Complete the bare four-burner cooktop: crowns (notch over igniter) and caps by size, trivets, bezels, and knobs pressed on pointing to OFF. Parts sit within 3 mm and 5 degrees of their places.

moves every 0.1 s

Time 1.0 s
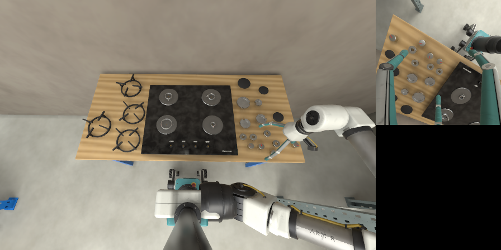C569 R603678296500600500400500502175t500404700i583548700m417548700e614591208

R499499499
B502498505
B505494519
R499499500 B511489537
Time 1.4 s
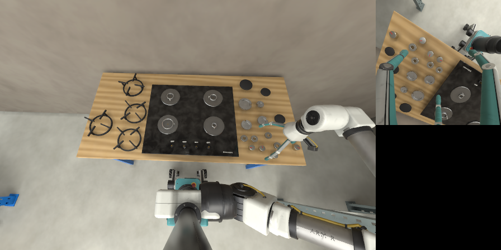C569 R604678296500600500400500501175t500404700i583548700m417548700e614591207

B515485553
B519482562
B519481564
B518483559
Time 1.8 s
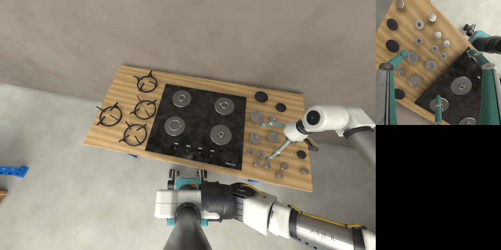C569 R604679296500600500400500502175t500404700i583548700m417548700e613591204

B514487548
B509492531
hold
hold
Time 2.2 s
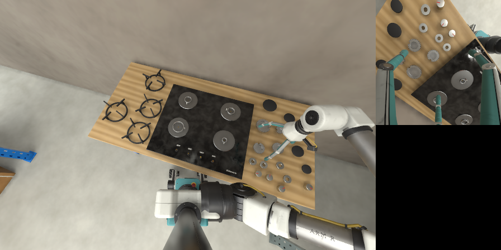C569 R602678295500600499400500502175t500404700i583548700m417548700e612591208

hold
hold
hold
hold
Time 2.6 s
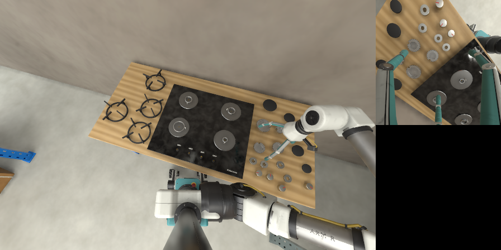C569 R603678296500600500400500502175t500404700i583548700m417548700e614591208

hold
hold
hold
R505504500500493500500t500501500i499500500m501500500e515517500
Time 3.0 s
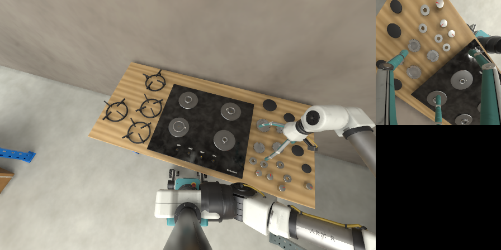C569 R603678296500600500400500501175t500404700i583548700m417548700e614591208

R511510500500487500500t500507500i494497500m506497500e526530501
R517515501500481500500t500512500i490494500m510494500e530536502
R520517501500478500500t500511500i490494500m510494500
R520518501500476499500t500511500i491494500m509494500
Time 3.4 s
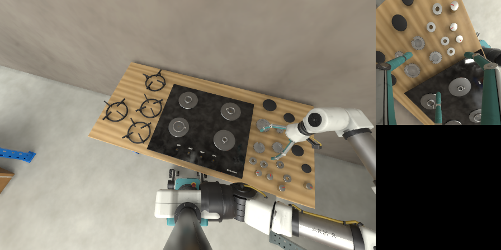C569 R609684297499600500402499479154t500417700i572542700m428542700e622601209

R520518502500476499500t500511500i491494500m509494500
R520518502500476499500t500511500i491495500m509495500
R520518501500477500500t500511500i490495500m510495500
R519518501500476500500t500511500i490495500m510495500
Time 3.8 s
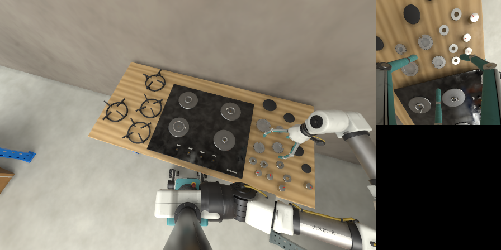C569 R617691297500600500413499451125t500431700i560535700m440535700e627609209

R520518501500476500500t500511500i490495500m510494500
R519518502500476499500t500511500i490494500m510494500
R520518502500477499500t500503500i496497500m504497500
R519519501501477499500t500517499i478487499m521488499
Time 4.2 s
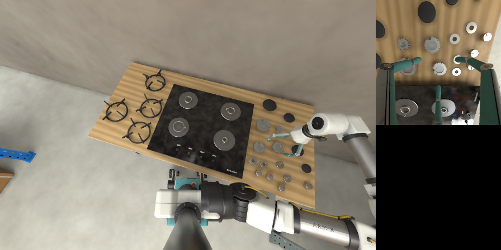C569 R624698298500600499430499428103t500442700i550529700m450529700e630615210

R518520501501476500500t500503500i498499500m503499500
R518520501500476500500t500512499i487493499m513493499e505509502
R517520501500476500500t500494500i508505500m492504500
R517521501500477499500
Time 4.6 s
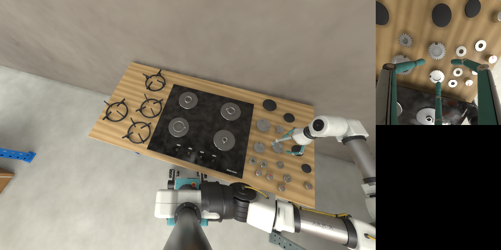C569 R631705299499600499454499411085t500450699i542524700m458524700e632618210

R516522501501476499500
R515523501501476499500m497502500
R514523501500476500500
R511524501500476500500
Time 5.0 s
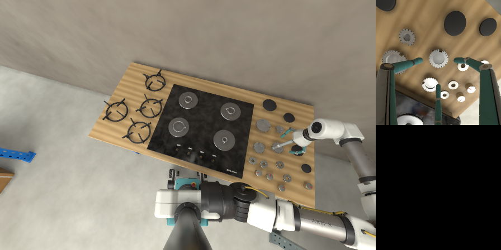C569 R636714300500600500481500402096t500446699i547527700m453527700e634622212

R509524501500477500500
R507523500500479499500
R504520499501482499500
R501513499500488500500
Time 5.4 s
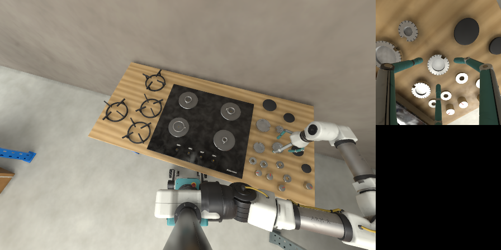C569 R639722300500600500506500400096t500446699i547527700m453527700e635626213

hold
R499500499500498500500
hold
hold
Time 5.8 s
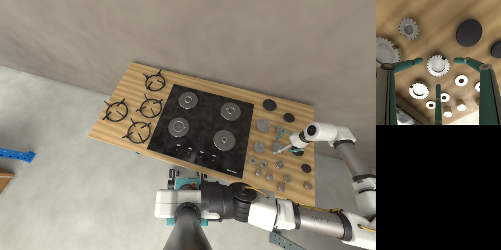C569 R639723300500600500509500400096t500446699i547527700m453527700e635627213

hold
hold
R498498499
R498497499
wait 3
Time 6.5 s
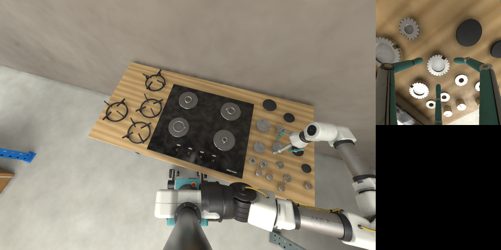C569 R639723300500600500509500400096t500446699i547527700m453527700e635626213

R499506499t500503500i498498500m502499500
R499514499t500505500i496497500m504498500
R499519499t500505500
R499518499t500505500i496498500m504498500
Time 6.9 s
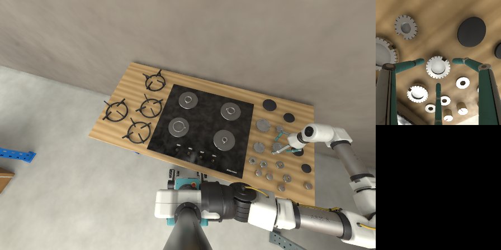C569 R639728300500600500509500400087t500451699i543525700m456525700e636627214

R499513499t500505500i496498500m504497500
R499508499t500505500i496498500m504497500
Rt500505500i496498500m504497500
Rt500505500i496498500m505498500
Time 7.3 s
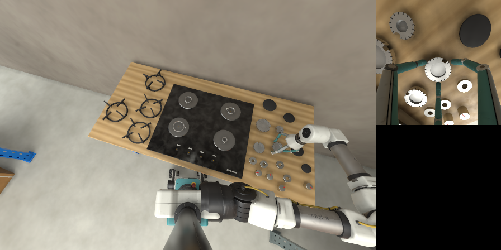C569 R639731300500600500509500400075t500457699i539522700m461522700e636628215

Rt500505500i496498500m505498500
Rt500505500i496497500m505498500
Rt500505500i496497500m504497500
Rt500499500i500499500m504497500
Rt500504499i495497499m505497499
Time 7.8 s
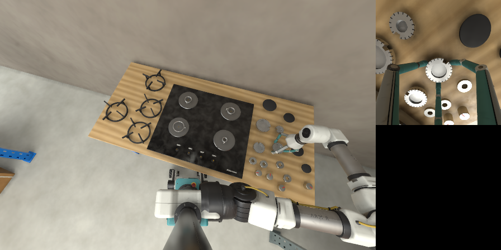C569 R639731300500600500509500400067t500461700i536521700m466520700e636628215

Rt500512498i484491497m514492497
Rt500521496i474486494m523487494
Rt500523495i472484493m526485493
Rt500521495i473483492m527485492
hold
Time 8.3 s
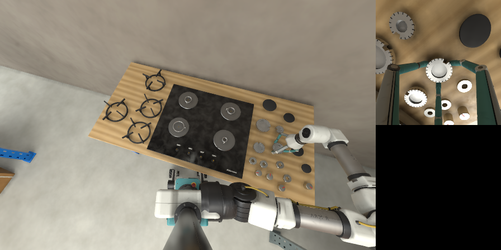C569 R639731300500600500509500400064t500464699i534521699m467519699e636628215

R498497499i473482492
R498494499
R497486500500503500500
R493476503500507500500
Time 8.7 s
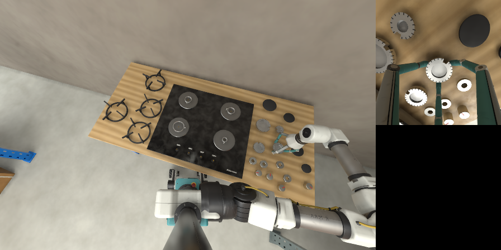C569 R638729300500600500508500400064t500463699i535521699m468520699e636628215

R480467510500512500500
R466463518500517500500e504507511
R453466526500520500500
R446473531500521500500
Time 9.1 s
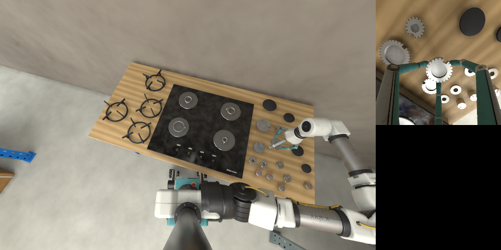C569 R629718305500600500490500400064t500463699i535521699m468520699e637629218

R442481533500522500500
R440486534500522500500
R441489533500522500500
R442490532500522500500e500592570
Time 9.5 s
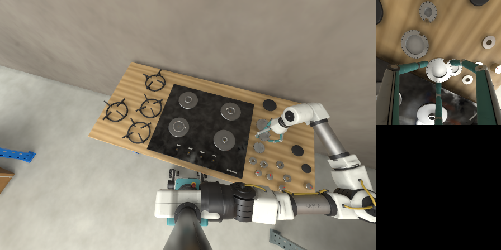C569 R609713317500600500465500406064t500463699i535521699m468520699e642647235

R441491533500522500500e489583575
R439489534500522500500e480553578
R437489534500522500500e477529572
R438489534500522499500e476508566
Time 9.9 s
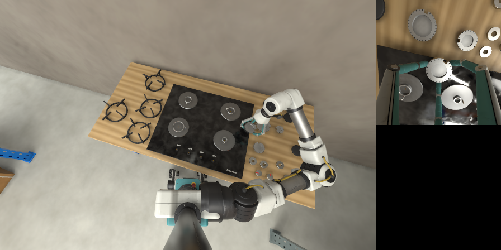C569 R589710328500600500441500419064t500463699i535521699m468520699e636670261

R439490533500522500500e475497560
R440490534500522500500e474487556
R439491534500522500500e472481554
R439490534501522500500e470475550
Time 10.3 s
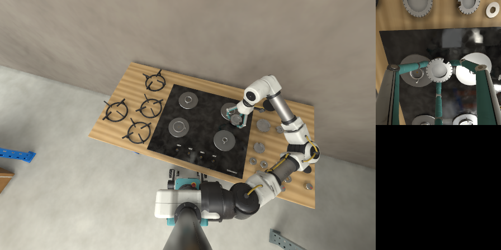C569 R568707340500600499422500437064t500463699i535521699m468520699e626668283

R439490533501522500500e469471546
R440489533501523501500e466467543
R440490533500523501500e464464540
R440490533500522501500e459466539
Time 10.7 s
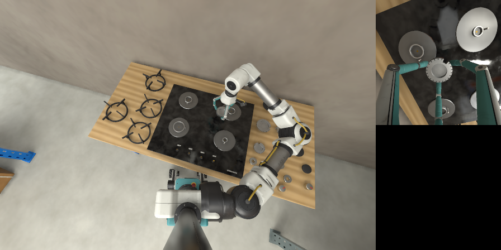C569 R548704352500600499408500460064t500463699i535521699m468520699e614656300

R440490533501522500500e454474538
R440490533501522500500
R440491533501522500500
R440493533501522500500
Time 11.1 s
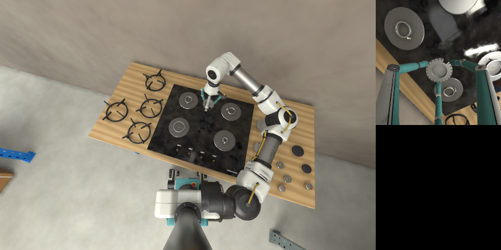C569 R527701365500600499401500486064t500463699i535521699m468520699e596649314

R440496533501522500500
R440501533501522500500
R446510530501521500500
R454519525501519500500
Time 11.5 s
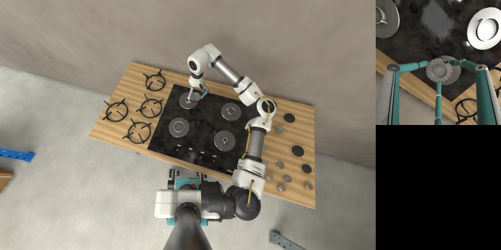C569 R507701376500600499401501513064t500463699i535521699m468520699e575647323

R469524516501515501500
R483524508501510501500
R493516503501506501500
hold
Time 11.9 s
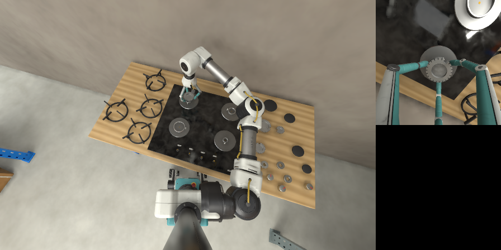C569 R500710381500600499404500528064t500463699i535521699m468520699e568651325

hold
R499499498501500500500
hold
hold
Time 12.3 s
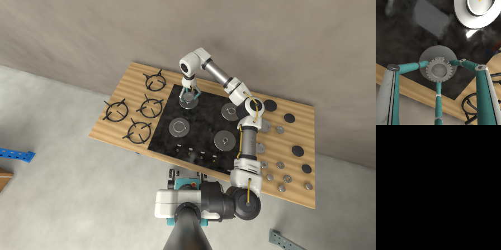C569 R499710381499600500404500528064t500463699i535521699m468520699e568651325

hold
R500500501
R500502502
R500504502i473481492m526485493
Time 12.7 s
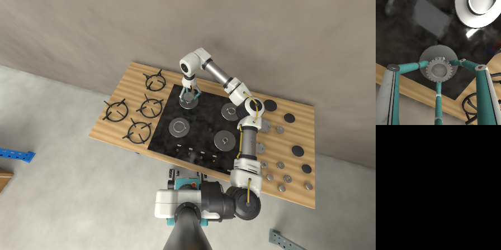C569 R500711382499600500404499528064t500463699i535521699m468520699e568651325

R499505501
R499505499
R499505499
R499506498
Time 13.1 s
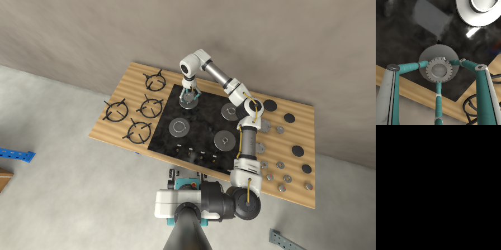C569 R500713382500600500404500528064t500463699i535520699m468520699e568652325

R499506499
R499506499
R499506499
R499506499
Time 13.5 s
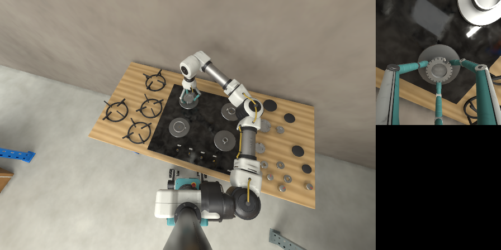C569 R500716382500600500404500528064t500463699i535520699m468520699e568653325

R499505498
R499503499
hold
hold
hold
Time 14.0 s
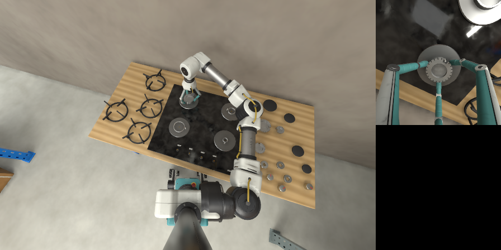C569 R500717382499600500404499528064t500463699i535520699m468520699e568654325

Rt501520496i472483492
R499500498
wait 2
Rt501519496i474483492m525486493
Rt500509499i487492498m512493498
R499499499t500499500i500500501m500500501
R499498499i501500500m499500500
R499496499t500499500i501501500m499501500
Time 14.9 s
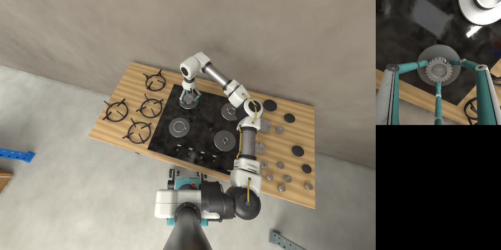C569 R500717382499600500404499528068t500461699i536521700m466520700e568654325

R500487498500499499500t500498500i501501500m499501500
R503476497500496499500t500497500i502501500m498502500
R515466493500491500500t500490500i508504500m492504500
R529464488500485500500t500486501i512506500m488506500
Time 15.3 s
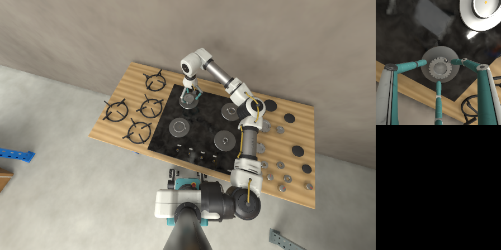C569 R503709381500600500402500522080t500454699i541524700m461523700e570651325

R546470483500481500500t500483501i515508500m485508500
R556481479500479500500t500483500i515508499m485508499
R561491477500479500500i509505500m489506500
R562497476500479499500
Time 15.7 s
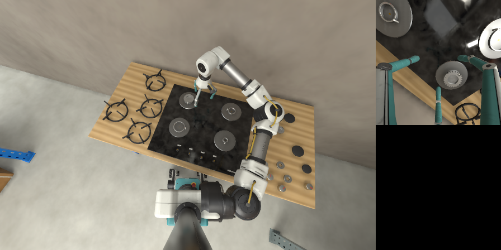C569 R522703374500600501400500497118t500435699i557533700m444533700e587649319

R562501476499479499500t500498500
R561503476499479499500
R561504476499479500500
R561504476500479500500
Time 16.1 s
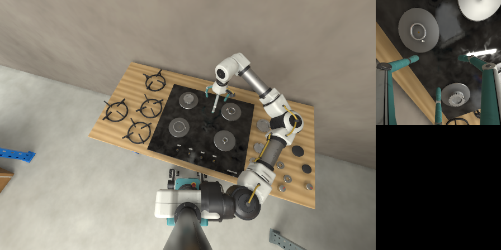C569 R543704366500600500404500472120t500434699i558533700m443533700e605651308

R562504476500480500500
R562504476500480499500
R562504477499479499500
R561504477499479499500
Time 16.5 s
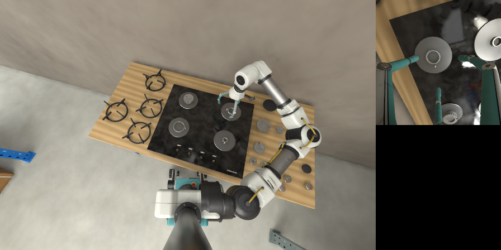C569 R565706358500600500414500449120t500434699i558533700m443533700e620653294

R561504477499479499500
R561504476500479500500
R562503476500479500500
R562503476500479500500
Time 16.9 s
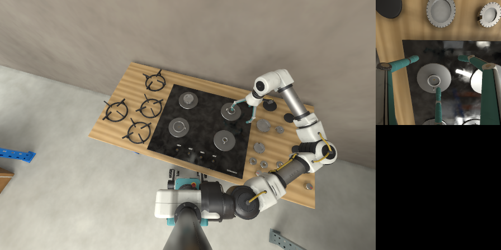C569 R587708350499600500430500429120t500434699i558533700m443533700e631654278

R562505476500479499500
R561507477500479499500
R560510477500479499500
R558515478500479499500
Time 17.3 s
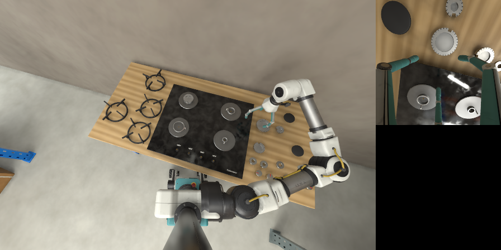C569 R608711343500600500450500413120t500434699i558533700m443533700e637655262

R551522480500480500500
R542527484500482500500
R527527489500486500500
R514523494500490499500
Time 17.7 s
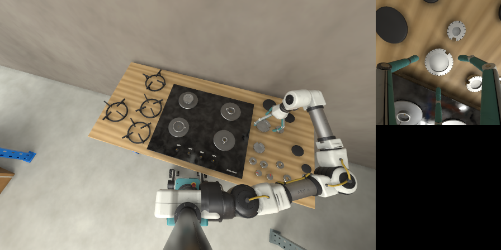C569 R622720338499600500469500405120t500434699i558533700m443533700e640656251

R505514497
R500507498
hold
hold
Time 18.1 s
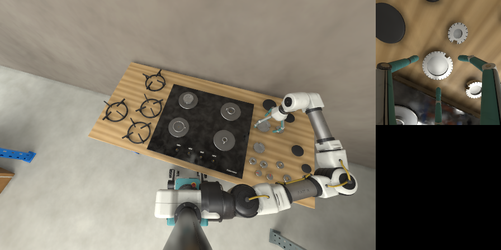C569 R623724337500600500472500404120t500434699i558533700m443533700e640656250

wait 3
R499497500
R498497500
hold
hold
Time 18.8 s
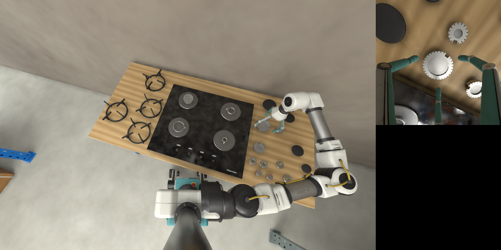C569 R623723338500600500471500404120t500434699i558533700m443533700e640656250

hold
R499506499t500503500i499499500m502499500
R500513499t500505500i497498500m503498500
R500518499500499500500t500505500m503498500
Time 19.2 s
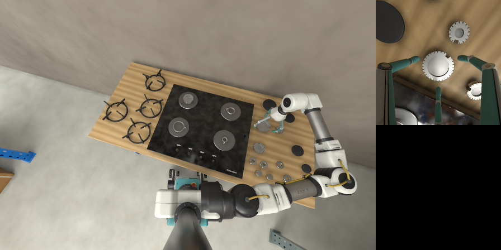C569 R623726338500600500471500404115t500437699i556532700m445532700e640657250

R500516499t500505500i496498500m504498500
R499512499t500505500i496498500m504498500
R499507499t500505500m504498500
Rt500505500i496498500m504498500
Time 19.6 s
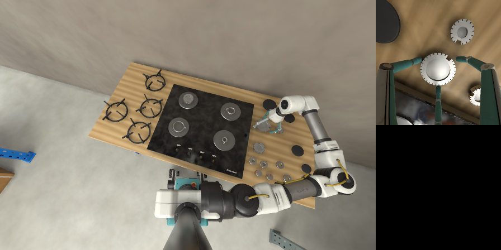C569 R623731338500600500472500404104t500443699i552530700m449530700e640657250

Rt500505500i496498500m504498500
Rt500505500i496498500m504498500
Rt500505500i496498500m504497500
Rt500505500i496498500m504497500
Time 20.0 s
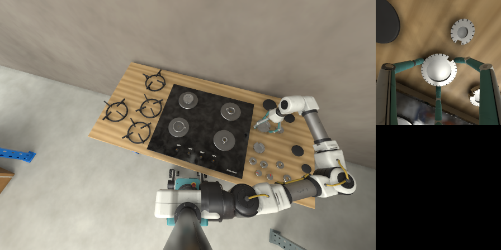C569 R623731338500600500472500404093t500449699i547527700m454527700e640658250

Rt500505500i496498500m504497500
Rt500501500i496498500m500500499
Rt500507499i491494499m509495499
Rt500516498i481488497m520488497
Rt500523496i472483495m529483495
hold
Rt500521497
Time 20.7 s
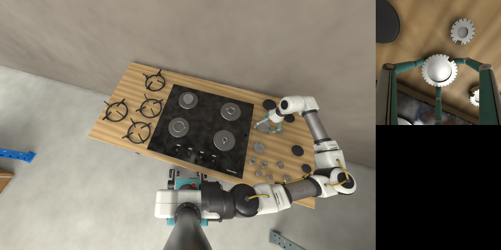C569 R623731338500600500472500404087t500453699i545526699m456526699e640658250

R499497499m528483495
R498495499
R498486499
R495476499
R487463498
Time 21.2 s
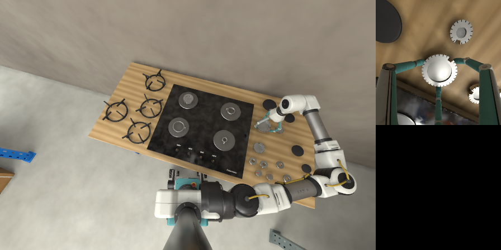C569 R623728338500600500472500404087t500453699i545526699m456526699e640657250

R475454498500499500500
R461453498500498500500e498492513
R450458498500498500500e496492518
R442467497500498500500e495492521
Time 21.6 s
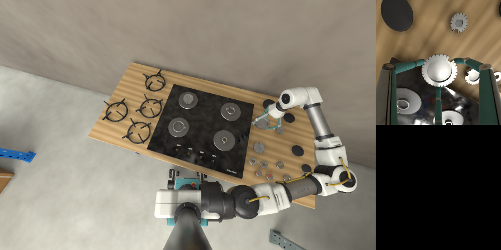C569 R612713337500600500474500404087t500453699i545526699m456526699e639654253

R437473497500498500500
R435480497500498500500
R434484497500498500500i472485495
R433488497499498500500
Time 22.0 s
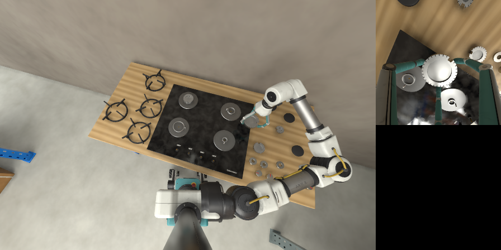C569 R590705336500600501476501403087t500453699i544527699m456526699e636653264

R433490497
R432493497499498501500
R432495497500498501500
R432497496e477497540
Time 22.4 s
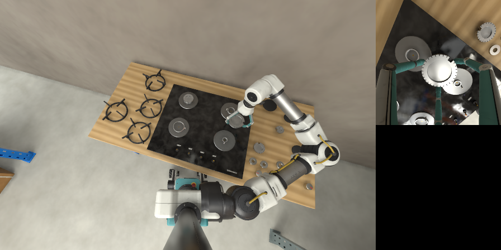C569 R567703336500600500478500402087t500453699i544527699m455526699e630652278

R432497496500498500500e473495542
R433497496500498500500
R433498496500498500500
R433498497500498501500
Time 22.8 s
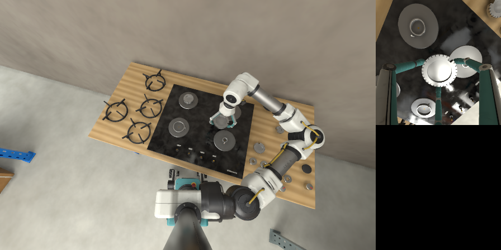C569 R544702335501600500480500402087t500453699i544527699m455526699e619650294

R432498497500498501500
R432498497
R432499496500498500500
R433499497e450494534
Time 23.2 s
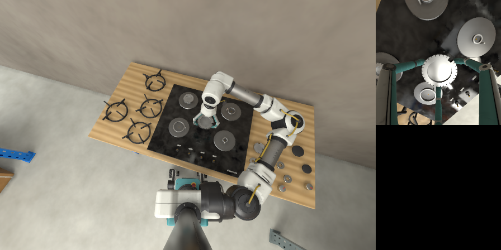C569 R521702334500600500482500402087t500453699i544527699m455526699e603649310

R433499497501498500500
R433499497501498501500
R434501496
R440508496500498501500
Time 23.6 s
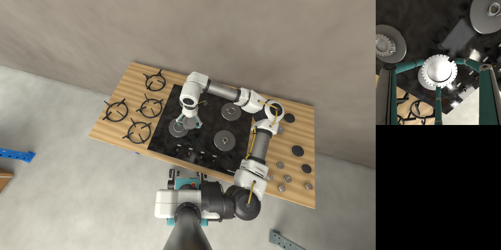C569 R498702333500600500485500401087t500453699i544527699m455526699e583647321

R448514497
R465519497
R480519498
R492513499i473484495m529484495
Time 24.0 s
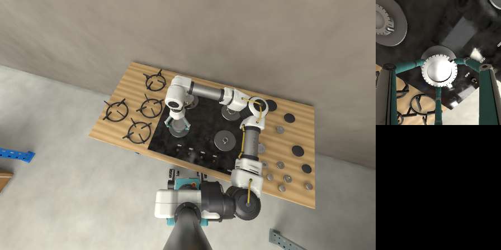C569 R484708333500600500486500401087t500453699i544527699m455526699e571650325

hold
hold
hold
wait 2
R500499499
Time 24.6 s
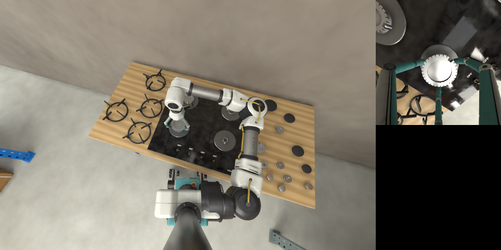C569 R484710333500600500486500401087t500453699i544527699m456526699e571651325

R500500498
hold
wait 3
R499500500
R500502500
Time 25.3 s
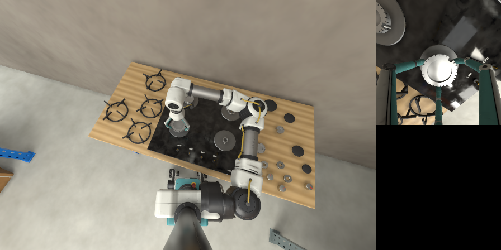C569 R484710333500600500486500401087t500453699i544527699m456526699e571651325

R500504500
R500505499
R499505499
R498505499
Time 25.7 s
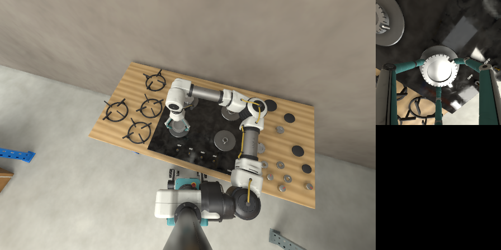C569 R484712333500600500486500401087t500453699i544527699m456526699e571652325

R498506499
R499506499
R499506498
R499506499
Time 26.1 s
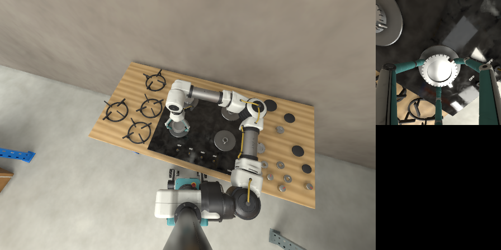C569 R484715333500600500486500401087t500453699i544527699m456526699e572653325

R499506499
R499505499
R500503499
hold
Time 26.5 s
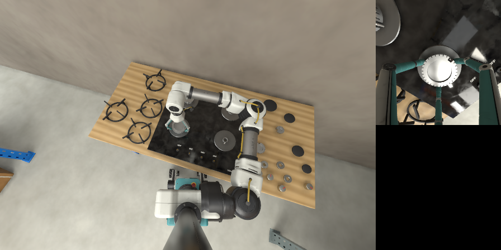C569 R484717333500600500486500401087t500453699i544527699m456526699e572655325

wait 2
Rt500513499i482490498m519489498
R499499499t500503500i496498500m504497500
R499498499t500499500i501500500m499500500
R499495499t500499500i501501500m499501500
R499487499t500498500i501501500m499501500
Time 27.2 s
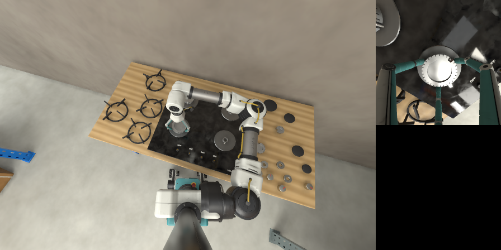C569 R484717333500600500486500401092t500451699i546528699m454527699e572654325

R502476498t500498500i502501500m498501500
R514467495500498500500t500491500i506503500m494503500
R529464491500496500500i505502500m495502500
R546471487500494499500i502500500m498500500
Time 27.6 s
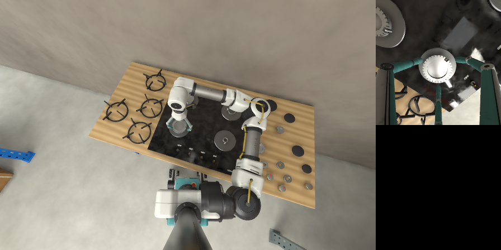C569 R489707332500600500488500401104t500444699i551530699m449530699e576650323

R556481483500493499500i499499500m501499500e556485477
R562491482500493499500e563485470
R563497482500494500500i499499500e563491465
R563501482499494500500t500500501
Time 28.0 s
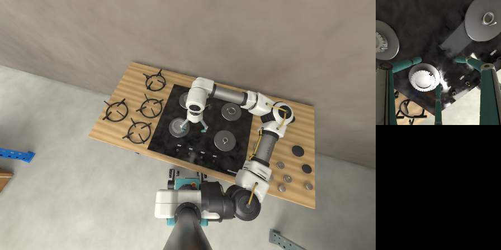C569 R509703326500600501496501400103t500442699i550529699m449529699e596645314

R563503482499494499500
R563504482499494499500
R562504481500494499500
R562504482500494499500
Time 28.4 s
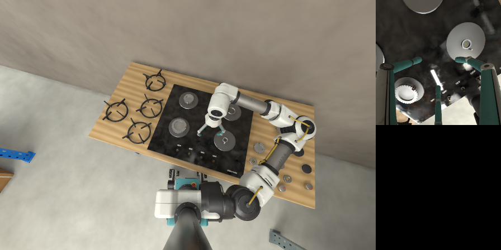C569 R531704320500600501503501400103t500442700i550529699m450529699e615648299

R563504482500493499500
R563504482499493499500
R563504482499494499500
R562504482500494499500
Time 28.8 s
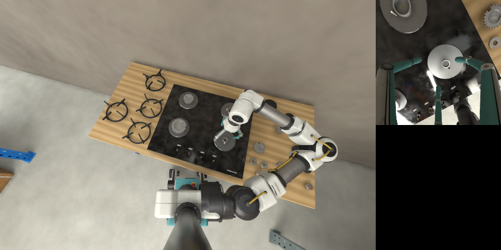C569 R553706314500600500511500401103t500442700i550529699m450529699e631652277

R562504482500494500500
R562504482500493500500
R563504482500494499500
R563505483500494499500
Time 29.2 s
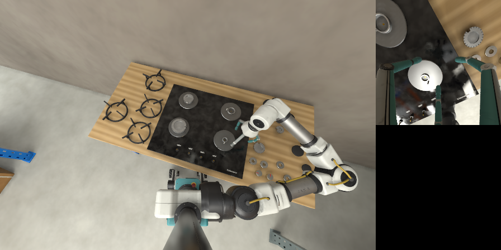C569 R575708309499600500519500402103t500442700i550529699m450529699e640653251

R562507483500494499500
R562511483500493499500
R559515483500494499500
R552522485500494499500e497500448
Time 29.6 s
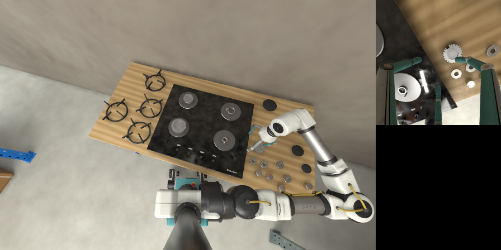C569 R597712303500600500526500404103t500442700i550529699m450529699e642653228

R542526487500495499500e496502459
R526527492500496500500
R514523496500497500500
R504515498
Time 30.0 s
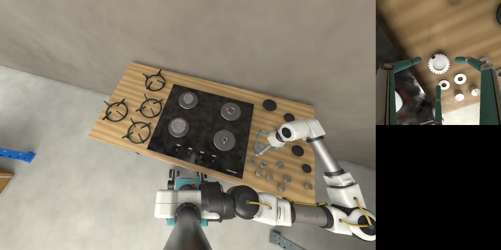C569 R609721300499600500531500405103t500442700i550529699m450529699e641653217

hold
R499501499501500499500
hold
hold
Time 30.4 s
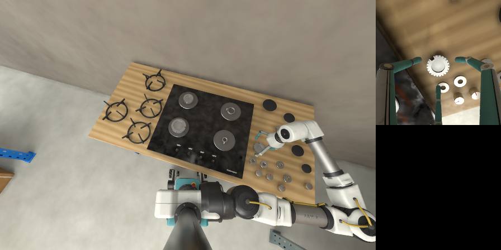C569 R609723300500600500532500405103t500442700i550529699m450529699e641653216

R499506499t500502500i497499500m503499500
R499513500t500504500i496497500m505497500
R499517499t500504500i496497500
R499516499t500504500i496497500m504497500
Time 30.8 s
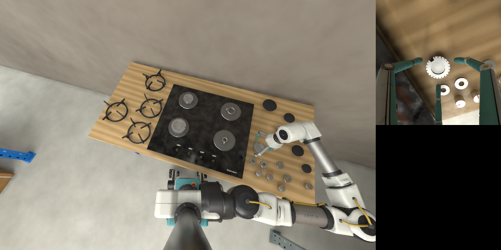C569 R609727300500600500532500405095t500446700i547527699m454527699e641653217

R499512499t500504500i495498500m504497500
R499507499t500505500i495498500m505498500
R499503499t500505500i495498500m505498500
Rt500505500i496497500m504498500
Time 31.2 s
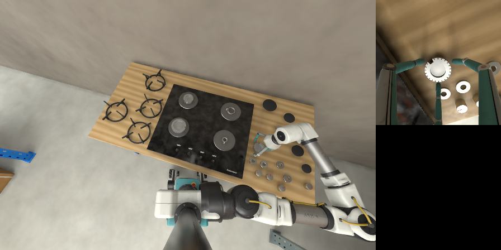C569 R609731300500600500532500405083t500451700i541524699m459524699e641653216

Rt500505500i496497500m504497500
Rt500505500i496497500m504497500
Rt500505500i496498500m504497500
Rt500505500i496498500m504498500
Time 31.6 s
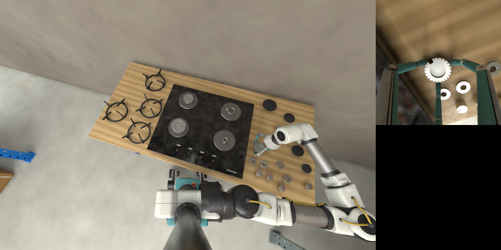C569 R609731300500600500532500405071t500458700i536521699m464521699e641653216

Rt500505500i496498500m504498500
Rt500505500i496498500m504498500
Rt500504499i496497499
Rt500511497i486491497m514491497
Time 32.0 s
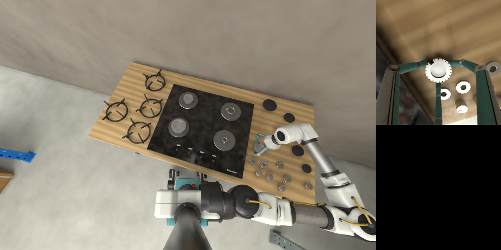C569 R609731300500600500532500405066t500461700i534520699m466520700e641653216

Rt500519496i476485494m524486494
Rt500522495i472484492m528484492
R499498499
R499495500500499500500
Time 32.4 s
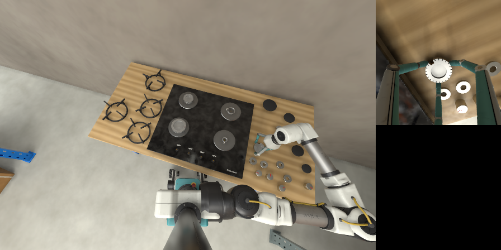C569 R609731300500600500532500405064t500463699i533520699m467520699e641653216

R498487500500496500500t500520496
R497478502500493500500
R492469508500487500500
R488463516500482500500
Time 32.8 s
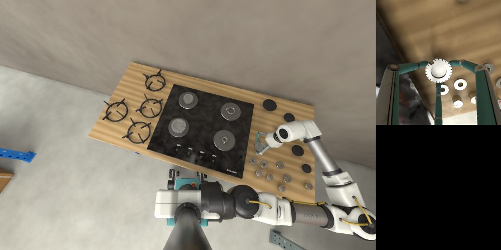C569 R608723302500600500542500409064t500463699i533520699m467520699e641653218

R482463525500478500500
R478467531500477500500
R474473535500477500500
R473477537500477500500
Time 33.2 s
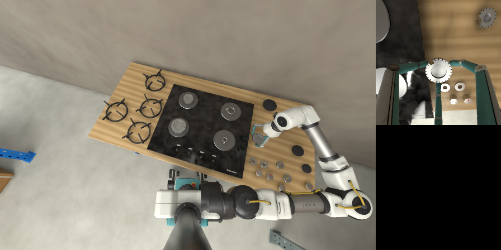C569 R601712312500600500565500424064t500463699i533520699m467520699e642653232

R472481538500477500500
R472484539500477500500
R472487539500477499500e491498552
R472488540501477499500e489496549
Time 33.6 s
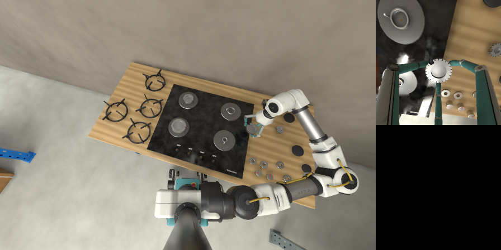C569 R592708326500600499584500445064t500463699i533520699m467520699e640654252

R471489540501477500500
R471491540501477500500
R471492540500477500500
R471493540501477500500
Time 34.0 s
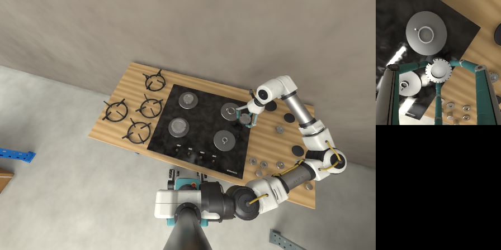C569 R582705340500600500596500470064t500463699i533520699m467520699e634652269

R471494540501477500500
R471497540501477500500
R472503539501478500500
R475509535500479500500
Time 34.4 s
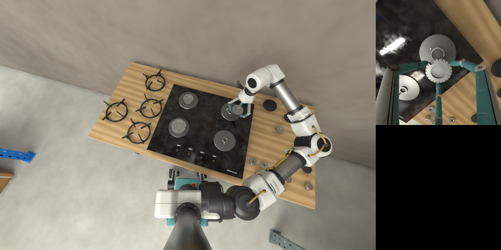C569 R573705355500600500600500498064t500463699i533520699m467520699e626652284

R482515524501483500500
R489516513501488500500
R495512504501493500500
hold
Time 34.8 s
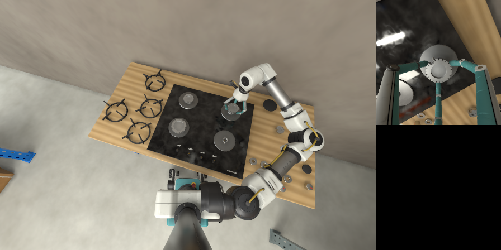C569 R569710360500600500599500512064t500463699i533520699m467520699e622654290

hold
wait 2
R500499499
R500501499500501500500
R500502499
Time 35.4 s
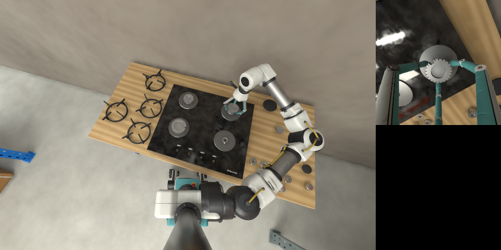C569 R569710360500600500599500512064t500463699i533520699m467520699e623654290

R499504499
R499505499
R499506499
R499506499
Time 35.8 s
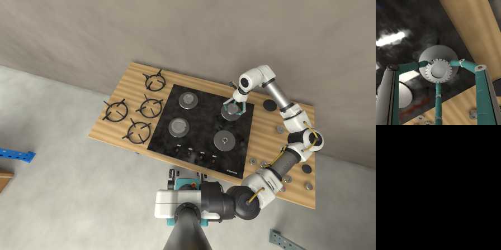C569 R569712360500600500599500512064t500463699i533520699m467520699e623655290

R499506499
R499505499t500519496i472485492
R499505499
R499505499
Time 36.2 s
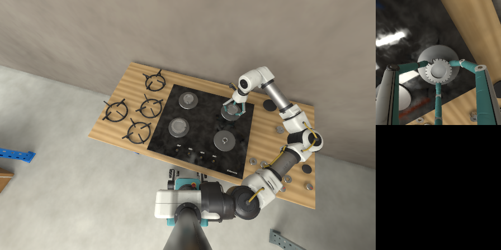C569 R570715360500600500599500512064t500463699i533520699m467520699e623656290

R499505499
R499504499
hold
hold
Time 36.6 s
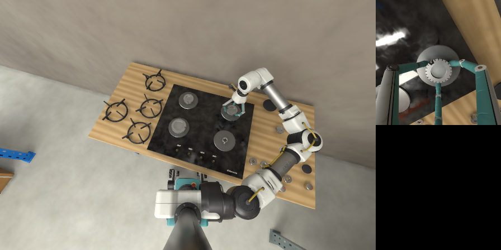C569 R570717360500600500599500512064t500463699i533520699m467520699e623657290

Rt500517497i475486494m526486493
R499498499t500508499i489494498m512493498
Rt500499500i500500501m499500500
R499495499t500499500i501501500
R499487499500501500500t500499500i501501500m499501500
R502477498500503500500t500498500i501501499m499501500
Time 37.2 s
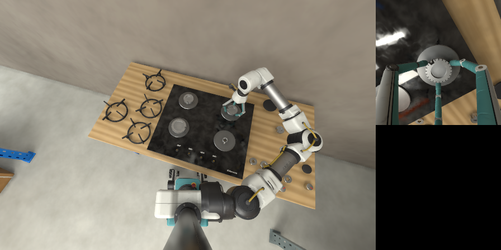C569 R570716360500600500599500511068t500461699i535521700m465521699e623656290

R513468493500507500500t500496500i503501500m497502500
R528466487500512500500t500495500i504501500m496502500e514486480
R545474481500515500500
R555485478500516500500
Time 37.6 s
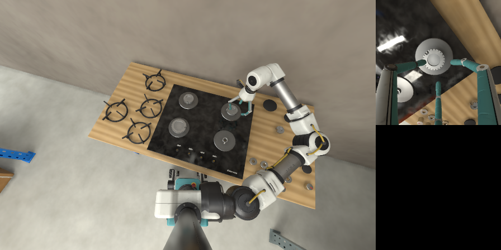C569 R578705357500600500600500500076t500456699i538522699m461523699e627652284

R560497476500517499500
R561504476500517499500
R560508476500517499500
R560509476500517500500
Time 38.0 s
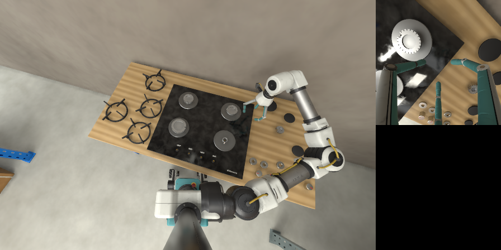C569 R599706349500600500598500479077t500455699i539523699m461523699e635653269

R560510476500517500500
R560510476500517500500
R560510476500516499500
R559510476500516499500
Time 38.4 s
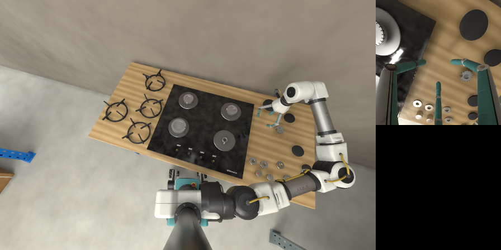C569 R620710341499600500592501460077t500455699i539523699m461523699e639654255

R559512476500517499500
R558513476500517500500
R552518478500516500500
R543521482500513499500
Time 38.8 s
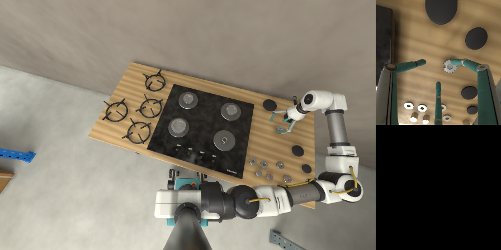C569 R641715333499600500582501442077t500455699i539523699m461523699e641654244

R528522488500510499500
R516519493500507499500
R505512497
R501505498500502500500
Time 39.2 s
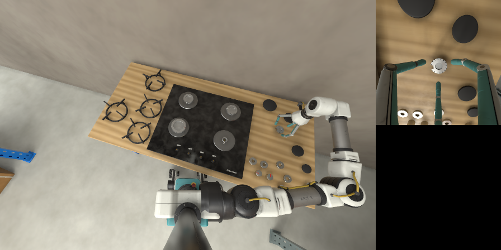C569 R649722330500600500575500434077t500455699i539523699m461523699e641655241

hold
hold
R499506499t500503500i498499500m502498500
R499513499t500505500i496497500m504497500
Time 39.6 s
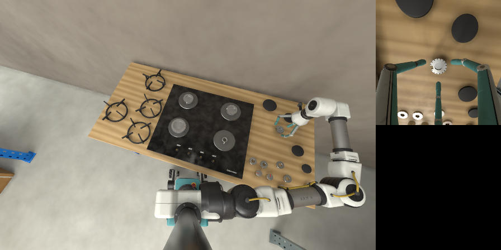C569 R649723330500600500575500434077t500456699i539522699m461523699e641655241

R499518499
R499517499t500505500i496497500m504498500
R499512499t500504500i496498500m504498500
R499507499t500504500i496498500m504498500
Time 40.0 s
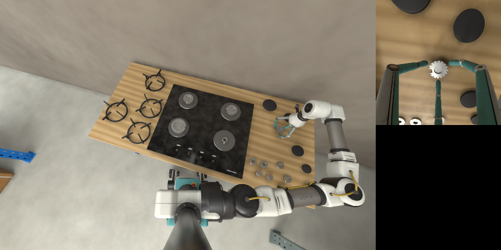C569 R649730330500600500575500434064t500462699i534519699m466520699e641655240

Rt500504500i496498500m504498500
Rt500504500i496498500m504498500
R498499499t500504500i496498500m504498500
Rt500504500i496498500m504498500
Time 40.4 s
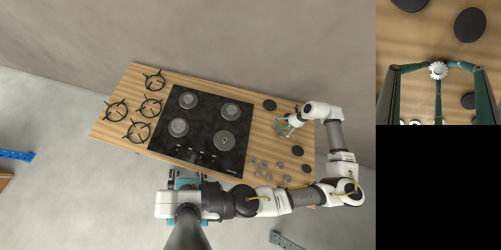C569 R649731330500600500575500434054t500467699i529517699m471517700e641656240

Rt500504500i496498500m504497500
R499498499t500504500i496497500m504497500
Rt500499500i499499500m501500500
Rt500507498i490494497m510494497
Rt500515496i480488494m520489494
Rt500522494i473485491m527485491
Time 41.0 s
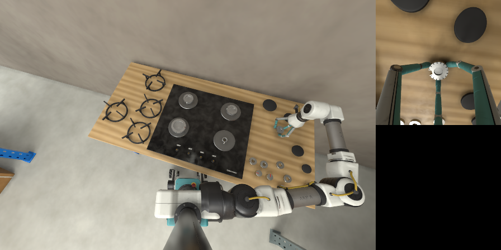C569 R649731330500600500575500434047t500470699i526515699m474515699e641656240

Ri474485491m526485491
Rt500520495
R499497499t500519495i474484491
R498495499
R497487499500498499500
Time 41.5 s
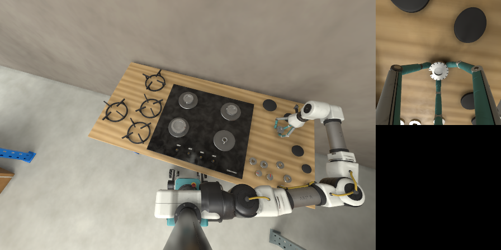C569 R649730330500600500575500434046t500471698i526515699m475515699e641656240

R493478498500494499500
R482468495500488500500
R467463492500483500500
R453465489500479500500
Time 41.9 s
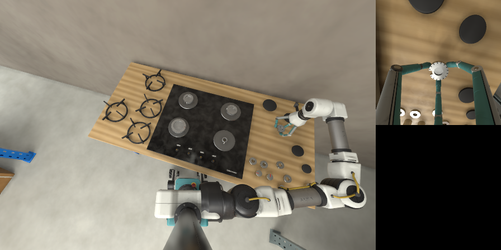C569 R644722329500600500582500443046t500471698i526515699m475515699e641655239

R444470488500478500500
R439478487500477500500
R436483486500477500500
R435486486500477501500
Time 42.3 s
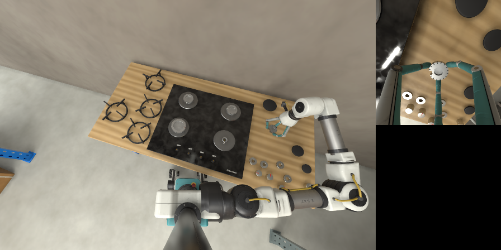C569 R624713325501600501595499467046t500471698i526515699m475515699e641654238

R435488485499477501500
R435488486499477501500
R435489485499477501500
R435489485500477500500e498498521
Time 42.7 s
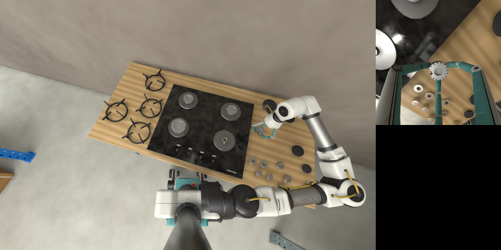C569 R602709320501600500600499495046t500471698i526515699m475515699e641654243

R435489485500477501500e497496525
R435489486500477501500e495494529
R435489486499478501500e492497536
R435490486499478500500e490496541
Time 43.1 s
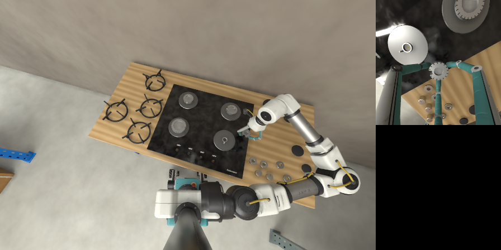C569 R579706316500600501597500523046t500471698i526515699m475515699e639653254

R436492485500478500500e487497543
R441499486500479501500
R449506488500481501500
R464514492499485501500
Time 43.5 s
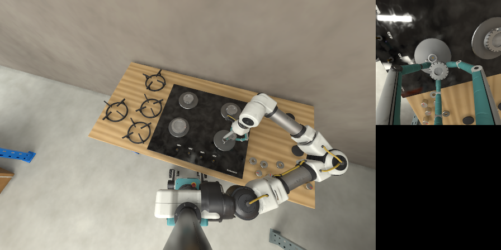C569 R559706311500600501588499547046t500471698i526515699m475515699e635652270

R480517495500490500500
R492512497500495501500
R497506498
hold
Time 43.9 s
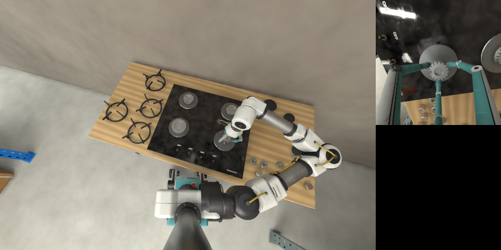C569 R554710310500600500584500554046t500471698i526515699m475515699e633654274

hold
hold
hold
R499500499500499500500
R499501500
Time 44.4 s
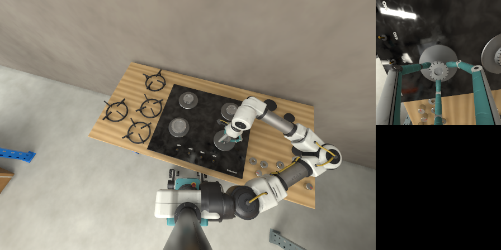C569 R554711310499600500584500555046t500471698i526515699m475515699e633654273

R499503500
R499505500
R499506499
R499506499
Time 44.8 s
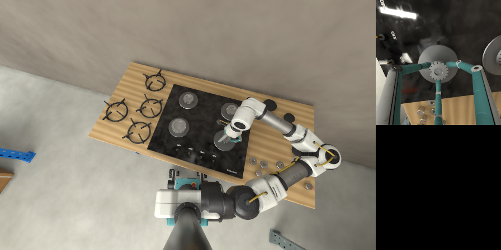C569 R554713310499600500583500555046t500471698i526515699m475515699e633654273

R499506498
R499506499
R499506499
R499506499m525484491
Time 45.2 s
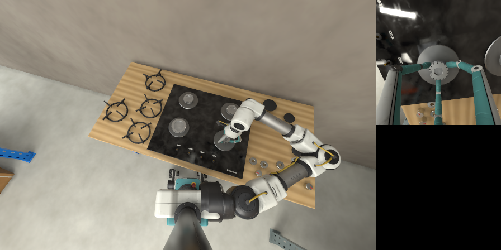C569 R554715310499600500583500555046t500471698i526515699m475515699e633655273

R498506499
R498505499
hold
hold
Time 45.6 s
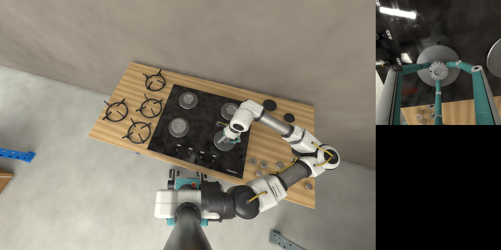C569 R554717310499600500583500555046t500471698i525515699m474515699e633656273

R499499499
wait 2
Rt500512497i483489495m517490495
R499498499t500503499i496497499m504498499
R499497499t500499500i501500500m499500500
R499495499t500499500i501501500m499501500
R499485499t500499500i501501500m499501500
R503475498t500498500i502501500m498501500
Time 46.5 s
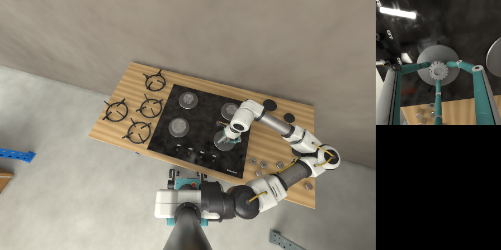C569 R554716310499600500583500555050t500469698i527516699m472516699e633656273

R516466493t500493500i507504500m493503500
R533464487500501499500t500487501i511506500m489506500
R550473481t500488501i511506500m490506500
R560484477500502499500
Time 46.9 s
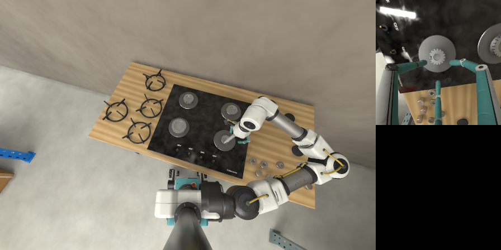C569 R564705307500600500584500555074t500457699i537522699m463521699e638653262

R564496476t500497500
R565501475m499501500
R565504476500501500500
R565506476500502500500e499503418
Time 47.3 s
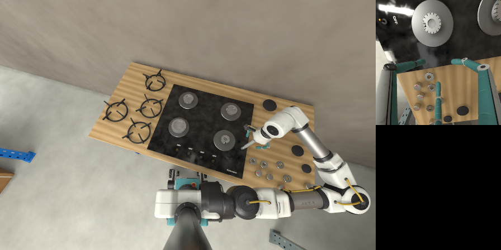C569 R587704299500600500585500553079t500454699i540523699m460523699e642653233

R565507476500502499500
R564507477
R564507477500501499500
R565507476500502499500e486501448
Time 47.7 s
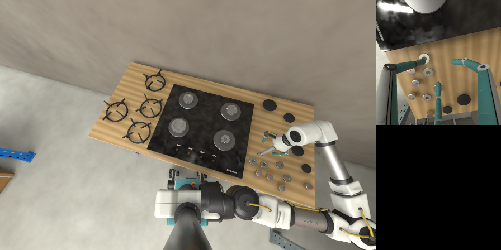C569 R609707291499600500586500552080t500454699i540523699m460523699e639653209

R565507476e486503455
R565507476500502499500e487504464
R565507477
R565507476
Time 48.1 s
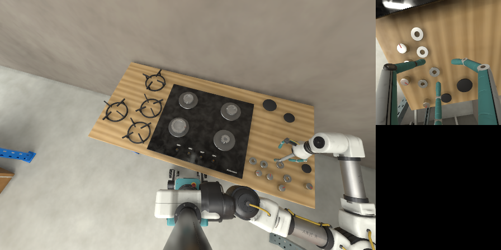C569 R633710283499600500587500550080t500454699i540523699m460523699e634654196

R565506476500501499500e491499480
R565507476500502499500e494502487
R565508477e496502491
R564509477500502499500e498500496
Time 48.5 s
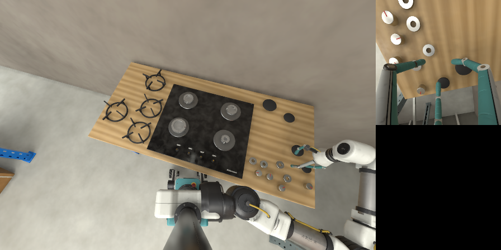C569 R656713275499600500588501548080t500454699i540523699m460523699e632654190

R558513478
R550518481
R535521487500501499500
R520520492e502505503
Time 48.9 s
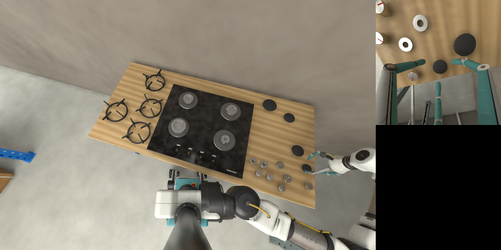C569 R674719268499600500588501547080t500454699i540523699m460523699e631653190

R508514496e501506502
hold
hold
R498498500500500499500
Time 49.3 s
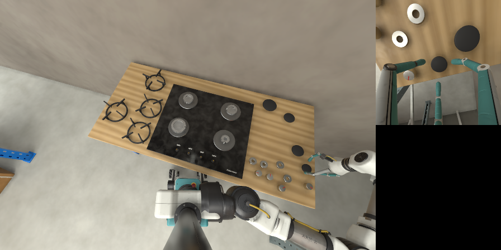C569 R677723267500600500588500547080t500454699i540523699m460523699e631655189

hold
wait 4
R498498500
hold
hold
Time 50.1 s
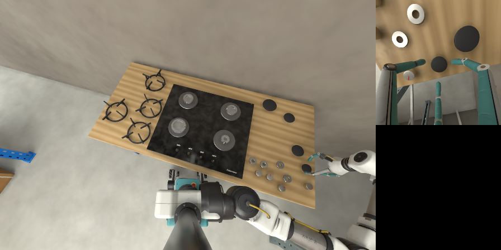C569 R676723268500600500588500547080t500454699i540523699m460523699e631655189

hold
R498507501t500503500i498498500m502499500
R498516502t500505500i496497500m504497500
R498521502t500505500
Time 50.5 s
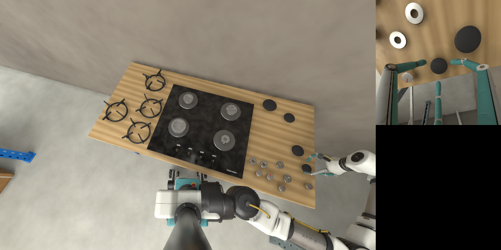C569 R676726268500600500588500547073t500457699i538521699m463521699e631655190

R499520501t500505500i496498500m504498500
R499514500t500505500i496498500m504498500
R499509499t500505500i496498500m504498500
Rt500505500i496498500m504498500
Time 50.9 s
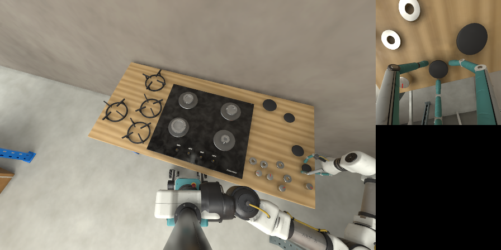C569 R676731268500600500588500547062t500464699i533519699m467519699e632655190

Rt500505500i496498500m504498500
Rt500505500i496498500m504498500
Rt500505500i496498500m504498500
Rt500505500i496497500m504498500
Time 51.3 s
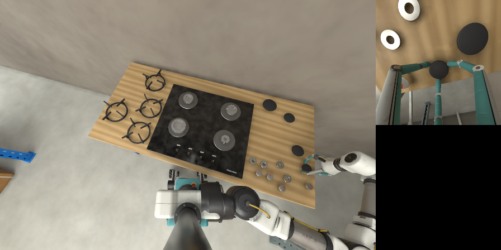C569 R676732268500600500588500547052t500469699i529517700m472517699e632655190

Rt500500501i496497500m504497500
Rt500501500i498499500m501499500
Rt500509497i489494497m510494497
Rt500517495i481489494m519489494
Rt500521494i475485492m525486492
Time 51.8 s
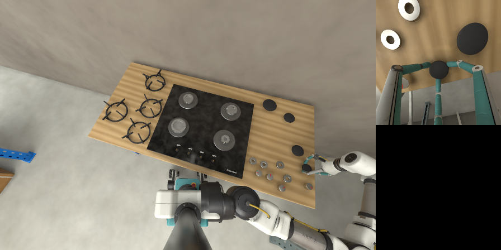C569 R676732268500600500588500547048t500471699i527516699m473516699e631655190

Rt500519495
hold
R499497500m524485492
R498494500
R496486500e501502502
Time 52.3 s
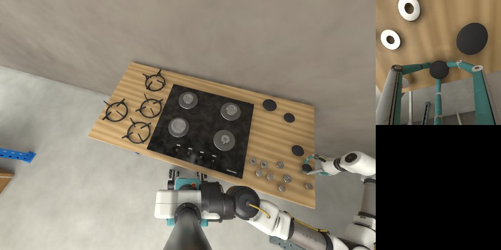C569 R676731268500600500588500547047t500472699i527516699m473516699e631655190

R492476502e501501502
R479467506e501499502
R464462511e501496502
R449466516e501497502
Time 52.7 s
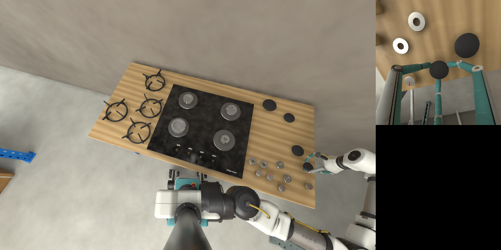C569 R670722271500600500588500547047t500472699i527516699m473516699e631655189

R440472519e502498504
R436480521e503498506
R434485522e505500510
R433488522e507501515
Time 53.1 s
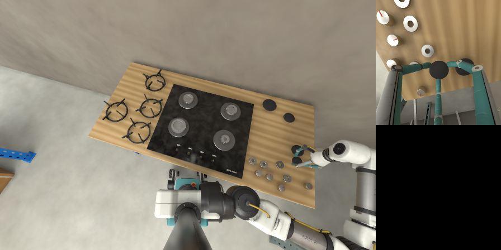C569 R650714278501600500588499547047t500472699i527516699m473516699e632654191

R433489522e509501520
R433490522e510500523
R433490522e511499528
R433490522e512499534
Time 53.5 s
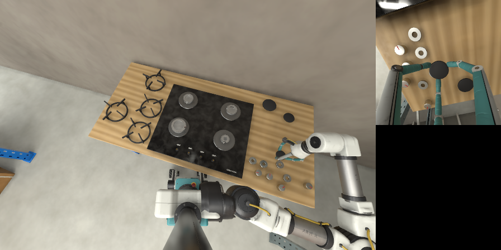C569 R627711286501600500588499547047t500472699i527516699m473516699e635654199

R433489522e513500539
R433490521
R433490521
R433490522
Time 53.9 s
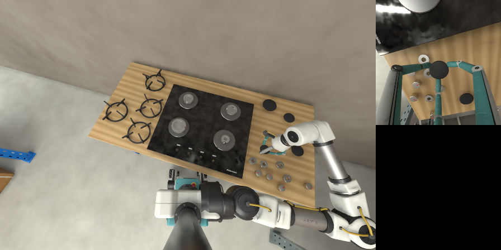C569 R604708294501600500588499547047t500472699i527516699m473516699e640654215

R433490522
R433490521
R433490521
R433491521
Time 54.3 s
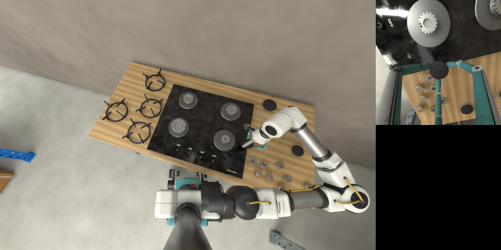C569 R581705301501600500588499547047t500472699i527516699m473516699e641653241

R434493521e484495577
R438499519
R445505517
R461513511
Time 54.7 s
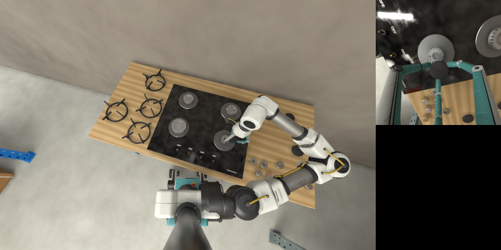C569 R560705308501600500588499547047t500472699i527516699m473516699e635651269

R477517506
R491513501
Rt500518496i475486492m525486492
hold
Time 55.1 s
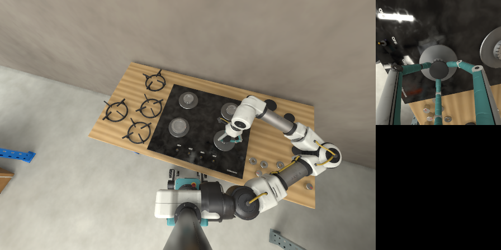C569 R554710310500600500588500547047t500472699i527516699m473516699e633653274

hold
hold
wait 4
R498500499
R498501498
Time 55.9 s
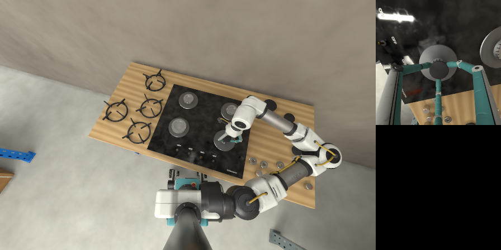C569 R554710310500600500588500547047t500472699i527516699m473516699e633653274

R498503498
R498504498
R498505499
R498505499
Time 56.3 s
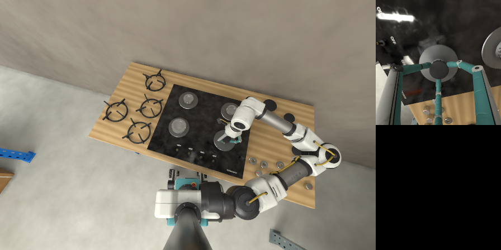C569 R554711310500600500588500547047t500472699i527516699m473516699e633654274

R499506499
R499506499
R499504499
hold
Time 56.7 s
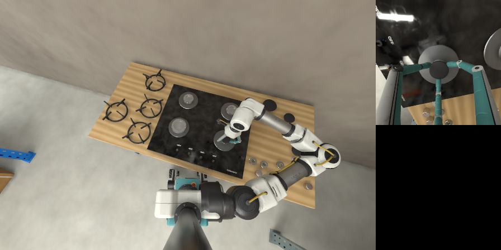C569 R554714310500600500588500547047t500472699i527516699m473516699e633655274

hold
Rt500516496i476487493m524486492
Rt500508498i489494497m512493497
Rt500499500i500500501m500500501
R499498499i501500500m499501500
R499495499t500499500i501501500m499501500
R500486499t500498500i501501499m499501499
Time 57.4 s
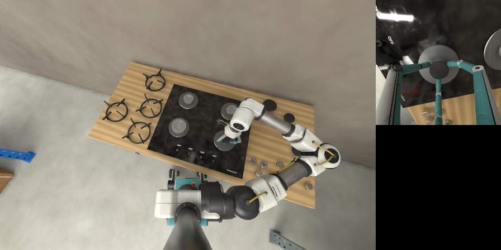C569 R554714310500600500588500547052t500470699i529517700m471517700e633654274

R504476501t500497500i502501500m498501500
R518469506t500490500i507504500m492504500
R534469512t500485500i512506500m488506500
R550478517t500482500i515508500m485508500
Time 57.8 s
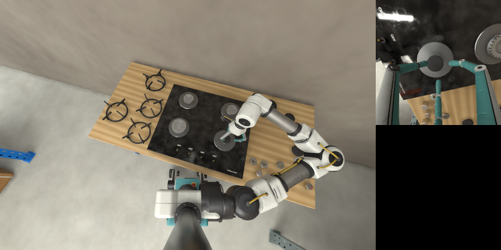C569 R559705312500600500588500547069t500460699i535521699m465521699e635652270

R559487520t500485500i513507500m487507500
R563497522i508504500m492504500
R563503522m497502500
R562506522
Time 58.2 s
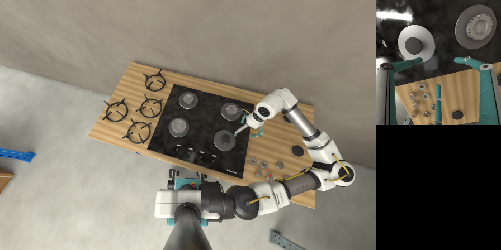C569 R580703320500600500588501547097t500445699i548528699m452527699e639653257

R562507522
R562508522
R563508521
R563508521
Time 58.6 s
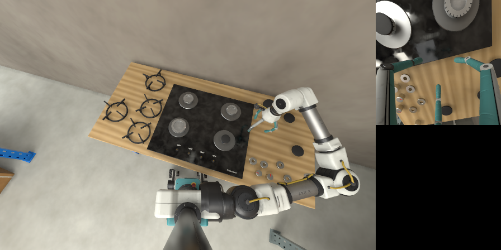C569 R603706328500600500588501547097t500445699i548528699m452528699e640654250

R562508521
R562508522
R562507522e500499504
R563507522e499497509
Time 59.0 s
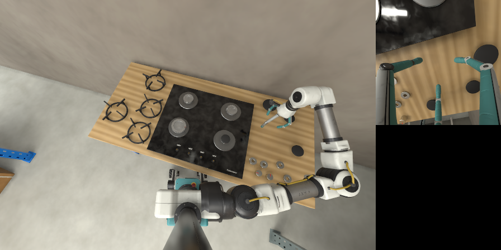C569 R625709336499600500588501547097t500445699i548528699m452528699e640654250

R562507522e497498513
R562508522
R562508522
R562509521
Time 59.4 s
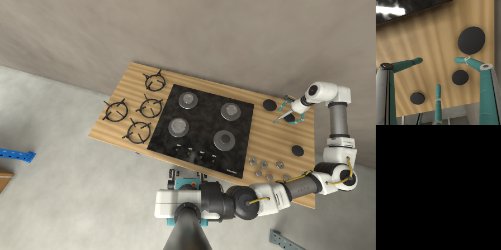C569 R647712344499600500588501547097t500445699i548528699m452528699e639654255

R560510521
R554514519
R546518516
R532521511
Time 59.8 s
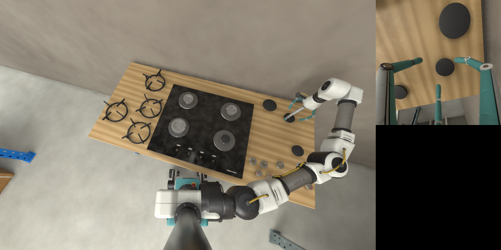C569 R667717350499600500588501547097t500445699i548528699m452528699e635654267

R518520506
R507513502
hold
hold
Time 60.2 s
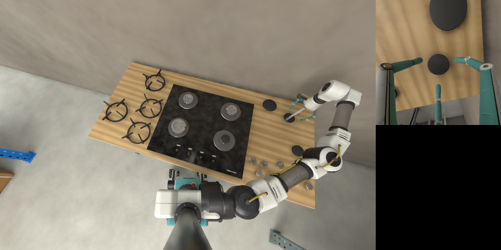C569 R672723352500600500588500547097t500445699i548528699m452528699e633656270

hold
hold
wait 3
R497498498
hold
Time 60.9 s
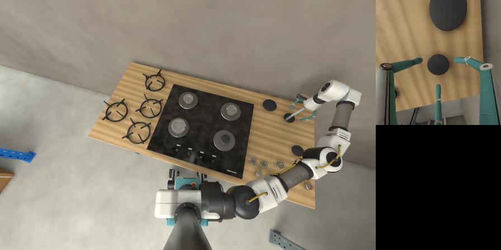C569 R672723352500600500588500547097t500445699i548528699m452528699e634656270

hold
hold
R499507499t500503500i498499500m502498500
R499515499t500506500i496497500m504497500
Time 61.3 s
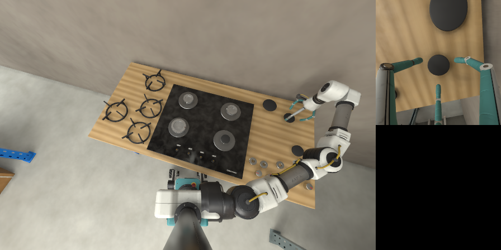C569 R672724352500600500588500547095t500447699i547527699m453527699e634656270

R498521499
R498519499t500505500i496498500m505498500
R498514498t500505500i495498500m505498500
R499508498t500505500i495498500m504498500
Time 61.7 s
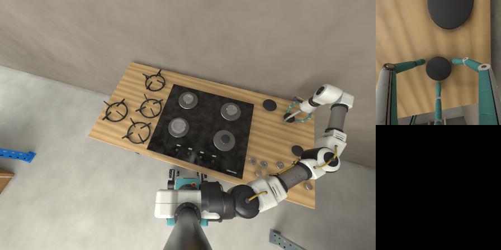C569 R672731352500600500588500547081t500454699i541524699m459524699e634658270

Rt500505500i496497500m504497500
R499500499t500505500i496497500m504497500
Rt500505500i496497500m504497500
Rt500505500i496498500m504498500
Rt500499500i496498500m504498500
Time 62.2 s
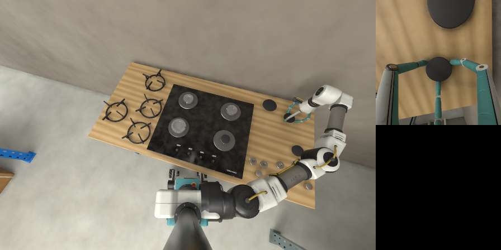C569 R672732352500600500588500547070t500460699i537521700m464521699e634659270

Ri499500500m504498500
Rm504498500
Rt500506500i494497499m506497499
Rt500514498i484491497m515492497
Rt500520496i475486494m524486494
Rt500520496i474485494m526485494
Rm526485493
R498497499t500518496
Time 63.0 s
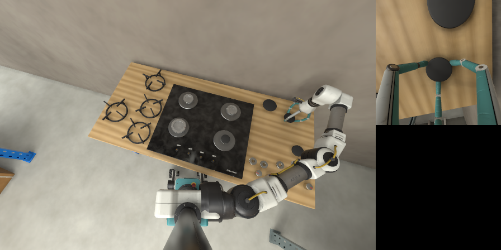C569 R672732352500600500588500547066t500462699i535521699m466520699e634659270

R498494499
R496485499
R491474500
R476465502
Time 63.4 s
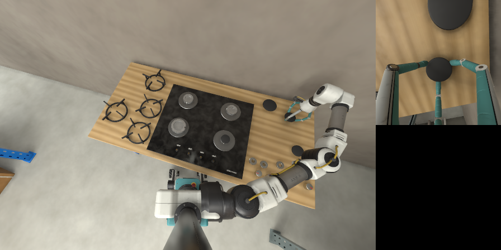C569 R671728352500600500588500547066t500463698i535521699m466520699e634658269

R461461505500501500500
R446465507
R438472509
R432480510
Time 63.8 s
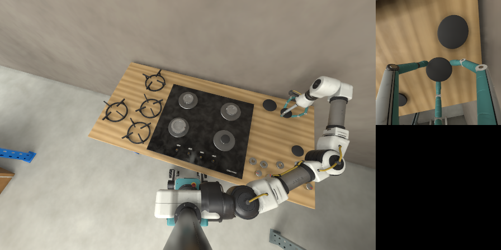C569 R655717355501600500589499546066t500463698i535521699m466520699e635655267

R431485510500501500500i474486494
R430487510e495498512
R430489510500501501500e494497514
R430489510
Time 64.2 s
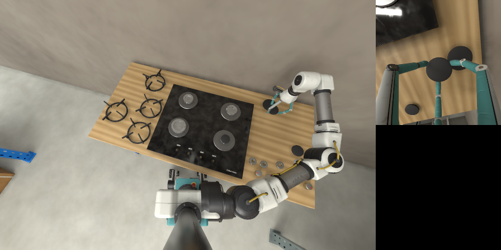C569 R632713359501600500589499545066t500463698i535521699m466520699e633654270

R430490510500501501500
R431490510
R431490510
R431490510t500517497i474486494m527486493
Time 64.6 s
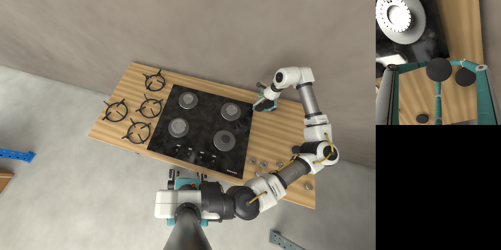C569 R608710363501600500590499544066t500463698i535521699m466520699e630653278

R430490511500501501500
R430490510
R430490510
R431489510e473495535
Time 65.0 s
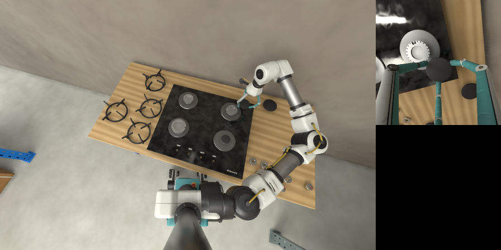C569 R584707367500600500590500543066t500463698i535521699m466520699e623653289

R431489511500501500500e471494534
R431490510
R430490510
R430490510
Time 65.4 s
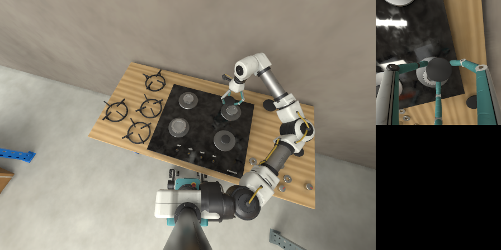C569 R560704371500600500590500543066t500463698i535521699m466520699e612651301

R431490510500501501500
R431490510
R431490510
R431490510501501500500
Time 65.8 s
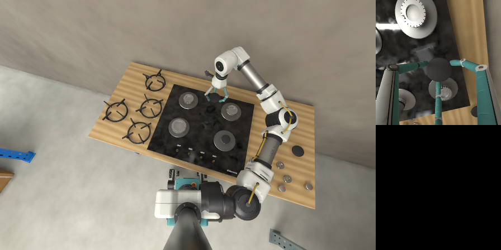C569 R537701375500600500591500542066t500463698i535521699m466520699e597649313

R431492510
R431495510
R432501510
R438510509
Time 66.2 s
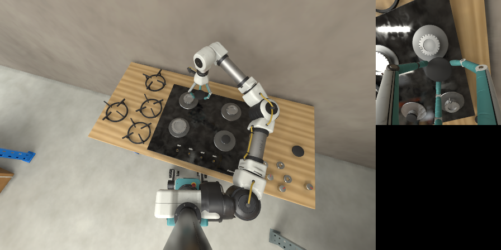C569 R513700379500600500591500541066t500463698i535521699m466520699e578647322

R447518507i473487494m527486493
R464523504501501500500
R481523502
R493515500
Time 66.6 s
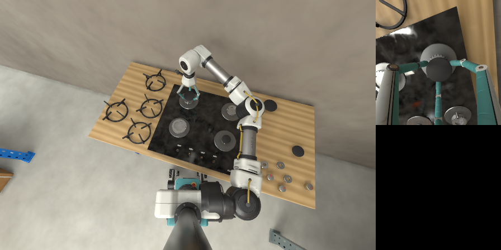C569 R500707381500600500591499540066t500463698i535521699m466520699e568650325

R498507499
Rm526487494
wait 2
Rm527486493
hold
R500499498
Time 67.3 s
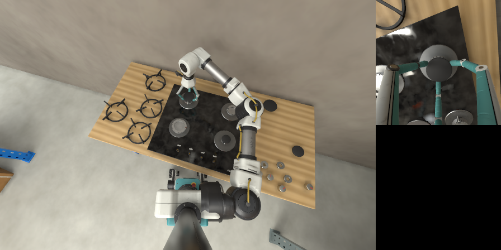C569 R499710381500600501592500540066t500463698i535522699m466520699e567651325

hold
hold
R499498499
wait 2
R499499499
R498500499m527487493
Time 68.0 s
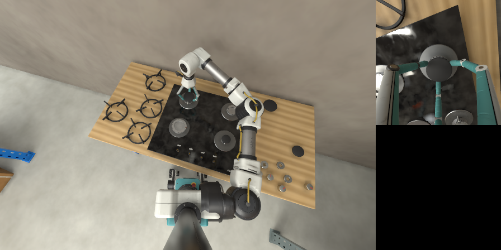C569 R499710381500600501592500540066t500463698i535522699m466520699e567651325

R498502499
R498504499
R499505499
R499506499
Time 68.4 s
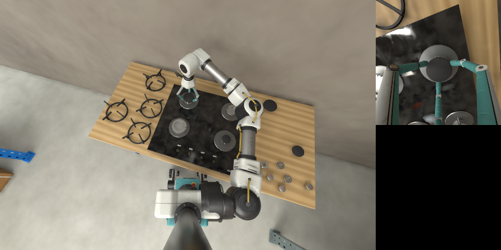C569 R499711381500600501591500540066t500463698i535522699m466520699e567652325

R499506499
R499506498
hold
hold
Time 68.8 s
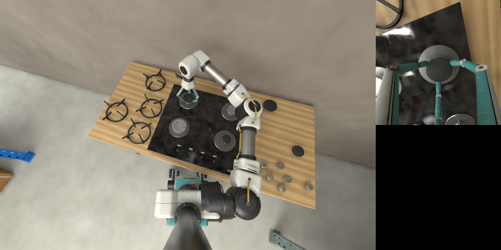C569 R499714381500600501591500540066t500463698i535522699m466520699e568654325

R499499499
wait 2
Rt499515498i476488495m525489494
R499498499t500507499i489495498m511495498
R499497499t500499500i500500501m499500500
R500495499t500499500i501500500m499500500
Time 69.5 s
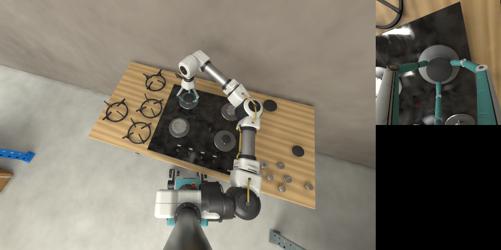C569 R499714381500600501592500540069t500462699i536523700m465521699e567653325

R501485498t500498500i501501500m499500500
R505474496500501500500t500498500i501501499m499501500
R519466489t500496500i503502500m497502500
R535467481499502500500t500490500i508504500m492504500
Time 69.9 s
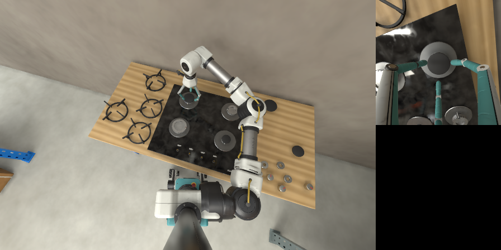C569 R503705379500600501592500540075t500458699i539524699m462523699e570650325

R551476473499503500500t500486500i511505500m489506500
R559486470t500489501i508503500
R561495468500503500500e561493473
R562500467e561493468
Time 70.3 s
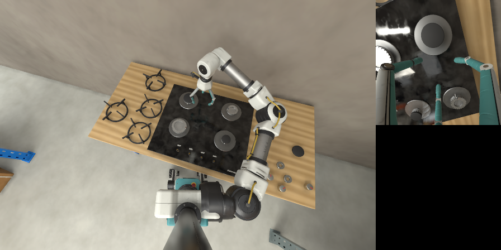C569 R523701370500600501593500537097t500445700i548528699m453528699e589649318

R561503467499503499500m499500500e559496464
R561505467499503500500
R561505468499503500500
R561505468499503500500
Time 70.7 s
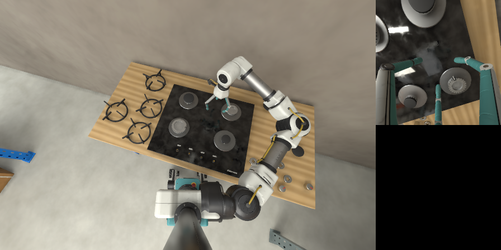C569 R544703359500600501594500533097t500445700i548528699m452528699e609648304

R561504468
R561505468499502499500
R561505468499502499500
R562505467499503499500
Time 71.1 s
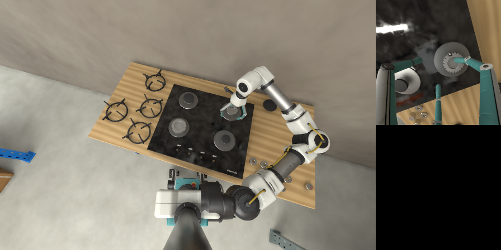C569 R566705348500600500595500531097t500445700i548528699m452528699e624651288

R562504468500503500500
R562505468500503500500
R561505468500503500500
R561505468499503499500
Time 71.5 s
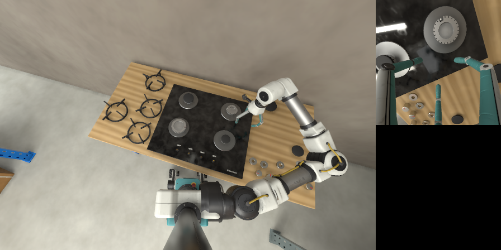C569 R587707337499600500596500527097t500445700i548528699m452528699e635653267

R561504468
R561505468499502499500
R561504468500503500500
R561504468
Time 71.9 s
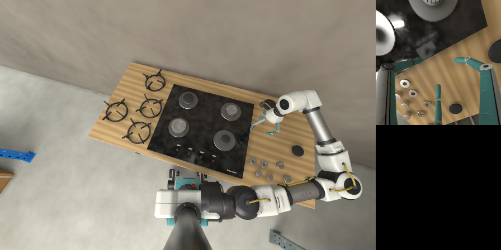C569 R609709326499600500597501524097t500445700i548528699m452528699e641654247

R562504468500503499500
R562505468500503499500
R561505468
R561505467500503500500e499500459
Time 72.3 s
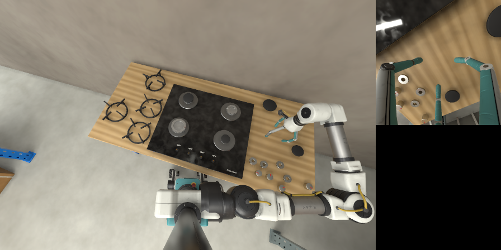C569 R631712315500600500598500521097t500445700i548528699m452528699e642653230

R561504468e497500463
R561505468500503499500e497502468
R561506468
R560507468500503499500
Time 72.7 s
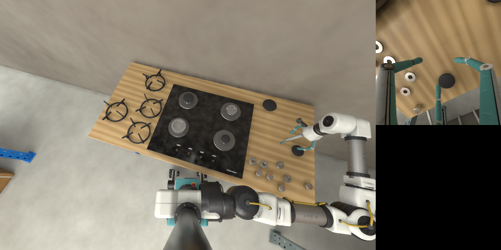C569 R653714305500600500598500518097t500445700i548528699m452528699e641653218

R556511470
R549516474500503499500
R535520482
R521520488
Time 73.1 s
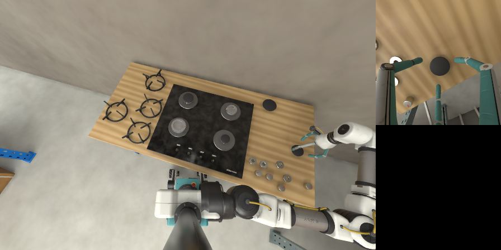C569 R669720297500600500599500516097t500445700i548528699m452528699e639653212

R508514494
hold
hold
hold
hold
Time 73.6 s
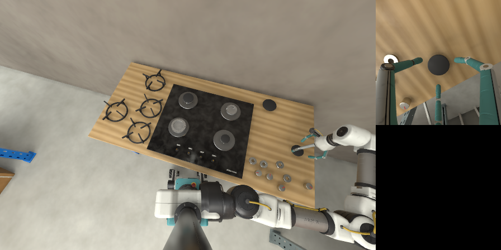C569 R670723296500600500599500516097t500445700i548528699m452528699e639652211

hold
hold
R498498500
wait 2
R499507499t500505500i496497500m504497500e501504504
R499516499e501504504
R499521499t500505500i496497500m504498500e501503504
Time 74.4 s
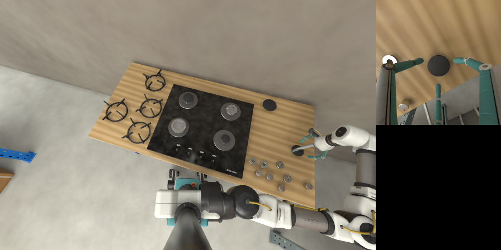C569 R670725296500600500599500516090t500449700i545526699m455526699e639653211

R499519499t500505500i495498500m505498500e501502503
R499514499t500505500i495498500m505498500
R499509499t500505500i495498500m504497500
Rt500505500i496497500m504497500
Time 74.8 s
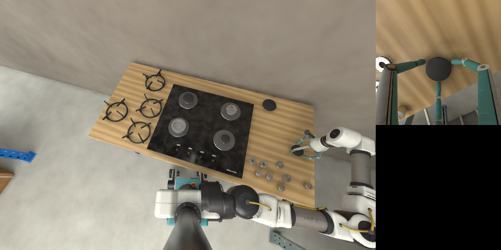C569 R670732296500600500599500516079t500455700i540523699m460523699e639654212

Rt500505500i496497500m504497500
Rt500505500i496497500m504498500
Rt500505500i496498500m504498500
Rt500505500i496498500m504498500
Rt500502500i498499500m502499500
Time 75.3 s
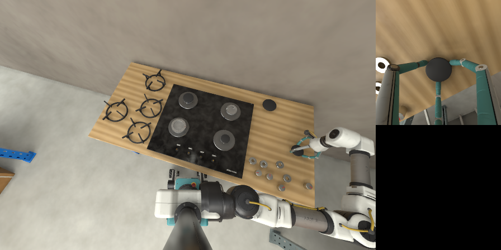C569 R670732296500600500599500516067t500461699i535520699m465520699e639654212

Rt500508498i489493498m511493498
Rt500516496i479488495m520488495
Rt500521495i474485493m526485493
hold
Rt500519496
Rm525484493
R499497499
R499494499
R497486500
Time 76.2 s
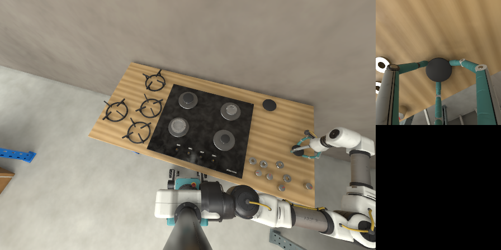C569 R670732296500600500599500516065t500463699i534520699m465520699e639654212

R494477502
R483468509
R471463517
R459465525
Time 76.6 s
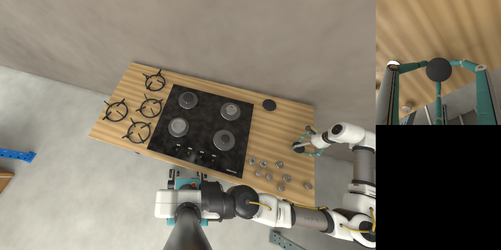C569 R664722300501600500599499516065t500463699i534520699m465520699e639653213

R451471530
R446478532
R444483534i474486494
R443487534
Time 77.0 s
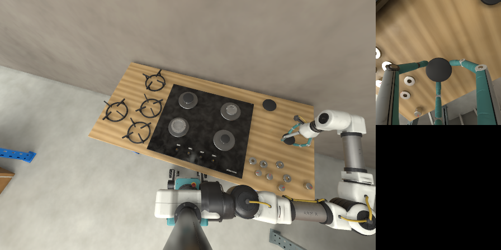C569 R646714312501600500599499516065t500463699i534520699m465520699e641653221

R444488534
R444489534
R444489534
R443490534500500501500
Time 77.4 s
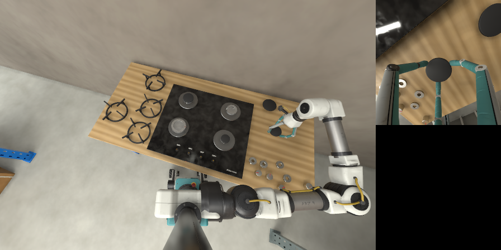C569 R627711324501600500599499516065t500463699i534520699m465520699e642653235

R443490534
R443490534
R444489534e491499550
R444489534e488496550
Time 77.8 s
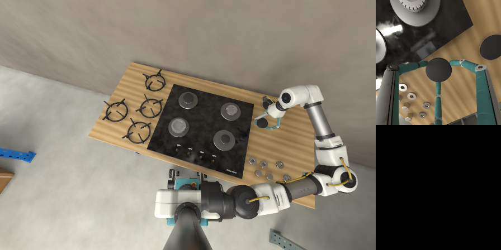C569 R608708336500600499599500515065t500463699i534520699m465520699e639654253

R444489534m526486494
R443489534
R443490534
R444491534
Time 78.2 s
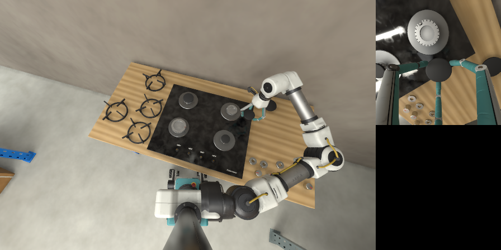C569 R589705348500600499599500515065t500463699i534520699m465521699e633653272

R445493533
R449499531t500518497m526484493
R456505526
R469513518
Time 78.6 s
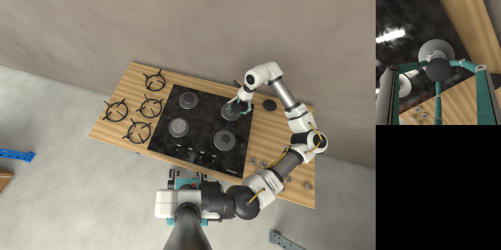C569 R572706359500600499599500515065t500462699i534520699m465520699e624653288

R482515509e493504510
R493512503
hold
hold
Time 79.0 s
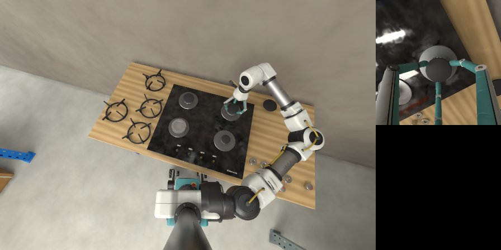C569 R569710360500600500599500515065t500462699i534520699m465520699e622653291

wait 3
R499498498
hold
hold
Rm527486493
hold
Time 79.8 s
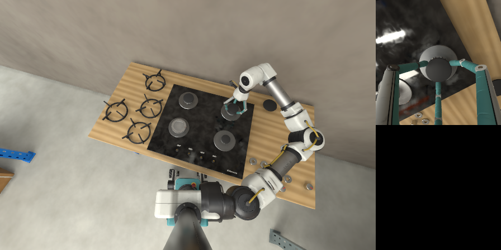C569 R569710360500600500599500515065t500462699i534520699m465520699e622653290

hold
R499499499
R499501499
R499503499
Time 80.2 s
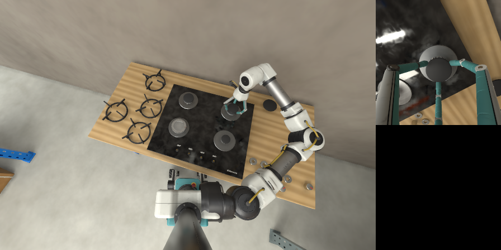C569 R569710360500600500599500515065t500463699i534520699m465521699e622653290

R499504499
R499504499
R499505499
R499505498
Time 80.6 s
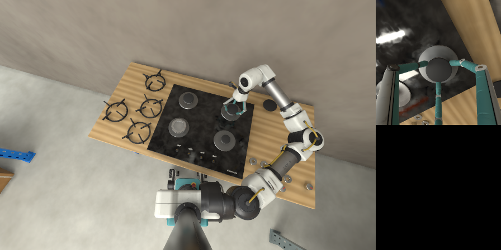C569 R569712360500600500599500515065t500463699i534520699m465521699e622654290

R499505498i474487493m526484493
R499503499
hold
hold
Rt500517497i476487494m525487494
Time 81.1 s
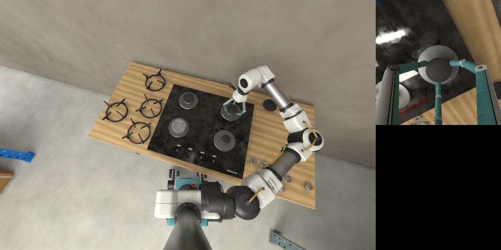C569 R569714360500600500599500515065t500462699i533520699m465520699e623655290

Rt500508499i488494498m512494498
Rt500499500i500500501m500500501
R499498499i501501500m499500500
R499495499t500499500i501501500m499501500
R500487499t500498500i501501500m499501500
R503477500t500497500i502501500m498501500
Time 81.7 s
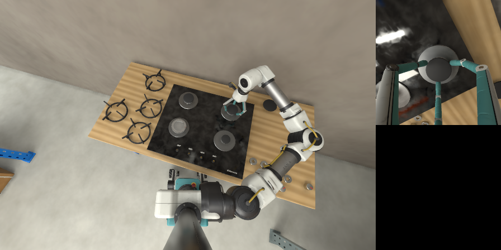C569 R570713360500600500599500515071t500460699i536522699m463521700e622654290

R518471503t500490500i508504500m493504500
R535471507t500486500i512506500m489507500
R552480510t500483500i515508500m486509500
R560491512t500483500i516508500m485509500
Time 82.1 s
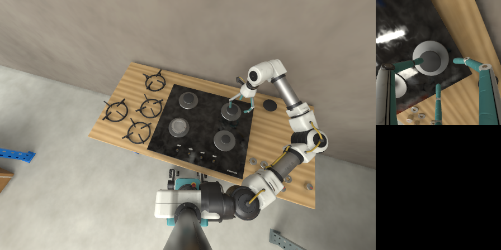C569 R580704362500600500599500515098t500445699i547528700m452528700e624651288

R563503513t500488500i511506500
R564509513
R564512513
R564512513
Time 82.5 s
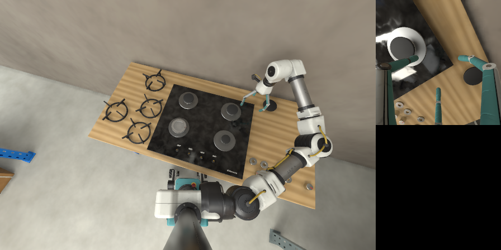C569 R602706367499600499599501515121t500433699i558534700m442534700e627652284

R563513513e501500498
R562513513
R562514513
R561516513
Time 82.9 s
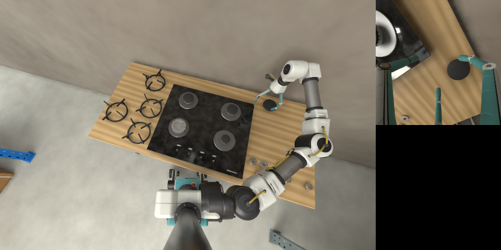C569 R625711373499600499599501515122t500433699i558534700m442534700e626652284

R554521511
R545523509
R530523505501500498500
R517520502
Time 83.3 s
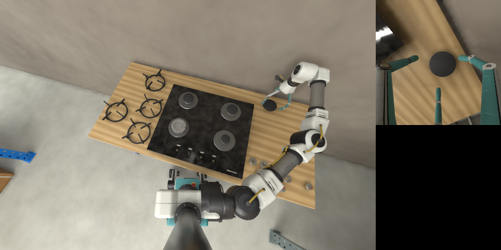C569 R642720376499600499599501515122t500433699i558534700m442534700e623654288

R506513500
hold
hold
hold
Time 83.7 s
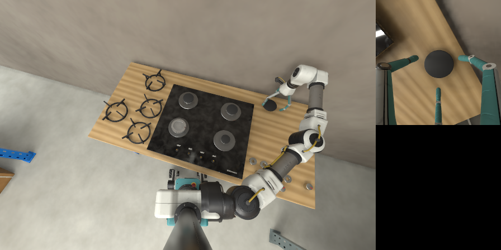C569 R644723377500600500599500515122t500433699i558534700m442534700e623655289

hold
hold
R498498499
R497498499
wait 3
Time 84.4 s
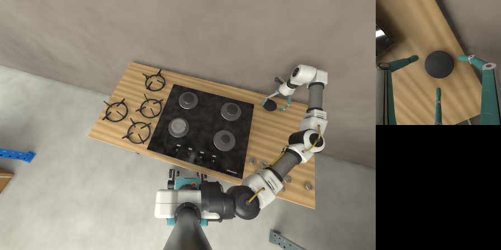C569 R643723377500600500599500515122t500433699i558534700m442534700e623655289

R499498498
hold
R499502499t500506500i496498500m503498500
R499511500
R499518500t500506500i496498500m504498500
R500520500t500506500i496497500m504498500
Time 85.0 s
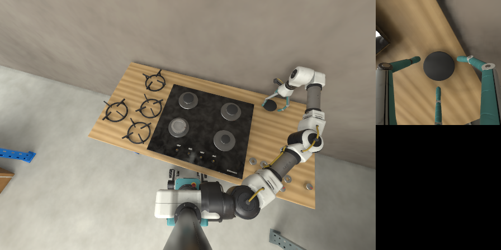C569 R643728377500600500599500515112t500440699i554532700m445532700e623657289

R499516499t500506500i496497500m504498500
R499511499t500506500i496497500m504498500
R499506499t500505500i496498500m504497500
Rt500505500i496498500m504497500
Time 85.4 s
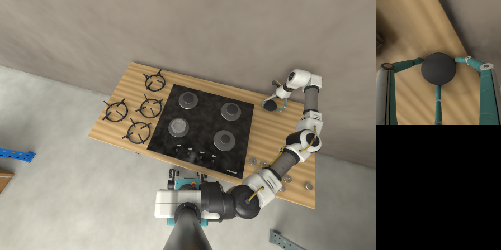C569 R644732377500600500599500515099t500447699i549528700m450529700e623659289

Rt500505500i496498500m504497500
Rt500500501i496498500m504498500
Rt500499500i496498500m504498500
Ri496497500m504498500
Ri500501500m504498500
Rt500501500i499500500m501500500
Rt500508499i490494499m510494499
Rt500516499i480488498m520489498
Rt500521497i473484496m527485496
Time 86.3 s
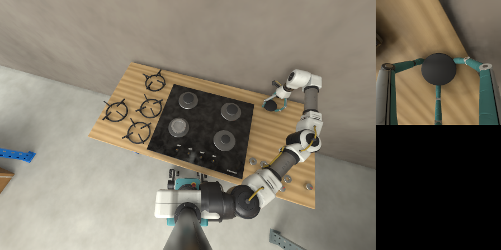C569 R644732377501600500599499515090t500450699i545526699m455526699e623659289

Ri473485496
R498498498m526485496
R498497498
R498490498t500518498m526484496
R497480498
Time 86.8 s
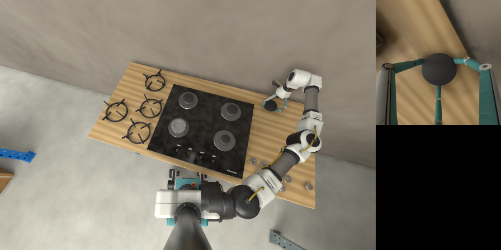C569 R644731377501600500599499515089t500451699i545526699m455526699e623659289

R491466497
R481454494
R467449490
R455453486
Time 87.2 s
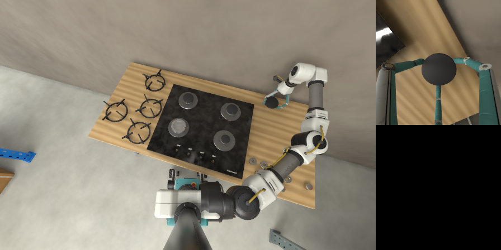C569 R636717375501600500599499515089t500451699i545526699m455526699e624654286

R446461483500500501500
R440470482
R437476482
R435481481i473486496
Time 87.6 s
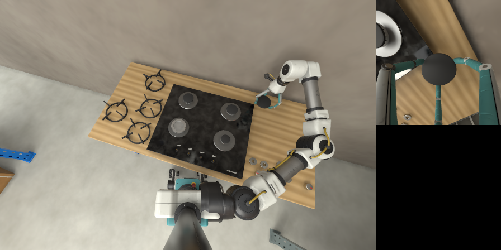C569 R616707370500600501599500515089t500451699i545526699m455526699e627652282

R435485481e500497500
R435489480
R434491480
R433493480
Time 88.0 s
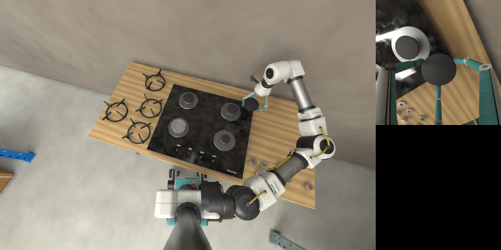C569 R594704363500600501599500515089t500451699i545526699m455526699e627651282

R433494481
R434496481
R434497480m527485496
R434497480e486499519
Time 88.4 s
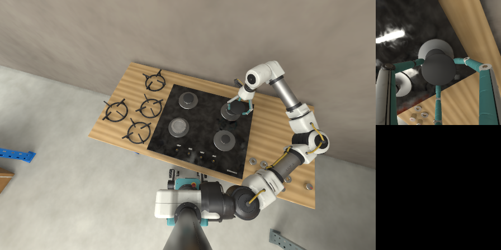C569 R571703357500600500599500515089t500451699i545526699m455526699e624652287

R434496480e483499522
R434496480e480497524
R434497480e477498526
R434497480
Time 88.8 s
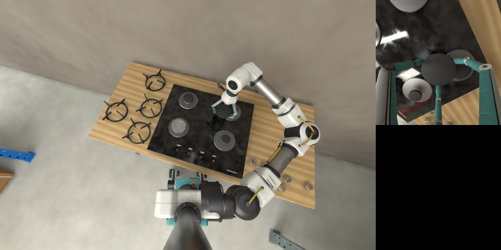C569 R548703350500600500599500515089t500451699i545526699m455526699e617651296

R434497480
R434497480
R434497481
R434497481
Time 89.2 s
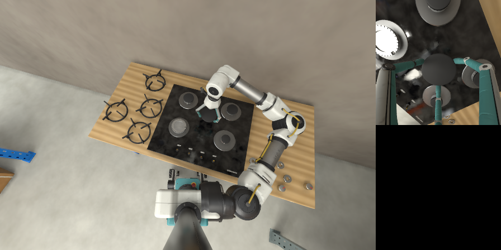C569 R526703344500600500599500515089t500451699i545526699m455526699e606650307

R434497481
R434497480
R434498480i473486496m528486496e451494526
R434499480e449495524
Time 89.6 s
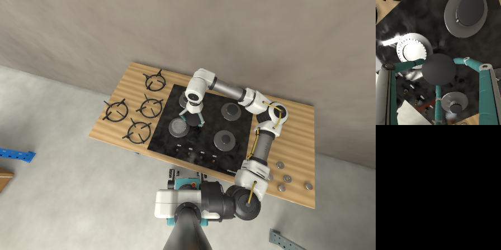C569 R503702337500600500599500515089t500451699i545526699m455527699e590649317

R437503481e452496520
R443509482
R456514486
R472518491
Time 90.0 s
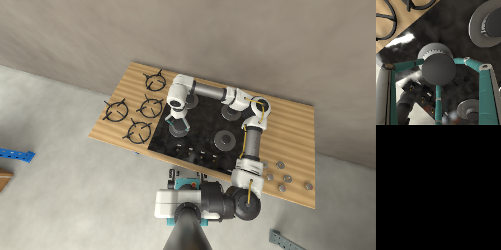C569 R486706332500600500599500515089t500451699i545526699m455527699e573648324

R486516495
R495510498
R499502498500500500500
hold
R499498499
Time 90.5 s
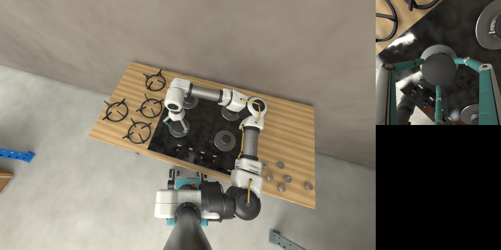C569 R483710332500600500599500515089t500451699i545526699m455527699e571650325

hold
R499499499
R498500499
R498502500
R498504500
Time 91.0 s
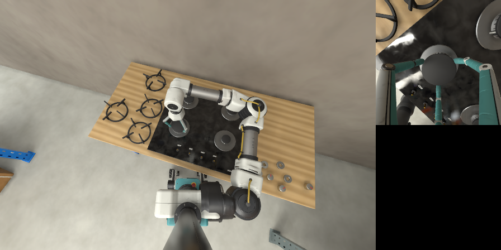C569 R483711332500600500599500515089t500451699i545526699m455527699e571651325

R499505499i472487496m527485496
R499505499
R499505499
R499505499
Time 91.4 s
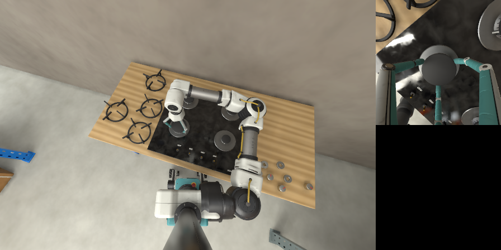C569 R483713332500600500599500515089t500451699i544527699m455527699e571652325

R499504499
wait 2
R499498499t500516499i475488497m524488497
Rt500507499i489494499m511494499
Rt500499500i501500500m499500500
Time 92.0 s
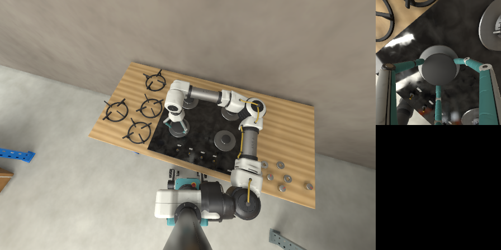C569 R483714332500600500599500515090t500451699i545527699m454527699e571652325

R499496499m499500500
R498489500500501500500t500498500i501501500m499501500
R497481503500502500500t500498500i501501500m499501500
R491476514500506500500t500496500i503502500m497502500
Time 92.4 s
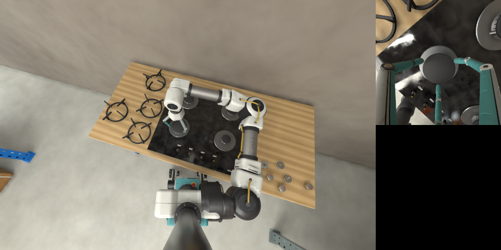C569 R483710333500600500599500514095t500448699i546528699m452528699e570651325

R486475526500509500500t500490500i508504500m492504500
R482478533500511500500t500486500i512506500m488506500
R482483534501510500500t500483501i515507500m486508500
R485488527501508500500t500483501i515508500m485508500
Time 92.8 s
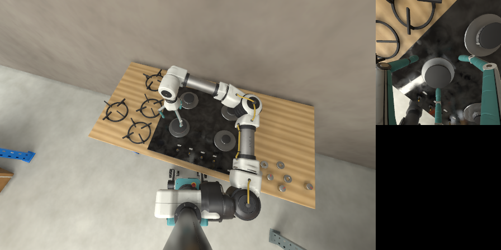C569 R477703344500600500600500502129t500430699i561535700m438536700e564647326

R489492519501505500500t500483500i515508500m485509500
R494495510t500483500i515509500m485509500
Rt500483500i515509500m486508500
Rt500488500
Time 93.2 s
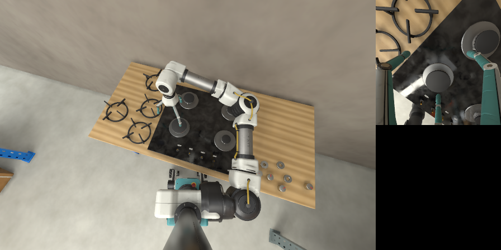C569 R475702348500600500600500499175t500407700i582547699m418547700e560645326

R499499499
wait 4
R499500499
hold
hold
B502502504
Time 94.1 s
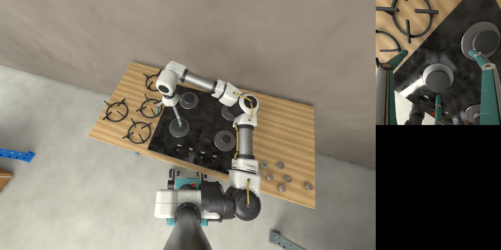C569 R475702348500600500600500499175t500404699i584549700m416548700e560645326

B507507515
B513516531
B520525547
B525532560
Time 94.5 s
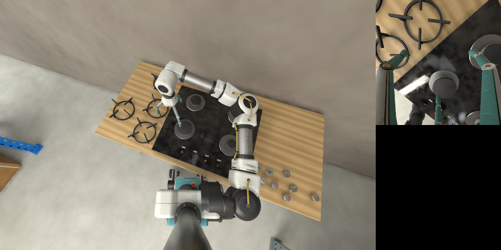C569 R473702348499600500600501499175t500404699i584549700m416548700e555645327

B529536568
R497499499 B530538572
B529537571
B527533565
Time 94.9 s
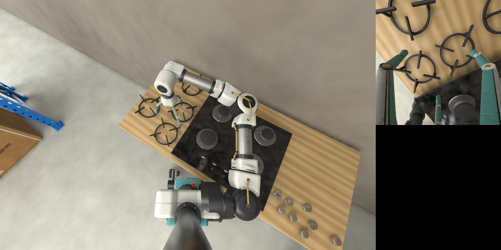C569 R474702348500600500600500499175t500404699i584549700m416548700e558645326

B523527554
B517520541
B510511525
hold
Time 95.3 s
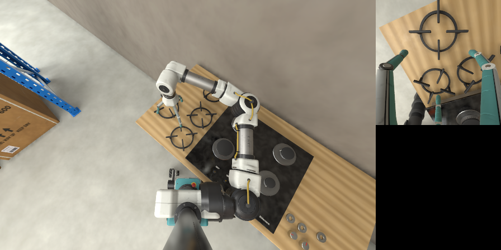C569 R477702347500600500600500499175t500404699i584549700m416548700e564645326

hold
hold
hold
hold
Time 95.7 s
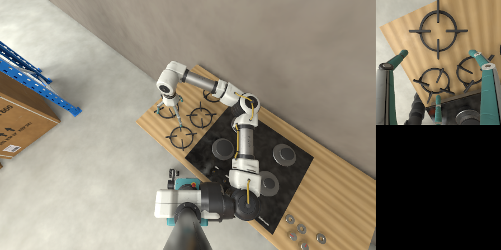C569 R476702348500600500600500499175t500404699i584549700m416548700e561645326

hold
hold
hold
hold
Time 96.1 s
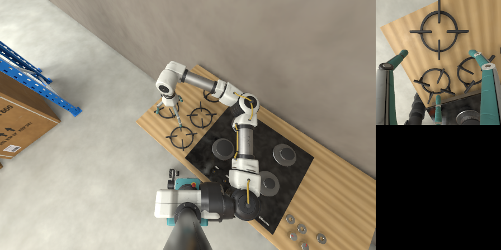C569 R476702348500600500600500499175t500404699i584549700m416548700e560645326

hold
R496502504500502500500
R492505512500504500500
R486510523500506500500
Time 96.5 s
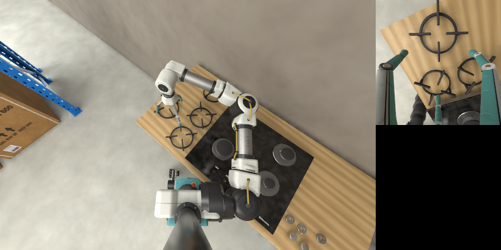C569 R474703351500600500600500496175t500404699i584549700m416548700e559646327

R481513532500509500500
R477517539501511500500
R475518542501512500500
R478520539501511500500
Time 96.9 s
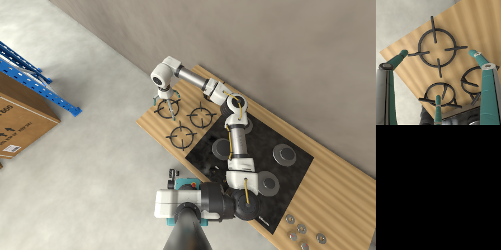C569 R467709364500600500599500483175t500404699i584549700m416548700e549648328

R481520532501510500500
R487518521501508500500
R492514511501506500500
R497509505
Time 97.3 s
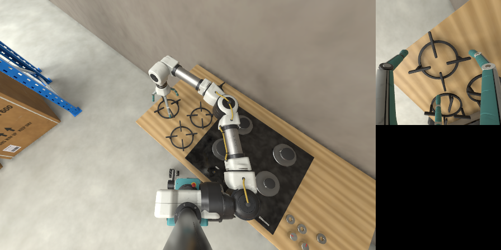C569 R463715371500600500597500474175t500404699i584549700m416548700e540650327

hold
hold
hold
R499499498
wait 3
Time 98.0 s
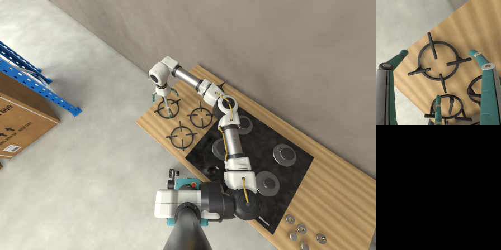C569 R463716372500600500596500473175t500404699i584549700m416548700e540651327

R498499498
hold
hold
R499499499
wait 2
R500506499t500505500i496497500m504498500
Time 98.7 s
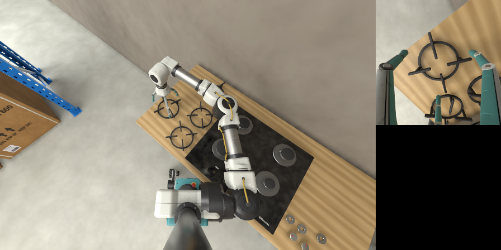C569 R463716372500600500596500473175t500404699i584549700m416548700e540651327

R500514499
R500526499t500505500i496498500m504498500
R499533500t500501500i499500500m501500500
R499533499t500508502i490494503m510494503
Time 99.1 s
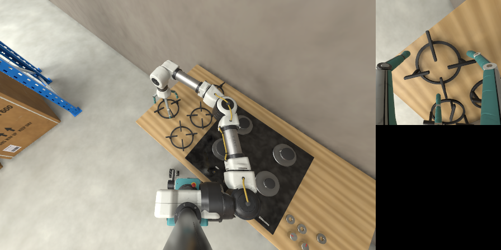C569 R463724372500600500596500473169t500410700i579546700m421546700e540655328

R499529499t500501500i499499500m501499500
R499519499t500505501i494496502m506497502
R499512499t500512502i485492503m514492503
Rt500501500i500500499m500500499
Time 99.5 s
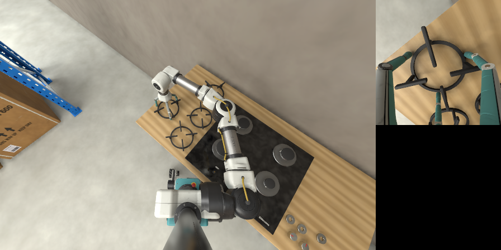C569 R463732372500600500596500473155t500417701i573542702m427542702e540659327

Rt500494498i505503497m496502497
Rt500492498i507504497m494503497
Rt500494498i506503498m494503498
Rt500496499m496502499
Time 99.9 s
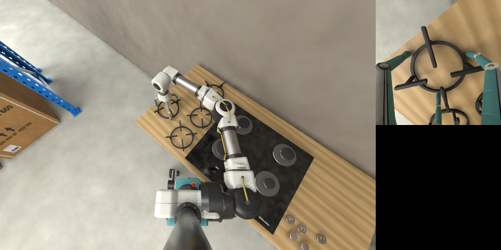C569 R463733372500600500596500473167t500410699i578545699m423545699e540659328

Rt500502500i497498500m503498500
Rt500510501i491495501m510494501
Rt500514501i487493501m513493501
Rt500513500i488493501m512493501
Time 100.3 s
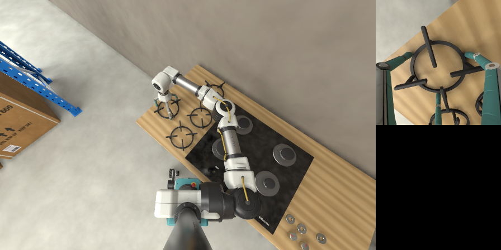C569 R463732372500600500596500473154t500417699i572542699m428542699e540659328

Rt500505501i491495502m509495502
Rt500516503i477487504m524486504
Rt500528504i462478504m539477504
Rt500531503i458476502m543476502
hold
R499499499
R500496499
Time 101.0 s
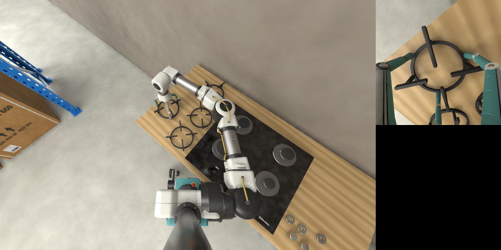C569 R463732372500600500596500474149t500420700i571541699m429540699e540659328

R501486498
R505474497500501500500
R515460491500503500500
R528453485500504500500
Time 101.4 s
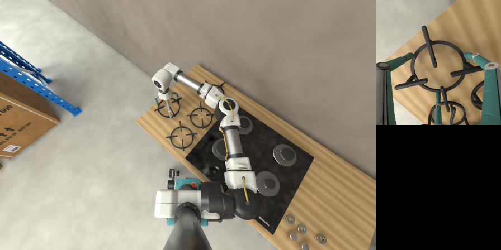C569 R466724370500600500596500472149t500420700i571541699m429540699e543656327

R543456478500504500500
R552463474500504500500
R558473471500504500500
R560480471500504500500
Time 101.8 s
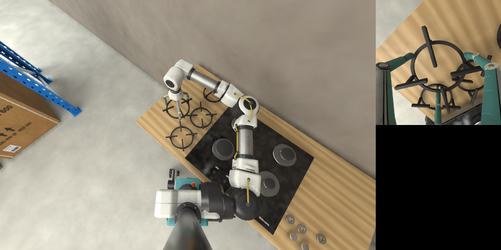C569 R484713362500600501594501467149t500420700i571541699m429540699e563650326

R561485470499504500500
R561488470499504499500
R561491469499504499500
R561492469499504499500
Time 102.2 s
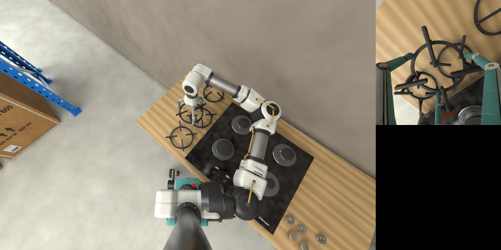C569 R505709352499600501593501462149t500420700i571541699m429540699e585650320

R561493469499504500500
R562493469499504499500i458477502m542478502
R562493469499504499500
R561493469499504499500
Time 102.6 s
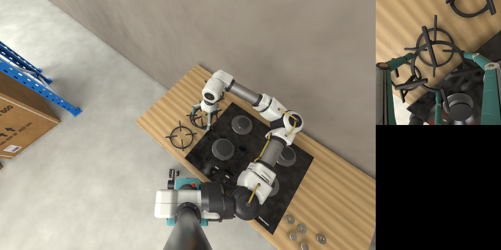C569 R527708341500600501591501458149t500420700i571541699m430541699e605651308

R561493470499504500500
R561493470500504500500
R562494470500504499500
R561493469499504499500e544500440
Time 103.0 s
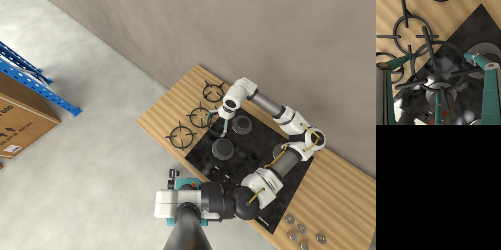C569 R549707331499600501589501454149t500420700i571541699m430541699e622652290

R561493469499504499500e540498436
R561493469499504499500
R561493469500504499500
R561493469500504499500
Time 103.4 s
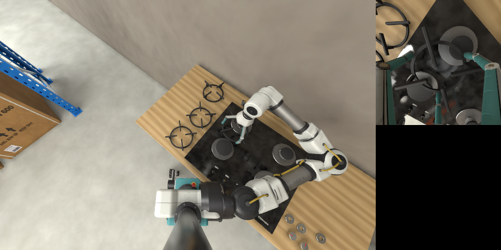C569 R570706321500600501586501449149t500420700i571541699m430541699e635652268

R561493470500504500500
R561493470499504500500i457478502
R561493470499504499500
R562493470500504499500
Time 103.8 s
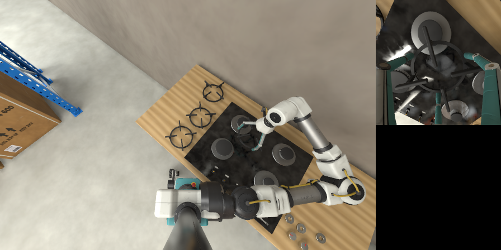C569 R592704311499600500584501445149t500421700i571542699m429541699e641653244

R561492470500504499500e503503434
R561492469500504499500e499504438
R561493469500504499500e496507442
R561495470500504499500
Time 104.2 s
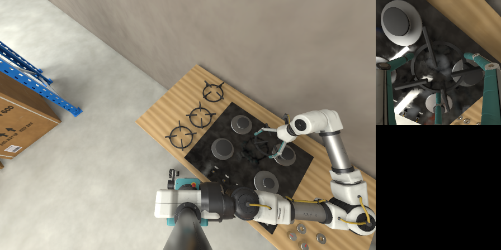C569 R614702301500600501581501441149t500421700i571542699m429541699e641654221

R561498469500504500500
R560503470499504500500
R555511473499504499500i458477502m543478502e490493460
R546518477500504499500
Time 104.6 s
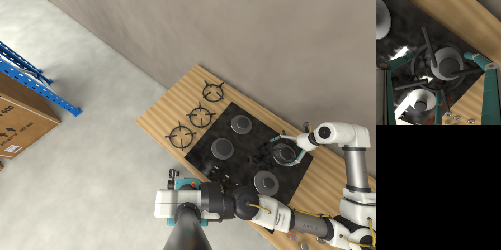C569 R634705291499600500578501437149t500421700i571542699m429541699e638654206

R531522484
R517522490500502499500
R506514496
R500506498500501499500
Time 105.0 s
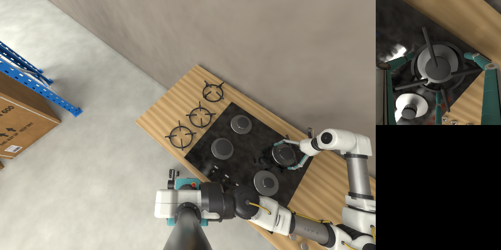C569 R641713288500600500577500436149t500421700i571542699m429541699e635652200

hold
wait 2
R499496500
hold
R498497500
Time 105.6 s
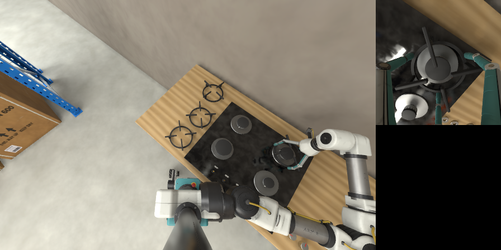C569 R641713288500600500576500435149t500421700i571542699m429541699e635652199

R496499501m544479501
R495501501
R496502501
R498503500
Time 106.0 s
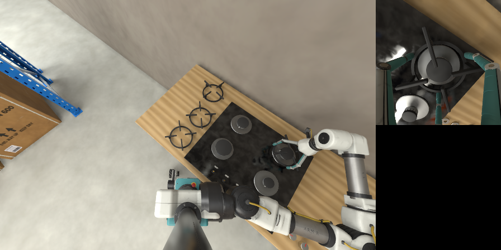C569 R640714289500600500576500435149t500421700i571542699m430542699e636652200

R499504499
R499504499
R498504499
R498503499
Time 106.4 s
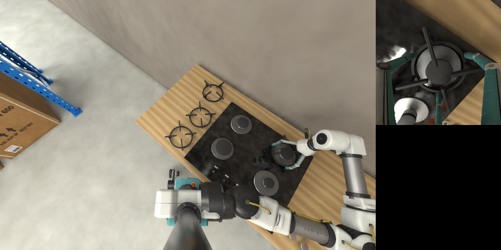C569 R640717289500600500576500435149t500421700i571542699m430542699e636652200

R498504499i457478502m543477501
R499504498
R499504498
R499504499
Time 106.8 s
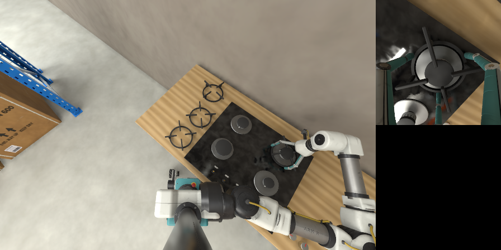C569 R640720289500600500576500435149t500421700i571542699m430542699e635652199

R499502499
hold
R498498499
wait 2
R499499499t500516502i476488503m524488503
R499498499t500501500i498499500m502499500
R499497499t500499500i501500500m499500500
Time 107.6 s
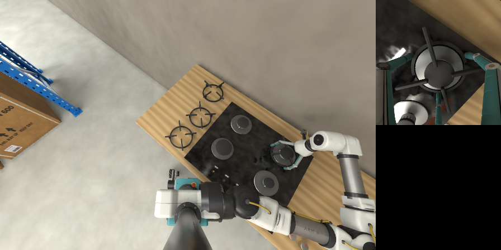C569 R640720289500600500576500435152t500420699i572543699m429543699e636652199

R499495499t500498500i501501500m499501500
R499485499t500498500i501501500m499501500e500503500
R499474499t500498500i502501500m499501500e501503503
R497458501t500492500i506503500m494503500e503503508
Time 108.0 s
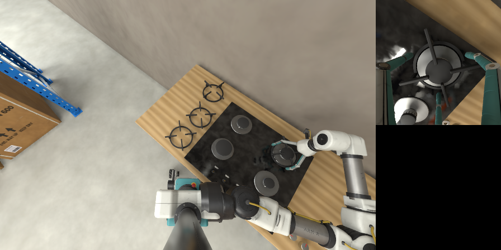C569 R640715288500600500576500435157t500417699i575544699m427544699e636652199

R494448505t500487500i510505501m490505501e504493512
R483449517t500488500m491504501e508491526
R472459531499499500500i503501501e511491541
R462474543e513499553
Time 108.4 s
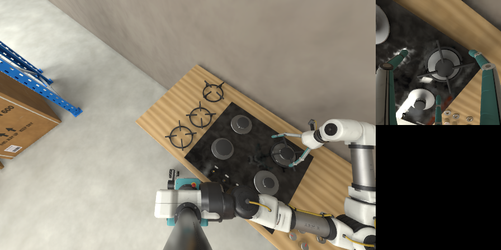C569 R635699296500600500577500436175t500403699i584549700m416549700e638650207

R457487548
R456496550500499500500
R455500551
R455503551
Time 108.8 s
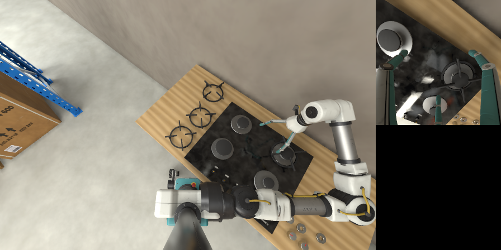C569 R620698314500600500577500437175t500403699i583548700m416549700e642651229

R455505550
R455505550501499500500
R455505550e490504561
R455504550
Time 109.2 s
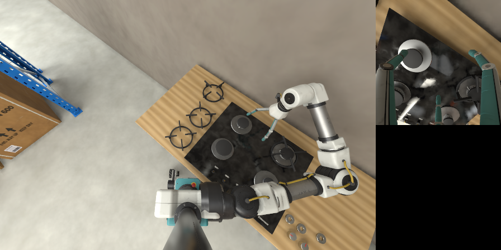C569 R604700331500600500578500437175t500403699i583548700m416549700e640654252

R456505550
R456505549
R455505549500499500500
R455505550
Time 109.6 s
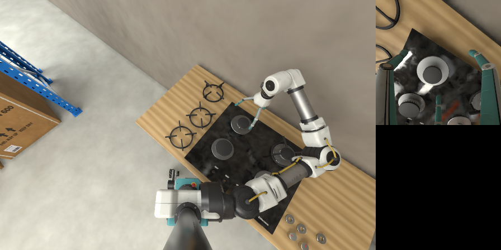C569 R589702349500600499578500438175t500403699i583548700m416549700e633655273

R455505550501499500500
R456505550
R456504549501499500500
R456504550
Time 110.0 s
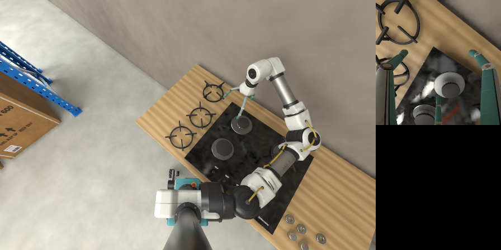C569 R575704367500600499579500438175t500403699i583548700m416549700e621656292

R455505550
R455505550
R455505549502499500500
R456505549
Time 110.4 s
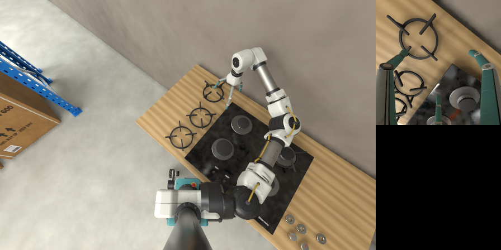C569 R559706384500600499579500439175t500403699i583548700m416549700e605655308

R457508548
R461512544
R466517538
R476519526501499499500
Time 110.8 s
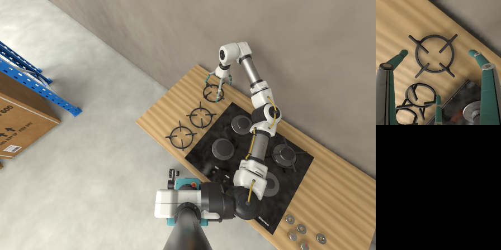C569 R547711400500600499579500439175t500403699i583548700m416549700e586654319

R485519515
R493513506
R498506501501500500500
hold
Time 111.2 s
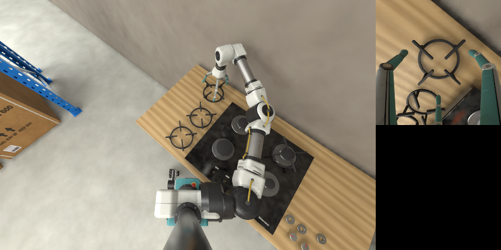C569 R545716402500600500580500440175t500403699i583548700m416549700e581656321

hold
hold
R499500500500499500500t500503500i498498500m503498500
R500501502t500505500i496497500m504497500
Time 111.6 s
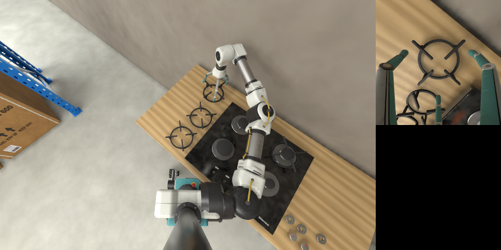C569 R545716403500600500580500440175t500405700i582547700m418547700e581656321

R500505503t500505500i496498500
R500510503500499500500t500505500i496498500m503498500
R500520501t500504501i495497501m506497501
R500530499t500513503i483490504m517490504
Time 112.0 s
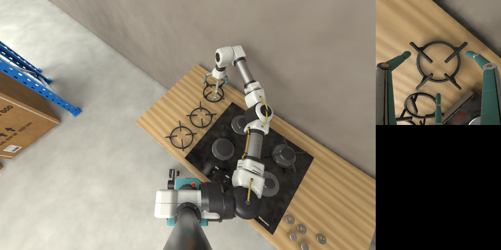C569 R545721404500600500581500441162t500412700i576544700m425544700e580657322

R499534499t500502501i498499501m502499501
R499532498t500497498i504503498m495503498
R499521499t500493498m491505497
R499513498
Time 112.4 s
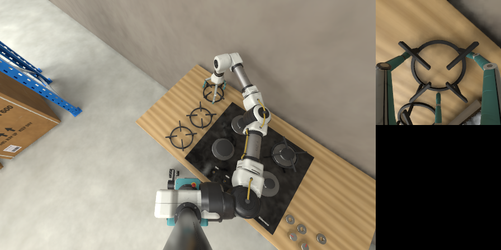C569 R545732404500600500581500441164t500412700i576544700m424544700e580663321

Rt500499500
hold
hold
R499500499t500505500i495497500m505497500
Rt500511500i490494500m510495500
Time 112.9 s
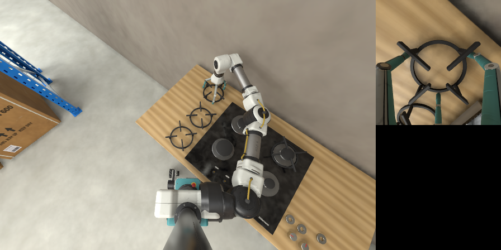C569 R545732404500600500581500441160t500414700i575544699m425543699e580663321

Rt500512500i489493500m511494500
Rt500504501i498498501m502499501
Rt500510503i484490504m514492504
Rt500522504i469481505m529483505
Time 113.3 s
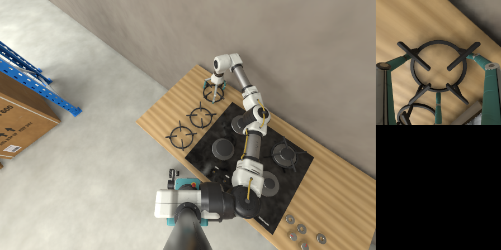C569 R545732404500600500581500441152t500418700i572542699m429541700e580663322

Rt500531502i458475502m540476502
Rt500531502m539477502
R499500499
R500498499
R500492498501501500500
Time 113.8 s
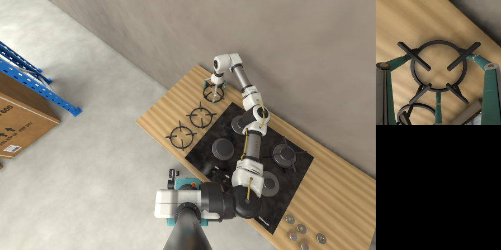C569 R545732404500600499581499441149t500420700i571542699m430541700e580663322

R500483497501502500500
R503470491501505500500
R508456482501508500500i460473502m539478502
R515451470501510500500
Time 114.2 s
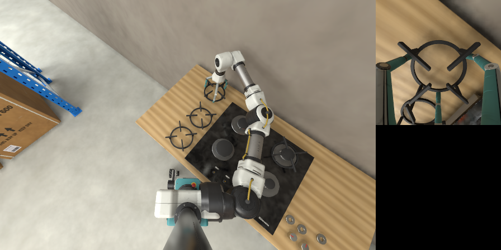C569 R546725401500600500578500437149t500420700i571542699m430540700e584660319

R522454459500511500500
R527462451500511500500
R529470446499512500500
R530475444499512500500
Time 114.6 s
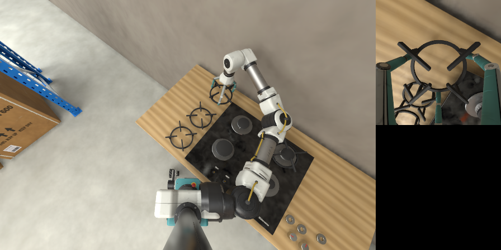C569 R555712386500600501569501427149t500420700i571542699m430541700e601657311

R530479443499512501500
R531483443499512500500
R531485442499512500500
R531487442499512500500
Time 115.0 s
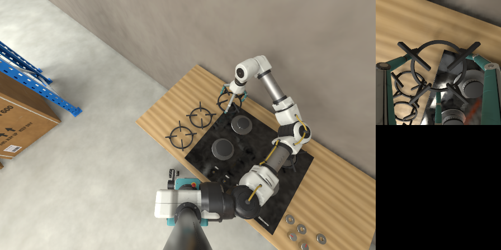C569 R566706367500600501557501418149t500420700i571542699m430541700e617657297

R531489442499512500500
R532494442499512500500
R532500442499512500500i460473502m539479502
R528509447499511500500
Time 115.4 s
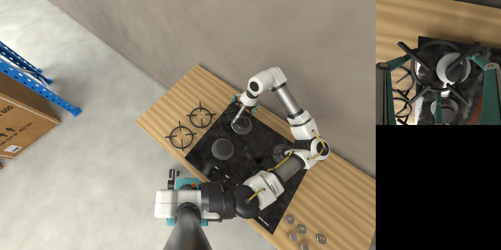C569 R577705347500600501545501411149t500420700i571542699m431541700e629657279

R522519457499510500500
R514525471499508500500
R507525485499506500500
R502518494
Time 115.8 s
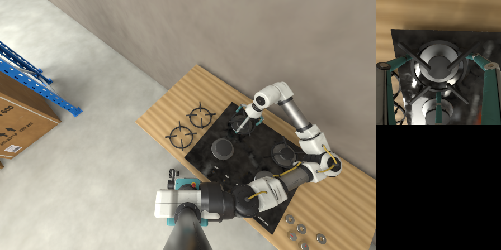C569 R584713336500600501535501406149t500420700i572542699m431541700e635659266

hold
hold
Rt501530503m537478502
hold
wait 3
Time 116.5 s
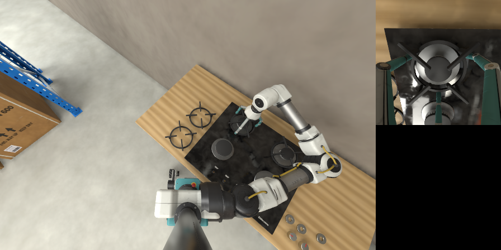C569 R584716335500600500534500406149t500420700i571542699m431541700e636659265

hold
R499496500
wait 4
R498498499
R498500500
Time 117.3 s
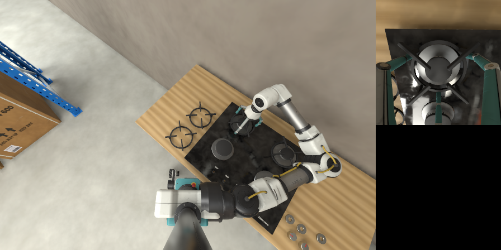C569 R584716336500600500534500406149t500420700i571542699m431541700e636659266

R498502500t501530503i459474502
R499504500t501530503
R499504499t501530503
R499504499t501530503m537478502
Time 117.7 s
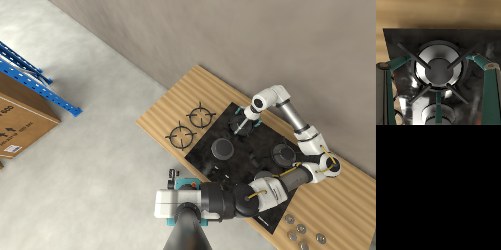C569 R584718336500600500534500406149t500420700i571542699m431541700e636660266

R499503499t501530503
R499504499t501530503
R499503499t502530503
Rt502530503e502497496
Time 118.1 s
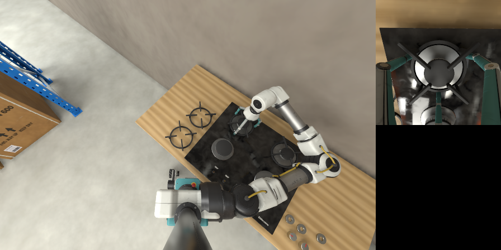C569 R584720336500600500534500406149t500420700i571542699m431541700e636661265

Rt502530503
Rt502530503
Rt502530503
Rt502530503
R498499499t501517502i478485503m520488502
Rt500502500i498499500m502499500
R499498499t500499500i501500500m499500500
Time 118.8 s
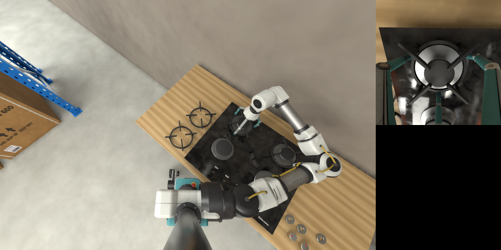C569 R584720336500600500534500406151t500419699i572542699m430542700e636660266

R499497498t500498500i501501500m499500500
R499491498i501501501m499501501
R499482499t500498501i502501501m498501501
R498468500t500492500i506503500m493504500
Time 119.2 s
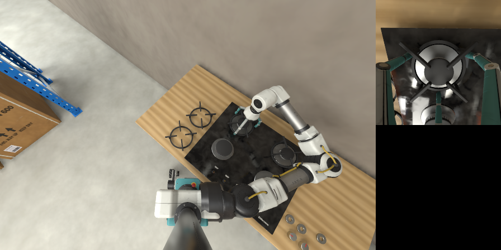C569 R584718336500600500534500406157t500417700i575544700m428543700e636659266

R496454500t500487500i509504500m490505500
R486448502m491504500
R468455507m495502499
R450470513
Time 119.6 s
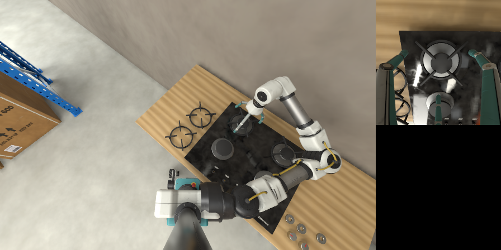C569 R580702338500600501534501406175t500404700i584548699m417548700e633656272

R438487516499501500500e474491548
R434498516e472491546
R434506516500501500500e470491543
R434510516e468491541
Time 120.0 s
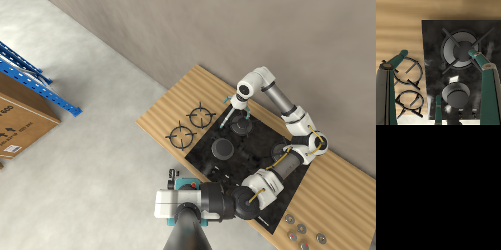C569 R558700343500600500533500406175t500404700i584548699m416548699e623653289

R435512516e465492540
R435513515501501500500e464496538
R436514515
R439517514
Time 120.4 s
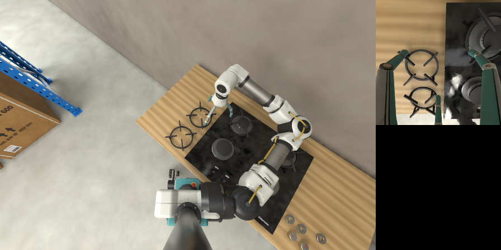C569 R536705349501600500532500405175t500404700i584548699m416548699e610651304

R446521513
R458524510
R473523506500501501500
R487518502
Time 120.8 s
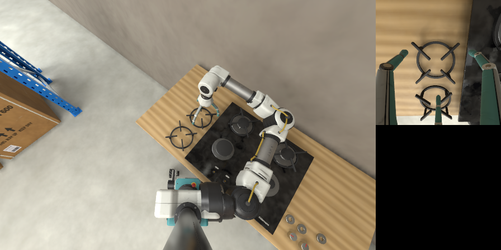C569 R521713353501600500532500405175t500404700i584548700m416548699e598654313

R495510500
hold
hold
hold
hold
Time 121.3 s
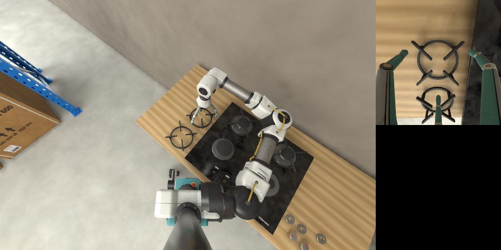C569 R520716353500600500531500405175t500404700i584548699m416548699e598656313

hold
R499506501t500505500i496498500m505497500
R499514502
R499526502t500505500i496498500m505497500
R499533501i497498501m504498501
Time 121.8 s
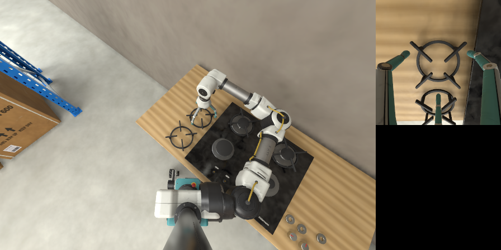C569 R520720354500600500531500405169t500409700i579546700m422545699e598658313

R499534499t500511503i485491504m515491504
R500529499t500502501i497498501m504498501
R499519499t500509501i489494502m511494502
R499511499t500495498i507504497m491505498
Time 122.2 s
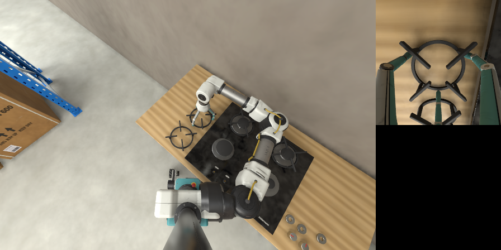C569 R520731354500600500531500405154t500415701i572542702m429541701e598663313

R499505499i506504497m492504498
Rt500494498i507504497m492504497
Rt500498499m495502498
hold
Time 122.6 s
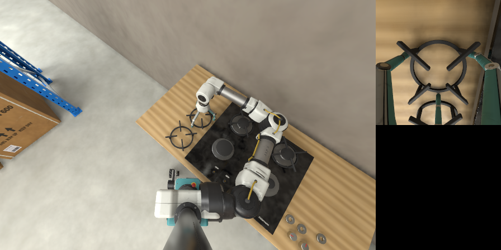C569 R520732354500600500531500405168t500411699i579545699m422545699e598664313

Ri499499501m501500501
Rm502499501
Ri498499501
Rt500500501
R499500500i498499501m502499501
hold
Rt500501500i498499501
Rt500503501i494496502m506497502
Rt500507502i488493503m511493503
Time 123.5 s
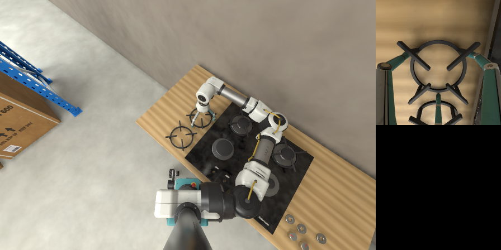C569 R520732355500600500531500405165t500412700i577545700m423545700e598664313

Rt500512503i482489504m517490504
Rt500519503i474485504m526485504
Rt500528503i463478503m537479503
R499501499i462478503m537479503
R500500499
R500494498
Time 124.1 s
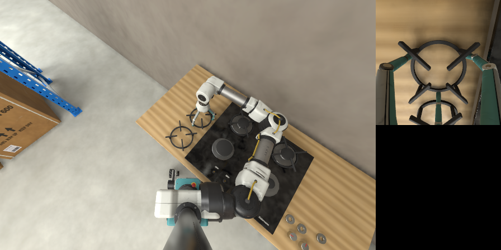C569 R520732355500600500531500405150t500419702i571541701m430541701e598663313

R501486498
R505472497501498500500
R511456496501496500500
R521448493501494500500
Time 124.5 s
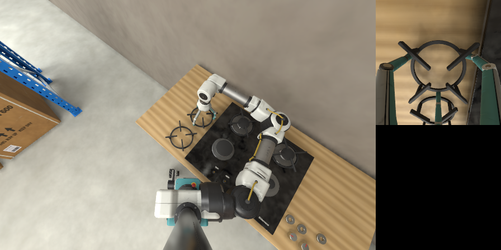C569 R522725354500600500533500406150t500419702i570541701m430541701e600660311

R532445491500493500500
R541449488500493500500
R548453487500493500500e535480471
R549462486499494499500e532484471
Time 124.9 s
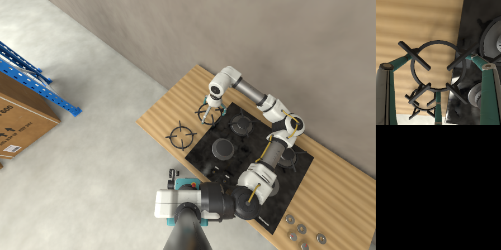C569 R535708350500600501541501409150t500419702i570541701m430541701e609653304

R546468487499494499500e531488470
R538476489500495499500
R528482491500496500500
R518488494
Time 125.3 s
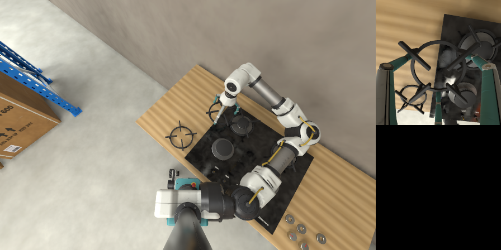C569 R549699347500600501547501412150t500419702i571541701m430541701e618649295

hold
hold
hold
hold
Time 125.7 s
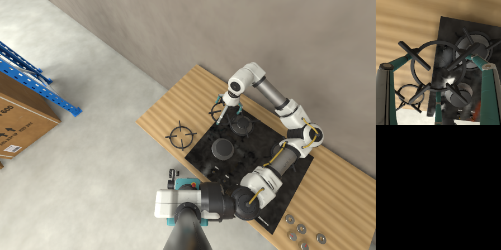C569 R551698346500600500547500412150t500419702i570541701m430541701e619649294

hold
B497502496
B489505485
Ri463477502m537480502 B478511469
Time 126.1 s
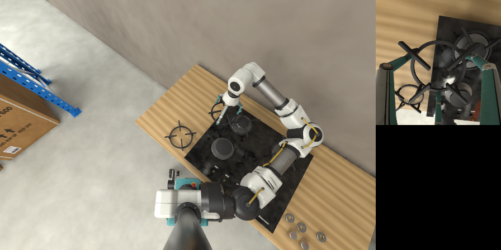C569 R551699346500600500547500412150t500419702i571541701m430541701e618649293

B467517453
R498495496 B459522441
B453525433
B450527428
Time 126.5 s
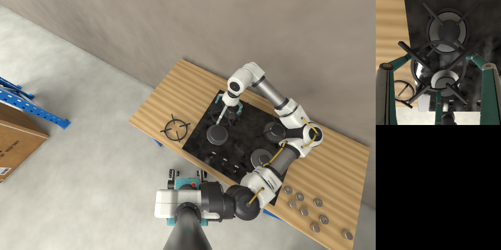C569 R550698346500600500547500412150t500419702i571541701m430541701e617649294

B450527428
B454524434
B461520444
B470515456
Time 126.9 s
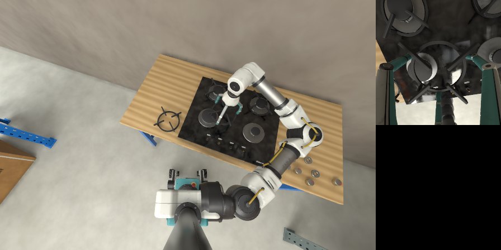C569 R551698347500600501547501412150t500419702i571541701m430541701e619649295

B481509472
Ri462478502 B492504488
hold
hold
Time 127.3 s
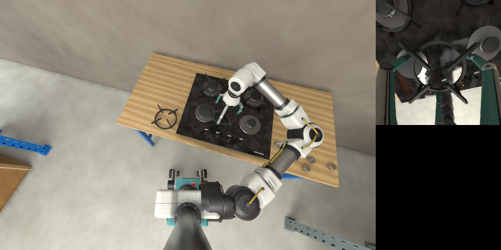C569 R552698347500600500547500412150t500419702i571541701m430541701e620649294

hold
hold
hold
hold
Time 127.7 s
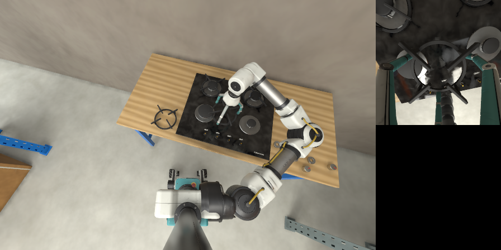C569 R552698346500600500547500412150t500419702i571541701m430541701e619649294

hold
hold
R508498496500499500500
R519500494500497500500
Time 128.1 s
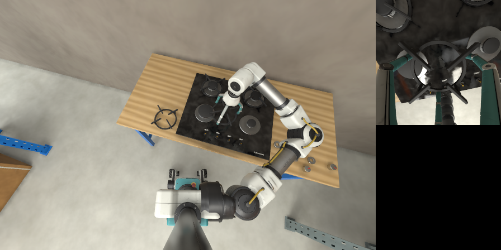C569 R552698346500600500547500412150t500419702i571541701m430541701e620649294

R537503490500494500500
R551506487500492500500
R561507485500491500500
R565508484500490500500
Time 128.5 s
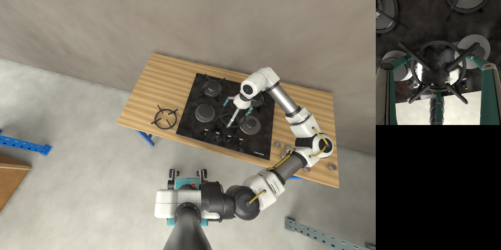C569 R568701343499600500555500416150t500419702i571541701m430541701e628652281

R565510483500489499500
R563513484500489499500
R555519486500490499500
R544524489500492499500t501526502i462479502m536480502
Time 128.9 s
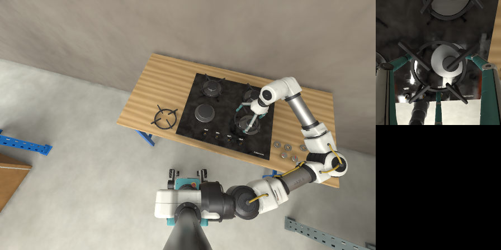C569 R590706338500600500565500424150t500419702i571541701m430541701e636654264

R526526492500494499500
R511522496
R501513498t501525503
hold
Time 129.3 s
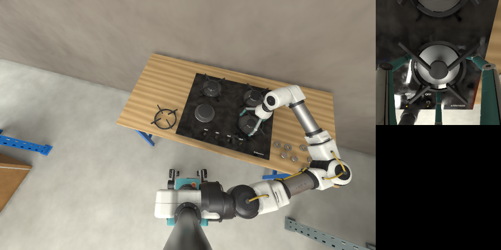C569 R597715336500600500569500428150t500420701i570542701m430541701e638656259

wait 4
R499496499
hold
hold
hold
R499499499
R499501499
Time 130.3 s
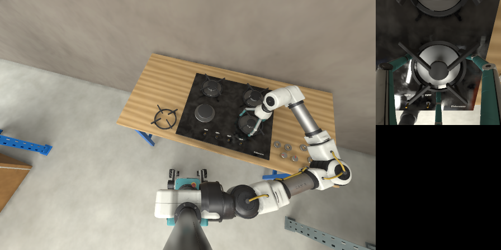C569 R597716336500600500569500427150t500420701i570542701m430541701e638656258

R499503499
R498503499
R498503499
R498504499
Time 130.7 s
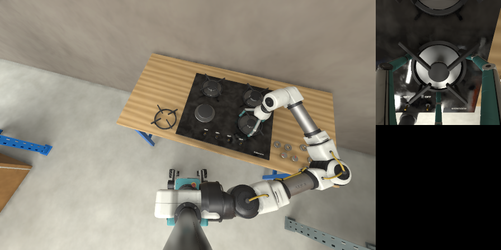C569 R597718336500600500569500427150t500420701i570542701m430541701e638656258

R499504499
R499504498
hold
hold
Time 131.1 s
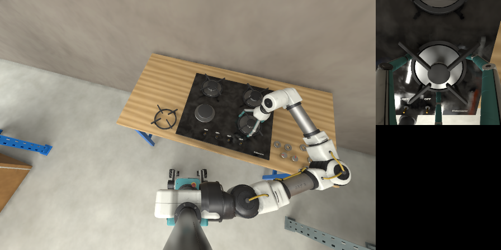C569 R597720336500600500569500427150t500420701i570542701m430541701e638657258

hold
R499499499t501519503i472483503m528485503
R499498499t500506501i491494502m509495502
R499497499t500499500i501500500m499500500
R499494499t500499500i501501500m499501500
R499485499t500499500i501501500m499501500
R498473499t500498500i501501500m498501500
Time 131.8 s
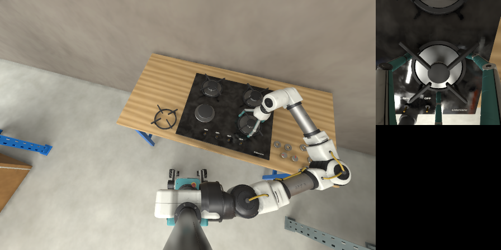C569 R597718336500600500569500427154t500417701i573543701m428543701e638656258

R496458499t500493500i505503500m495503500e499490504
R490447500t500489500i509504500m491504500e497487510
R474449502500499500500t500490499i508504499m492504499
R455460504i505502499m495502499
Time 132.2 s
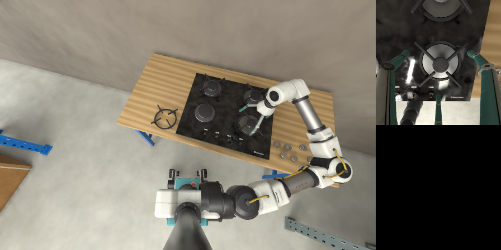C569 R594703337500600500569500428175t500406701i581547700m419547701e637653263

R441477506t500498499m498501499
R434488507
R431497506t500499500
R431501506m499500500e476497543
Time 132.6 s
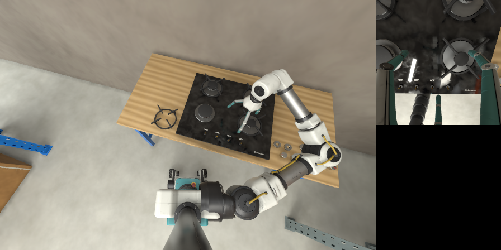C569 R573697339500600500569500428175t500404700i583548700m417548700e630651278

R431504507
R431505507500499501500
R431505507
R431506506
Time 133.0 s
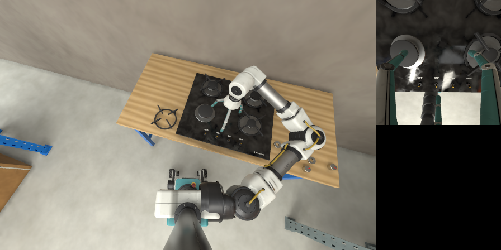C569 R549699342500600500570500429175t500403700i583548700m416548700e619650294

R432506506
R432506506
R432505506501499500500e453497537
R431505506
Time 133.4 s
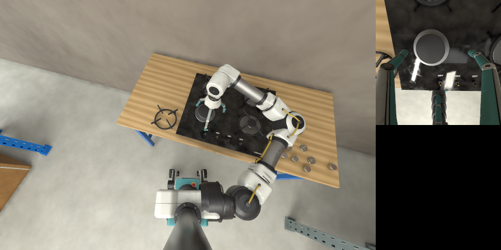C569 R526702344500600500570500429175t500403700i583548700m416548700e604650309

R431505507
R432506507
R432506507
R432505506
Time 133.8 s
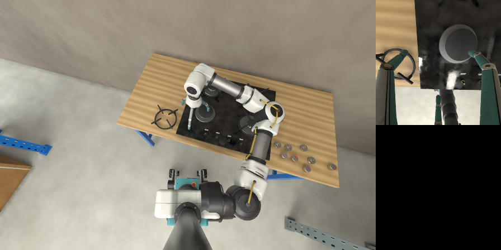C569 R503704347501600500571500429175t500403700i583548700m416548700e584649320

R432505506
R432506506
R432507506501499501500
R433508506
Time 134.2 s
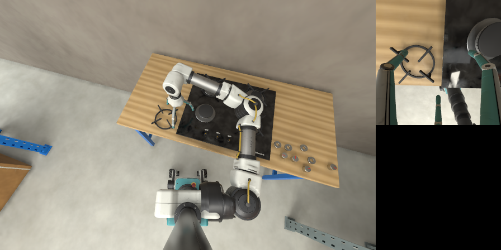C569 R479706350500600500571500429175t500403700i583548700m416548700e563649326

R439513506
R447518505
R463521503
R478520501500499500500
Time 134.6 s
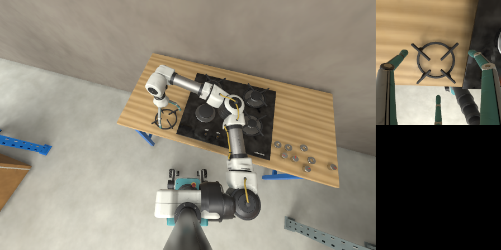C569 R461712352500600500571500430175t500403700i583548700m416548700e546651328

R491514500
hold
hold
hold
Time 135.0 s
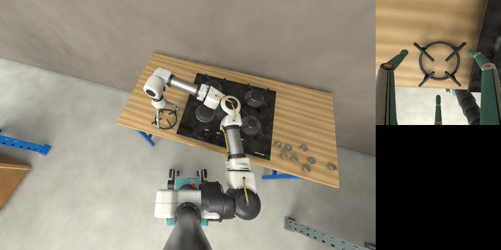C569 R459716352500600500572500430175t500403700i583548700m416548700e544653328

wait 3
R499500499
hold
hold
R501506498t500505500i496498500m504498500
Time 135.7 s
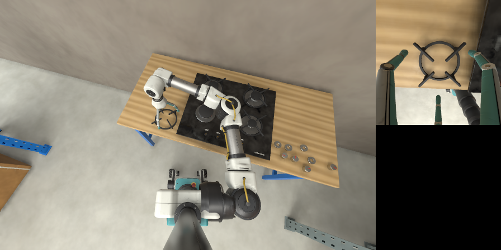C569 R459716352500600500572500430175t500403700i583548700m416548700e544653328

R503514497500499500500
R503526497
R501533498t500503499i498498499m503498499
R499534499t500507502i491495503m509495503
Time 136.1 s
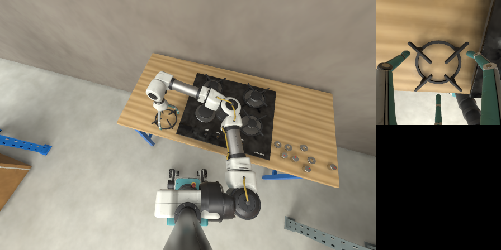C569 R460724351500600500572500431169t500409700i578545700m421545700e545657328

R499530499t500501500i499500500m501500500
R499520499t500500499i501501499m499501499
R500512499t500498499
hold
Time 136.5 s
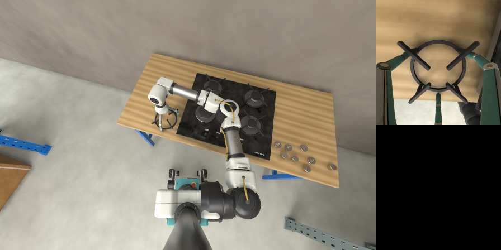C569 R460732351500600500572500431164t500411699i577545700m423545700e545662328

hold
hold
Rt500502500i497498500m503498500
Rt500508499i492495500m508495500
Rt500512500i489493501m511493501
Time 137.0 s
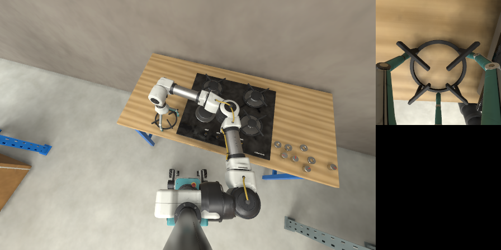C569 R460733352500600500572500431156t500416699i573542699m427542699e546662328

Rt500512500i489493501m511493501
Rt500506502i492495502m508495502
R499500499t500518504i477486504m522487504
Rt500530504i462478503m537479503
Rt500533503i458476502m540477502
Ri459475502
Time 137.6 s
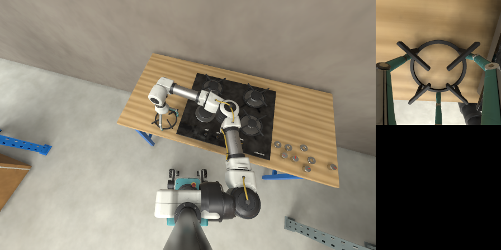C569 R460732352500600500573500431150t500419699i570542699m431541699e545662328

R499499499m539476502
R500496499
R500487499
R502476499
R509459500501501500500
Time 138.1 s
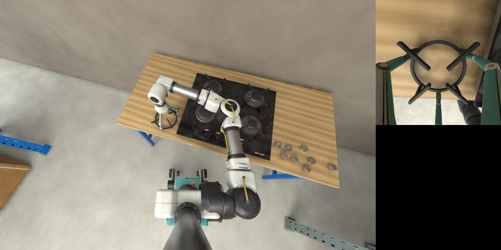C569 R460728351500600500572500431149t500419699i570542699m431541700e546660327

R518446500
R533443501500501500500
R545449502500501500500
R556460503
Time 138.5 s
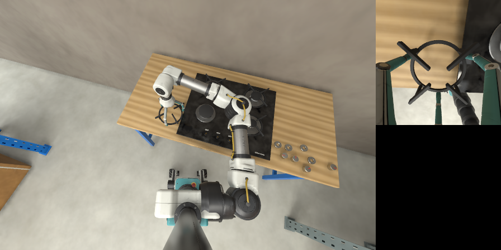C569 R473711352500600501571500430149t500419699i570542699m430541700e555651327

R561468504500501500500i460473502
R565476503
R566482504500502500500
R567487504
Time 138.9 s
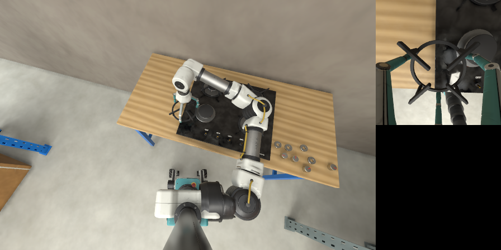C569 R495703354499600501570501429149t500419699i570541699m431541700e575648323

R568491504499502499500
R567498504
R565507504
R554520503500501499500
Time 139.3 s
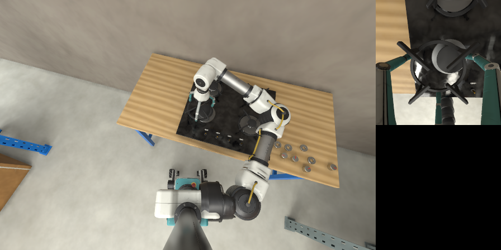C569 R518704356500600500569500428149t500419699i570541699m431541700e593649316

R540529502
R522531500
R509525500
R501515499
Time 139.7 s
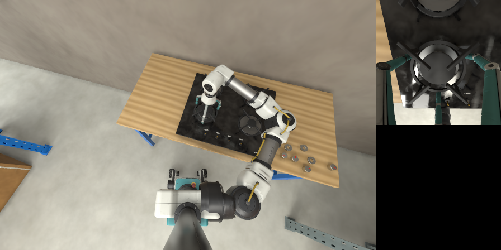C569 R526715356500600500569500428149t500419699i570541699m431541700e601655311

hold
hold
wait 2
R499498499500501500500
R499500499i460472502m538475502
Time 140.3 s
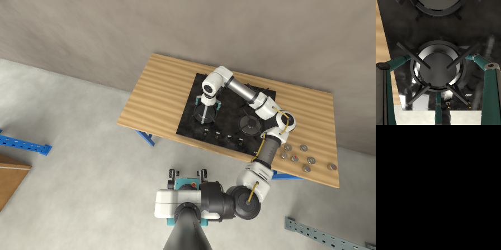C569 R526716357500600500569500427149t500419699i570541699m431541700e601656311

R499502500
R499503499
R499504499
R499504499
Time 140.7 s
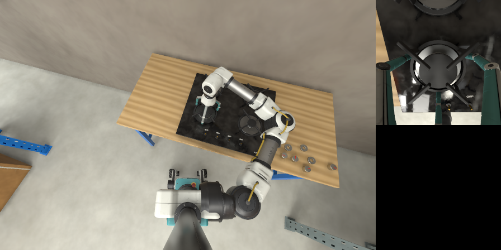C569 R526718357500600500568500427149t500418699i571541699m431541700e601657311

R499504499
R499504499
hold
R499500498
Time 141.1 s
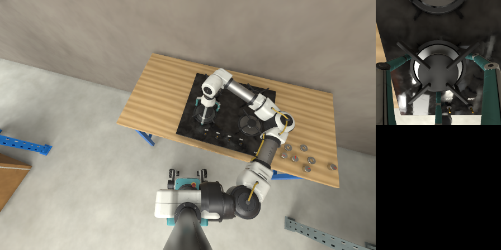C569 R526720357500600500568500427149t500418699i571541699m431541700e601658310

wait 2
R499500499t501522503i472481503m526482503
R499499499t500506501i492495502m507495502
R499498499t500499500i501500500m499500500
R499496499t500499500i501500500m499501500
R499487499t500498500i502501500m499501500
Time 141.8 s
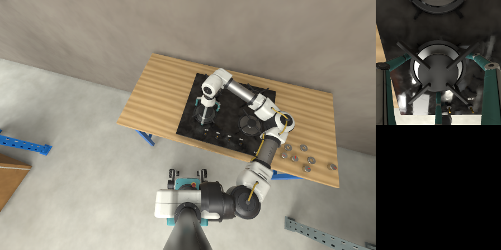C569 R526720357500600500568500427154t500416699i573542699m429542700e601658311

R499475499t500498500i502501500m499501500
R499462499t500494500i505503500m495503500
R499456499i505503500m494503500e498478501
R499460499m495502500
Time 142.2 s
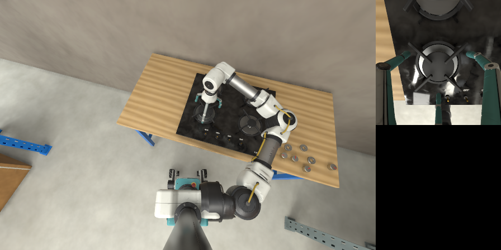C569 R526708357500600500568500427167t500410699i578545699m423545699e601653311

R499469499
R498482499
hold
hold
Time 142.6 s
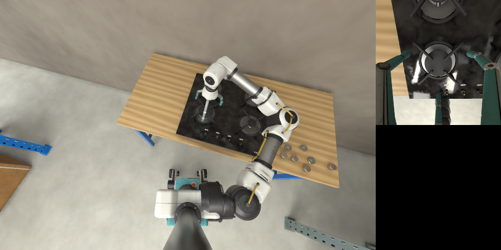C569 R526702357500600500568500427168t500410699i579546699m422545699e600649312

hold
R509498495t500504500i497498500m503498500
R522498490t500510500i492495500m507496500
R539497484t500513500i489494500m510494500
R552497480t500513500i489494500m510494500
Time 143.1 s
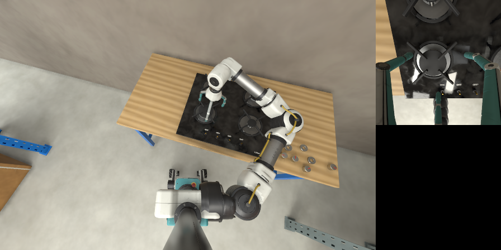C569 R533702355500600500568500427150t500420699i571541699m429541700e606649308

R560497477t500513500i489494500m510494500
R563497475t500513500i489493500m510494500
R564497474t500513500i489493500m510494500
R564497475t500513500i489494500m510494500
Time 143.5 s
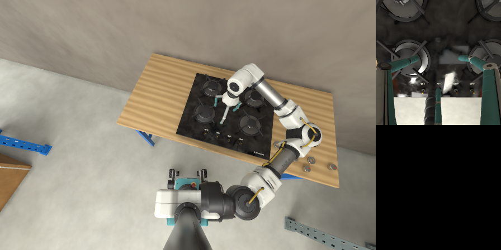C569 R554701347500600500568501427118t500437699i557533699m442533699e621651292

R564497475t500513500i489494500m510494500
R564497475t500513500i489494500m511494500
R564496475t500512500i489494500m511494500
R564496475t500505500i490494500m511494500
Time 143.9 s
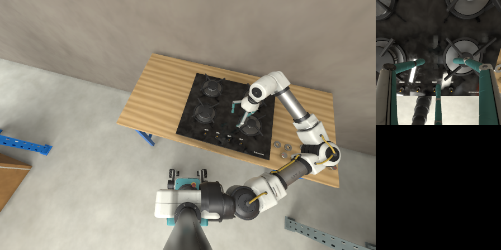C569 R577700339500600500568501427086t500454699i543525699m455526699e633652274

R564496475t500504500i496497500m504498500
R564497475i497498500m504498500
R564497476t500504500i496498500m504498500
R564497475t500510499i488493499m512493499
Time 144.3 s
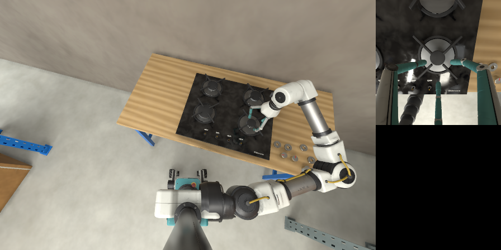C569 R600700330500600500568500427073t500458699i537521699m462522700e639653255

R564496475t500501500i499499500m501499500
R564496475t500497500i503502500
R564497475t500494501
R564498475
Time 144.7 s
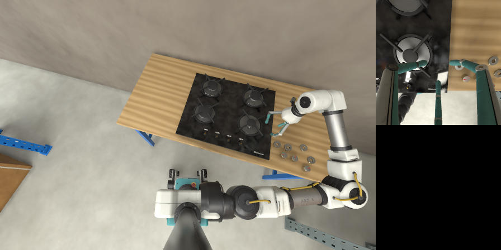C569 R622699322499600500568501427070t500458699i536521699m464521699e642653239

R564500475
R564501475e501502471
R564504476e500503475
R563506476e499503478
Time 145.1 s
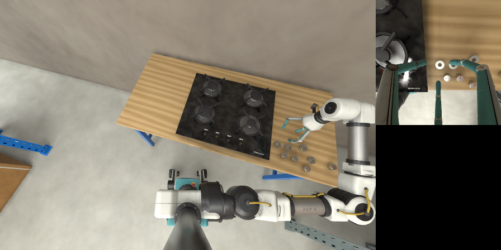C569 R645699314499600500568500427072t500458700i536521699m463521699e642653228

R562510476e499502482
R562514475e499502485
R560522477
R555529478
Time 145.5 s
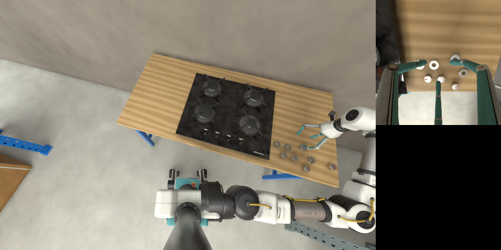C569 R667705306499600500568501427072t500458700i536521699m463521699e641654223

R545537482
R534540486
R520537492
R509529495
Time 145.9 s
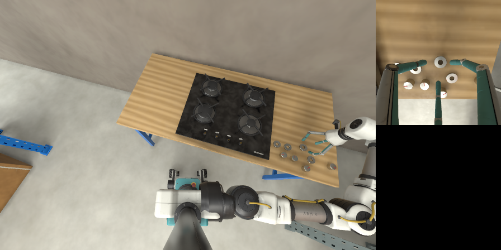C569 R681719301499600500568500427072t500458700i536521699m463521699e641654221

R502517497
hold
hold
hold
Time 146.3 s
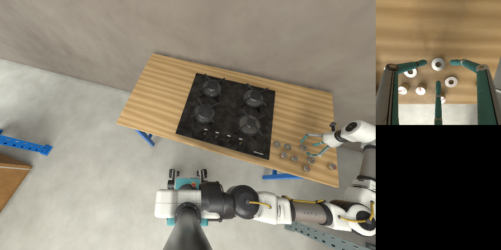C569 R682724300500600500568500427072t500458700i536521699m463521699e641654220

hold
hold
R498498500
R498497500
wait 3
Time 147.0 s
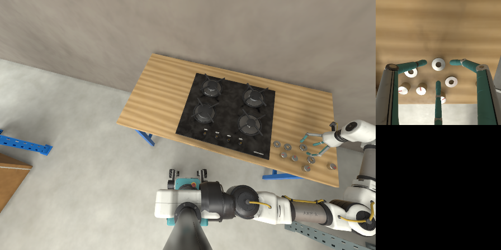C569 R682723301500600500568500427072t500458700i536521699m463521699e641654220

R499507499t500503500i498499500m502499500
R499516500t500505500i496498500m504498500
R500522500t500505500
R499520499t500505500i496498500m504498500
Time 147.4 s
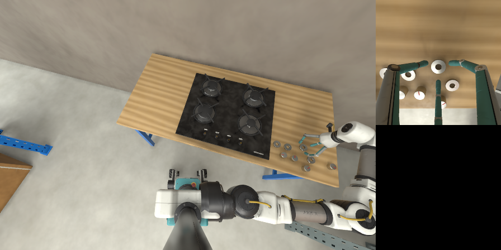C569 R682729301500600500568500427063t500463700i533519699m467519700e641654220

R499514499t500505500i496498500m504497500
R498509499t500505500i496498500m504497500
Rt500505500i496497500m504497500
Rt500505500i496497500m505498500
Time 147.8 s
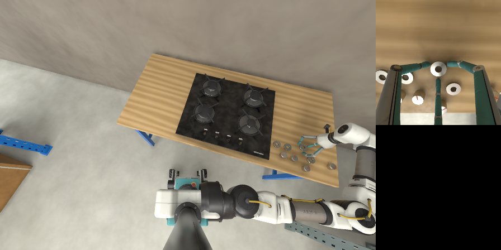C569 R682732301500600500568500427052t500469700i528516699m471516700e641654221

R499499499t500505500
Rt500505500i496498500m505498500
Rt500505500i496498500m504497500
Rt500506500m504497500
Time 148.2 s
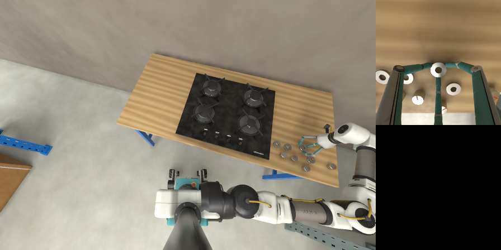C569 R682732301500600500568500427042t500474700i524514699m476514700e641654221

Rt500501500i501500500m504497500
Rt500503499i497498499m503498499
Rt500507498i491494498m509495498
Rt500512497i485492496m513493496
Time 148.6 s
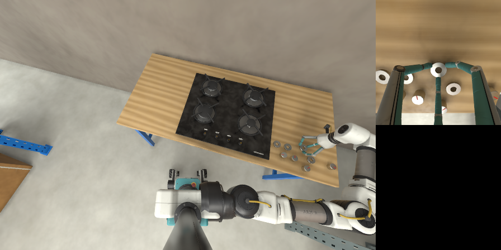C569 R682732301500600500568500427040t500475699i523514699m476514699e641654221

Rt500512497i486492496m515492496
hold
R499497499
R499494499t500510497
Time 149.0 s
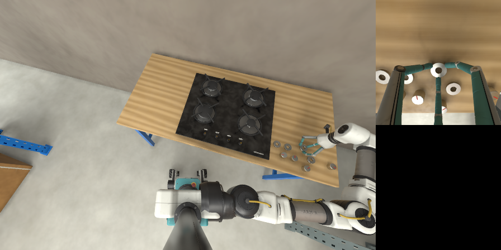C569 R682732301500600500568500427039t500476699i523514699m477514699e641654221

R498486499
R495476500e500504500
R487463500
R477455501
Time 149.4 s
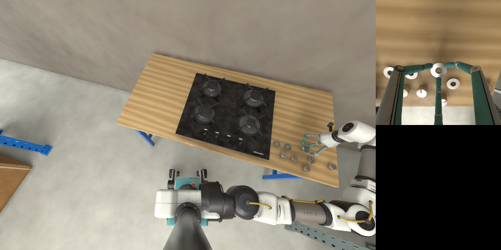C569 R680724301500600500568500427039t500477699i523514699m477514699e640654220

R463453501
R452457502
R443465503
R439472504
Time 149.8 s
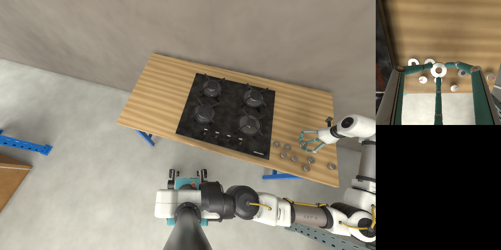C569 R663710302501600500568500427039t500477699i523514699m477514699e640653217

R436478504e500502499
R435482504e501503504
R434485504
R434488504
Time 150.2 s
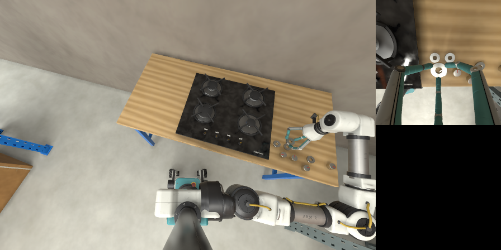C569 R641705305501600500568500427039t500477699i523514699m477514699e640655218

R433492504
R433493505
R433495504i486493496m515491495
R433495504
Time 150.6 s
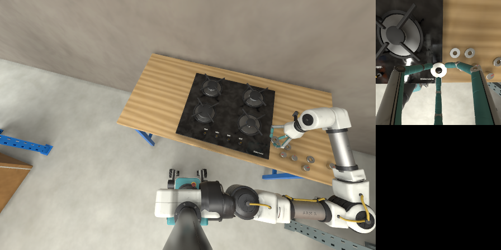C569 R618703306501600500568499427039t500477699i523514699m477514699e641654223

R433496504e502502528
R433496505
R433497504
R433496504
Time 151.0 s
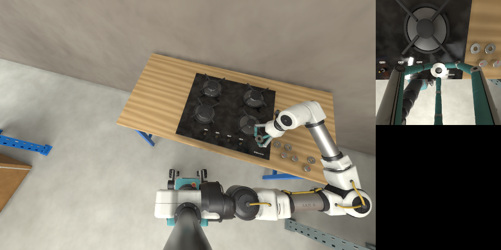C569 R595701307501600500568500427039t500477699i523514699m477514699e642653234

R433498503
R433501504
R434507505
R437513504e488497550
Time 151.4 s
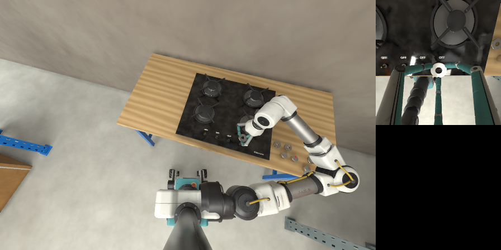C569 R573702309501600500568499427039t500477699i523514699m477514699e640652254

R448523503e489501539
R461529501
R478531500
R490526499
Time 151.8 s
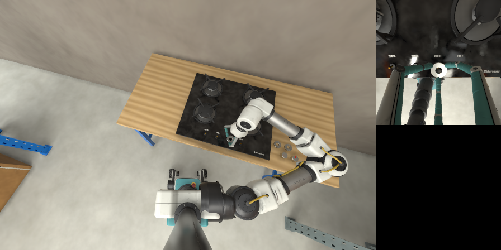C569 R561712310501600500568499427039t500477699i523514699m477514699e636653267

R497516499
hold
hold
hold
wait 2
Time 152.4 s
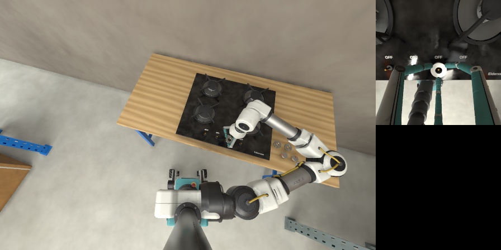C569 R560715310500600500568500427039t500477699i523514699m477514699e636654266

hold
R499500500
R499502500
R499504500
R499505500t500509498i486494496m515492495
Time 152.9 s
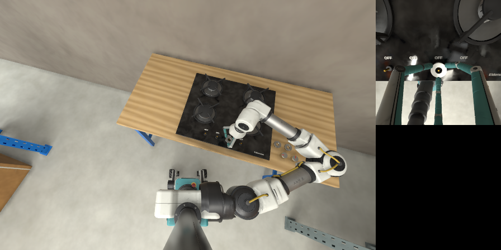C569 R560717310500600500568500427039t500477699i523514699m477514699e636655266

R499505499
R499505499
R499506499
R499506499
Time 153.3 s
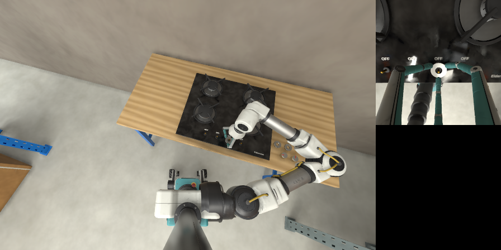C569 R560719310500600500568500427039t500477699i522514699m476514699e636655266

R499504499
hold
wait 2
Ri486493496m516493496
hold
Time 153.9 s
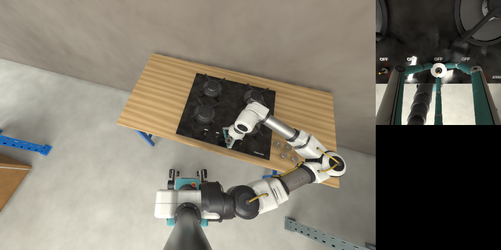C569 R560720310500600500568500427039t500477699i522514699m477514699e636656266

R499500499
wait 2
R499499499t500506499i491495498m510495498
Rt500501500i498499500m502499500
R499498499t500499500i501500500m499500500
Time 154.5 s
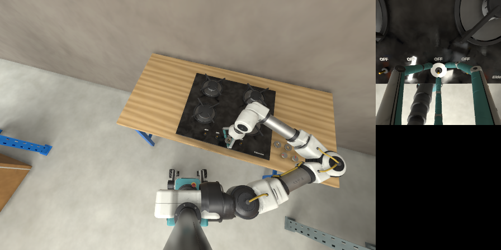C569 R560720310500600500568500427040t500476699i523514699m476514699e636656266

R499496499t500499500i501501500m499501500
R500487499t500498500i501501500m499501500
R504477499t500498500i502502500m498501500
R518467498t500492500i506503500m494503500
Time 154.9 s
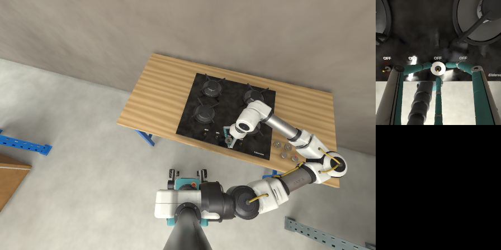C569 R562715310500600500568500427045t500473700i525516699m474516700e636655266

R534463498500501500500t500488500i509504500m491505500
R550466496i507503500m494503500
R559473496500501500500
R564482496
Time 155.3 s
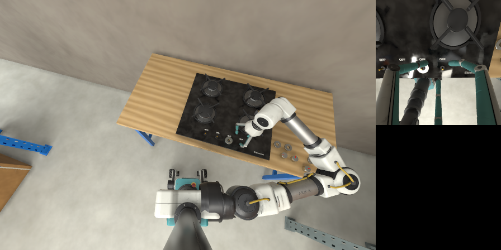C569 R579704309499600500568501426064t500462699i533519699m467519700e640653252

R565488496500501499500
R566492496
R566494495500502499500
R567497496
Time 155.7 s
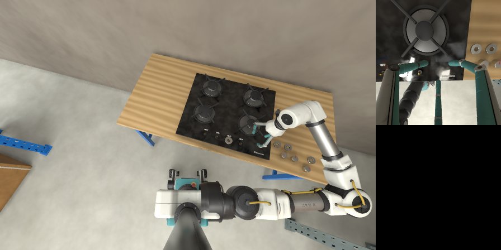C569 R602702308499600500566500425064t500462699i533519699m467519700e642653234

R567500496
R566505496e499502469
R565510496501501499500e498504474
R562519496
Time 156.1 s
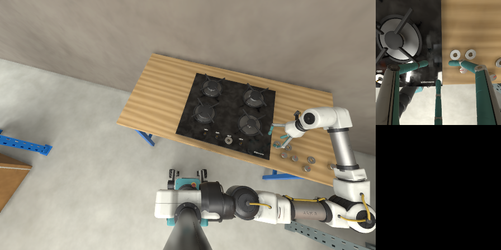C569 R625705308499600500566501425064t500462699i533519699m467519700e641653223

R557527496500501499500
R545536496500501499500
R532540497500501499500
R518536498
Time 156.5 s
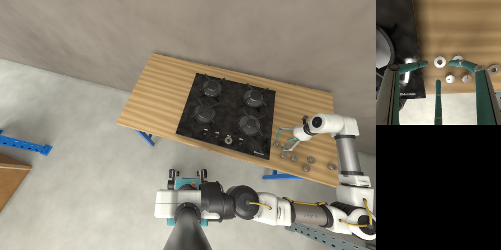C569 R641717306499600500565500424064t500462699i533519699m467519700e641653218

R508527499
R502515499
hold
hold
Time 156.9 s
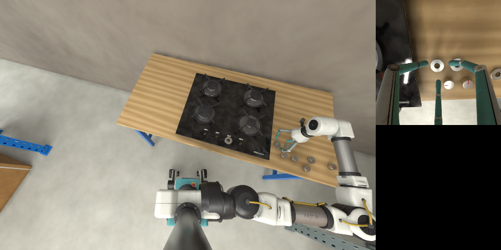C569 R642723306500600500565500424064t500462699i533519699m467519700e640653217

R498499499
hold
R499500500
R499507500
R500516500
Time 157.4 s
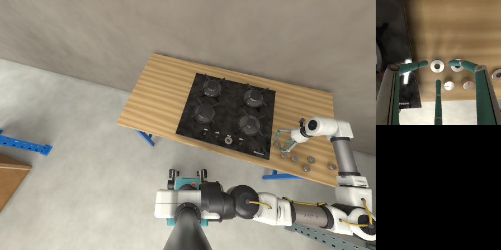C569 R642725307500600500565500424064t500462699i533519699m467519700e640653217

R499521500
R500519500
R499514499
R499509499
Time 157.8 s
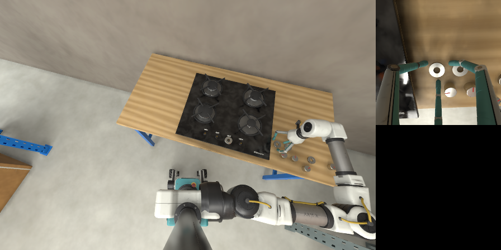C569 R643731307500600500565500424064t500462699i533519699m467519700e640653217

hold
hold
hold
Rt500506500i496497500m505497500
Rt500511500i491494500m510494500
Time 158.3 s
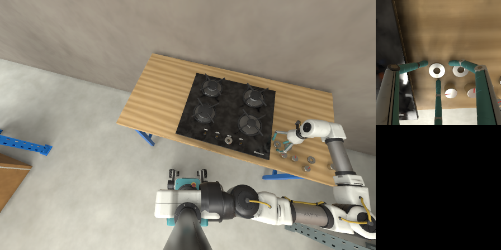C569 R643732307500600500565500424063t500463700i533519699m467519699e641653218

Rt500512500i490494500
Rt500512500i490494500m510494500
Rt500506500i490494500m510494500
Rt500501500i500499500m500499500
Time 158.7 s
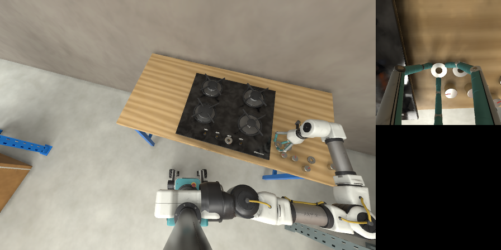C569 R643732307500600500565500424040t500475700i523513700m476514700e641653218

Rt500504498i495497498m506496498
Rt500509497i490495496m511494496
Rt500512497i486493496m515491496
hold
R499499499m514492496
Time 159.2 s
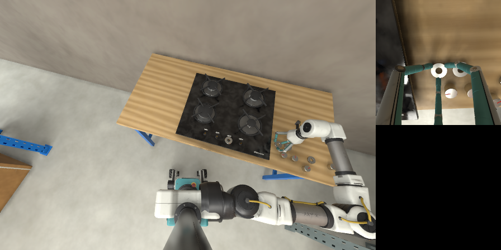C569 R643732307500600500565500424038t500477699i522513699m476514699e641653218

R499497499t500509497e500503499
R498491499e500504499
R498482499
R493469500
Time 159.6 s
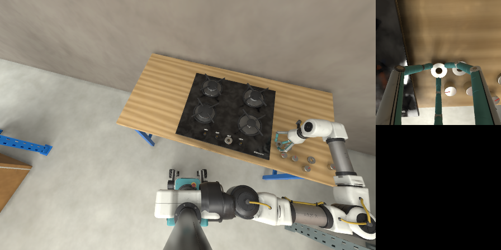C569 R642729307500600500565500424038t500477698i522513699m476514699e640654217

R487456501
R476449502
R464448503t500509498i487494496m514491496
R453453504
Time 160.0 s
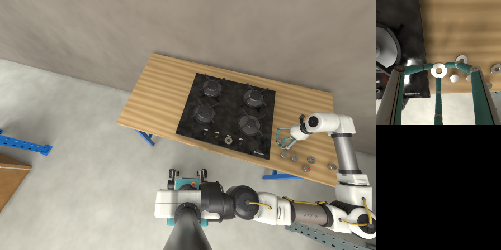C569 R634712308500600501565500424038t500477698i522513699m476514699e641653219

R445461505
R441469506
R438476506
R436481506
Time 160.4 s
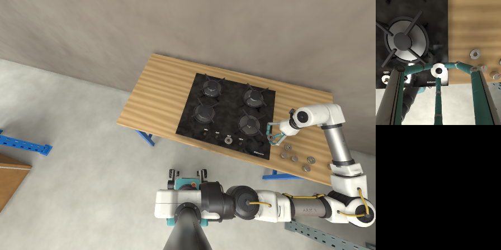C569 R614702310501600500565500424038t500477699i522513699m476514699e642653228

R434485506
R433488507
R433491507
R433494507e494496548
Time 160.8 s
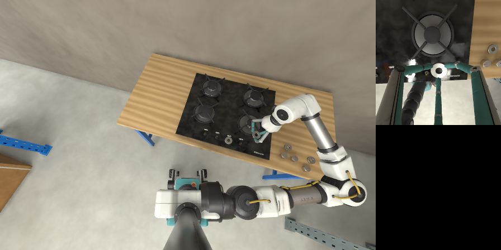C569 R591698313501600500565500424038t500477699i522513699m476514699e641653243

R433496506e491494550
R433497506e488493551
R433499506
R433500507
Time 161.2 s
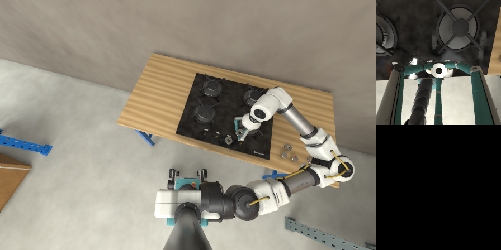C569 R568698315501600500565500424038t500477699i522513699m476514699e637650263

R433501506
R433502506
R433505506e466496556
R434509506e463497553
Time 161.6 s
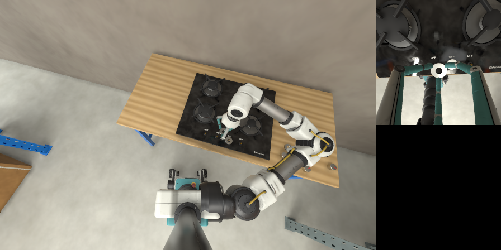C569 R545700318500600500565500424038t500477699i522513699m476514699e626649285

R436515506e461500549
R444523505i486495496m515491496e466507540
R456532504e473513529
R471534502
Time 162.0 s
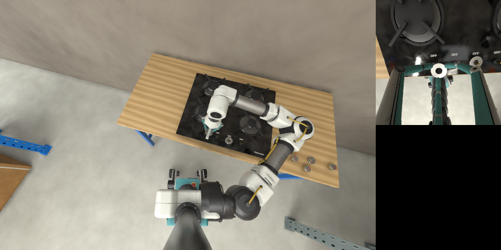C569 R528709320501600500565499424038t500477699i521514699m476514699e613650301

R486531500
R494521499
R499511498
hold
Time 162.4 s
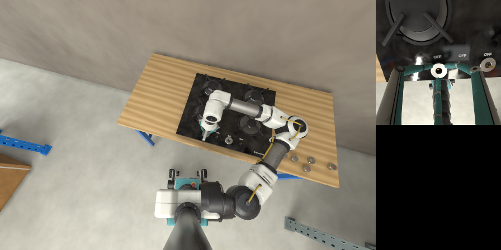C569 R525716320500600500565500424038t500477699i521514699m476514699e611654303

Ri487493496m515492495
hold
hold
R499499500
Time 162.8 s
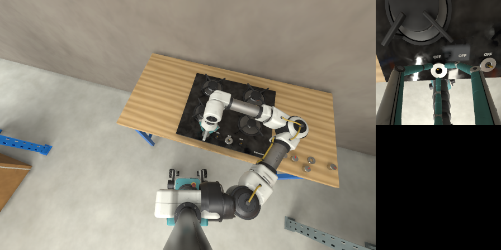C569 R525716320500600500565500424038t500477699i521513699m476514699e611654303

R498501502
R498502504
R498504503
R498505501
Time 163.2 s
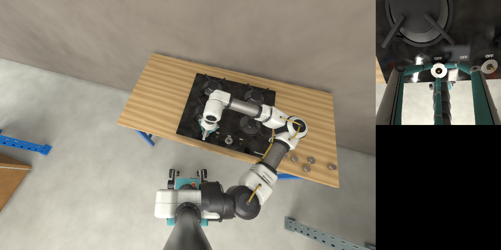C569 R525717321500600500565500424038t500477699i521513699m476514699e611655304

R498506499
R499506499
R499506499
R499505499
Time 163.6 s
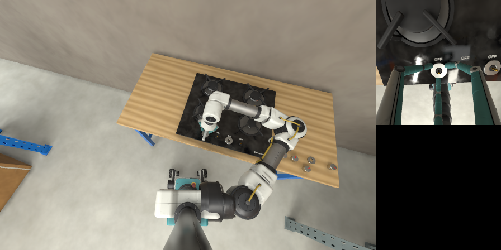C569 R525720321500600500565500424038t500477699i521513699m476514699e611656304

R499503499
Rt499508499m516493496
hold
hold
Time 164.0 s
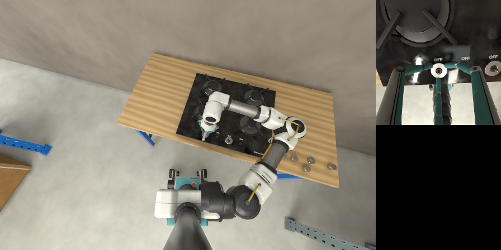C569 R525720321500600500565500424038t500477699i522513699m476515699e611657304

hold
Rt500506498i490496497m511494497
R499499499t500502499i497499499m504498499
R499498499t500499500i501500500m499500500
R499495499t500499500i501500500m499501500
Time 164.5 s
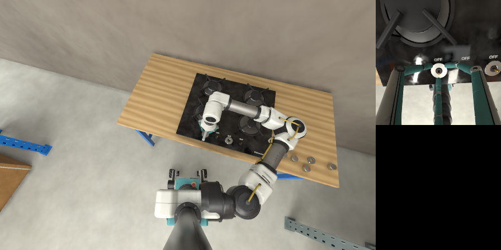C569 R525720321500600500565500424040t500476699i523514699m475515699e611657304

R500486499500498500500t500498500i501501500m499501500
R504475498500496500500t500498500i502501500m498501500
R517464497500493500500t500493500i505503500m495503500
R533460494500490500500t500487500i510505500m490505500
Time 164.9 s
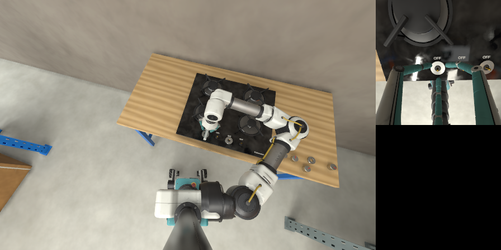C569 R527713321500600500568500426047t500472699i525515699m472517699e613654302

R548464492500488500500t500485500i511506500m489506500
R558472489500486500500m493503500
R564481488500486499500m498501500e544496440
R566488488500486499500
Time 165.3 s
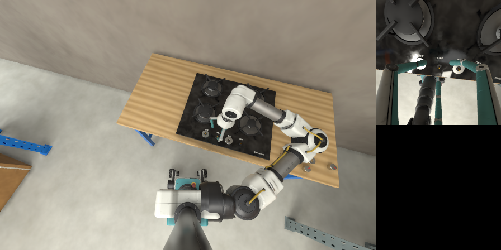C569 R546703318499600500578501438072t500458699i536521699m463522699e626651286

R567493488500486499500
R567496489500486499500
R567499489500486499500
R567500489500486499500
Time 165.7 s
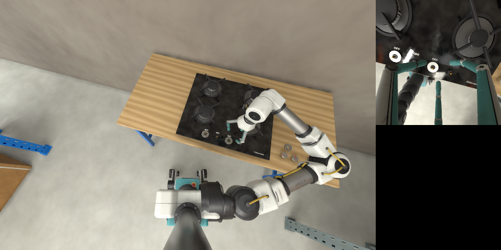C569 R569701315499600501588501452072t500458699i536521699m463522699e637652263

R567501488500486499500
R567501489500486499500
R566501489500486499500
R566502489500486500500
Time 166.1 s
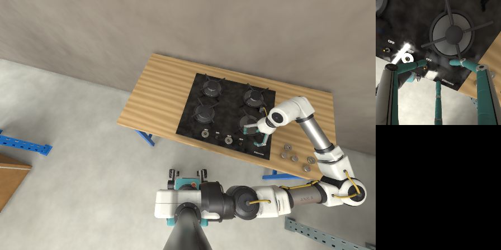C569 R593702311500600500594501467072t500458699i536521699m463522699e642653241

R567501489500486500500
R567502488500486499500
R567502488500486499500e499503462
R567504488500486499500
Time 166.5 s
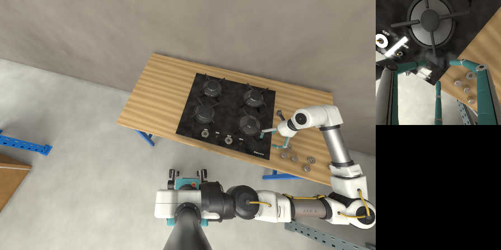C569 R616703307499600500599501483072t500458699i536521699m463522699e642653225

R567507489500486499500
R566511489500486499500
R564517489501486499500
R561523489501487499500
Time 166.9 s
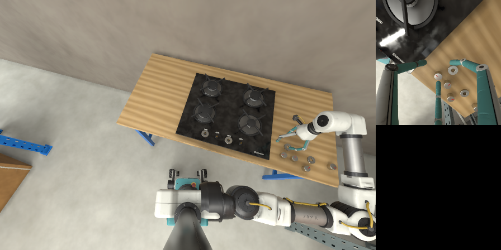C569 R640707304499600500600501500072t500458699i536521699m463522699e640653217

R552530491501487499500
R540534493500488499500e499503494
R524533496500490499500
R512527497500493499500
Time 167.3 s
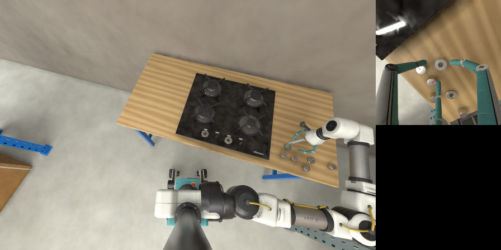C569 R656719302499600500599501515072t500458699i536521699m463522699e640653214

R504516498
hold
hold
hold
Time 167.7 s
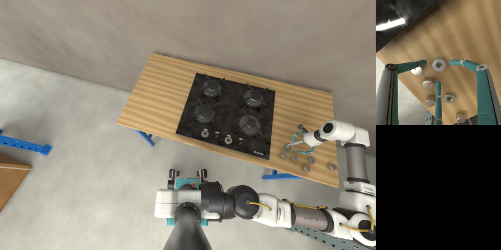C569 R657723301500600500598500518072t500458699i536521699m463522699e640653213

R499507499t500503500i498499500m502499500
R499516500t500505500i496498500m504498500
R500521500m504497500
R499520500t500505500i496498500m504498500
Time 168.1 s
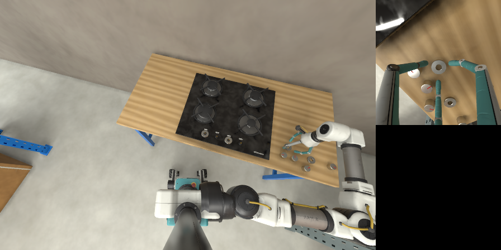C569 R657729302500600500598500518063t500462699i533519699m467519699e640653214

R499514499t500505500i496498500m504498500
R499509499m504498500
Rt500504500i497498500m504498500
Rt500504500i497498500m504498500
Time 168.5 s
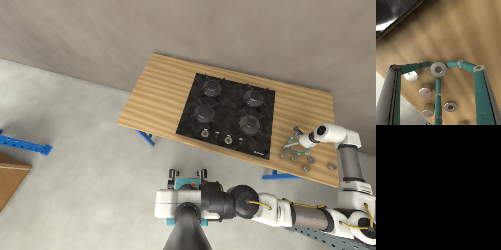C569 R657732302500600500598500518054t500468699i529517699m470517699e640653214

Rt500504500i497498500m504498500
Rt500504500i497498500m504498500
Rt500504500i497498500m503498500
Rt500504500i497498500m504498500
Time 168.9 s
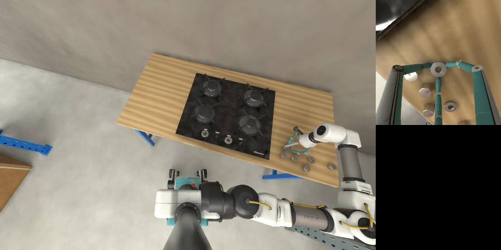C569 R658732302500600500598500518046t500473699i526515699m473516699e640653214

Rt500504500i497498500m503498500
Rt500504500i497498500m503498500
Rt500499500i501500500m503498500
Rt500499500m499500500
Rt500504499i495497499m504497499
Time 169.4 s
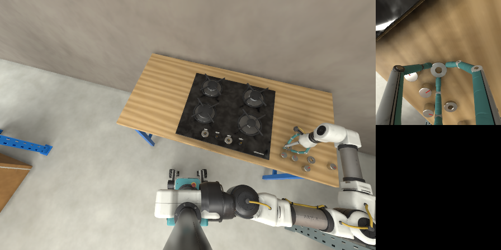C569 R657732302500600500598500518043t500474699i525515699m475515699e640653214

Rt500509498i489494498m510494498
R498498499t500512497i485492497m514492497
R498495499m514492496
R498486499i488492496
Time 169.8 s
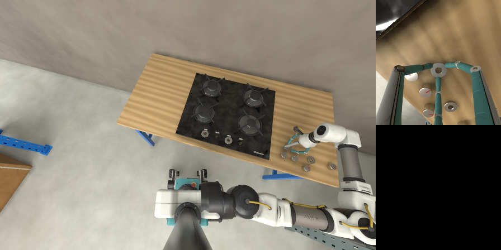C569 R657732302500600500598500518039t500477699i523514699m476514699e640653214

R496475499i488492496
R489460500e500501500
R479450501e501503504
R466447504
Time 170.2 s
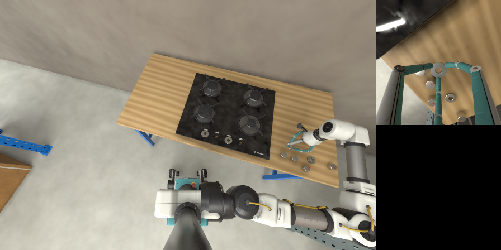C569 R653719302500600500598500518039t500476699i523514699m476514699e640654213

R454451505
R444461506
R437469506
R434477507
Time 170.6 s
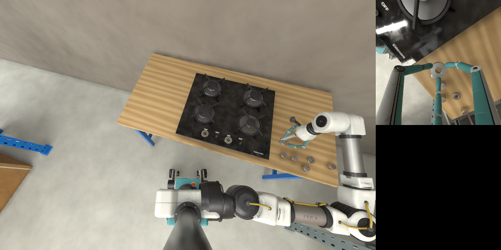C569 R634706305500600500598500518039t500476699i523513699m476514699e640654217

R432482507
R431487507
R430491507
R431494507
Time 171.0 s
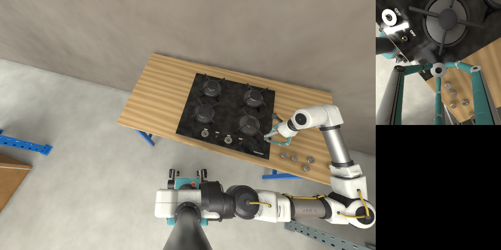C569 R610702308500600500598500518039t500476699i523513699m476514699e641653227

R431496507
R431498508
R430500507
R430502507
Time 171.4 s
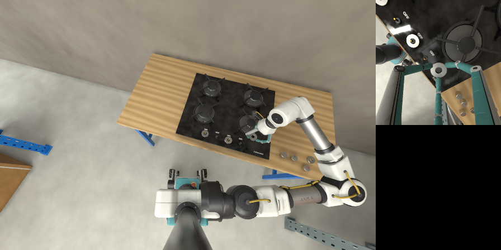C569 R587702311500600500598500518039t500476699i523513699m476514699e641653243

R430503507
R430504507e486499559
R430505507e481497561
R431507507e476496561
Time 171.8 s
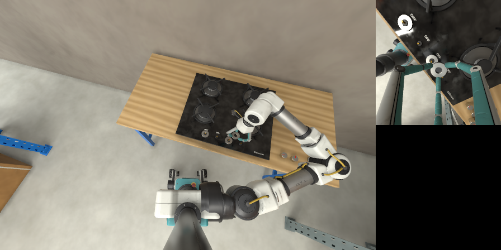C569 R563703313500600500598500518039t500476699i523513699m476514699e636652265

R433510507
R441519506
R453526504
R471528502
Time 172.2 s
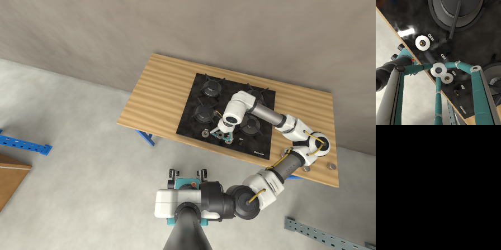C569 R544711315500600500598500518039t500476699i523513699m476514699e627653285

R486525500
R496516499
hold
hold
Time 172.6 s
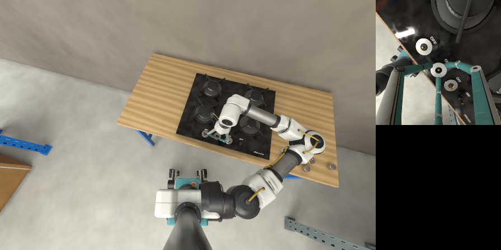C569 R542716315500600500598500518039t500476699i523513699m476514699e625656288

R499499499
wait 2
R499500499
R499502499i487493496m513492496
R499504499
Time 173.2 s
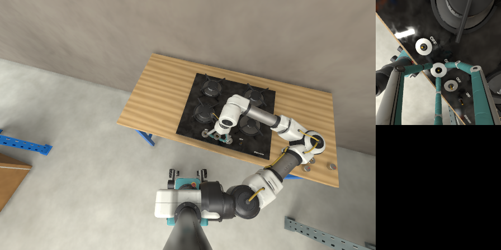C569 R542717316500600500598500518039t500476699i523514699m476514699e625657288

R499505499
R498506499
R498506499
R499506499
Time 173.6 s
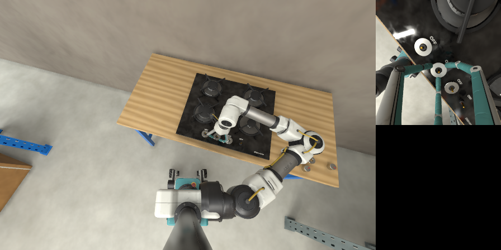C569 R542719315500600500598500518039t500476699i523514699m476514699e625658288

R499505499
R499504499
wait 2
R499500499t500508498i489493497m511493497
R499499499t500503499i496497499m505497499
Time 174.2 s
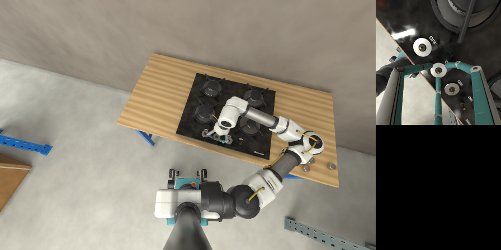C569 R542721316500600500598500518039t500476699i523514699m476514699e625658288

R499498499t500499500i501500500m500501500
R499496499t500499500i501501500m499501500
R500486499t500499500i501501500m498501500
R503474498t500498500i501501500m498501500
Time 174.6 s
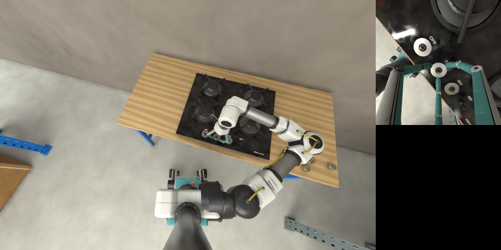C569 R542719315500600500598500518043t500475699i525515699m474515699e625658287

R514461495t500495500i504502500m496502500e511484484
R528455492t500488500i509505500m492505500e520481469
R544458488t500486500i511506500m489506500
R555467485t500489500m493504500
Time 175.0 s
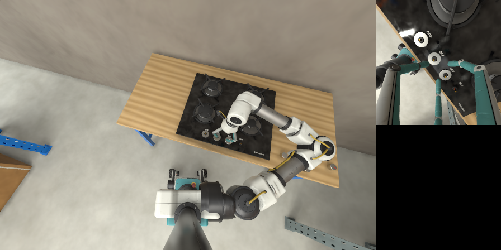C569 R551705313500600500598500518063t500463699i533519699m467519699e630652279

R562479484
R566487483
R567494483
R567498483
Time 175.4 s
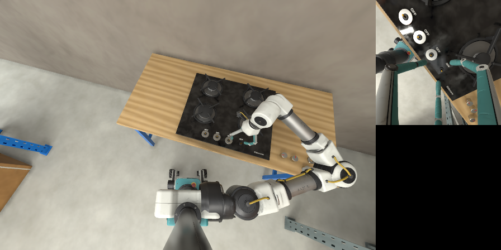C569 R573700308499600500598501518072t500458699i536521699m464521699e640652254

R566502483
R566504484
R566506483
R566507483e498504440
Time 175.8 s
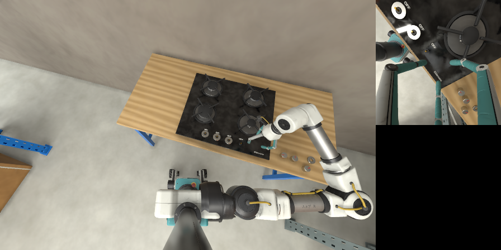C569 R596701303499600500598501518072t500458699i536522699m464521699e642652230

R566509483
R566509484
R566510484
R566509483
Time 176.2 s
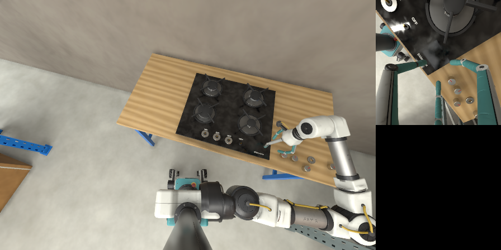C569 R620705297499600500598501518072t500458699i536522699m464521699e640653213

R566509483e493501470
R566509483e494502477
R566509483e495503482
R566510483e496500487
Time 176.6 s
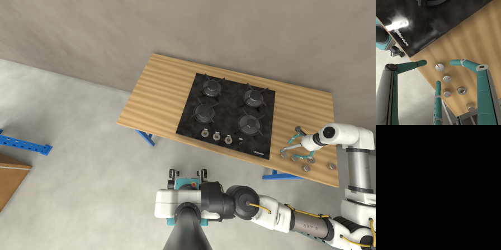C569 R643709292499600500598501518072t500458699i536522699m464521699e638654205

R566510483e498499494
R566509484e499500497
R565510484e501500503
R564511484e502500507
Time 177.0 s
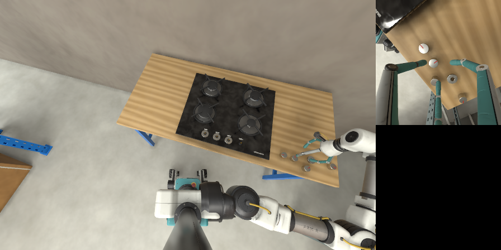C569 R667713286499600500598501518072t500458699i536522699m464521699e637654203

R559516485e503501510
R551520487
R536522490
R521521493
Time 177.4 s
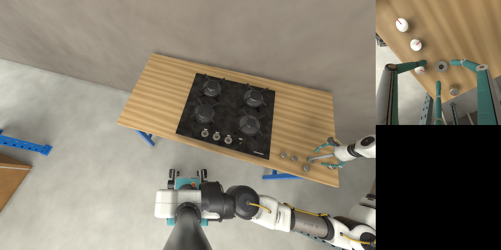C569 R686720282499600500598501518072t500458699i536522699m464521699e638654206

R508514497
hold
hold
hold
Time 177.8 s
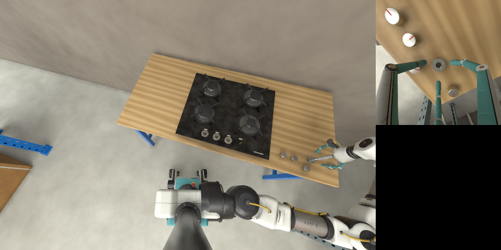C569 R688724281499600500598501518072t500458699i536522699m464521699e638654207

hold
hold
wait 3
R498506500t500505500i496497500m504498500
R498515500
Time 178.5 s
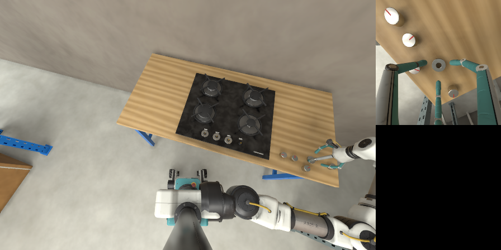C569 R688725281500600500598500518067t500460699i535520699m465520699e638654206

R499520500m504498500
R499520499t500504500i496498500m504498500
R499514499t500504500i496498500m504498500
R498509499t500504500m504498500
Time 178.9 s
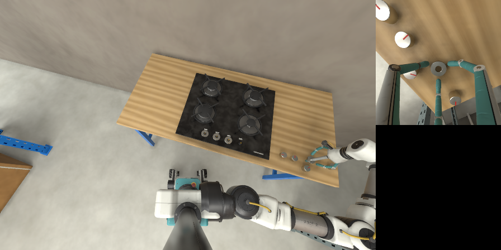C569 R688732282500600500598500518056t500466699i530517699m470518699e638654207

Rt500504500i496498500m504497500
Rt500504500i496498500m504497500
R499499499t500504500
Rt500504500i496498500m504498500
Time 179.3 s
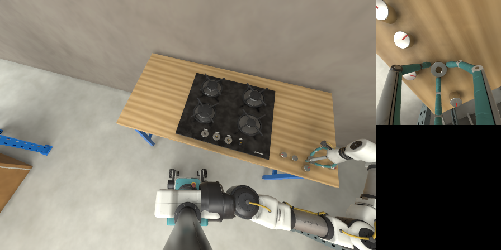C569 R688732282500600500598500518047t500471699i526515699m474515699e638654207

Rt500504500i496498500m504498500
Rt500504500i496498500
Rt500504500i497498500m504498500
Rt500500501i500499500m501500500
Rt500504499i494496499m506496499
Rt500508498i489493497m511493497
Rt500511497i486492496m514492496
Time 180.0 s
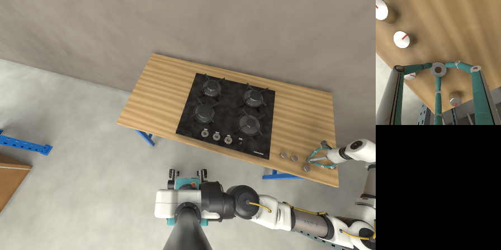C569 R688732282500600500598500518040t500474699i523514699m477513699e638654207

Rt500510497
R498497499
R498494499
R497486500m512491496e501503503
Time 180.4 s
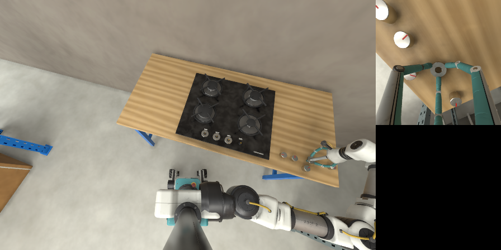C569 R688732282500600500598500518039t500475699i523514699m478514699e638654206

R493477500e500502501
R479467503e499501497
R463463506e498498493
R448465510e497498490
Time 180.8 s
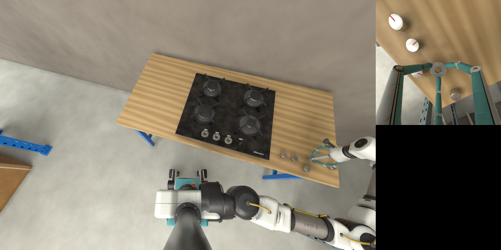C569 R682723282500600500598500518039t500475699i523514699m478513699e637654204

R439472511e498499493
R435481513e498500494
R433486514e499501497
R432489513e500500501
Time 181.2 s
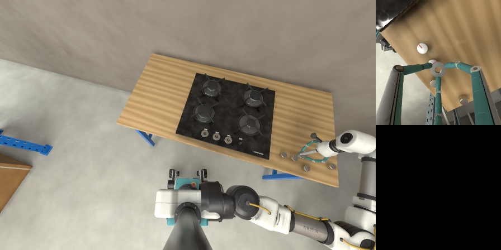C569 R661715287501600500598499518039t500475699i523514699m478513699e636654202

R431490513e502502506
R431490514
R432490514
R432491513
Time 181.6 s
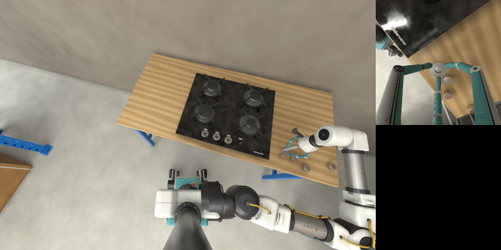C569 R638712293501600500598499518039t500475699i522514699m478513699e637654205

R432491513e506501523
R432491514
R432491514
R432491514
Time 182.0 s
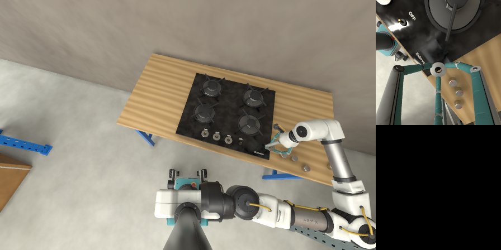C569 R614709297500600500598500518039t500475699i522514699m478513699e640654214

R431491513i488491496
R431493513
R433496513
R440505511
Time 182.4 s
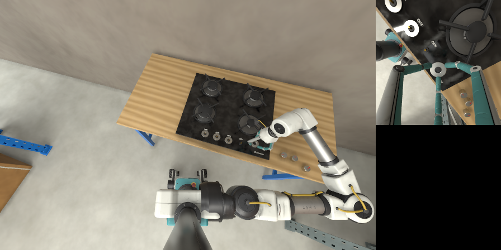C569 R591707302500600500598500518039t500475699i523513699m478513699e642653233

R450515509
R468522505
R484522502
R495515499
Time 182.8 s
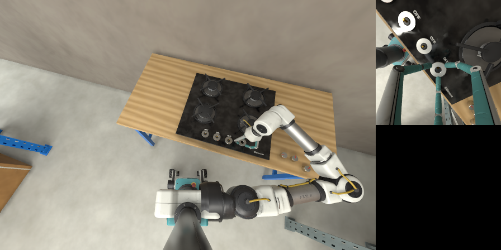C569 R578714305500600500598500518039t500475699i523513699m478513699e641654245

hold
hold
hold
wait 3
R500499499
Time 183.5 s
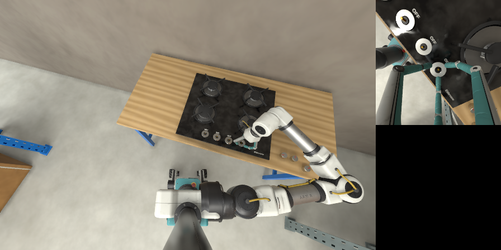C569 R578716305500600500598500518039t500475699i523513699m478513699e641654244

hold
hold
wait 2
R499500499
R499502499
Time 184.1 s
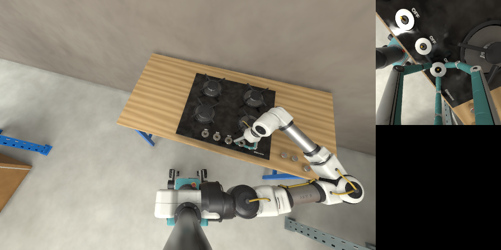C569 R578716305500600500598500518039t500475699i523513699m478513699e641654244

R499504499
R499505499m511490496
R499505499
R499505499
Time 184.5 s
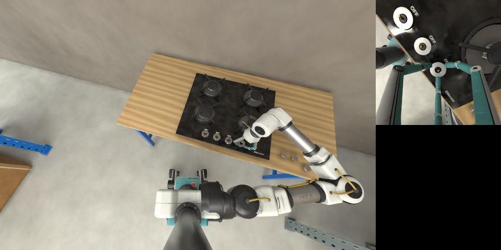C569 R578718305500600500598500518039t500474699i522513699m477512699e641655244

R498506499
R498506499
R499504499m512492497
hold
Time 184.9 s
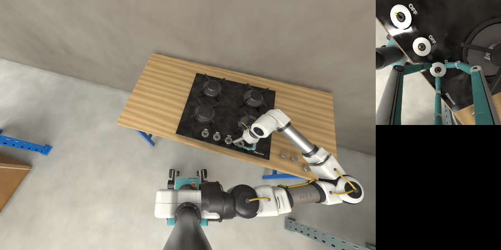C569 R578720305500600500598500518039t500474699i522513699m477512699e641655243

hold
Rt500507499i493495498m508495498
R499499499t500502500i498499500m502499500
R499498499t500499500i501500500m499500500
R499495499t500499500i501501500m498501500
R501487499500503500500t500498500i502501500m498501500
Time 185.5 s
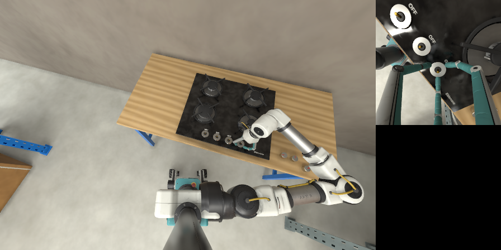C569 R578720305500600500598500518043t500472699i524514699m476513699e642655243

R506477497500507500500t500498500i502501500m498501500
R521470494500513500500t500493500i506503500m494503500
R537469489500518499500t500492500i507504500m493505500
R552476486500521499500e502497446
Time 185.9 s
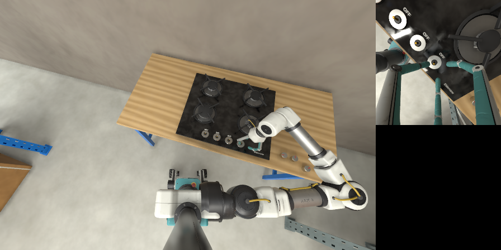C569 R585711303500600500600500505055t500466699i529517699m470516699e642653237

R560485483500523500500e499501441
R564494483500523500500t500499500
R565498482500524500500
R565502482500523499500
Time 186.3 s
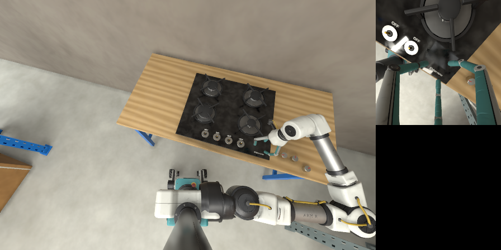C569 R606708298499600500597501477061t500463699i532518699m468518699e641653218

R565503483500524499500e491500459
R565503483500523499500e491501465
R565503482500523499500e492502471
R565503482500523499500e493501476
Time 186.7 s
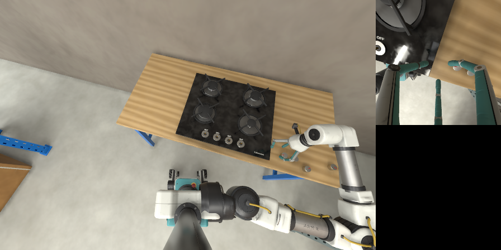C569 R629709291499600500587501451061t500463699i532518699m468518699e638653204

R565503482500524499500e494499481
R565504483500524499500e496498489
R565504483500523499500e497499492
R564503483500523499500e499500497
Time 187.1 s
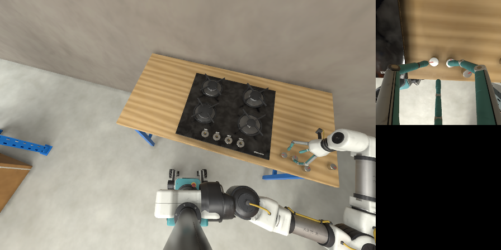C569 R653711286499600500569501428061t500463699i532518699m468518699e636653199

R564503482500523499500e500500500
R564503483500523499500e502500506
R565504483500523498500e504499511
R565504483500523498500e505498515
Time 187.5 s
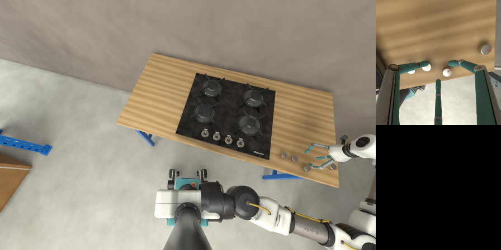C569 R676713280499600500546501411061t500463699i532518699m468518699e636653201

R564503483500523499500e507499521
R564504482500524499500e508500526
R563506483500523499500e508501531
R558511484499522498500e509501536
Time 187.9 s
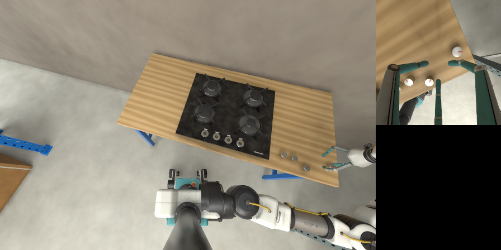C569 R698715275499600500519501402061t500463699i532518699m468518699e638653209

R549515487499519498500
R534518491500515498500
R520518494500511498500
R508512497500507499500
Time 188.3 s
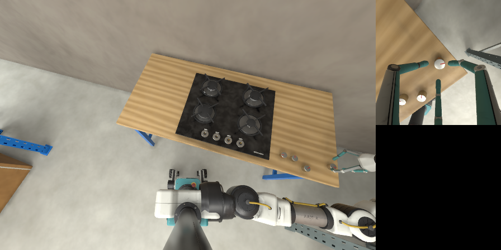C569 R713721271499600500500500400061t500463699i532518699m468518699e640653217

R501505498500503499500
hold
hold
hold
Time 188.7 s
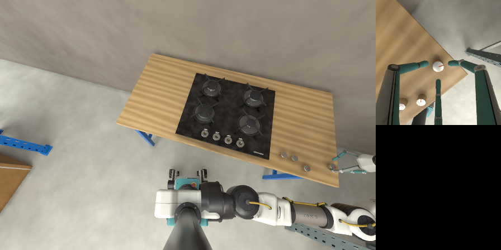C569 R713723271500600500497500400061t500463699i532518699m468518699e640653217

hold
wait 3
R497499500
hold
hold
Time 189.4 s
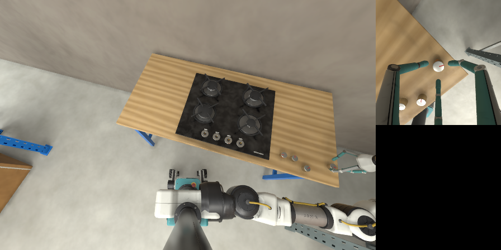C569 R713723271500600500497500400061t500463699i532518699m468518699e640653217

R498498499
hold
R499501498t500505500i496498500m504498500
R499507498
R499511498t500505500m504498500
R499512499t500505500i496498500m504498500
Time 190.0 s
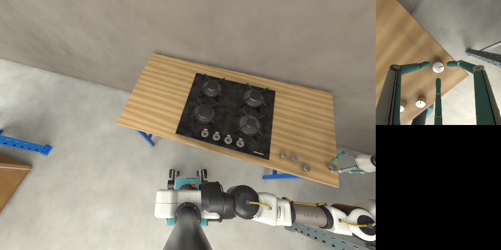C569 R713726271500600500497500400052t500468699i528516699m472516699e640654217

R499510499t500505500i496498500m504498500
R498507499t500505500i496498500m504498500
Rt500505500i496498500m504498500
Rt500505500i497498500m504498500
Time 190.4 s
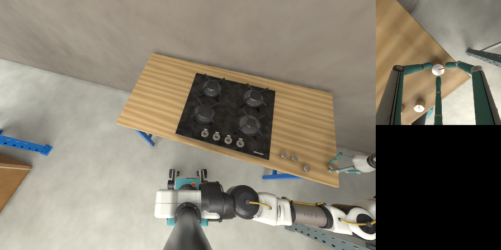C569 R714729271500600500497500400041t500474699i524514699m476514699e640654217

R498499499t500505500i497498500m504498500
Rt500505500i497498500m504498500
Rt500505500i497498500m503498500
Rt500499500i501500500m503498500
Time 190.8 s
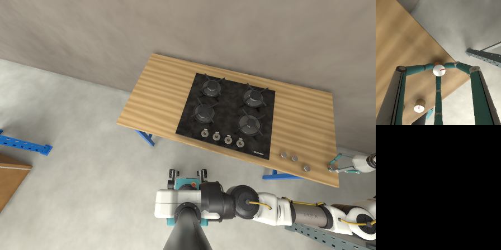C569 R714729271500600500497500400033t500479700i521513699m480512699e640654217

Rt500502499i497498499
Rt500507497i491494497m508495497
Rt500512497i486492496m512493496
Rt500509498i489494497m510494497
Rm509494497
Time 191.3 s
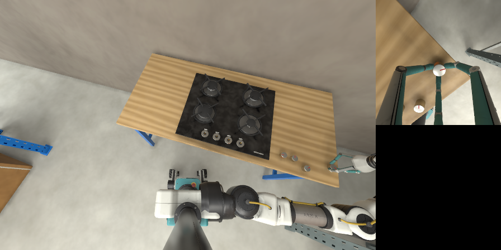C569 R714729271500600500497500400030t500480699i520512699m482511699e640654217

Ri489493497
R498498499
R498497499
R497491499500499500500
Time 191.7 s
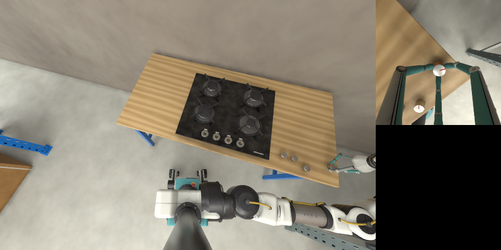C569 R714729271500600500497500400031t500480699i520512699m481511699e640654217

R496482500500496500500
R487472502500490500500
R474466505500484500500
R461466508500480500500e495499480
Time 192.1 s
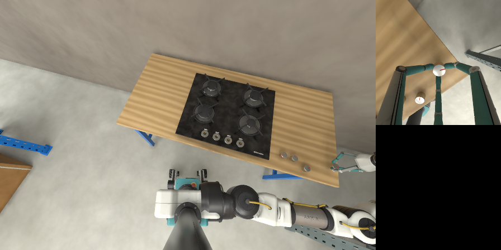C569 R710722271500600500507500400031t500480699i520512699m481511699e639652214

R451471510500478500500e495501478
R446478512500477501500e494502479
R443484513500477501500t500509498i489492497m511495497e495501482
R442487513500477501500t500510497i488491496m513494496e495501484
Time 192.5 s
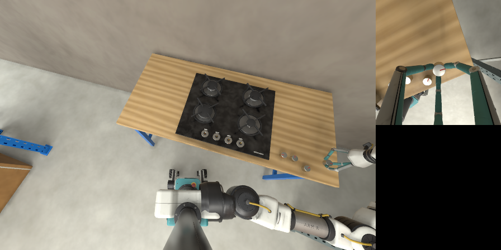C569 R693713276501600500533499406030t500480699i520512699m482511699e637652205

R442489513500477501500t500511496i486490495m514493495e496501487
R442491513500477501500t500512497i484490495m514491495e497501491
R442492513500478501500t500511497e498501494
R441493513500478501500e498502494
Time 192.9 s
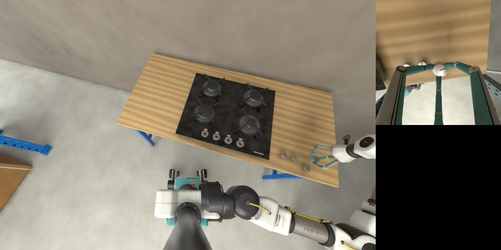C569 R673711281501600500558499419030t500481699i521512699m482511699e636653200

R441493513500477501500e499501497
R441493513500477501500e500500500
R442492513500477501500e501501503
R442492513500477501500e503503508
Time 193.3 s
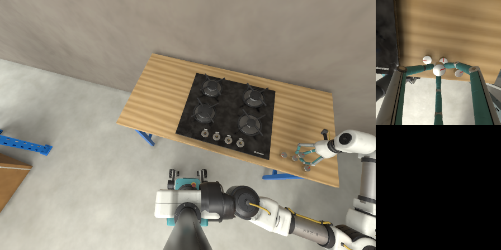C569 R653708285501600500578499438030t500480699i520512699m482511699e635653199

R442492513500477501500
R442492513500477501500
R442493513500477501500
R442493514500478501500e506502519
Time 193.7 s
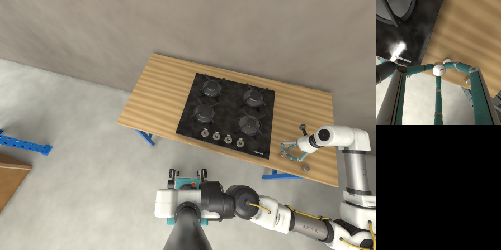C569 R633707291501600500592499462030t500480699i520512699m482511699e637654204

R441492514500478501500
R442492513500477501500
R442492513500477501500
R442493512500477501500
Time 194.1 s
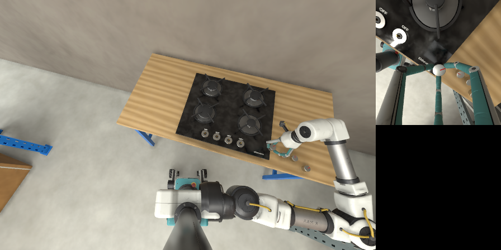C569 R613704295500600500599500488030t500480699i520512699m482511699e640653214

R441493513500477500500
R441494513500477500500
R441494513500477500500
R444499512500478501500
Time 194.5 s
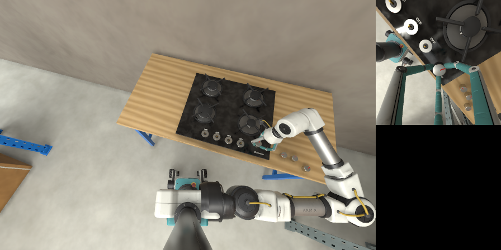C569 R593702300501600500599499516030t500480699i520512699m482511699e642653230

R448505511500479501500
R458512509500482501500
R472517505500487501500
R486515502500492500500
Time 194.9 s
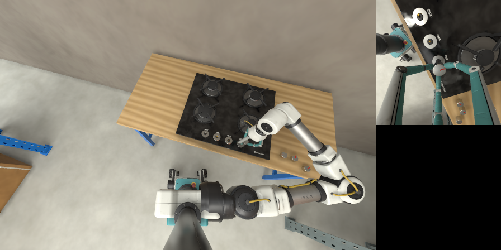C569 R578706304500600500592500538030t500480699i520512699m482511699e641653245

R495509500
hold
Ri484491494
hold
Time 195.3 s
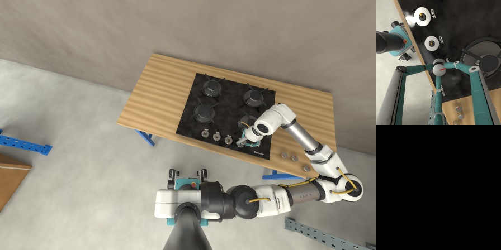C569 R577709304500600500591500541030t500480699i520512699m482511699e641654246

hold
hold
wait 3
R500499499500499500500
R501501499
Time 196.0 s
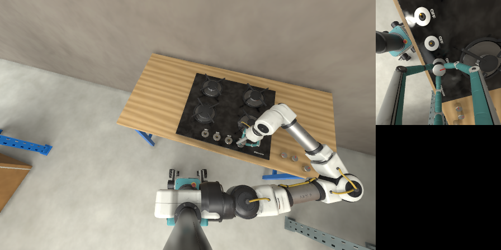C569 R578709304500600500591500542030t500480699i520512699m482511699e641654246

R501503499
R500504499500499500500
R499505499
R499506499
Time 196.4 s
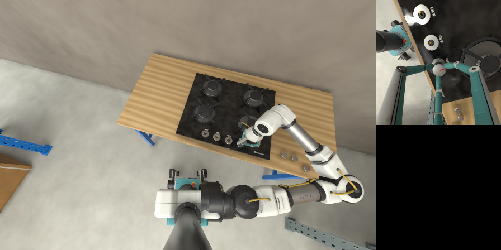C569 R578711304500600500591500543030t500480699i520512699m482511699e641654245

R499506499
R498506499
R498506499
R499506499
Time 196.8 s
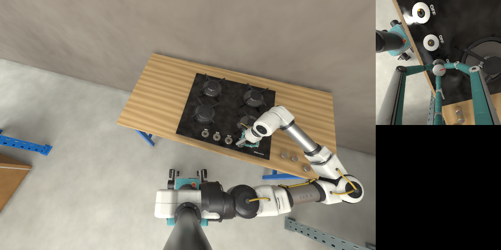C569 R578713304500600500590500543030t500480699i520512699m482511699e641654245

R499505499
R499505499
hold
hold
hold
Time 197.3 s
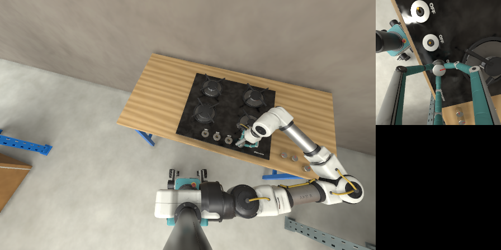C569 R578715304500600500590500543029t500481699i520512699m482511699e642654244

R499501499t501521493i473483489m527485489
Rt500534486i457474478m542476478
R499502499t500538483i452471473m547473473
hold
R499503499
R499505499i452471472
R499507499
R500510499
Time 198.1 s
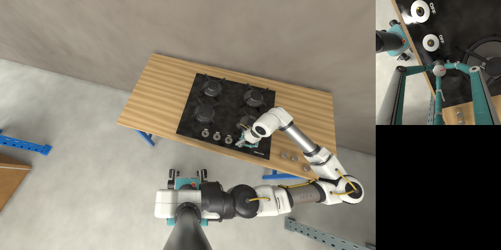C569 R578715304500600500590500543028t500482698i520512698m483511698e642654244

R500511500
R500512500t500537483i453471474
hold
R500510499
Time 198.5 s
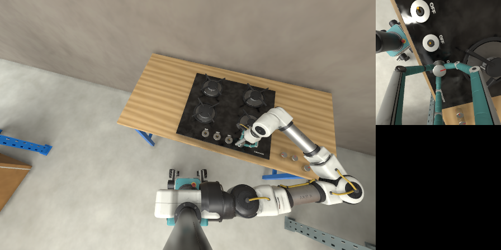C569 R579716305500600500590500543028t500483697i519512698m483511698e643655245

R500505499
R500500499
R500500499
R500500499
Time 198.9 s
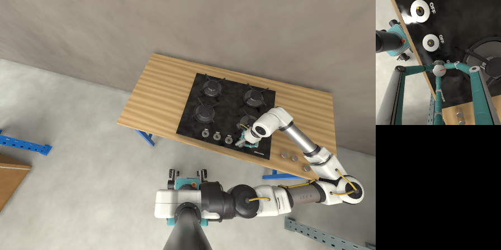C569 R579715304500600500590500543028t500482697i520512698m483510698e642655244

hold
hold
R500498499
R500497499
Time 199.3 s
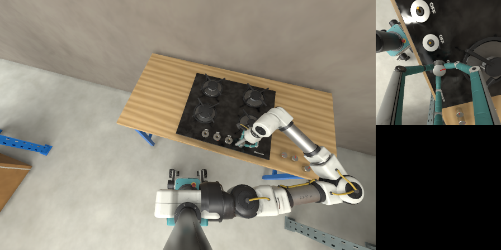C569 R578715304500600500590500543028t500482697i520512698m483510698e642654244

R500496499
hold
R499497499
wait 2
Rt500520493i474485490m525486490
R499496499t500499500i500500501m500500501
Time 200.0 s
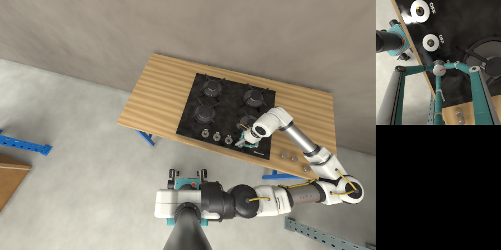C569 R578715304500600500590500543028t500482697i520512698m483510698e642654244

R499495499i501500500m499500500
R499493499t500499500i501501500m499501500
R500487499t500499499i501501499m499501499
R503479498500501500500t500498500i501501500m498501500
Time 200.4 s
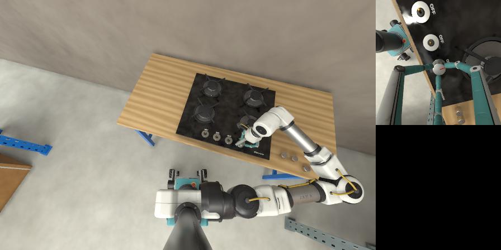C569 R578713304500600500590500543033t500479697i522513699m481511699e642654244

R516474495500503500500t500490501i507504500m491505500
R531473492500505500500t500486502i510505501m488506501
R546481488500507500500m490506501
R555491485500507500500t500494501e501500444
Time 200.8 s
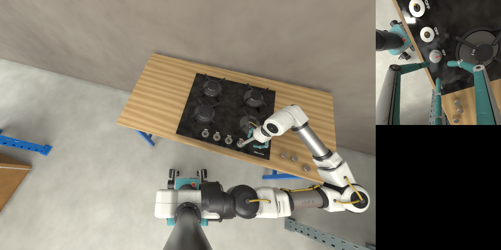C569 R587705302500600500592500538057t500466699i531518699m470517699e642653235

R559501485500507500500t500497500m498501500
R559507485500507500500t500498500
R559511485500507499500
R559513485500507499500
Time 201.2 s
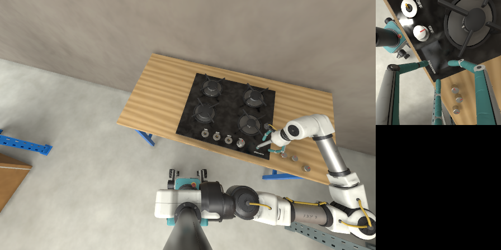C569 R608707297499600500595501530061t500463699i532518700m468518699e641653217

R559513485500507499500e492502460
R558513485500508499500
R558515485500508499500
R556517486500507499500
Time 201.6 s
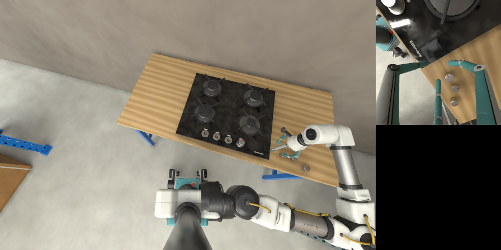C569 R629712293499600500598501521061t500463699i532518700m468518699e638653205

R549521488500506499500
R539522490501505499500e496503489
R525522493501504499500
R513519496501503499500
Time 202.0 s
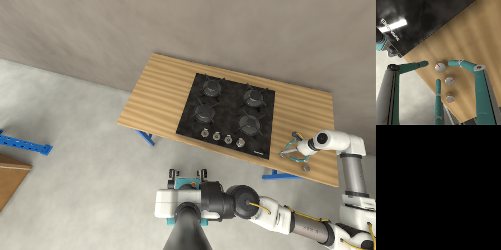C569 R644720289499600500599501514061t500463699i532518700m468518699e636654200

R504512498500502499500
hold
hold
hold
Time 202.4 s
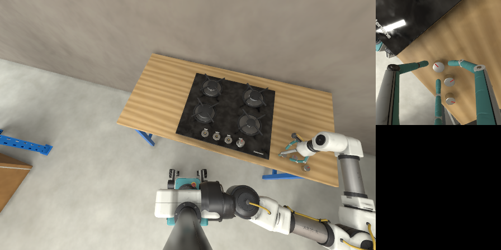C569 R645724289500600500599500513061t500463699i532518700m468518699e636654200

R499504499t500502500i497499500m502499500
R499509499t500504500i495498500m504498500
R499513498t500504500
R499512498t500504500i496497500m504497500
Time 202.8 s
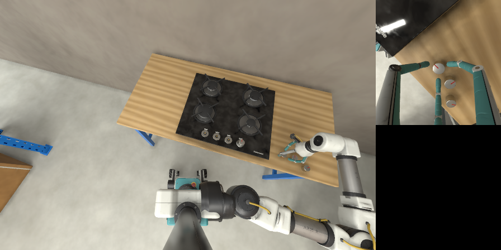C569 R645727289500600500599500513053t500467699i528516700m471517700e636654200

R499509499t500504500i496497500m504497500
R499505499t500504500i496497500m504497500
R499502500t500504500i495498500m505498500
Rt500504500i495498500m505498500
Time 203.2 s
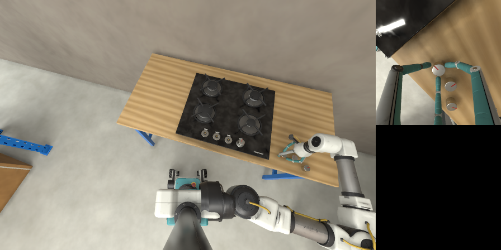C569 R645730289500600500599500513041t500472699i522513700m477513700e636654200

Rt500504500i496498500m505498500
Rt500504500i496497500m504497500
Rt500504500i496497500m504497500
Rt500504500i499500500m501500500
Rt500501500i498499499m502499499
Rt500505498i492495497m508495497
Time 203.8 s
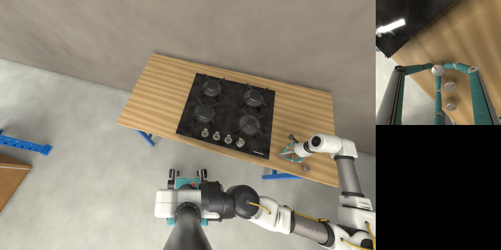C569 R645730289500600500599500513033t500477699i520512700m480512700e636654200

Rt500509497i485491495m515491495
Rt500512496i483490494m517490494
Rt500511497i484491495
hold
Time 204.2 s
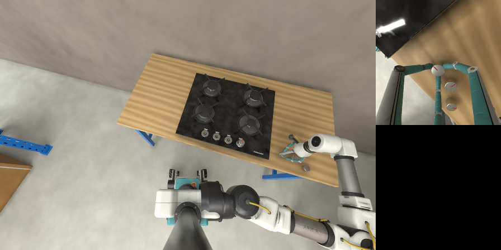C569 R645730289500600500599500513030t500478698i518510699m481510699e636654200

R499497499
R499495499
R498487499500503500500
R495478500500506500500
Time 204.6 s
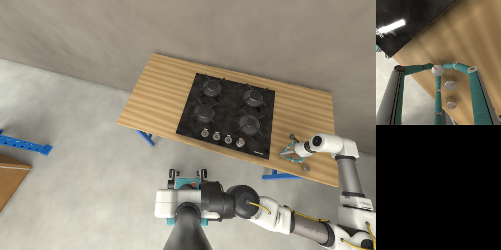C569 R645728289500600500599500511030t500478698i518510699m481510699e636653200

R485466503500512500500e501500502
R473458506500516500500e503503509
R460458510500520500500
R450463512500522500500
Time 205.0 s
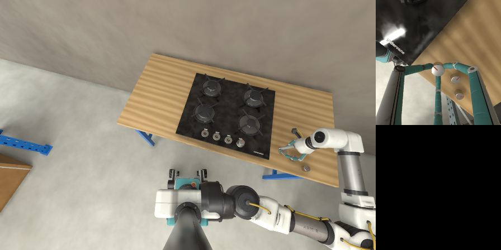C569 R636714291500600500600500491030t500478698i518510699m481510699e636654202

R443471513500523500500i484492494
R440476514500523500500
R438481515500522500500
R438485515500522501500e507502540
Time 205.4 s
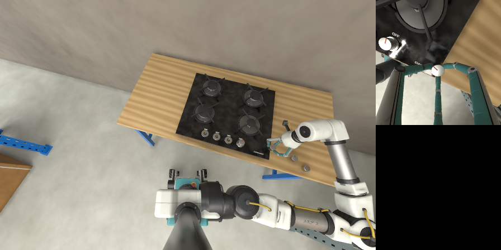C569 R616706297501600500594499465030t500478698i518510699m481510699e639652211

R437488516500523501500
R437490516500523501500
R436491516500523501500
R436492515500523500500
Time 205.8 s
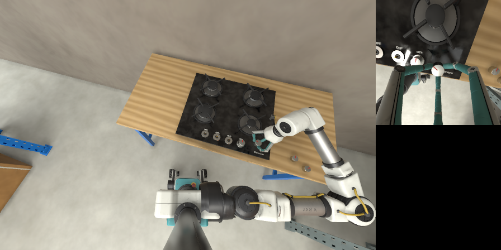C569 R594703302500600500581500441030t500478698i518510699m481510699e642653229

R436492515500523500500
R436492515500523500500
R436491515500523501500i484492495m517492495e488498567
R436491515500523501500e483495567
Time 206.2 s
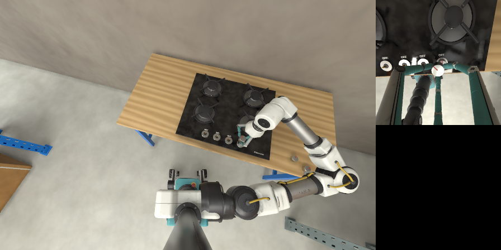C569 R572700307501600500562500421030t500478698i518510699m481510699e640653253

R436491515500523501500e479494566
R436492515500523500500e473493567
R436494515500523500500e468493565
R436495515500523500500e465492561
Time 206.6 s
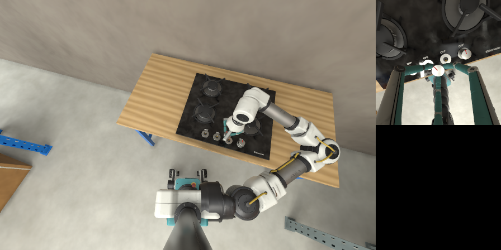C569 R550698313501600500538499408030t500478698i518510699m481511699e630650279

R437499515500523501500
R438504515500523501500
R446513513501521500500
R456521510501519500500
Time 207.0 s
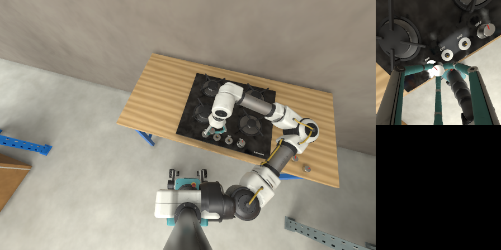C569 R531701318501600500512499401030t500478698i518510699m481511699e615648299

R471524506501514500500
R485523502500510501500
R494515500
hold
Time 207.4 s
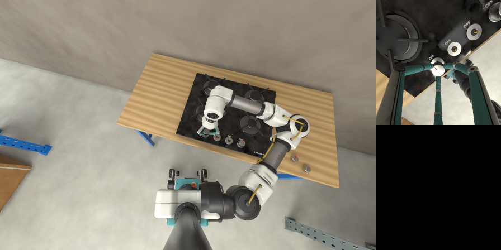C569 R525708319500600499501499400030t500478698i518510699m481511699e610651304

R499500499501501500500
hold
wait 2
R499499499
R499501500500501500500
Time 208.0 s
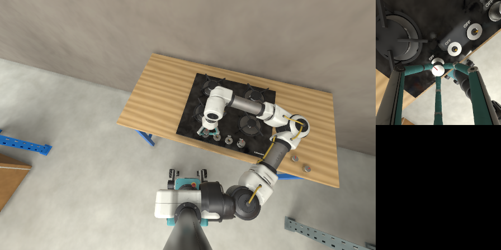C569 R525708320500600500500500400030t500478698i518510699m481511699e610651304

R499502501500503500500
R500504501
R499505500
R499506499
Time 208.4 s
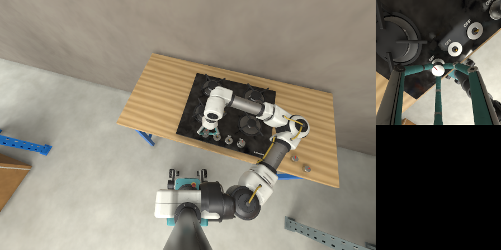C569 R525710320500600500498500400030t500478698i518510699m481511699e610652304

R499506499
R499506499
R499506498
R499499499
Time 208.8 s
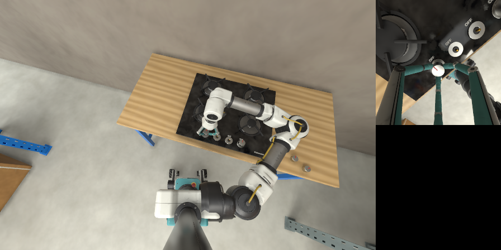C569 R525712321500600500498500400030t500478698i518510699m481511699e611653304

hold
hold
hold
hold
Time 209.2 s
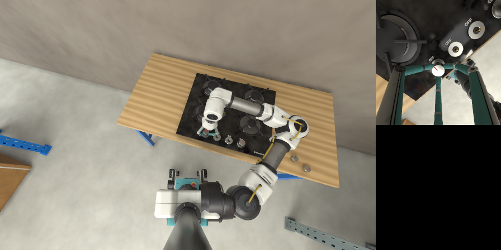C569 R525711320500600500498500400030t500478698i518511699m481511700e611653304

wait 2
R499500499
R499501499
R499502499
R500503499
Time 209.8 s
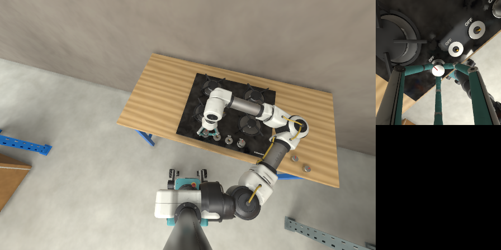C569 R525712320500600500498500400030t500478698i518511699m481511700e611653304

R500503499
R499503499
R499503499
R499503499
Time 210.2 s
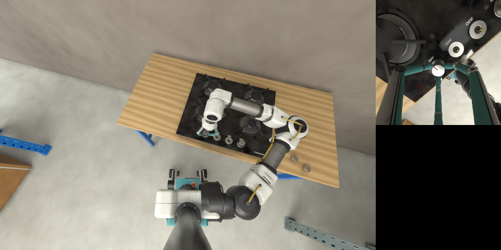C569 R525713320500600500498500400030t500478698i518511699m481511700e611654304

R499503499
R499502499
R499502499
R499503499
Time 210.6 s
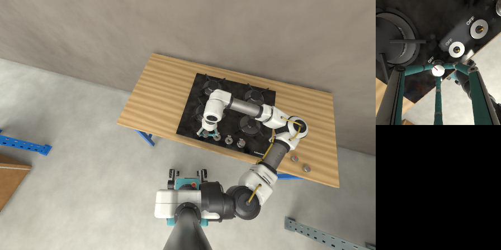C569 R525715320500600500498500400030t500478698i518511699m481511699e611655303

R499503499t500509498m518491494
R499503499
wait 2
R499501499
R499500499
hold
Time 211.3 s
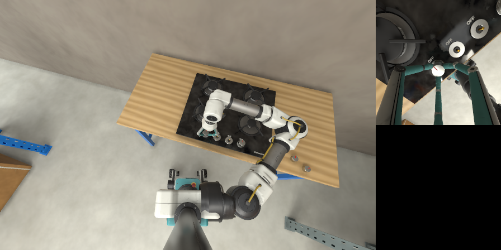C569 R525715320500600500498500400030t500478699i518510699m482511699e611655304

R499499500
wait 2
R500498500
R501499499
R501500499
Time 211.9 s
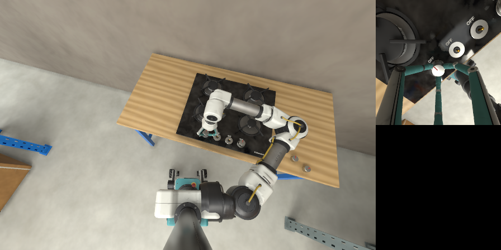C569 R526715320500600500498500400030t500478699i518511699m481511699e611655303

R500501499
R500502499
R500503500
R499503499
hold
R499503499
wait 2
R500501498
hold
R500500498
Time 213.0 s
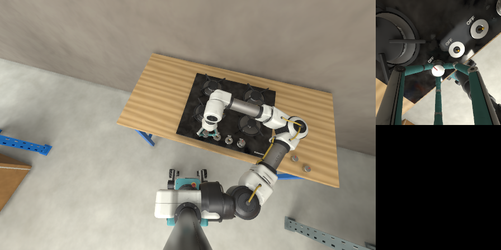C569 R526715320500600500498500400030t500478699i518510699m481511699e611655303

R499499497
R498500497
R498500498
R498499499i484493495m517491494
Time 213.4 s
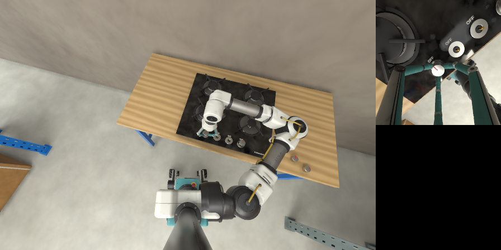C569 R525715320500600500497500400030t500477699i518510699m482511699e611655303

R497499499
R497500499
R498501499
R498502498
R498502499
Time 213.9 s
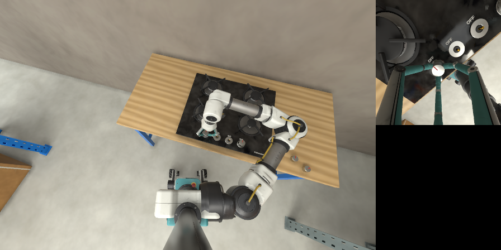C569 R525715320500600500497500400030t500477699i518510699m482510699e610655304

hold
R498501500
R498500500
R498500501
R498499501
R499498501
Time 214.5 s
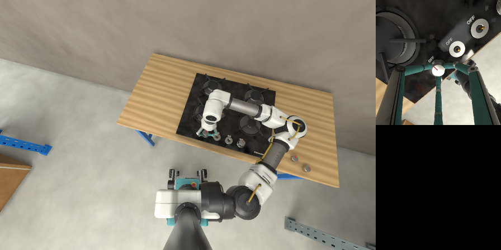C569 R525715320500600500498500400030t500478699i518510699m482511699e610655304

R499499502
hold
R500498501
R500499501
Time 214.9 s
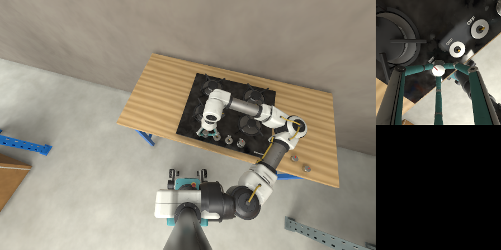C569 R525715321500600500498500400030t500478699i518511699m482511699e610655304

R499500500
R498502500
R498503500
R499503500
R499503499
R500503500
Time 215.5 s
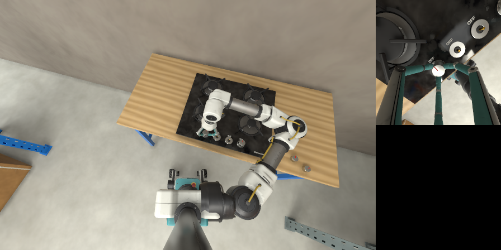C569 R525715321500600500498500400030t500478699i518511699m482511699e610655304

R500501500
hold
R500502500i483492494m516489494
hold
R500502499
hold
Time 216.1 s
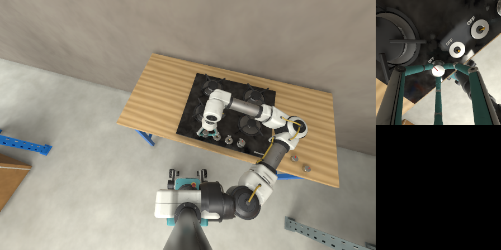C569 R525715321500600500498500400030t500478699i517511699m481511699e611655304

R500501499
R502500499
hold
R501499498i485492495m518491494
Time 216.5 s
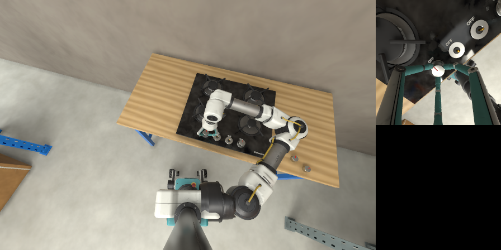C569 R526715320500600500498500400030t500478699i516512699m480510699e612655303

R501499497
R501500497
R501501498
R500502498t499510497i487491495m519493494
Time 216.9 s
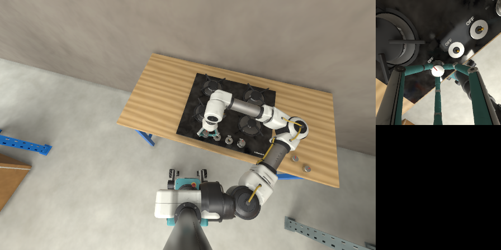C569 R526715320500600500498500400030t500478699i516511699m480510699e612655303

R500502499
R499503499
hold
R500503499
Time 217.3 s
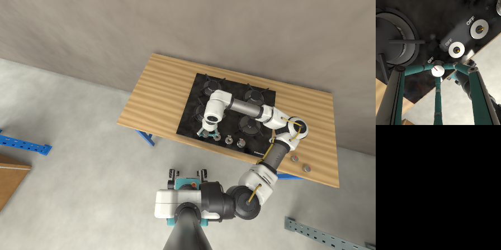C569 R526715320500600500498500400030t500478698i517511699m481510699e612655303

R500503499
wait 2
R499503498
hold
R499502498
hold
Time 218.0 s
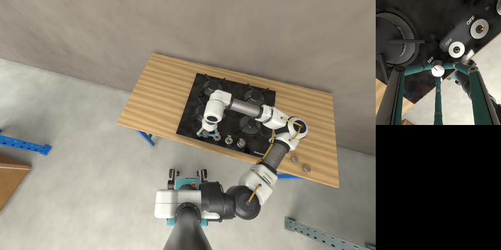C569 R526715320500600500497500400030t500478698i518510699m481511698e612655303

R500502499500500500500
R499502501
R500502502
R501501501
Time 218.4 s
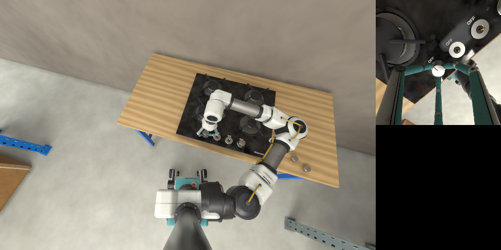C569 R525715321500600500498500400030t500478698i518511699m481512699e611655304

R502500500
hold
R502500499
R500500499
hold
R499501499
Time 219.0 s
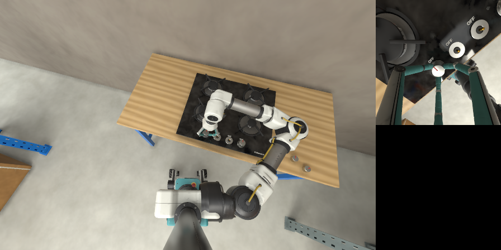C569 R526715320499600500498500400030t500478698i517511699m481512699e612655303

R500502499
R500503499
R500503498
R501502498
R502501498
R502500497
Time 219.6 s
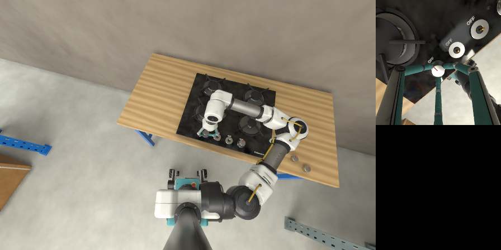C569 R526715320499600501498500400030t500478698i517511699m481511699e612655303

hold
R500499496
R501500498t499510498i487493496
R500501498
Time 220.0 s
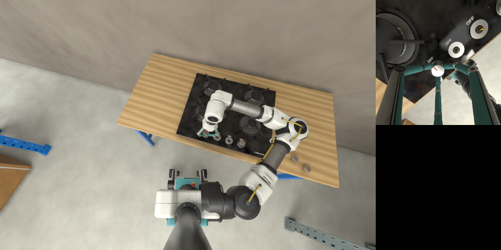C569 R526715320499600501498501400030t500477699i517510699m480510699e612655302

R500502499
R499502499
R499503499
R500503498
R500501497
R499500496
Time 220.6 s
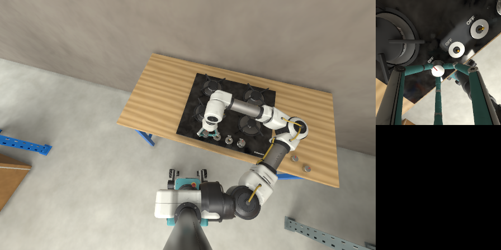C569 R526715320499600501497501400030t500478699i517510699m481511699e612655303

hold
R498500496
R498500497
R499500498t499511497m519492494
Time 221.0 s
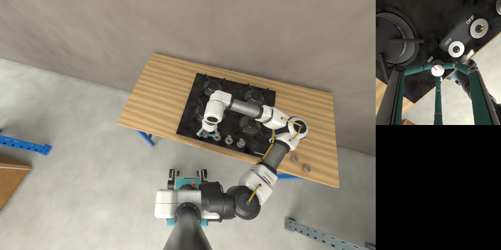C569 R525715319500600501497501400030t500477699i518509699m482510699e611655303

R499501498
R499502498t499511497m517492495
R499503498
hold
R498502497
R497501498
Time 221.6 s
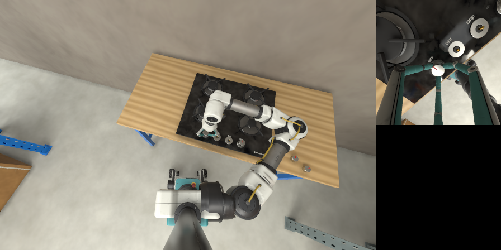C569 R525715320500600501497501400030t500477699i518509699m482510699e611655303

hold
R497500498
R497499499
hold
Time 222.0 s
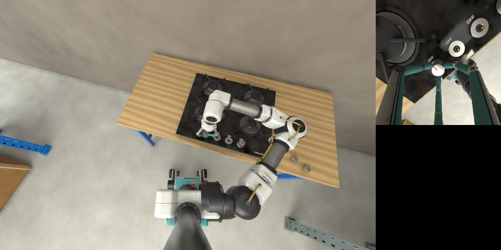C569 R524715320500600501497501400030t500477699i519509699m483511699e610655304

R497500499t499511497i484495496m516490495
R497499500
hold
R497501500
hold
R497502500i483494495m514490495
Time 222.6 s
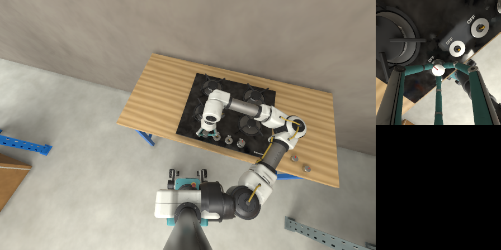C569 R524715320500600500497500400030t500478699i520510700m483511699e610655304

R498502499
hold
R499503499
Ri482495495m514489495
hold
R497501500
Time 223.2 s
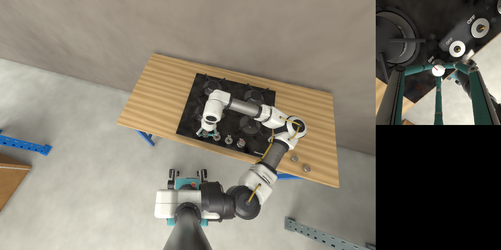C569 R524715320500600500497500400030t500478698i519511699m483511699e610656304

R498500501
R498501502
R499500502
R498499500
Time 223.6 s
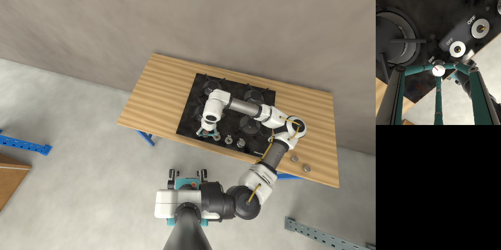C569 R524715321500600500498500400030t500479698i518512699m482511699e610656305

R498500499
R498501498
R498502498
R498503499
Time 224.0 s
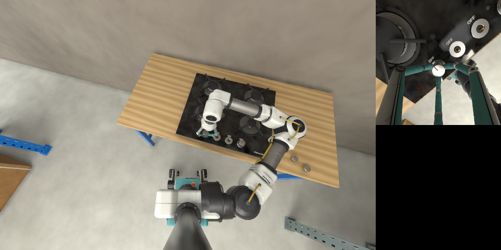C569 R524715320500600500497500400030t500479698i518512699m482511699e610655304

hold
R499501501
R500500501i483492495
R500501502
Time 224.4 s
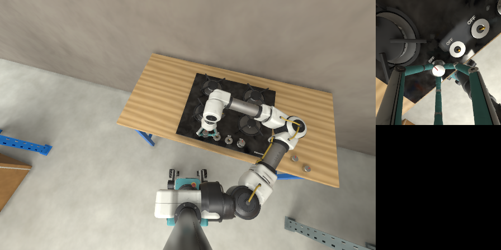C569 R525715321500600500498500400030t500479698i518512699m481511699e610656304

R501500501
R501499501
R500500500
R499501499i484490494m517490494
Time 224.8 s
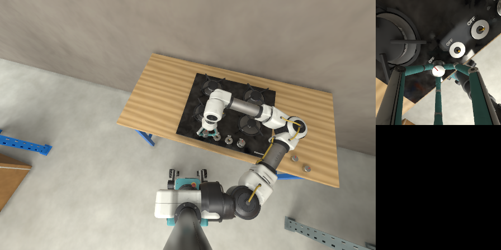C569 R525715321500600500498500400030t500479698i517513699m480511700e611656304

R499502499
R499503500
R499503500
hold
R501501500
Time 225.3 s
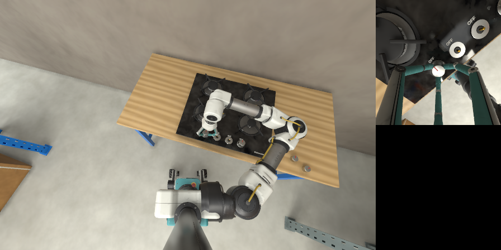C569 R525715321500600500498500400030t500479698i517512699m481511699e611656304

R502501500
Rt499509498i485490495
R502500499
R501499499i486490495m518491494
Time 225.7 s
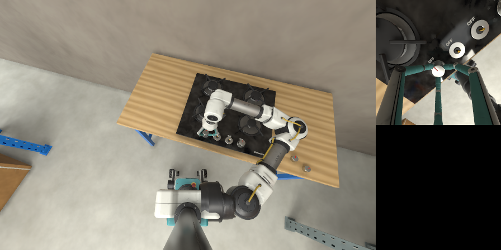C569 R526715321499600500498500400030t500479699i516512699m480511699e612656303

R500501499
R499502499
hold
R500503499
Rt499509497i486491495m518492494
R501501498
hold
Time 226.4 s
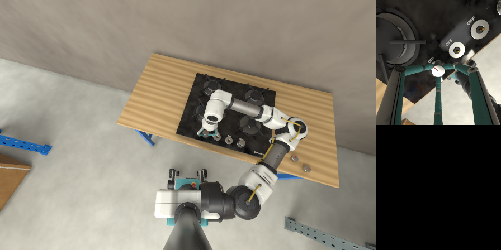C569 R526715320499600500498500400030t500478698i517511699m480511699e612656303

hold
R500502499
hold
R499503499
R500503498
R501501497
R501501497
hold
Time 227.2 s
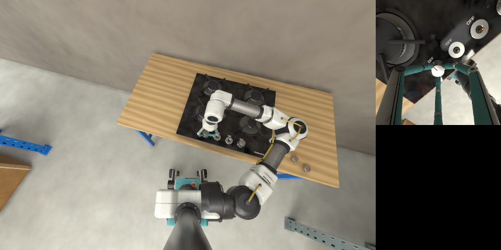C569 R526715320499600501498501400030t500477698i517510699m481510699e612656303

Rt499510498i487492496m518493495
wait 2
R501502498500498499500t499515496i481490493m524490492
R501502498500496499500t499528490i466481484m538482483
Rt499538484i454474474m551474473
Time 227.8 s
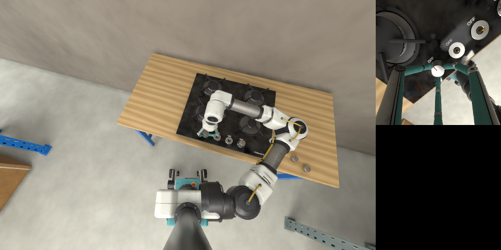C569 R526715320500600501500501400029t500478698i516510698m481510699e612656303

R500502498t499538484i454473474m551474472
R500504498499499500500t499537484
R500505497t499537485i454473474
R501508497t499536485
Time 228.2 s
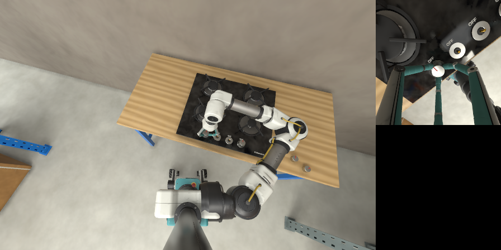C569 R526715320499600500501500400028t500479697i516510698m481511698e612656303

R501511497t499536485m551472471
R500512497
Rt500537485i453473473m549472473
R501511498
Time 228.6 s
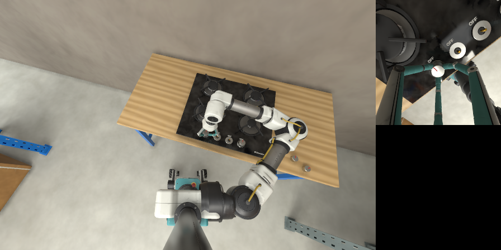C569 R526716321499600501501501400028t500479697i516509698m481510698e612657303

R501510498
R501506498
R501501497
R501501497
R500501497
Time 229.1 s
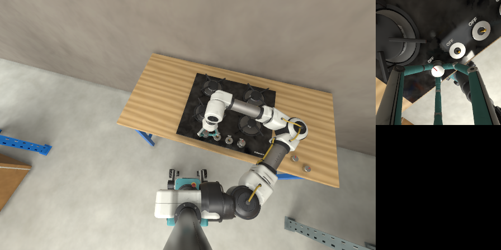C569 R526715320499600500502500400028t500479697i516509698m481510698e612656303

hold
hold
R501499497
R501497497
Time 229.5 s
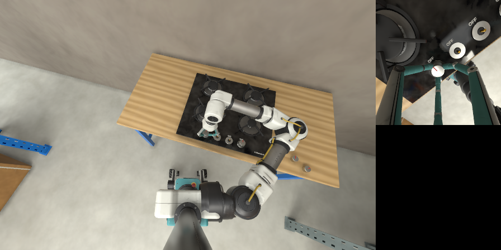C569 R526715320499600500502500400028t500479697i516509698m481510698e612656303

hold
hold
R500497497t500529490i464479482m539479482
Rt500510497i487493496m514492496
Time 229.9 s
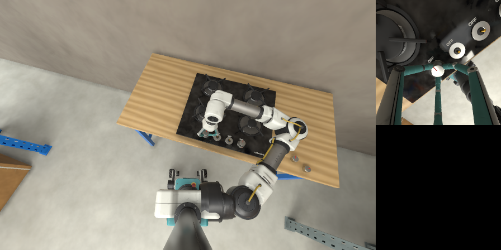C569 R526715319499600500502500400029t500478698i516509698m481510699e612656302

R500496497t500499500i501500500m499500500
R501494497t500499500i501501500m499501500
R501485498t500499500i501501500m499501500
R505476497i502502500m499501500
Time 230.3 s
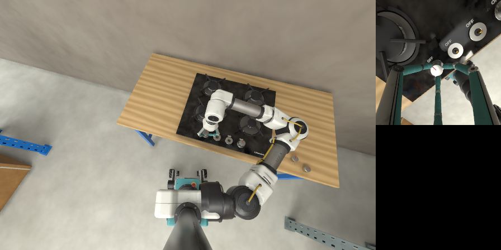C569 R526712319500600500502500400034t500475698i517510698m478511699e612655302

R517469493t500496500i507504501m496503500
R533468487500500499500t500488501i513508501m490507500
R548475482i512507501
R557485478t500493501
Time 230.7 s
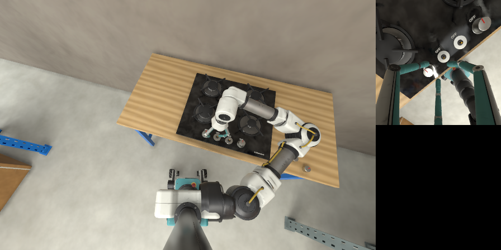C569 R539703315500600500502500400058t500464699i530517699m469518699e619651295

R561495477i504502500
R562501477
R562504477
R561505477
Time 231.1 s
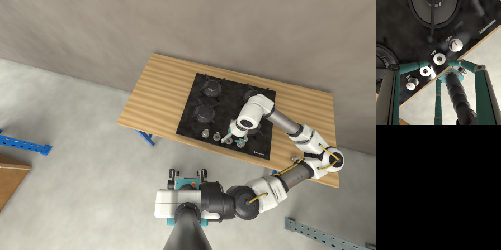C569 R560703308500600500502500400061t500463699i532519699m468518699e634653271

R561505477
R561505477
R561506477
R561506478
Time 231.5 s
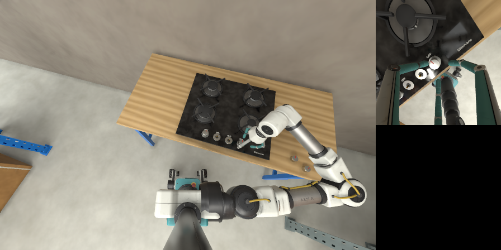C569 R582706300500600500502500400061t500463699i532519699m468518699e642653242

R561506478e501498420
R562505478e495498426
R561505478e492501431
R561505477e489500437
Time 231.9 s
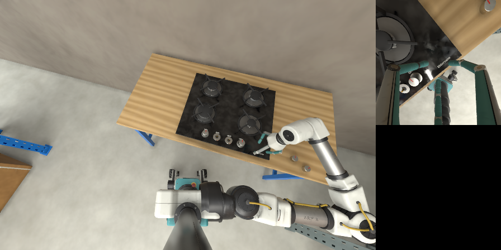C569 R603708293500600500502500400061t500463699i532519699m468518699e641652217

R561505477e487500445
R562506477e486499452
R562506477e486499458
R562506478e487499465
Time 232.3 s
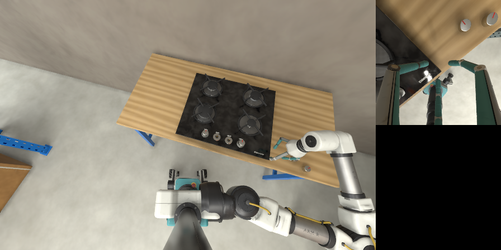C569 R625710285500600500502500400061t500463699i532519699m468518699e636652199

R561505478e489500472
R561505477e491501479
R561505477e492500482
R562506477e494500487
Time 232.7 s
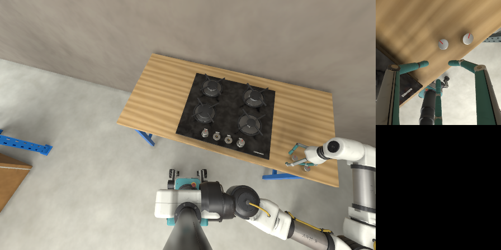C569 R647713278499600500502500400061t500463699i532519699m468518699e632652191

R561507478e496500492
R560509478e498501496
R555513480e500502500
R547517483e501503502
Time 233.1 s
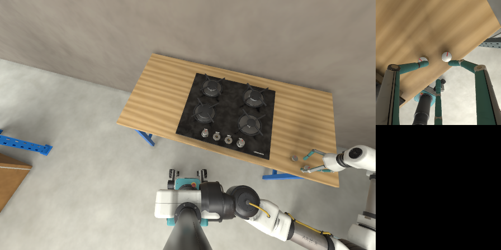C569 R668717270499600500502500400061t500463699i532519699m468518699e631652189

R532520488
R518519493
R507513497
hold
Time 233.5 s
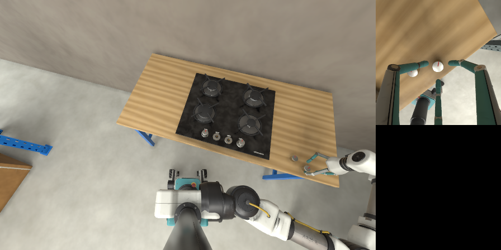C569 R675723268500600500502500400061t500463699i532519699m468518699e631653189

hold
hold
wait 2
R498504499t500505500i496498500m504498500
R498509499
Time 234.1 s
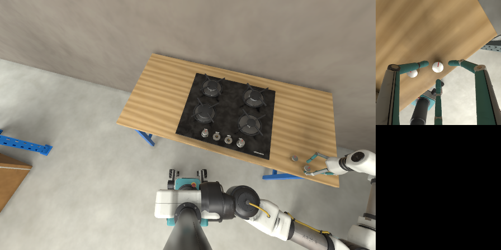C569 R675724268500600500502500400060t500464699i532518699m469518699e631653189

R498513499i496497500m504498500
R498512499t500505500i496497500m504498500
R499509499i496497500m504498500
R499505499t500504500i495498500m504498500
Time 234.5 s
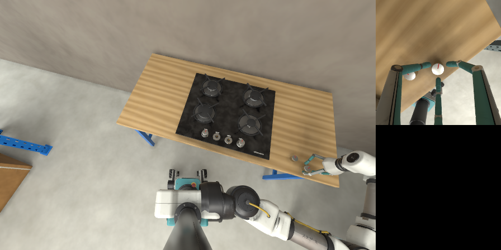C569 R675728268500600500502500400047t500471699i526515700m474515699e631653189

R499502500t500504500i495498500m504498500
Rt500504500i495498500m504498500
Rt500504500i496497500m504498500
Rt500504500i496497500m504498500
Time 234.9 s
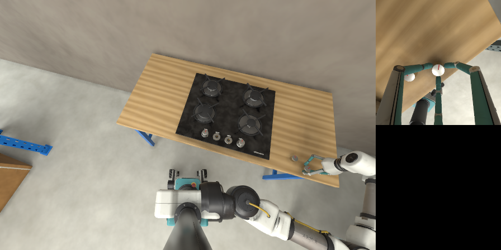C569 R675729268500600500502500400036t500476699i521512700m479512699e631653189

Rt500504500i496497500m504498500
Rt500499500i500499500m504498500
Rt500503499i496497498m503498499
Rt500508498i489494496m509494497
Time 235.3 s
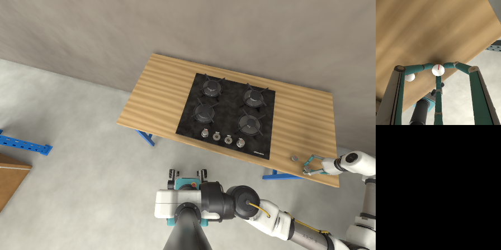C569 R675729268500600500502500400032t500477699i520511699m481511699e631653189

Rt500510497i487494496m509494496
Rm510494497
Ri489494497
Ri490493497m511494497
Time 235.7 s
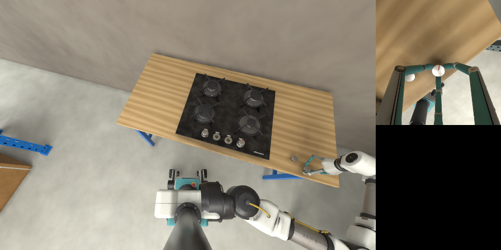C569 R675729268500600500502500400031t500479699i518512699m481511699e631653189

R499498499
R498495499
R497487500500499500500e501502502
R493478502500497500500e501501502
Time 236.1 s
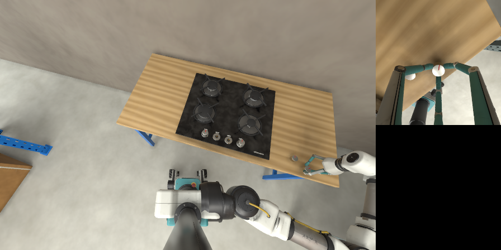C569 R674727268500600500502500400031t500478699i519511699m481511699e631653189

R481469506500493500500e501499502
R468464511500490500500e501497502
R453466516500488500500e501497502
R445472519500488500500e502498504
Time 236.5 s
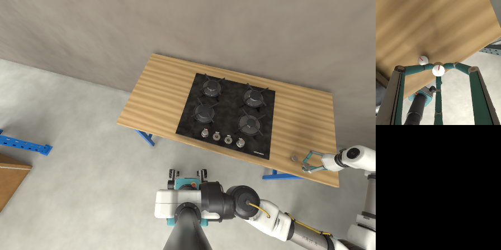C569 R663716272501600500514500401031t500478699i519511699m481511699e631653189

R439480521500488501500e503498506
R437485522500488501500e505499510
R436488522500487501500e507501515
R437489523500487501500e509502519
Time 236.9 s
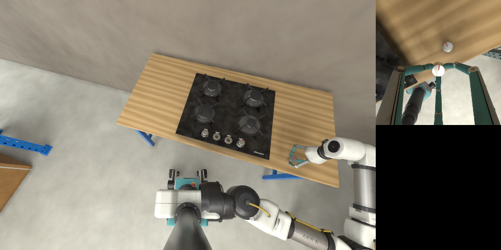C569 R642711280501600500529500404031t500478699i519511699m481511699e632652191

R437490522500487501500e510502523
R437491523500488501500e511500527
R437491522500488500500e512501532
R436491522500488501500e512500538
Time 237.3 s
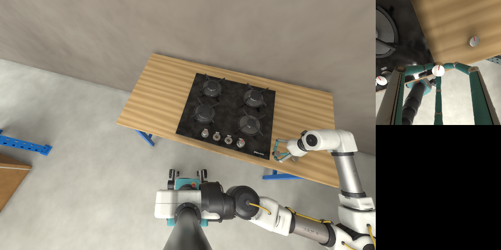C569 R620708288501600500543500410031t500478699i519511699m481511699e636652200

R436490522500487501500e513502542
R436491522500487501500
R436491522500487501500
R437491522500487500500
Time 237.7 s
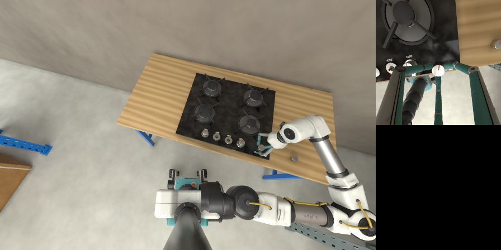C569 R598705296500600500556500417031t500478699i519511699m481511699e641653219

R437491522500487500500
R436491522500488501500
R436492522500488501500
R437494521500488501500t500507498m511493496
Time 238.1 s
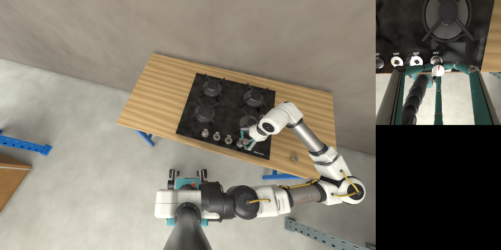C569 R577703304500600500568500427031t500478699i519511699m481511699e641653245

R442500519500488500500e486501566
R450507516500489500500e486499552
R466514510500492500500e490501531
R480517505501495501500
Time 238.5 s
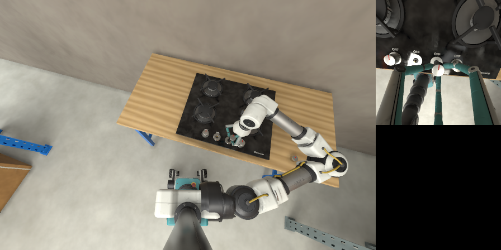C569 R562706309501600500577499436031t500478699i519511699m482511699e636653267

R492513501
hold
hold
hold
R499499499500499500500
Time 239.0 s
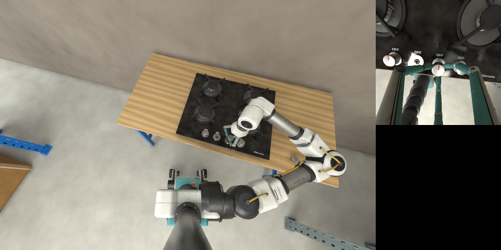C569 R560709310500600500577501437031t500478699i519511699m482511699e636654267

R500500499
R500502500500498500500
R500504500
R499505499
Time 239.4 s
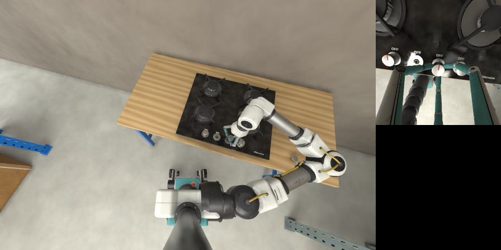C569 R561710310499600500578501438031t500478699i519511699m482511699e636655267

R499505499
R499505498
R499506499
R499506499
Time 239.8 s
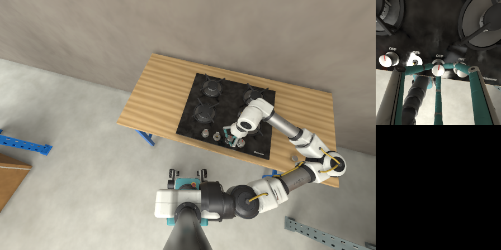C569 R561712310499600500579501438031t500478699i519511699m482511699e636655266

R499506499
R499506499
R499506499
R499504499
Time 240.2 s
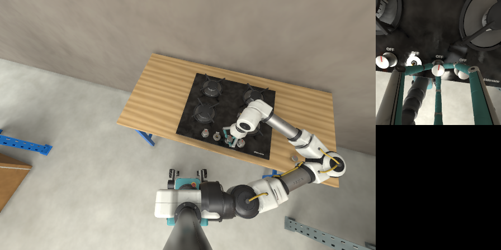C569 R561715310499600500579501438031t500478699i519511699m481511699e636656266

hold
Ri488494496
Rt500509498i487493496m513493496
Rt500511497i485492495m514492495
Rm515491495
R499501499500499500500t500523493i471484488m529483488
Rt500536486i456475477m544475476
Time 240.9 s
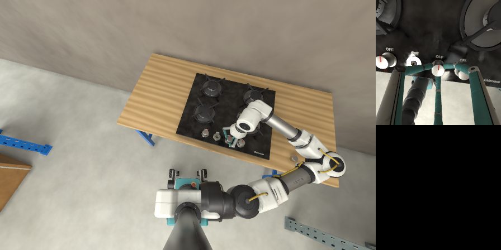C569 R561715310499600500579501438030t500478699i518510699m482510699e636656266

Rt500539483i452473473m548473472
R499501499500499499500
R499502499t500537484m548472472
R499504499
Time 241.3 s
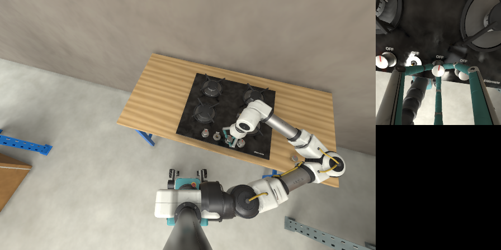C569 R561715310500600500580500439028t500480698i518510699m482511698e636656267

R499507499t500536485
R500510499
R500511499
R500511499t500538484i452472473m547472474
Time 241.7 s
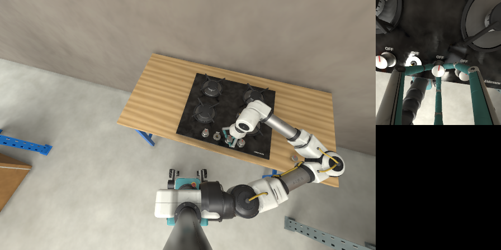C569 R561716311500600501580500439028t500480697i518510698m482511698e637657267

R500511499
hold
R500507499
R500502499
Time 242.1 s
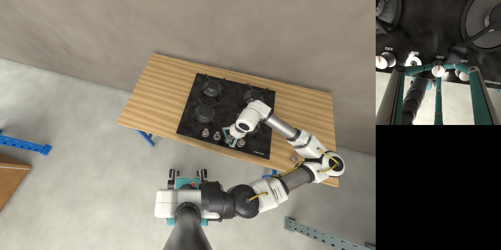C569 R561716311500600501580500439028t500480697i518510698m482511698e637657267

R500500499
hold
hold
R500501498
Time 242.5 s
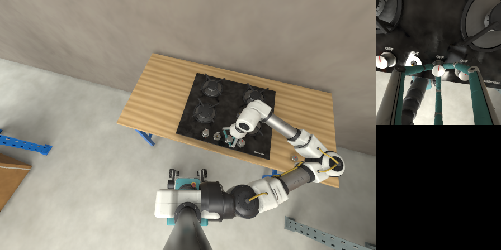C569 R561716310500600500580500439028t500480697i518510698m482511698e637657267

R500499498
R500497499
R500496499
hold
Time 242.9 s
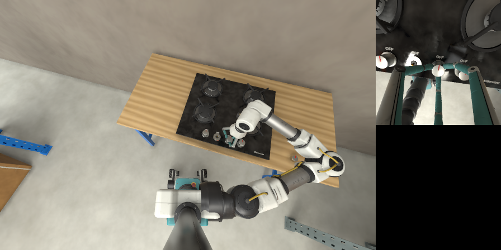C569 R561715310500600500580500440028t500480698i518510699m482511698e636657266

hold
Rt500529489i463479482m537478482
R500496499t500510497i487492496m513492496
R500495499t500499500i501500500m499500500
R500493499t500499500i501501500m499501500
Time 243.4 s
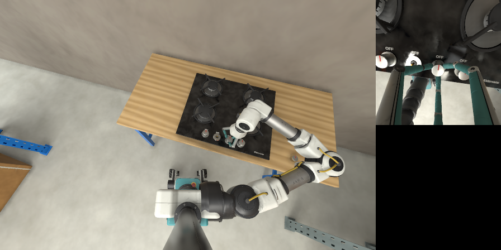C569 R561715310500600500580500440032t500477698i519510699m480511699e636656266

R501484498t500499500i501501500m499501500
R505476497t500499500i502501500m499501500
R520470493t500495500i506504500m495503500
R537471489t500488501i511507500m490506500
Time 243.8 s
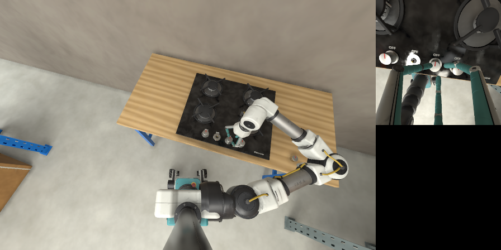C569 R565707309500600501580500439040t500473698i523513699m477514699e637655264

R553480484t500489501i511507500m490506500
R561490481t500492501
R565500481
R565505482e506499424
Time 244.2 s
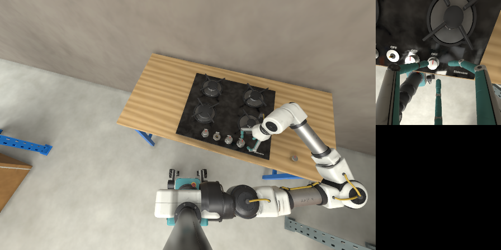C569 R586704303500600500580501439061t500463699i532519699m469519699e642653241

R565508482m499500500e500500429
R564509482
R564509481
R564509481
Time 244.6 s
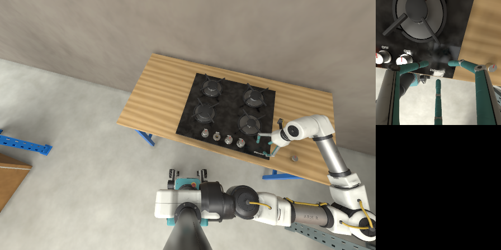C569 R609707297499600500580501439061t500463699i532519699m468518699e641652218

R565509481e490499455
R565510481e490500462
R565510481e491502469
R565510482
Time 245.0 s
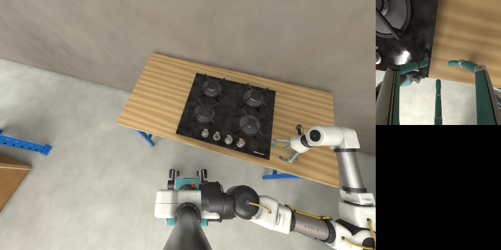C569 R632711291499600500580501439061t500463699i532519699m468518699e637652204

R564510482
R563512482
R557516483e496500490
R549520485e498504495
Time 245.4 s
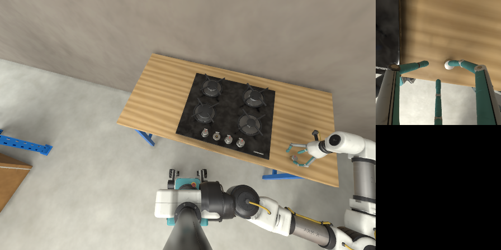C569 R653717285499600500580501439061t500463699i532519699m468518699e635651198

R533522490e499504498
R519520494
R507513497
hold
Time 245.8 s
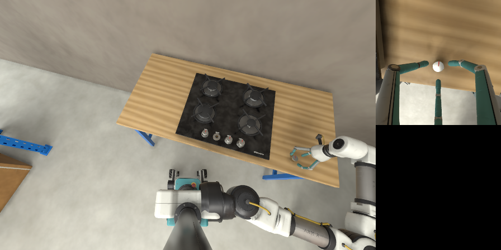C569 R661723283500600500580500440061t500463699i532519699m468518699e635652197

R499500499
R498499499500500500500
hold
R499500499t500503500i498499500m502499500
R499504500t500505500i496498500m504498500
R498509500
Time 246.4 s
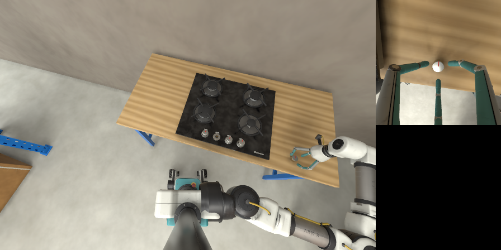C569 R661724283500600500580500440057t500466699i530518699m469518699e635652197

R498512500t500505500i497498500m504498500
R498512499t500505500i497498500m504498500
R499509499t500505500i497498500m504498500
R499505499t500505500i497498500m504498500
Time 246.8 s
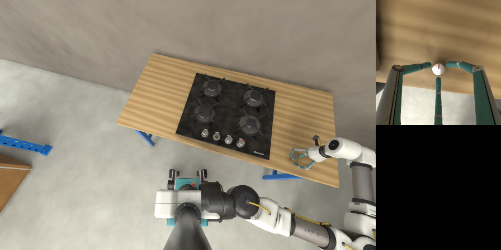C569 R660728283500600500580500440046t500472699i526515699m474515699e635652197

R499502499t500505500i497498500m504498500
Rt500505500i497498500m504498500
Rt500505500i497498500m503498500
Rt500505500i497498500m503498500
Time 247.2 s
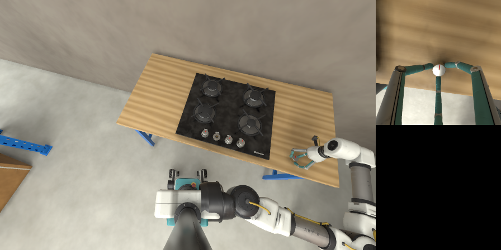C569 R661729283500600500580500440036t500478699i523513699m479512699e635652197

Rt500505500i497498500m503498500
Rt500499500i501500500m503498500
Rt500502499i498498499
Rt500507498i491495498m508495498
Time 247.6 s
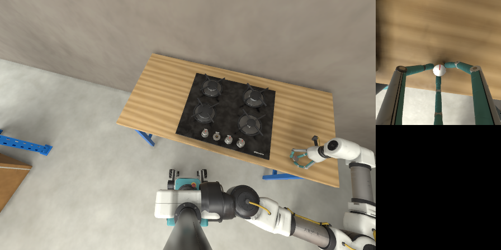C569 R661729283500600500580500440033t500480699i523513699m481511699e635652197

Rt500511497i488494497m509494497
Rt500509497m509494497
Ri489494497m510494497
Ri490493497
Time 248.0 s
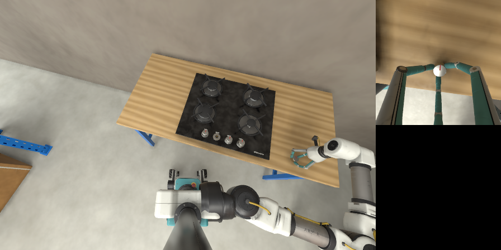C569 R661729283500600500580500440031t500482699i521513699m481511699e635652197

R499497500t500507498
R498495500
R497487500
R492477500
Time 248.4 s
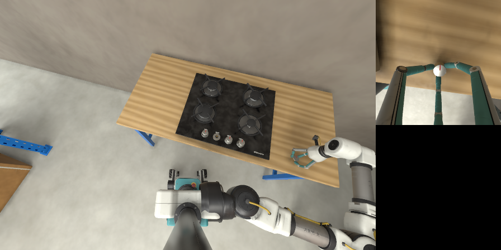C569 R660727283500600500580500440031t500482699i521513699m481511699e635652197

R480467504500501500500e501501502
R465462508e502501505
R451464513500502500500e503500507
R442470515e504499510
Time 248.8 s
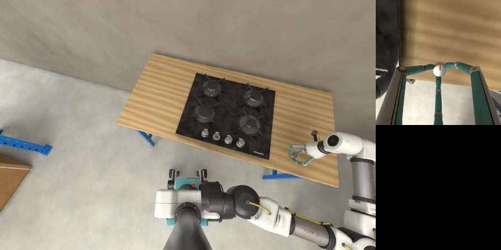C569 R648715287500600500579500438031t500482699i521513699m481511699e635652198

R437478516500502500500e506502517
R435483517
R434485517500502501500
R434487516
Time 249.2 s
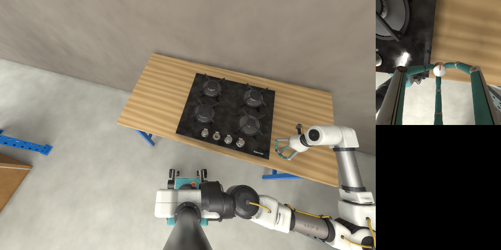C569 R626710293500600500577500437031t500482699i521513699m481511699e637652205

R433488517m511495496
R434488517500501500500e509503540
R433488517500502500500e508504548
R434488517
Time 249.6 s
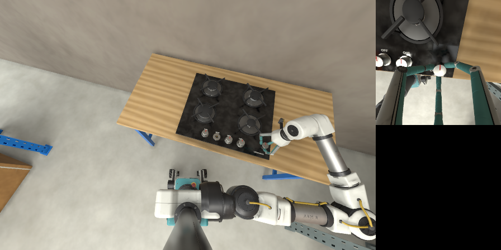C569 R603706299501600500576500435030t500482699i522512699m482512699e641652219

R433488517500502501500
R434488516
R433488516500502501500
R434488517t500507499i488494497m509494497
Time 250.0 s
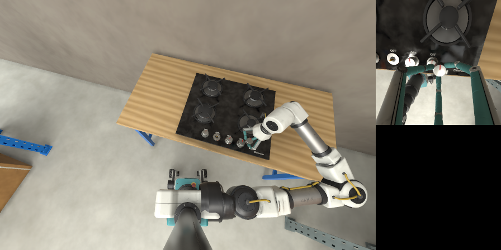C569 R581702305500600500575500434030t500482699i522512699m482512699e641653242

R433489517500502501500e485497573
R433490517e479496573
R433494516500502500500
R435499516
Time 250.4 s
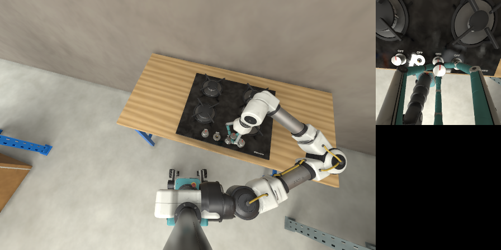C569 R558700311500600500574500432031t500481699i521512699m481511699e634652270

R441510514500502500500
R451518512
R468523506
R483522503
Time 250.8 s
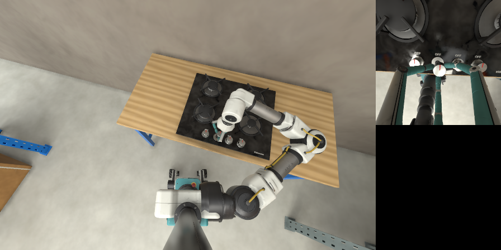C569 R543706315501600500573499431031t500481699i521512699m481511699e624654288

R494515500
hold
hold
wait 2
R499499499
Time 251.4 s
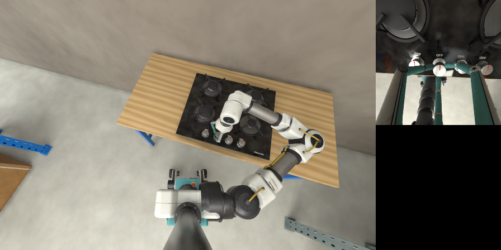C569 R542709315500600500573500431031t500481699i521512699m481511699e624655289

R498501499500499500500
R498503500
R498505499
R499505499
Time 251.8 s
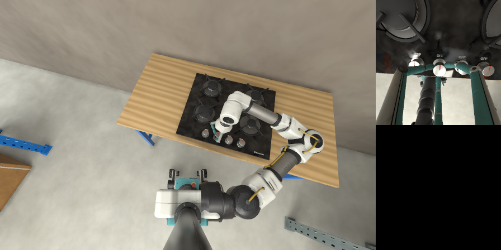C569 R542710315500600500573500432031t500481699i521512699m481511699e624656289

R499506499
R499506499
R499506499e505500494
R499506499
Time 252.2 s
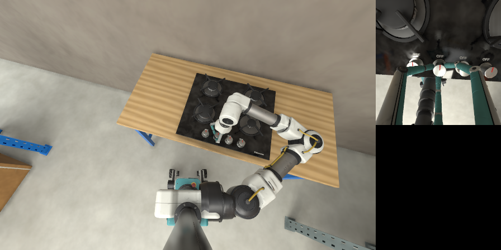C569 R542713315500600500573500432031t500481699i521512699m481511699e624657289

R499505499
R499506499
R499505499
R499503499
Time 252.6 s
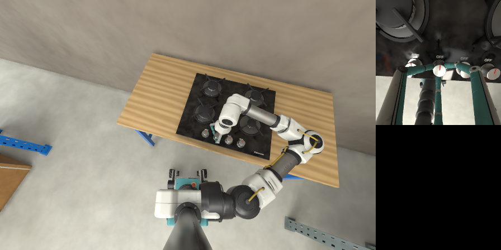C569 R542715315500600500573500432031t500481699i521512699m481511699e624657288

Rm511495497
Rt500509497i487493496m513494496
Rt500510496i485492495m514493495
Rt500511497i484491495m515493495
Rt500517494i477487491m523488491
R499501499500499500500t500529489i461478482m538479482
Rt500538483i451472473m548473473
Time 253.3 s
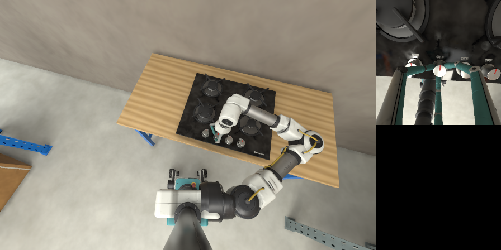C569 R542715315500600500574500433028t500483698i521512699m482511698e625657288

R499501499
hold
R499503499t500536484
R499505499m548474473
R499508499
R499511499
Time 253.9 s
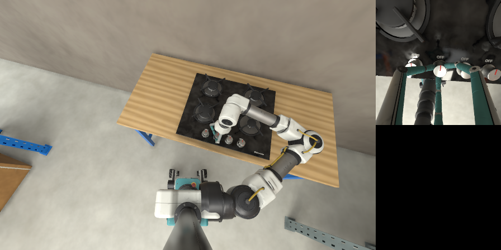C569 R542716316500600500574500433028t500484697i521512698m482511698e625658289

R500511499
R500511499t500537483i452472474m547473474
hold
R500509499
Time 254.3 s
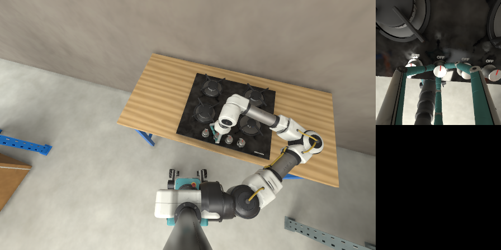C569 R542716316500600500574500433028t500484697i521513698m482511698e625658289

R500504499
R500500499
R500500498
hold
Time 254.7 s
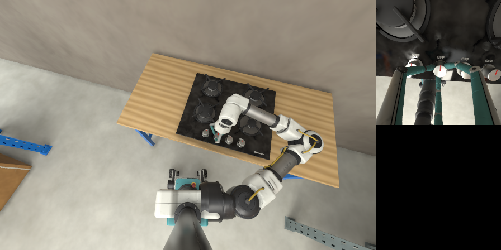C569 R542716316500600500574500433028t500484697i520512698m482511698e625658289

R500501498
hold
hold
R500499498
R500497499
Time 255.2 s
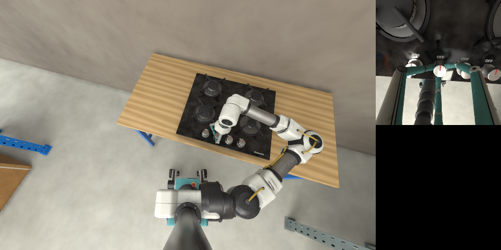C569 R542715315500600500574500433028t500484697i520512698m482511698e625658288

hold
R500497499
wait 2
Rt500519493i474485490m525485490
R500496499t500499500i500500501m500500501
R500495499i501500500m499500500
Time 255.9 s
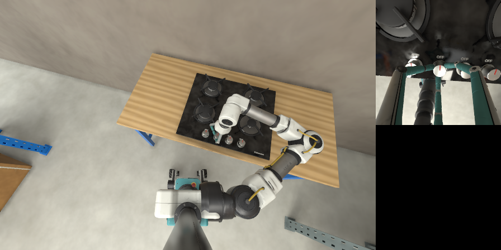C569 R542715315500600500574500433031t500482698i521512699m480511699e625657288

R499493499t500499500i501501500m499501500
R499487499t500500499i501501499m500501499
R499479498t500499500i502501500m499501500
R499466497t500489501i507504500m493504500
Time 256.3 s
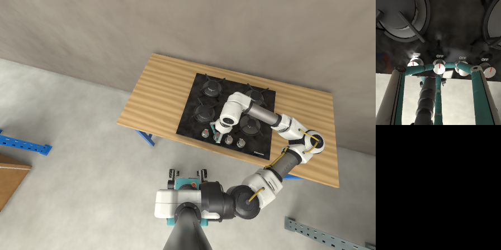C569 R542710315500600500574500433035t500480698i523513699m479512699e624656288

R499454496t500482502i512507501m488507501
R498444494t500479501i516509500m484509500e498470501
R498440492t500481500i516509500m484509500e498461498
R499438491t500488500i510506500e500455493
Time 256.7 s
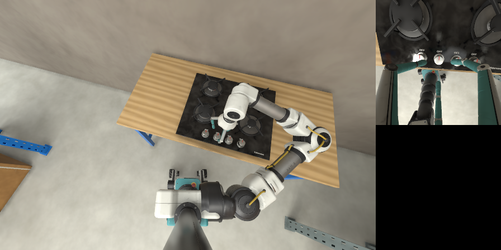C569 R542691313500600500574500433080t500454699i541524699m461523699e623646289

R499439490i504502500e500456490
R499445491e499460489
R499453491t500499500e499465488
R499465493e500473488
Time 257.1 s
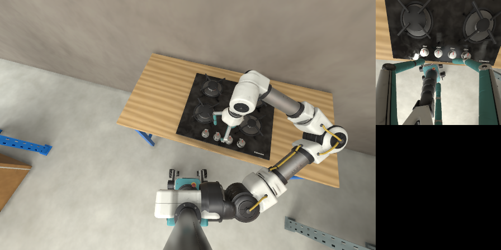C569 R542673311500600500574500433086t500451699i543525699m458524699e622631287

R499474495e501481490
R499485497e501491494
Re502499497
R499498499
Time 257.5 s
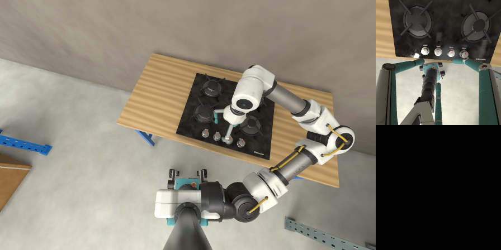C569 R542668310500600500574500433086t500451699i543525699m458525699e621626285

hold
hold
hold
hold
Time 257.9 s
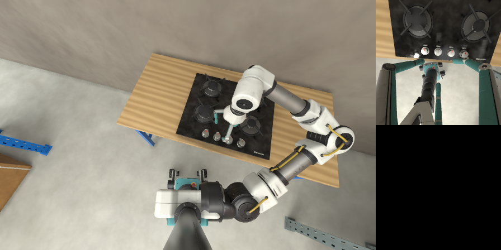C569 R542668310500600500574500433086t500451699i543525699m458525699e621626285

hold
hold
hold
hold
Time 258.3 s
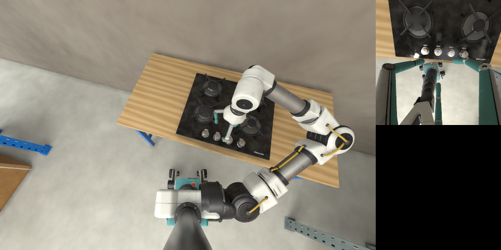C569 R542668310500600500574500433086t500451699i543525699m458525699e621626285

done
